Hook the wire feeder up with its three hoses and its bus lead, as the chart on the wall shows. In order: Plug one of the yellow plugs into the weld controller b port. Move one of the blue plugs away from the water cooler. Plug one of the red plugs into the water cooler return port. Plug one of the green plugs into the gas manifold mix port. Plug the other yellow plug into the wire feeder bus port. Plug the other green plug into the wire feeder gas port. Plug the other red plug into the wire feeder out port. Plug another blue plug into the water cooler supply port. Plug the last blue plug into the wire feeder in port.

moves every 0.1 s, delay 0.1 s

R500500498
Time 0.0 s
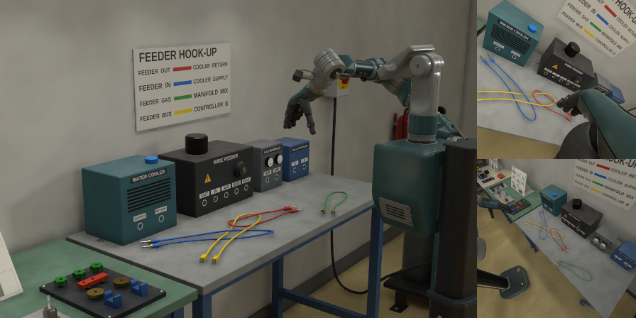C513 R550580704500600500442500582096t515488623i521606624m504606625r487607622l472604602e632544731

Rm500498500
Ri498500500m500481499r500489501l500498501
Ri496500500m500456485r500458494l502476507
Ri495500500m502445462r502437467l506446496
Rm502459456r503449447l507439468
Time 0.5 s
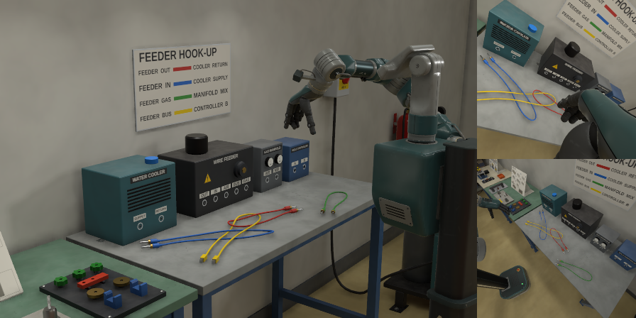C513 R550580704500600499442500582086t515488623i518605624m504572617r487577620l473589608e632544731

Ri498500500m502482469r502477457l505461455
Rl501489465
Rm500499494r500500496l500500486
Rm500500495r500500498l500502495
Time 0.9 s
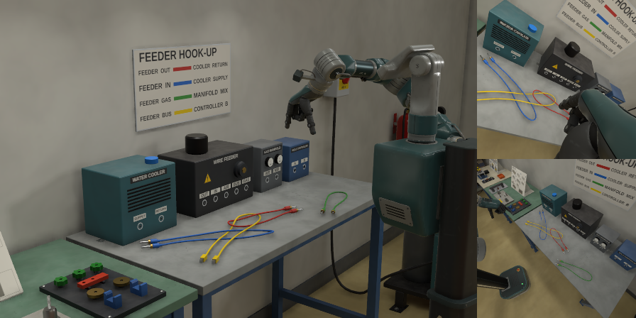C513 R550580704500600499442500582072t515488623i516605624m506543578r490540571l478538564e632544731

R499503498r500500498l500501497
R499510498r500500498e500510501
R500517498r500500498e500518500
R500521499r500500498l501500499e500522500
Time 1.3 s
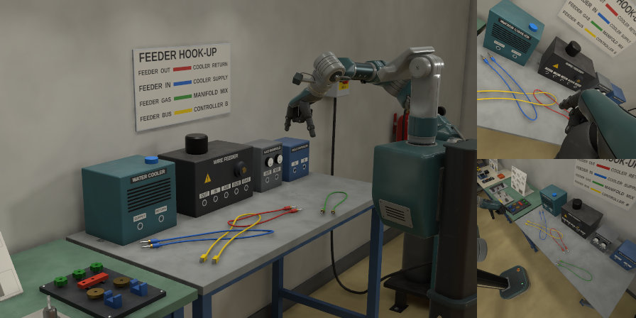C513 R550583704500600499442500582072t515488623i515605624m506543574r490540569l478539561e632546731

R500519499e500521500
R500514498e500517500
Rr500501499
hold
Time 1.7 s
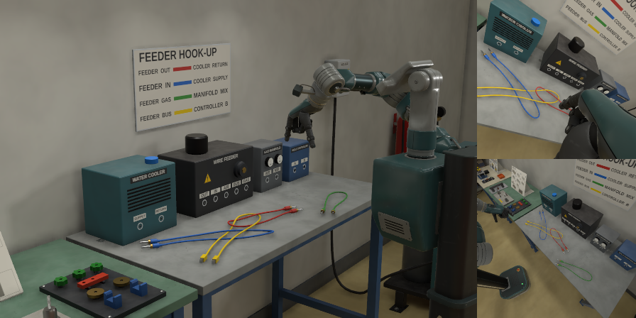C513 R550591704500600499442501582072t515488623i515605624m506543574r490540567l479539560e632554731

hold
hold
hold
R497505496499499501500t500503501i500497501
R493510493498499502500t500509502i500492502
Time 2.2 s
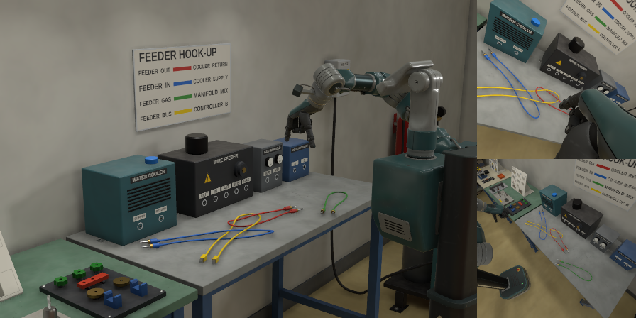C513 R550590704500600499442500582072t515488623i515605624m506543574r490540566l479539560e632554731

R488518489496498504500t500511501i500489501
R483526484494496506500t500511500i500488500
R479532480492495508500t500510500i500489500
R476536478491494509500t500511500i500488500
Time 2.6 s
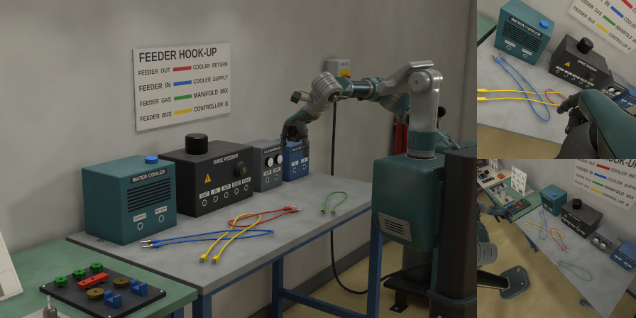C513 R545598700494600493439502579054t515499625i516593625m506543574r490540566l479539560e629559733

R474539477491494509500t500513500i500487500
R474540477491494509500t500511500i500488500
R474539477491494509500t500510500i500488500
R475539477491494510500t500509500i500493500
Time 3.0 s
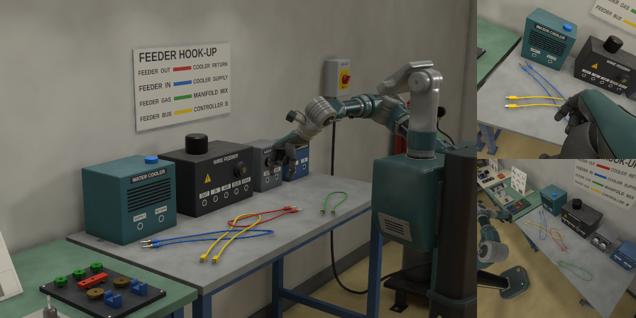C513 R534614690483596479432504573033t515513625i516578625m506543574r490540566l479539560e622571737

R475540477490494510500t500509500i500495500
R474540477490494510500t500502499i500495499
R474540477491494510500t501513497i502482496m500500498r500500498l500500498
R474540478491494509500t500503500i499499500m500500501r500500499l500499500
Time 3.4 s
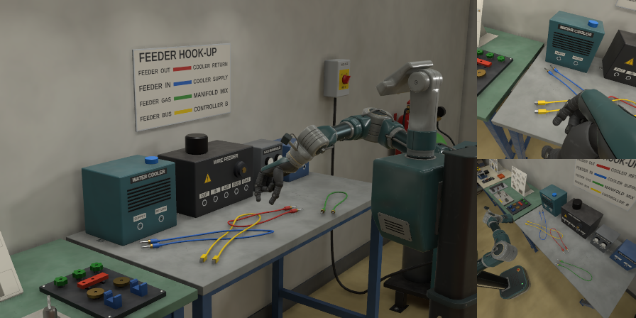C513 R522631680473589464425504566019t515523624i516570625m506543574r490540566l479539560e614586739

R474540478490494509500t500511498i500493498m500500499r500500499l500500499
R474539478491495510500t499497501i498508502m500500501r500500501l500500501
R477536480492496509500
R480531483493496507500m500500501
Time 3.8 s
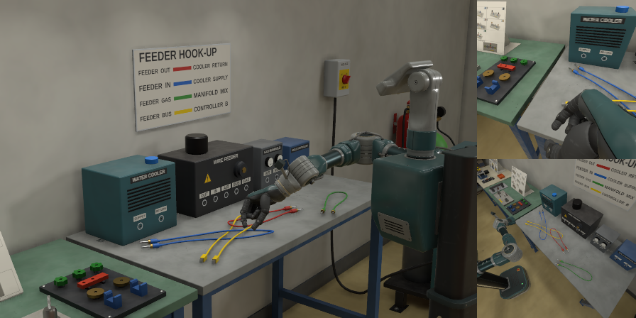C513 R511648670465579449419502559007t515531623i516562624m506543573r490540565l479539559e608606737

R486522488495497505500t500497501
R492513493497498504500
R497506497
R499502499
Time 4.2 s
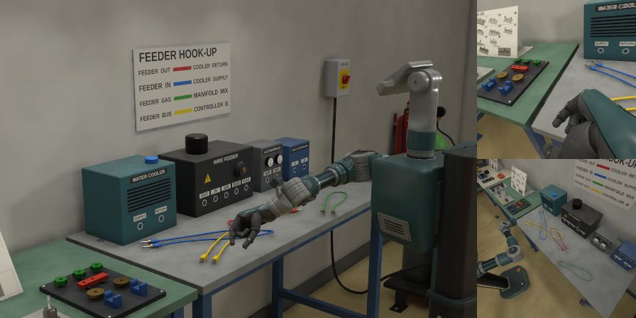C513 R504657664462571441416500554015t515525624i515568626m506543574r490540566l478539560e605618734

hold
hold
hold
B504497503
B512491507
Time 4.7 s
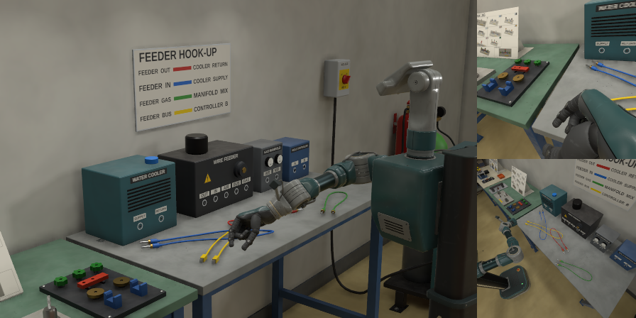C513 R504658664462571441416500554016t515525625i515568626m506543574r490540566l478539560e605619734

B522484512
B530478517
B537474522
B543470525
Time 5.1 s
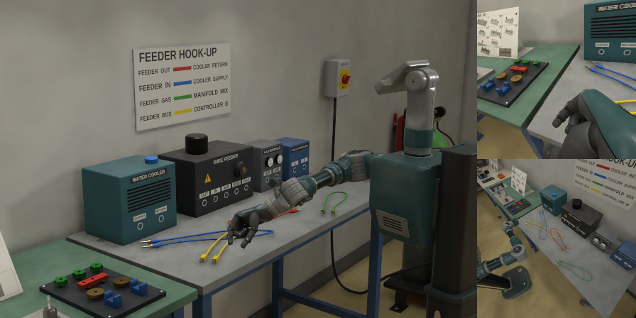C513 R503658670464571440414500551016t515525625i515568626m506543574r490540566l478539560e602619743

B548467527
B551465529
B552464531
B552463531
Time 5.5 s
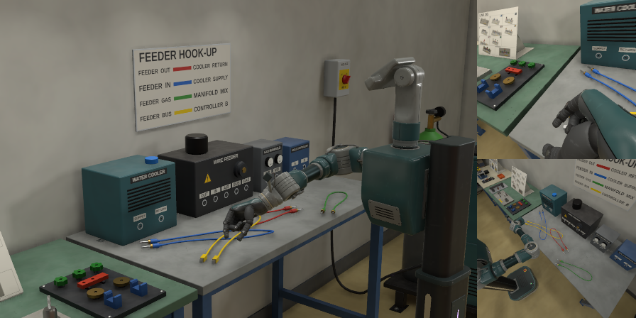C513 R500658684469571437410500544016t515525625i515568626m506543574r490540566l478539560e592619765

B551464530
B548466528
B544470525
B538473522
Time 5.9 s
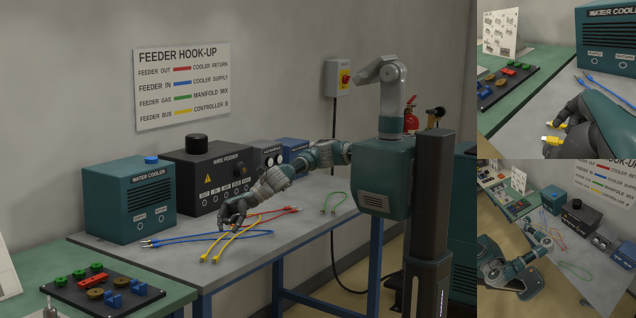C513 R496658698474571435407500537016t515525625i515568626m506543574r490540566l478539560e580619788

B531478518
B523483514
B515489509
hold
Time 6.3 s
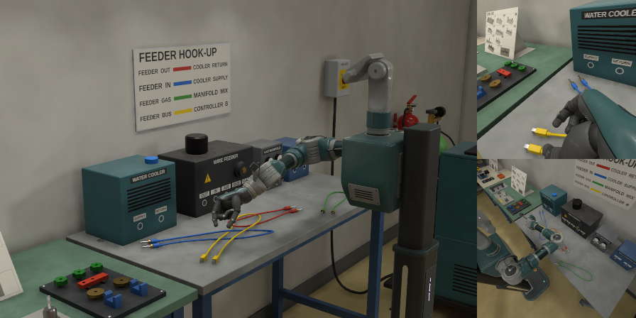C513 R491658709478571433405500531016t515525625i515568626m506543574r490540566l478539560e571619802

hold
hold
hold
hold
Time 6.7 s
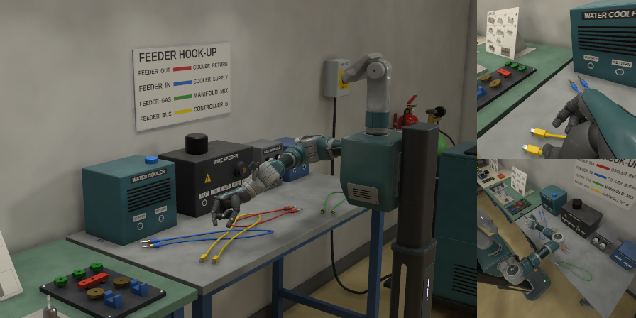C513 R491657709479571433405500530016t515525625i515568626m506543574r490540566l478539560e570619804

hold
hold
hold
R500504496
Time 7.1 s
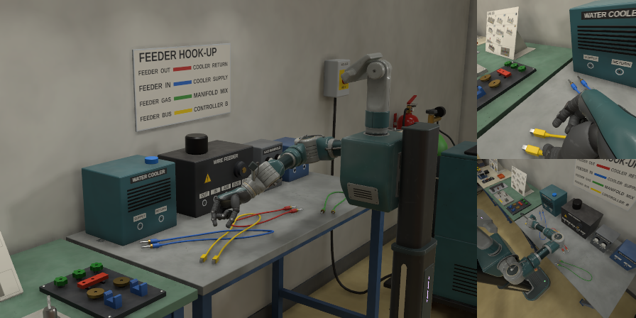C513 R491658709479571433405500530016t515525625i515568626m506543574r490540566l478539560e570619804

R498510492
R496519485500499500500e496519488
R495525480e497534481
R494529478e500544477
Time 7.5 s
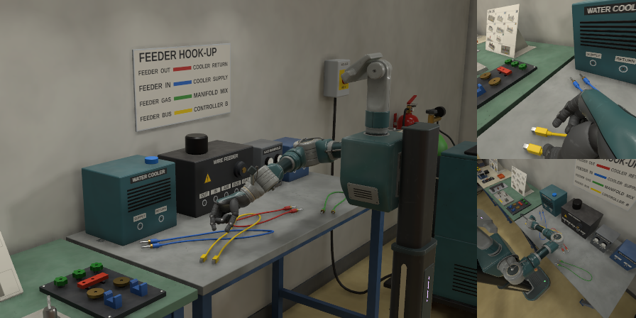C513 R490662706479571433404500529016t515525625i515568626m506543574r490540566l478539560e569623801

R494530479e501540476
R496527482e503534479
R497523486500499500500e505529482
R498519491
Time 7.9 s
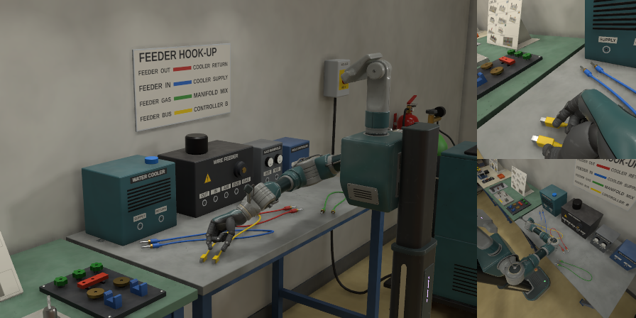C513 R487674698480571433404500529016t515525625i515568626m506543574r490540566l478539560e569640791

R499515495
R501510498
R501506499
R501506499
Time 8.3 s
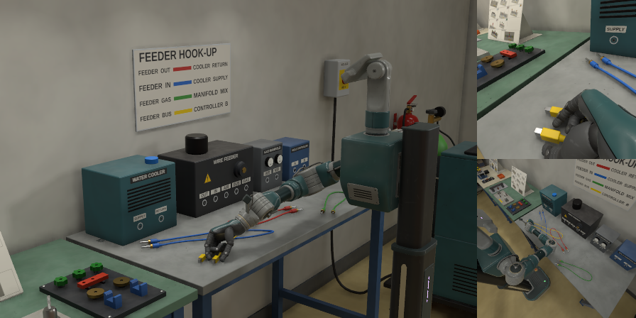C513 R486681695480571432404500528015t516525625i515568625m506543574r490540566l478539560e570645787

hold
Rt498500500
Ri499501500
Rt498504500i500498500
Rt498506500i500495500
hold
Rt498506500i500495500
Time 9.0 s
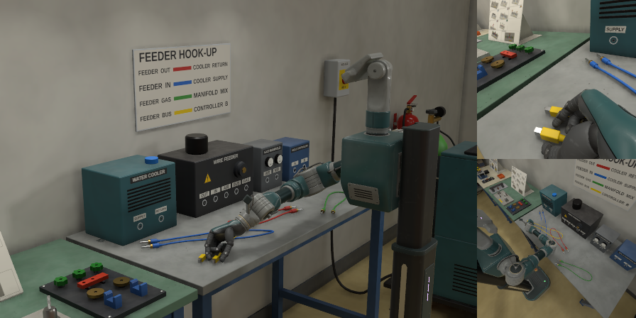C513 R486681695480570432404500528015t517526625i516567626m506543574r490540566l478539560e570646787

Rt498506500i500494500
Rt498506499i500493499
Rt498507499i500492499
Rt498506499i500492499
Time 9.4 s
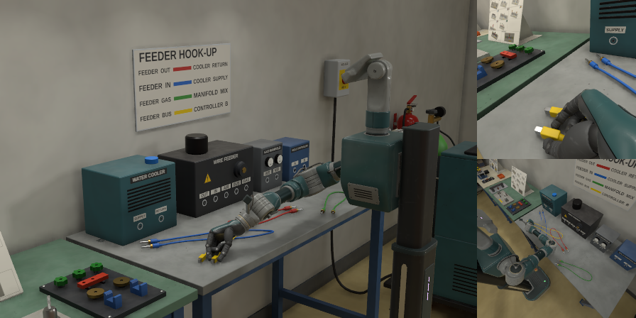C513 R486681695480570432404499528005t517533625i516563626m506543574r490540566l478539560e570646787

Rt498503499i500496499
Rt499512496i501487496m500500498r500500498l500500498
Rt500520493i503480492m500500497r500500497l501500497
Rt500522492i503478491m500500497
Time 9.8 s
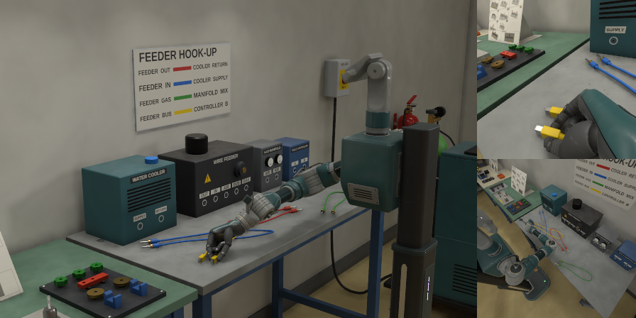C513 R486681695480570432404499528002t517535625i516561626m506543574r490540566l478539560e570646787

R502504499m500500497r500500497l501501497
R502501500m500500497r500500497
R502495500m500500497l500500498
R502486501m500500497r500500497l500500498
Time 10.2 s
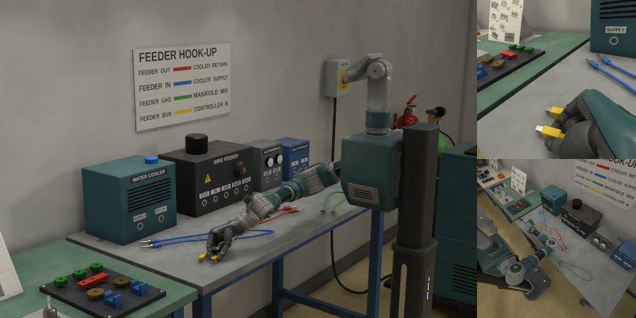C513 R486681695480571432404500528000t516537624i515560626m506544570r490540562l479540555e570646787

R501478501t501518493i504481493m500500497l500500498
R501480501t500512496i502487496m500500497r500501497l500501498
R501487500t500510497i502489497m500500497l500501498
R501493500m500500497r500501498l500501498
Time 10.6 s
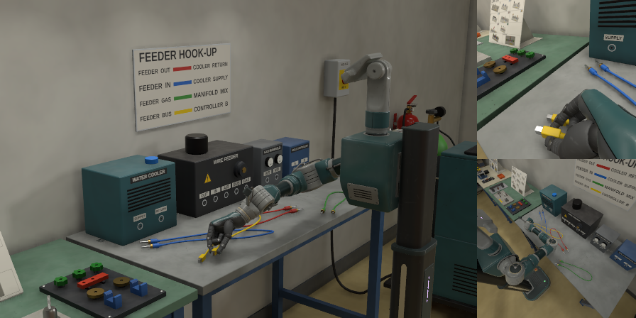C513 R487674696480571432404500528000t516537624i517560626m506544566r490540559l479540553e569642789

Rm500501498r500501498
Rm500501498l500501499
hold
Rr499502499
hold
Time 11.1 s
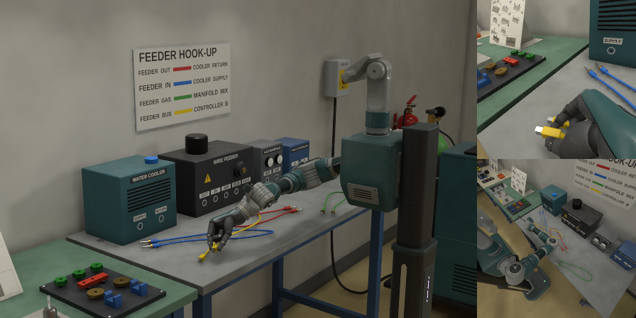C513 R487672696480571432404500528002t515536625i516560626m506545563r490543556l478542551e568641789

hold
R501500499
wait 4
R503497501500502500500
R505494505500505500500i502487496
R509489510500509500500t501511497
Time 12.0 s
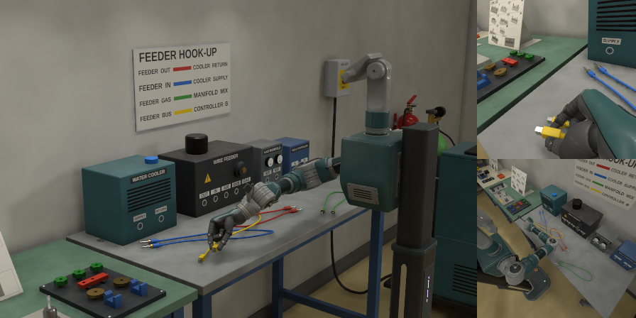C513 R487671696479571433405500530002t515536625i516560626m506545563r490543556l478542551e569641789

R513486515500512500500t501512496
R516485520500515500500t501513495i501487495
R518485525500517500500t501516494i501484494e504492514
R519489529501518500500t501518494i502482493e504490515
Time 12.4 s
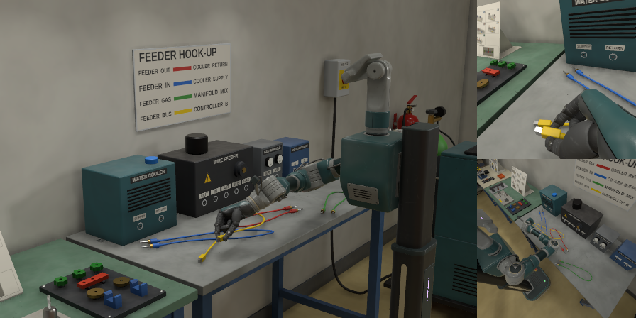C513 R492665704467571438412501548002t515536624i516560626m506545563r490543556l478542551e571643792

R519493531501519499500t502520493i504480493e506495514
R520496532500519499500t502522492i504478491e505489516
R520496532500519500500t503524491i504476490e502481516
R520496533501519499500e502483514
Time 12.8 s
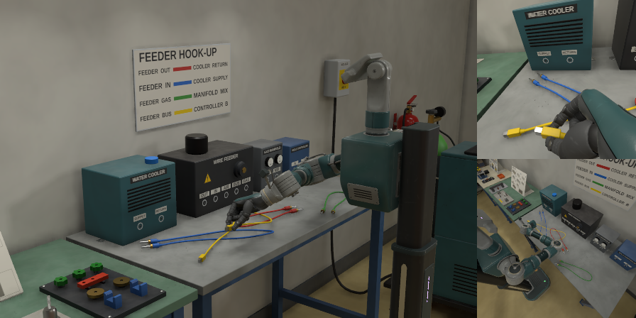C513 R500662718451571449429501570001t515537624i516559626m506545563r490543556l478542551e574639799

R520496532501519499500t503523490e502487511
R519497532501518499500e501483511
R519497533501518499500e500476512
R519497536501519499500e499469512
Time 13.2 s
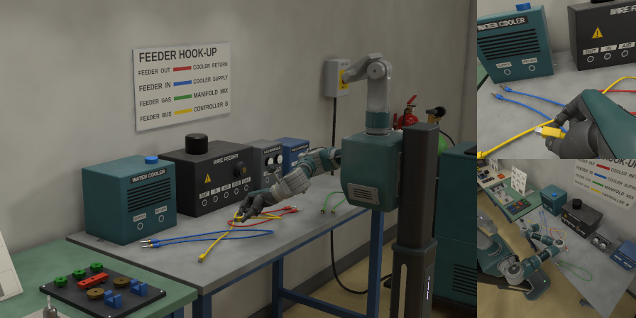C513 R508661733440572465451501587000t515537624i517560626m506545563r490543556l478542551e575632804

R519498537501519499500e499464512
R519499538500519499500e501462512
R519499539500519499500e503462511
R519499540501519498500e504463509
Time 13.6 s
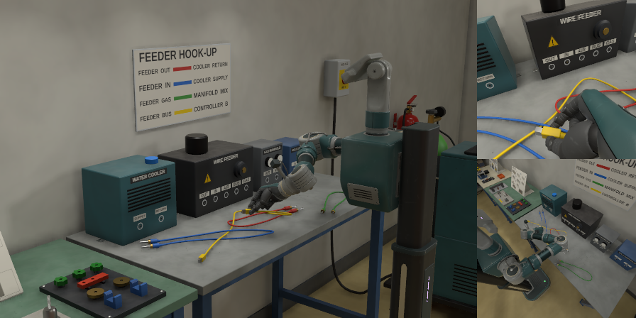C513 R515660748433572480473502596000t515537624i517560626m506545563r490543556l478542551e575618810

R519499540501519498500
R518499539501519499500
R518499539500519499500
R518499539500519499500
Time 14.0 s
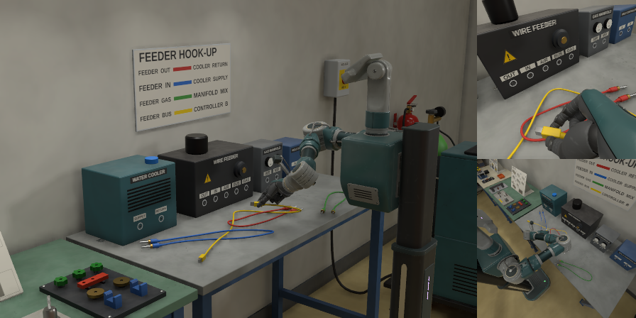C513 R524660768431573502505502600000t515537624i517560626m506545563r490543556l478542551e579609815

R518499539501519499500t502516494i502482493
R518499540501518499500t502511497i501488496e503429498
R519499541501517499500t502512496i501487495e501411490
R521497544501518499500e512438496
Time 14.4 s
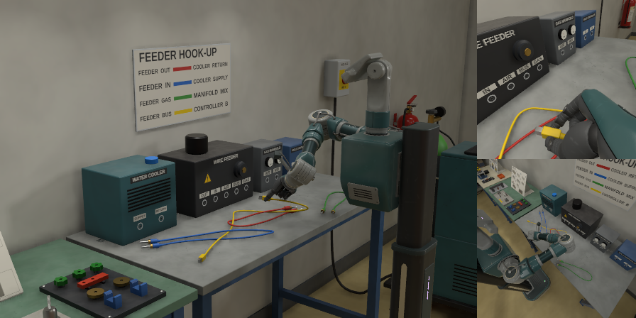C513 R532659787435573520531501595002t516536625i516559626m506545563r490543556l478542551e584599819

R522500545500516499500t501516495i503485495e522475509
R521501546500515499500t501518494i503483494e528492518
R521501546500515499500t500515495i502485495e530500520
R521501546500515499500t500511496i502488496e531500518
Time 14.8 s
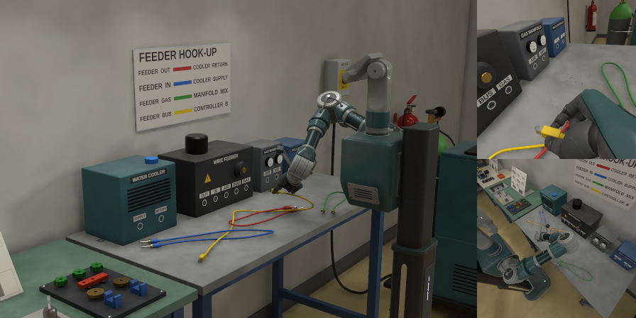C513 R541660804441574533550501586001t516536625i516560626m506545563r490543556l478542551e592582822

R521500544500515499500
R519500540500513499500
R516500534501511499500e525506513
R512501524501508500500e517509509
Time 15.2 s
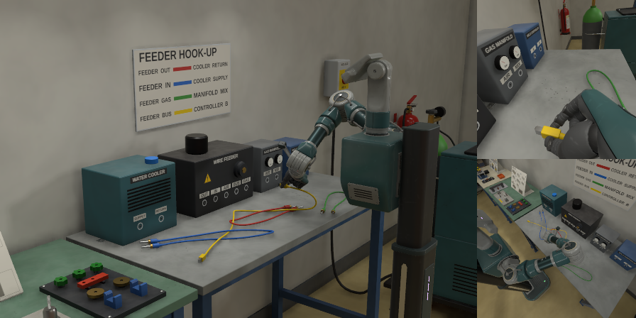C513 R551660826451575546569501572002t516536624i517560626m506545563r490543556l478542551e606582829

R507500514501505500500
R503499506
R501499501500501500500
hold
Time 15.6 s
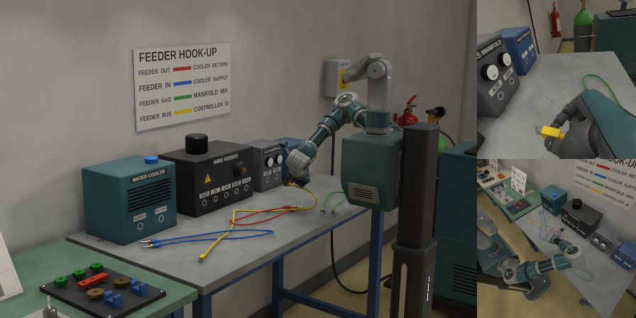C513 R554661832455574549573500568002t516536624i517560626m506545563r490543556l478542551e611584831

hold
hold
hold
R499499498
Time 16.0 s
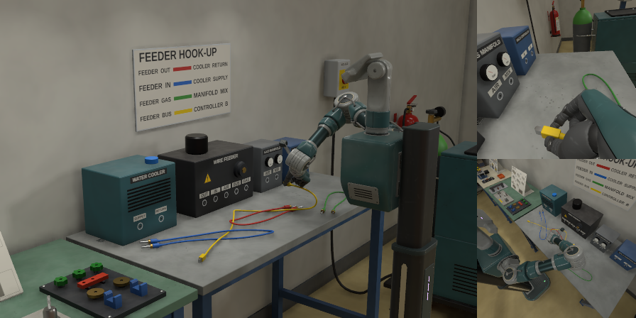C513 R554661833455575549574500568002t516536624i517560626m506545563r490543556l478542551e611584832

hold
hold
hold
B500499500
B499495500
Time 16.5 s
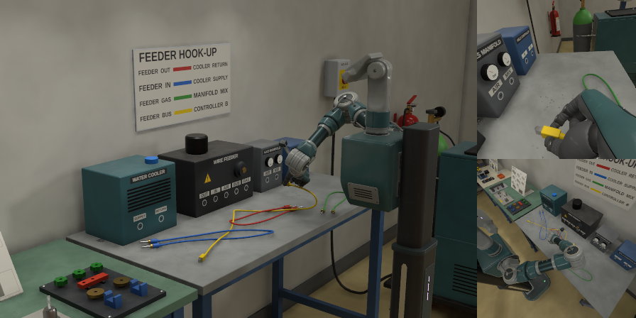C513 R554660832455575549574500568002t516536624i517560626m506545563r490543556l478542551e611584831

B498488500
B498482500
B498476500
B497470500
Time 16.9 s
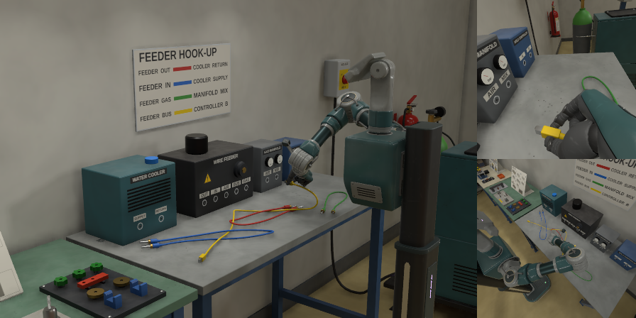C513 R557660835455574549574500568002t517536624i517560626m506545563r490543556l478542551e614584834

B496465500
B495461500
Rt499514496i501485495 B495457500
R500499498t499516495i502483494 B495453500
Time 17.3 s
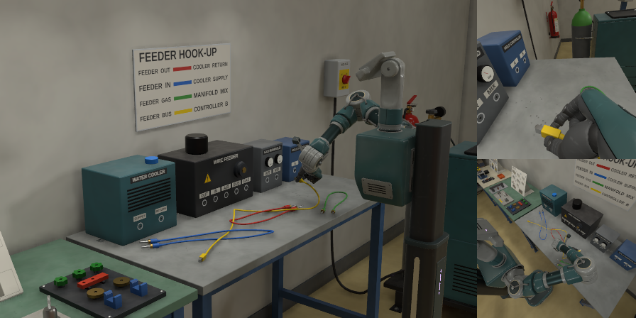C513 R569660847455575549574500568002t517536624i517560626m506545563r490543556l478542551e625584845

Rt499518494i503481493 B495449500
Rt499520492i504478491 B494447500
Rt499522491i504476490 B494445500
Rt499523490i504475489 B494445499
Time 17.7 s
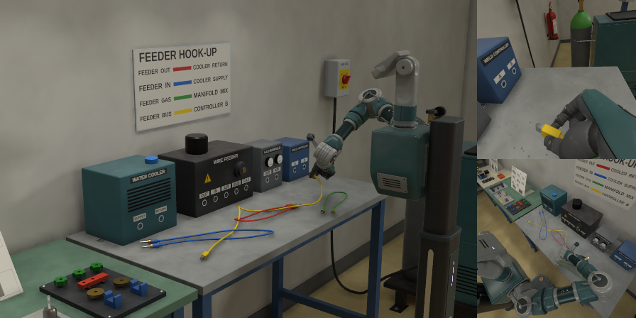C513 R585660863455574549574500568001t518537624i516560626m506545562r490543556l478542551e640584860

B494444500
B494444500
B494445500
B494447500
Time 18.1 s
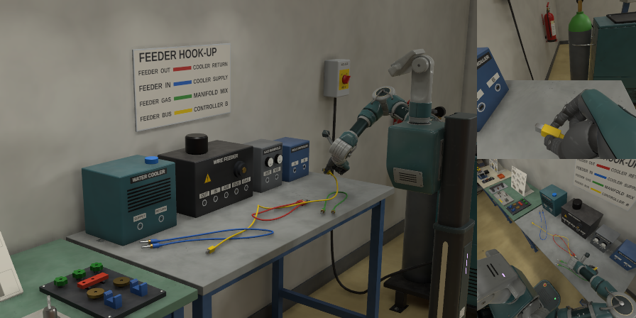C513 R603660880455574549574500568000t518537624i517560626m506545562r490543556l478542551e658584877

B494449500
B495451500
B495455500
B496459500
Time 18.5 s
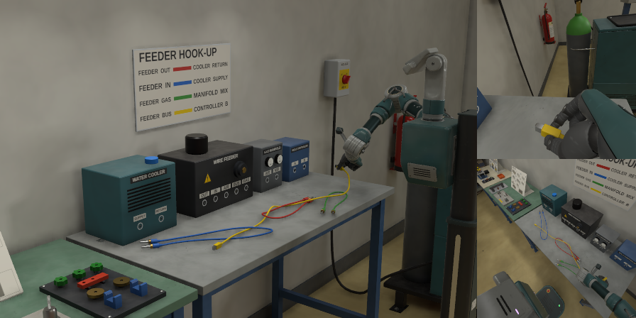C513 R619660895455574549574500568000t518537624i517560626m506545562r490543556l478542551e674584893

B496464500
B497469500
B497475500
B498480500
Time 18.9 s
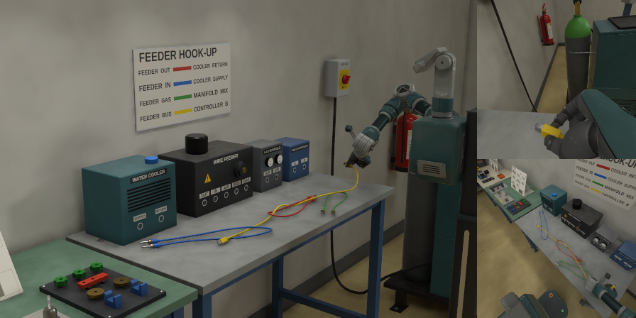C513 R629660906455574549574500568000t518537624i517560626m506545562r490543556l478542551e685584904

B498486500
B499492500
hold
hold
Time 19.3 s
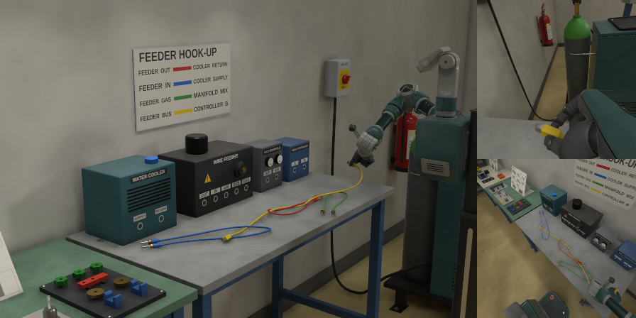C513 R633660910455574549574500568000t518537624i517560626m506545562r490543556l478542551e690584908

Rt498522491
hold
hold
R502500504501498500500
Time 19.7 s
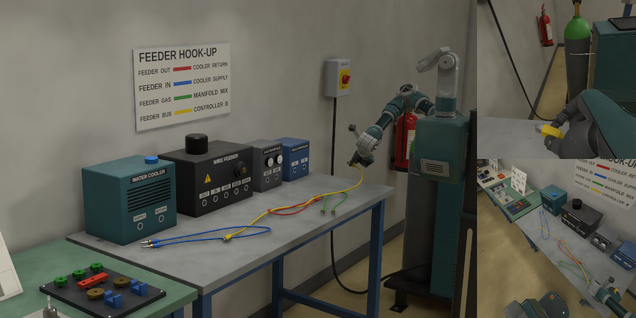C513 R633660909455574549574500568000t517537624i517560626m506545562r490543556l478542551e690584909

R502502511501496501500
R503504522502494502500
R503506531502491502500
R494507534501491500500e527511509
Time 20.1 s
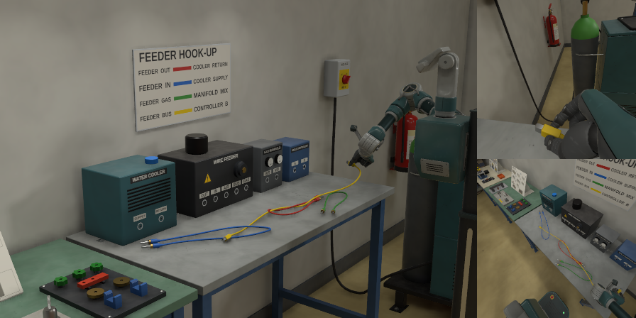C513 R634662917450573547569500572000t517537624i517560626m506545562r490543556l478542551e695584910

R484507533500492499500e519519508
R474507527498492496500e507518505
R470505519495493494500
R473503509493494495500
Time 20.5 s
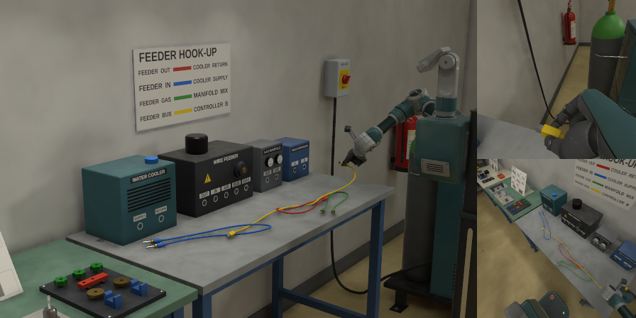C513 R626665930447576539560500580000t517537624i517560626m506545562r490543556l478542551e703590913

R481502502490495498500
R489502499488497502500
R494501499486499507500
R496500499485501510500
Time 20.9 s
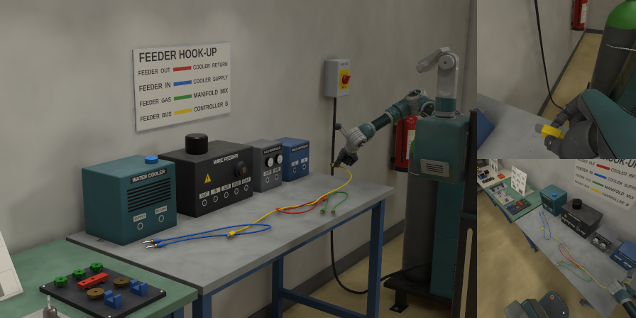C513 R618667931446581524555513583000t517537624i517560626m506545562r490543556l478542551e702591913

R497499499485502511500
R496499498485502511500
R496500499485503511500
R496500499485503511500
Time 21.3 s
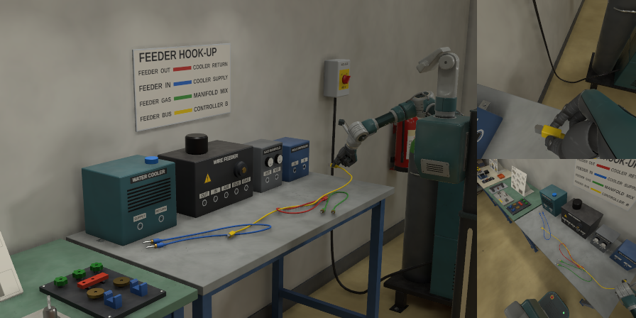C513 R616667931435575510554536576000t516537624i517560626m506545562r490543556l478542551e710593914

R496500499485502511500
R494501500485501511500
R492502501485501511500e510507501
R490503501485500511500e507508501
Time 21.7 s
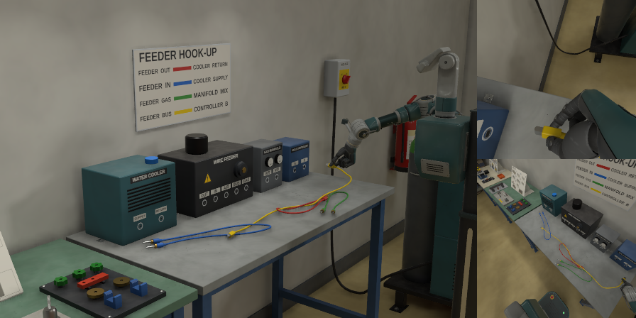C513 R613667931423564496548561563000t514537624i517560626m506545562r490543556l478542551e716597915

R488503501486500512500t503522491e504511501
R487504501486500512500e502514501
R487504501485499512500e502514500
R487504501485499512500
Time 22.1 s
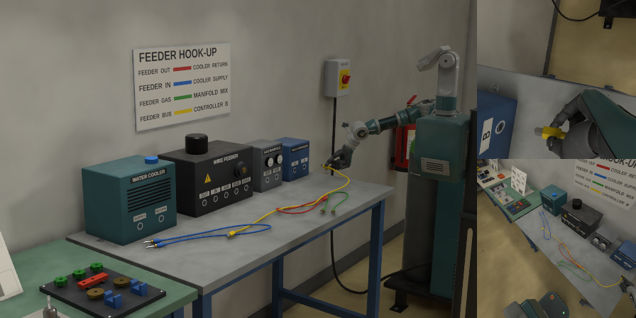C513 R607668931412545483534583544000t514537624i517560626m506545562r490543556l478542551e718601916

R487503501486500512500
R486503502486500512500t505522491
R486504502486500512500
R486504502486500511500
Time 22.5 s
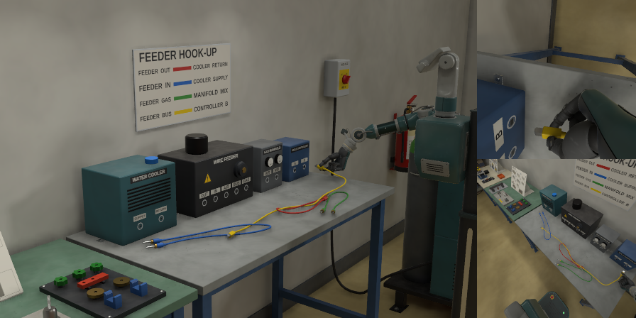C513 R601669932407527476520594527000t514537624i517560626m506545562r490543556l478542551e717608916

R487504503488500510500
R490503503492500507500
R494501501495500505500
R497500499t504519493i502478491
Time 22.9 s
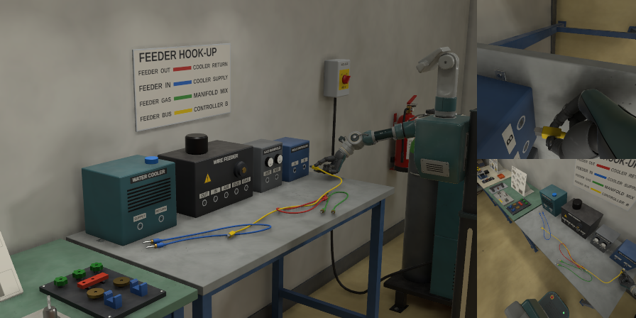C513 R596670935404509473507599510000t515537624i517560626m506545562r490543556l478542551e715618915

Rt504512496i501485494
R501499499500500500500t504510497i501487495
Rt503510497
Rt501511497i501487496
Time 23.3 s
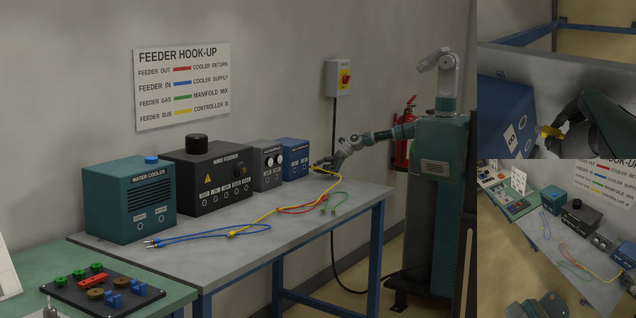C513 R595670935404506473504600508001t517536624i516560626m506545562r490543556l478542551e714620914

hold
R498500499499500500500
R496500500497500499500
R493501503494500499500
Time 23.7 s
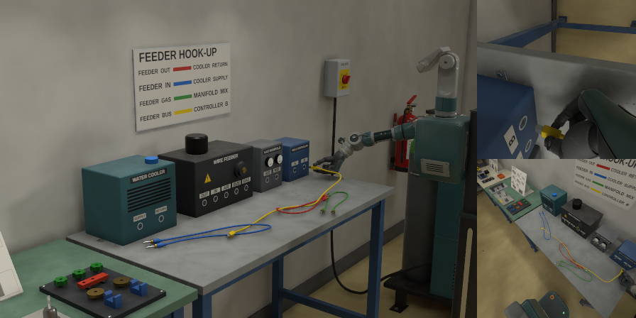C513 R595671935404506473504600507002t517536625i515560626m506545562r490543556l478542551e714620914

R490501505493500499500
R491502504493500498500
R494500502495500499500
R497500500
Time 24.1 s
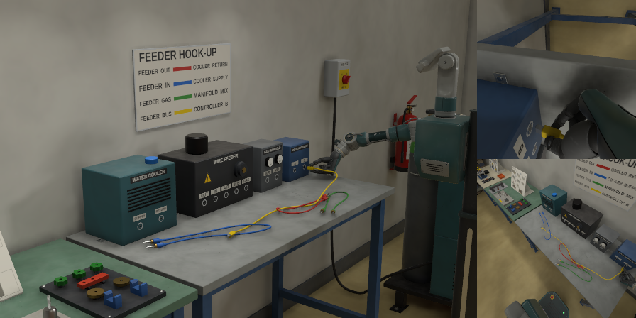C513 R591671937404505472506600497002t516536625i515560626m506545562r490543556l478542551e707622913

R500499499499500500500
hold
R500499498
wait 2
R500498499
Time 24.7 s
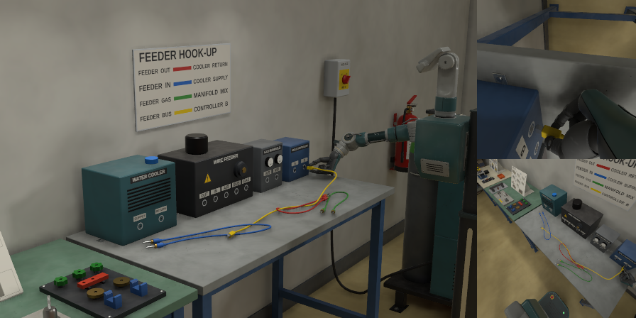C513 R590671938404505472506600495002t516536625i515560626m506545562r490543556l478542551e706623913

R499497499
R498497499
R497498500t500512496i502487496
R497498501
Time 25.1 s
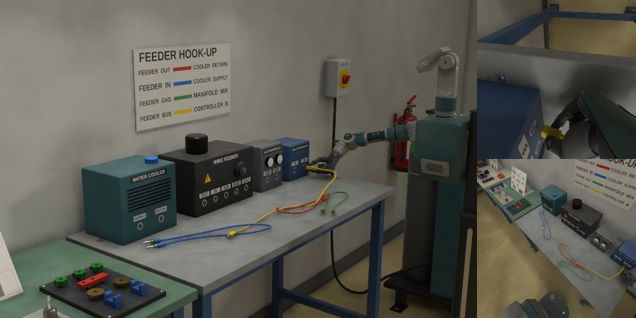C513 R590671938404505472506600495002t516536625i515560626m506545562r490543556l478542551e705622913

R497498501
R498498500
R498498500
hold
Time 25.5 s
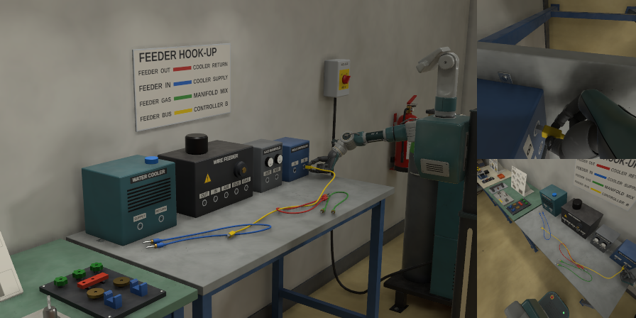C513 R588671939404505472506600495001t515536625i515560626m506545562r490543556l478542551e704623913

Ri502485495
Rt502514495i503483494
Rt502516494i503481493
Rt502519493i504478491
R499499500t503521492i505475490
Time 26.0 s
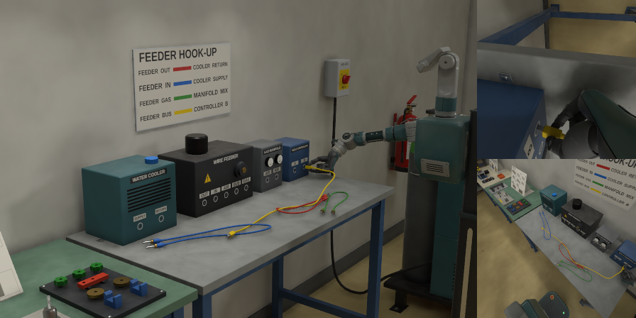C513 R588671939404505472506600495001t515537624i515560626m506545562r490543556l478542551e703623913

R498500501t503522491i505475489
R498500501
hold
hold
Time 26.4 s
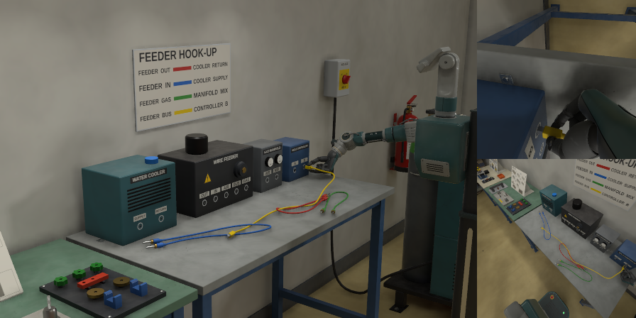C513 R588671939404505472506600495000t514537624i515560626m506545562r490543556l478542551e702623912

R499499500
R498499501t506530486i507468484
R497499502t506532484i507466482
R496498503
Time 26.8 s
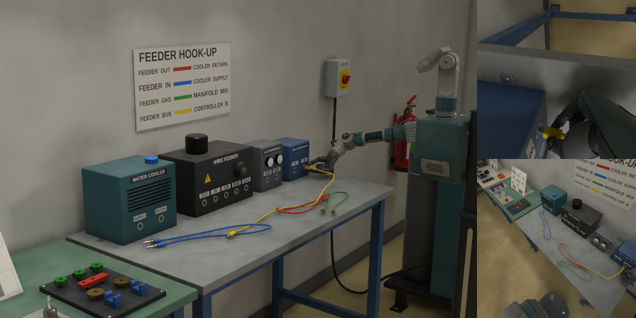C513 R588671940404505472506600495000t514537624i516560626m506545562r490543556l478542551e702623912

R495497504t506532484
R495496505
R494495506
R493494506
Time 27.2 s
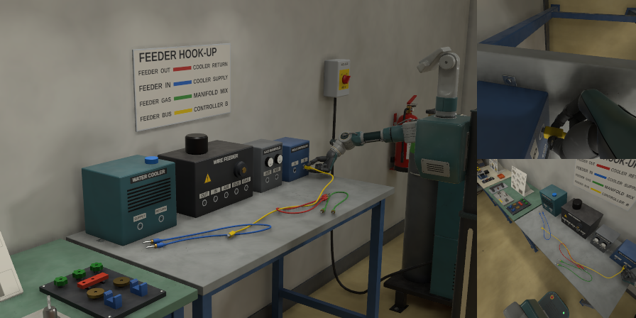C513 R587671941404505471507600495000t512539623i515560626m506545562r490543556l478542551e700624912

R493494506t509530485
Rt506531485
R496495504
hold
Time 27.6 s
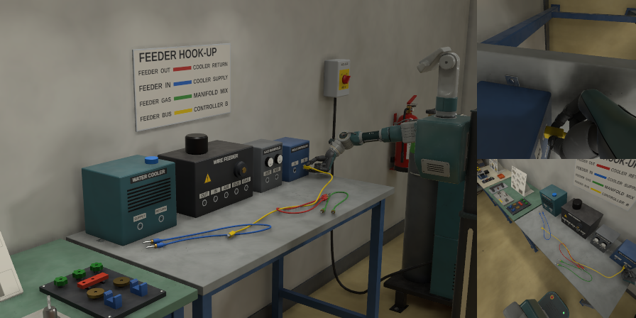C513 R586671942404506471508600494000t512539623i515561626m506545562r490543556l478542551e698624911

R496495504
hold
R498498501
R500501498
R500501497
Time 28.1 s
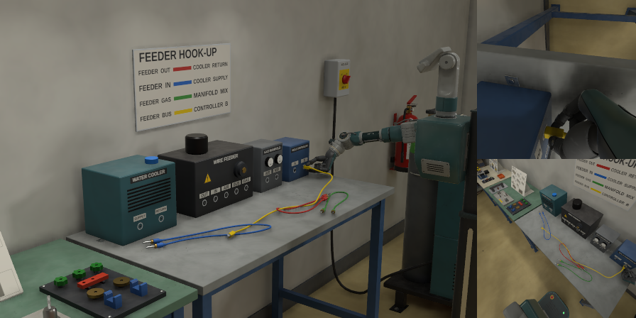C513 R586671942404505471507600494000t511539623i515561626m506545562r490543556l478542551e698624911

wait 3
Rt505525489i505473488
Rt502509497i502491497
Rt500499500i500501500
Rt500499500
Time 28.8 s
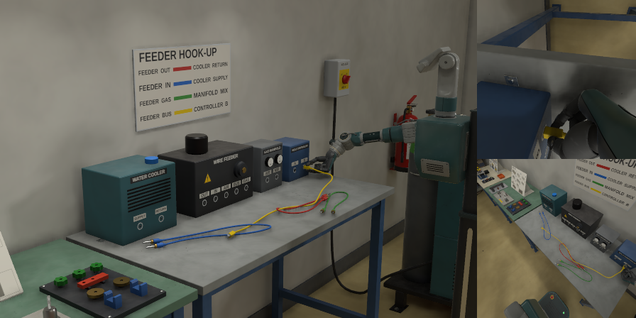C513 R586671941404505472506600495000t512538624i516561626m506545562r490543556l478542551e699624912

Rt500499500i499502500
Rt500498500i499502500
Rt501494500i499505500m500500502r500499501l500499501
Rt502489500i500507500r500499502l501498504
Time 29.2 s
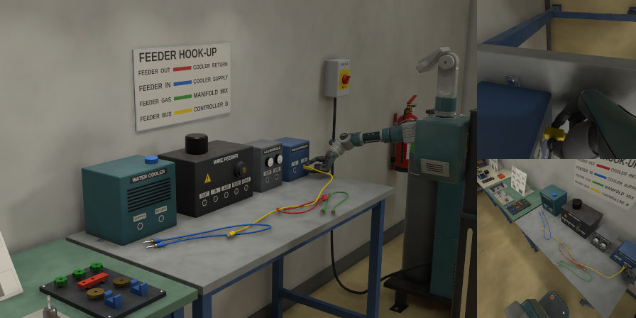C513 R586671941404505472506600495004t512535624i515563626m506545562r490543556l478542551e699624912

Rt503491500i500504499m500499507r500498506l500499503
Rt502495500m500499504r500499504l501498505
Rm500499507r500499507l500500503
Rm500500505l500500503
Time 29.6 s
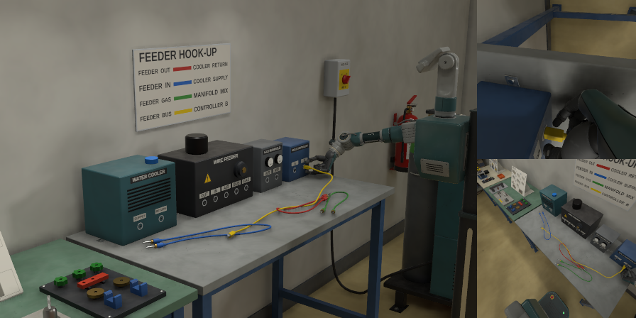C513 R586672941404505472506600495016t514525624i515568625m506544568r490541560l478540555e699624912

Rm500500505r500499504l500500502
hold
R501499499l501500501
R503499500l501500501
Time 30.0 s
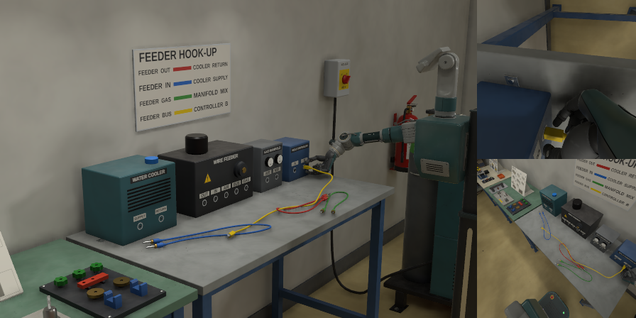C513 R586672941404505472506600495016t514525624i515569625m507543574r490540566l478540558e699624912

R506498501
R511497503
R515495504501500499500l500499501
R518491504504500498500
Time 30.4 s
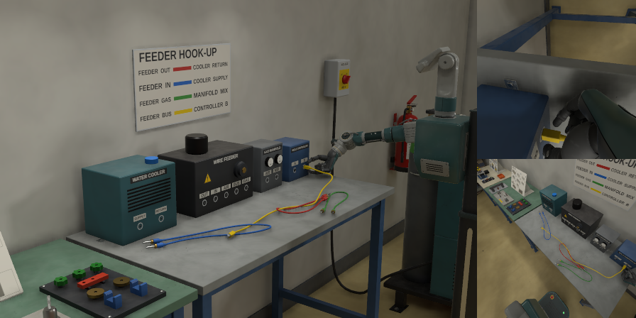C513 R589671943404505472507600495016t514525624i515569625m507543574r490540566l479540559e701624912

R518485501507500497500
R515481495510500495500
R508478489513499494500
R498481482515497495500e505476503
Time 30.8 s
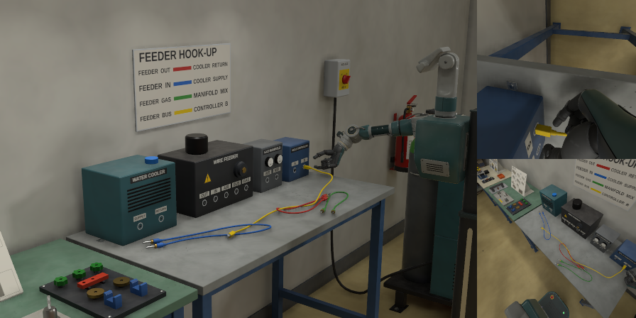C513 R596665943405514473512599507016t514525624i515569625m507543574r490540566l478539560e710617914

R490486477515495496500e498480501
R484491472515493498500e491483500
R480495470516492499500e486488499
R478496468516492499500e482489499
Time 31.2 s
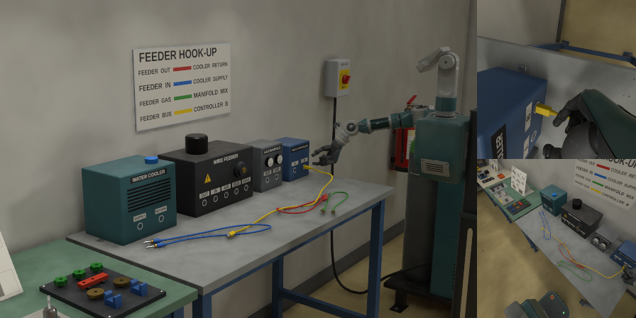C513 R591660933408524470515594530016t514525624i515569625m507543574r490540566l478539560e710608915

R477498467516492499500e480488497
R477497468516492499500
R478498468516492499500
R478498468516492499500
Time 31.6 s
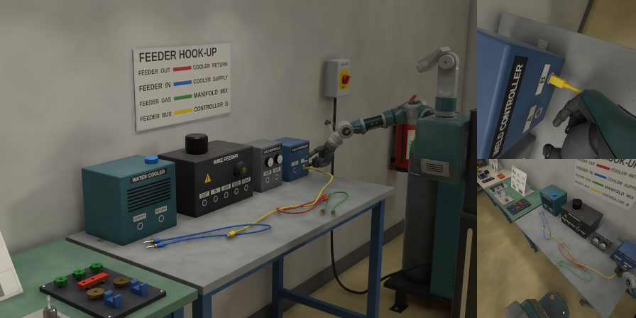C513 R582660919412534466511584553016t514525624i515569625m507543574r490540566l478539560e702602914

R478498468516492499500
R478498467516492499500
R478498468516492499500
R478498467516492499500
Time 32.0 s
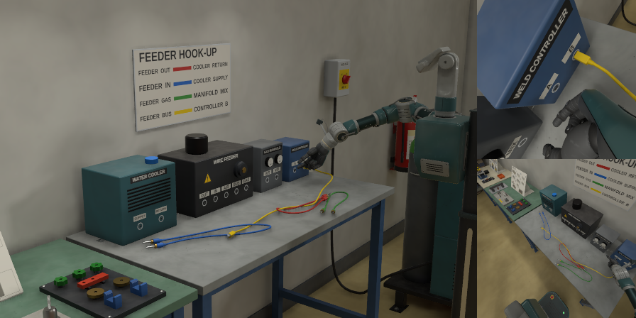C513 R572660906417543464504568573016t514525624i515569625m507543574r490540566l478539560e691599911

R478499467516492499500
R477498467516492499500e468494484
R477498468516492499500e470494483
R478498467516492499500e471496482
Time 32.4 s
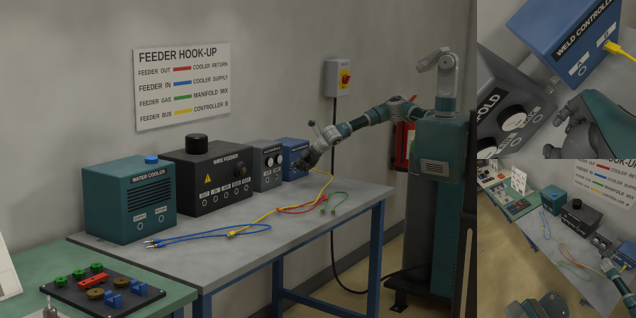C513 R563660894422552465497552586016t514525624i515569625m507543574r490540566l478539560e678596906

R478498467516492499500e471496480
R478498467516492500500e470497478
R478499467516492500500
R478499467516492499500
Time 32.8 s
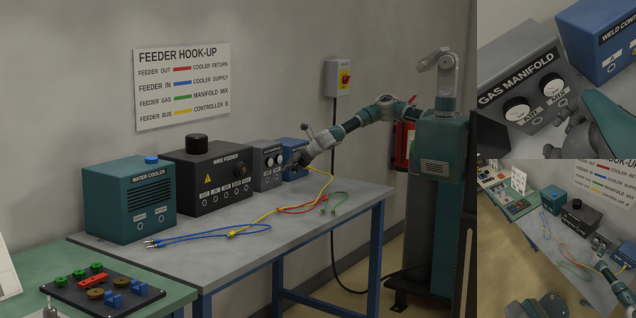C513 R553660879427562470484527595016t514525624i515569625m507543574r490540566l478539560e665594897

R479498468515492499500
R481498471514493499500
R484499475512494500500
R489499482508496500500
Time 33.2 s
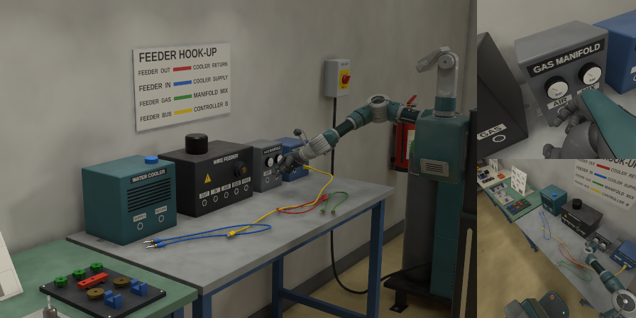C513 R544659867432569477473506596016t514525624i515569625m507543574r490540566l478539560e654594886

R494499489505498500500
R497499495
hold
R501500499
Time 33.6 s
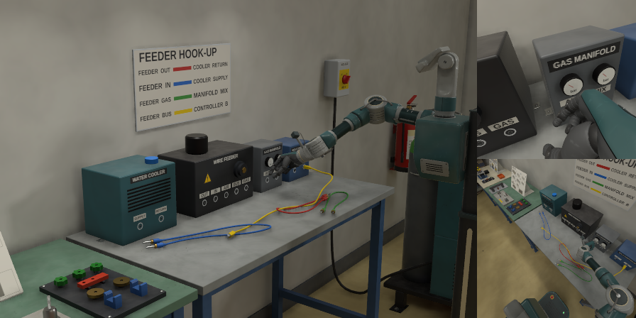C513 R541659863432570479471500596016t514525624i515569625m507543574r490540566l478539560e649594882

hold
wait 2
B500502500
B500507501
B501514502
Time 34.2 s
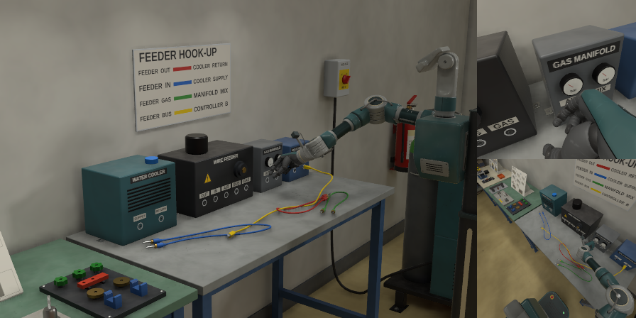C513 R541659863432570479471501596016t514525624i515569625m507543574r490540566l478539560e649594881

B501521502
B501528503
B501535504
B501541505
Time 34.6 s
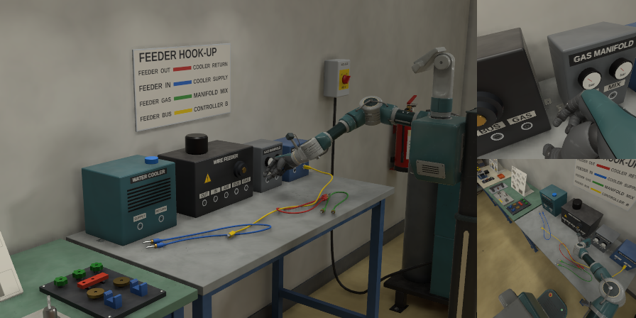C513 R535659856432570478470501595016t514525624i515569625m507543574r490540566l478539560e643594875

B501546505
B501551505
B502555506
B502559506
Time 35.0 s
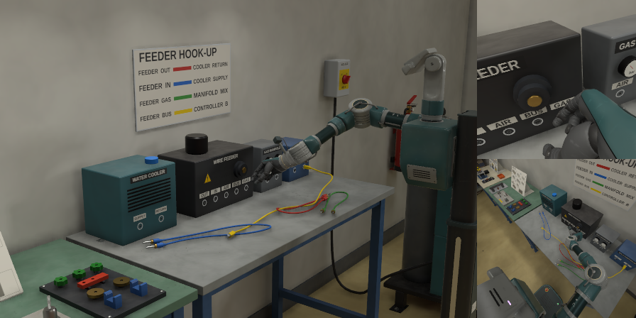C513 R519659836433570477468501595016t514525624i515569625m507543574r490540566l478539560e629594859

B502562507
B502565507
B502567507
B502568507
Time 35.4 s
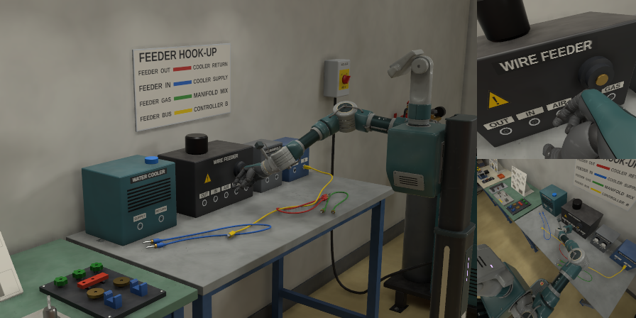C513 R500659811433570476466501594016t514525624i515569625m507543574r490540566l478539560e610594837

B502567507
B502566507
B501565507
B501564507
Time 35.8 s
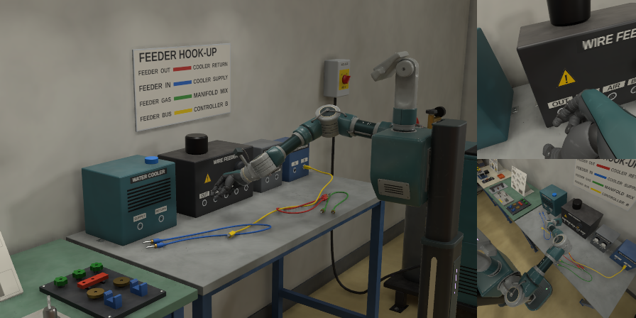C513 R480659785434570474464500593016t514525624i515569625m507543574r490540566l478539560e590594813

B502561507
B502557506
B502552505
B501547505
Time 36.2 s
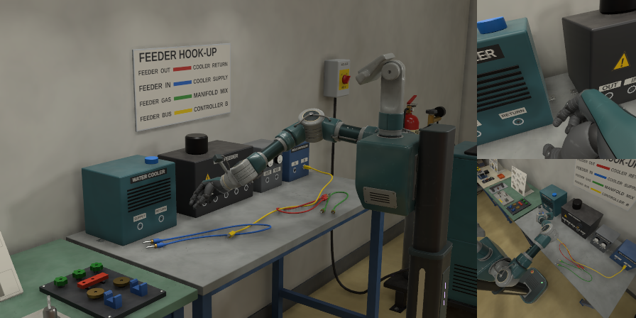C513 R463659760434570473463500593016t514525624i515569625m507543574r490540566l478539560e572594791

B501541505
B501535504
B501529503
B501523502
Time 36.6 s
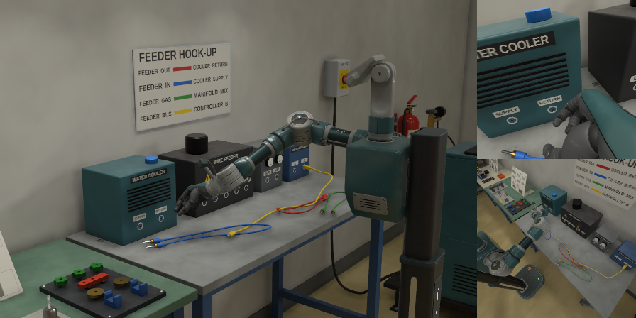C513 R452659744435570472461500592016t514525624i515569625m507543574r490540566l478539560e560594775

B501516502
B500509501
hold
hold
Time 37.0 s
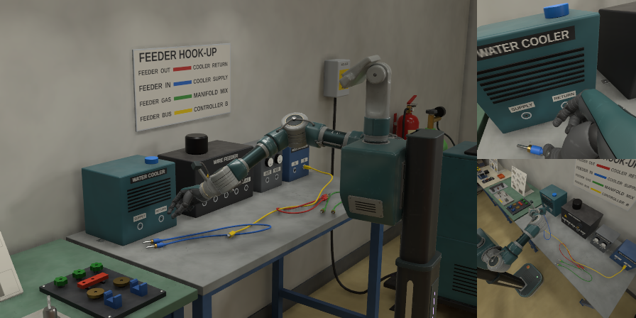C513 R448660739435571472461500592016t514525624i515569625m507543574r490540566l478539560e555594769

hold
hold
hold
hold
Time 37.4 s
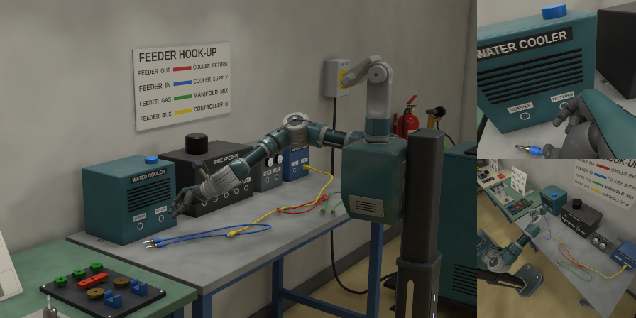C513 R449659739435570472461500592016t514525624i515569625m507543574r490540566l478539560e555594769

hold
hold
R497506497
R491513495500499500500
R484523491501498500500e492534490
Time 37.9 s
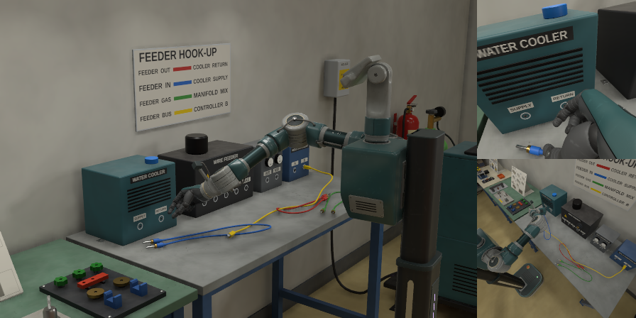C513 R448660739435570472461501592016t514525624i515569625m507543574r490540566l478539560e555595768

R480531490501497500500
R480534490e493552483
R483530491500498500500e496551483
R490527494e498540484
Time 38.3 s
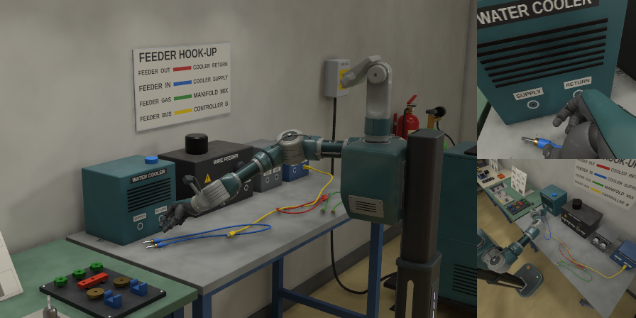C513 R441671736436571470458500591016t514525624i515569625m507543574r490540566l478539560e551611762

R494519496e500528487
R497514497e502521491
R499509499e501514494
hold
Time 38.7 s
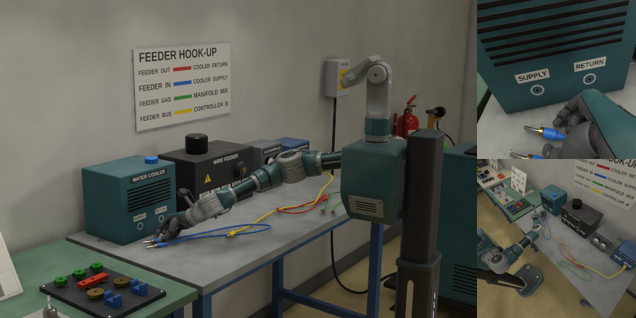C513 R436681733437571469457500590016t516525624i515568625m507543574r490540566l478539560e551624757

R500505499t499506499i500495499m500500499r500500499l501500499
Rt499512498i501489498m500500497r500500497l501500497
Rt500516496i502485496
Rt499511497i501488497m500500497r500500497l501501497
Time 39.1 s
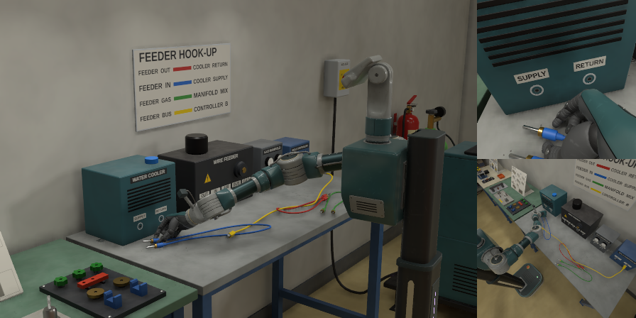C513 R436681734436571469457500590010t517529624i516565625m507543572r490540565l479539558e551625757

Rt498505499i500495499m500500497r500500497l501501497
Rt499510497i501490497m500500497
Rt499516494i502484494m500500497r500500497l500500498
R502500498t499517494i502483494m500500497r500501497l500500498
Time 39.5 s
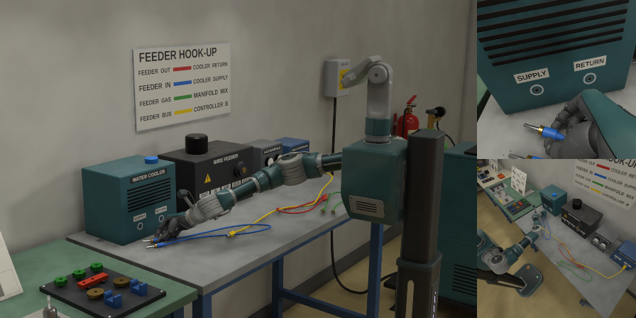C513 R436682734436571469457500590003t518534623i516560624m507544568r490540561l479540555e551625757

R502495498t500517494m500500497l500500498e502502502
R503487498t500517494m500500497r500501498l500501498e503502505
R503478500t500514496i502487496r500501498e501496507
R503479501t499507498i501494498m500501498
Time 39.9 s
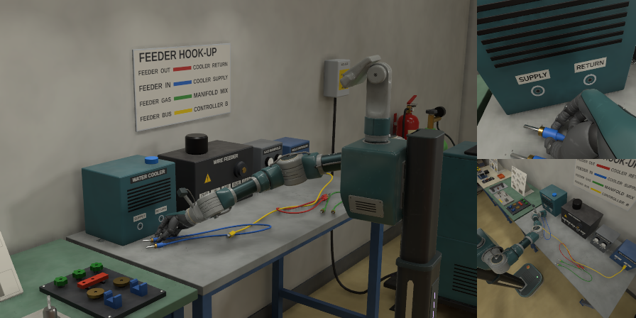C513 R436681733436571469457500590003t517534623i516559624m507544565r490540558l479540553e552626758

R502484500i501493498r500501499l500501499
R501491499r500501499
hold
hold
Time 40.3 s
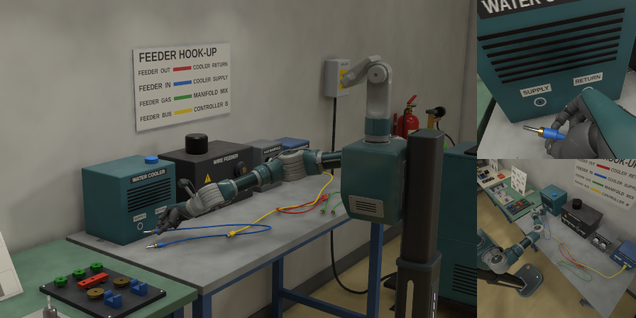C513 R437673734436571469457500590004t515534623i516560624m507545563r490542556l478541551e552623761

Rr499501500
hold
hold
R501500501
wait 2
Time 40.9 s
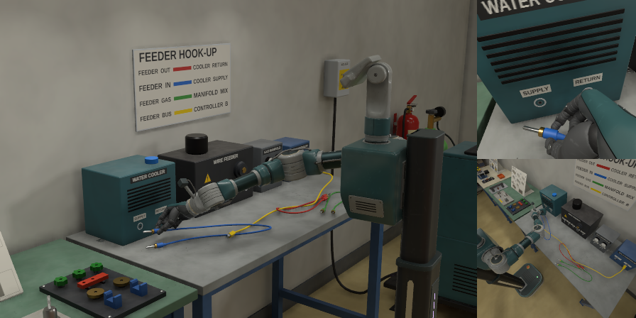C513 R437673734436571469457500590004t515534623i516560624m507545563r490543556l478542551e552623761

hold
R503493497
R505486494500499500500t501509498i502491498
R508474490
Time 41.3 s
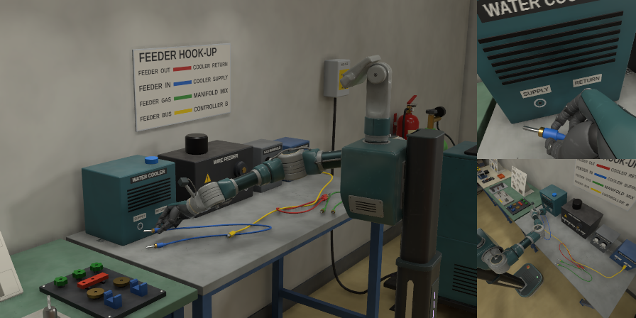C513 R438671734436571469457500590004t515534623i516560624m507545563r490543556l478542551e552622762

R511465486500498500500i501491497
R514459482500497500500t501511497i501489496
R517458480500496500500t501513496i501487495
R522463476500495500500t502516495i503485495
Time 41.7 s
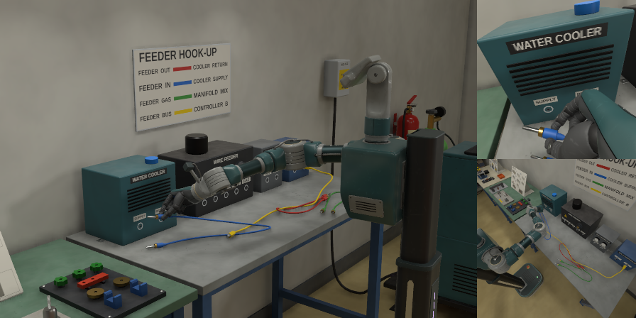C513 R443656727437571467454500589003t515534624i516560625m507545563r490543556l478542551e553615766

R527469473500494500500t502518493i503482493
R532473470500493500500t502521492i503480492
R535477469500492499500t503522491i504478490
R536483468500492499500
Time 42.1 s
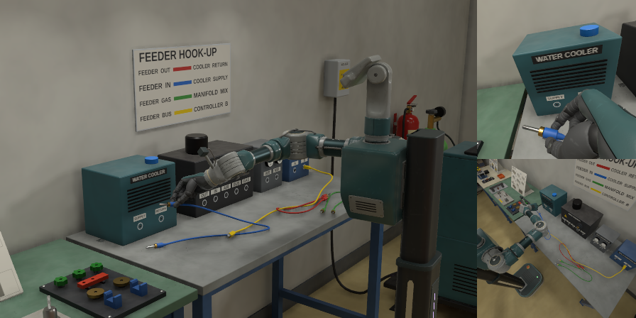C513 R453644717440570462447500585002t515535623i516560625m507545563r490543556l478542551e555607771

R537487467500491500500
R539494466500490500500
R540500467500490500500
R540504467500489500500
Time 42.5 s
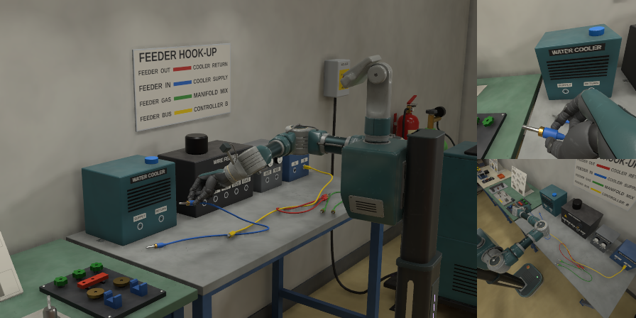C513 R471638702446570454435500576002t515535623i516560625m507545563r490543556l478542551e558603774

R540505466500489499500
R541505466500489499500t502519493i503481492r500501499
R541506466500489500500t502516495i503484494
R538508467500490500500t501514495i502486495
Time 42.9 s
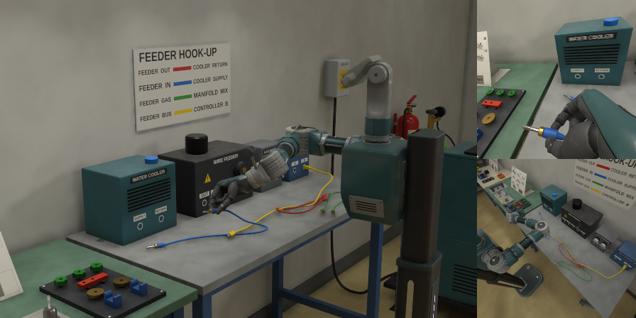C513 R489640687454571446424500565002t515535623i516560625m507545563r490543556l478542551e558604774

R534510469500491500500t501512496i502488496
R524519474t501509497i501491497
R512528480
R497536488500503499500
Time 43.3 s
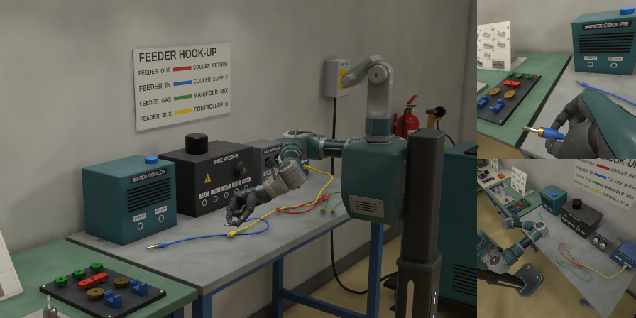C513 R502647675459570442418500557003t515534624i516560625m507545563r490543556l478542551e555608770

R486539495500506499500e497535486
R478536502500509500500e502546488
R474530508500511500500t503512496i502488496e506547490
R470525512501511500500t503514495i502486495e502528488
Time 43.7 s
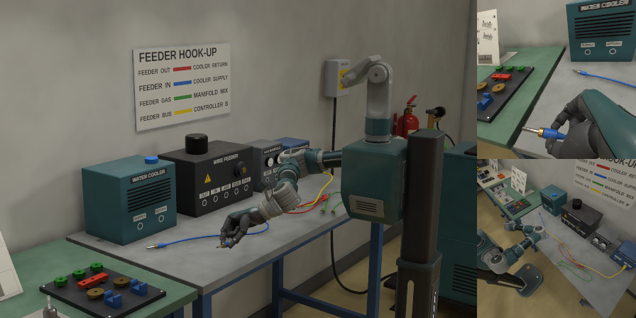C513 R494662674454571446424500565003t515534624i516560625m507545563r490543556l478542551e554623764

R468523514501512500500t503517494i503483494e497507489
R469521514500511501500t503519493i503481492e494498489
R472520513500510501500t503521492i503479491e494498489
R478518513500508500500t504522491i504478490e496500491
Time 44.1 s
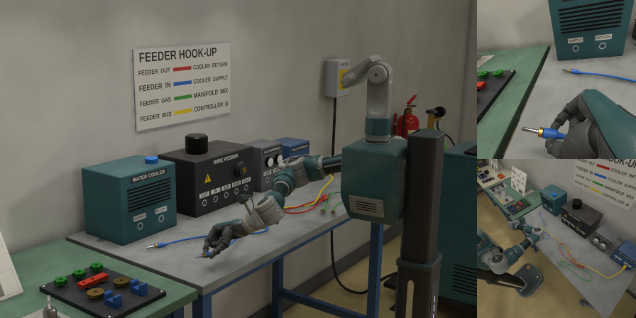C513 R480672681446571454435500576003t515535623i516560625m507545563r490543556l478542551e553629760

R484515510500506500500i504478491e497500493
R489514509500504500500t503519493i503481493e498499496
R492512507500502500500t502512496i502488496e499500497
R495508505500502500500t502508498i502491497e499499498
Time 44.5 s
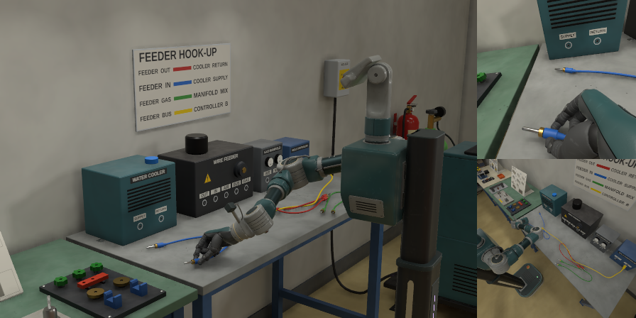C513 R474679685443571459441500581002t515535623i516560625m507545563r490543556l478542551e552629757

R498505503
hold
Rt501510497i501491497
hold
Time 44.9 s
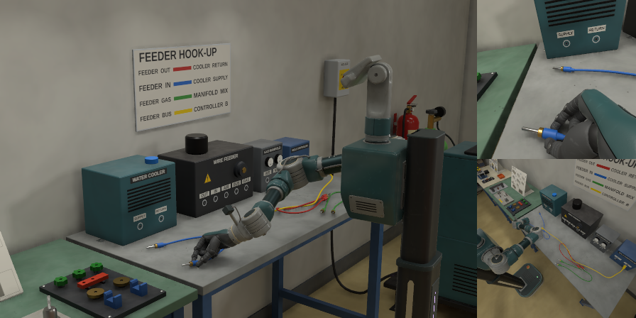C513 R472681687442571459443500582004t516534624i516560625m507545563r490543556l478542551e552629756

hold
Rt500505499i500495499
Rt500499500i501500500
Ri500501500
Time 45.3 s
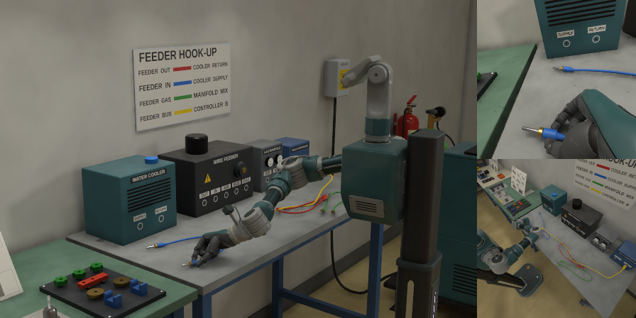C513 R472681687442571459443500582004t516534624i516560625m507545563r490543556l478542551e552629756

Rt500498500i500501500
Rt500497500i500502500
R500500499t500496500i500502500
Rt499493500i499506500m500500503r500498504l500499503
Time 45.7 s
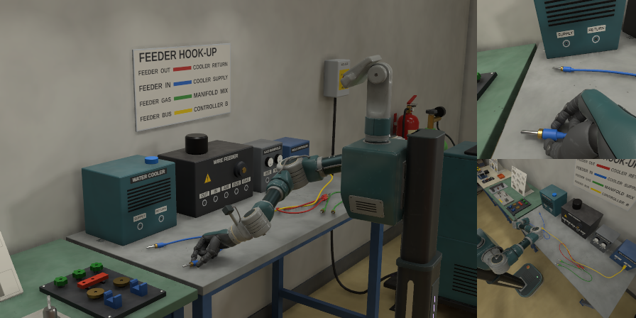C513 R472681687442571459443500582007t517531624i516562625m507545563r490543556l478542551e552629756

Rt498493501i499506500m500498507
Rt498493501i499506500m500498508r500498507l501498506
Ri499505500m499499507r500500504
Rt498496500i499502500m499501504r500500504l500500503
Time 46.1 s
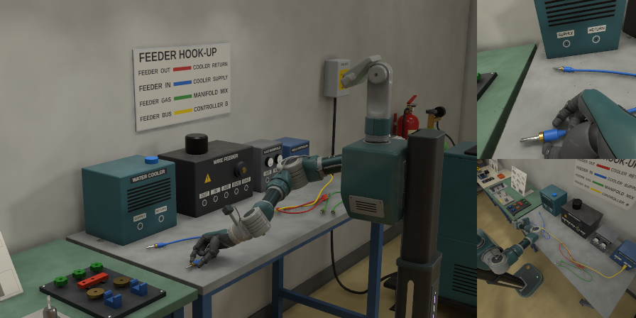C513 R472681687442571459443500582015t516525624i515569625m507542570r490541561l478540556e552629756

Rm500500502r500500502l500500502
R501499499t498498500i500499500m500501502r500499503l500499503
R502497500t499506499i500496499l501499502
R503490501t501516497i502487497m500501498r500500499l501500499e503502505
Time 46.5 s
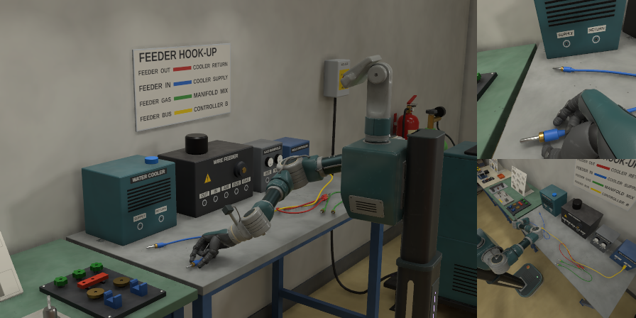C513 R472681687442571459443500582018t516523624i515570625m506543573r490541564l478539559e552629756

R505483503t502524493i503479494m500500497r500500497l501501497e505504508
R509477505t502520493i503481494m500500497e506503511
R512471507t499488503i498510503m500500502r500500502l500500502e507500515
R516469511500502500500m500500502r500500502l500500502e505491517
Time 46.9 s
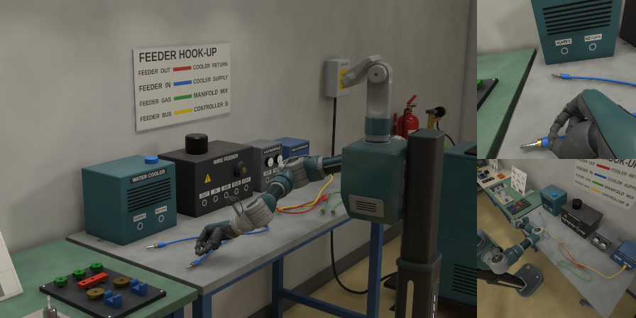C513 R474674688442571460443500582000t516542620i517553621m506543571r490540563l479540557e553630759

R520471517500504501500m500500502r500500502e503479518
R523477522500508501500m500500502r500500501l500500501e504480518
R525484526500512500500e504479516
R527491529500515500500i500501500e502474512
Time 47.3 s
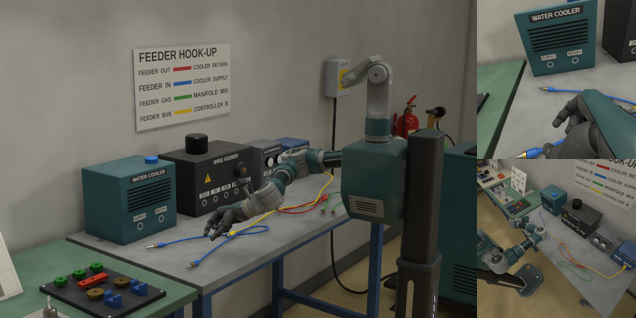C513 R482662696439570463448500586014t515526624i515567625m506543573r490540565l479539559e555623767

R528496532500517500500e501468510
R528500533500519500500e500466507
R527502534501519499500
R527503534501519499500
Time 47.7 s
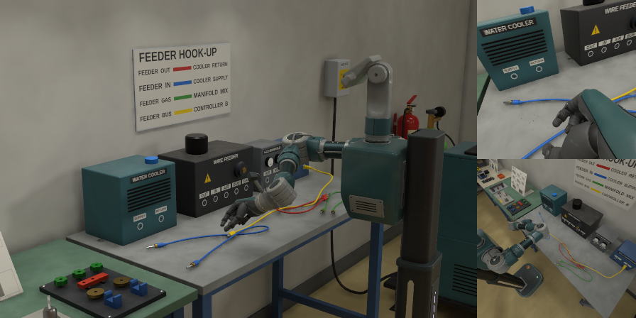C513 R495660712431570481474500596016t515525624i515568625m506544575r490540566l479539560e556611772

R528504534500519500500
R528503534500520500500
R527504533500520500500
R527504533501519500500
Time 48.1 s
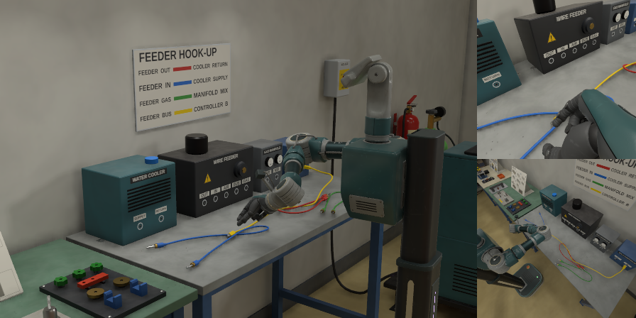C513 R507661728429571501501500600016t515525624i515568625m506544575r490540566l479539560e560612777

R527504534501519500500
R526502533500520500500e494426487
R527503533500520499500e498444491
R527501534501520499500e507475503
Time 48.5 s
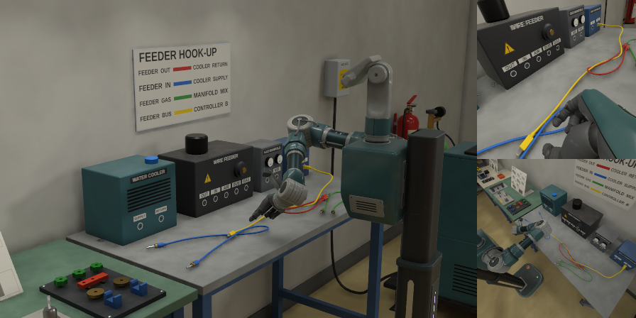C513 R519663743431570520529500596016t515525624i515568625m506544575r490540566l479539560e560597777

R527504535500519499500e512491513
R526503535500519500500e513493513
R526503534500519500500e513489511
R526502533500519500500e512483507
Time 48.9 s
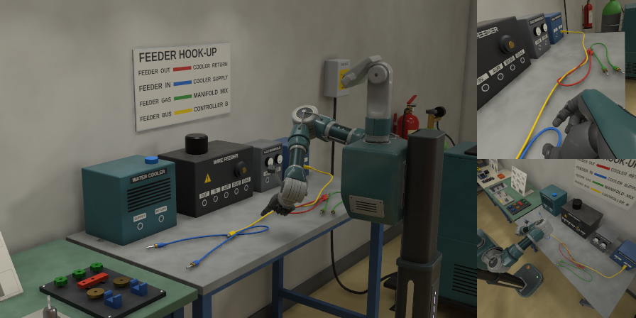C513 R531664759440571538554500584016t515525624i515568625m506544575r490540566l479539560e565589781

R526501533500519500500e514484509
R526501533500519499500e518493515
R525502534500519499500e522500520
R525502534500519500500e524502521
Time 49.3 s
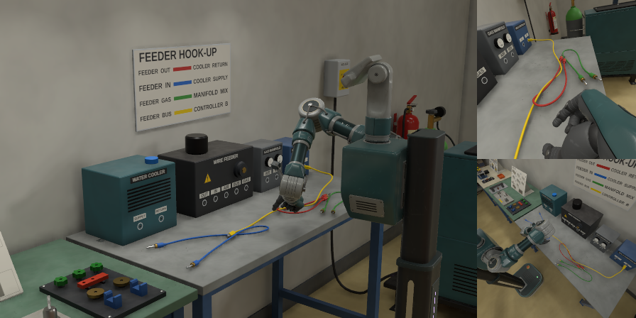C513 R543665774454571553575500566016t515525624i515568625m506544575r490540566l479539560e571584786

R526501534500519500500
R526501534501519500500
R525501534501519500500
R525501534500518500500
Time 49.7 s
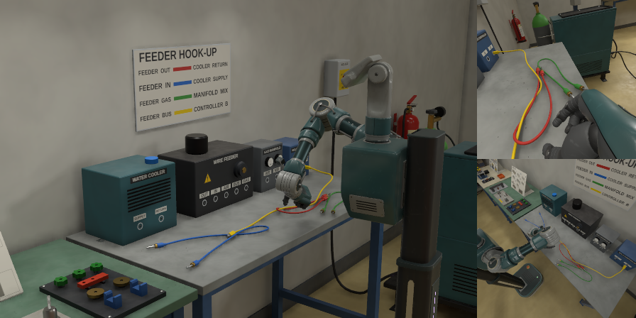C513 R555666790470571564591500542016t515525624i515568625m506544575r490540566l479539560e583584795

R525501534500518500500
R525501534500519499500
R525501534500519499500
R525501534501518500500
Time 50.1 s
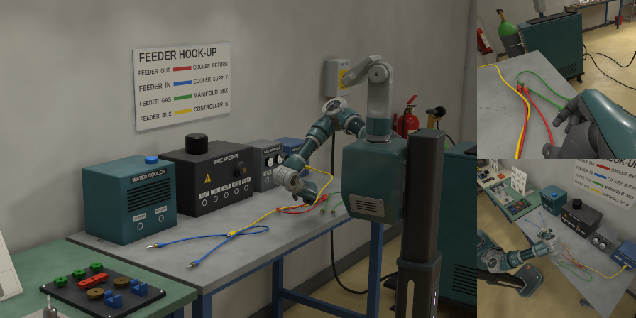C513 R565667804487571569598500518016t515525624i515568625m506544575r490540566l479539560e596586802

R526501534501518500500
R526500535500519500500
R525500535500519500500
R523501533500517500500
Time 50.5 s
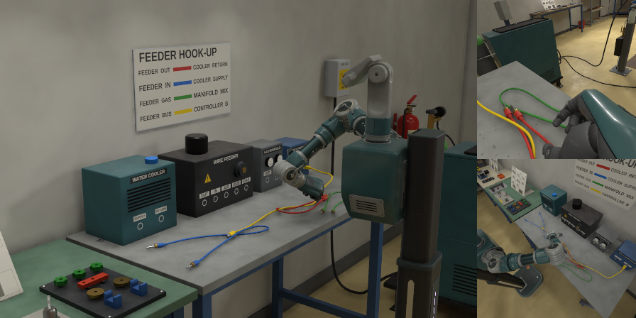C513 R577668820507571570600500490016t515525624i515568625m506544575r490540566l479539560e608588806

R521501529501515500500
R517500522501512500500
R511500514500508500500
R506500506500504500500
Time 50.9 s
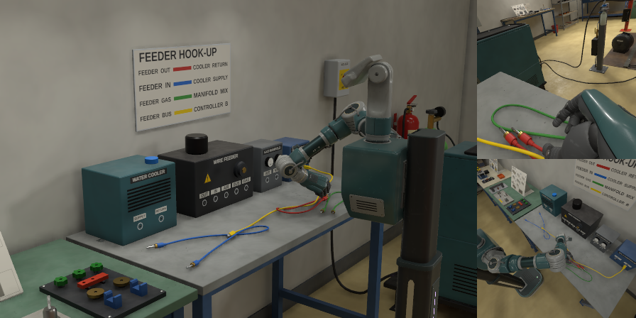C513 R586668833523571567595500468016t515525624i515568625m506544575r490540566l479539560e615590808

R502499501
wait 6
R500499498
hold
hold
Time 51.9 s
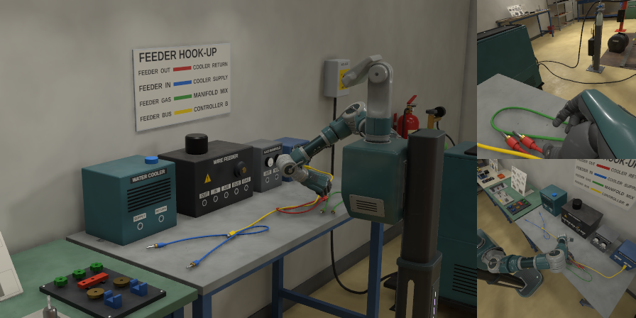C513 R588668834525571566593500464016t515525624i515568625m506544575r490540566l479539560e616590808

hold
R497502495t500503500i500498500
R493506490500498500500t501511498i501490498m500500498r500500499l500500499
R487511483500497500500t500503500i500498500m500500499r500499500l501500500
R484515479500496500500t500510497i501491497m500500498r500500498l501500498
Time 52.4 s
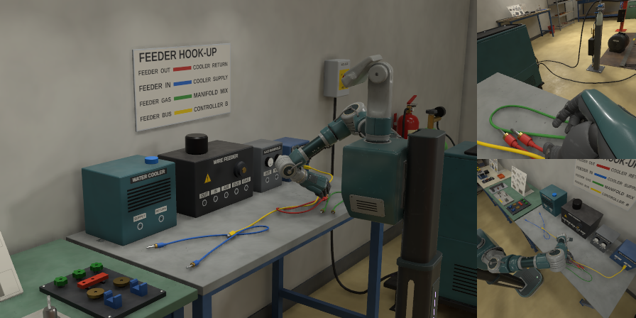C513 R586670833525571566594499466011t515529624i515565625m506543574r490540566l478539560e614591808

R486517481500496500500t499496501i499504501m500500501r500500501l500500501
R490516487
R495516493500499501500l500500501
R499515497
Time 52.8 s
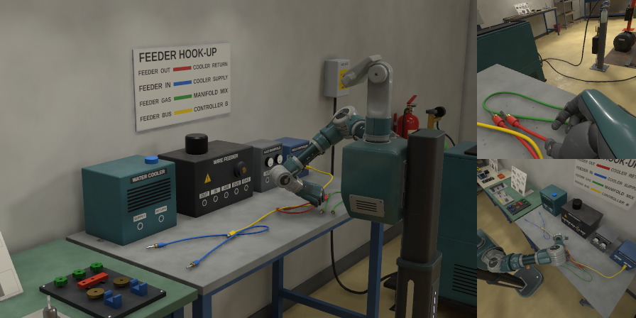C513 R580677826522571567595499470008t515531624i515564625m507543574r490540566l479539560e606595807

R501511499
R501507499
hold
Rt499499500
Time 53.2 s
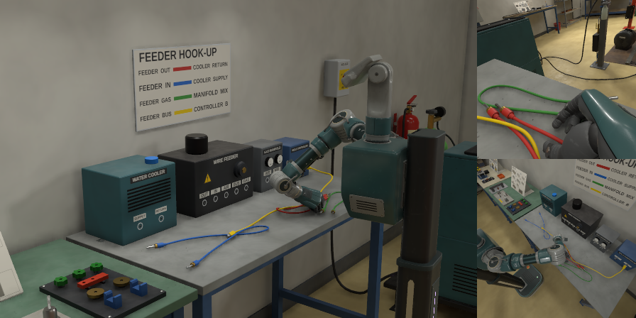C513 R580681825521571567596500470011t516529624i515566625m507544574r490540566l479539560e605597807

Rt498499500
hold
R500502500500500500500
R502502502500501500500t497498500
R504502506500502500500t497498500i499500500
R507502511500504500500
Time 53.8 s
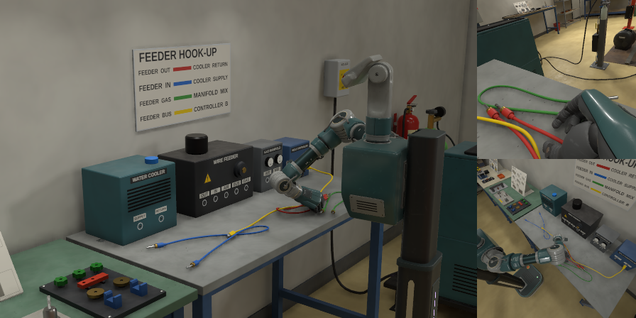C513 R580681826522571567595500470011t516528624i515565625m507544574r490540566l479539560e604598807

R509502514500506500500
R510501516500507500500t497499500
R510501516499506500500i499502501
R510501516499506500500
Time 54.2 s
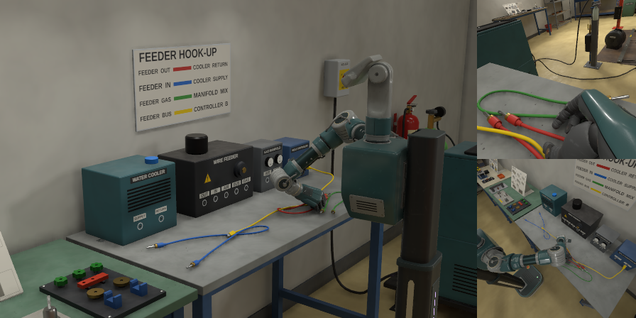C513 R583681832527571565592500462012t515527624i515565625m507544574r490540566l479539560e607598807

R509502515500506500500t497499500
R509502514500505500500
R509502512500504500500
R509502512500504500500
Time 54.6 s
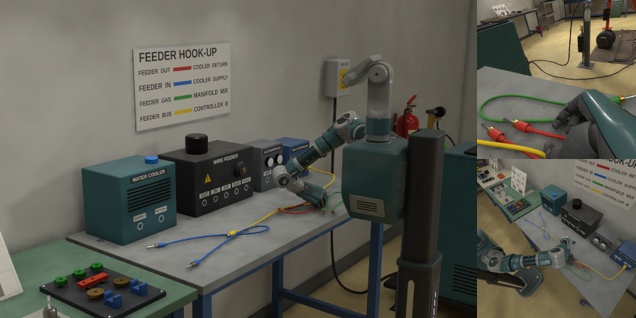C513 R586681837531571563590500455012t515528624i515566626m507544574r490540566l479539560e609599808

R509502513500505499500
R508502513500505499500
R508502512500504500500t498499501i500502500
R508502512500504500500e505508501
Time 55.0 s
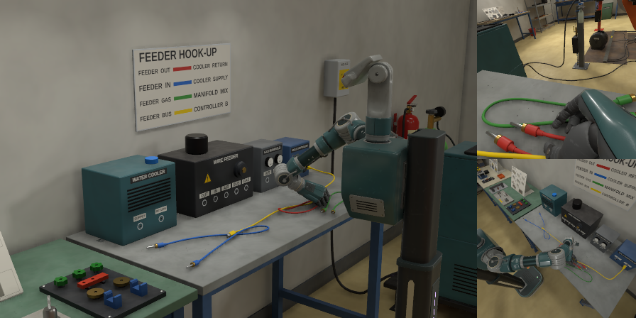C513 R589681843536571561586500449012t515528624i515566626m507544574r490540566l479539560e610600808

R508503512500504500500e505510501
R507503509500503500500i500501499
R506502506500502500500
R504502503t497497500i499500500
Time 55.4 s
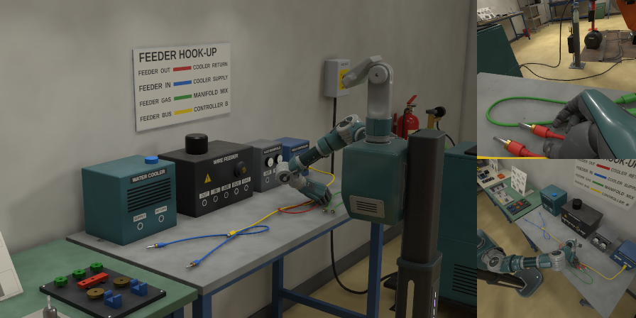C513 R592681847539571559583500445011t516529625i515567625m507544574r490540566l479539560e611602808

hold
R502502500i500499500
Ri500499500
Rt497497500
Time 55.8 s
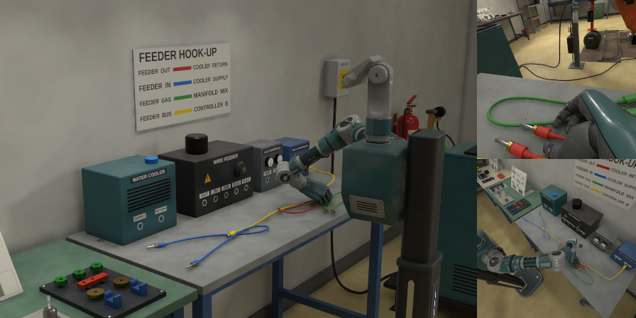C513 R592681848539571559583500444012t515528624i515566625m507543574r490540566l479539560e612603808

R504503503
R506503505
R507504506
R507504506t496498501
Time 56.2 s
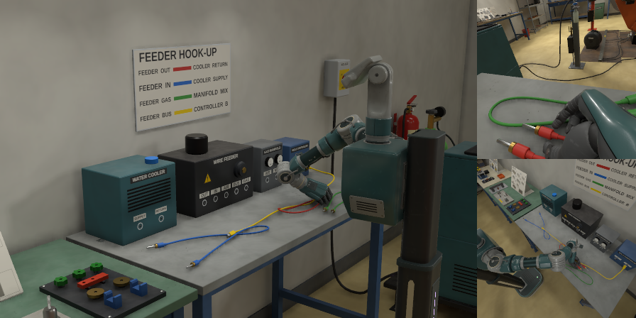C513 R593681849539571559583500445012t516528624i515565625m507543574r490540566l479539560e612603809

R506504504i500501501
Rt498502500i500498500
Rt500508498i501493498m500500498r500500498l500500498
Ri501493498m500500497r500500497
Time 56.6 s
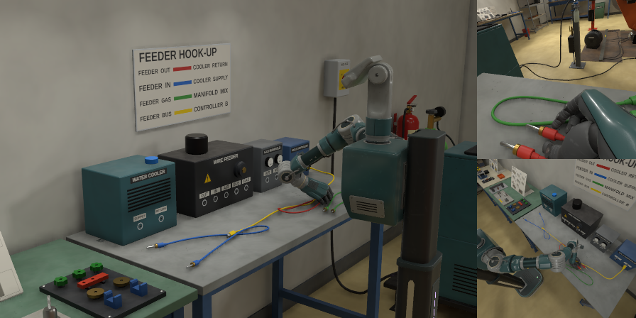C513 R594681850539571559583501445011t516528625i516564625m507543574r490540566l479539560e613603809

Rt499505498i500496499m500500497l501500497
Rt498497501i499504502m500500497r500500497
Rt498503499i500499500r500501498l500501498
Rt499511497i501492498m500500498r500501498
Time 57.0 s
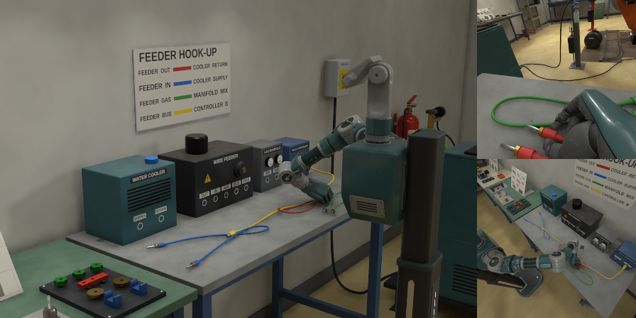C513 R595682851539571559583500444006t517531624i516559624m507544570r490540563l479539557e613603809

Rt500520493i503484494m500500497r500501498l500501498
Rt500520493i503483493m500500497r500500497l500501498
R501499499i502483493m500500497r500500497l500501498
R501494498m500500497l500501498
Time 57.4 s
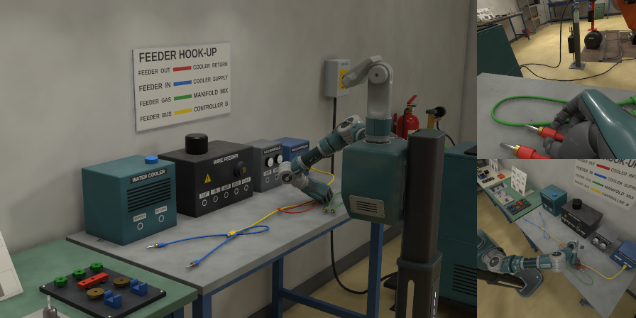C513 R595682851539571559583500445003t518534623i518559624m507544567r490541560l478541554e613603809

R501486498t500519493m500500497r500501498l500501498
R500479497500501500500t500513496i502489496r500501498l500501498
R499478497t499507498i501494498m500501498l500500498
R499483497r499501498
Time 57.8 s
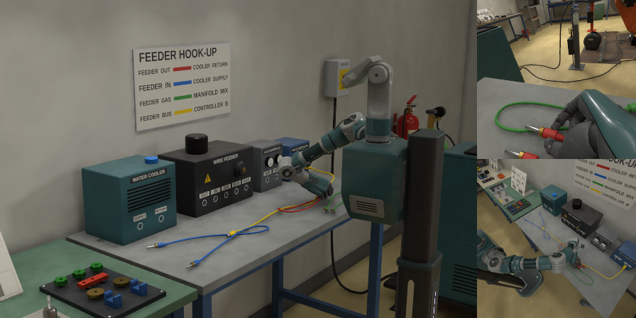C513 R595677851539571558583500444003t517533623i516559624m507544564r490542557l478542552e615600809

R500490498
hold
hold
hold
R499497496500498500500t501509498i501492498r500501500
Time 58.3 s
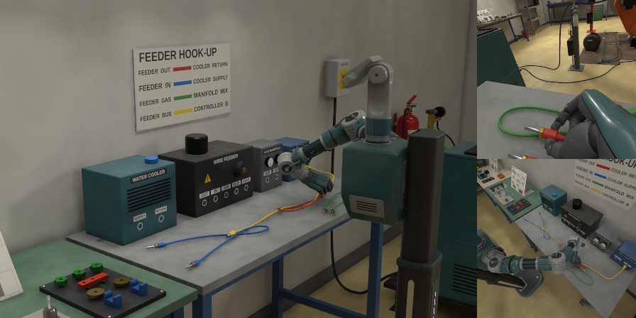C513 R594672850540571558583500444004t515533623i516559624m507545563r490542556l478542551e616598809

R497494492500495500500
R494490487500491500500
R491486482500487500500t501509497i502491497
R488483478501484500500t501510497
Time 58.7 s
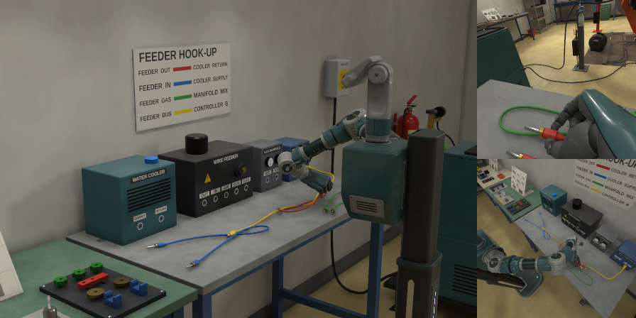C513 R593671848537571560586500448004t515533624i516560625m507545563r490543556l478542551e618596809

R486482475501483500500
R482484473500482500500
R479487471500482499500e495489498
R476491469500482499500e488489497
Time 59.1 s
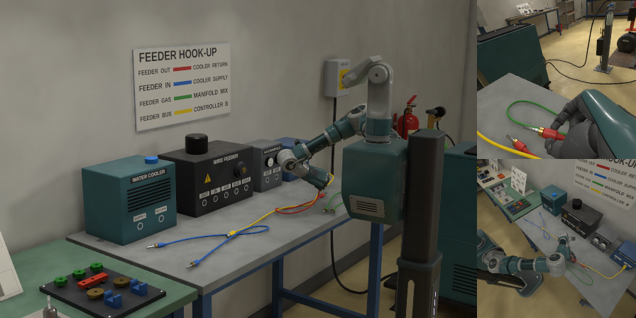C513 R587664839521571568596500470004t515533624i517559625m507545563r490543556l478542551e620591808

R474493467500481500500e484491496
R473495466500481500500
R472495466500482500500t501512496i501488496
R471495466500482500500t502515495i502486495
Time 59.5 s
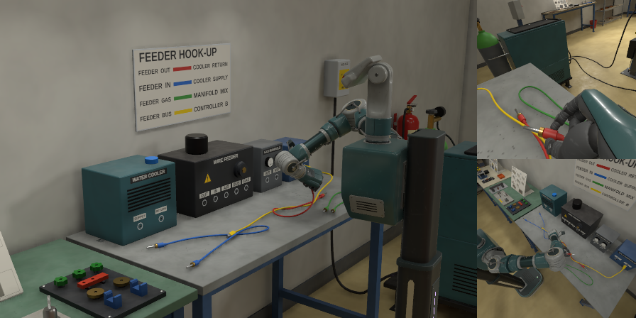C513 R574660825499571571600500502004t515533624i517559625m507545563r490543556l478542551e614587807

R471495466500481500500t501512496i501488496
R469496464500482500500t502509497i501491497
R467497462499483500500
R465498461499483500500e466495486
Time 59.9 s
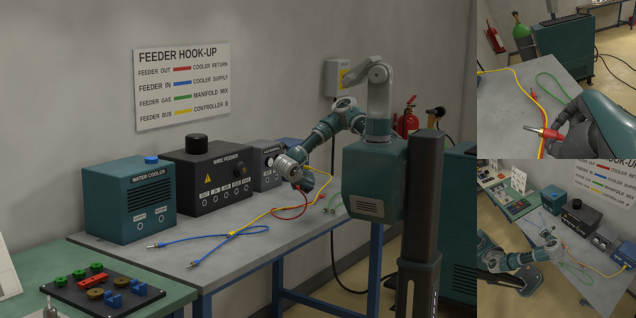C513 R560658810480570568596499529003t515534624i516559624m507545563r490543556l478542551e603585804

R464498461500483500500e464496483
R464498460500483501500e465496481
R464499461500483501500e465486475
R464498461500483500500e466486473
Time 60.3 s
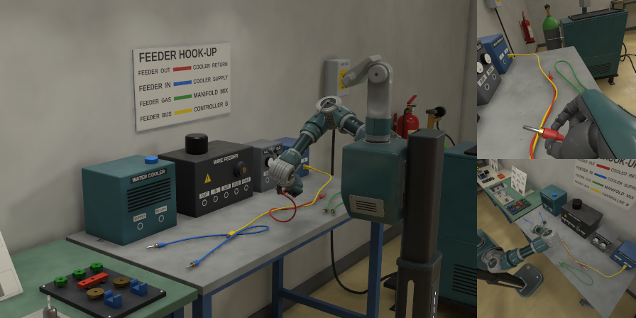C513 R544658793463571560585500552004t515533623i516559624m507545563r490543556l478542551e587583797

R463498461500483500500t502511497i502490497e470493475
R462500463499484500500t502510497i502491497
R462501464499485500500i501491497
R461502464500485500500e477508481
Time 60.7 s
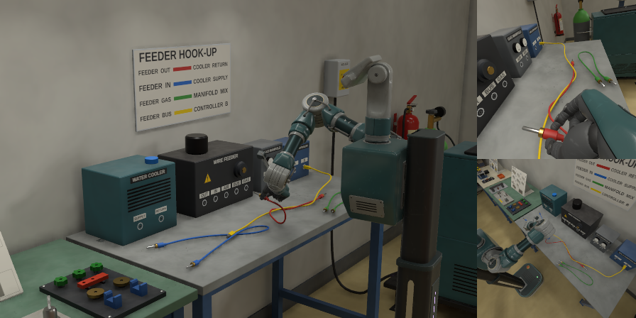C513 R529657779451571551572500570003t515534623i516559625m507545563r490543556l478542551e573579785

R460503464500485500500e477510479
R460503465500486501500t503511497i501490497e478508477
R460502465500486501500t504513496i502487496
R460503465500486500500t504511497i502489497
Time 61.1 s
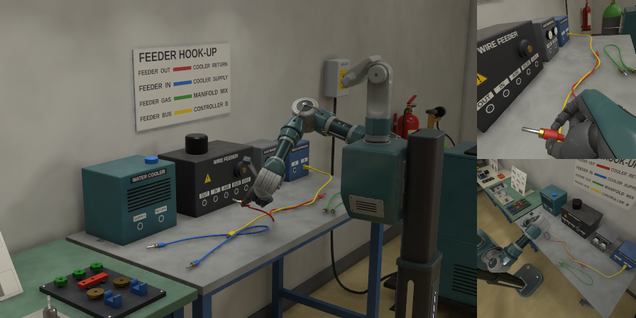C513 R509659762440571537553500585003t514534623i516559624m507545563r490543556l478542551e562583775

R461503466500486500500t505513496i502487495
R464502468500488500500t505516495i502485494e486510481
R469501472499489501500t506518494i503483493e489517488
R478502480499492501500t506521493i503481492e494519497
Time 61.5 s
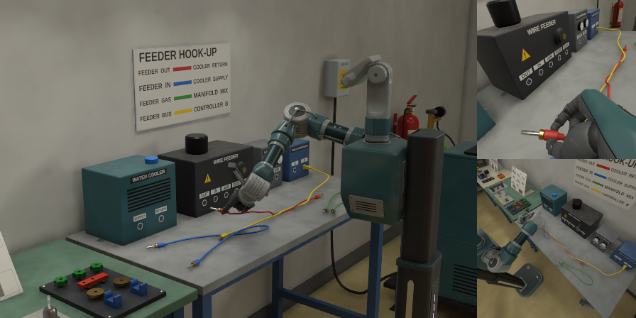C513 R493660749435571526537499593003t513534623i516559625m507545563r490543556l478542551e555586765

R487501489500495501500t507523491i504479490e496514498
R495500495t506519493i503482492e498507499
Rt506512496i502489496
Rt505509498i501492498
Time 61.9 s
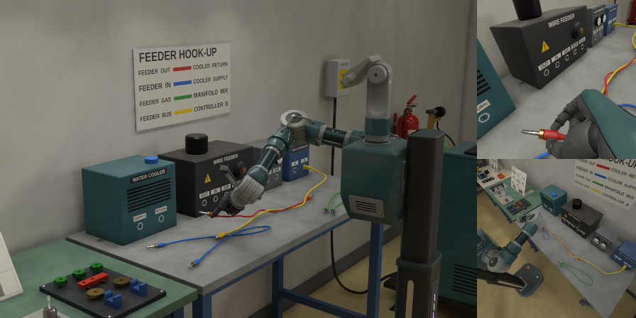C513 R484661741432571519527500596002t514534624i516558624m507545563r490543556l478542551e553591764

Ri501491497
hold
Rt503508497
hold
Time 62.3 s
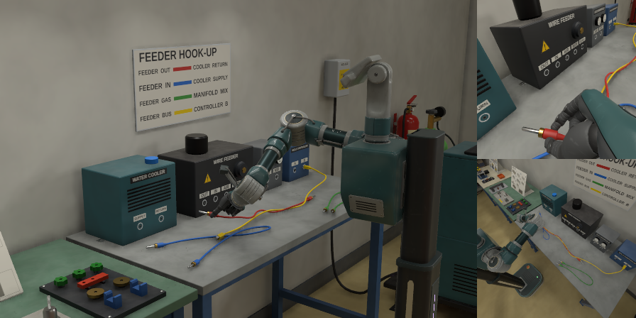C513 R484661741432571519527500596003t516534624i516560625m507545563r490543556l478542551e553591764

R501500500
hold
hold
hold
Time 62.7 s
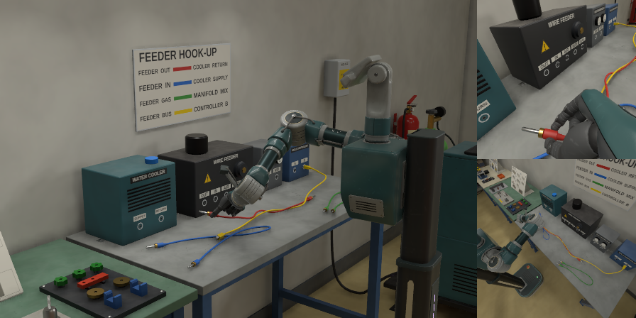C513 R484661741432570519527500596003t516534623i516559625m507545563r490543556l478542551e553591764

hold
B501502501
B505511504
B511526509
Rt502511497i502488496 B517540515
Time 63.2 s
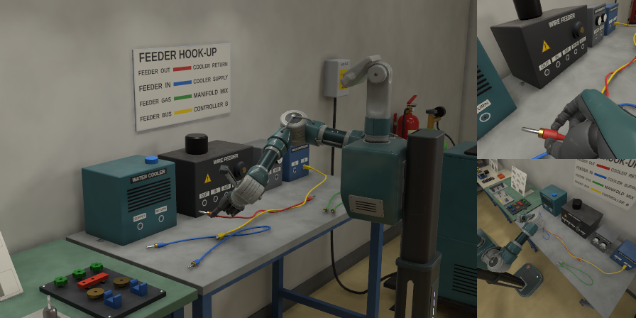C513 R484661741432570519527500596003t516534623i516559625m507545563r490543556l478542551e551591763

Rt503514496i503486495 B521548518
Rt503516495i503483494 B522550519
B520546517
Rt503508498i501490496 B516537513
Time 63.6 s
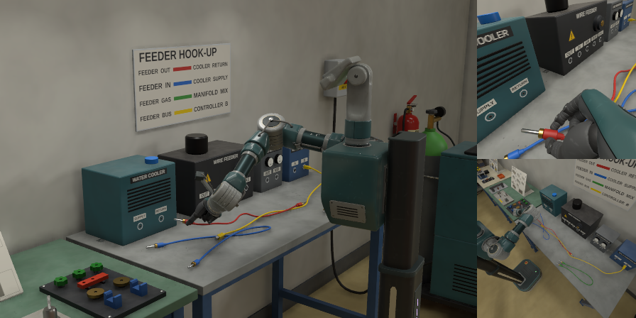C513 R465661724431571516522500597003t515534623i517559625m507545563r490543556l478542551e529591748

R504498501 B510523508
R504498502500500500500 B504508503
Ri501491497
R503499502
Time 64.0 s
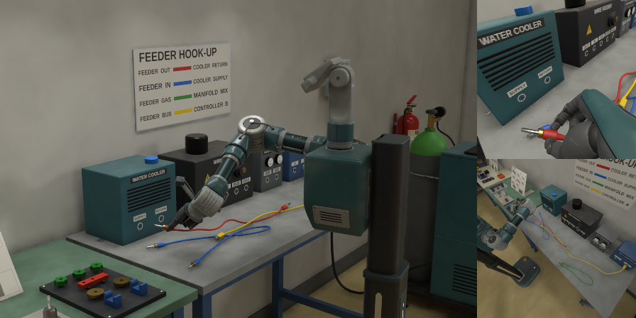C513 R450661710431571514519500598004t516533624i516559625m507545563r490543556l478542551e517591739

hold
hold
hold
hold
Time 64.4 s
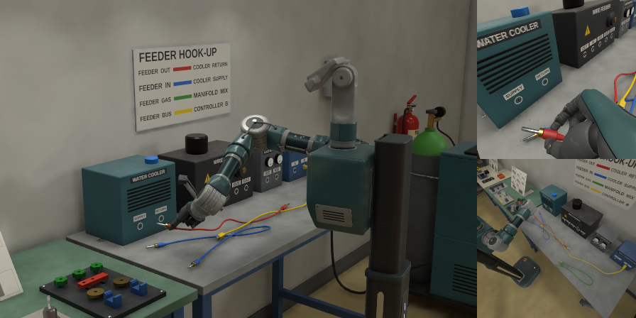C513 R452661712431571514519500598004t516533624i516559625m507545563r490543556l478542551e518591740

hold
hold
hold
hold
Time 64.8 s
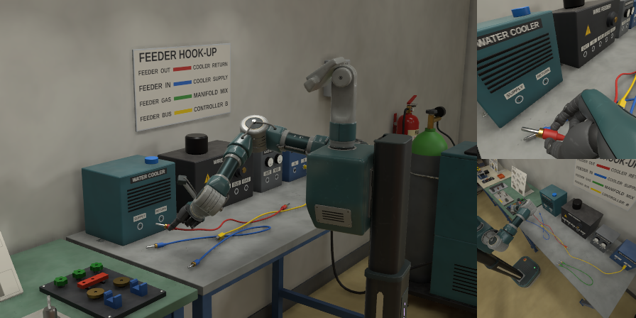C513 R452661711431571514519500598004t516534624i516559625m507545563r490543556l478542551e518591740

hold
hold
hold
hold
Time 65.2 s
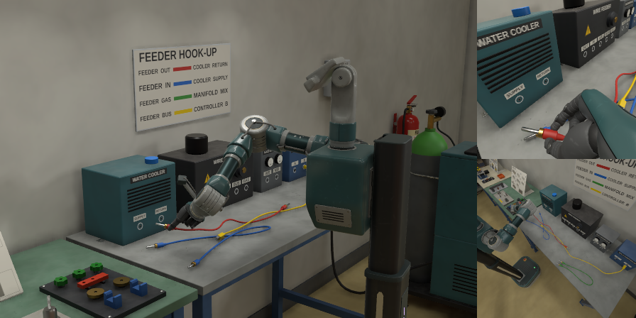C513 R451661711431571514519500598004t516534624i516559625m507545563r490543556l478542551e518591740

R497500504500499500500
R493501510500498500500
R486502519500496500500
R481503526500494500500
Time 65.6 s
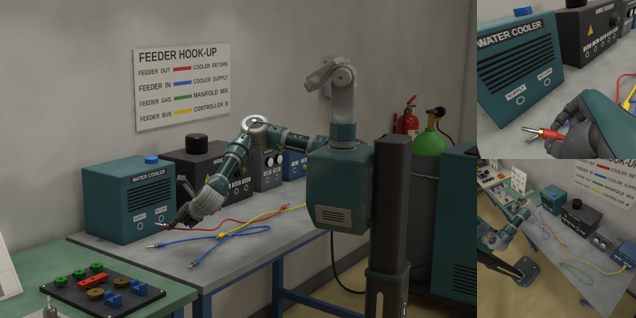C513 R450661713431571513518500598004t516534624i516559625m507545563r490543556l478542551e519591741

R480505531500495500500t502510497i501489496
R483506530500497499500t502513496i502487495
R492507525499503498500t502515495i502485494e505513513
R501508521498509497500t503518494i503482493e503518510
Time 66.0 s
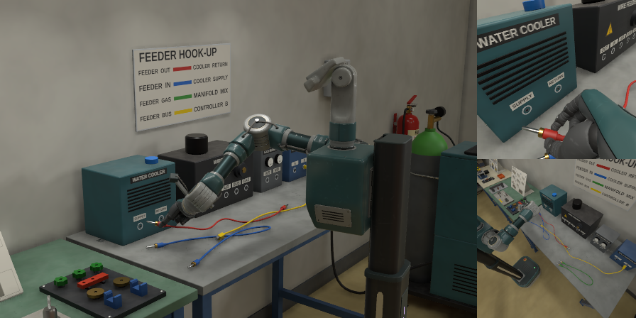C513 R442663724430571508511500599003t516534624i516559625m507545563r490543556l478542551e522592747

R507509517498514496500t503516494i503485494e499516502
R510507514498517495500t502509497i502491497e496513496
R512505512498518495500i501491497
R512503513498518495500t501509498
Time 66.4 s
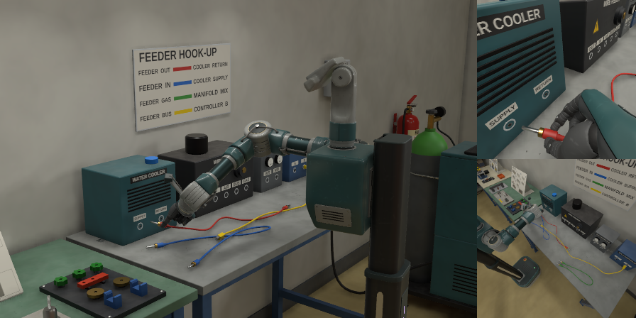C513 R444668734437576518529502596003t517534624i517559625m507545563r490543556l478542551e522598750

R513502514498518495500
R513502515498518495500e496503494
R511504516499517495500e496503493
R509505516499516496500
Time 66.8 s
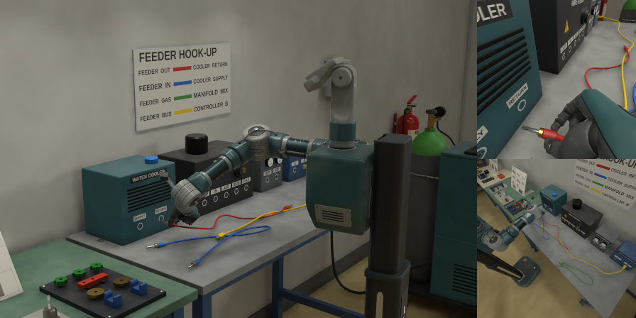C513 R449669741450581530554502584004t516533624i516559625m507545563r490543556l478542551e521600748

R508506512499512497500
R505504508499507498500
R503502503500503499500
hold
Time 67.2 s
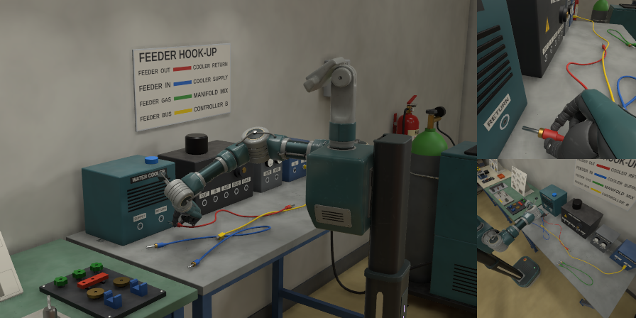C513 R453672747460584537568501573004t516533624i516559625m507545563r490543556l478542551e521602747

R501499499
hold
hold
R497498501501499500500
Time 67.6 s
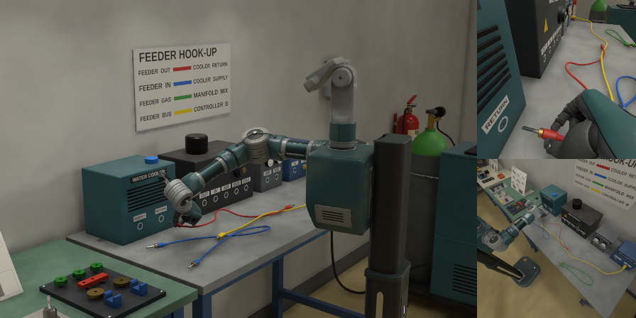C513 R453672748460584537568500573004t516533624i516559625m507545563r490543556l478542551e521603747

R494498503501498501500
R492497505502497503500
R491497507502496503500
R492498506
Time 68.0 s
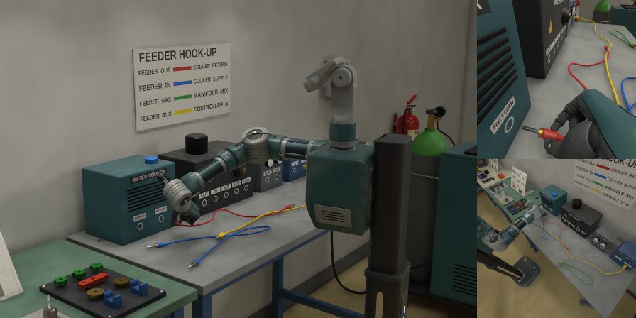C513 R451671749458582538566500575004t516533624i516559625m507545563r490543556l478542551e520602747

R494499504501499501500
R495500503t500509497
R495499503
R496499502
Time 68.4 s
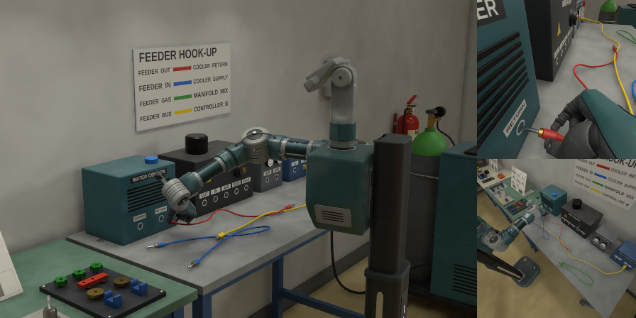C513 R447671752455581538564500576004t516533624i516559625m507545563r490543556l478542551e520602747

R497499501
hold
hold
hold
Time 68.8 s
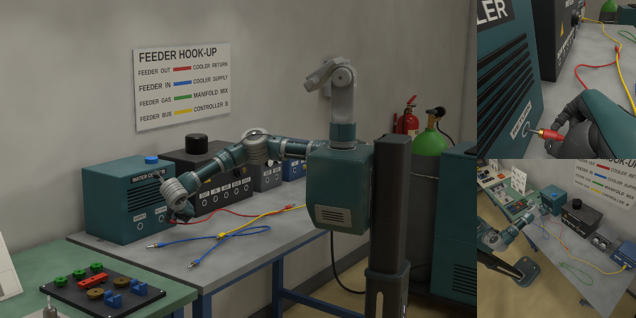C513 R446671753455581538565500576004t515533624i516559625m507545563r490543556l478542551e520603746

hold
hold
R501499498
hold
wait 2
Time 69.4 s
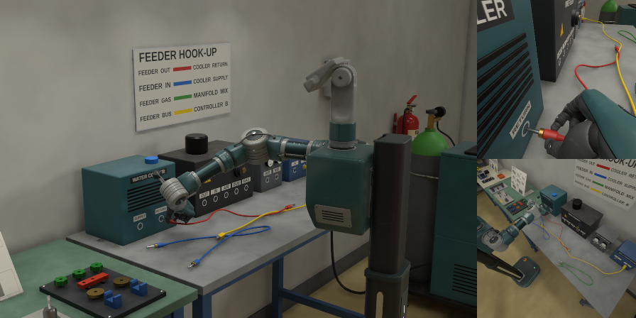C513 R446671753455581538564500576004t515533624i516559625m507545563r490543556l478542551e520603746

hold
R498499500t501512496i502489496
R495499502t502515495i503486495
R493499503i503485495
R492499505t502516495i503484494
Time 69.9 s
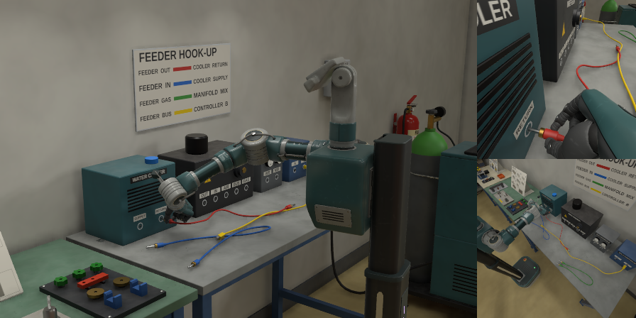C513 R444671754455581538565500576003t515534624i516559625m507545563r490543556l478542551e519603745

R490499507t503519493i503480492
R490499507t504523491i503477489
R490499507t506526489i503474487
R489500508t508529487i503471484
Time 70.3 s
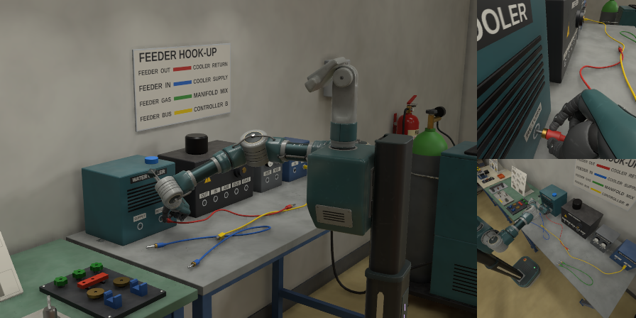C513 R442670756456581538565500576001t512536623i518558625m507545563r490543556l478542551e518604743

R491502508t511531485i505470483
R493504506t508526487e500508498
R493505506t504521490i504477489l501500501
Rt503516493i503482492m500500501r500500501
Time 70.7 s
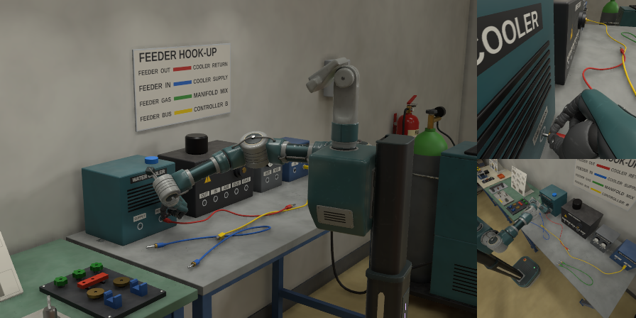C513 R440669757456581538565500576000t514541622i517555623m507545563r490543556l478542551e518605742

R494506505t503512495i503486494m500500502r500499502l501499502
Rt503509496m500500503
Rt502505498i497495497r500499502l500499502
Rt501488504i496511503m499500506r500497506l500499504
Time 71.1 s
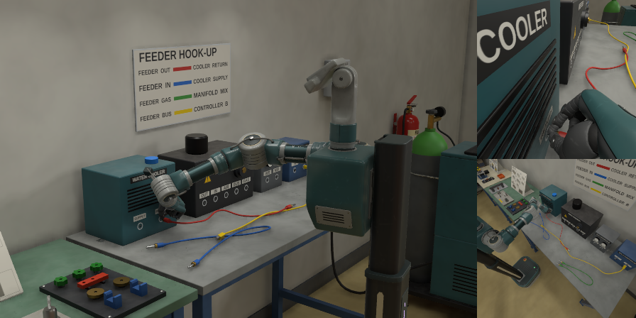C513 R438669758455581538564500576000t514543621i519551622m507545565r490542558l479541553e517606741

Rt502484504i497517504m499500506r500498508l500499503
Ri497518504r500499506l501498504
Ri497521504m500500502l501499503
Rt501496500i498513501m500500502
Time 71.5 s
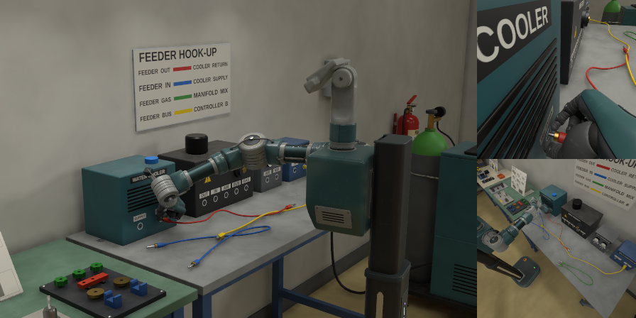C513 R438670758455581538564500576008t515529624i516561625m506545571r490540565l478539556e517606741

Rt501497500i499502500l500500502
Ri500497500
Rt502498500m500499501
hold
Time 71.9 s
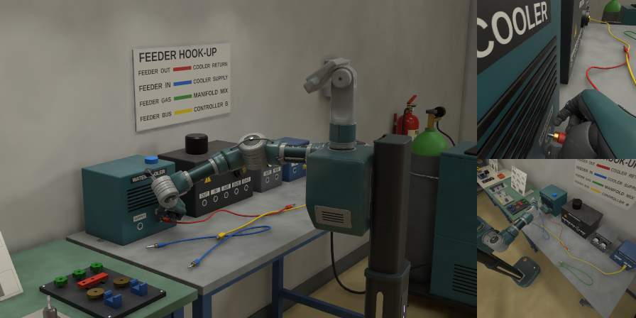C513 R438670759455581538564500576016t514526624i515569626m506544573r490540566l478539559e518606742

R502499497m500499501
R505499496m500500501
R508500493501499501500t500501500
R511501491502498502500
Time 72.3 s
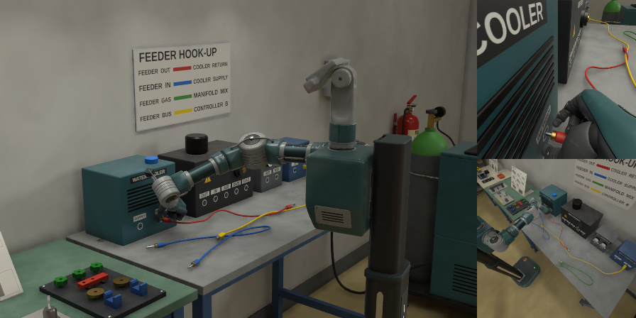C513 R439670758455581538564500577016t516525624i515568626m506543574r490540566l478539559e518606742

R513502490502498503500
R513503490502498503500
R511502491502498502500
R509501492502498502500
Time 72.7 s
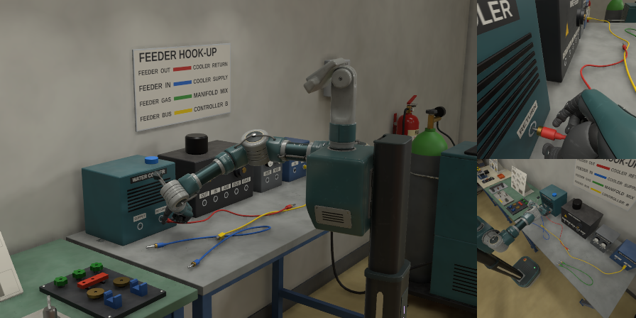C513 R444671754450578538562500579015t515526624i515568626m506543574r490540566l478539559e520604746

R505501495
R502500498
hold
hold
Rt499504500i500494500
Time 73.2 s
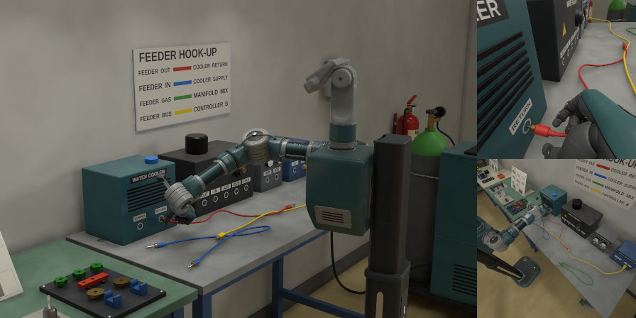C513 R445672753449577539561500580015t515526624i515568626m506543574r490540566l478539559e521604747

hold
Rt500504500i501494500
Rt500504500i501494500
Ri500494500
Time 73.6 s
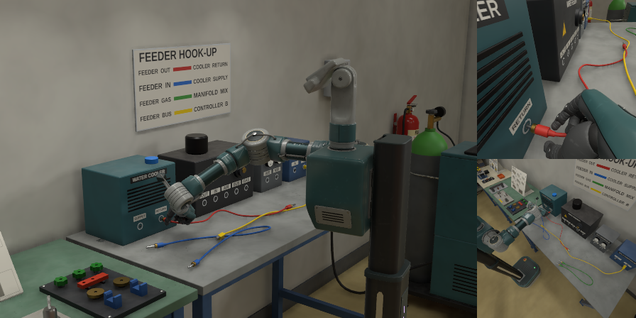C513 R445672753449577539561500580008t515530624i516562626m506544574r490540566l478539559e521604747

Rt500503500i500494500
Rt500504500
Rt500504500i500499499
Rt500504500
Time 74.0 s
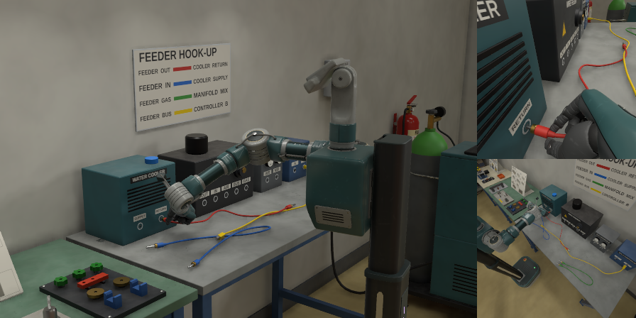C513 R446672753449577539561500579002t515534624i516557626m506544574r490540566l478539559e521604748

Rt500504500
Rt500505498i501493498
Rt502514495i503483494m500500497r500501498l501501498
Rt502516493i504480492r500500497
Rt502516494m500500497r500500497l501501497
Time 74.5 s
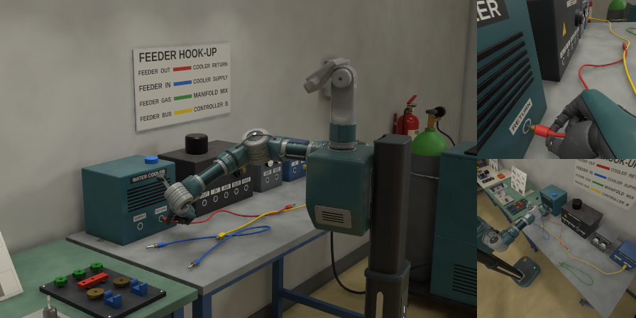C513 R445672753449577539561500580000t515537624i516556625m506544574r490540565l479539559e521604747

R499499499t501517494i502481492m500500497r500500497
R496498501t500520492i500477490m500500497r500500497l500500498
R494498503t501524489i502474487m500500497r500500497l500500498
R493499504t504528487i506470485m500500497r500500497l500500498
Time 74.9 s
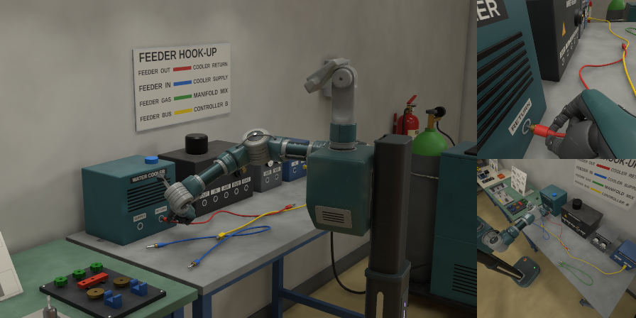C513 R445672753449577539561500579000t515538624i516556625m506544569r490540562l479540556e521604747

R490498506t505531485i507467482m500500497l500501498
R488498508t505534482i508464479m500500497r500501497l500501498
R488499507t505535481i508463477m500500497l500501498
R490498506m500500497r500501498l500501498
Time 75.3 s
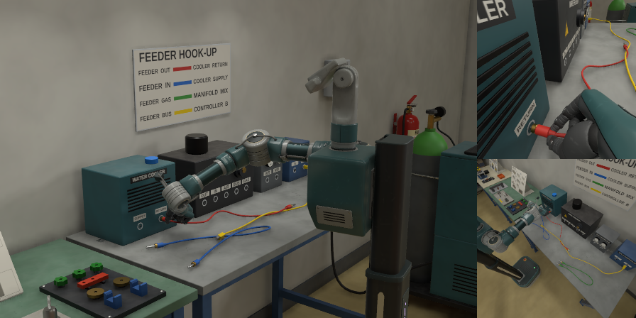C513 R444671754450577539561500579000t515538623i516556625m506544566r490540559l478540554e520605746

R491497506m500501498r500501498
hold
hold
R496498503
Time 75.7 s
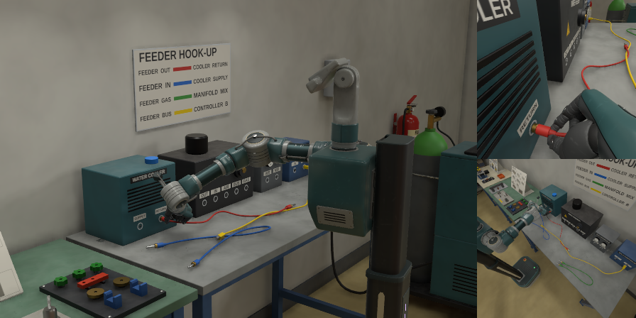C513 R443672754450578539561500579000t514539623i516556626m506545563r490542556l478542551e520605745

R499498500
R500498500
R499498500
hold
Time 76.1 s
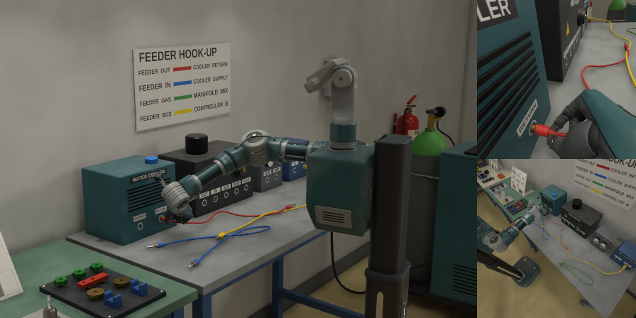C513 R443672754449577539561500579000t514539623i516556625m506545563r490542556l478542551e520604746

hold
Rt505531484i507466481r500501500
Rt503514494i503483492m500500503r500500503l501499503
Rt501494500i500504499m500497507r500498508l501497505
Rt501486501i499512500m500499506r500498506l500498504
Rt501485501i499513500l500499503
Rt500489501i499512500m500500502r500500502
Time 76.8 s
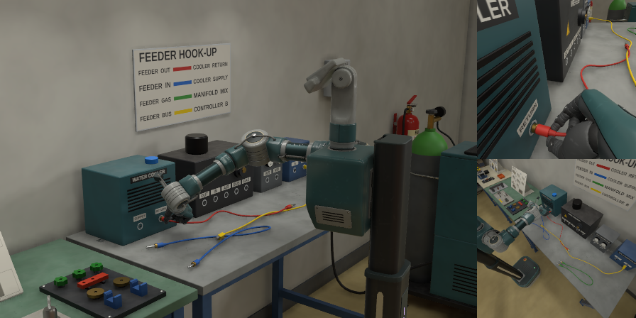C513 R443672754449577539561500579002t515534623i516560625m506543569r490540562l479539556e520604746

Rt500497501i500504500m500500502r500500502l501500502
Ri500499500m500500502r500500502
Rm500500502r500500502l500500502
Rt500501500m500500502l500500502
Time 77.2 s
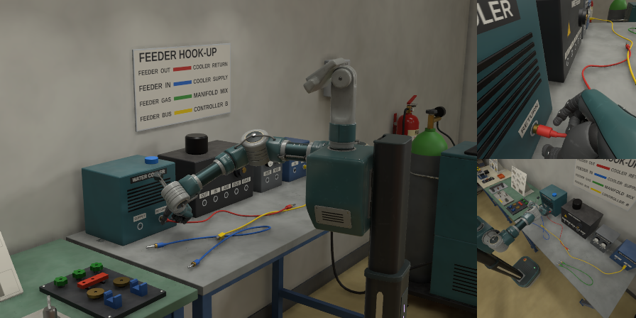C513 R443671755449577539561500580018t515524625i515570625m506543571r490540564l479539558e520604746

R501498498m500500502
R502495498m500500502
R504491497500499500500
R507486496500498500500
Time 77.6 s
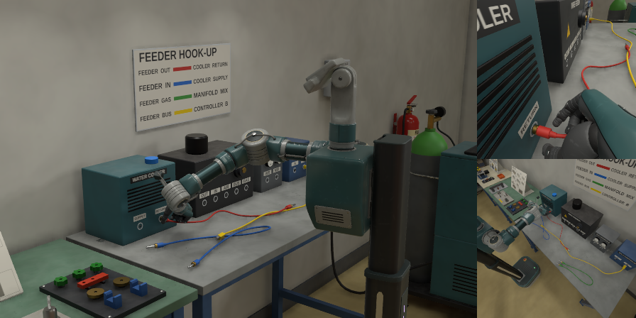C513 R443670754449577539561500580016t515525625i515569625m507543574r490540566l479539560e520604747

R512483496500496500500
R516483497500492500500
R521485499500488501500
R525488501500485501500
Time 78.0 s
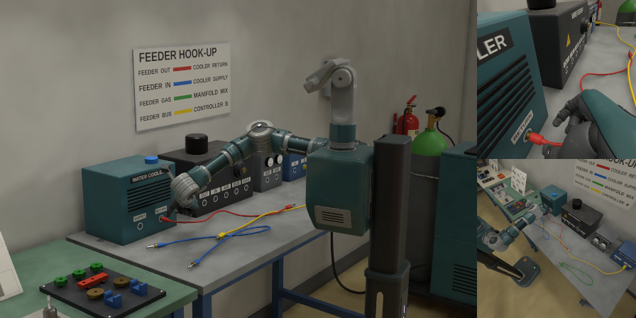C513 R447664753446577535555500584016t515525625i515568625m507543574r490540566l479539560e524597752

R526490502500483501500
R526491503500482501500
R525493502500482501500
R524495502500482501500
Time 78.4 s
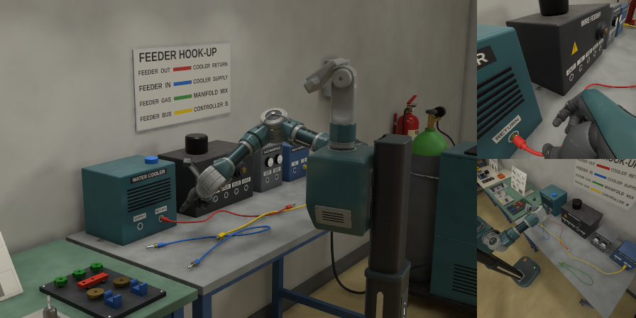C513 R458659754438575520533501595016t515525625i515568625m507543574r490540566l479539560e536589766

R522496502500482500500
R521498502500482500500
R520499501500482501500
R520499502500482501500
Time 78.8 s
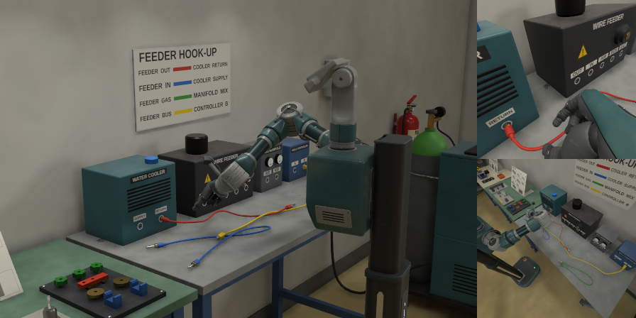C513 R468658754434575503506502600016t515525625i515568625m507543574r490540566l479539560e551586776

R520500502500482501500
R519500501499482501500e546513522
R519500501499482501500e551519522
R519500503500482501500e551519517
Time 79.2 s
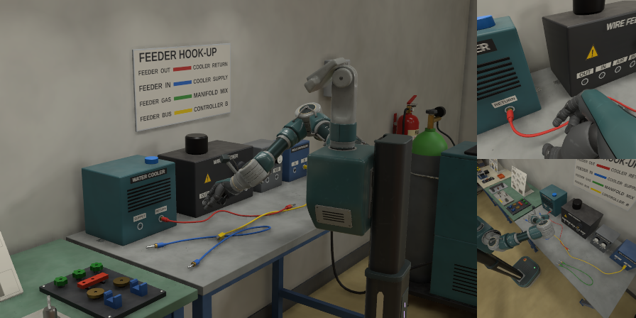C513 R477658754435574482475503597016t515525625i515568625m507543574r490540566l479539560e569587785

R519501502500481501500e552518513
R519500501500481501500e550518508
R520501502500482501500e548517504
R520502502500482501500e545514501
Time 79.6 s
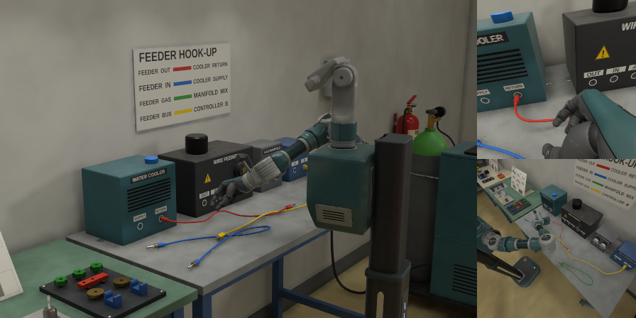C513 R486658755441573464450502586016t515525625i515568625m507543574r490540566l479539560e590595791

R520502502499482501500e543511499
R520503501499482501500e538509497
R521504501500481500500e534504496
R521504501500481500500e528500495
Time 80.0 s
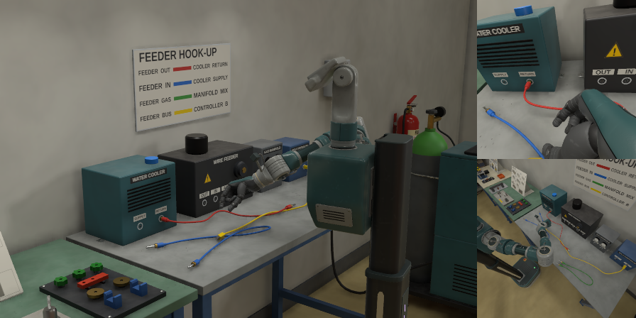C513 R495659755452572449428502570016t515525625i515568625m507543574r490540566l479539560e608600790

R518502501500483501500e520498495
R515502501500486501500e514498496
R512501499500489501500e510499497
R508501498500492501500e506502498
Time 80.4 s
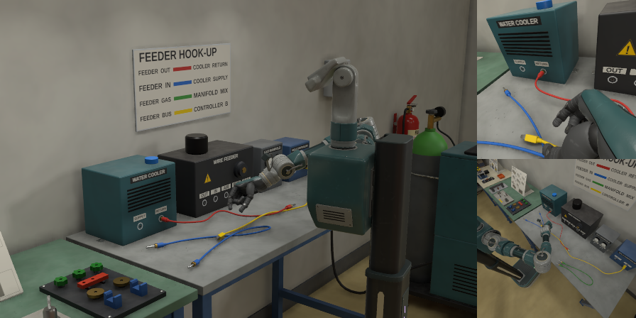C513 R503660756464571439414501552016t515525625i515568625m507543574r490540566l479539560e617600788

R506501497500494500500e505503499
Re502502499
hold
hold
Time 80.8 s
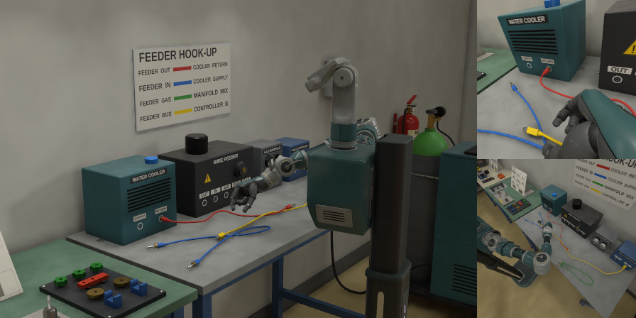C513 R505661756468571437411501546016t515525625i515568625m507543574r490540566l479539560e619600788

hold
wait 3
R500500497
hold
hold
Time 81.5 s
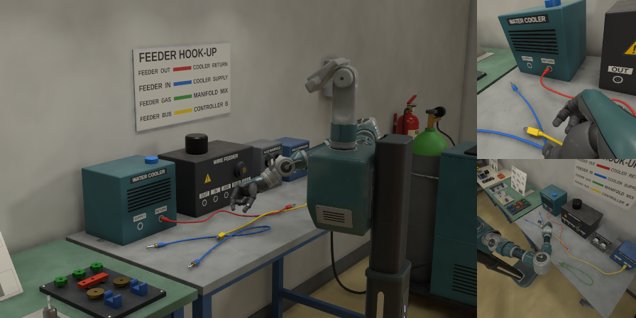C513 R505661756468571437411501546016t515525625i515568625m507543574r490540566l479539560e619600788

hold
B500498500
B499495500
B498490501
B496485501
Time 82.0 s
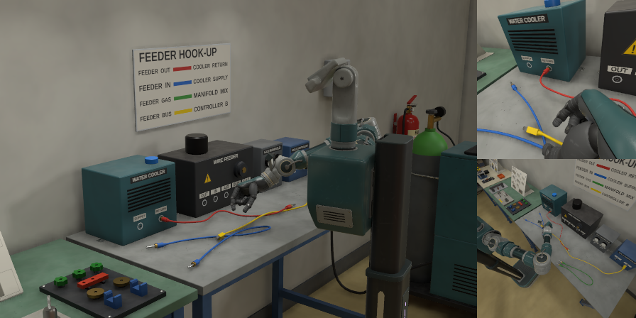C513 R505661757468571437411501546016t515525625i515568625m507543574r490540566l479539560e619600788

B495480501
B494476500
B494471501
B493467501
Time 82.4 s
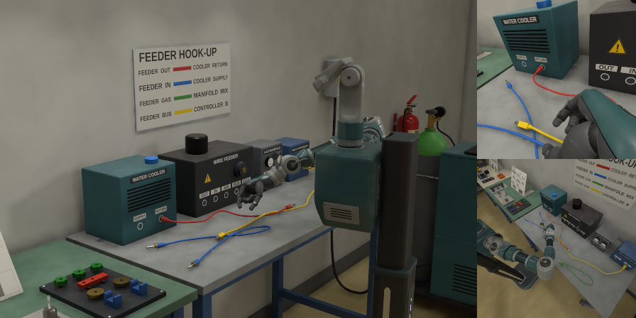C513 R511661763468571437411501545016t515525625i515568625m507543574r490540566l479539560e625601795

B492463502
B491460502
B490457502
B489454501
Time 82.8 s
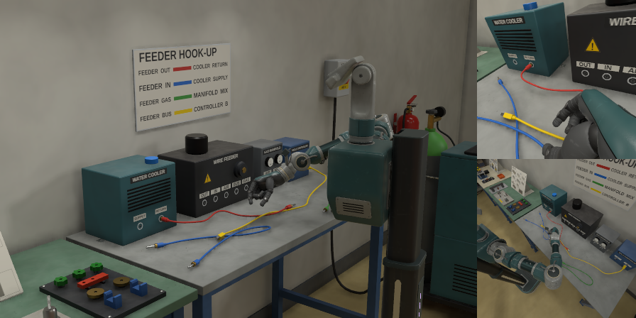C513 R521661774469571437411501545016t515525625i515568625m507543574r490540566l479539560e635601807

B489452502
B489450502
B488448502
B488448502
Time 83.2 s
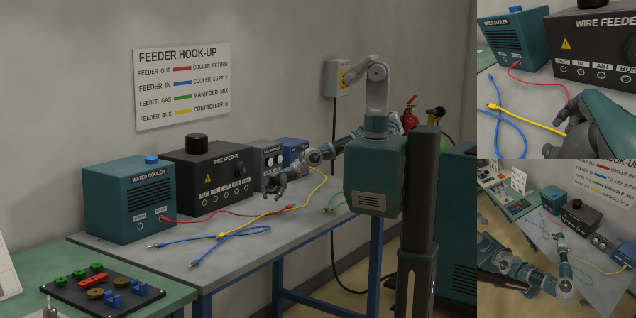C513 R536661792469571436410501544016t515525625i515568625m507543574r490540566l479539560e648600823

B488448502
B489448502
B489448502
B489450502
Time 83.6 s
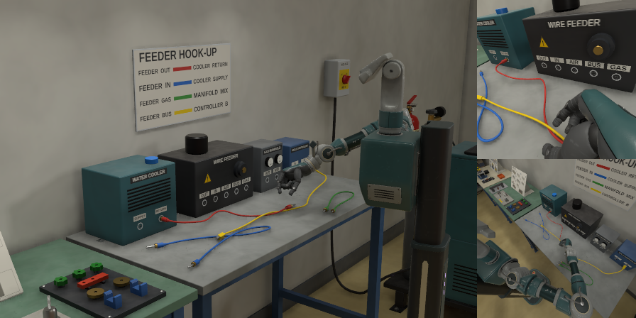C513 R551661809469571436410501544016t515525625i515568625m507543574r490540566l479539560e663600841

B489452502
B489454502
B490456502
B491459502
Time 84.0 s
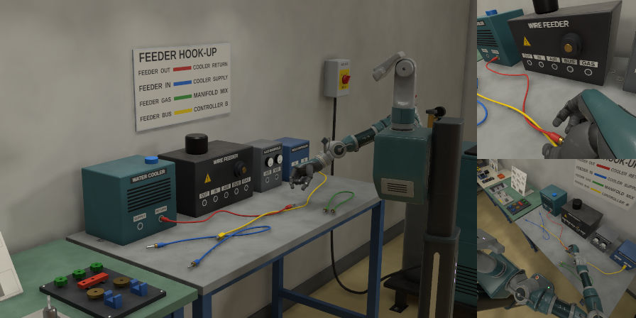C513 R564661825470571436410501543016t515525625i515568625m507543574r490540566l479539560e676600857

B491462501
B492466501
B493471501
B495475501
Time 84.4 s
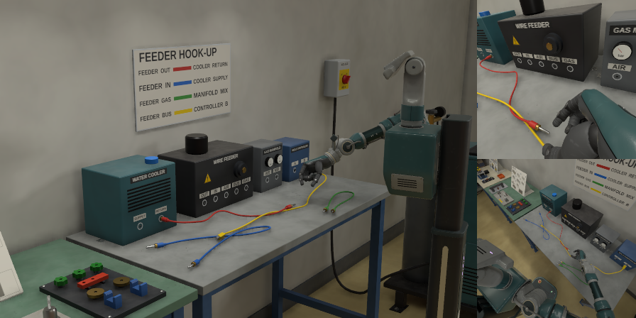C513 R574661836470571436410501543016t515525625i515568625m507543574r490540566l479539560e686600871

B496480501
B496484501
B497489501
hold
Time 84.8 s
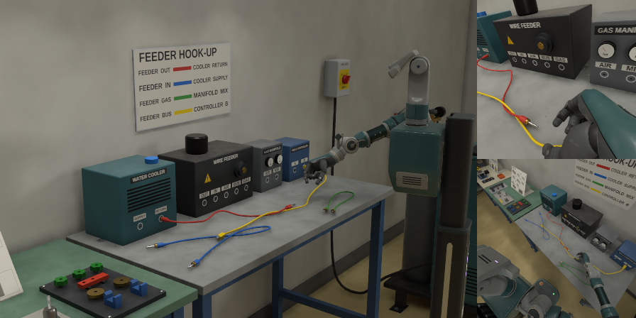C513 R580661843470571436410501543016t515525625i515568625m507543574r490540566l479539560e692600878

hold
hold
hold
hold
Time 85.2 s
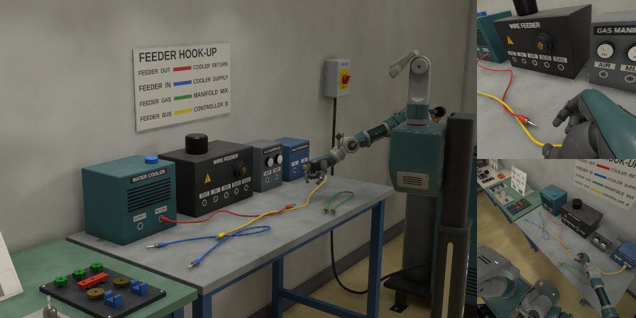C513 R580661843470571436410501543016t515525625i515568625m507543574r490540566l479539560e693600879

hold
hold
hold
R503503491
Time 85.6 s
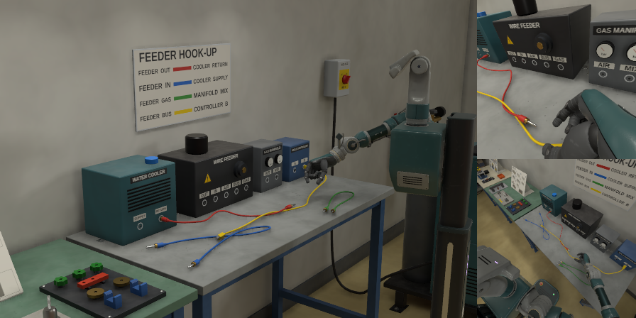C513 R580661843470571436410501543016t515525625i515568625m507543574r490540566l479539560e693600879

R506508484500499500500e501507500
R510515474
R513520466500499500500
R514521463
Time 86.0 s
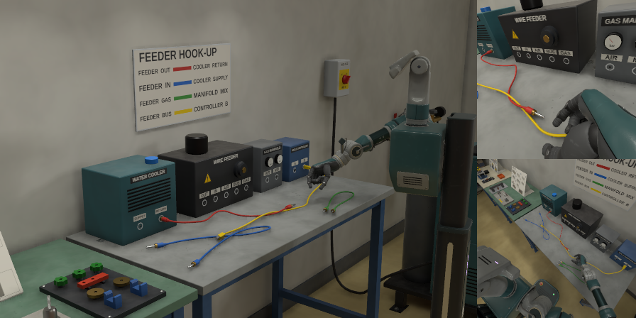C513 R582664838471571435409501542016t515525625i515568625m507543574r490540566l479539560e693602879

R514522464501498501500
R513522466
R511521470500499500500
R506520478500499500500e498522499
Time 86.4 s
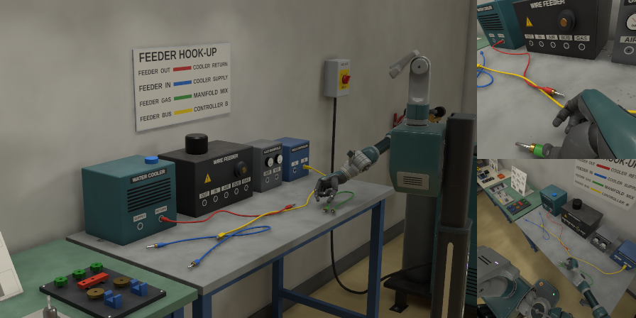C513 R589675821472571435408500539016t515525625i515568625m507543574r490540566l479539560e692609879

R502518488e500521498
R501515494e500515498
R500509497e501508499
R501507498
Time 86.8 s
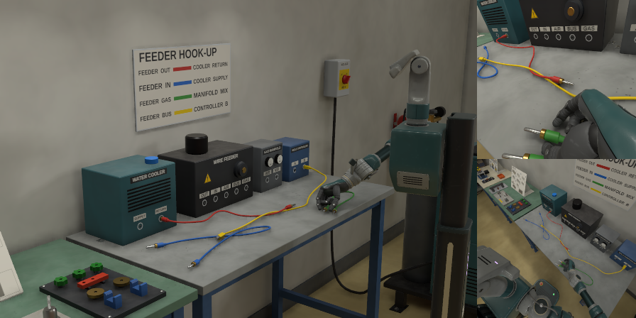C513 R590681817472571435408500539015t517526625i515568625m507543574r490540566l479539560e691617879

Rt497499500
Rt496499500
hold
Rt496502500
Rt497505500i499497501
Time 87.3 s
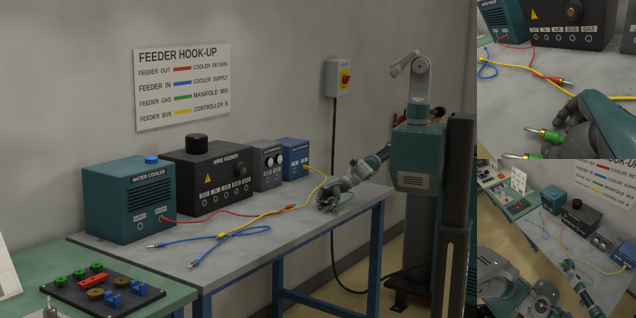C513 R590681817472570435408499539015t518526625i516568625m507543574r490540566l479539560e691618879

hold
Rt497506500i499496500
Rt498505500i500494500
Rt498506499i500493499
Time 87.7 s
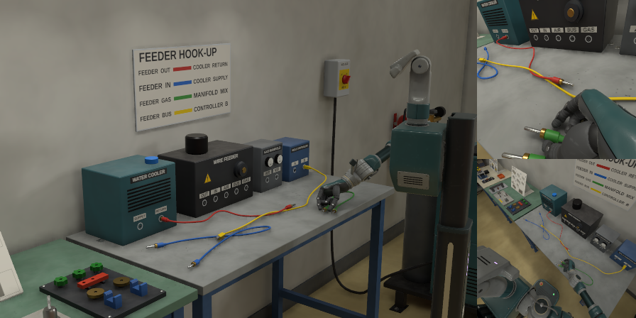C513 R589681817472570435408499539010t518530625i516566626m507543574r490540566l479539560e691618878

Rt497506499
Rt498506499i500492499
hold
Rt498503499i500495499
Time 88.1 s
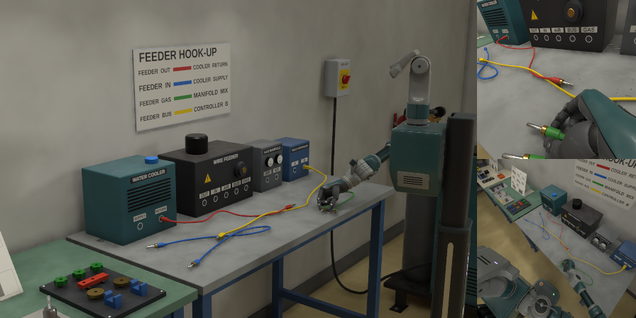C513 R589681817471570435408498539004t517535625i516563626m507543574r490540566l479539560e691618878

Rt499512496i501486495m500500498r500500498l500500498
Rt500521492i503478491m500500497r500500497
Rt500523491i503475490m500500497l501500497
R502503498m500500497r500500497
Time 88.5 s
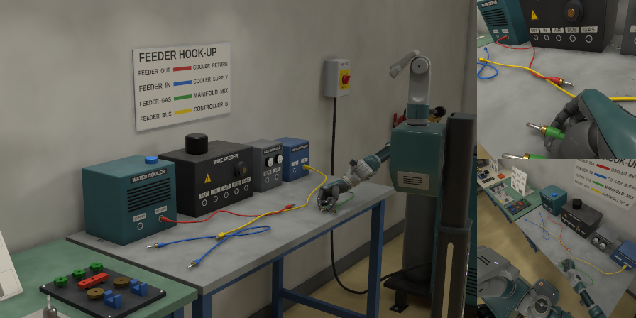C513 R589681817472570435408499539001t518536624i517562626m507543573r490540564l479539558e691618878

R502497499m500500497r500500497l501501497
R503489500m500500497
R502480500t501520493i504479492m500500497r500500497l500500498
R502480499t500513495i502485495m500500497l500500498
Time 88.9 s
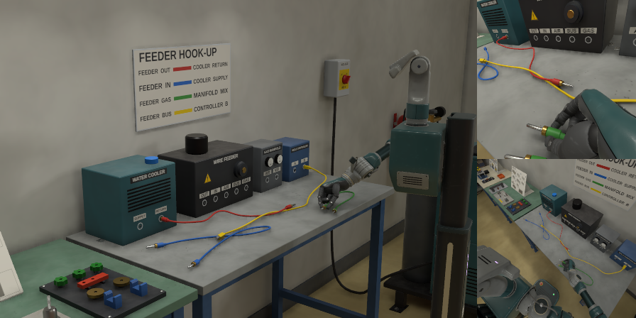C513 R590679817472571435408500539001t516536624i516561626m507543569r491540561l479540555e692617879

R501486499t500510497i501488496m500500497r500501497l500500498
R500493499m500500497l500501498
R500498499m500500497
Rm500501498r499501499l500501499
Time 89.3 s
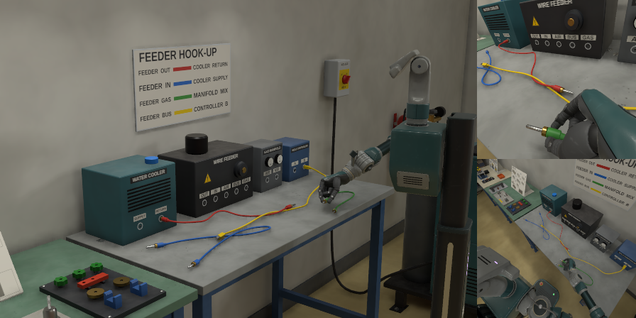C513 R590673817473571435408500539002t515535624i516561626m507544565r491541557l479540552e694614878

hold
hold
Rm500501499r500501499l500501499
R500500499
hold
hold
R500500499
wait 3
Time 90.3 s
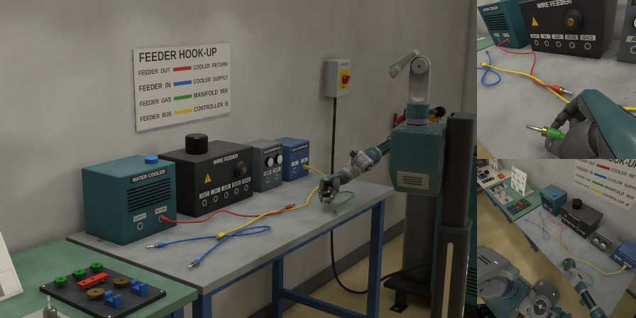C513 R590673818473571435408500539003t515535624i516561626m507545562r490542556l478542551e693613878

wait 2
R498497503500501500500
R494494508500503500500t501512496i502487496r500501500
R489491517500506500500t501513496
R485488525500508500500
R482484531500510500500
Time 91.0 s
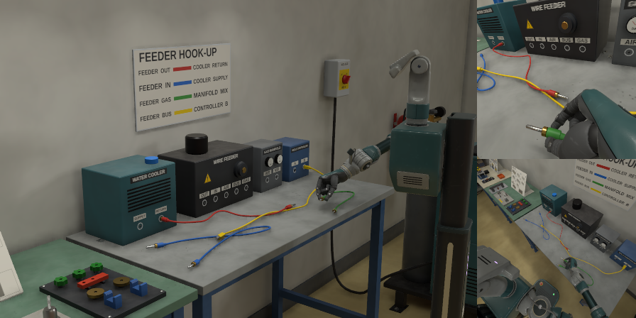C513 R588671820471571436409500542003t515535624i516561626m507545562r490543556l478542551e694613878

R480483533500511500500
R480483533501511500500
R481483533501511500500
R486486535500513500500
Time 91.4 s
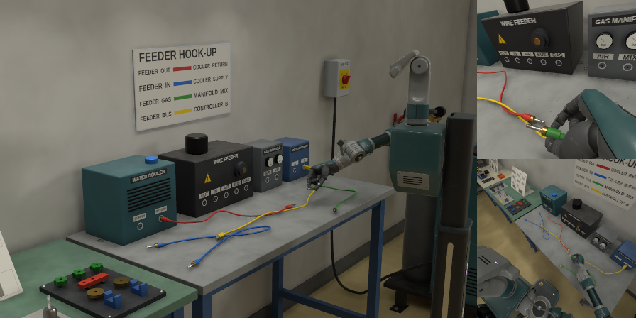C513 R578664837460571441417500556003t515535624i516561626m507545562r490543556l478542551e693611879

R492489536500515501500
R498493538501516501500
R502496538501518500500
R504497539500519500500
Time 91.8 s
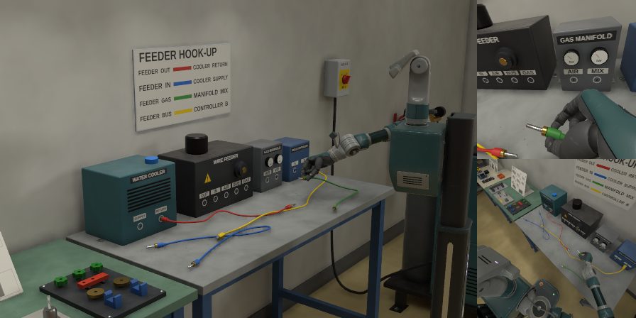C513 R574659853449571451431500572003t515535624i516561626m507545562r490543556l478542551e694610878

R504497539500519500500i502485495
R504497539500519500500t501512496i502487496
R504497537500519500500t501514495i502485495
R503497535501519500500t501512496i502487496
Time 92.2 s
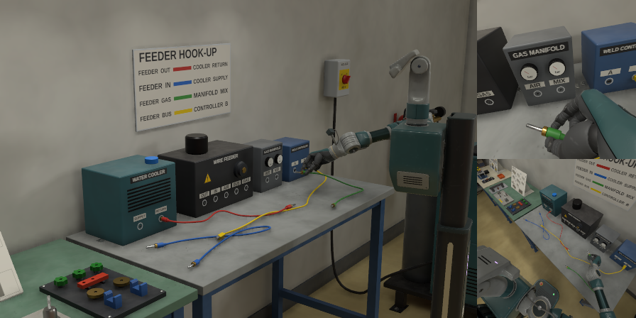C513 R575658872437571467454501589003t515535624i516561626m507545562r490543556l478542551e697610878

R502498532501519500500
R501500523500519500500t501515495i503484495
R500501513500519500500t501513496i502486496
R499503505501519500500t501515495i502484494
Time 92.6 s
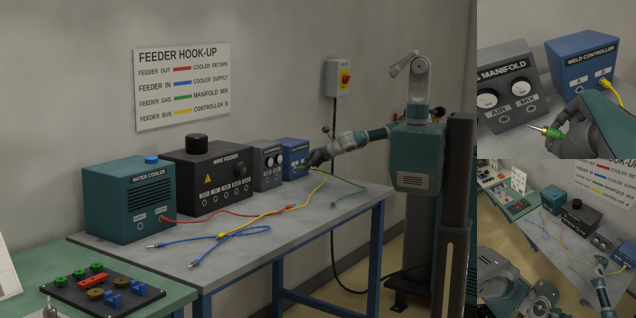C513 R576658885431571484477500597003t515536624i516561626m507545562r490543556l478542551e695610878

R497504500501518500500t501517494i502482493
R497504498500518500500t502520493i504479492
R497505498500519500500t502522491i504477491
R497505498500519500500t503525490i505475489
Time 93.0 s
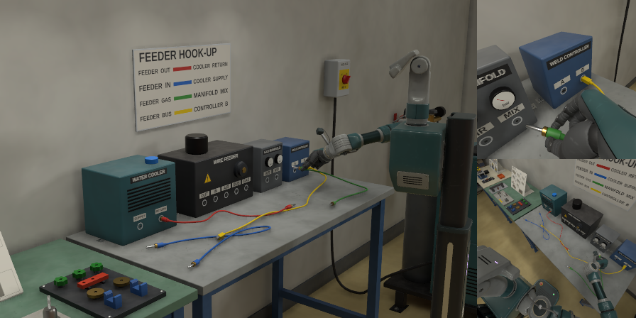C513 R575660889429571506508500600002t515536624i515561626m507545562r490543556l478542551e686614880

R495506498500519499500t503526489i505474488e466509501
R492509497500518498500e463508500
R489512496499518496500i505474489
R486514494497517494500
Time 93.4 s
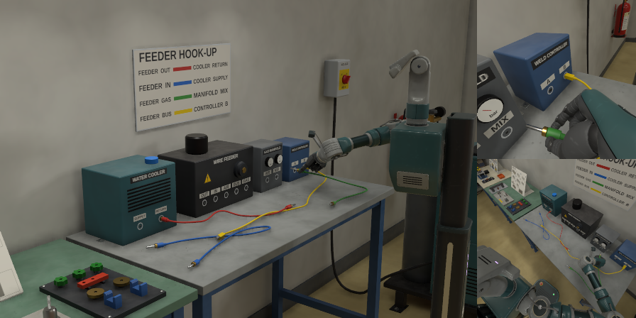C513 R573663890435571525536500593002t515536624i515560625m507545562r490543556l478542551e671618881

R482513492495516493500
R481511491495515493500t502522491i504477490e454503490
R482508492496514493500t502514495i503484494r499500499e456497489
R486505494497510494500t501511497i502487496e466496490
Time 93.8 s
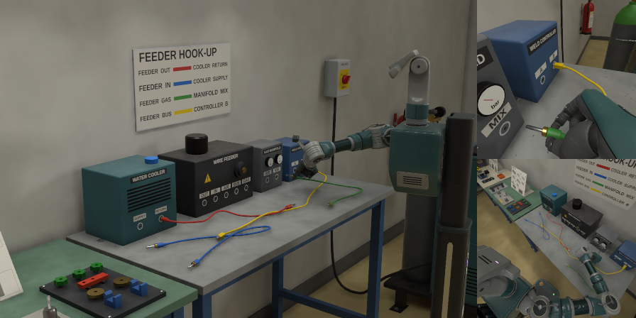C513 R566669888449579534557501582002t515536624i516561626m507545562r490543556l478542551e652622878

R491504495498506496500t502511497e479497493
R497502497
Rt503513496
hold
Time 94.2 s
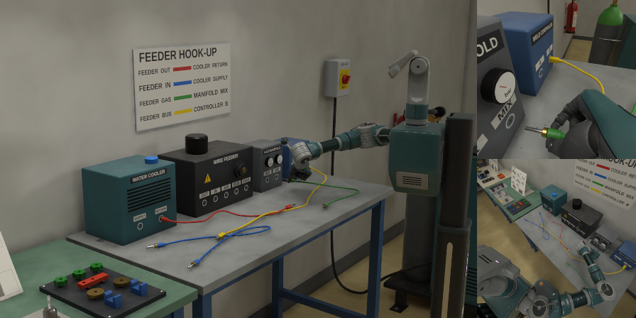C513 R562672886458583537566500575003t514535624i516561626m507545562r489543555l478542551e641621875

hold
hold
R497498501500502500500
R494497503500503500500e491496497
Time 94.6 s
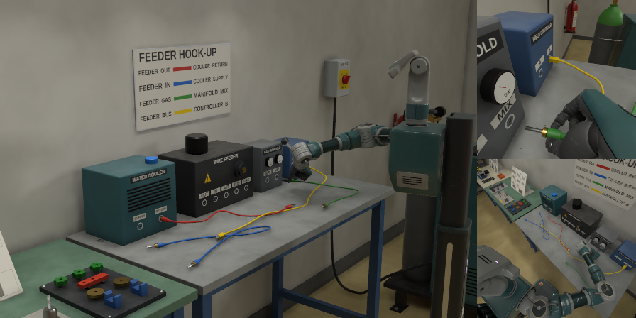C513 R562671886458583537566500576003t514535624i516561626m507545562r489543555l478542551e642621875

R491497505500504499500e487491496
R491497506500504499500e488491496
R492497505499503500500e489494496
R494498504e494494498
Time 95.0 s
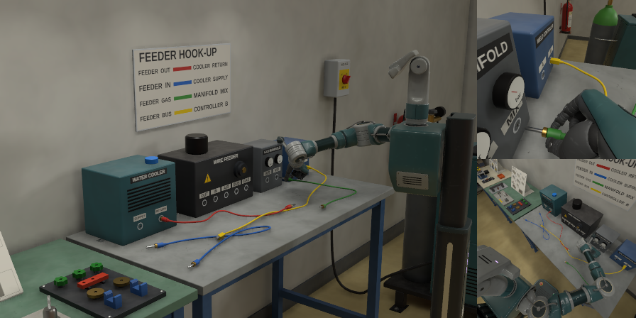C513 R559671888460583538569500572003t514535624i516561626m507545562r489543555l478542551e637618873

R495498503e493493498
R496499503e494494498
R496499502
R497499501
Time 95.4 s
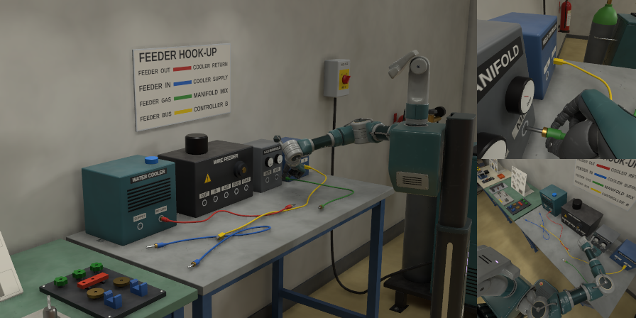C513 R556671891461584538570500571003t514535624i516561626m507545562r489543555l478542551e634615872

hold
Rt504512496
hold
hold
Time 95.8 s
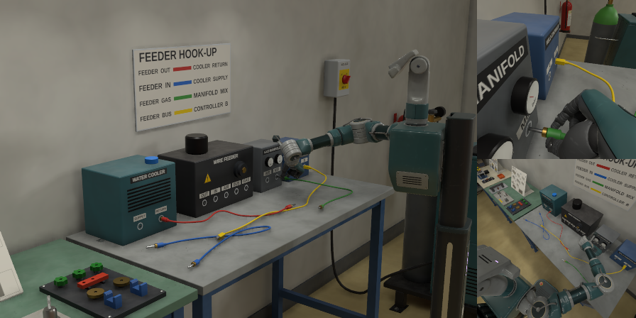C513 R555671892461584538570500571003t515535624i516561626m507545562r489543555l478542551e634615872

hold
hold
R501498499
hold
hold
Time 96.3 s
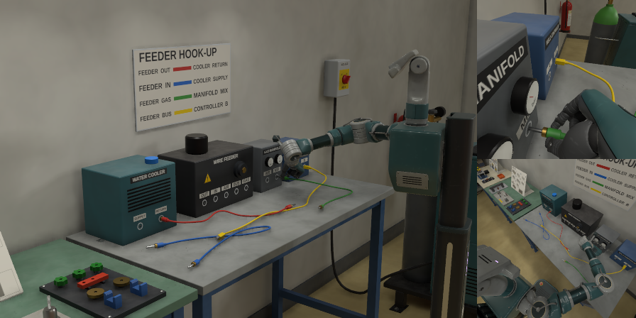C513 R555670892461584538570500571003t515535624i516561626m507545562r489543555l478542551e634615872

hold
R498499500t504517494i503482493
R496499502t504518494i503481493
R493499503
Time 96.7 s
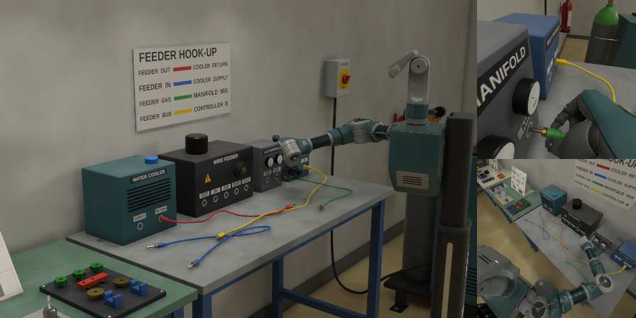C513 R554670892461584538570500571003t515535624i516561626m507545562r489543555l478542551e634615872

R491499504t505520493i503479492
R489498505t506524490i504475489
R489498506501500500500t507527488i505472487
R489498506t508530486i506468484
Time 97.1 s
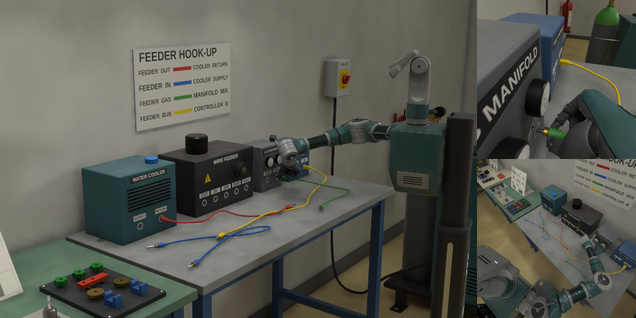C513 R552670894462584538571500571002t513537624i516561626m507545562r489543555l478542551e631615871

R488498507t509533484i507465481
R489498507t510536481i508462478
R492498505
Rt508536481i508462479
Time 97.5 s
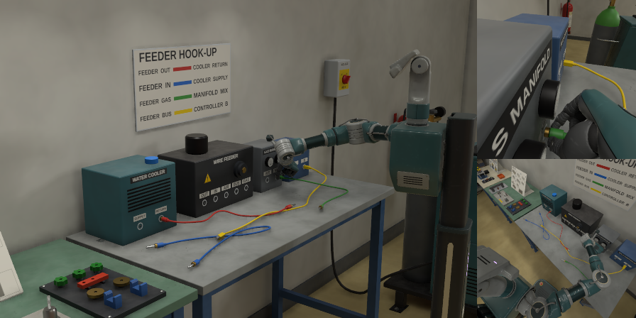C513 R549671896462584539571499571001t512538624i515561626m507545562r489543555l478542551e629615869

R493498503
hold
hold
R494498503
R493498504
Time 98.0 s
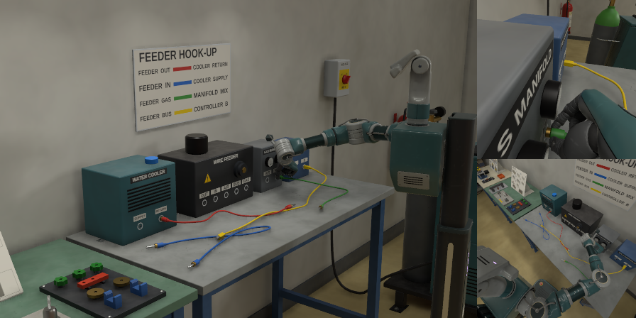C513 R549670896462584539571499570000t510538623i515562626m507545562r489543555l478542551e628615869

R492498504
R492499504
R492499504
hold
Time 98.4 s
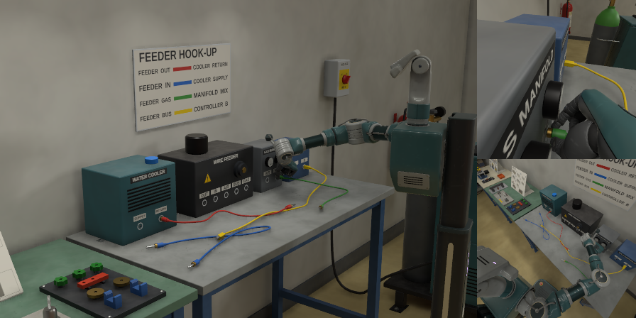C513 R549670896462584539571499570000t508539623i515562626m507545562r489543555l478542551e627615868

hold
R497499501
R501499500
R501499500
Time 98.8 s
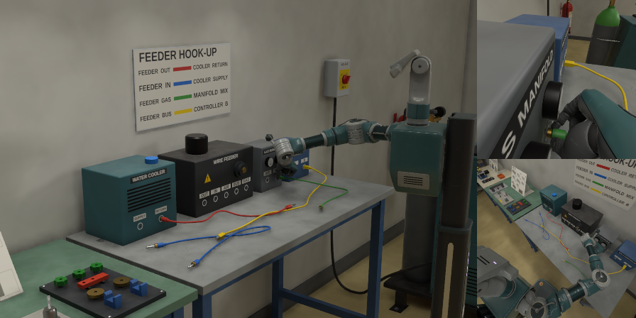C513 R549670896462584539571500570000t508539623i515562626m507545562r489543555l478542551e628615869

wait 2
Rt505519493i503479492
Rt499500500i499500500
Rt500499500i500501500
Rt501499500i500501500
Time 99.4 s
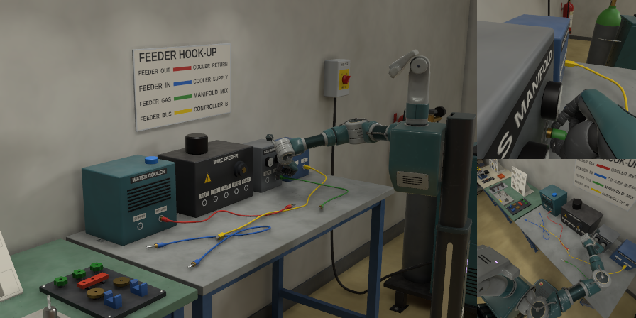C513 R549670896461584539571500571002t507537623i515563626m507545562r489543555l478542551e629615869

Rt501498500i500501500
Rt501498500i500502500
Rt504489500i500508499m500499504r500499504l500499503
Rt506490500i500506499r500499503
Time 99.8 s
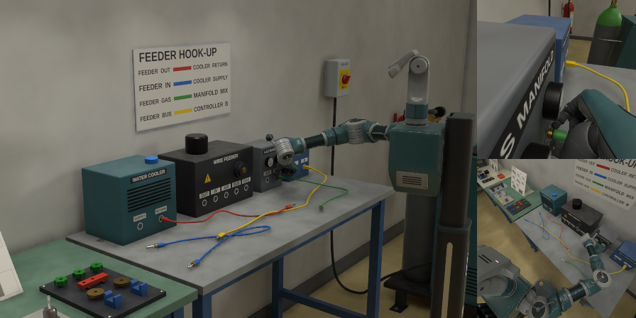C513 R548670897461584539570500571005t508535623i515565626m507545562r489543555l478542551e629615870

Rt505493501i500502500m500499508r500498507l501498506
Rt503498501i500499500m500499507r500499504l500499503
Rt502500501m499500506l500500503
Rm499500502r500500502l500500502
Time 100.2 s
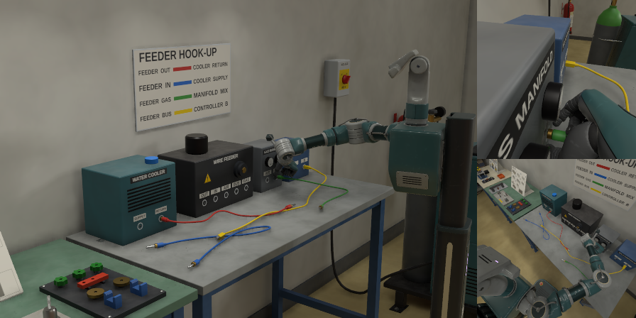C513 R549670897461584539570500571016t513526624i515569626m507543571r490541562l478540556e629615870

R501498498t502500500m500500502
R502495498m500500502r500500502
R503490495t502500500r500500502l501500501
R503486491500499500500
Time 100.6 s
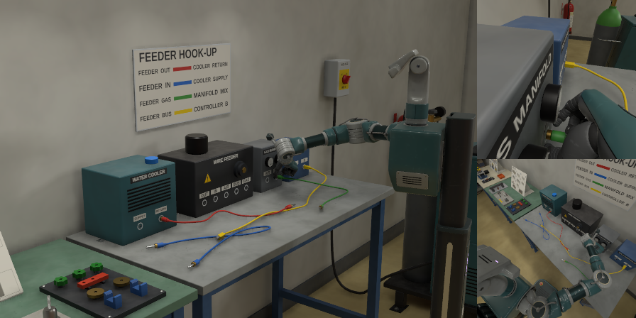C513 R549669897461584539570500571016t515526624i515569625m506543573r490541564l478540558e629614870

R502483484500496501500t500499500
R501482475500493501500l500499501
R497484466500490501500
R491488459500486502500
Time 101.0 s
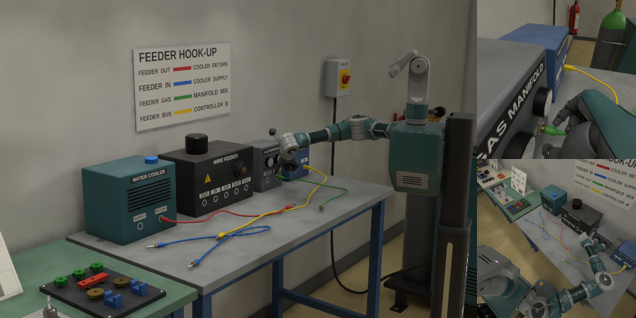C513 R549662888457583536565501576016t515525624i515569625m506543574r490541565l478539559e632611871

R487493455500484502500t500501500r500500501l501500500
R484497453499483502500
R482498453499482502500
R481499454500482502500
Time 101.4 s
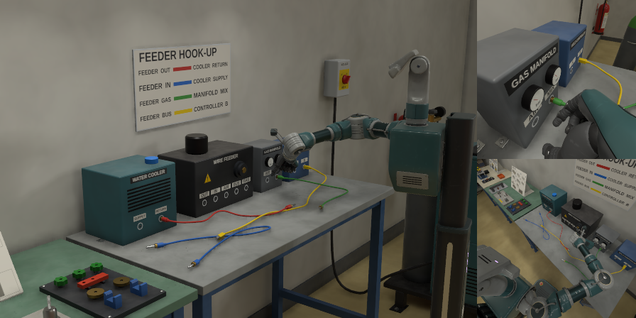C513 R543659869447582523545503589016t515525624i515569625m506543574r490541566l479539559e630610870

R481500454500482502500
R481500454500482502500
R481500454499482503500
R481499454499482503500
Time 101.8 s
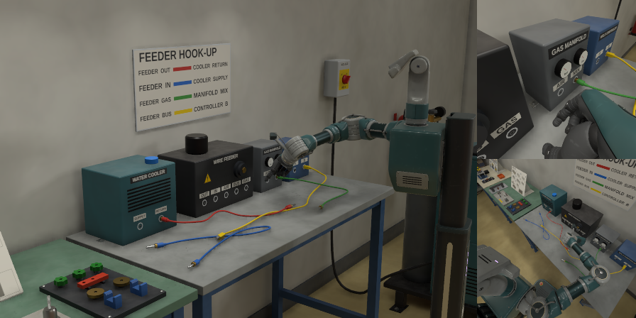C513 R534659849441580508519504598016t516526624i515569625m506543574r490541566l479539559e624610867

R481499454500482502500
R480500453500482502500
R480500453499482503500
R481500454499482503500
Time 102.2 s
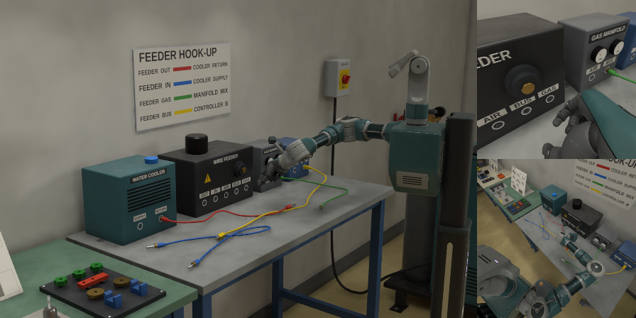C513 R525659828438578491492505600016t516526624i515569625m506543574r490541566l479539559e618611862

R482499454500482503500
R482499453500482502500
R481500452500482502500
R481500453500482503500
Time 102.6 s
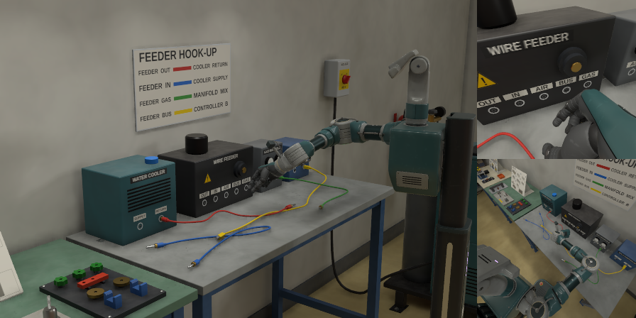C513 R516659808440576474466505594016t516526624i515569625m506543574r490541566l479539559e611612856

R482500453499482503500
R482499453499482502500
R481500453500482502500
R481501453500482503500
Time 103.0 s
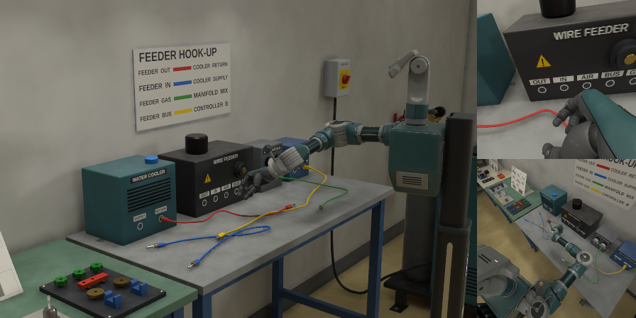C513 R509659789446574460444504583016t516526624i515569625m506543574r490541566l479539559e605613848

R481505453499483503500
R482509455499483502500
R484514459500484502500
R486516465500487502500
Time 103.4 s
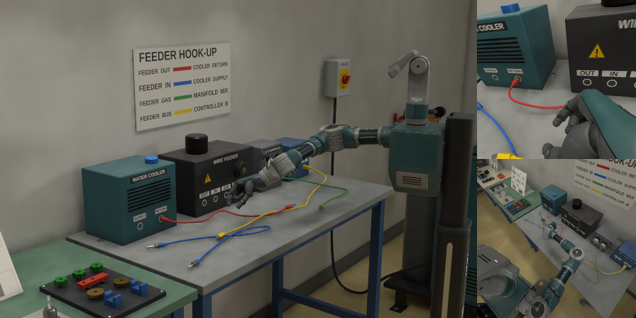C513 R500662767457572445423502563016t516526624i515569625m506543574r490541566l479539559e598615838

R490514473500490502500
R493510482500494501500
R497505491500497501500
R500502497
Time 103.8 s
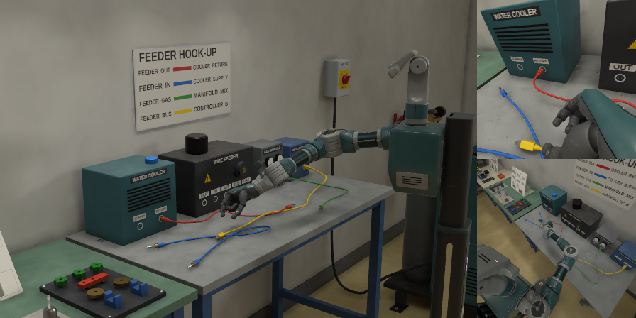C513 R496667756463571440415500552016t516526624i515569625m506543574r490541566l479539559e594618829

hold
hold
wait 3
R501501500
hold
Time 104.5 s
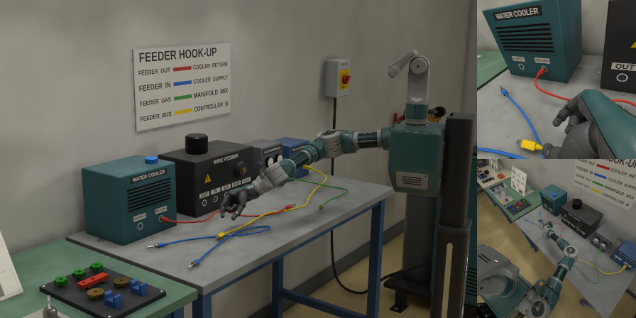C513 R496668756463571440415500552016t516526624i515569625m506543574r490541566l479539559e594619828

hold
hold
R498502495500499500500i500498500
R495506489t500510498i501490498m500500499r500500499l500500499e497508488
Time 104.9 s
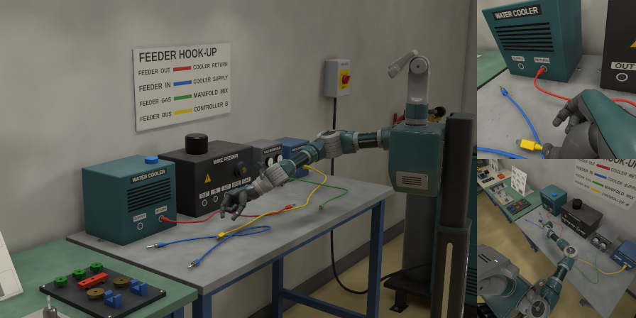C513 R496668756463571440415500552016t516526624i515569625m506543574r490541566l479539559e594619828

R491511481500498500500t500502500i500498500m500500501r500499500l500500501e496519478
R489515477500498500500t500506499i500494499m500501500l501500500e497525472
R490517478500498500500t501516495i502484495m500500498r500500498l500500498e497521471
R492517482500498500500t500503499i500497499m500500499r500500499l500500499
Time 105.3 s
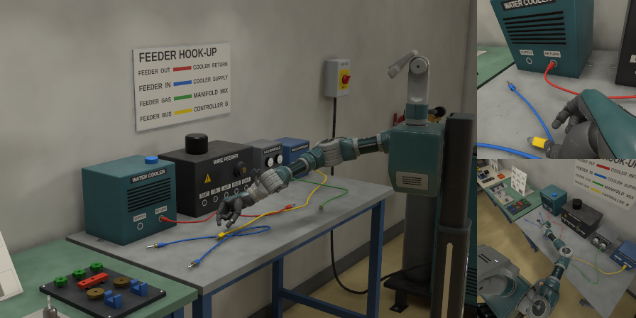C513 R491674748465571439413500549007t516532624i516562625m506544574r490540566l479539560e593626820

R495515490t499494502i499506502m500500501r500500501l500500501
R498514495
R500510498m500500501r500500501
R501506499t500497500
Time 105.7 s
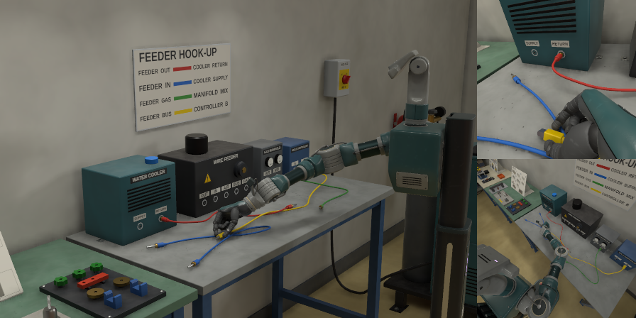C513 R489680744466571438412500548008t515531624i515563625m506544574r490540566l479539560e592630812

R501503499t500498500
hold
hold
hold
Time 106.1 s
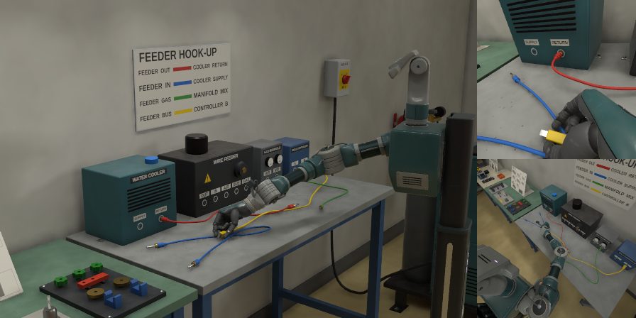C513 R489681744466571438412500548011t515528624i515564625m506544574r490540566l479539560e592631811

R502502502i499502500
R502502505
R501502505
Rt498500500
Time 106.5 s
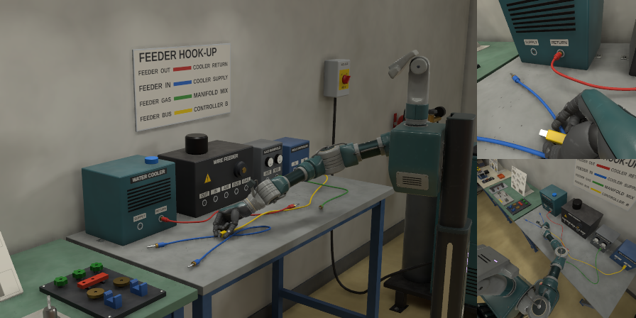C513 R489681745466571438412500548011t516528625i516564625m506544574r490540566l479539560e592631812

Ri499503500
hold
Rt499503500i500499500
Rt499506500i500498501
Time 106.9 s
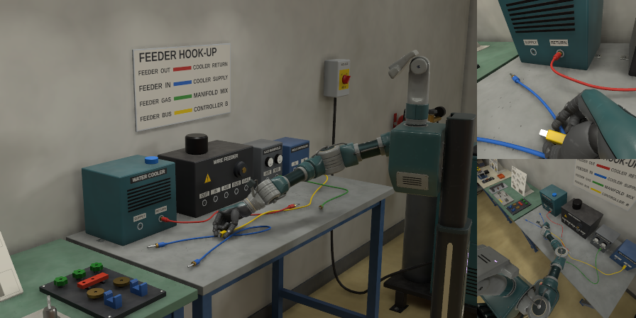C513 R489681745466571438412500548011t516528625i515564625m506544574r490540566l479539560e592631812

Ri500497501
Rt499506499i500496500
Rt499501500i500493500
Ri500493500
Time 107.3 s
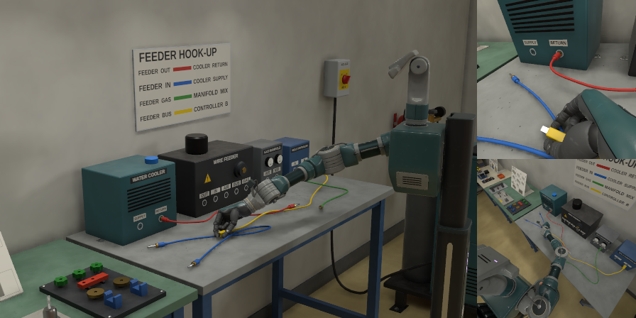C513 R489681745466571438412500548006t516532625i516562626m506544574r490540566l479539560e592631812

Ri501492499
Rt499508498i501491497l500500499
Rt500516495i502485494m500500497r500500497l500500498
R502501500t501523492i504479491l501500497
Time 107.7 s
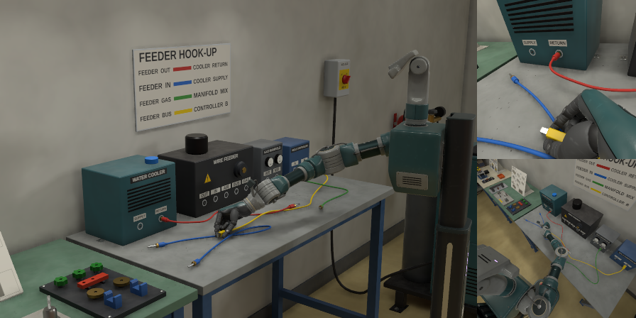C513 R489681745466571438412500548004t517532625i516557626m506544574r490540566l479539560e592631812

Rt501524492i504478491m500500497r500500497
R502497501m500500497r500500497l501501497
R502491501t501522492m500500497r500500497
R502483501t501519493i504480492m500500497r500500497l500500498
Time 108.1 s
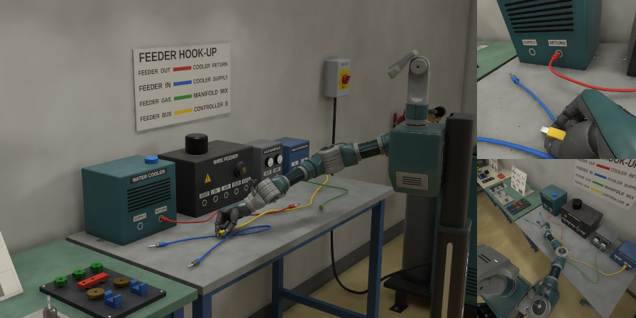C513 R489680746466571438412500548001t516535625i516558626m506544570r490540562l479540556e592631813

R502478501t500513496i502486495m500500497r500500497l500500498
R502480500t500510497i501488496m500500497l500500498
R501486500m500500497r500501497l500501498
R501492500m500500497l500501498
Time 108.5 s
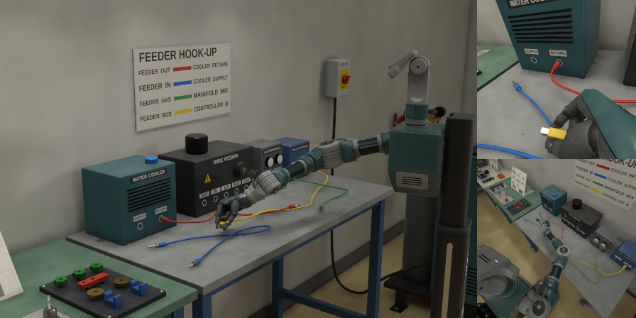C513 R490672746466571438412500548002t515534625i516558626m506544566r490540559l479540553e592627816

hold
hold
Rm500501498r500501499l500501499
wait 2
Rr500502499
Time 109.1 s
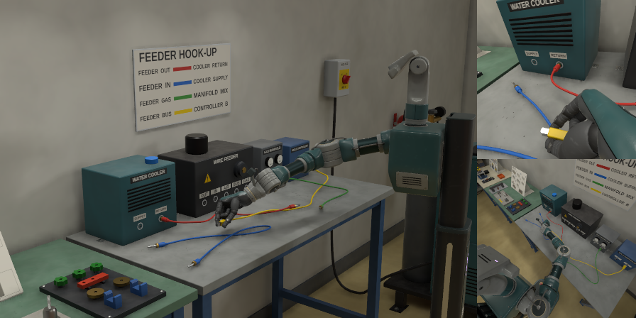C513 R489671746466571438412500548003t515534625i517558626m506545562r490541556l478542551e592626816

R502498500500501500500t501512496i501486495
R505494504500503500500
R510489510500506500500
R517482518500510500500
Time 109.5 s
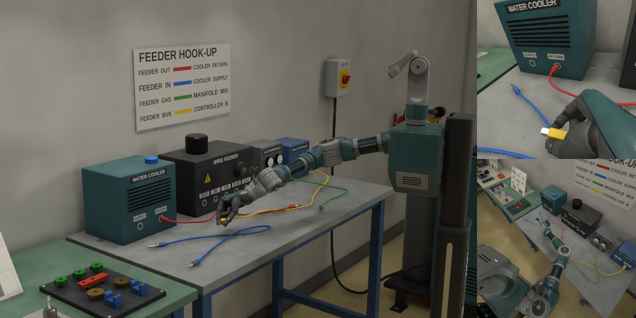C513 R491670748464571439414500551003t514534624i516558626m506545562r490543556l478542551e592626817

R523478524500514500500t502513496
R527480528500517500500t502515495i503483494
R528486530500519500500t502518495i503481493
R528493530500519500500t503520493i504479491
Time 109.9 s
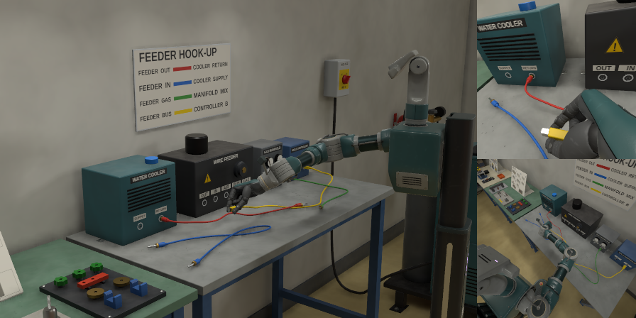C513 R500662759452571448427500569002t514534624i516558626m506545562r490543556l478542551e595624828

R529498530500519500500t503522492i504477490
R529501530501519500500t504524491i505475489e506494515
R529501531501519500500i503475489e505487515
R528500531500519499500e503485511
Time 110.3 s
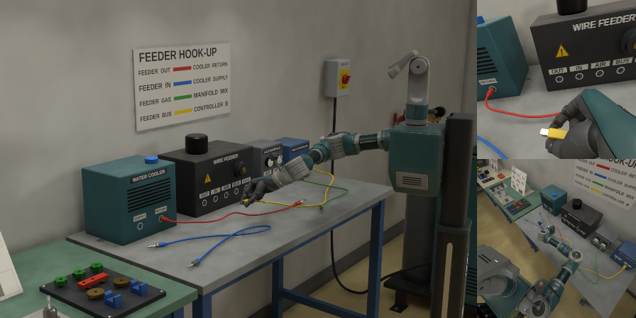C513 R512660773439570464449500586002t514534625i517557626m506545562r490543556l478542551e599623836

R528500530500520499500e503486510
R528501530500520500500e502484508
R528501530501519500500e501478507
R528500531501519499500e501476506
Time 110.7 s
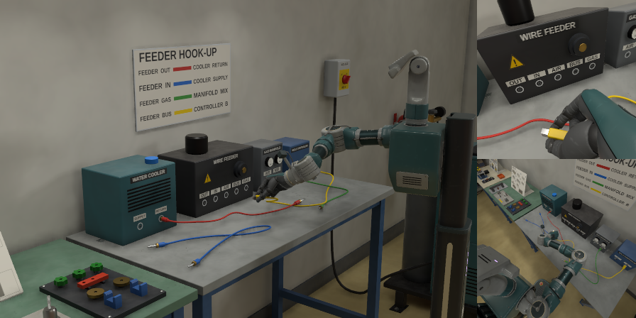C513 R524661787431570482475500597002t514534625i516557626m506545562r490543556l478542551e600617841

R528500530500520499500e501476505
R528500530500520499500e500477503
R527500530500520499500
R527500530500520499500
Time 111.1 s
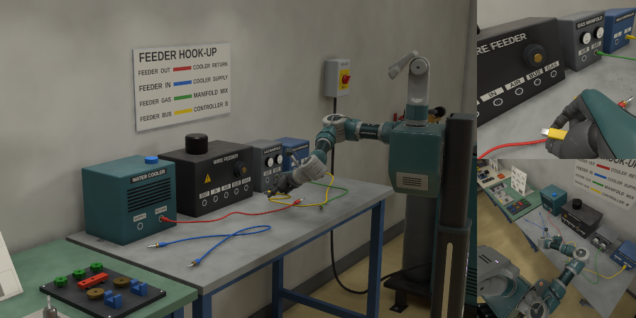C513 R534661799429570500500500600002t514534625i516557626m506545562r490543556l478542551e601607844

R527502530500519499500
R526503529501519499500
R525505528501519500500
R523508527500518500500t503523491i504476490
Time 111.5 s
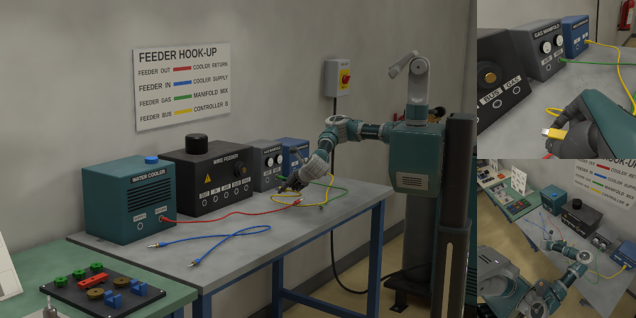C513 R547662815433571522532500595002t514534625i516557626m506545562r490543556l478542551e605608849

R520511525499516500500t503521492i504478491
R514511523497514502500t503517494i503482493
R504509519494512504500t502512496i501487495
R491506513490508506500
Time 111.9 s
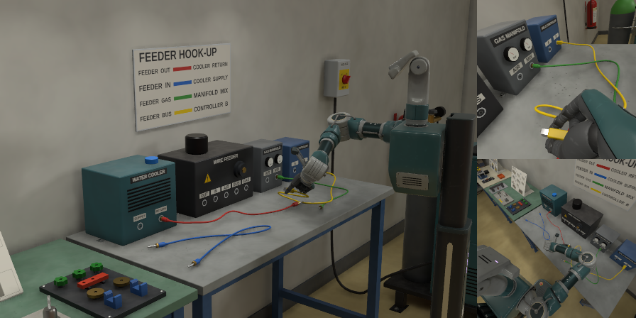C513 R554666826438570534552505585002t514534625i517557626m506545562r490543556l478542551e608607852

R481503508487505508500
R477500507486504510500t502514496i501486495
R475500506485503511500t503516495i502484494
R474500506485502511500t503519494i503482493
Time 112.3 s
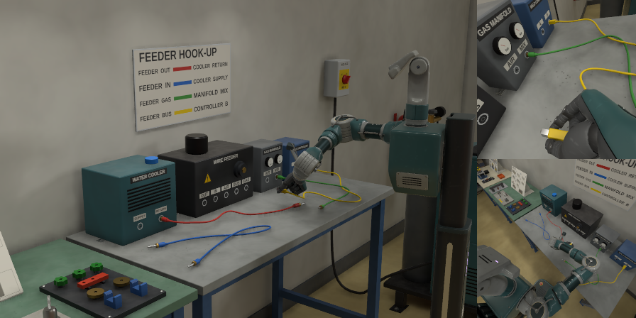C513 R546667831431568526557527577003t514534625i516557626m506545562r490543556l478542551e612609857

R474500506485502511500t503521493i503479492
R475500506485502512500t503523492i503477490
R476500505485502512500t504525491i503475489
R478501504485501512500
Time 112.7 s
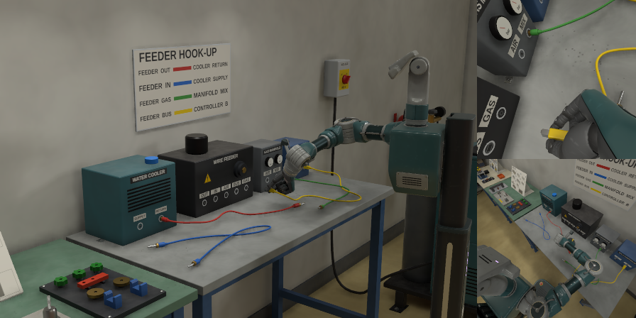C513 R534667833421560515553553566002t513534624i516557626m506545562r490543556l478542551e616612860

R481502503485500512500e503468505
R485503503485500512500i505474488e507470507
R486500503485500512500e511495509
R488505502485499511500e515515511
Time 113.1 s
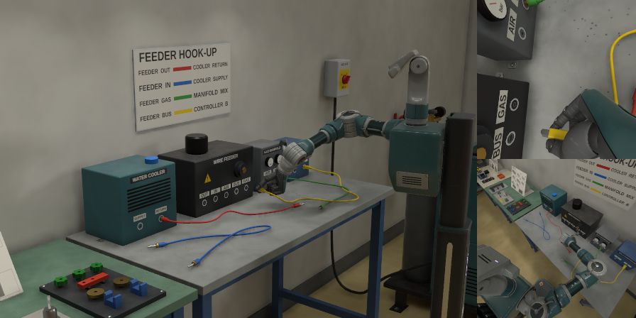C513 R526668835412547504542575551002t513534625i516557626m506545562r490543556l478542551e619606863

R487503503485499512500e515516510
R487504502485500512500e513516508
R487503501486500512500
R487504501486500512500
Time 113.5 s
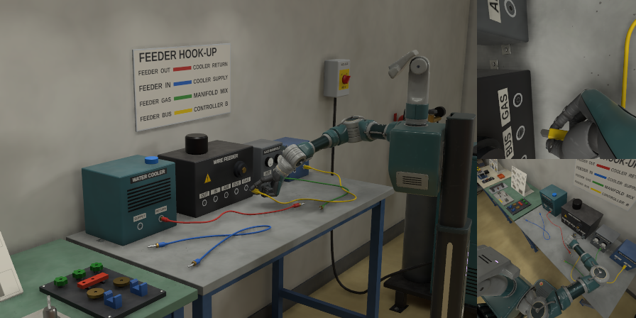C513 R520669836406533496530589534002t513534625i516557626m506545562r490543556l478542551e625612867

R487504502486499512500
R487504504487499511500
R488504504489500510500
R491503503492500507500i504475489
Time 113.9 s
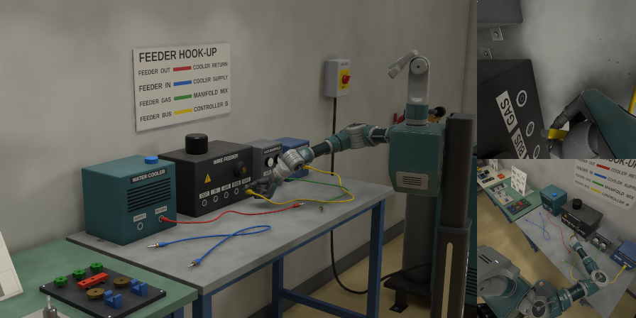C513 R514670837402515491513598515002t513534625i516557626m506545562r490543556l478542551e629619869

R495502501495500504500t504522492i504477490
R498500500t503515495i502484494
Rt503513496i501486495
hold
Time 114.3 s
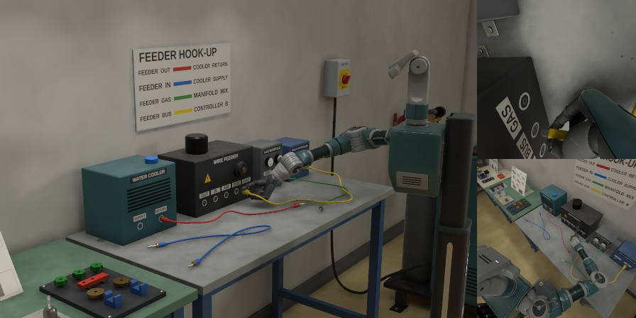C513 R511671839401507490506600507002t513534625i516557626m506545562r490543556l478542551e630623868

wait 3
R500499498
hold
R500499498
hold
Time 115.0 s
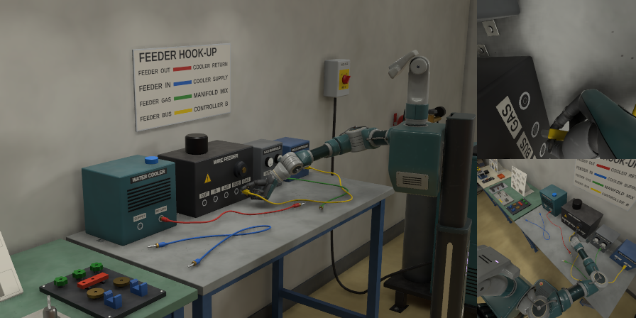C513 R511671838401507490507600507003t513534625i516557626m506545562r490543556l478542551e629623868

hold
R500500499498499501500
R499501499495498502500
R499502500492498504500
R498502501489497505500e504500502
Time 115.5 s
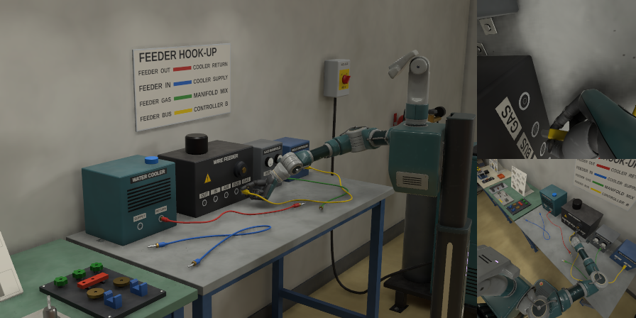C513 R510671838401506489506600504003t513534625i516557626m506545562r490543556l478542551e630623868

R498503501487496505500
R497502501488496505500t503515496
R499503500491497504500t503514496
R499500499494498503500
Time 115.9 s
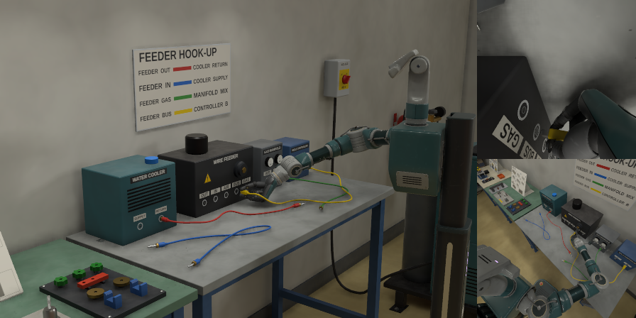C513 R509672839401496484498599486003t513534625i516557626m506545562r490543556l478542551e631623869

R500499499497499502500t503514496
hold
hold
hold
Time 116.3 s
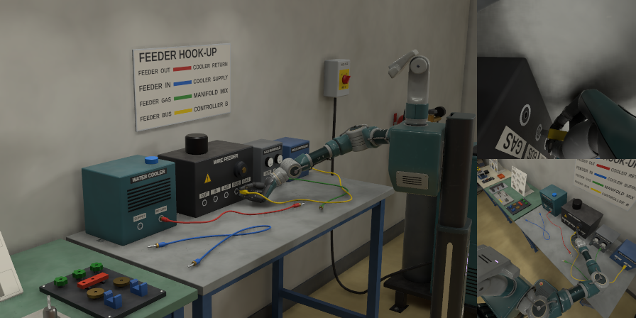C513 R508672840402492482495598480003t513533625i516557626m506545562r490543556l478542551e631622869

hold
hold
R502500496
hold
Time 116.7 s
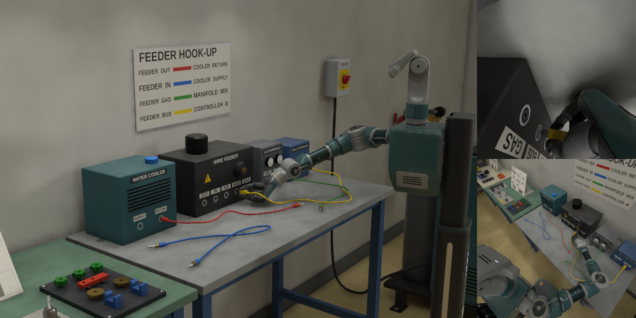C513 R508672840402492482495598480003t513533625i516557626m506545562r490543556l478542551e631622869

hold
hold
R500499499
R499499500
R498499501
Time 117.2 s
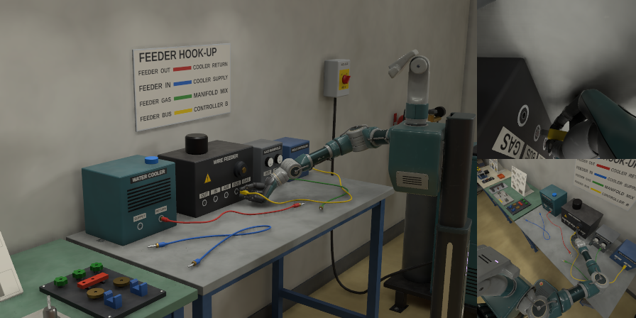C513 R509672840402492482496598480003t513533625i516557626m506545562r490543556l478542551e631622869

R498499500
R498499500
R499498500e496496499
R499498500
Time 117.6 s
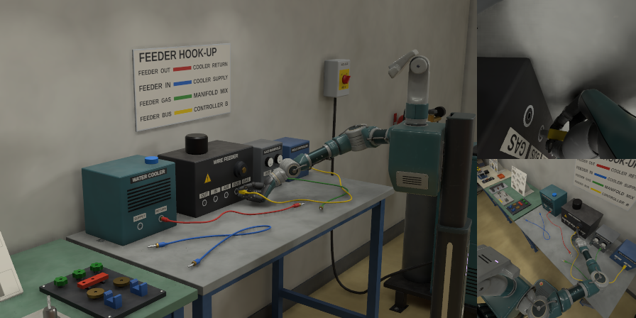C513 R507672841402492482496598480003t513533625i516557626m506545562r490543556l478542551e630621869

Rt503515496
Rt504517495i503483494
Rt504519494i503481493
Rt505521492i504478491
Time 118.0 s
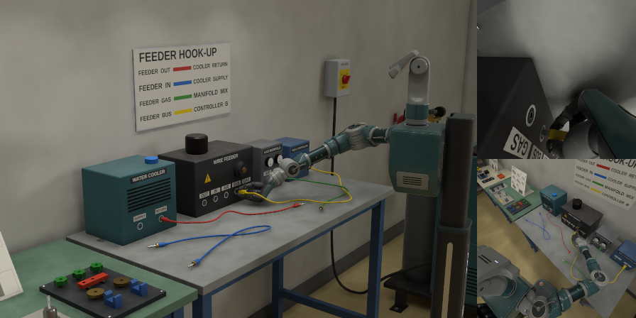C513 R507672841402492482496598480002t512534625i516557626m506545562r490543556l478542551e629620869

R500498499t505524491i504476490
Rt505526490i505474488
R502499498
R503500496
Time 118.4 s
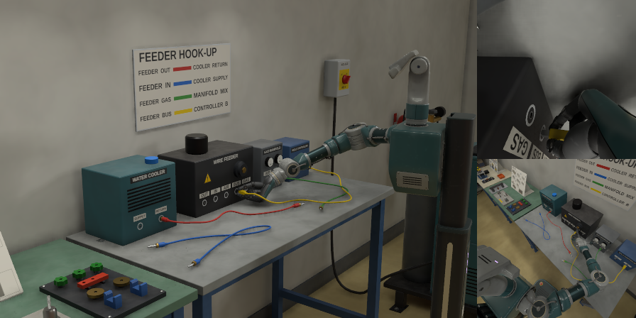C513 R507672841402492482496598480001t512535624i517557627m506545562r490543556l478542551e629620869

R503500494t505522492i503478490
R503500493t504515495i502484494
R501500495t504513496i501487495
R499499498
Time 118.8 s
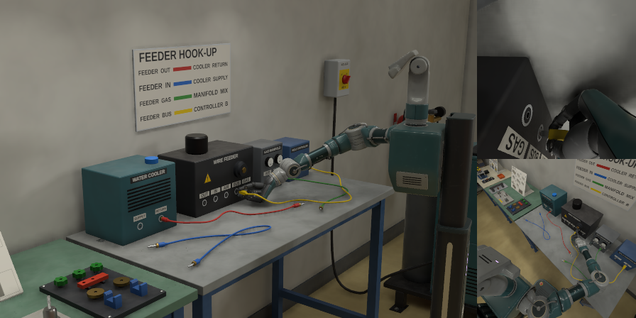C513 R508672840402492482496598480002t512534625i518557626m506545562r490543556l478542551e630620869

R498499500
R498499500
R499499500
Re497496499
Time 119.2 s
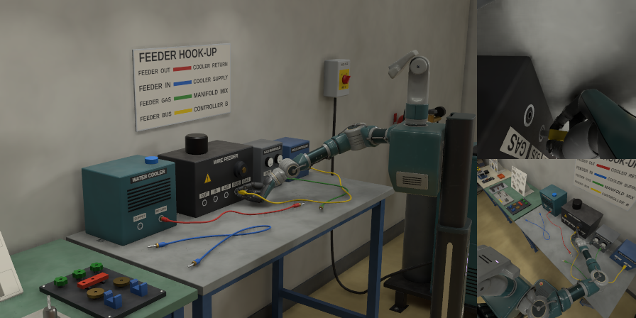C513 R507672840402492482496598480003t512533625i516557626m506545562r490543556l478542551e629620869

R500498499t504515496i502485495
Rt505517495i503483494
Rt505520494i504481493
Rt505522492i504478491
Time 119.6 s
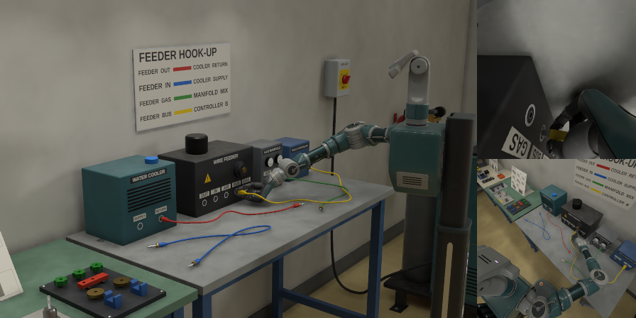C513 R506672840402492482496598480003t512534625i516557626m506545562r490543556l478542551e628619868

Rt505524492i503476490
Rt505525490i501474488
hold
Rt507526490
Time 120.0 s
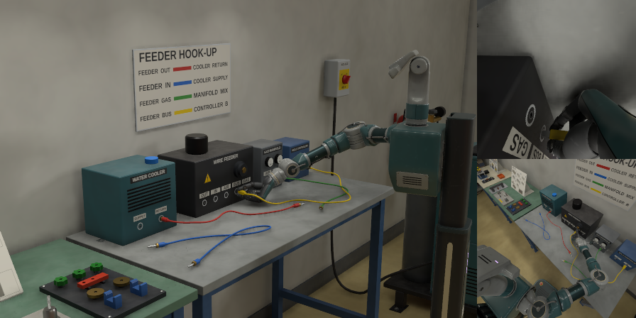C513 R506672841402492482496598480002t511534625i516557626m506545562r490543556l478542551e628619868

hold
hold
hold
hold
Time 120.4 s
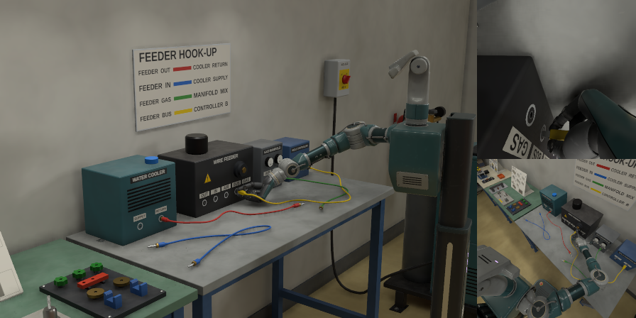C513 R506672841402492482496598480001t511535624i517557626m506545562r490543556l478542551e628619868

hold
hold
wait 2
R502499497
R504499496
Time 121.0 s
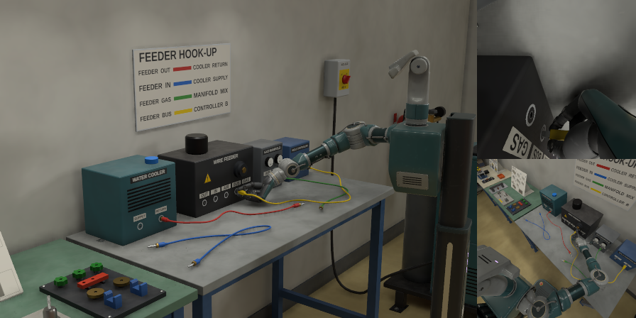C513 R506672841402492482496598480001t511535624i517557626m506545562r490543556l478542551e628619868

R506499493501500500500t506522492i503477490
R509499491502500499500t505515495i501484494e502497502
R510498491506499496500t505513496i501486495e502495502
R508497492510498494500
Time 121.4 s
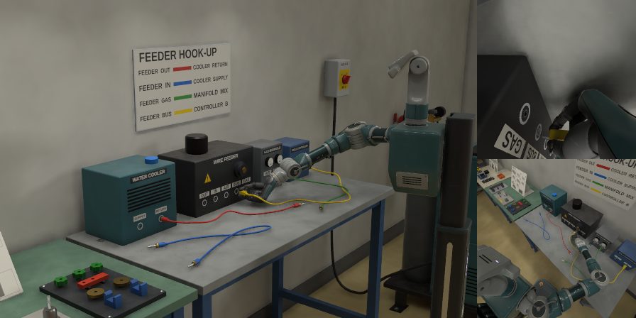C513 R508672839402493482496598481002t511534625i516557626m506545562r490543556l478542551e629618869

R507499492512497493500
R506499492514496492500
R506497493515497491500
R506497493516497490500t504516496i503485495
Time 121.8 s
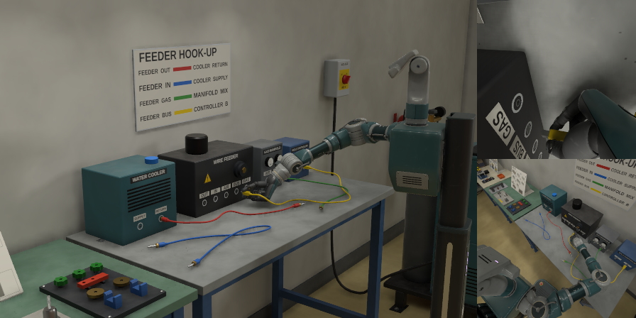C513 R511672836403507478507600499003t512533625i516557626m506545562r490543556l478542551e629614869

R506498494516497490500t504518495i503483494
R506497493515496491500t503516496i502485495e486480492
R506498493515496491500t503514496i501486495
R505497493515497491500t503516495i502485494
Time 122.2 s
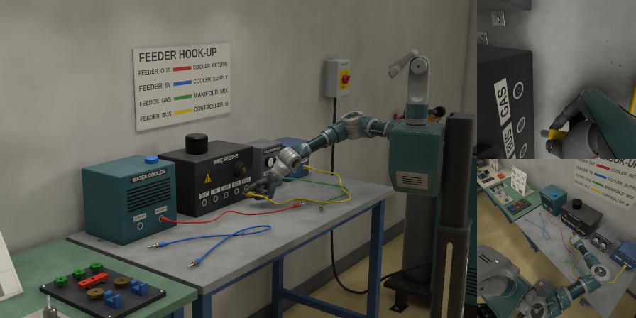C513 R514672834406526476521595522003t513533625i516557627m506545562r490543556l478542551e624607867

R504498493515498490500t503515496i502486495
R503498493515498490500t504516495i503485495
R502498494515497490500t504518494i503483494
R501498494515497490500t504520493i503480492
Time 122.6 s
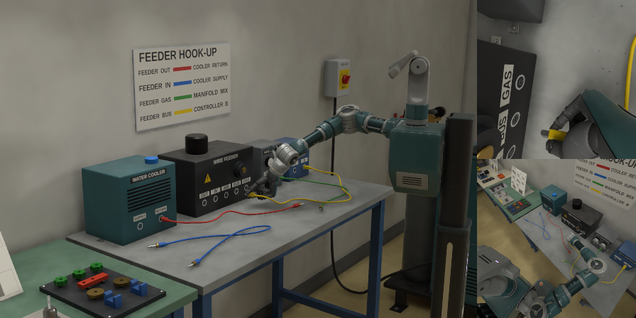C513 R516672832412542479531586541003t512533625i516557626m506545562r490543556l478542551e617600862

R501498494515498490500t503514496i502486495
R502499493515499489500t504516495i503484494
R501498493515498489500t504518494i503482493
R501499493515498490500t503516495i502484494
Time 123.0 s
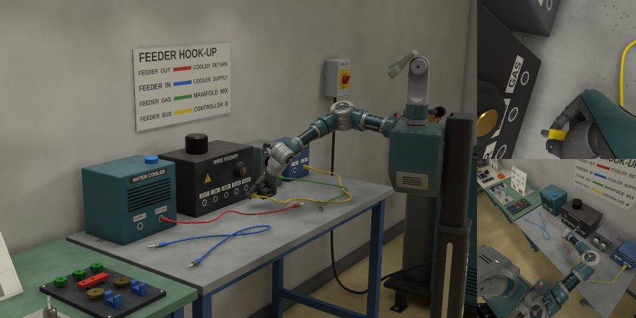C513 R517672830421561489542566562003t513534625i516557626m506545562r490543556l478542551e610595854

R501499494515498490500t503515496i502486495
R501499494515498490500i503485495e483505478
R501499493515498490500i502486495e484508478
R501501493515498490500t504516495i503485494
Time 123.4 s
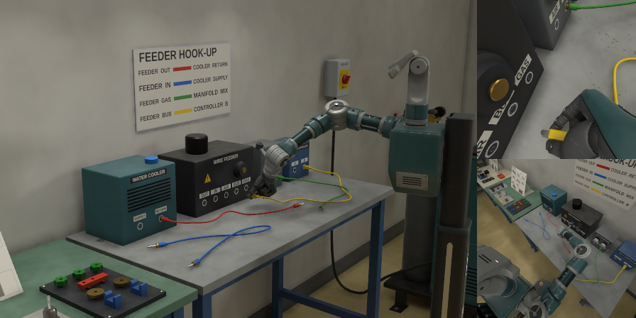C513 R517672828432573501548543576003t512533625i516557626m506545562r490543556l478542551e602594844

R501500493515498490500t503515496i502486495e485509476
R501500492515498490500e486514477
R501501493515498490500e487514476
R501502494516498490500t503516495i502484494e488513474
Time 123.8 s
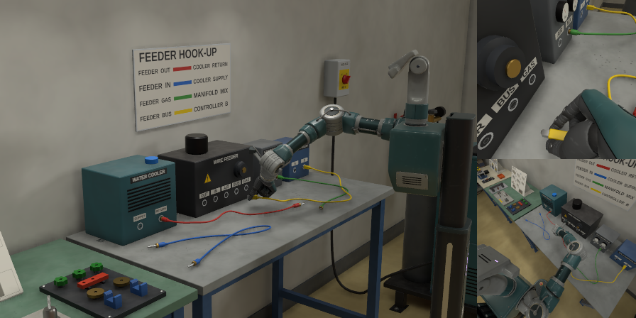C513 R518673826444581516550518585003t513534625i516557626m506545562r490543556l478542551e596598835

R500503494516498491500t503514496i502485495e489518475
R499504493516498491500e490522476
R500505494516498491500t504515495i503484494
R500505495516498492500t503515495e493523475
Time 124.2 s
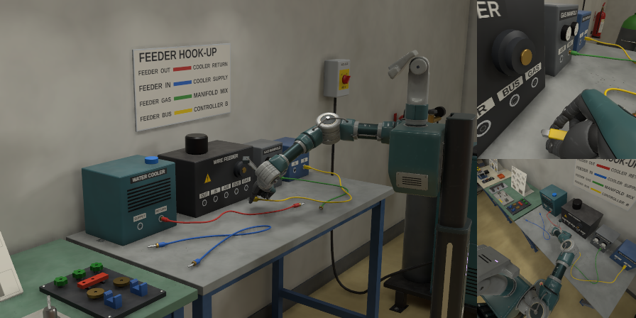C513 R518674825454583531548494587002t513534625i516557626m506545562r490543556l478542551e591605824

R500505495516498492500t503514496i503485495e496528478
R500506495515498492500t503516495i502485495e497527477
R500507496512499494500t503518494i502483493e498525479
R501508497510499495500t503514496i502486495e500524483
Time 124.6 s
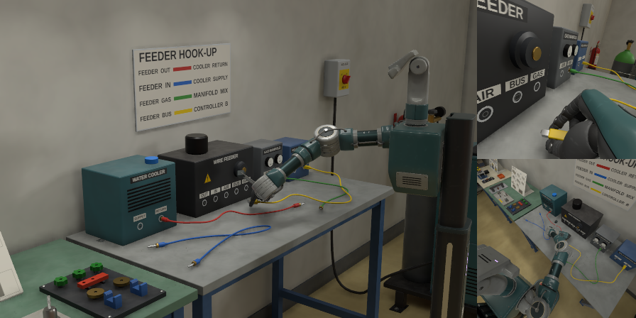C513 R518677824465578551542464584003t513534625i517557627m506545562r490543556l478542551e589614814

R501508498507499497500e501519487
R501505499504500499500e501513491
Rt502514496
R501502500t502516495i502482494
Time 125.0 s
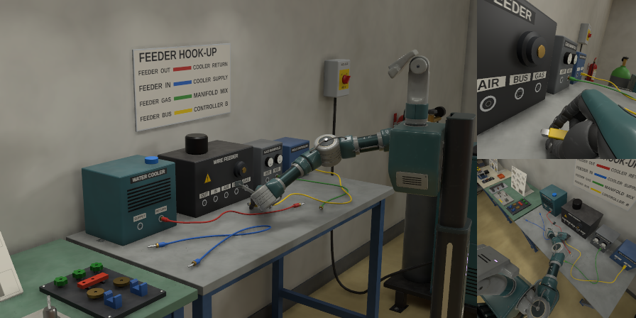C513 R518679823468574559539454579002t514534625i517557627m506545562r490543556l478542551e589622809

Rt501518494i502480492
Rt502520493i502477491
Rt502521492i503475489
R501502500500500499500t502517494i502480492
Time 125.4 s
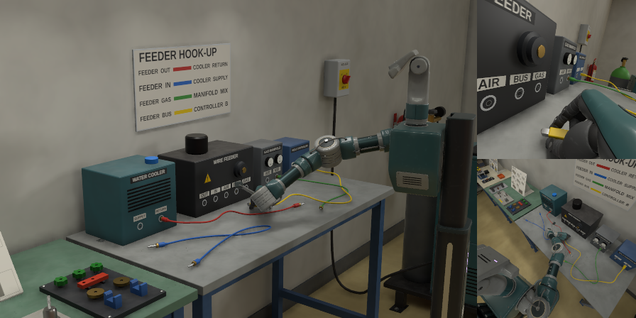C513 R518680823468574559539453579002t514535625i517558627m506545562r490543556l478542551e589622809

Rt500506499i499492498
Rt500499500i500501500
Rt500498500i500501500
Rt500497500i500501499
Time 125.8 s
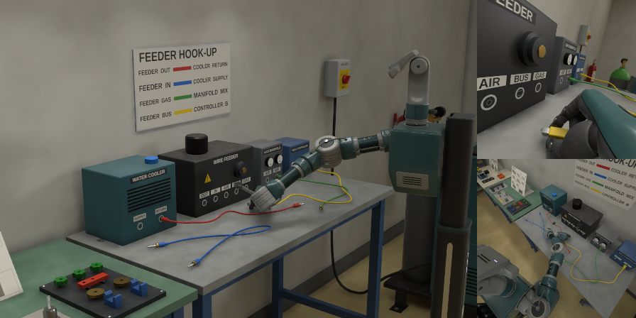C513 R518680823469574560539453579002t514535625i517560627m506545562r490543556l478542551e589622808

Rt500496500i500501499
Rt500492501i499505499m500500502r500499501l500499501
Rt500486500i498510498m500497504r500499502l500500503
Rt500481500i498510498m500500505r500498506l501498505
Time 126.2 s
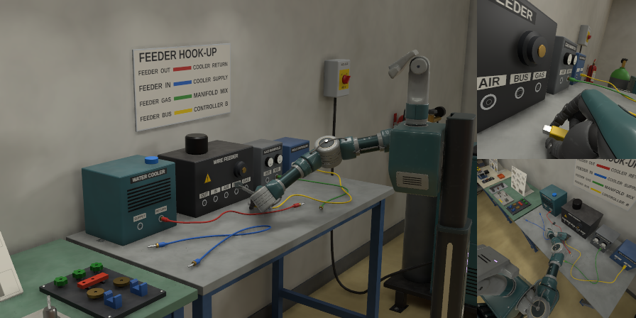C513 R518680823469574560539453579005t515534624i517563627m506545563r490543556l478542551e589622808

R501501500t500480500i499505499m500499507r500499504l500499503
Rt499482500m500500506r500497504l501498505
Rt498483501m500500506r500498503
Rt497485501m500500502r500499503
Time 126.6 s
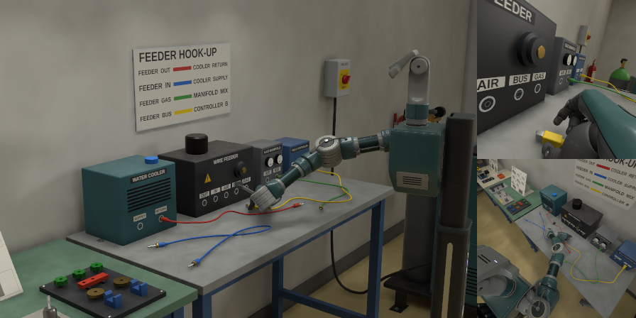C513 R518679823469574560539453579018t517525622i515571625m507543570r490540561l478540556e589622809

Rt496485502i500499500m500500502l500500502
Rr500500502
Rt495485502r500500502
Rr500501501
Rt494485502r500501501
Rt494484502
Rt494484502
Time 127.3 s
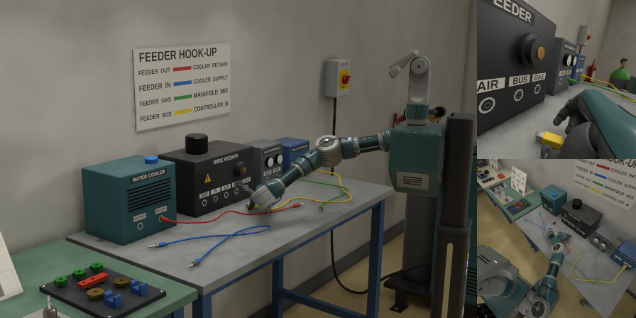C513 R518679823469574560539453579019t517523624i515571625m507543574r491540566l478539560e589622809

Rt493483501
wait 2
R501504498t493482500
R501503498t492482500
R501499498t492482500e502504504
R502496498498499501500t492482500e502502510
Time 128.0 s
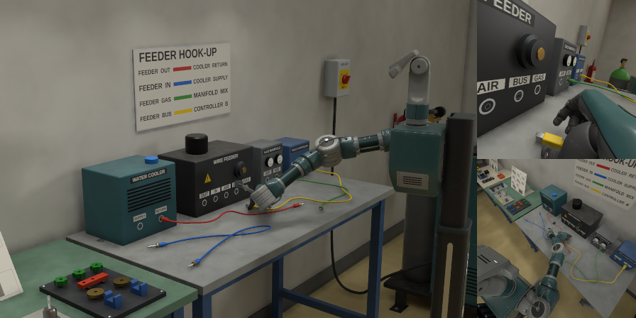C513 R518678824469574560539453579020t516522624i515571625m507543574r490540566l478539560e589622809

R505495499496497503500e504500522
R508494499494495506500t495490500e506496531
R510494500491494509500t497496500e507491535
R511493500489493511500t500503500e510487538
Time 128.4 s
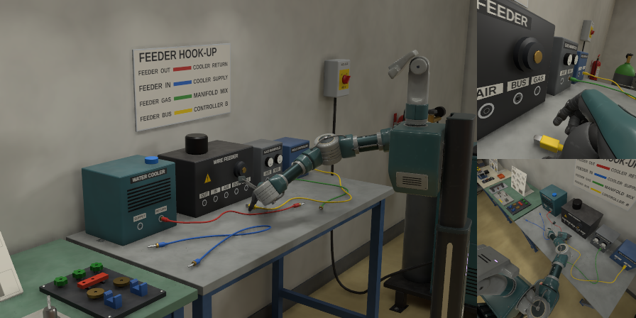C513 R519676823465575556538457582032t511509625i515571625m507543574r490540566l478539560e591621818

R511494499488493512500t505514500e510485534
R511495499489493511500t506515499e511484531
R509497499492495508500t505512499e508486521
R506498499494497505500e506490514
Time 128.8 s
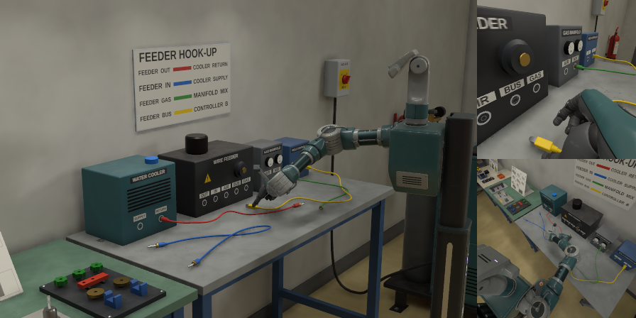C513 R523674822445575537534479592024t513517625i515571625m507543574r490540566l478539560e595615833

R502498499497498503500e503495507
hold
hold
hold
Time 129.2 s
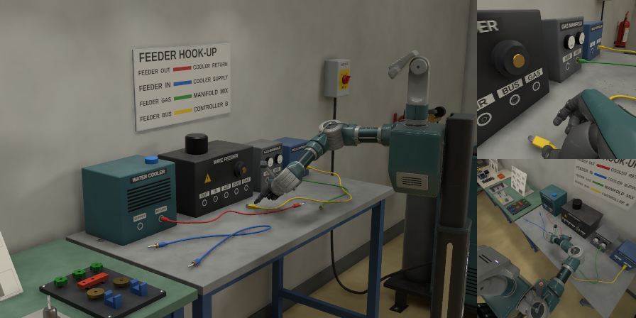C513 R524673822440574531532486594019t515523624i515571625m507543574r490540566l478539560e597612837

hold
hold
R501500500
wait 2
R500499499
hold
R500500499500501500500i500498500
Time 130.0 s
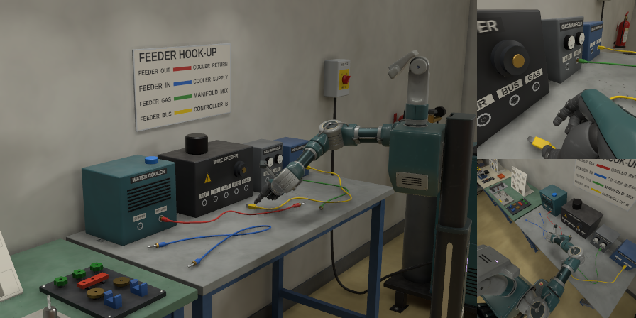C513 R524673822440574531532486594019t515523624i515571625m507543574r490540566l478539560e597612837

R498502499501502501500i500499500
R496506499502504502500t500508499i501492499m500500499r500500498l500500498
R493511499504506502500t500502500i500498500m500500501r499500500l501500500
R491513499504506502500t500507499i500493499m500501500r500500499l501500499
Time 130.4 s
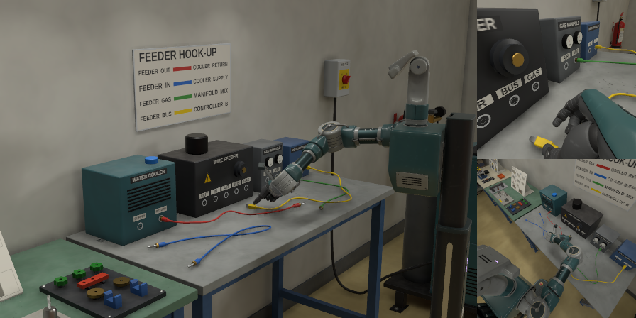C513 R523675823440572535536485592013t515527624i516566625m507543573r490540565l478539559e596613835

R493513499502504502500t500498501i499502501m500501501r500500501l500500501
R497512499501502501500e498515490
R499509500e501515496
R500505500e502513499
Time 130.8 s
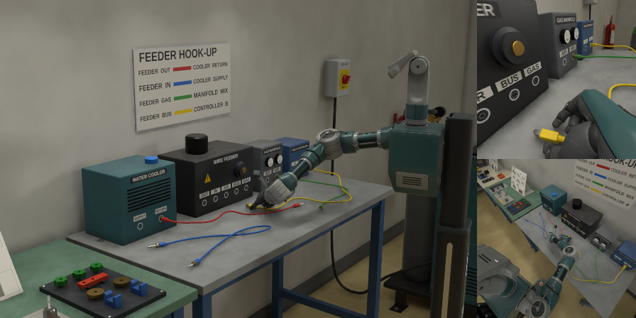C513 R520680823441570541542483589014t516527624i515567626m507544574r490540566l478539560e594619828

R500504500t498498500e501508499
hold
Rt496497500
hold
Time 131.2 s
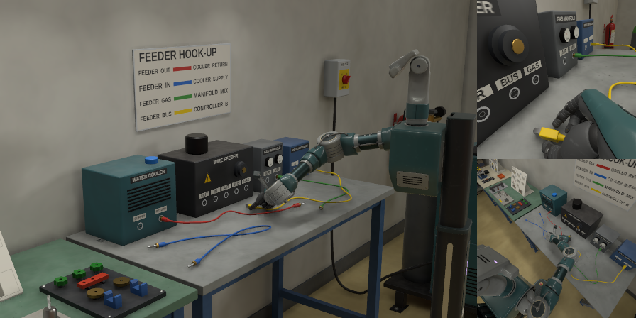C513 R520681823441570541542483589013t518528624i515567626m507544574r490540566l478539560e595622828

Rt496500501i500496500
Rt497502501i501494500
Ri501494500
Rt497504500i501494500
Rt497504500i501494500
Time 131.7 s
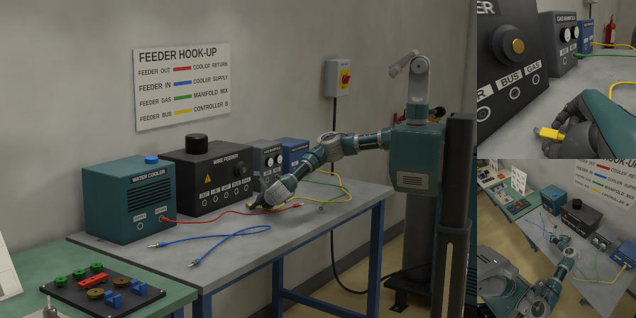C513 R520681823441570541542483589008t518530625i516562626m507544574r490540566l478539560e595622828

Rt496504500i500494500
Rt497501499i500497499
Rt497509497i501489496m500500499r500500499l500500499
Rt498518494i503481493m500500497r500500497l501500497
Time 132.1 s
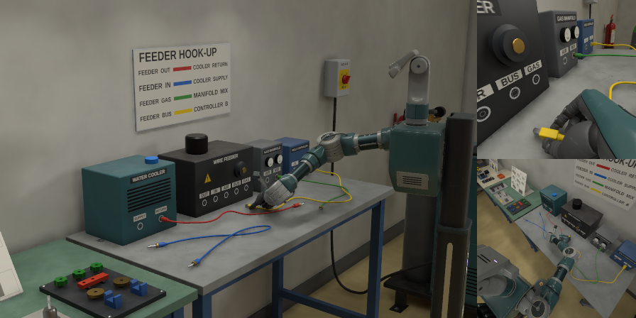C513 R520681823441570541542483589004t519532625i516559626m507544574r490540566l478539560e595622828

Rt499522493i504478491
Rm500500497r500500497l501501497
R502497499m500500497r500500497l501500497
R502491499m500500497r500500497l500500498e498489501
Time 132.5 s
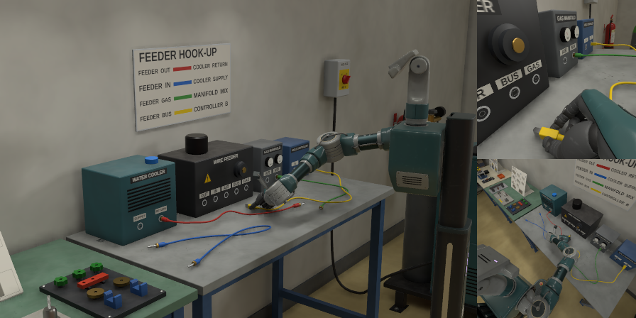C513 R520681823441570541542483589002t519534624i516557626m507544571r490540563l479539557e595622828

R502482499t498518494i503481493m500500497r500500497l500500498e497481502
R502477498t498512496i502487495m500500497r500500497l500500498e498481503
R502480499t498509497i501489496m500500497l500501498e498486501
R502486499t498510497i500488496m500500497r500501498l500501498
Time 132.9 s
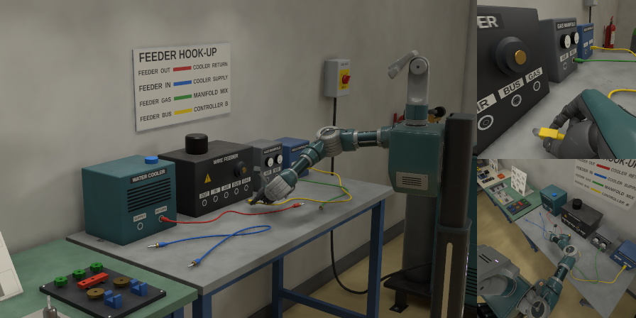C513 R520675823441570541541483589002t518534624i517558626m507544567r491540559l479540554e594616830

Rm500500497
R501498499r499501499l500501499
hold
hold
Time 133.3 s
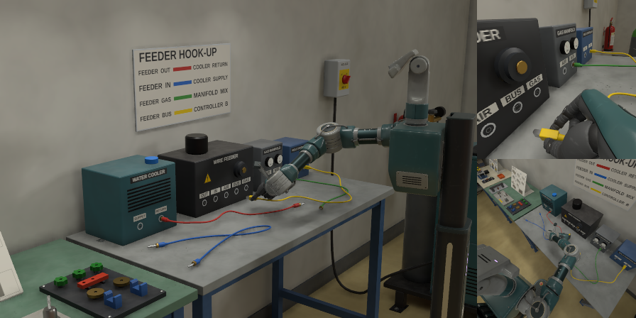C513 R521672823441570541542483589003t517533625i516557626m507544564r490541557l479541552e594613830

Rm500501499r500501499l500501499
R500499499499500501500t499512497i502488496
R500498500497501502500i502487496r500502499
R500497502494501503500
R500496503491501506500
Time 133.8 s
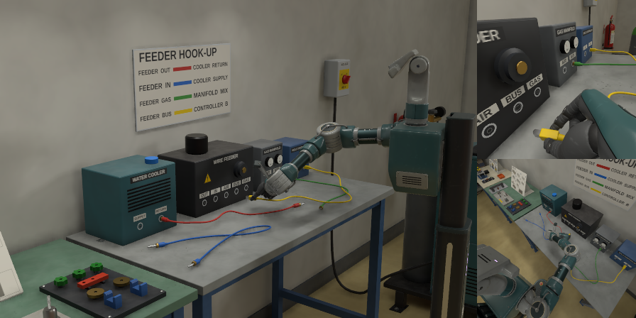C513 R520671823441570540542485589003t516533625i516557626m507545563r490542556l478542551e594613831

R500495504488502508500
R499495505486502508500t500513496i503486495
R499494506485502509500
R499493505484503509500
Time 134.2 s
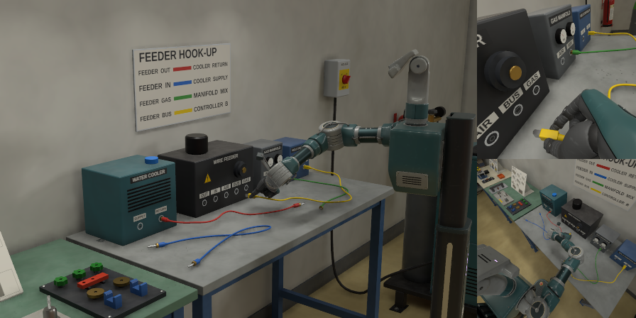C513 R520670824434569529545505589003t516533625i516557626m507545563r490543556l478542551e598612838

R499494505484503509500
R499495505485502509500
R499495505485502510500
R499496504485502510500
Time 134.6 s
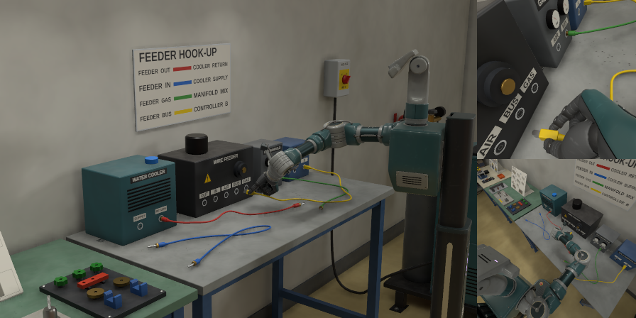C513 R519667827427566518546529584003t516533625i517557626m507545563r490543556l478542551e604613847

R500498504485502509500
R500500504485502509500
R499500503484502509500
R500501503484502509500
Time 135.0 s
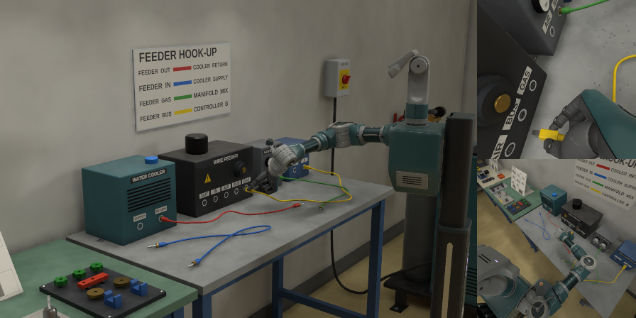C513 R518666829417556505542556571003t516533625i517557626m507545563r490543556l478542551e610615854

R500501504485502509500
R500501504485502509500
R499501503485502509500
R499502503485503510500
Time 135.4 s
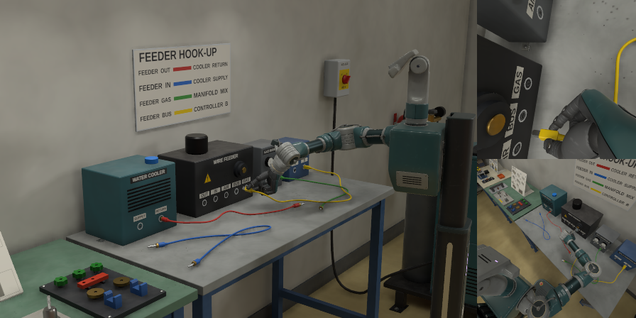C513 R517666830411545496536576554003t516533625i517557626m507545563r490543556l478542551e618620861

R499503504485503510500
R498506505484502509500
R497507505484502509500
R496508506485502509500
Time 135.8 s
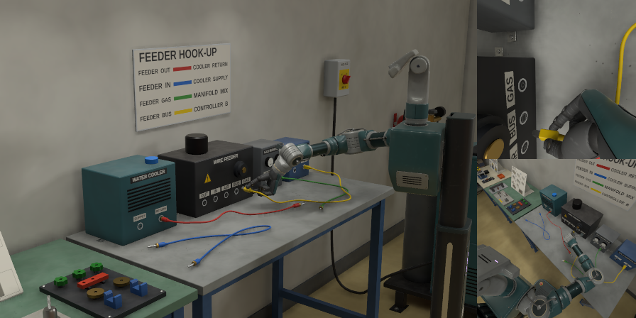C513 R516667832405530491526591533003t516533625i517557626m507545563r490543556l478542551e625626865

R496508506486502509500
R497507505487502509500
R498505504489502507500
R499504502493501505500
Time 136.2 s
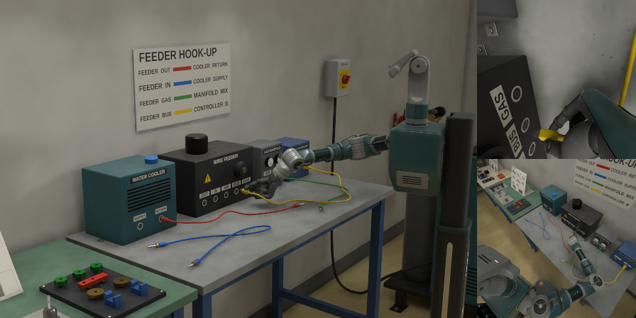C513 R514670835402515490514598512003t516533625i517557626m507545563r490543556l478542551e631632866

R499502500496500503500
hold
hold
R501500499
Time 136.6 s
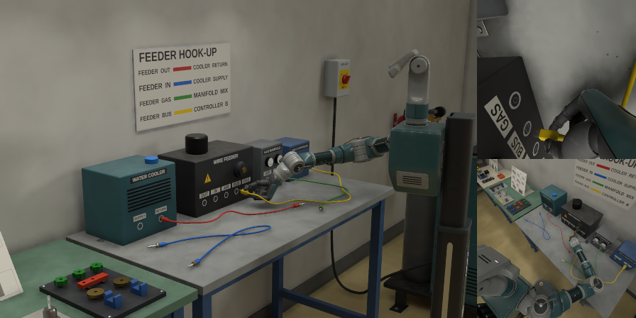C513 R513671836401509490509600504004t516533625i517557626m507545563r490543556l478542551e633635866

hold
hold
hold
hold
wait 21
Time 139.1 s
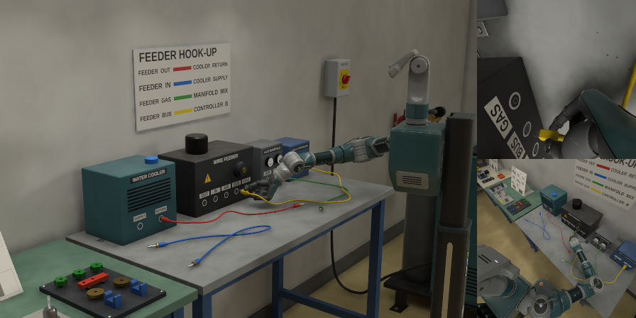C513 R513671836401510490509599504004t516532625i517557626m507545563r490543556l478542551e633635867

hold
hold
hold
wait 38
R500501499497500502500
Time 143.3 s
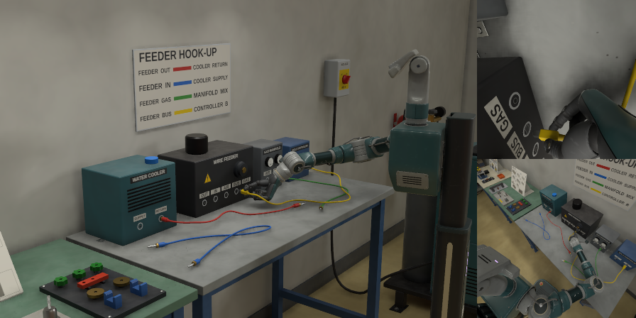C513 R513671836401510490509599504004t516532625i517557626m507545563r490543556l478542551e633635867

R498502500494501504500
R497504501490501507500
R497504501488501509500
R498505500489500508500t501515496i501486495
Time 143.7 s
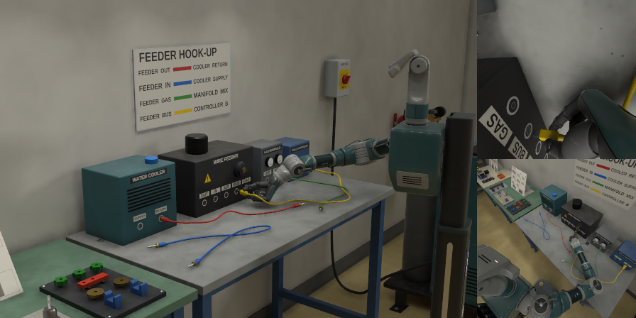C513 R512672837401501490502600493004t516532625i517557626m507545563r490543556l478542551e635637866

R498502500492500506500t501514496i501487495
R499501499t500514496
R501500498499500501500
R501499498
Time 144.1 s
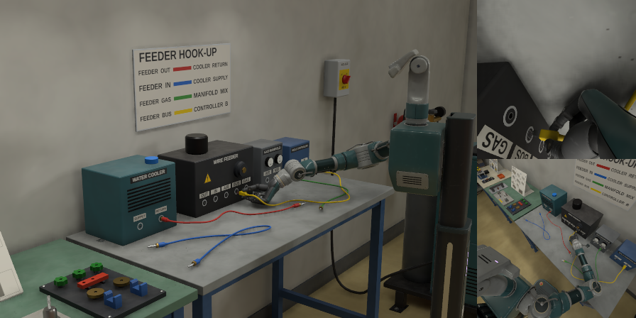C513 R511673837401493491495598483004t515532625i517556626m507545563r490543556l478542551e638641866

hold
hold
R499499499
R497499499
R497499500
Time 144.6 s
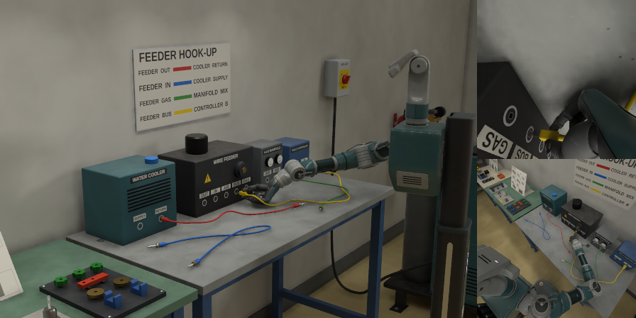C513 R511673837401493491495598483004t515532625i517557626m507545563r490543556l478542551e638641866

R497499501
R498499501
R498499501
R499498501
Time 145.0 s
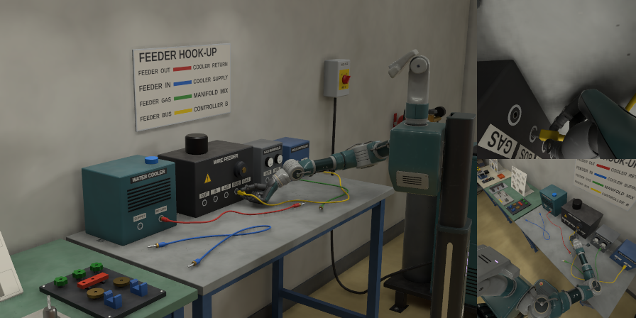C513 R510672838401493491495598483004t515532625i517557626m507545563r490543556l478542551e636640865

hold
hold
hold
R498498500
R497498501t502516495i502484494
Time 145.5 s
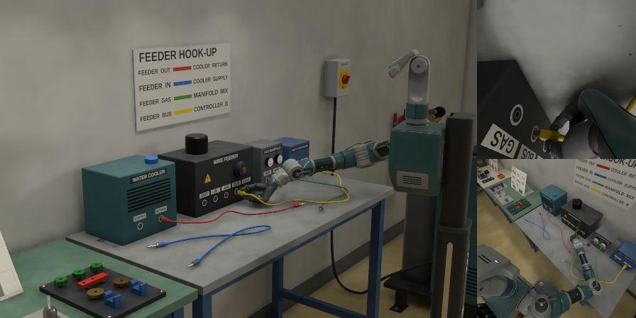C513 R509672839401493490495598483004t515533625i517557626m507545563r490543556l478542551e636640866

Rt502518494i503482493
Rt502521493i503480492
Rt503523492i504478491
Rt503524491i504476490
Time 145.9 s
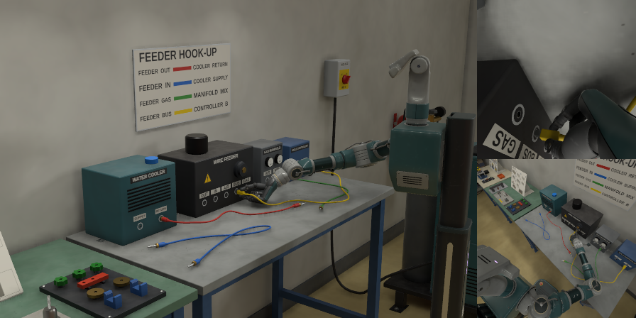C513 R509672839401493490495598483003t515533625i517557626m507545563r490543556l478542551e636640865

Rt504529488i506471486
R499498501t505534484i507466482
R499498503t505535484i507465481
R498497505
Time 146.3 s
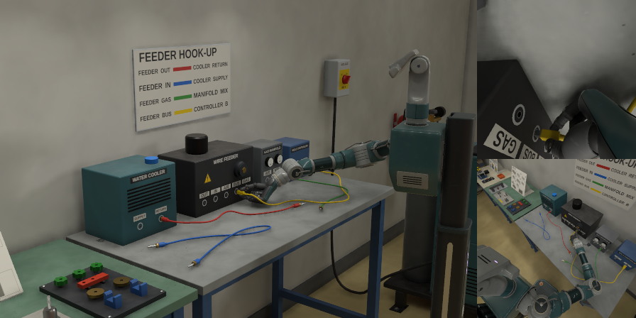C513 R509672839401493490495598483002t514534625i516557626m507545563r490543556l478542551e636640865

R496497506e496493502
R495496506
R495495508
R494495508
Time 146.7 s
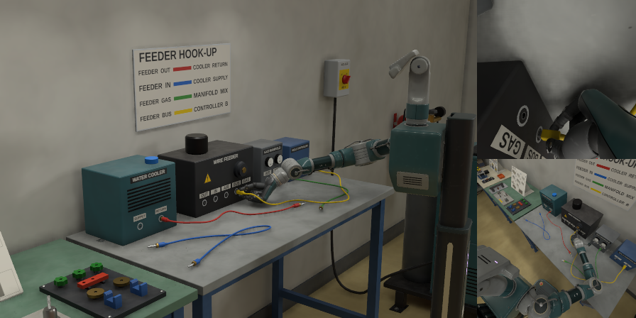C513 R508672840401494490496598483002t513534624i516557626m507545563r490543556l478542551e635638866

R493495508
hold
R495496505
hold
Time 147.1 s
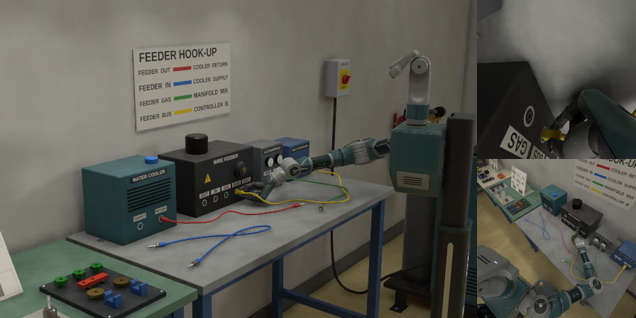C513 R507672842401494490496598483001t512535624i516557626m507545563r490543556l478542551e634637866

hold
R498499501
R500501498
R500501498
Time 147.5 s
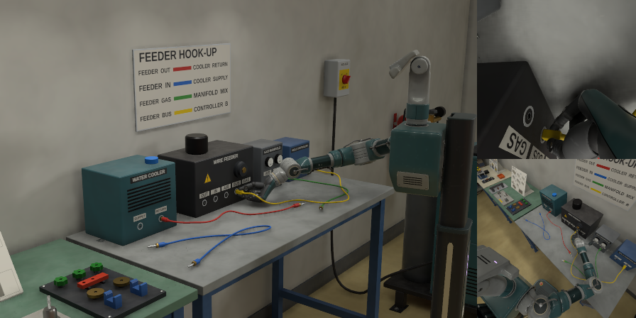C513 R507672841401494490495598483001t512535624i516557626m507545563r490543556l478542551e634637866

Rt507535483i508464480
R500500499
hold
Rt506534484i507464481
Rt505525490i505474488m500500502r500499502l500499501
Rt503506497i501495496m500499506r500499503l501498505
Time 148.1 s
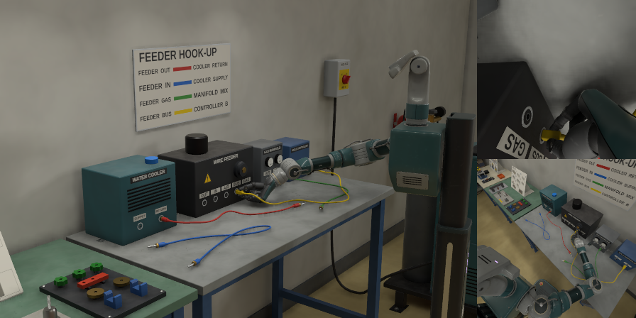C513 R507672841401493490495598483002t512534624i516557626m507545563r490543556l478542551e635638866

Rt502493500i499510499m500497508r500498508l501497506
Rt503491500i499512499m499499508r500499505l501498507
Rt503491500i499513500l500499505
Rt501495500i499506500m500500502r500500502l500500504
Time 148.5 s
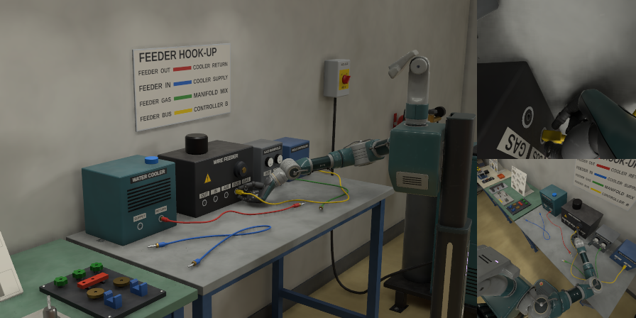C513 R507672842401493491495598483012t515527624i515566625m506543572r490541563l479539558e634638866

Rt500499500i500501500m500500502r500500502l500500503
Rr500500502
Rr500500502
Ri500499500
R503500500
R507499501
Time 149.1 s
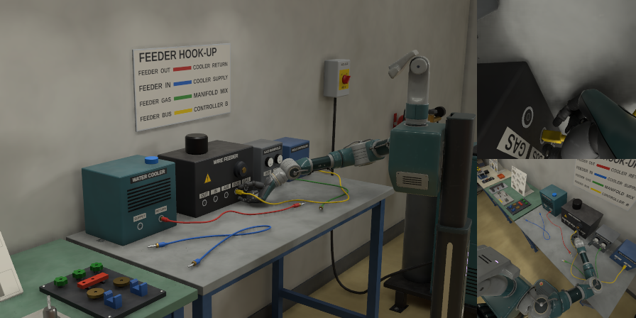C513 R507672841401493491495598483016t515525624i515569625m506543574r490541566l479539561e635638866

R513497503l501500499
R517495505501500499500l500500499
R519490504504500497500l500500498
R519485502507500495500l500500499
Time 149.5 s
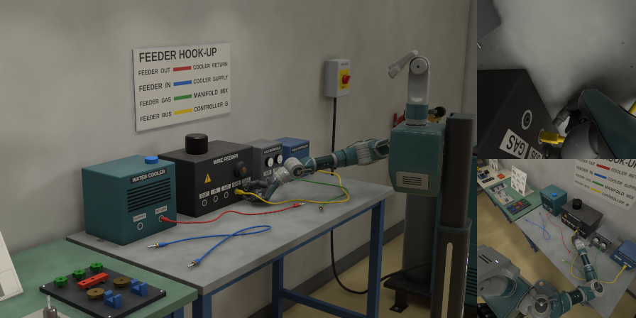C513 R512671843401494491496599484016t515525624i515568625m506543574r490541566l479539561e639637868

R518480499511498495500
R517479496513496495500
R517484496513494497500
R517489497513491500500
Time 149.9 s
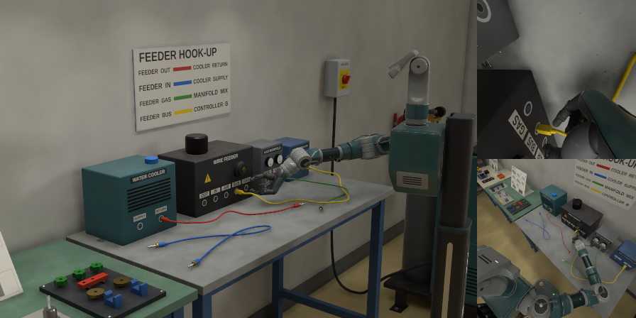C513 R520664843401503488503600498016t515525624i515568625m506543574r490541566l479539560e644632872

R518493499513489503500
R519496500513488505500e520490509
R519497500513487506500
R518496500513487506500
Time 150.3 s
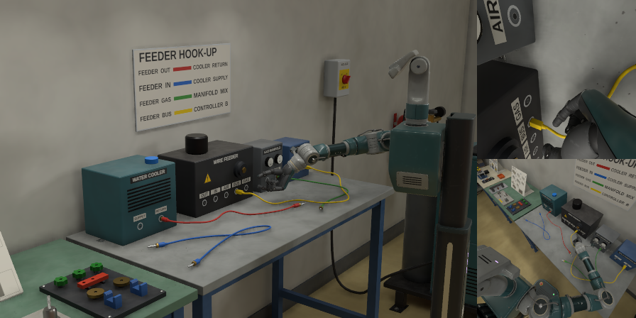C513 R527661843403504476500599516016t515525624i515568625m506543574r490541566l479539560e651627876

R518498499513487505500
R518499499513487505500
R518501500513487506500
R518502500513487506500
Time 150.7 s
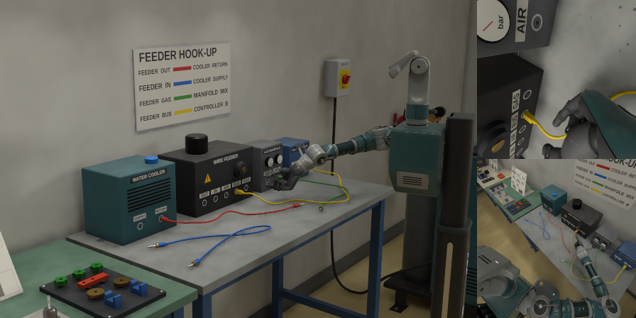C513 R535660842409503458487593533016t515525624i515568625m506543574r490541566l479539560e659624879

R518502500513487505500
R518502500513487505500
R518502499513487505500
R518503499513487505500
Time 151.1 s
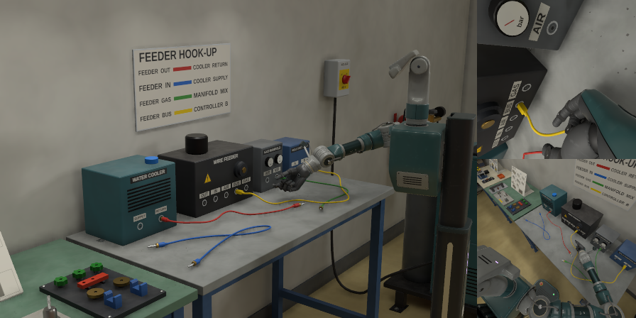C513 R544662842420506440470582548016t515525624i515568625m506543574r490541566l479539560e667620880

R518502499513487506500e512482503
R518502498513487506500e508481502
R518502498513487505500e507479502
R517502497512487505500e504478502
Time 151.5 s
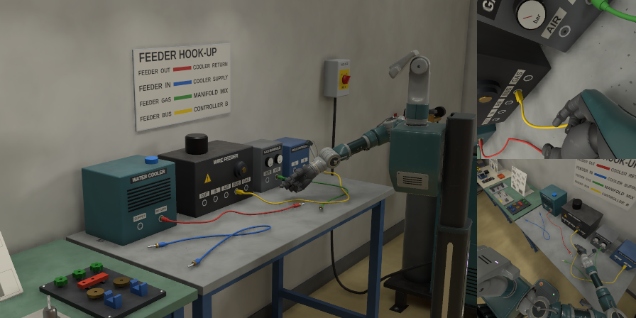C513 R552663842432513428454569556016t515525624i515568625m506543574r490541566l479539560e672614881

R516502498512488505500e508488501
R515502497512489505500
R516502496512488504500
R517501496512487505500
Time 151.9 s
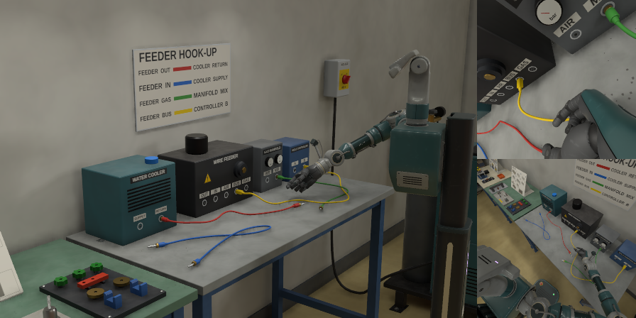C513 R559664842443521421441557557016t515525624i515568625m506543574r490541566l479539560e676609881

R518501496513486506500
R518501496513486506500
R518501497513487505500
R518501497513487505500
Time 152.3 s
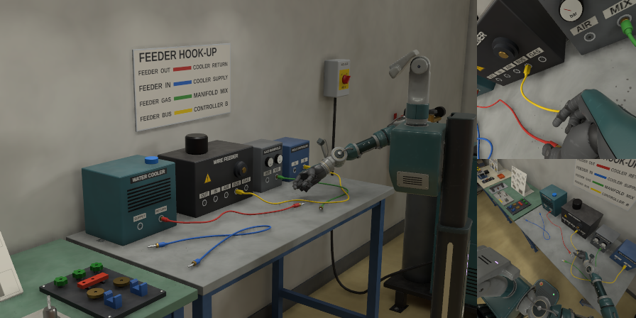C513 R567666842456532416427541554016t515525624i515568625m506543574r490541566l479539560e684614880

R517500497513487506500
R518501497513487506500
R518501497513487506500
R518500497513487505500
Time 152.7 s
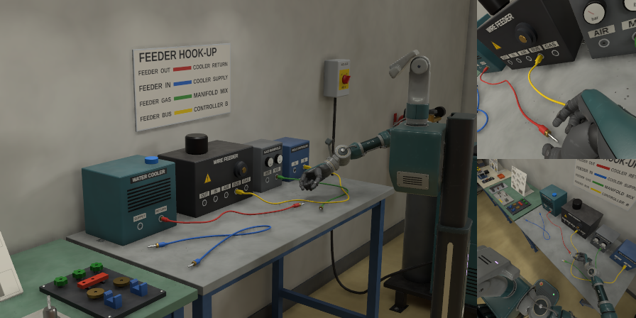C513 R576667841471547417413524544016t515525624i515568625m506543574r490541566l479539560e689615879

R516499497513487505500
R515499497511489505500
R513499497509490504500
R511500497508492503500e510508496
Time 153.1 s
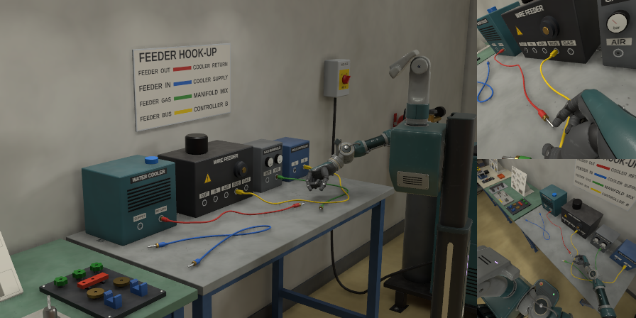C513 R583668841481560422405510530016t515525624i515568625m506543574r490541566l479539560e694614878

R508500497506494502500e509517495
R508501497505494502500e511520494
R507499498505495502500e509518494
R506499499505496502500e508517494
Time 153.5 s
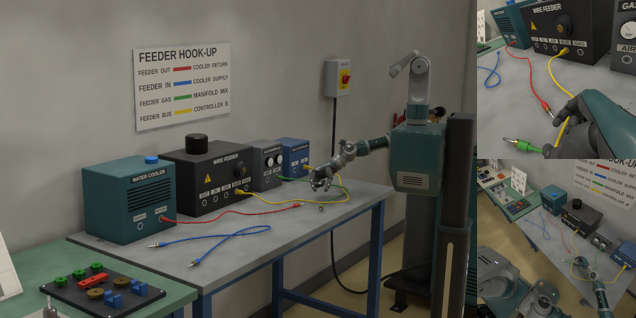C513 R587668840487567427402503520016t515525624i515568625m506543574r490541566l479539560e698619877

R505499499504497502500e507516494
R503500499502498501500e505511496
hold
R500499499
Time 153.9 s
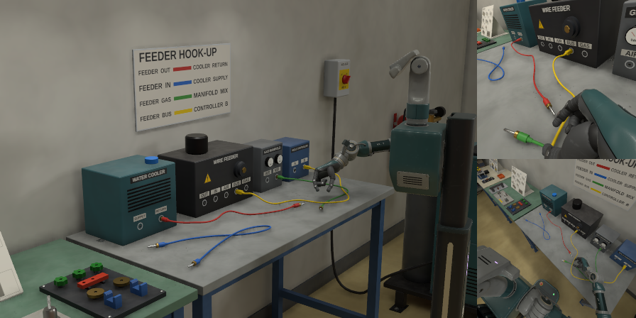C513 R590668840489571430401500516016t515525624i515568625m506543574r490541566l479539560e701625874

hold
R500499497
R499502492500501500500
R497506486500503500500
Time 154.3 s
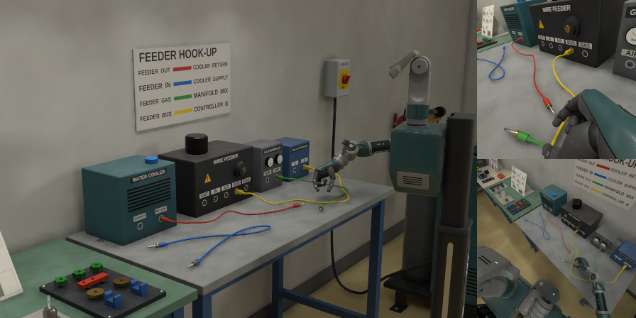C513 R590668840489571430401500516016t515525624i515568625m506543574r490541566l479539560e701625874

R494511476501505500500
R493516467501506500500
R493517466500506500500
R494517470500506500500
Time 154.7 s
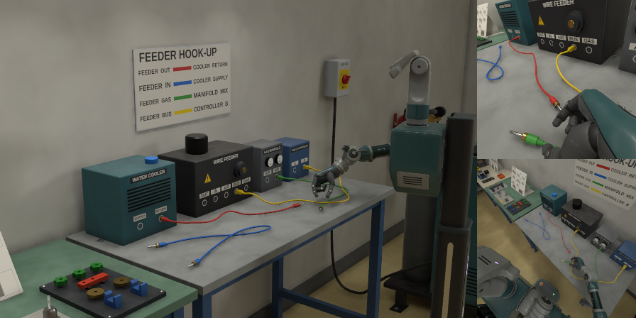C513 R587673831485571431402500522016t515525624i515568625m506543574r490541566l479539560e699629874

R495516479
R498516488500502500500
R499513494
R500509496
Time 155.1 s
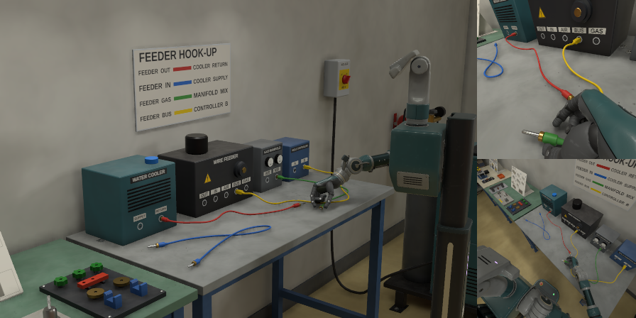C513 R585680822481571432404500527016t515525624i515568625m506543574r490541566l479539560e696637872

R501508497i500501500
Rt499505499i500496499m500500499r500500499l500500499
Rt499510498i501491498m500500497r500500497l500500498
Rt499516496i501486496l500500497
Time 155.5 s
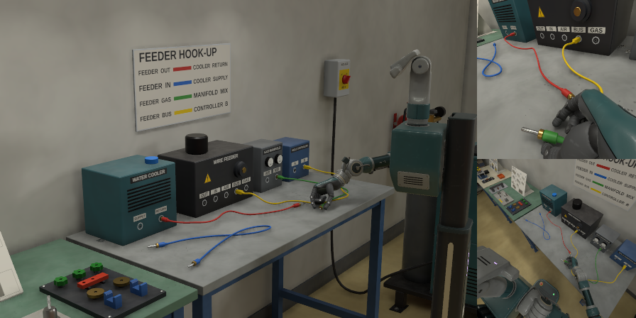C513 R585681822480571433404499528016t518525624i516568625m506543574r490541566l479539559e696637872

Ri501487497m500500497r500500497
Rt498505499i500496500m500500497r500500497l501501497
Rt497500500i499501501m500500497r500500497
Rt498507499i500494499m500500497r500500497l500500498
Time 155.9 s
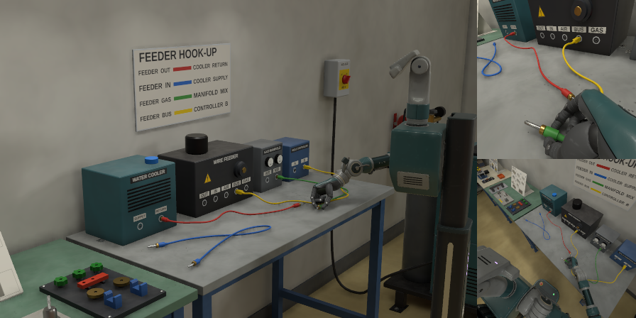C513 R584681822480571433404499528003t518533623i517560623m506543570r490540562l480539556e696638872

Rt499516495i502486495m500500497r500500497l499500498
Rt500519494i503484494m500500497
Ri503483494m500500497r499501498l500501498
R502502497r499501498
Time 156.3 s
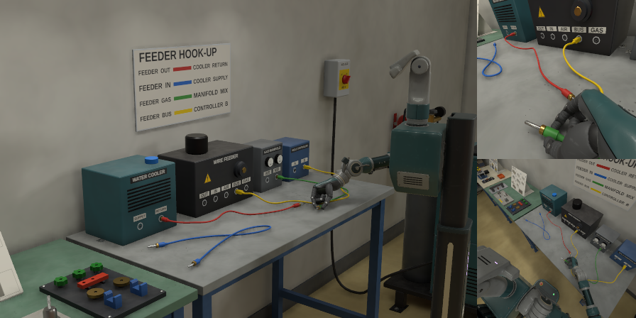C513 R584681822480571433404499528002t518534623i517560624m506544566r491540559l479540553e696638872

R502496497t499518493m500501498
R502488498t499519493i502482493r500501498l500501499
R501479499
R501480500t499513496i500487496m500501499r500501499l500501499
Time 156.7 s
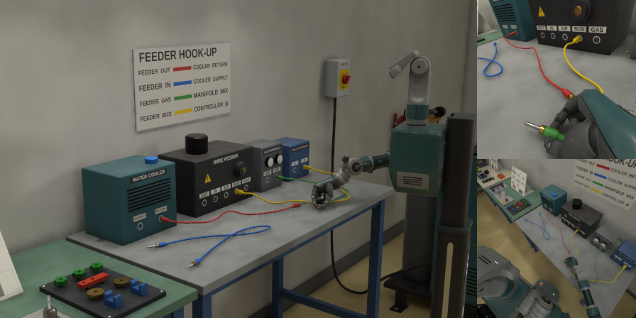C513 R585679822481571432404500528002t517535623i517560624m506544563r490541557l479541552e696636872

R500485500t499507498i499493498r500501499
R500492499t500507498
hold
hold
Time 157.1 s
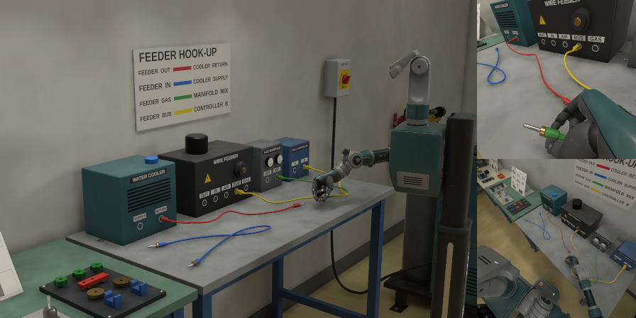C513 R585673822481571432404500528004t515534624i516560625m506545562r490542556l479542551e697633873

R498498502500502500500
R495497506500505500500
R491495512500510500500t501509497i501491497
R487493517501514500500
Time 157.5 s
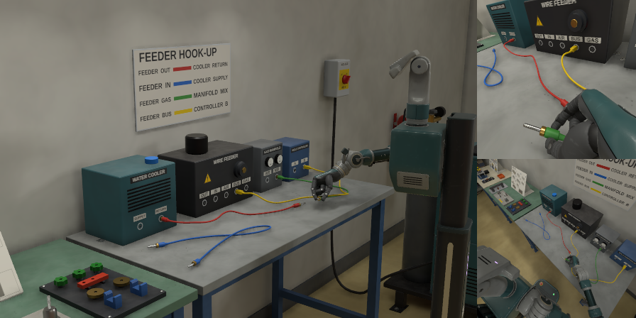C513 R584672824478571433405500531004t515534624i516560625m506545562r490542556l479542551e696633873

R485492520501517500500
R484493520500519501500t501511497i502489497
R485496518500519501500t501513496i502487496
R486497516500519500500t502516495i503484495
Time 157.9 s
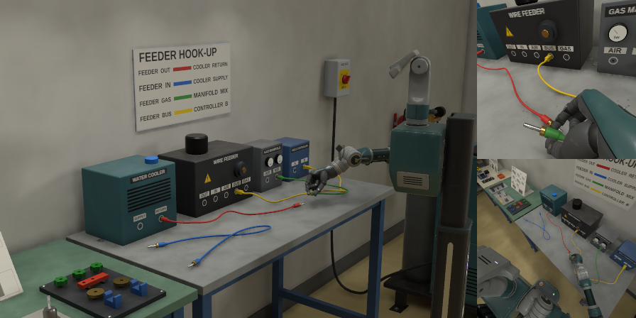C513 R578669832465571439413500549004t515534623i516560625m506545562r490542556l479542551e696637872

R486498515501520500500t502518494i503482493
R486499515501520500500t502520492i503480491
R486499515500519500500t503523491i504478490
R486499514500519500500
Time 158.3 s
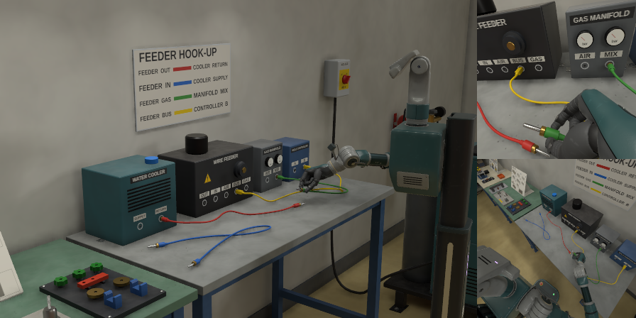C513 R571669840449571451431500572003t515535624i516560625m506545562r490542556l479542551e691648868

R485499510501519499500t502519493i503481493
R485498505501518499500t502521492i500479491
R486497498500512499500t504522491i501478490e474493508
R491499497500508499500e481459530
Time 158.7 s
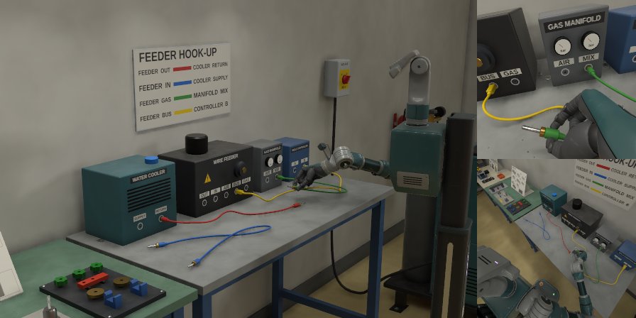C513 R563668847437571469457501590003t514535624i515560625m506545562r490542556l479542551e681659862

R494499498501506499500e482444536
R497499499500506499500e481443530
R498499502500506498500e482456519
R498500501500506498500e484474509
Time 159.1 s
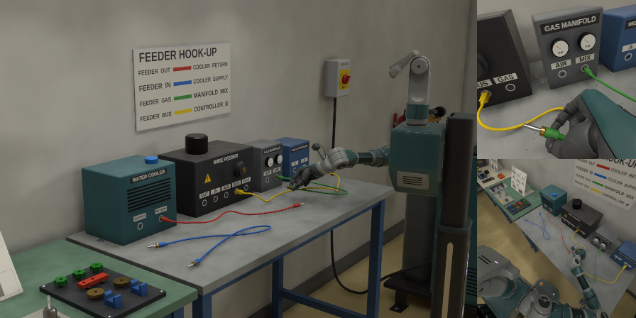C513 R560668846435572475465501594003t515535624i516560625m506545562r490542556l479542551e671640874

R493500497500509498500t503519493i503482493e476492501
R487499495500514497500t502511496i501489496r499501499e464505494
R483499494500517496500t502510497i501490497e458512489
R482500493499519496500r500501500e455510486
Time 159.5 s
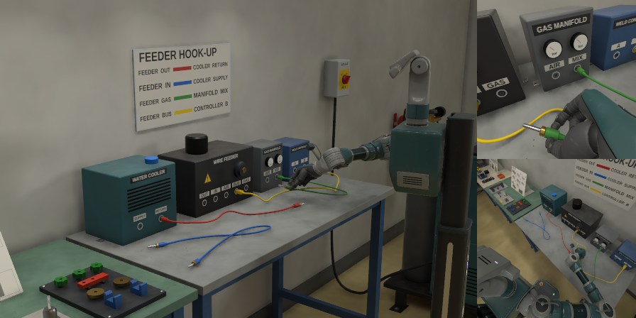C513 R557668847434574485481502598003t515535624i516560625m506545562r490543556l479542551e661634876

R482499493499519496500t502513496i502487496e453500486
R482499493500519496500t503516494i503485494e452490486
R482498494500519497500t503518493i503482493e453484485
R482498494500519497500t503516495i503485494e456484483
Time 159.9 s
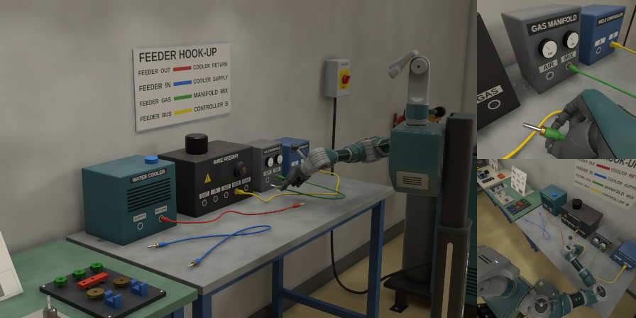C513 R550668846436577500505504600003t515534624i516560625m506545562r490543556l478542551e640635870

R481499494500518496500t503518494i503483493e457483480
R481500494500518496500t503520492i503480492e459482477
R480501494500519496500t504523491i503478490e461483474
R479503493500519496500e462482471
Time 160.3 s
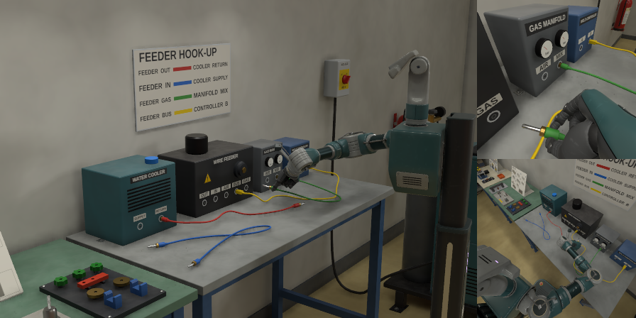C513 R540669845444580519536503593003t515535624i516560625m506545562r490543556l478542551e622627862

R478504493500517497500t504520492i504480492e465485469
R479503494499516497500t505522491i504478491e468487467
R484503495499513497500t504519493i502482493e477492472
R489502496500509499500t505520492i500479491e483495478
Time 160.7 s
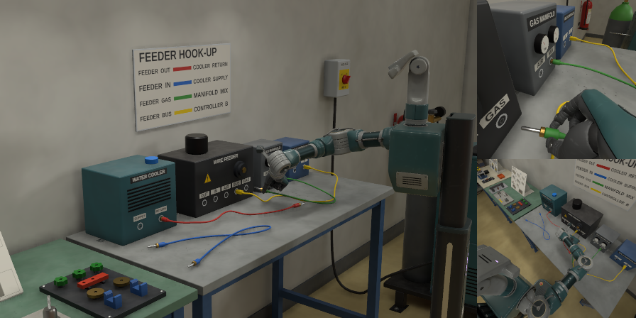C513 R532671843454583531557501582002t514535623i518560625m506545562r490543556l478542551e606621848

R495501498t506518493i498480491e490496488
R499499499500501500500t506510497i499488495e497499496
Rt507508498i498490496
Ri499491497
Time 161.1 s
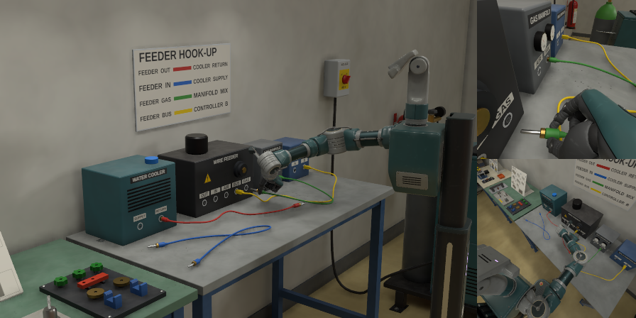C513 R528671842459584536566500575002t513535623i517560625m506545562r490543556l478542551e602619843

Rt505509497
Rt503510497
Ri501490497
Rt502509497
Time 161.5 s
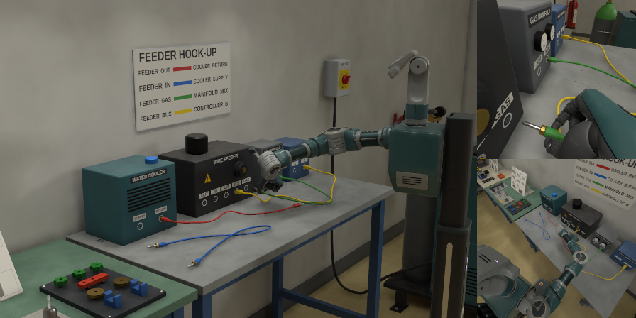C513 R528671843459584536566500575003t517535624i516561625m506545562r490543556l478542551e602619843

Rt502510497i502489496
Rt502509498i501490497
R500499499499502499500
R500499499498505497500t502509497e495497492
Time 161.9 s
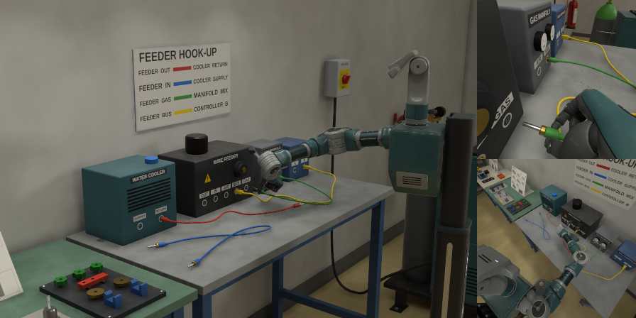C513 R528671843459584536566500575003t516535624i516561625m506545562r490543556l478542551e602619843

R499498499497508495500e490490486
R498498499495510494500
R498497499495510495500t503510497i502488496e490491483
R500498499496508495500t503508498i502490497
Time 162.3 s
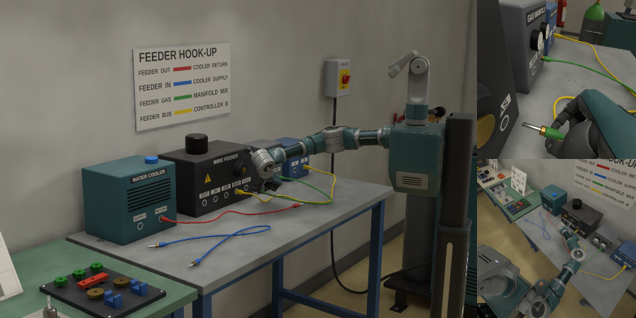C513 R528671843469588535574499567003t515535624i515561625m506545562r490543556l478542551e598617838

hold
R501499499
Rt503509497i501490496
Rt503511497i501488496
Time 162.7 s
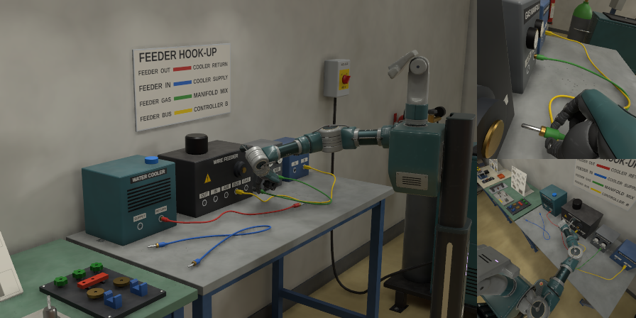C513 R528671843475591534578498562004t515534624i516561625m506545562r490543556l478542551e596615835

hold
R501499498500501500500t503514495i502486495
Rt504517494i503483494
Rt504519493i503481492
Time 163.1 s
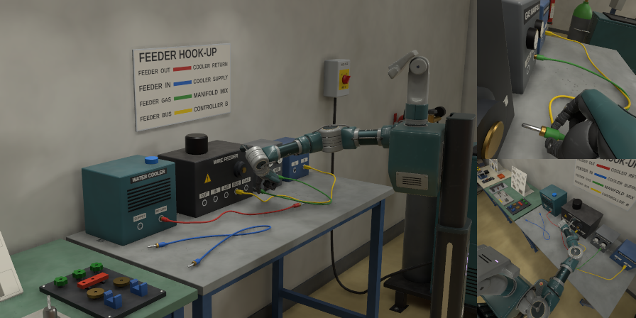C513 R528671843475591534578498562003t515535624i516560625m506545562r490543556l478542551e596615835

Rt504518493
hold
Rt504516494i503483494
Rt503517494i503482493
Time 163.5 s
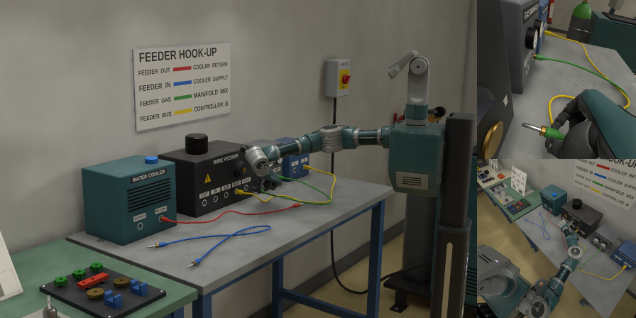C513 R528671843475591534579498562003t515535624i516560625m506545562r490543556l478542551e596615835

Rt504520493i504480492
Rt504522491i504477490
hold
Rt504518493i500480491
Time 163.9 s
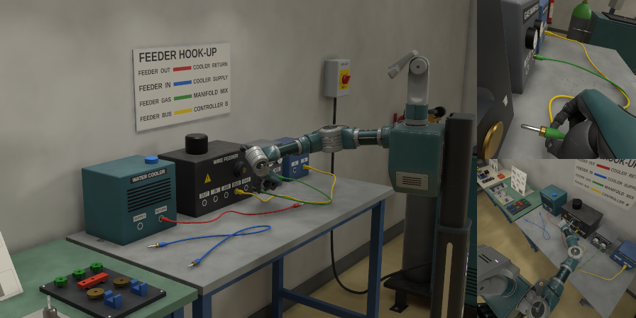C513 R528671843475591534579498562003t515535623i517560625m506545562r490543556l478542551e596615835

Rt505510497i493487495
Rt508507498i493490496
Ri497490497
Rt507510497i500491497
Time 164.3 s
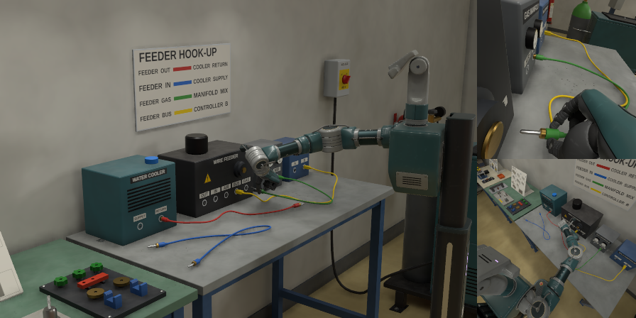C513 R528671843475591534579498562003t514534624i517560625m506545562r490543556l478542551e596615835

Rt503510497i500492497
hold
hold
hold
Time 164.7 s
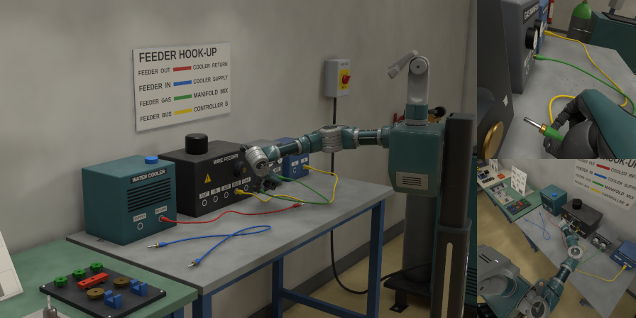C513 R528671843475591534579498562003t518535624i516561625m506545562r490543556l478542551e596615835

Rt501509497
hold
hold
hold
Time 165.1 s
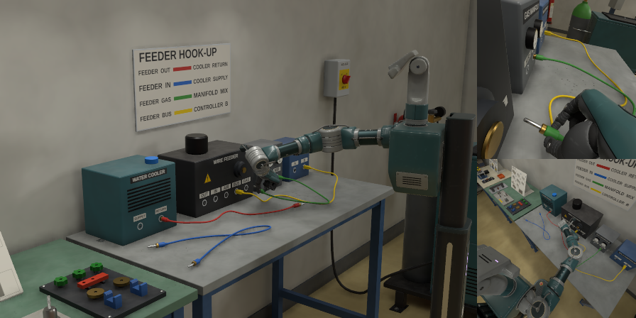C513 R528671843475591534579498562003t517535623i515561625m506545562r490543556l478542551e596615835

Rt501508498i502490497
hold
hold
hold
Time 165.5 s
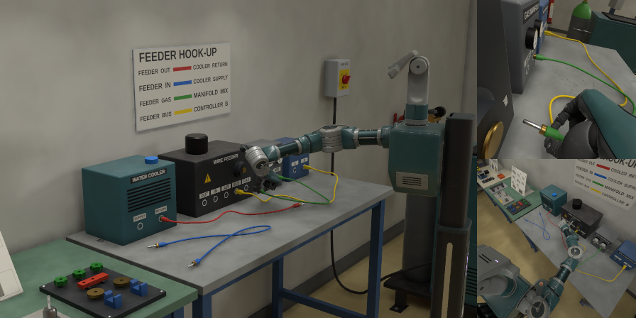C513 R528671843475591534579498562004t517535624i516561625m506545562r490543556l478542551e596615835

hold
hold
hold
hold
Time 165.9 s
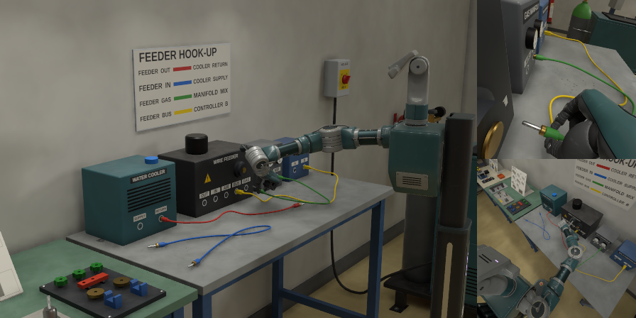C513 R528671843475591534579498562004t516534624i516560625m506545562r490543556l478542551e596615835

hold
hold
R501502499503499503500e499495500
R501505499506498506500t501507498i500493498
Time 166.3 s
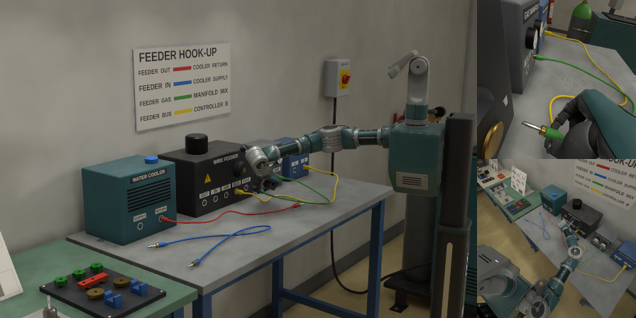C513 R528671843475590535579498562004t516534624i516560625m506545562r490543556l478542551e596615835

R501507499509497509500e500500503
R501510499512497511500t501505498i500494498e501504502
R501511499513497512500m500500501
R501512499512497511500t502504499i501495499
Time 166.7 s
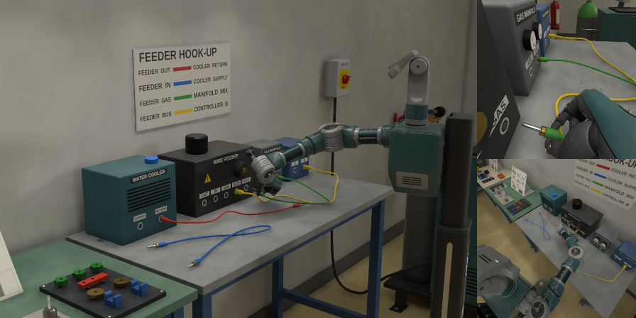C513 R528674844461580546576500565004t515534624i516561625m506545562r490543556l478542551e597614836

R501514499510497509500r500499501l500500501
R501514499508498507500m500499502
R501512498505499505500t501504499r500499502l500499501
R501509498503499504500t500505499l501499501
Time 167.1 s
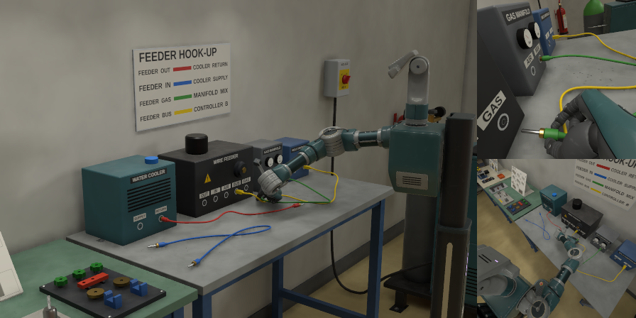C513 R527680844450567555574500568004t516534624i516561625m507544564r490542557l478542552e598618836

Rm500500501
R501502499501500500500t500506499i501493498
Rt500508498i501492497r500501500
Rt500509498i501490497m500501499r500501499l500501499
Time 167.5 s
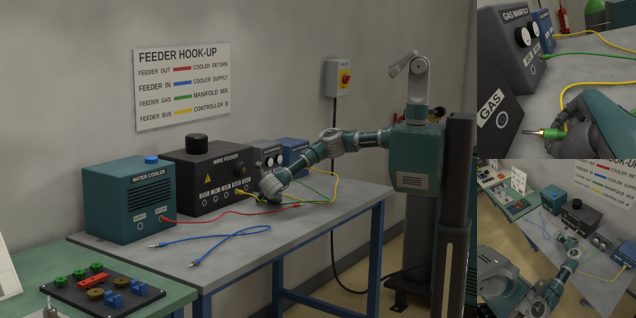C513 R527681844448565556573500568004t516534624i516561625m507544565r490542558l479541552e598620836

Rt500510497i501489497m500501498
Rt501513496i502487496
Rt502522492i504479492
Rt503527489i505474488
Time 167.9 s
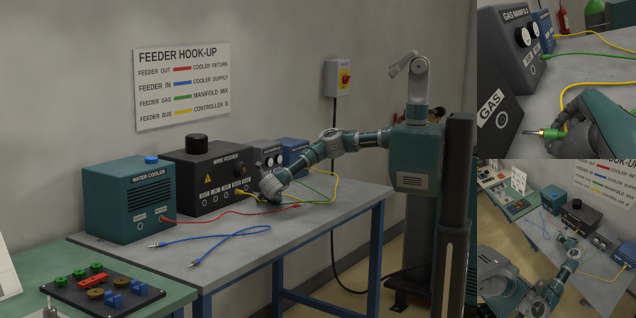C513 R527681844448565556573500568004t515534624i516560625m507545563r490543557l478542551e598620835

R501498499499500499500i504473488
R501492499497500498500t503527488r499500499
R502485498495500496500
R503480497492500493500t503526489i505475488
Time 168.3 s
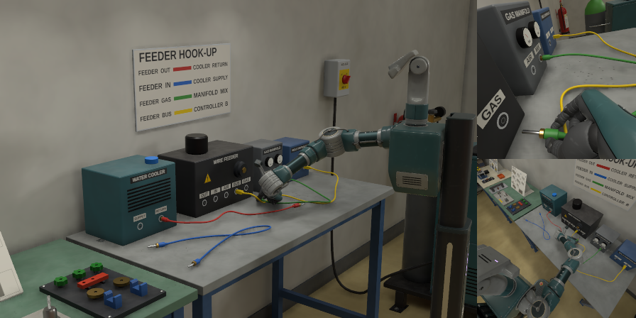C513 R527679844450568554573500568002t515535624i516560625m507545563r490543556l478542551e598619836

R503482496491501492500t503523491i504477490r500501499l500500499
R503486496493501493500t502515495i503484494m500500499
R502492497496500495500t502513496i500487495
hold
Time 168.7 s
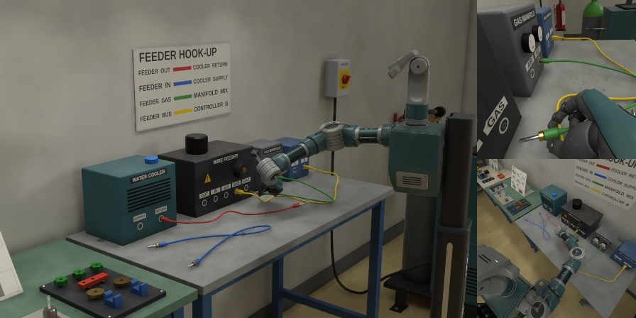C513 R529673842458578546573500568002t512535624i520560626m507545563r490543556l478542551e598613839

Rt504513496
hold
hold
R499499501500502500500
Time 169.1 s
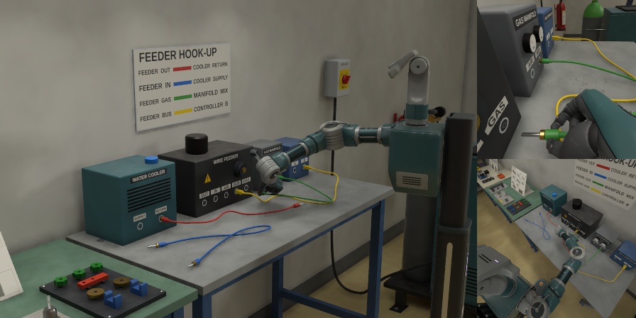C513 R529673842458579545573500568003t513534624i516560625m507545562r490543555l478542550e598613839

R497498503499504499500
R494497505499505499500
R491495506500507499500
R492495506500507500500
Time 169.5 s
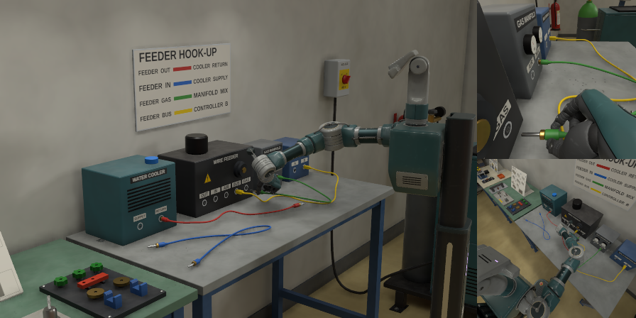C513 R527672844461580546576500565003t513535624i516560625m507545562r490543555l478542550e597613837

R494496504500505500500
R498498503500503500500
R500499500
hold
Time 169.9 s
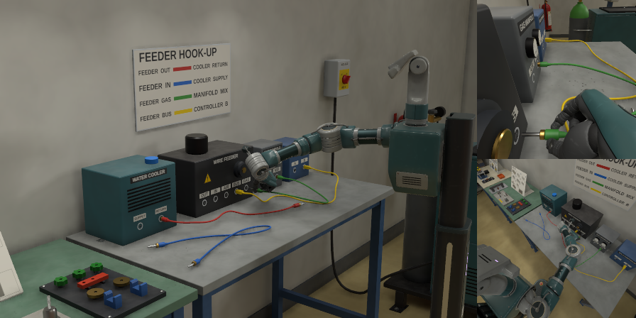C513 R524671847465580549581500558003t513534624i516560625m507545562r490543555l478542550e595613832

hold
R500499499
R498499499
R497499499
R497499501
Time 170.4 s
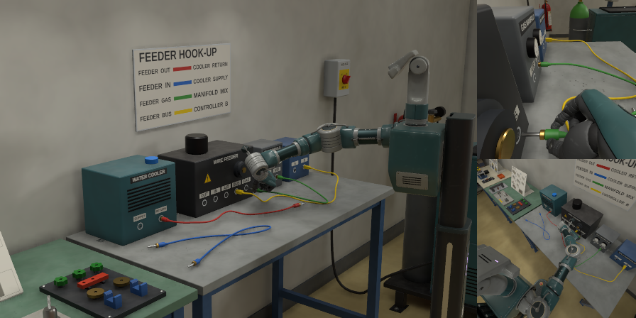C513 R524671847465580549581500558003t513535624i516560625m507545562r490543555l478542550e595614832

R497499502
R497499502
R497500501
R498500501
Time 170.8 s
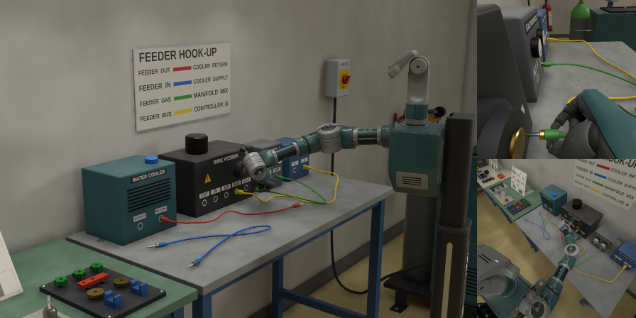C513 R522671848465580549581500558003t513534624i516560625m507545562r490543555l478542550e594614830

hold
hold
R501499499
hold
hold
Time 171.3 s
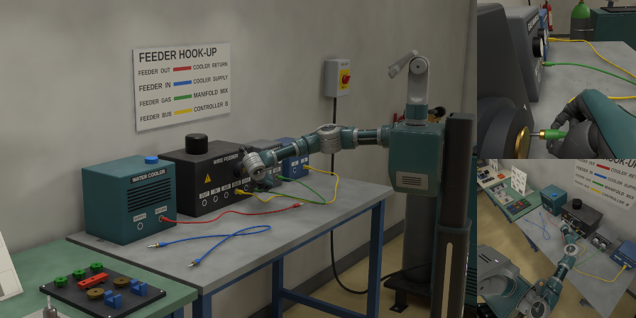C513 R521671849465580549581500558003t513534624i516560625m507545562r490543555l478542550e594614829

hold
Rt502513496
hold
R500499500501498501500t503517494i503483494m500500501
R498499501502495502500t503518494i503482494
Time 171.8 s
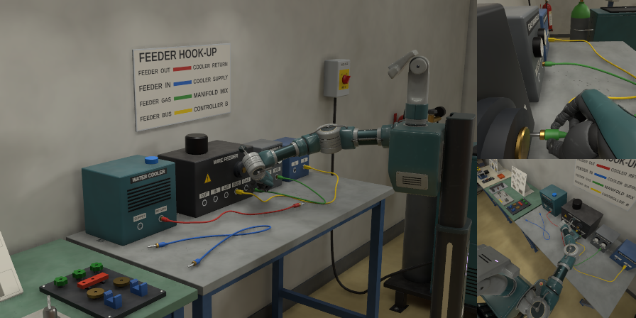C513 R521671849465580549581500558003t512534624i516560625m507545562r490543555l478542550e594614829

R496498503503491503500
R493498504504488504500
R492498506504488504500t504520492i504477490
R491499506503491503500t506523491i504473488
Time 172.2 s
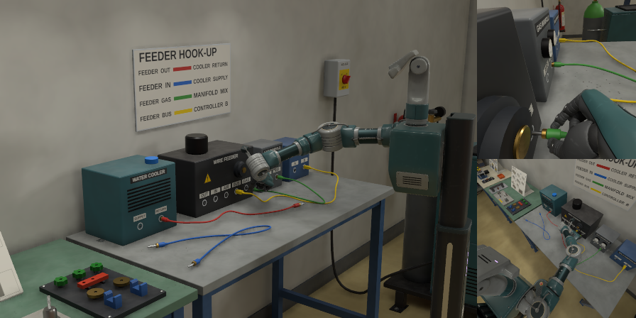C513 R519671850456576547574500568002t511536623i516561626m507545563r490543555l478542550e596613834

R491499505502494502500t508528488i502470486
R491499506t510530486i498470484
R491501506t513533484i503466481
R491502506t515535483i506465480
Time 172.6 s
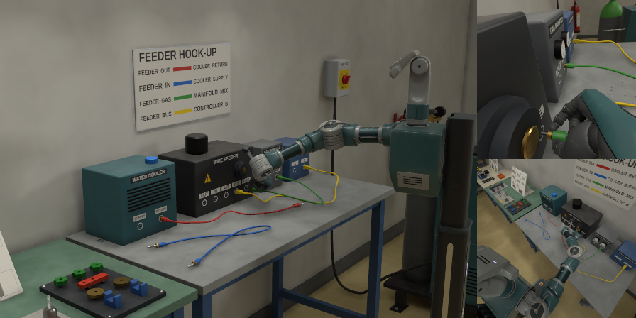C513 R517670852450574545567500574000t504538622i517558625m507545563r490543555l478542550e597612836

R492502506
hold
hold
R498504502
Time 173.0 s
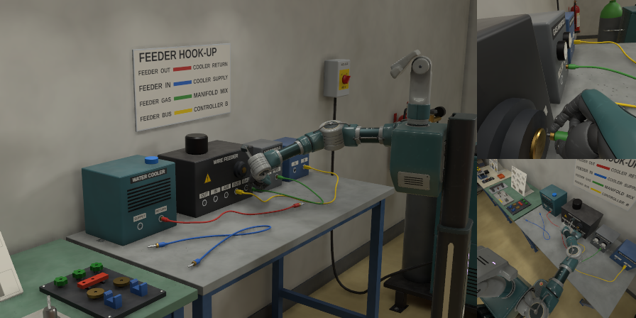C513 R516669853450574546568500574000t500539621i517557625m507545563r490543555l478542550e596612834

R502504500
R502504500
hold
R500504500500499500500
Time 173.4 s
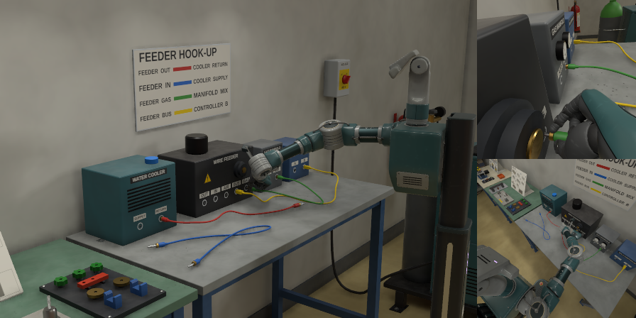C513 R516669853450573546568500574000t501538622i517556625m507545563r490543555l478542550e597612836

hold
Rt513527489i504475487
Rt505510498i501491497
Rt500499500i500501500
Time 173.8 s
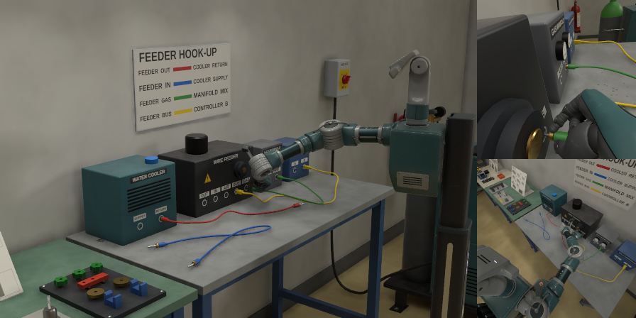C513 R516669853449573546567500574000t501538622i517556625m507545563r490543555l478542550e597612836

Rt500499500
Rt501499500i500502500
Rt501499500i500502500
Rt503494500i499507500m500499502r500499501l500499501
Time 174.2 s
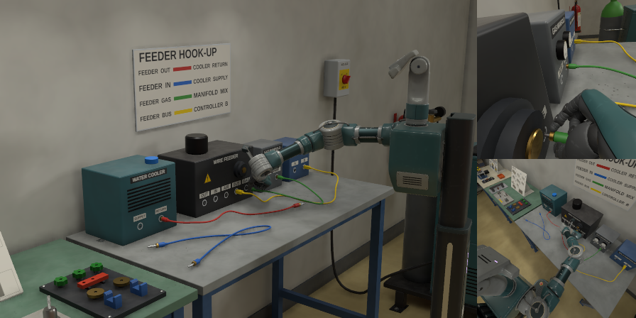C513 R516670853449573546567500574003t501534622i518558625m507545563r490543555l478542550e597612836

Rt509491501i498511500m500499505r500499502l501497503
Rt512492502i498511501m500498507r500498506l500499505
Rt509496502i498504501m500499507r500499504l501499505
Rt505500501i499499500m500500506r500499506l501500508
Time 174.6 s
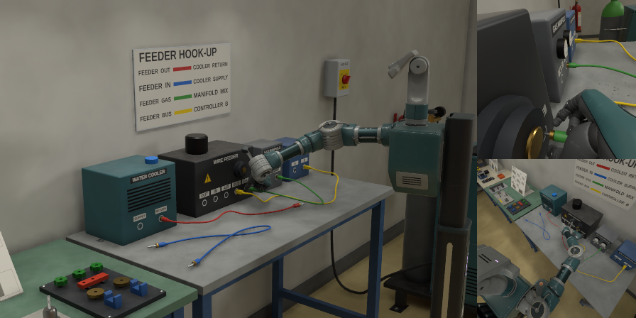C513 R516671853450574545567500574016t511526624i516570625m507543569r490541559l478540554e597612836

Ri500497500r500499505l501499507
Rt502501500l501500506
R502499498r500500502l500500504
R504500496r500500501
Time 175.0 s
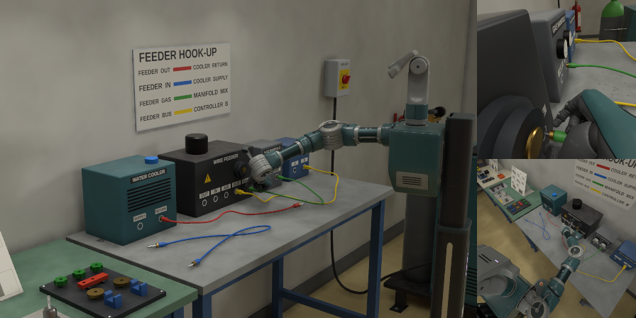C513 R516670853450574545567500574014t514526624i515568626m507543573r490540565l479539562e597612836

R506500494500499500500l500500502
R509501493499497499500l500501500
R510502492499496498500
R511502492499496498500
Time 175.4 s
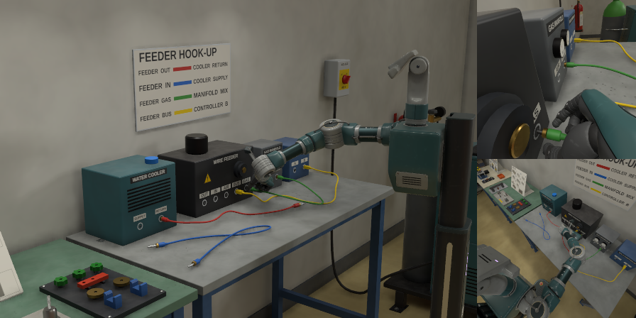C513 R519671851449575543565500576014t515526624i515568626m507544574r490540566l479539563e598611839

R509502493498496498500
R507501494498497498500l500500499
R504500496
Rl500500498
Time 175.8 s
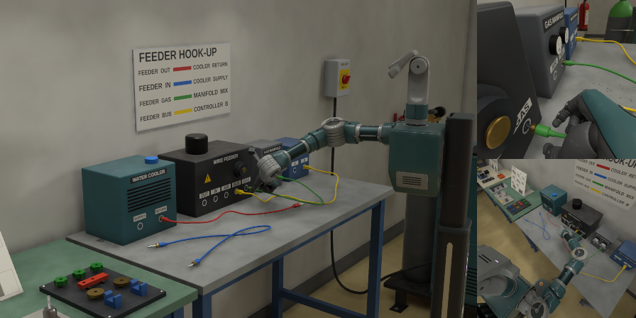C513 R522672848449577539561500579014t515526624i515568626m507544574r490540566l479540563e600610842

hold
Rl500500498
Rl500499498
Rt500503500i500497500
Rt500505500i500495500
Rt500505500i500494500
Rt500505500i500494500
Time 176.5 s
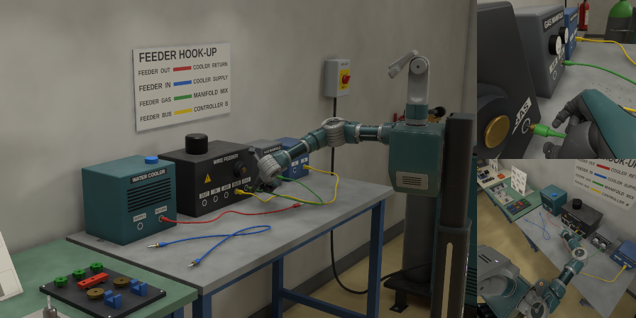C513 R522672848449577539561500579011t515529624i515565626m507544574r490540566l478539559e600610842

Rt500504500i500494500
Rt500504500i501494500
Rt500504500i501494500
Rt500505500i501494500
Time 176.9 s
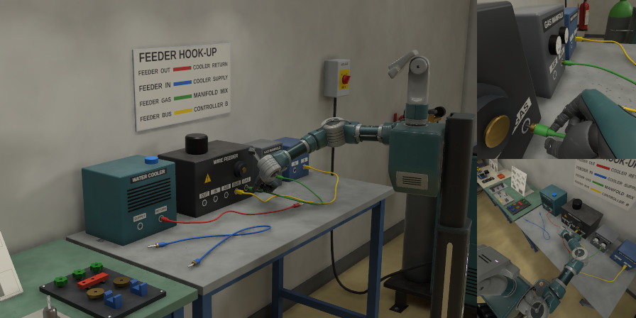C513 R522672848449577539561500579002t515534624i516558626m507544574r490540566l478539559e600610842

Rt500505500i500499499
Rt500507498i501490497
Rt502522491i504474489m500500498r500500498l501501498
Rt505534482i508462480m500500497r500500497
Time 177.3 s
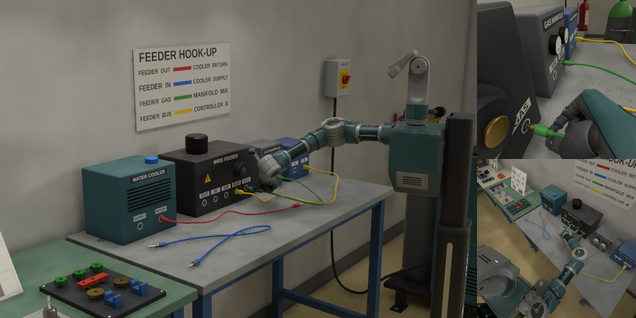C513 R522672848449577539561500579000t515537625i516557626m507544574r490540566l478539559e600610842

Rt505538479i509459475m500500497r500500497l501501497
R498499500m500500497r500500497
R496498501t505535480i508463476m500500497r500500497l500500498
R494497503t504531484i507466480m500500497r500500497l500500498
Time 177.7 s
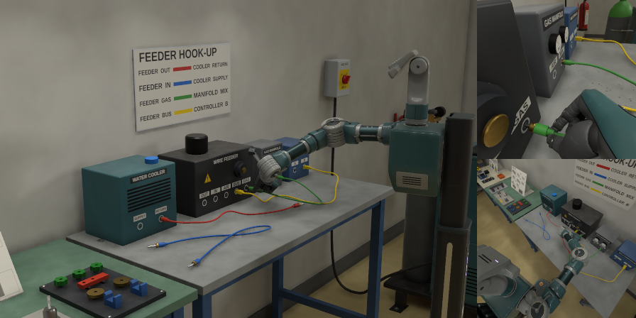C513 R522673848450577539561500579000t515541623i516552626m507544571r490540563l479540556e600610842

R491497505t505535481i508463477m500500497r500500497l500500498
R489496507m500500497l500501498
R487496509m500500497r500501497l500501498
R488496508m500500497l500501498
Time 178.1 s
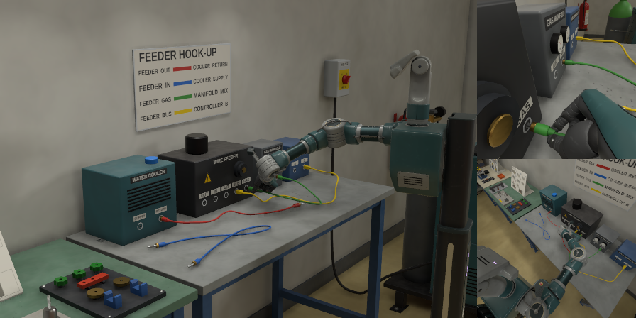C513 R522673848450578538561500579000t514541623i516552626m507544567r490540560l479540554e600611841

R490496506
Rm500501498r500501498l500501498
hold
hold
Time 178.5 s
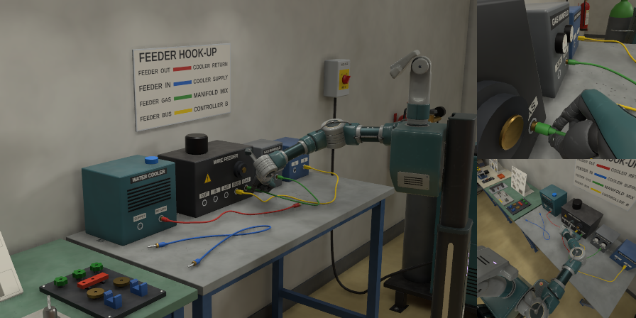C513 R520673850451578538561500579000t513543623i516552626m507544563r490541557l478542551e599611840

Rr499502500
R494495504
R498495501
R500495500
R500495500
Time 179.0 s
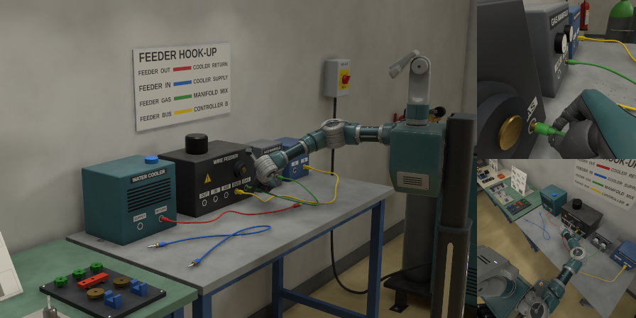C513 R520673850450578538561500579000t513542623i516552626m507545563r490543556l478542551e599611840

hold
hold
Rt506529484i507466480m500500501r500499500l500499501
Rt504512494i503485492m500499505r500499502l500500503
Rt502491500i499508499m500498508r500499505l501498504
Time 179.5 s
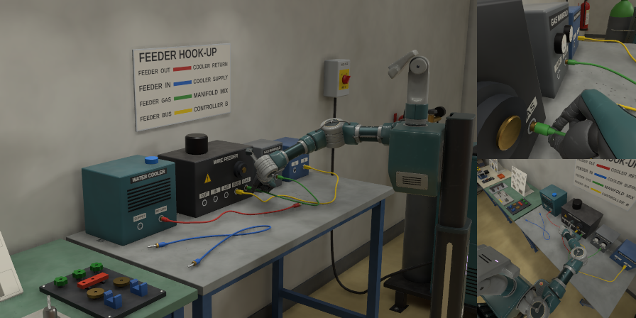C513 R520673850450578538561500579000t513542623i517552625m507545563r490543556l478542551e599611841

Rt502484502i499516500m500500506r500498508l501498505
Rt501482502i498518500m500500504r500499504l501498504
Ri499515500r500500502l500499503
Rt500496500i500504500m499500502r500500502l501500504
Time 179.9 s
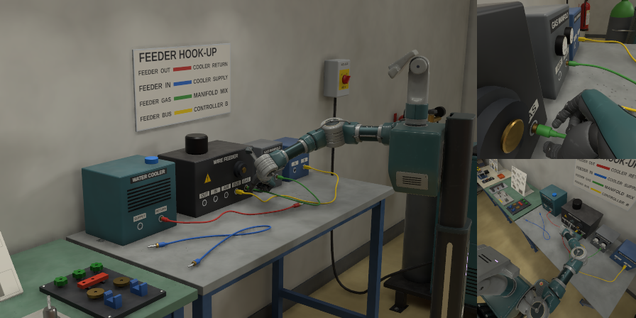C513 R520672850449577539561500579015t515526624i515568625m507544571r490541563l478539557e599610841

Ri500499501m499500502l501500504
Rt500501500i500497501m500500502l501500505
Rt500501500m500500502r500499501l500500502
R501498498i500498500l500500501
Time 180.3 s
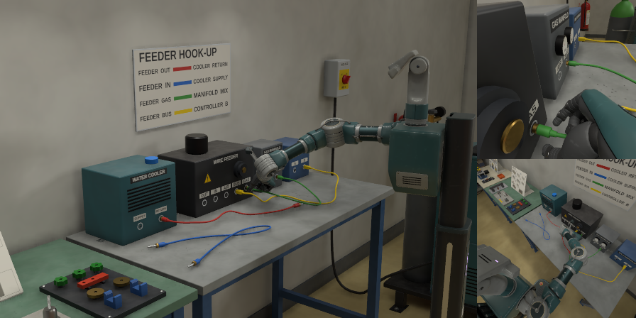C513 R519672850449577539561500579017t515524624i515570626m506543573r490541565l479539561e599610841

R502495497
R505490497l501500499
R509484499501501500500l500500499
R516480504501504500500l500500498
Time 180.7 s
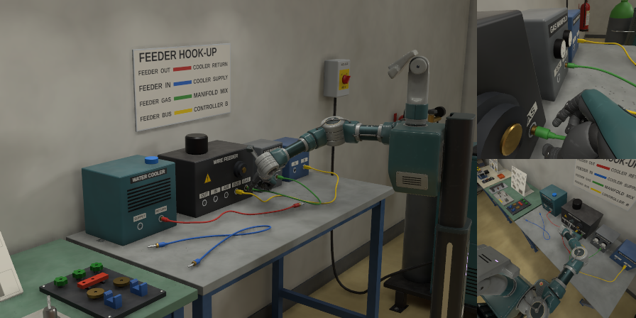C513 R521669850449577539561500579016t515525624i515569626m506543574r490540566l479539561e600609842

R523479510500507500500
R530483518500510501500
R535487525501513501500
R539492529501515500500
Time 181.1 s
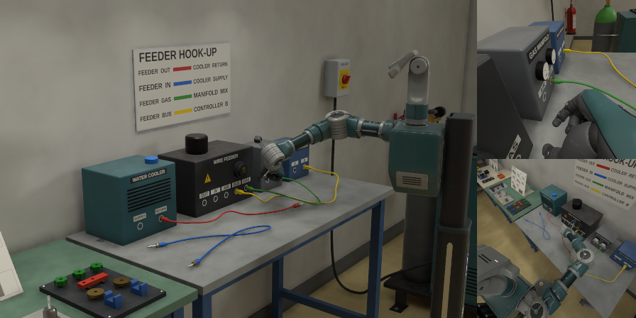C513 R532661856453576545570500572016t515525624i515568626m506543574r490540566l479539560e605604849

R540496531502516500500
R541498532502517500500
R541499532501517500500
R541499532501516500500
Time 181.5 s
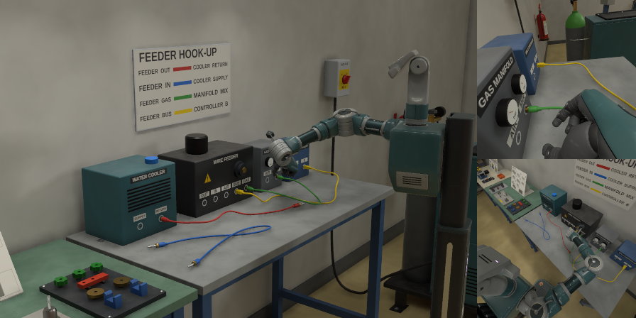C513 R550659871465575557585499553016t515525624i515568626m506543574r490540566l479539560e614603859

R542500532501516500500
R542500532501516500500e514460506
R541499532501516500500e512458504
R542496533502517500500
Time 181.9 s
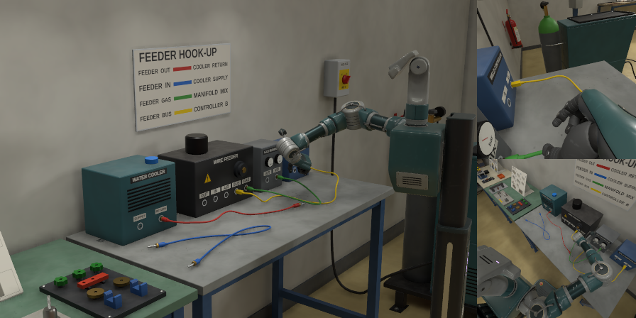C513 R568660885479574564595499532016t515525624i515568626m506543574r490540566l479539560e624597866

R542500533501517500500
R541500533501516500500
R541499533501516500500
R541499532501516500500
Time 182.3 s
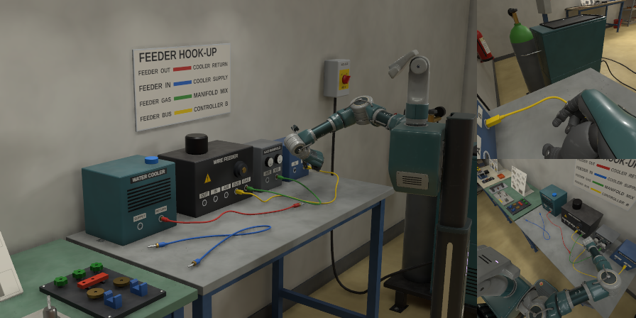C513 R585660898493573568599499511016t515525624i515568626m506543574r490540566l479539560e634593872

R541499532501516500500
R541499532502516500500
R541499533502516500500
R538500531501515500500
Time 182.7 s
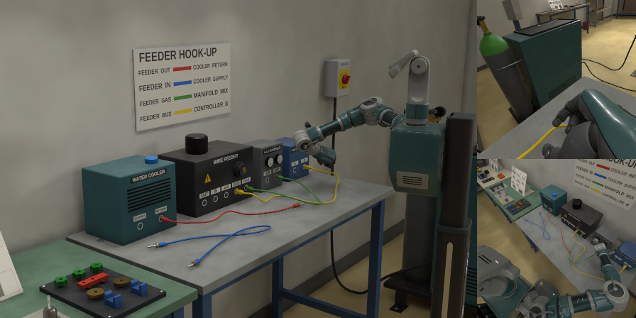C513 R605660915512572569599500483016t515525624i515568626m506543574r490540566l479539560e646595877

R534501527501513500500
R527500520501510500500
R518499513501507500500
R510499506501504500500
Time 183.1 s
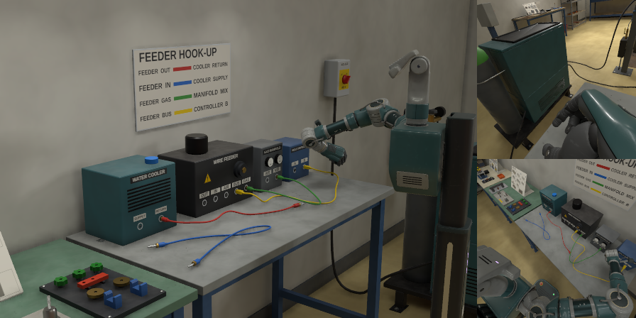C513 R619660926524571566594500466016t515525624i515568626m506543574r490540566l479539560e653597879

hold
hold
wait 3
R500498498
hold
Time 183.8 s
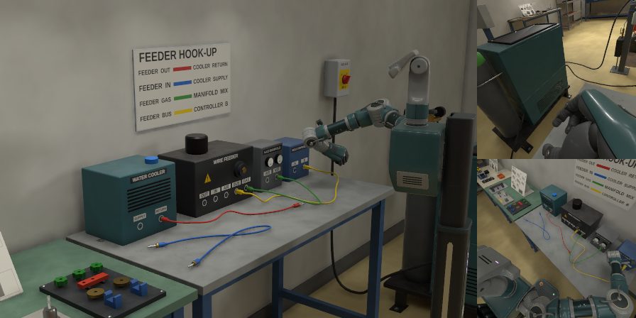C513 R621660927525571566593500464016t515525624i515568626m506543574r490540566l479539560e654597879

hold
R500499499
hold
hold
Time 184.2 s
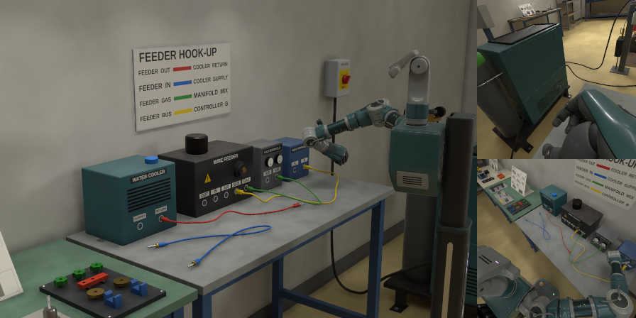C513 R621660927525571566593500464016t515525624i515568626m506543574r490540566l479539560e654597879

B501504499
B502510498
B503517497
B504524496
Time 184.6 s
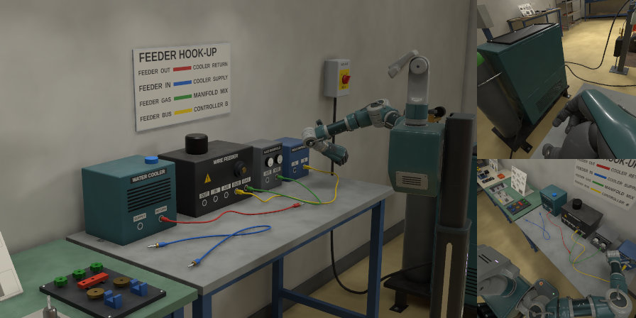C513 R620660925526571566593500464016t515525624i515568626m506543574r490540566l479539560e653597878

B505530495
B506536493
B507542492
B508548491
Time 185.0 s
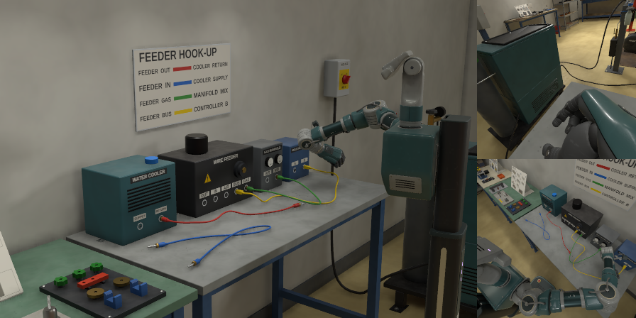C513 R614660915527571565593500462016t515525624i515568626m506543574r490540566l479539560e648597868

B509553491
B510557490
B511561489
B511564488
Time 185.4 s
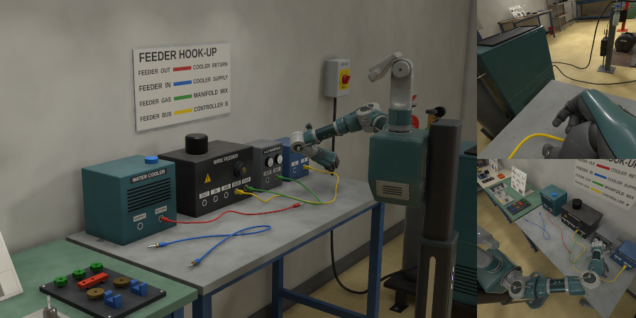C513 R605660897529571565591500459016t515525624i515568626m506543574r490540566l479539560e637597850

B512567487
B512569487
B512571487
B512571487
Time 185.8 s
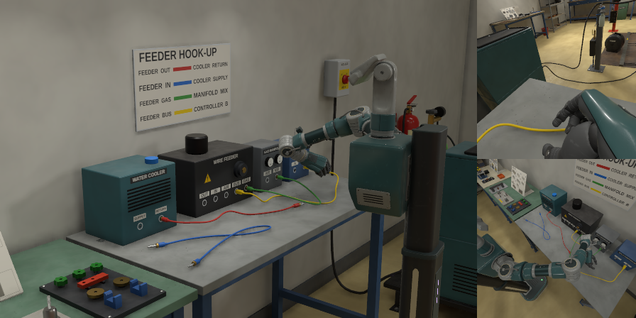C513 R592660876531571563590500456016t515525624i515568626m506543574r490540566l479539560e623597828

B513571487
B513571487
B512570487
B512568487
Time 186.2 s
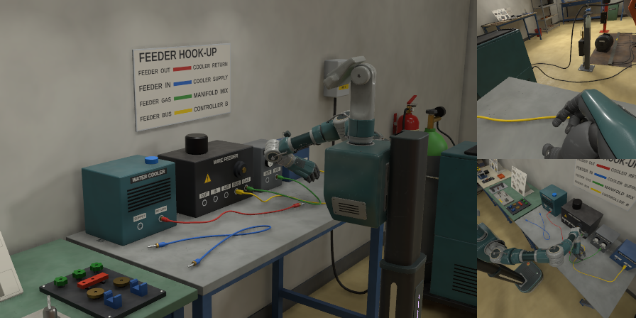C513 R578660854534571562588500452016t515525624i515568626m506543574r490540566l479539560e607597805

B511565488
B511562489
B510559490
B510555490
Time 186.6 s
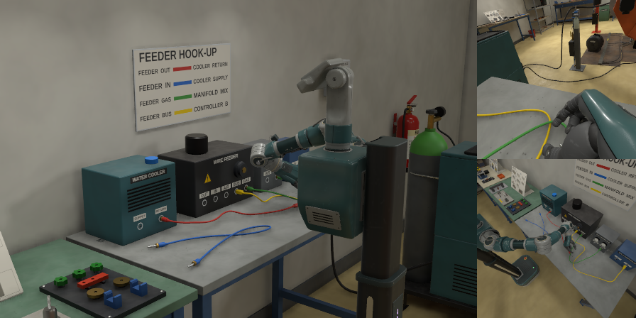C513 R564660834536571561586500449016t515525624i515568626m506543574r490540566l479539560e591597784

B509549491
B508544492
B506538493
B505532494
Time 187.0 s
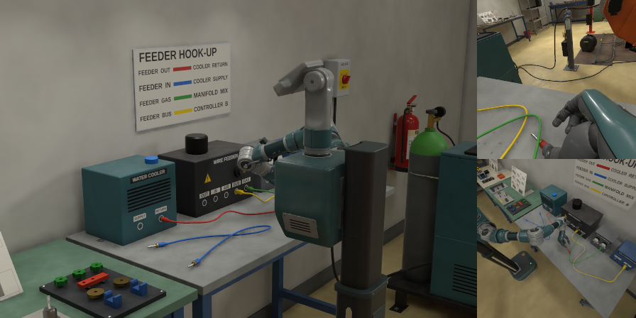C513 R553660820537571560585500447016t515525624i515568626m506543574r490540566l479539560e578597768

B504526495
B503519496
B502512497
B501506499
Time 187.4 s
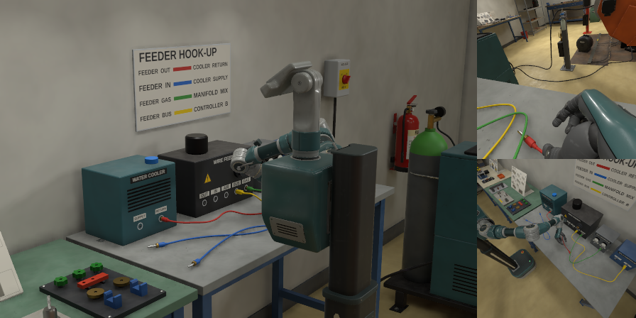C513 R548660813538571559584500446016t515525624i515568626m506543574r490540566l479539560e572597760

hold
hold
hold
hold
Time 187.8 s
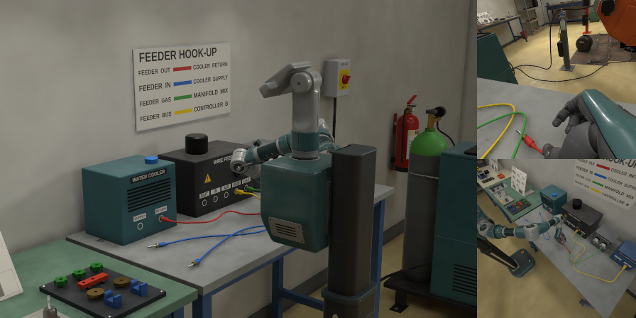C513 R548660813538571559584500446016t515525624i515568626m506543574r490540566l479539560e571597759

R502503501
R506509505
R511517511
R513523515
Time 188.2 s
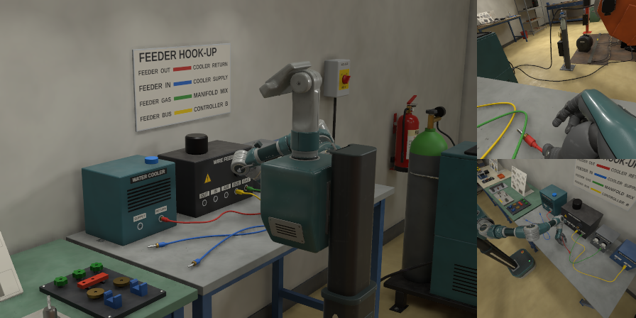C513 R549663814538571559584500446016t515525624i515568626m506543574r490540566l479539560e571598759

R515527517500501500500
R515527517
R514523514
R513519511
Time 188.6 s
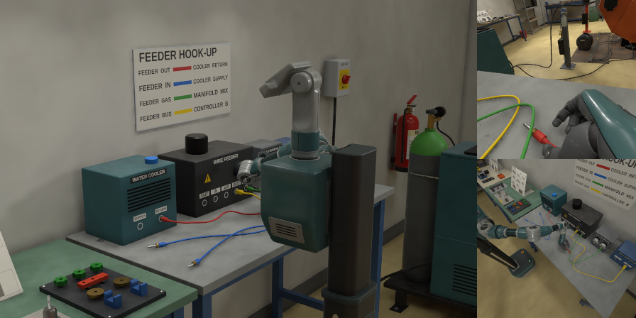C513 R556675822539571559583500445016t515525624i515568626m506543574r490540566l479539560e568604759

R511515508
R509512505
R505507502
R503504500
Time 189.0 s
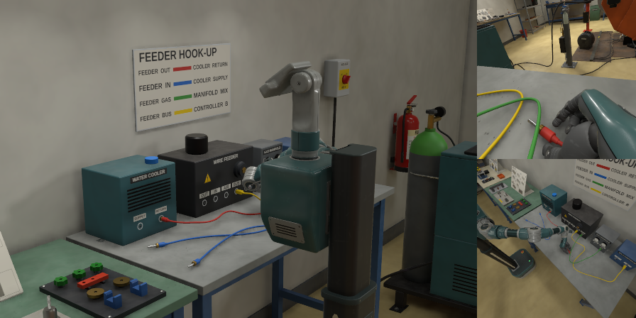C513 R560681826539571559583500445016t516525624i515568626m506543574r490540566l479539560e567609759

hold
R501503500
Rt498500500
Rt498500500
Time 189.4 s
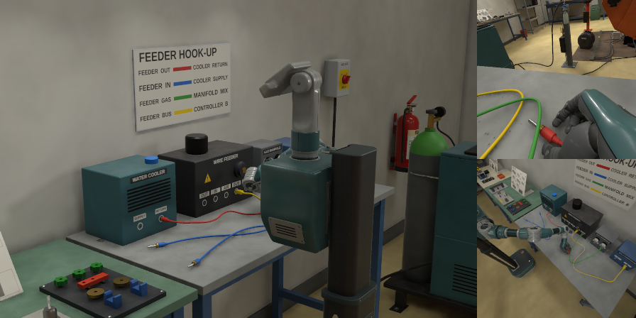C513 R560681826539571559583500445016t516525624i516568626m506543574r490540566l479539560e567610759

R501503499500501500500i499500499
R502503501500506500500t497500500
R503503502500511501500
R502502501500508501500t497501500i499501500
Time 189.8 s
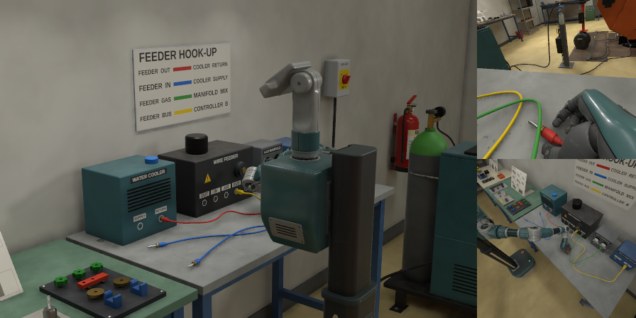C513 R561681827542570558581500442015t517525624i515567625m506544574r490540566l479539560e565611759

R502502500500503500500t499505499i500496500m500500499r500500499l500500499
Rt500511497i501491498m500500497r500500497l501500497
Rt500514496i502488497
Rt500508498i501492498m500500497r500500497l501501497
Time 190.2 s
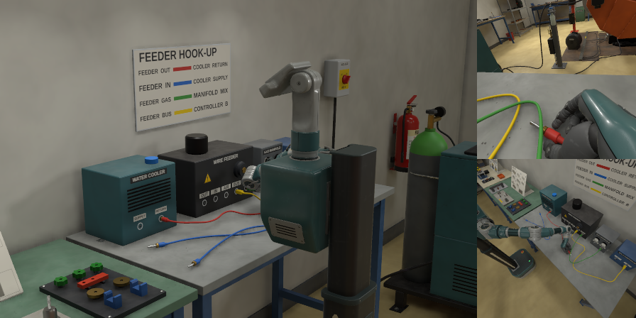C513 R562682827545570554577500436006t517532623i516563624m506544572r490540564l479539558e562613758

Rt499508498i501492498m500500497r500500497l501500497
Rt500515495i502485495m500500497l500500498
R500500497m500500497r500500497l500500498
R499499495t500516495i502484495m500500497r500501497l500500498
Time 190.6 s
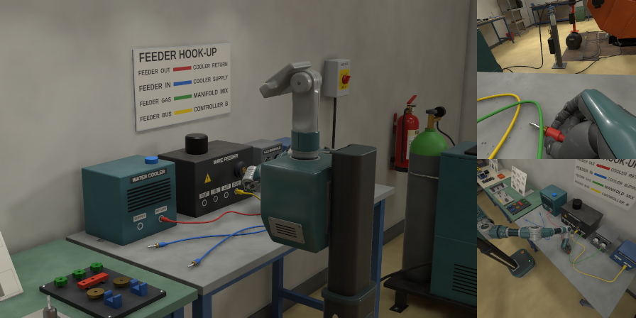C513 R562682827545570555577500436003t517535622i517561623m506544568r490540560l479539555e562613759

R497497493m500500497l500501498
R495495490t500517494i502483494m500500497r500501498l500501498
R493493487t500513496i501486495r500501498
R491493483t501506499i500493498m500501498l500501498
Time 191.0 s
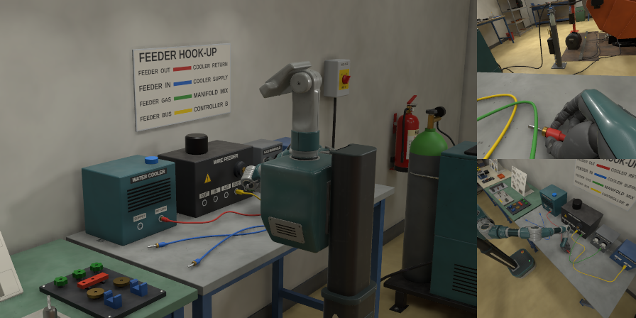C513 R560681825545571554577500436002t515535623i517560624m506544565r490541557l478540552e563612759

R489493481500499500500t502505499i500494498r500501499
R489490482500497500500m500501499r500502499l500501499
R490488484500496500500t502508498i501493498
R493489487500496500500t501508498
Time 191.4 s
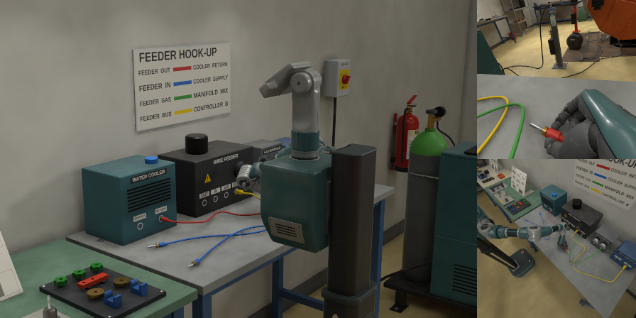C513 R555677818543571556579500438004t516534623i516561624m506545563r490543556l478542551e566608759

R496491491500497500500
R498495495
hold
hold
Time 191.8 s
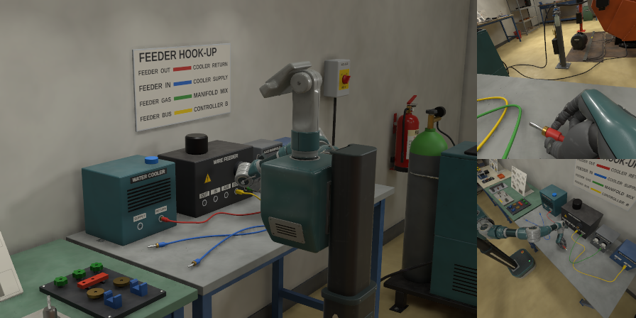C513 R553675815541571558581500441004t516534624i516561624m506545563r490543556l478542551e569605759

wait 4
R501499499
hold
hold
hold
R498496496501498499500t501509497i501491497
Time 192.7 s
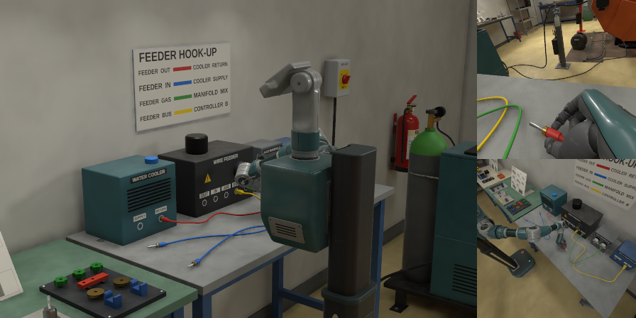C513 R553675815542571557581500441004t516534624i516561624m506545563r490543556l478542551e569605759

R495492492502495499500t501510497i501490497
R491485487505491498500
R487479483507488497500
R484477481507486496500e505485499
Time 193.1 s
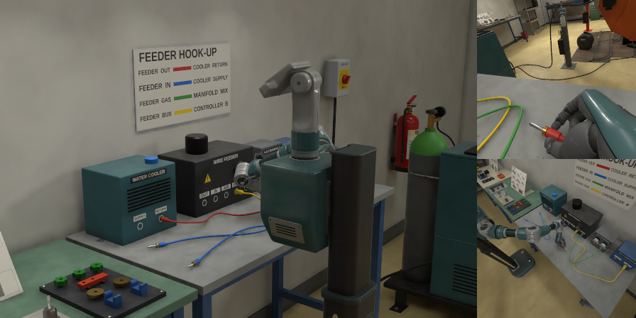C513 R552673814539569561584500445004t516534624i516561624m506545563r490543556l478542551e571603759

R483476480507484496500e504485499
R484478480507483497500
R486482480506483498500
R486486481504483499500
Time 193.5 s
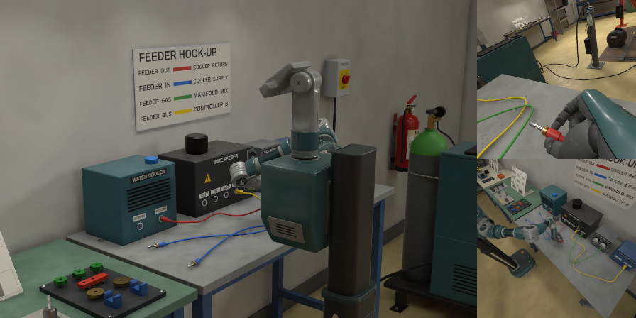C513 R543661806525559577595501469004t516534624i516561624m506545563r490543556l478542551e574596759

R486488481502482499500
R487489481502482500500
R487489482502482500500
R487490482501482500500
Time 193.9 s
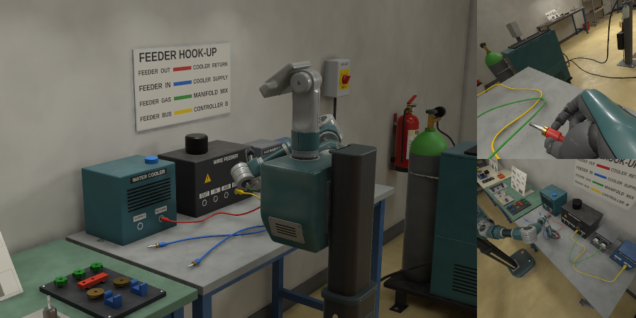C513 R536656798503555583600501495004t516534624i516560624m506545563r490543556l478542551e579593758

R486492483501482499500
R485495485500482499500
R483499487499481499500
R482501489498481499500e506495498
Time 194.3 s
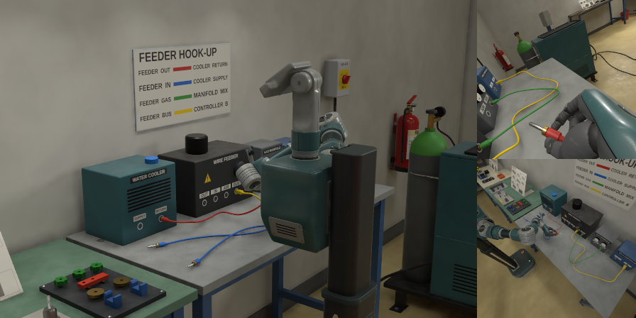C513 R530653792484554583598500519004t516534624i516560624m506545563r490543556l478542551e582591757

R481503490497482499500e508500499
R480503490496482498500e510507499
R481504491496482498500t502512496i502489497e513511499
R478506493496482498500t501511497i501490497e511511500
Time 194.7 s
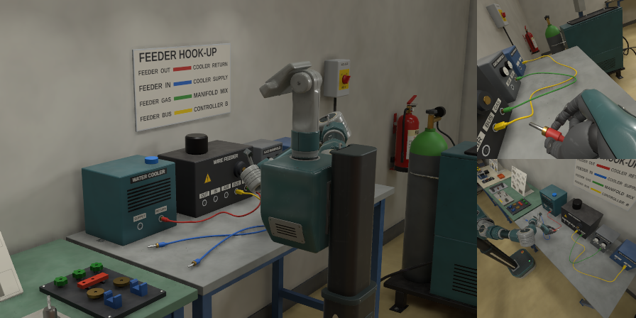C513 R520654787461558571587499548004t516534624i516560624m506545563r490543556l478542551e585591757

R474509495496483497500t502512496i502489496e504513501
R468513500495484495500e494511502
R464517505493485494500e487503503
R463519508493486494500t502515495i502486496
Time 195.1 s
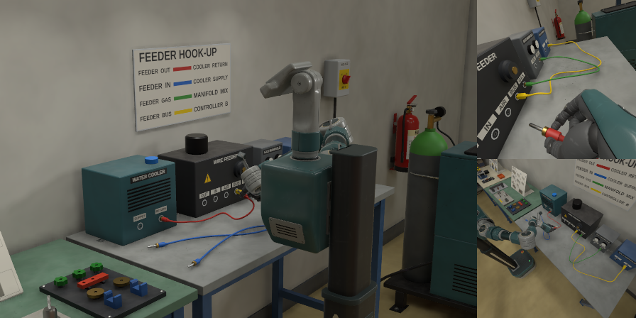C513 R508659785448565555573499569003t516534624i516560624m506545563r490543556l478542551e586596758

R466520510494488494500t502517494i502484494
R472518511496491495500t502520493i503481493
R477515510497493496500t503522491i504478491
R484511507498495497500t503524489i504476489
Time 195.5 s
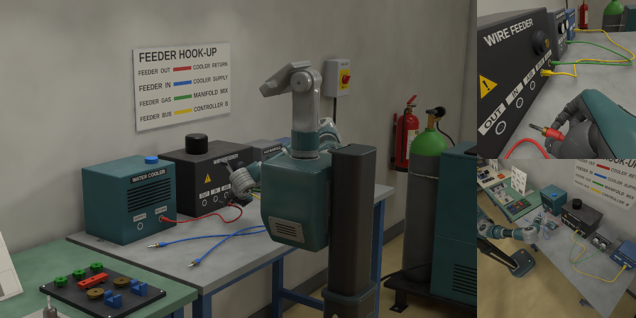C513 R495667789446573541560500580003t516535623i516560625m506545563r490543556l478542551e576596759

R491506504499497498500
R497502501t503521492i503477491
R499500499500499500500t504512496i497484494
Rt507508498i496488496
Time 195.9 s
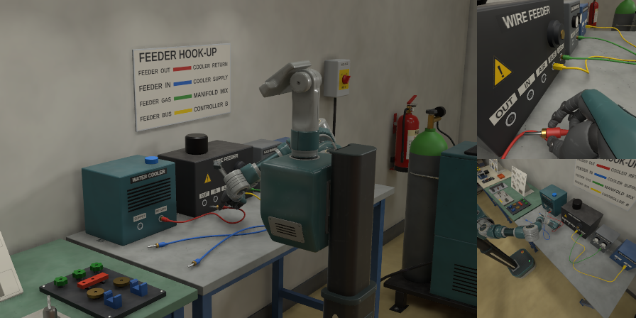C513 R489671792446577536555500583000t513538622i522560625m506545563r490543556l478542551e572597759

Rt508509497i500489496
hold
Rt503511497
hold
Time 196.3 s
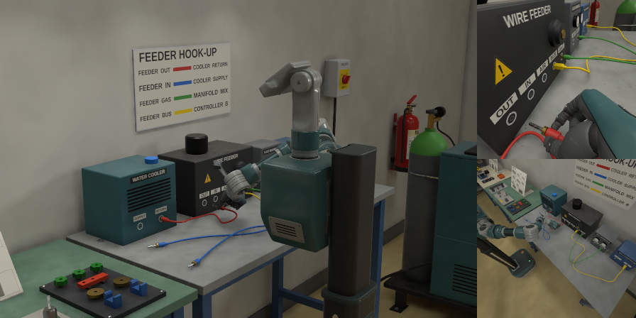C513 R488672792446577535554500584003t518535624i516560625m506545563r490543556l478542551e572597759

Rt500511497
R498498501500498500500
R494498504500496501500
R492498506501494501500e504507500
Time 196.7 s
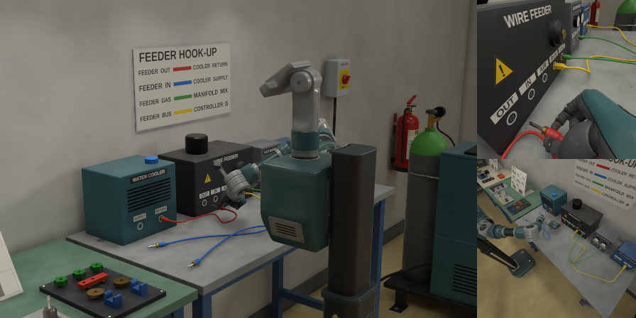C513 R488671792446577534554500584003t518535624i516560625m506545563r490543556l478542551e572597759

R490498508501493501500e504509500
R491498507501495501500e502506501
R492497505501497501500
R494499504
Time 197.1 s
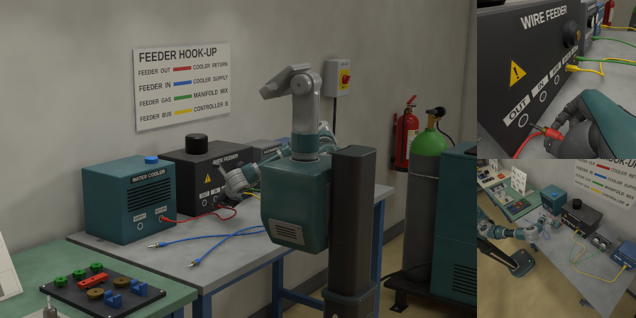C513 R484671796442575530546500589003t517535624i516560625m506545563r490543556l478542551e574599759

R494500503
R495499503
R496499502
hold
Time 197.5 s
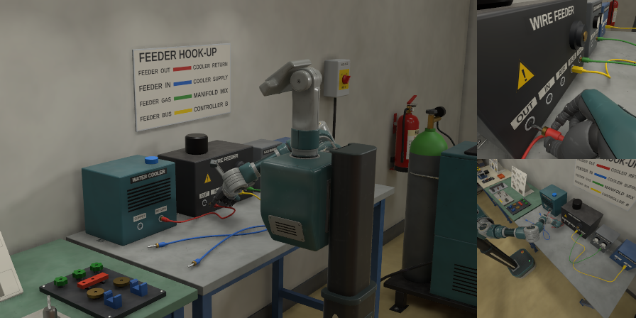C513 R481671798441575530545500589003t517535624i516560625m506545563r490543556l478542551e572599759

hold
Rt500511496
hold
hold
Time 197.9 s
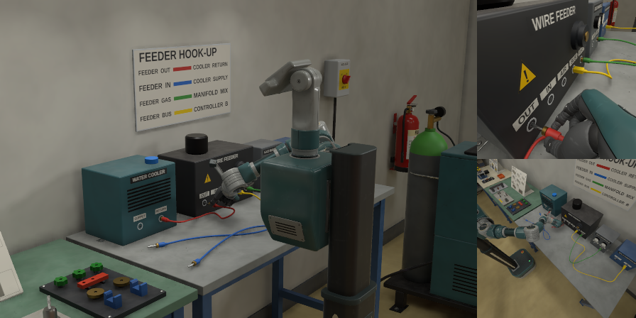C513 R481671798441575530545500589003t517535624i516560625m506545563r490543556l478542551e571599759

hold
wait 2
R499499499
R497499500t501515495i502485495
R494499501i503484494
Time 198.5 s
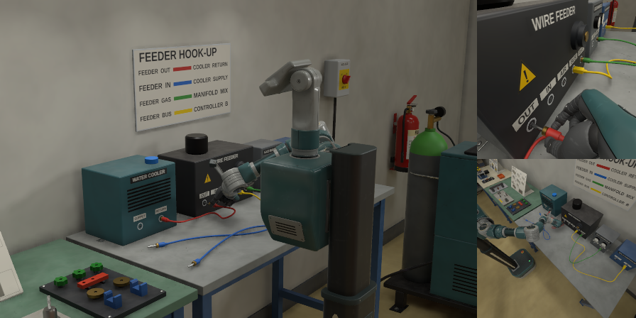C513 R481671798441575530545500589003t517535624i516561625m506545563r490543556l478542551e571599759

R492499503
R491499504t501515495
R489499505t502519492i503480492
R488500505t503523490i504477490
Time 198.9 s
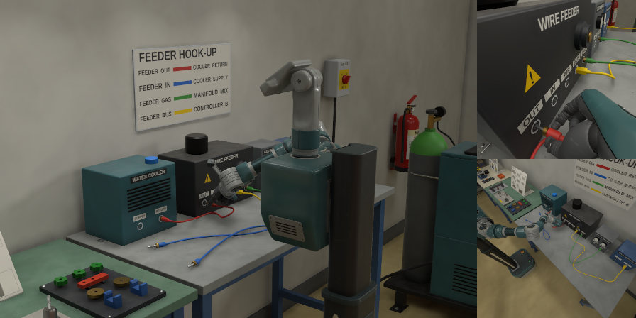C513 R479671799441575530546500589003t516535624i516560625m506545563r490543556l478542551e569599759

R488499506t504527488i505474488
R487499507t505530486i506471486
R487500506t504533484i506468483
R490500505t505535482i507467482
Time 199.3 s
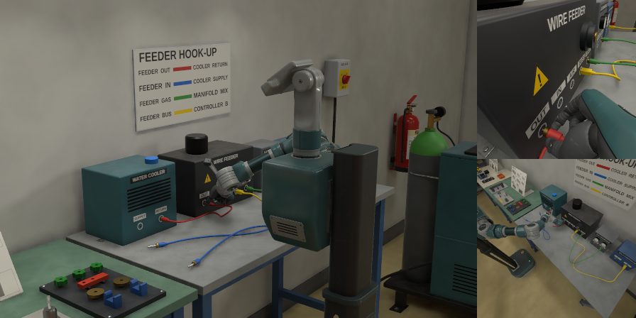C513 R476671802442575530546500589002t515535623i516560624m506545563r490543556l478542551e565600759

hold
hold
R490500504
hold
R489500504
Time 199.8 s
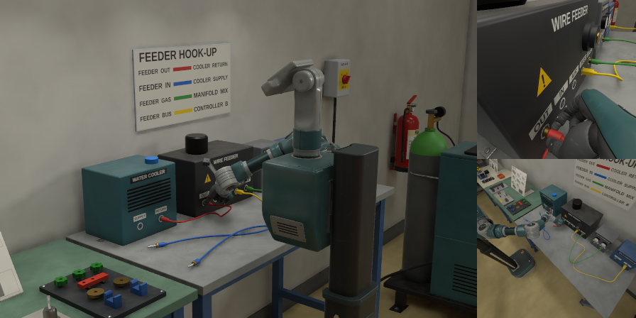C513 R475671802442576530546500589002t514535623i516559624m506545563r490543556l478542551e564600759

R488500505
hold
hold
hold
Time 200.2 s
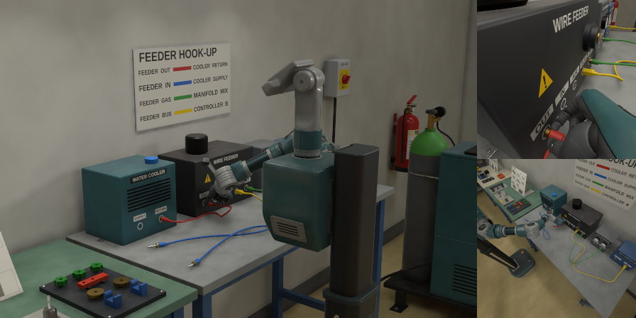C513 R475670803442576530546500589002t513535623i516559624m506545563r490543556l478542551e564600759

hold
R494502502
R498502500
R498502500
hold
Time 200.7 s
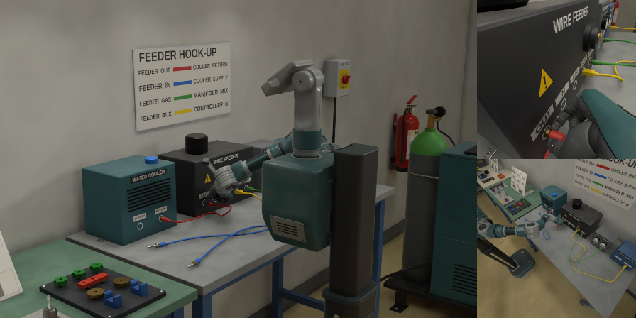C513 R475670803442575531546500589002t512535623i516559624m506545563r490543556l478542551e564600759

hold
Rt503519493i503482493
Rt499500500i500499500
Rt500499500i500501500
Rt501499500i500501500
Rt501499500i500501500
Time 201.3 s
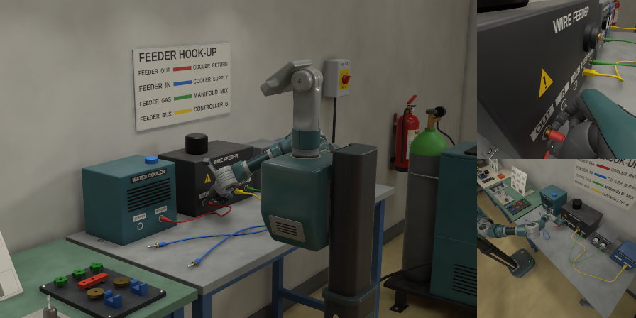C513 R475670803441575530546500589004t511534624i516560625m506545563r490543556l478542551e565600759

Rt500498500i500502500
Rt501492500i500508501m500499504r500498504l500499503
Rt502492500i500510501
Rt502495500i499512501m500499508r500498507l501498506
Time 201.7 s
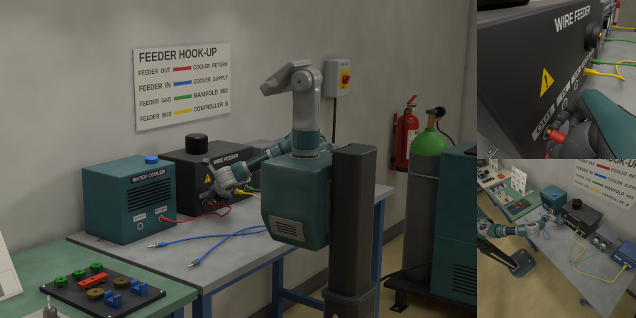C513 R474671803441575530545500589008t512530624i516562624m506545564r490542557l478541551e565600759

Rt502499501i500512502l501499503
Ri499512502m500501504r500499504l500500503
Ri500511502m500500502l500500502
R500498502i500511502m500500502r500500502
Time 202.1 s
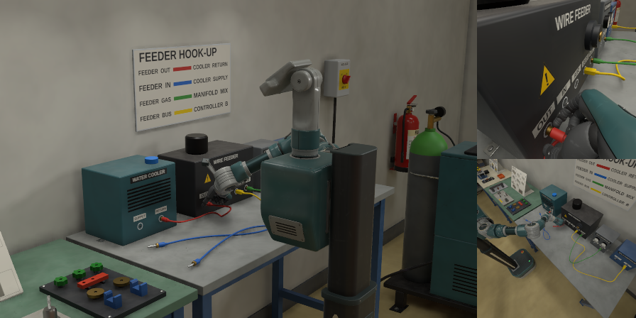C513 R474671802441575530545500589016t515525624i515568624m507544571r490540563l478540556e565600759

R501495501m500500502
R502489498m500500502r500500502l500500501
R503483492500499500500
R503480482500497500500i501502500
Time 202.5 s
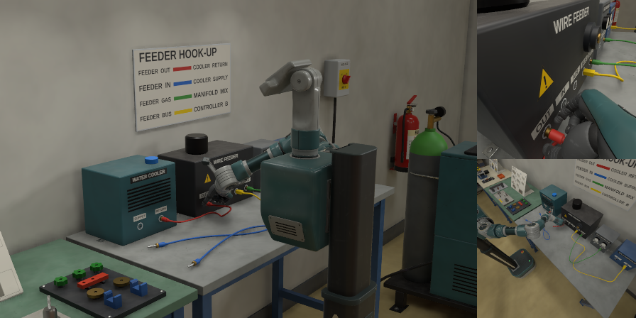C513 R475669802441575530546500589020t515525625i514576626m507544573r490540565l478540558e566599759

R502480471500495500500i500495500l501499501e512490500
R497483461500492500500i500491499e506489499
R491488453500490500500i500491499
R487494450500489500500
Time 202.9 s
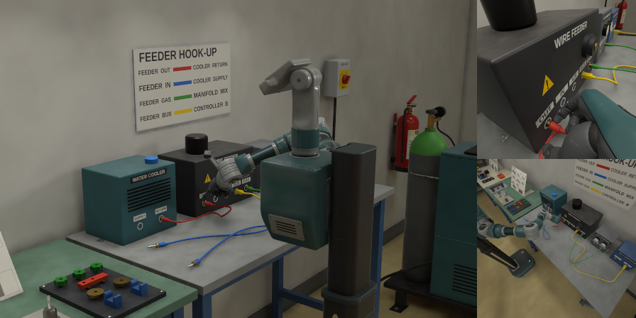C513 R475661791439575525539500592018t515525625i515574626m507543574r490540566l479539559e570595759

R484496450500489500500
R482498449500488500500
R482499449500488500500e481498498
R483500449500488500500e479497497
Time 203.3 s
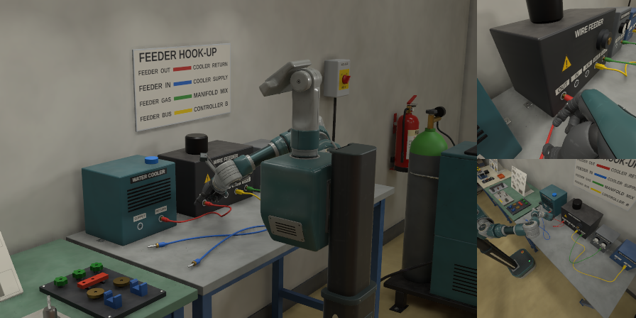C513 R468659769436575515523500597016t515525625i515569625m507543574r490540566l479539560e566594759

R484501449500488500500e479499497
R485504449500488500500e478503497
R485507450500489500500e475504496
R486511454500490500500e474506495
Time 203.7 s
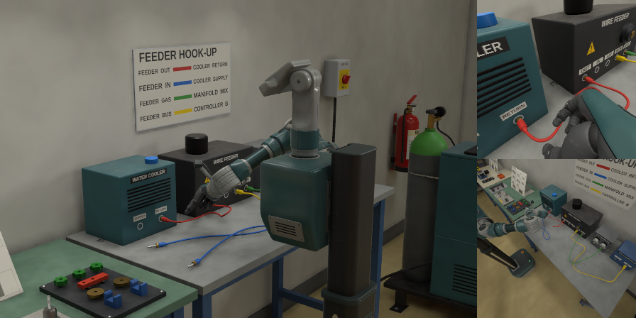C513 R461660750434575505507500600016t515525625i515569625m507543574r490540566l479539560e556593757

R488515459500491500500e476509495
R491514468499493500500
R495510479500495500500
R497505488
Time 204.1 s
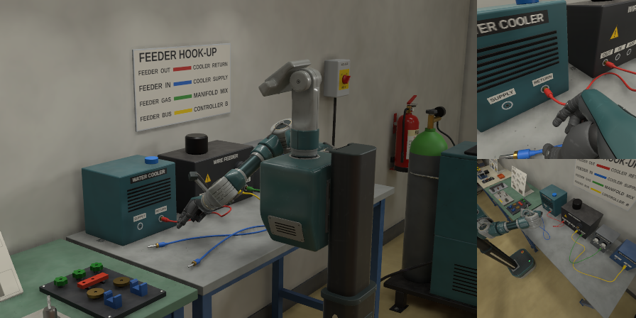C513 R455666730435576495492500600016t515525625i515569625m507543574r490540566l479539560e545597755

R499502495500499500500
R500500498
hold
hold
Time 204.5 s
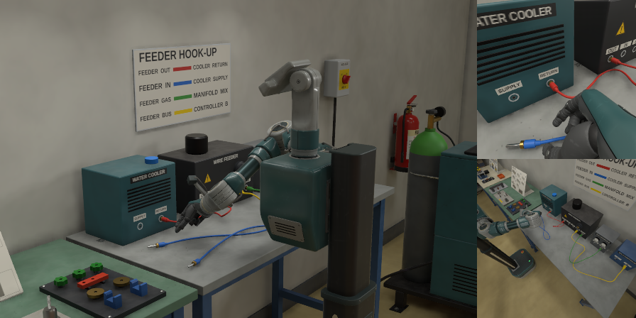C513 R454667727435575493490500599016t515525625i515569625m507543574r490540566l479539560e543598754

R496503499500498500500
R490508498500496500500
R482514496500493500500
R476518496500490500500
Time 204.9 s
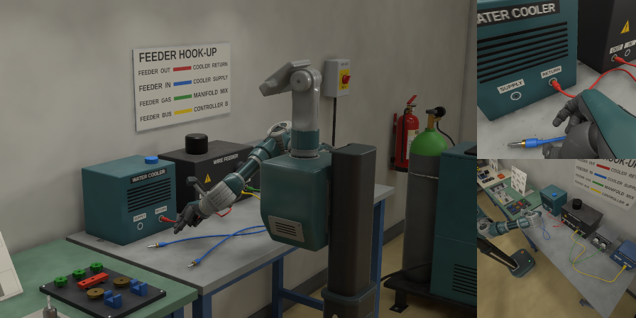C513 R452669727435575491487500599016t515525625i515569625m507543574r490540566l479539560e542599754

R478520496500491500500
R483519497501493500500
R490517497
R495514498
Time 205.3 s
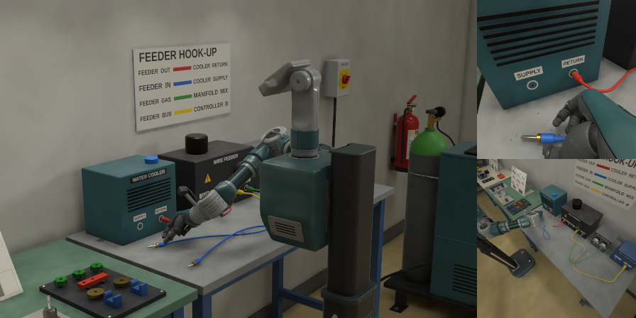C513 R444676725437576484476501597016t515525625i515569625m507543574r490540566l479539560e538604753

R499510498e496506498
R499506498e496502498
hold
hold
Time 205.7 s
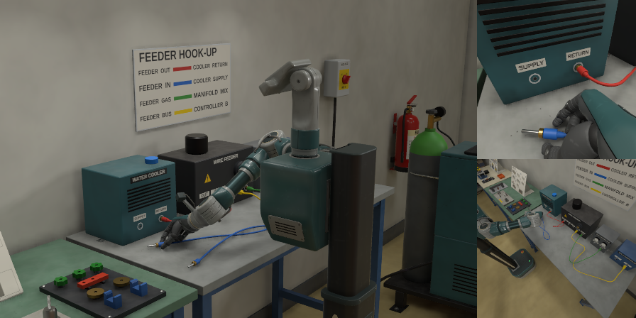C513 R442681725437575483474500597015t517526625i515569625m507543574r490540566l479539560e536606752

Rt497499500
Rt497501500
Rt498505500i500496500
hold
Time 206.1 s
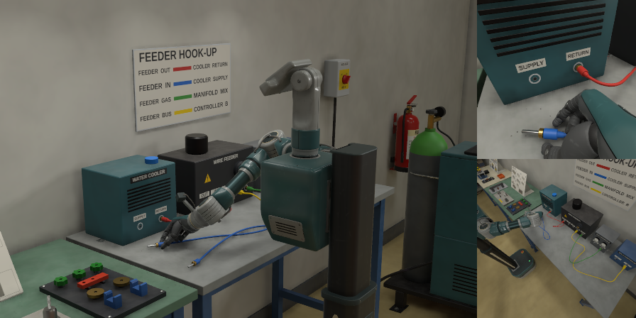C513 R442681725436575483474500597015t517526625i515568625m507543574r490540566l479539560e535606752

Rt498506500i500495500
Rt498506500i500495500
R501504498t498506499i500495500
Rt497506499i500494500
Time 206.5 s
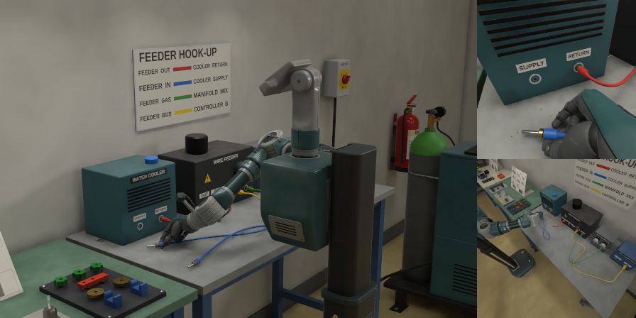C513 R441681725436575483474500597009t518531625i516565626m507543574r490540566l479539560e535606751

Rt498506500i500494500
Rt498500499i500496499
Rt499511497i501487496m500500499r500500498l500501499
Rt500520493i503478492m500500497r500500497l500500497
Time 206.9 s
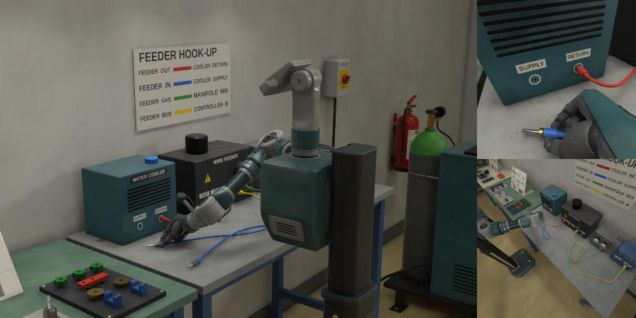C513 R441681725436575484474499597004t517534625i516563627m507543574r490540566l479539560e535606751

Rt501525491i504474490
Rm500500497r500500497l501500497
R501502497499501500500m500500497r500500497
R501497497499502500500m500500497l501501498
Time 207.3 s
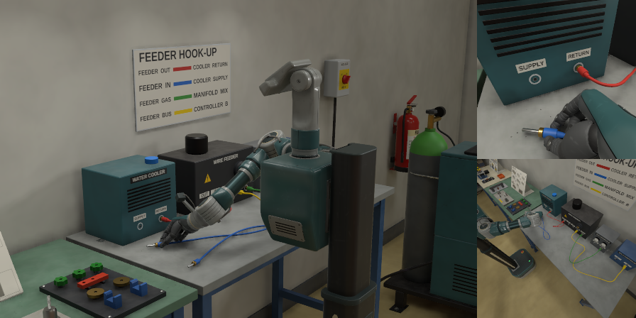C513 R441681725436575483474499597001t517536625i517561626m507543571r491540564l479539557e535606751

R500491496499504501500m500500497r500500497l500500498
R500483496500506502500m500500497l500500498
R500483496500506502500t500516494i501482493m500500497r499500497l500500498
R500487497500505501500t499511496i500487495m500500497l500501498
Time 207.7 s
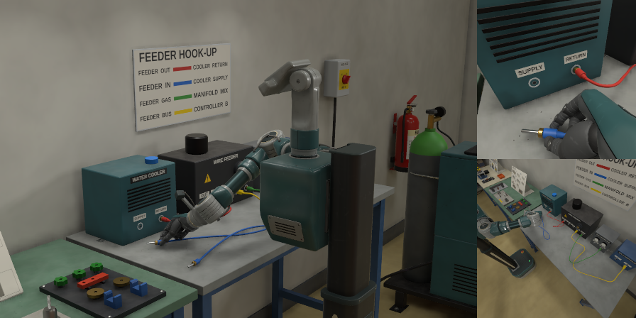C513 R441678725434574486480500598001t517536625i517560626m507544567r491540560l479539554e535605751

R499493498500503501500i501487496m500500497r500501498
R500497499t500513496m500501498l500501499
Rr500501499l500501499
hold
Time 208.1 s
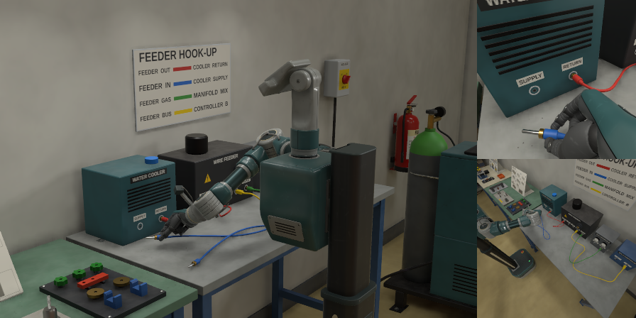C513 R441674724433573489484500599003t516534625i516560626m507544564r490540557l479541552e534604751

Rm500501499r499501499l500501499
R500499498500501500500t501515495i502485495
R499499496500504500500r500502499
R498498494500508499500
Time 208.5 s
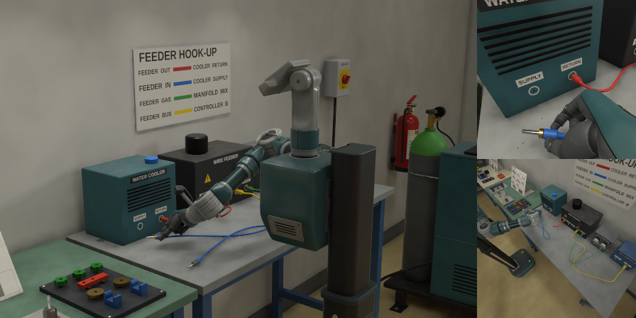C513 R441674724432573490486500599003t516535625i516560626m507545562r490541556l478542551e534604751

R496497491500511499500
R496495489500514499500
R496496489500516499500
R496496489500518499500t501516495i503484495
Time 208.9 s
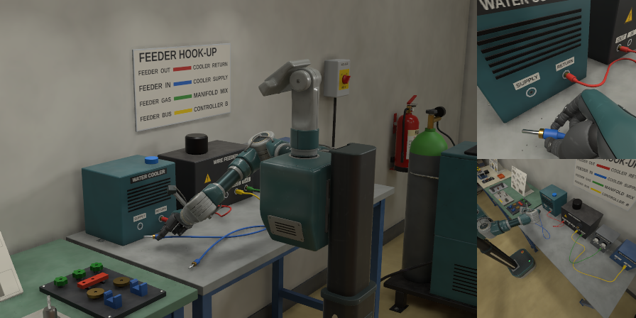C513 R440673721433574502504501600003t516535625i515560626m507545562r490543556l478542551e527606747

R496497489500518499500
R496497491500518499500t501519494i503481493
R497498492500517499500t501515495i502484494
R497498492500517499500
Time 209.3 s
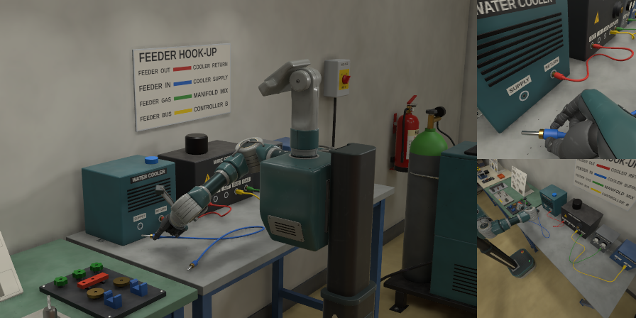C513 R438672719436575517527501596003t515535625i516561626m507545562r490543556l478542551e516609739

R497498493499517498500e479500479
R497498495499517498500e480494479
R498497499499517498500t502517494i503483494e484496482
R499498504499517498500t502515495i502485495e488497485
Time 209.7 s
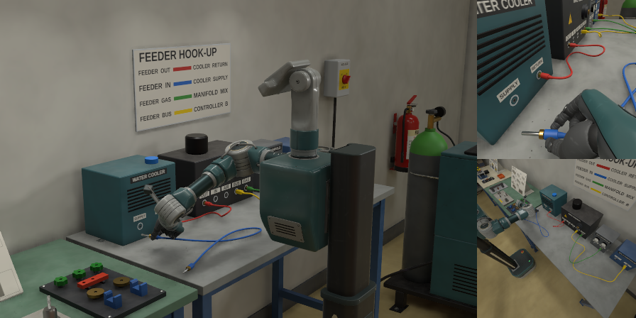C513 R437671717446577534553501585003t515535625i516560626m507545562r490543556l478542551e507609730

R499499510498516497500e489496487
R499499514498514497500e494494492
R499499516498511498500t503515495e498499497
R500499515499507499500
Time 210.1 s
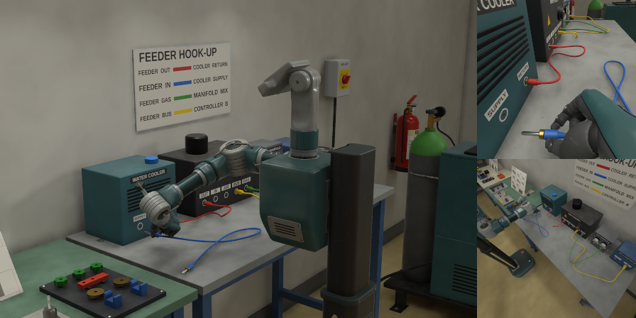C513 R437671723457580543571500571003t514535625i515560626m507545562r490543556l478542551e503608725

R501501511499504499500
R500499506
hold
hold
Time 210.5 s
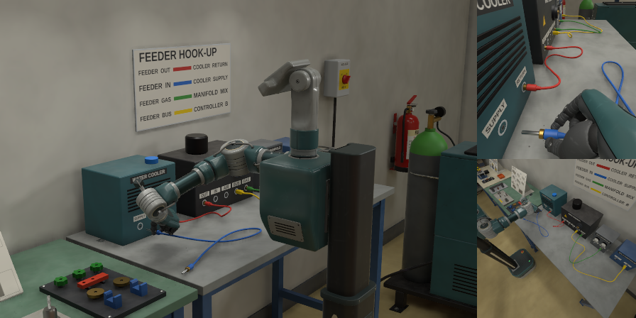C513 R437671727460581543574500567003t515535625i515560626m507545562r490543556l478542551e503608726

hold
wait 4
R498499502
R494498505500501500500
R491497507
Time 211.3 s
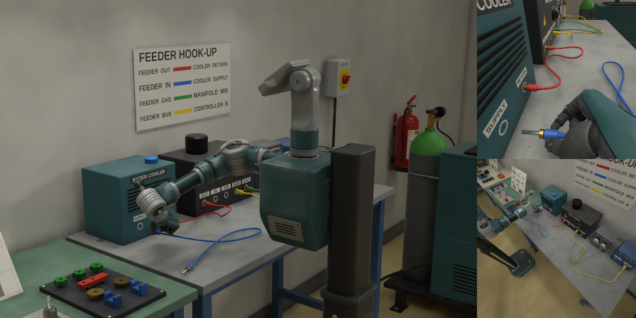C513 R436671728460581544574500567003t515535625i515560626m507545562r490543556l478542551e503608726

R490497507
R492498506
R494498505
R495499504
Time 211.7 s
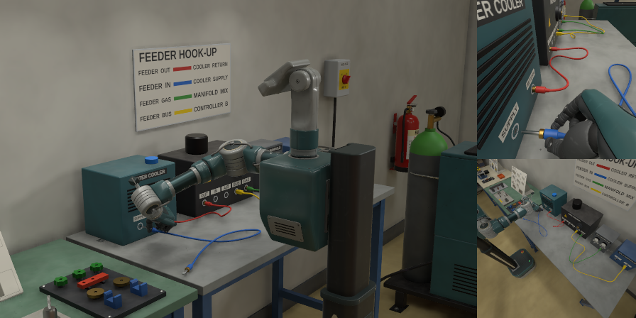C513 R432670731461581544575500566003t515535625i515560626m507545562r490543556l478542551e502607724

R495499503
R496500502
R497499502
hold
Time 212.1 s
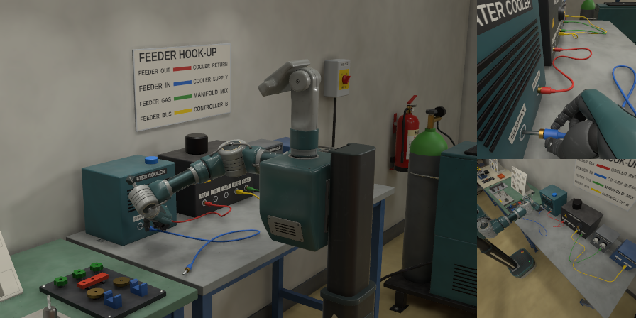C513 R430670733461581544575500566003t515535625i515560626m507545562r490543556l478542551e501608723

R500499499
hold
hold
hold
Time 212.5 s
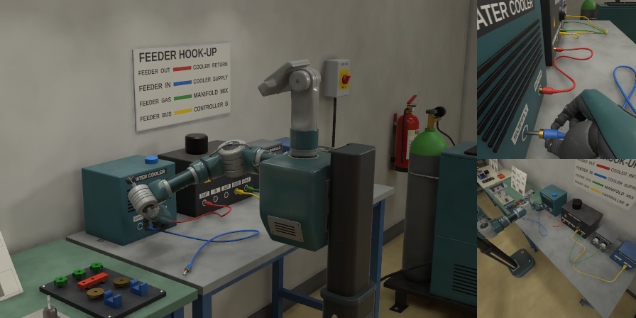C513 R430670733461581544575500566003t515535625i515560626m507545562r490543556l478542551e501608723

hold
R498500501501500501500t502519493i503481493
R496500502t502520493i503480493
R493500503502499501500i504480492
R491499504502498501500t503520493i504479492e498507496
R490500506502498502500t505523491i505475490e500510498
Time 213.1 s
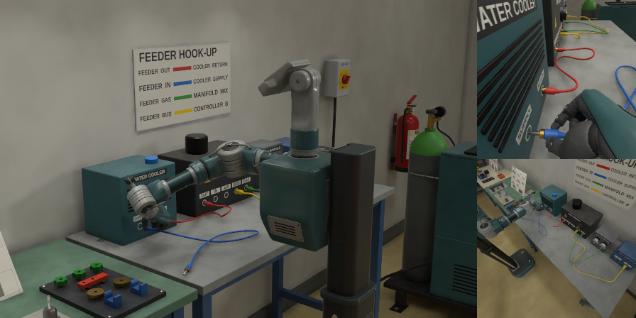C513 R428670734460580545575500566003t514536625i515561626m507545562r490543556l478542551e501608722

R490500506t505526488i504472487e498509496
R490499507501499501500t507530486i506469485e498508496
R489500508t509532484i507465482e499508496
R489500508t511534483i508461479e498505495
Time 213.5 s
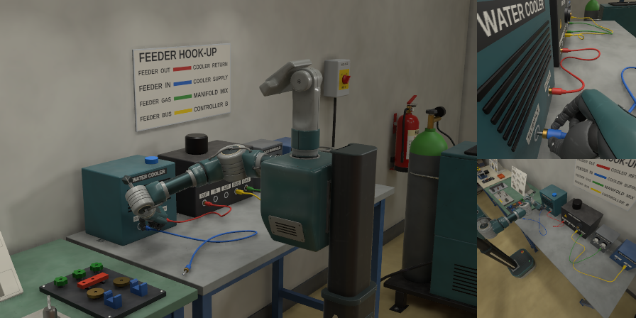C513 R425670736458579545573500568000t511538623i515561626m507545562r490543556l478542551e500612721

R491500506t511536481i508460477e499505496
R495500504t511536481
Rt509536481
hold
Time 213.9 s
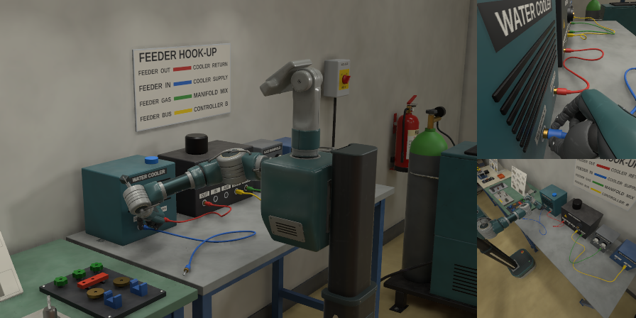C513 R423670738458579545573500568000t511538623i515561626m507545562r490543556l478542551e500614720

hold
R495500505
R494501506e499505498
R493501506e500508498
R493501506e500507498
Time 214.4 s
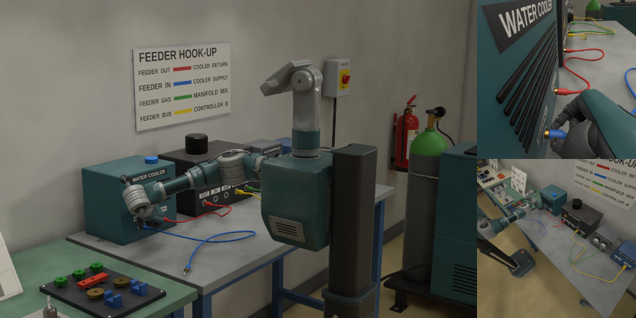C513 R423670738458579545573500568000t508539623i515561626m507545562r490543556l478542551e500614719

hold
R495503505
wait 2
R499503503
R502503501
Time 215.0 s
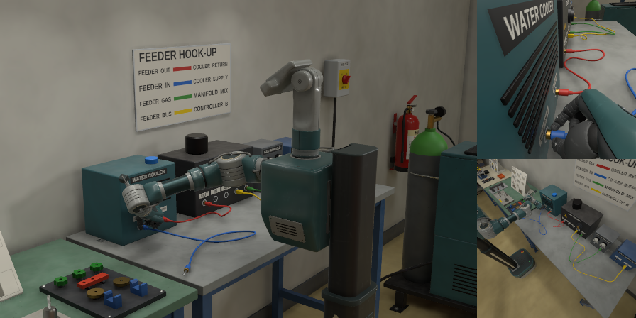C513 R422669738458579546574500568000t506539623i516560626m507545562r490543556l478542551e500616719

R502503501
R501502501i508462478
hold
hold
Rt506519493i503479492
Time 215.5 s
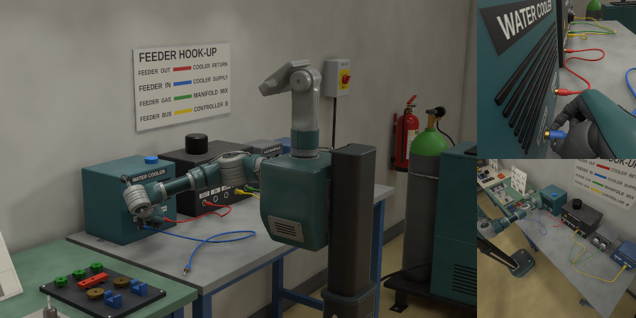C513 R423670738457578546573500568000t507538623i516559626m507545562r490543556l478542551e501616721

Rt500501500i501500500
Rt500499500i500501500
Rt501499500i501502500
Rt501499500i500502500
Rt501499500i500502500
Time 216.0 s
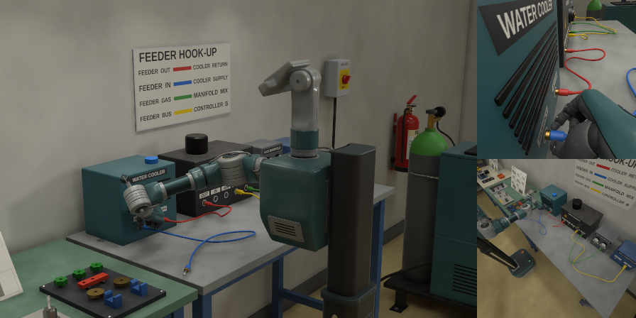C513 R423670738457578545573500568004t506535624i516562626m507545562r490543556l478542551e501616721

R501500499t504491500i499508500m500499504r500500503l500499503
Rt507489500i499507499m500500505r500499504
Rt507491500i499504499m500499508r500498507l501498506
Rt504497501l500499504
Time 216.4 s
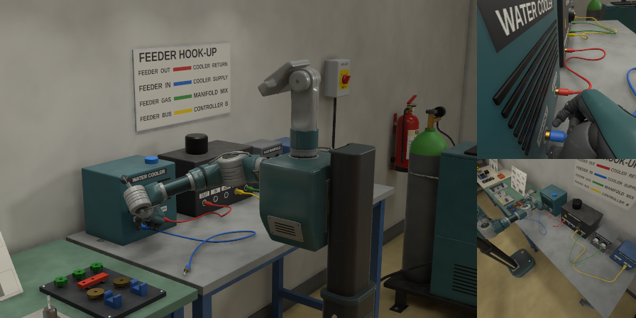C513 R423670739457578545573500568016t512526624i515568625m507545566r490542559l478541553e501616721

Rm499500504r500500503l500500503
Rm499500502r500500502l500500502
R501498498t501501500m500500502r500500502
R502495497m500500502
R505491496m500500502r500500502l500500501
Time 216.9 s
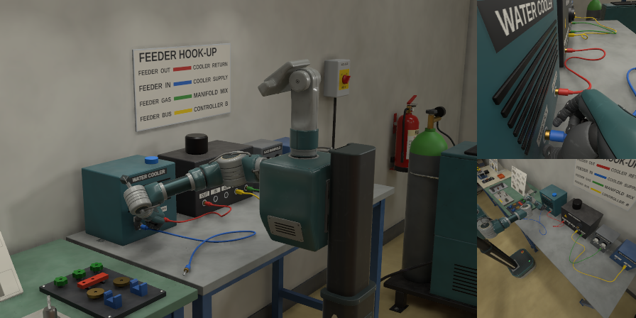C513 R423670738457578545573500568017t514525625i515569625m506544572r490541564l478540558e501616721

R508486493500499500500e503486507
R511483490500496501500m500500501e506481512
R514483488501492501500m500500501l501499501
R518486485501488501500
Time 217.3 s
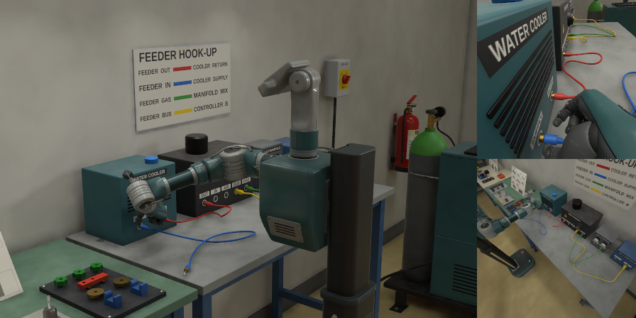C513 R426665736455578544571501570016t515525625i515569625m506544573r490541566l478540559e503610725

R520488482501485501500
R520490482501483501500
R518493484501483501500
R516495486501482501500
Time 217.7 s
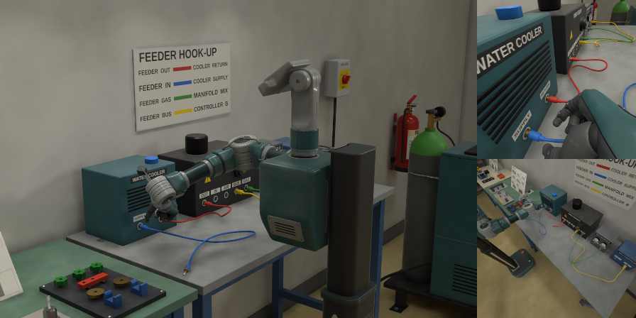C513 R434659729445576535554500584016t515525624i515569625m506544574r490541566l479539560e511605734

R513496488501482501500e518481515
R511497491500482500500e517480513
R510497492500482499500e519487514
R510498494500482500500e522490515
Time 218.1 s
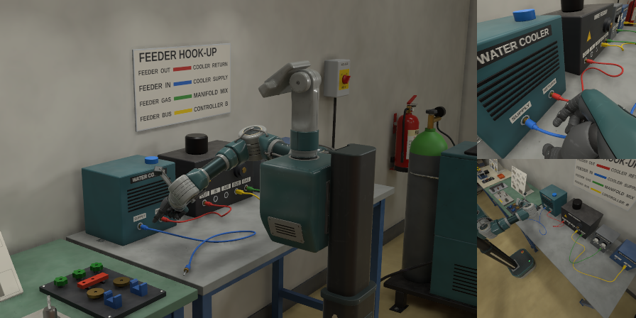C513 R439658723437575520530500595016t515525624i515569625m506544574r490541566l479539560e519598741

R510500494500482500500e523493515
R509498494500482500500
R509498493500482500500
R509499494500482500500
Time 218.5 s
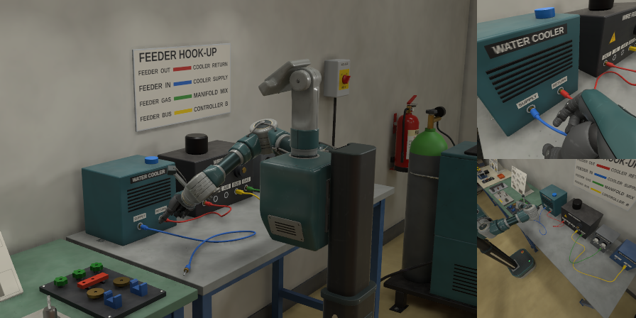C513 R443657720434575502503500600016t515525624i515569625m506544574r490541566l479539560e528594747

R509499494500482500500
R509500493500482500500
R509501492500482500500e528506512
R509501492499481500500
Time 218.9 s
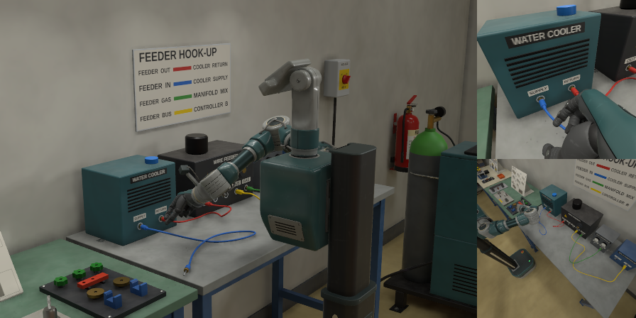C513 R447657717436575484476500597016t515525624i515569625m506544574r490541566l479539560e540593753

R509502492499481501500
R509502492499482501500
R510504491499482501500
R510503491499482501500
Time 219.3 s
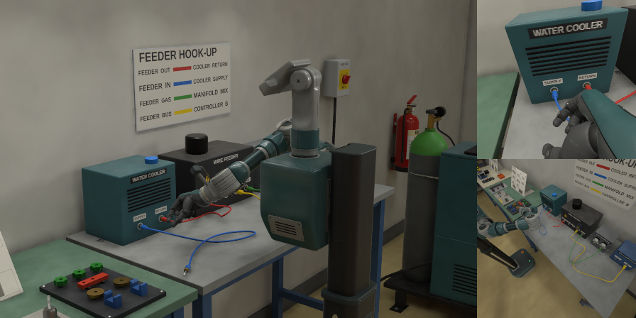C513 R451658713442575466451501587016t515525624i515569625m506544574r490541566l479539560e551595757

R510503491499482501500e523506504
R509503491499482501500e522508504
R508503491499482501500e519508503
R508504491500482501500e515506502
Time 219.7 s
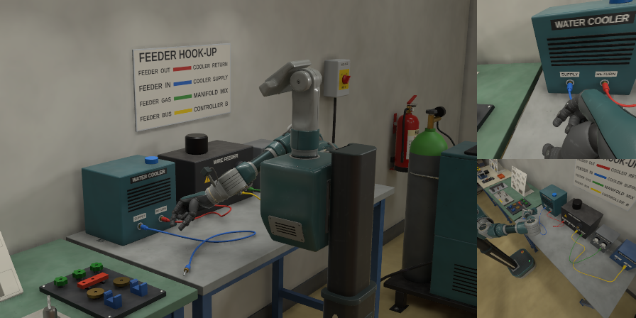C513 R456659709452573451429501570016t515525624i515569625m506544574r490541566l479539560e561597758

R509505490500481501500e511501501
R509506488499481500500e505496500
R509508486499482500500e497489499
R509509485499482500500e489482497
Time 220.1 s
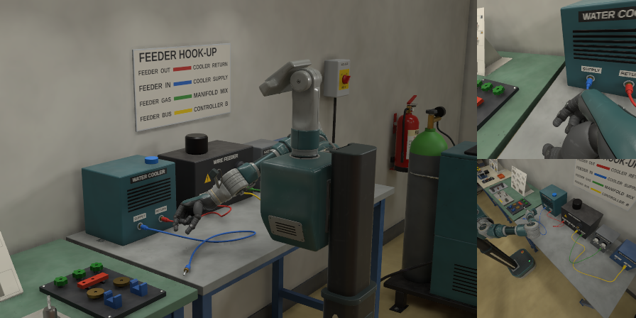C513 R460661705467572439412501548016t515525624i515569625m506544574r490541566l479539560e565598759

R509510484499482500500e482475495
R508509485500483501500
R507508487500485501500
R507507489500488500500
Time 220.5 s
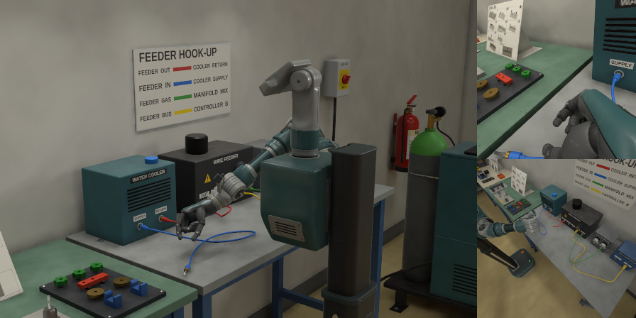C513 R464665699482571432404500526016t515525624i515569625m506544574r490541566l479539560e558589757

R505504492500492499500
R503502495500496499500
hold
hold
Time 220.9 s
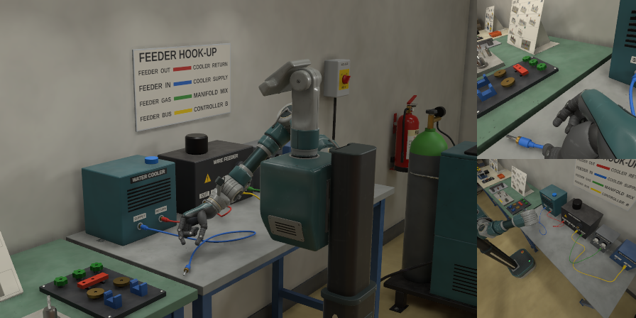C513 R467668695493571430401500511016t515525624i515569625m506544574r490541566l479539560e552583754

hold
R499503492
R499507485500501500500
R499513475500503500500
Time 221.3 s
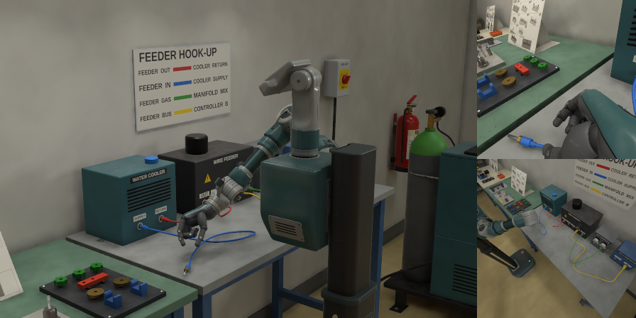C513 R467669693493571430401501511016t515525624i515569625m506544574r490541566l479539560e551584754

R498517468500504500500
R498519469500504500500
R499518475500503501500e502550499
R499517484500502501500e502535498
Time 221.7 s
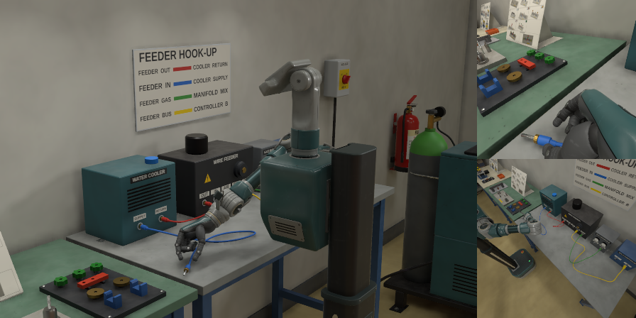C513 R466676681490571430401501515016t515525624i515569625m506544574r490541566l479539560e554606758

R499515490e502525498
R500512495e502517498
R500507497e503511499
R501506498t499501499
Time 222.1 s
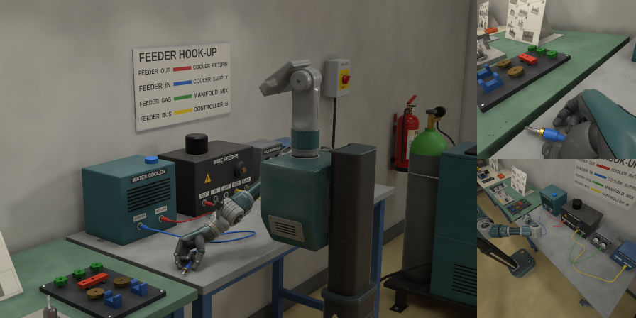C513 R465681678488570430401500517016t517525624i515568625m506544574r490541566l479539560e554617757

Rt498506499i500496500m500500499r500500499l500500499
Rt499511497i501491498m500500497r500500497l500500497
Rt499517496i501485496
Rt500517495i502483495m500500497r500500497l501500497
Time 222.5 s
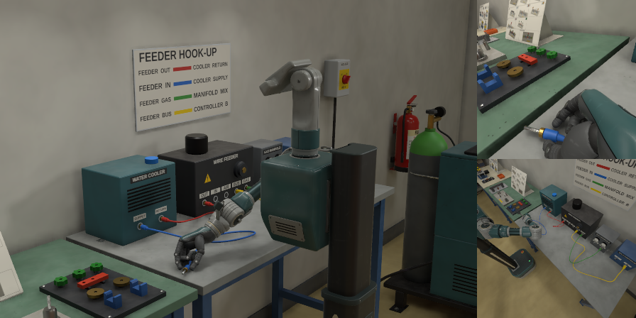C513 R465681678488570430401499517007t517532623i516564624m506544572r490541564l479539558e555619756

Rt500515495i502485495m500500497r500500497l501501497
R501503499t500515495i502485495m500500497
R501499500i502484495m500500497r500500497l500500498
R501494501t500516495m500500497r500500497l500500498
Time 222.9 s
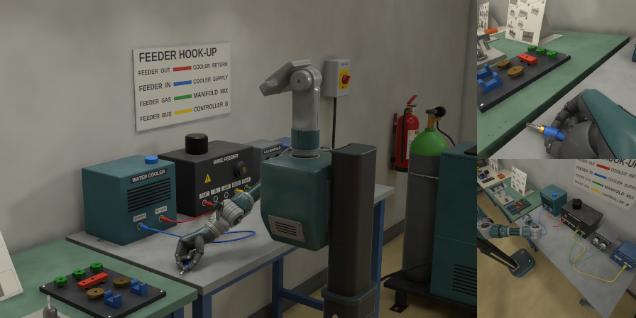C513 R465681678488570430401500517002t518535622i517561623m506544568r491541561l479540555e555619756

R500486503t500517494i502483494m500500497l500500498
R499481504t500511497i501489497m500500497r499501497l500501498
R499482504t499506499i500494499m500500497
R500488502m500501498l500501499
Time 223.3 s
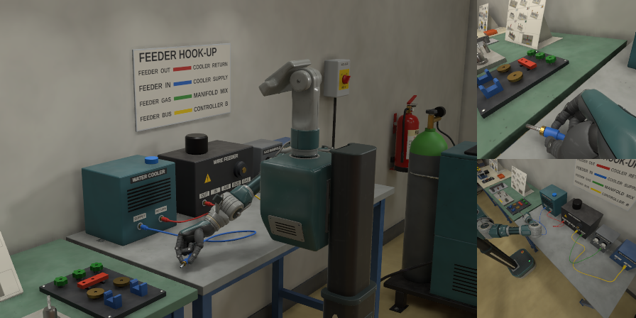C513 R465675680488570430401500517002t516535623i516561624m507544565r490541558l479540552e555613757

R500494500t500507498i501493498r500501499l500501499
Rt500508498i501491498m500501499
hold
Rr500501499
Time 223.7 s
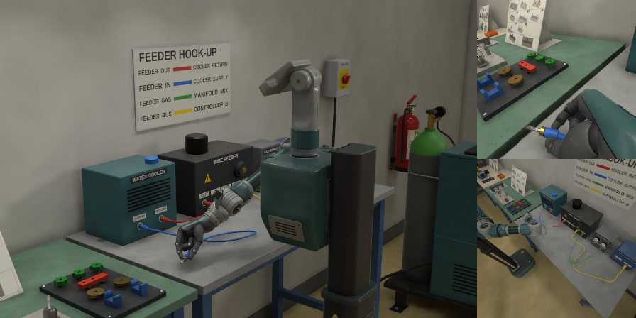C513 R465673681488570430401500517003t515535624i516561625m507545563r490542557l478541551e555609758

Rt501509497
hold
hold
hold
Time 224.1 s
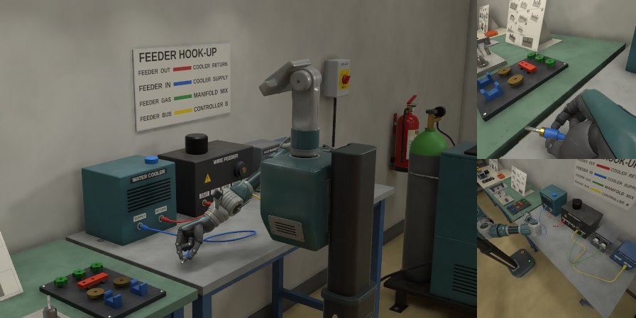C513 R465673681488570430401500517003t515535624i515561625m507545562r490543556l478541551e555609758

hold
R498498503500503500500t502511497i502488496
R496495509500505500500
R493491517500509500500
R490487524501514500500t501512496
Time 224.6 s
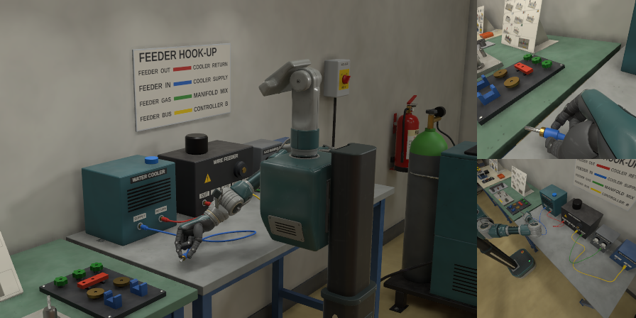C513 R464673682486570430402500519003t515535624i515561625m507545562r490543556l478541551e556610758

R489485528501517500500
R490485529500518500500
R492487527500518500500
R494488524500518500500
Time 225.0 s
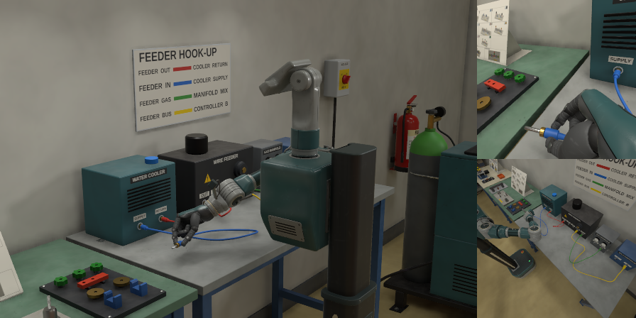C513 R459666695470571436409500542003t515535624i516561625m507545562r490543556l478541551e563614758

R495489522500518500500t502513496i502487495
R496490521500519500500t502511497i502488496e505505500
R496490521500519501500e503503500
R496489521501518501500t503513496i502487496
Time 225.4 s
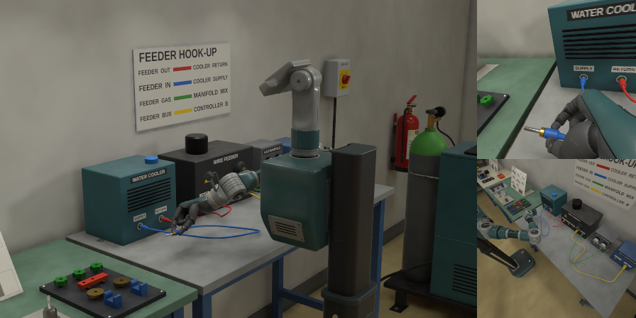C513 R456662706454571446424501565003t515535624i516561625m507545562r490543556l478541551e567617758

R497490521501518500500t503512496i502489496
R500490521500518500500
R504490522500518501500
R509491523500519501500
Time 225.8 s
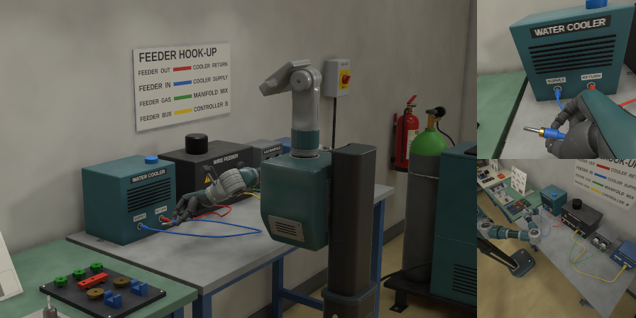C513 R454657717441570461445500583003t515535624i516561625m507545562r490543556l478541551e566618758

R512492524500519501500
R514492525500518501500t502513496i501487496
R516492525500518501500t503511496i501488496
R516492525500518501500
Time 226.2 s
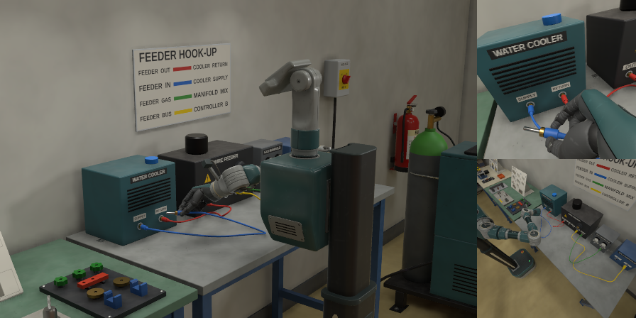C513 R459654729431569478470500595002t515536624i516561625m507545562r490543556l478541551e569618758

R519492527500518501500
R522493529500518501500e515495501
R527494531500518502500e521493501
R531495533500518502500
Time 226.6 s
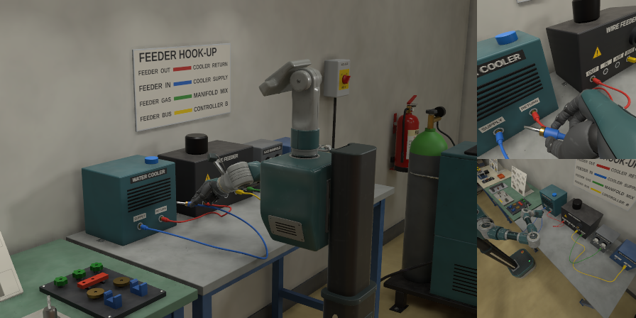C513 R465651740427568495493500600003t516536624i516561625m507545562r490543556l478541551e574617758

R534496534500517501500t500511496
R534497535501517501500
R533499536501516501500
R533502537500514500500
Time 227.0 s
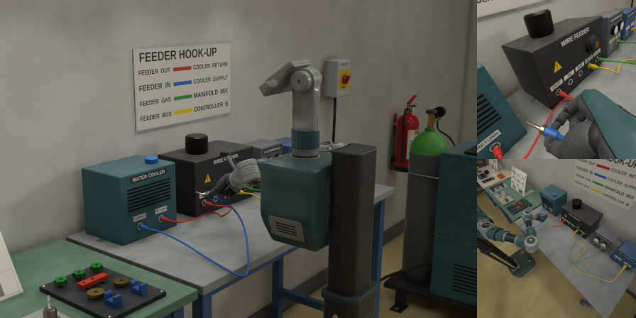C513 R481649758427566516522500597003t517535624i516561625m507545562r490543556l478541551e585615758

R533505538500513499500
R532507538500512499500
R529509538500511499500
R526512538499510498500
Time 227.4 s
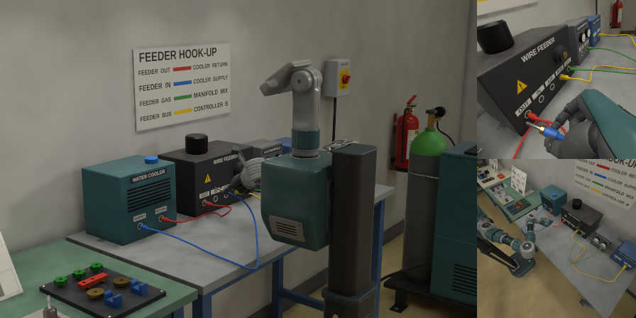C513 R496651775432566531541500591003t517535624i516561625m507545562r490543556l478541551e597613755

R520517539498508496500
R513520538497506495500t499511497
R504523533497504494500t498513496i502487496e491500503
R496524527497503494500t499516495i503484495
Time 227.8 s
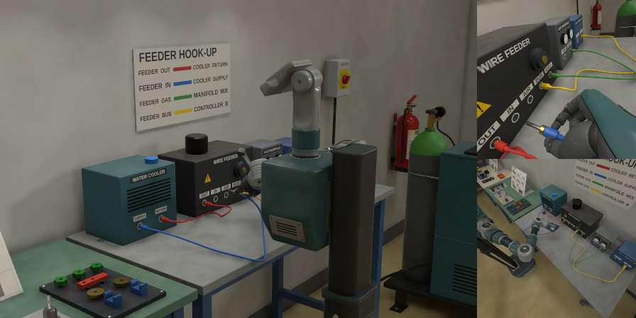C513 R505659793439571536552501585003t517535624i516561625m507545562r490543556l478541551e602613753

R489521519498502495500t500519493i503481493
R487519511498501496500t501521492i504479492
R489513506498500497500t501524490i504476490
R492508503499500498500t500516494i503483494
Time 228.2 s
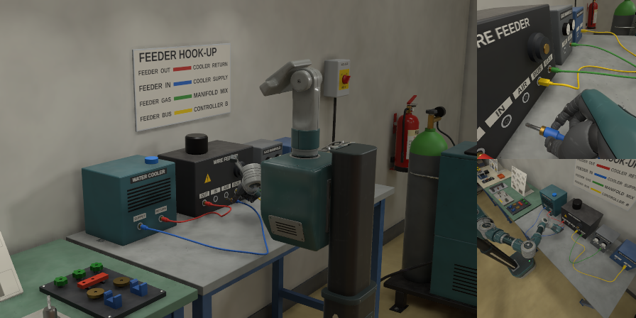C513 R502668802445576535555500584002t516536624i516560625m507545562r490543556l478541551e593615756

Rt500511496i499489496l500501500
Rt502511497
Rt504512496
hold
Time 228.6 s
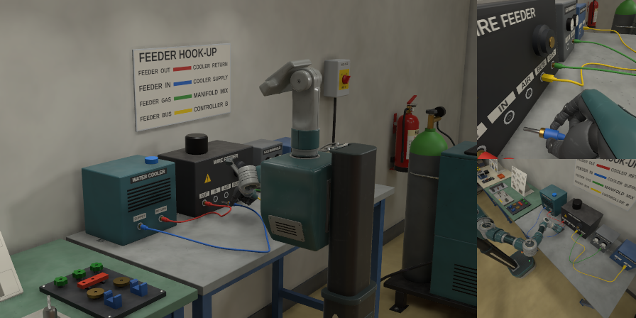C513 R499671804447578534555500584003t514535624i517560625m507545562r490543556l478542551e591616756

hold
hold
hold
R499498499t499512496
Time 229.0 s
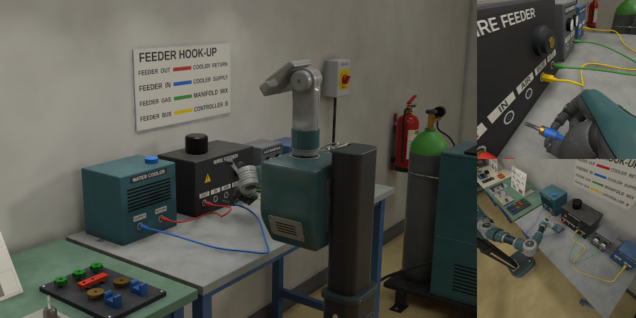C513 R499671804447578534555500584003t517535624i516560625m507545562r490543556l478542551e591616756

hold
hold
hold
hold
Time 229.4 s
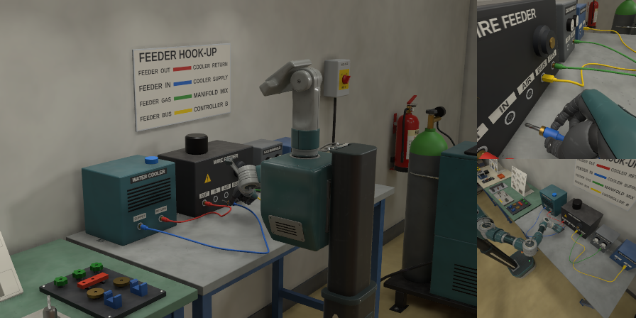C513 R499671804447578534555500584003t516535624i516560625m507545562r490543556l478542551e590616756

hold
hold
hold
R497499501499500499500
R494498504
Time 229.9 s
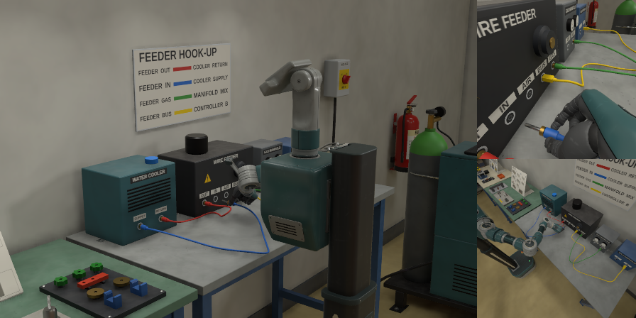C513 R499671804447578534555500584003t516535624i516560625m507545562r490543556l478542551e590616756

R490498507499500498500
R489498508498500498500
R490498507499500498500
R493498505
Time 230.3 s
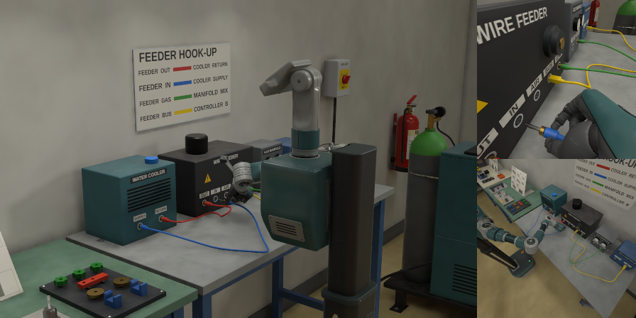C513 R495671808449580532555501584003t516535624i516560625m507545562r490543556l478542551e586617757

R494499503
R494499503
R495499503
R496499502
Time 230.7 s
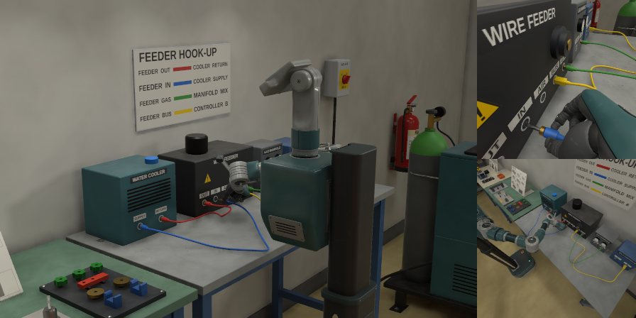C513 R492671810450580532555500584003t516535624i516560625m507545562r490543556l478542551e582617758

hold
hold
hold
hold
R498499500t501515495i502487495
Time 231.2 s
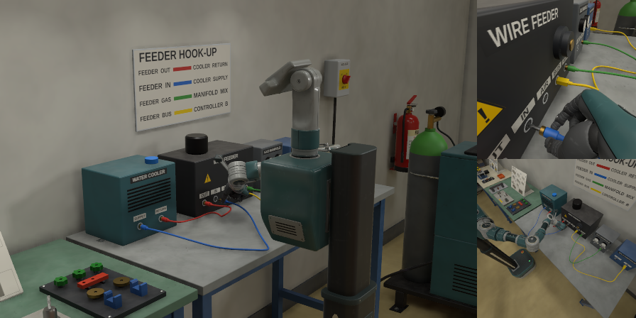C513 R491671810450580532555500584003t516535624i516560625m507545562r490543556l478542551e581617758

R495499501t501517494i502485494
R492498503i502484494
R490498504t502517494
R488498504t503521492i503481493
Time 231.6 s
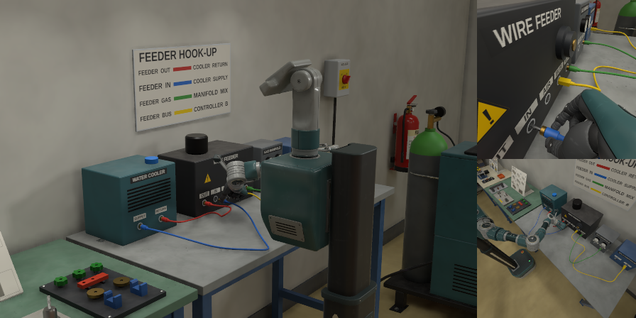C513 R490671811450580533555500583003t515535624i516560625m507545562r490543556l478542551e579618758

R488499504t503525490i504477491
R488499505t505528488i505474488
R487499506500499501500t507531485i506470485
R487500506t507534483i504467482
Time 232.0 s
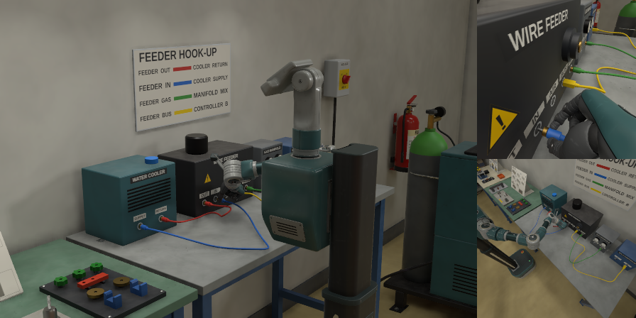C513 R487670813451581533556500583002t512536624i518560625m507545562r490543556l478542551e576618758

R489500504t508536481i506466481
R492500502i507466481
Rt509535482
hold
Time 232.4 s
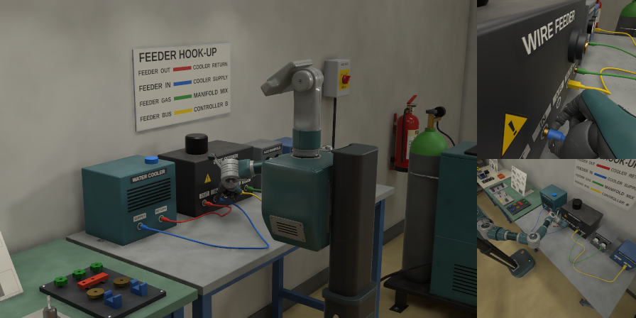C513 R485670815451581533556501583001t510536623i516560625m507545562r490543556l478542551e573618758

hold
R493501500
R493502500
R491502501
R490502502
R489502502
R488502503
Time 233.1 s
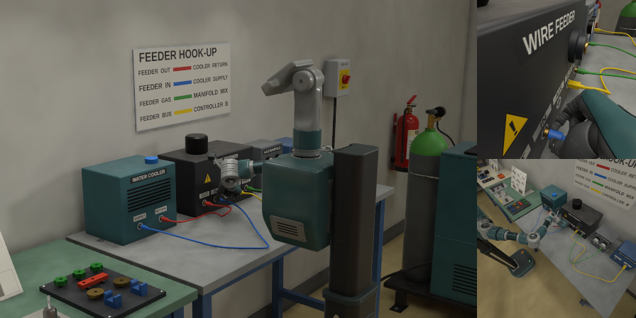C513 R485670815451581533556500583001t510536623i516560625m507545562r490543556l478542551e573618758

hold
hold
R489502502
hold
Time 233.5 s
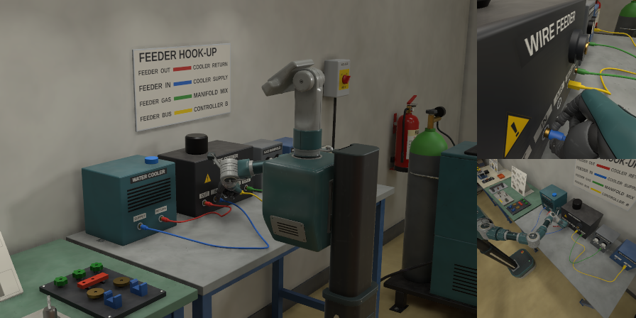C513 R485670815451581533556500583001t508536623i516559625m507545562r490543556l478542551e572618758

hold
R494502501
R498502500
R498502499
hold
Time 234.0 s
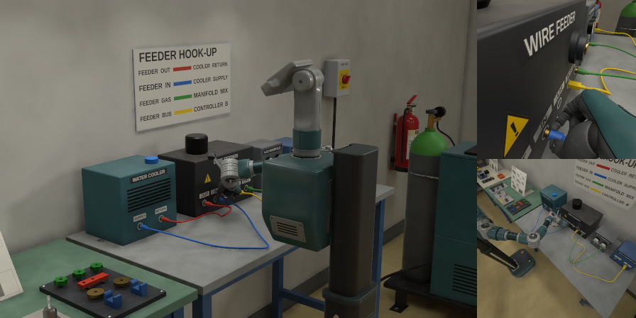C513 R485670815451580533556500583001t508536623i516559624m507545562r490543556l478542551e573618758

hold
Rt508528488i505474488
Rt502510497i501491497
R496502500t500499500i500501500
Rt500499500i500501500
Rt501499500i500501500
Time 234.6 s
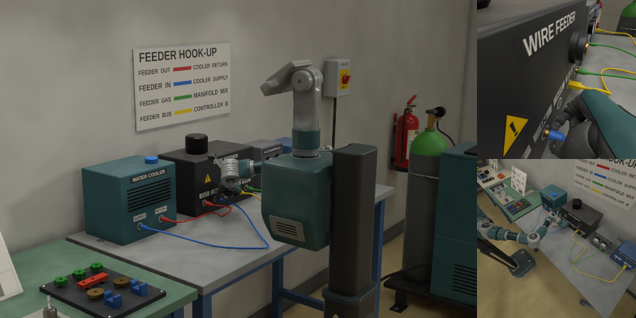C513 R485670815450580533555500583003t508535623i516560625m507545562r490543556l478542551e574618758

Rt501498500i500501500
Rt502493500i500505500m500500502r500499501l500499501
Rt504487500i500513500r500497503l501498504
Rt504484501i500520500m500499507r500498506l500499503
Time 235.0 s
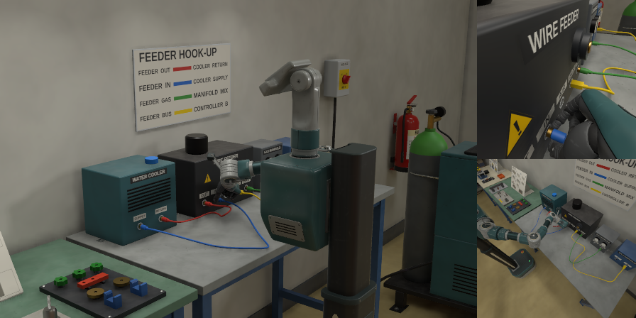C513 R484670816450580532555501584008t509531623i515564625m507545563r490543556l478542551e573618758

Rt504487501i500514500m500500506l501498505
Ri500506500m500500506r500500503l500500503
Rm500499505r500500502l500500503
Rr500500502l500500502
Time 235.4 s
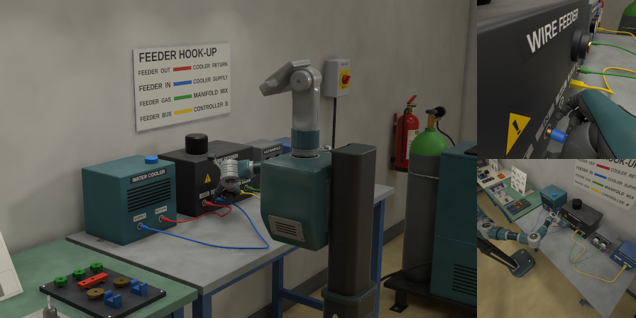C513 R484670815450580532555501584033t514515625i515581625m507545570r490540562l478540556e574618758

Rm500499503r500500502
Rr500500502
Rr500500502l500500501
hold
R501496498
R503492496l501499501
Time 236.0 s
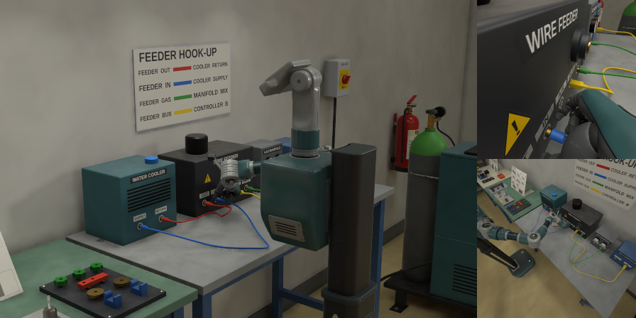C513 R484670815450580532555501584033t514514625i515581625m507543574r490540565l478540559e574618758

R506485494i500499500
R509477492i500498500
R513469488501501501500
R518464484
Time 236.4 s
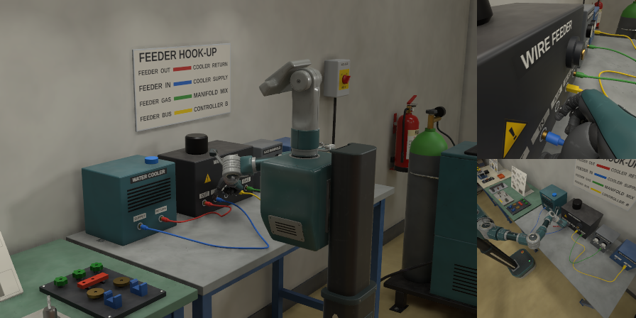C513 R486664814450580532555501584033t514514625i515580625m507543574r490540566l479539560e577616758

R523461481501501501500
R525458479501502502500
R526458478501502502500
R525458478501501502500
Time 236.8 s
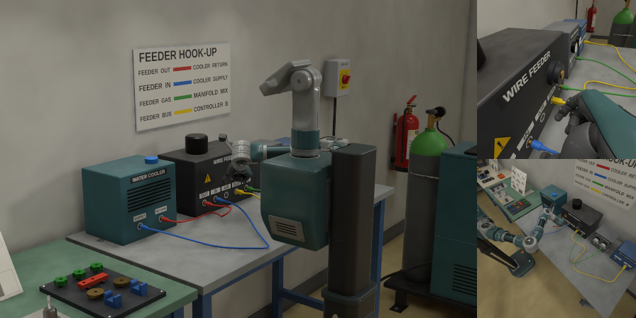C513 R496648806448578535557500582032t514514625i515579625m507543574r490540566l479539560e588611757

R523462480502501502500
R520467482
R514476487500501501500
R508485491500501501500
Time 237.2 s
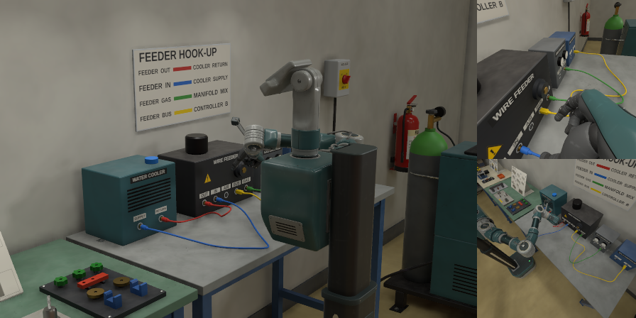C513 R506632798447576538558500581032t514514625i515579625m507543574r490540566l479539560e598606755

R504493495
hold
hold
hold
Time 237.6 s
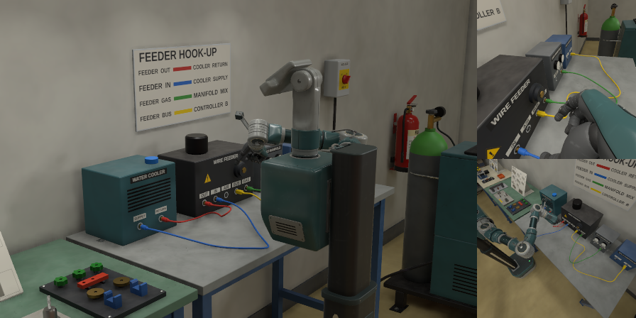C513 R508628796447576538559501581032t514514625i515579625m507543574r490540566l479539560e600605754

hold
hold
hold
hold
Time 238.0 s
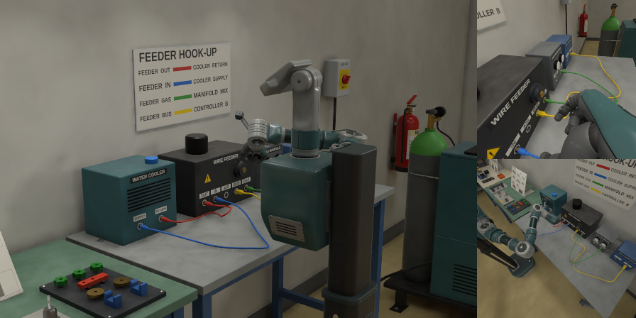C513 R508628796447576538559501581032t514514625i515579625m507543574r490540566l479539560e600605754

hold
hold
hold
hold
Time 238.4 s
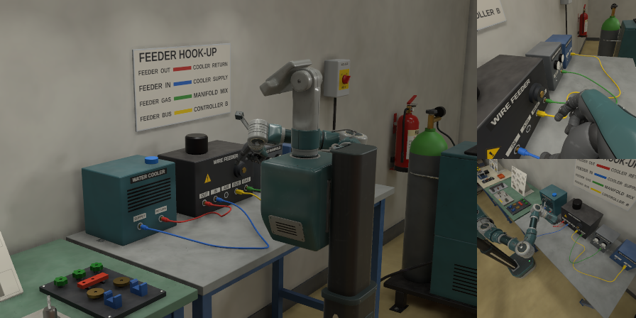C513 R508628796447576538559501581032t514514625i515579625m507543574r490540566l479539560e600605754

done
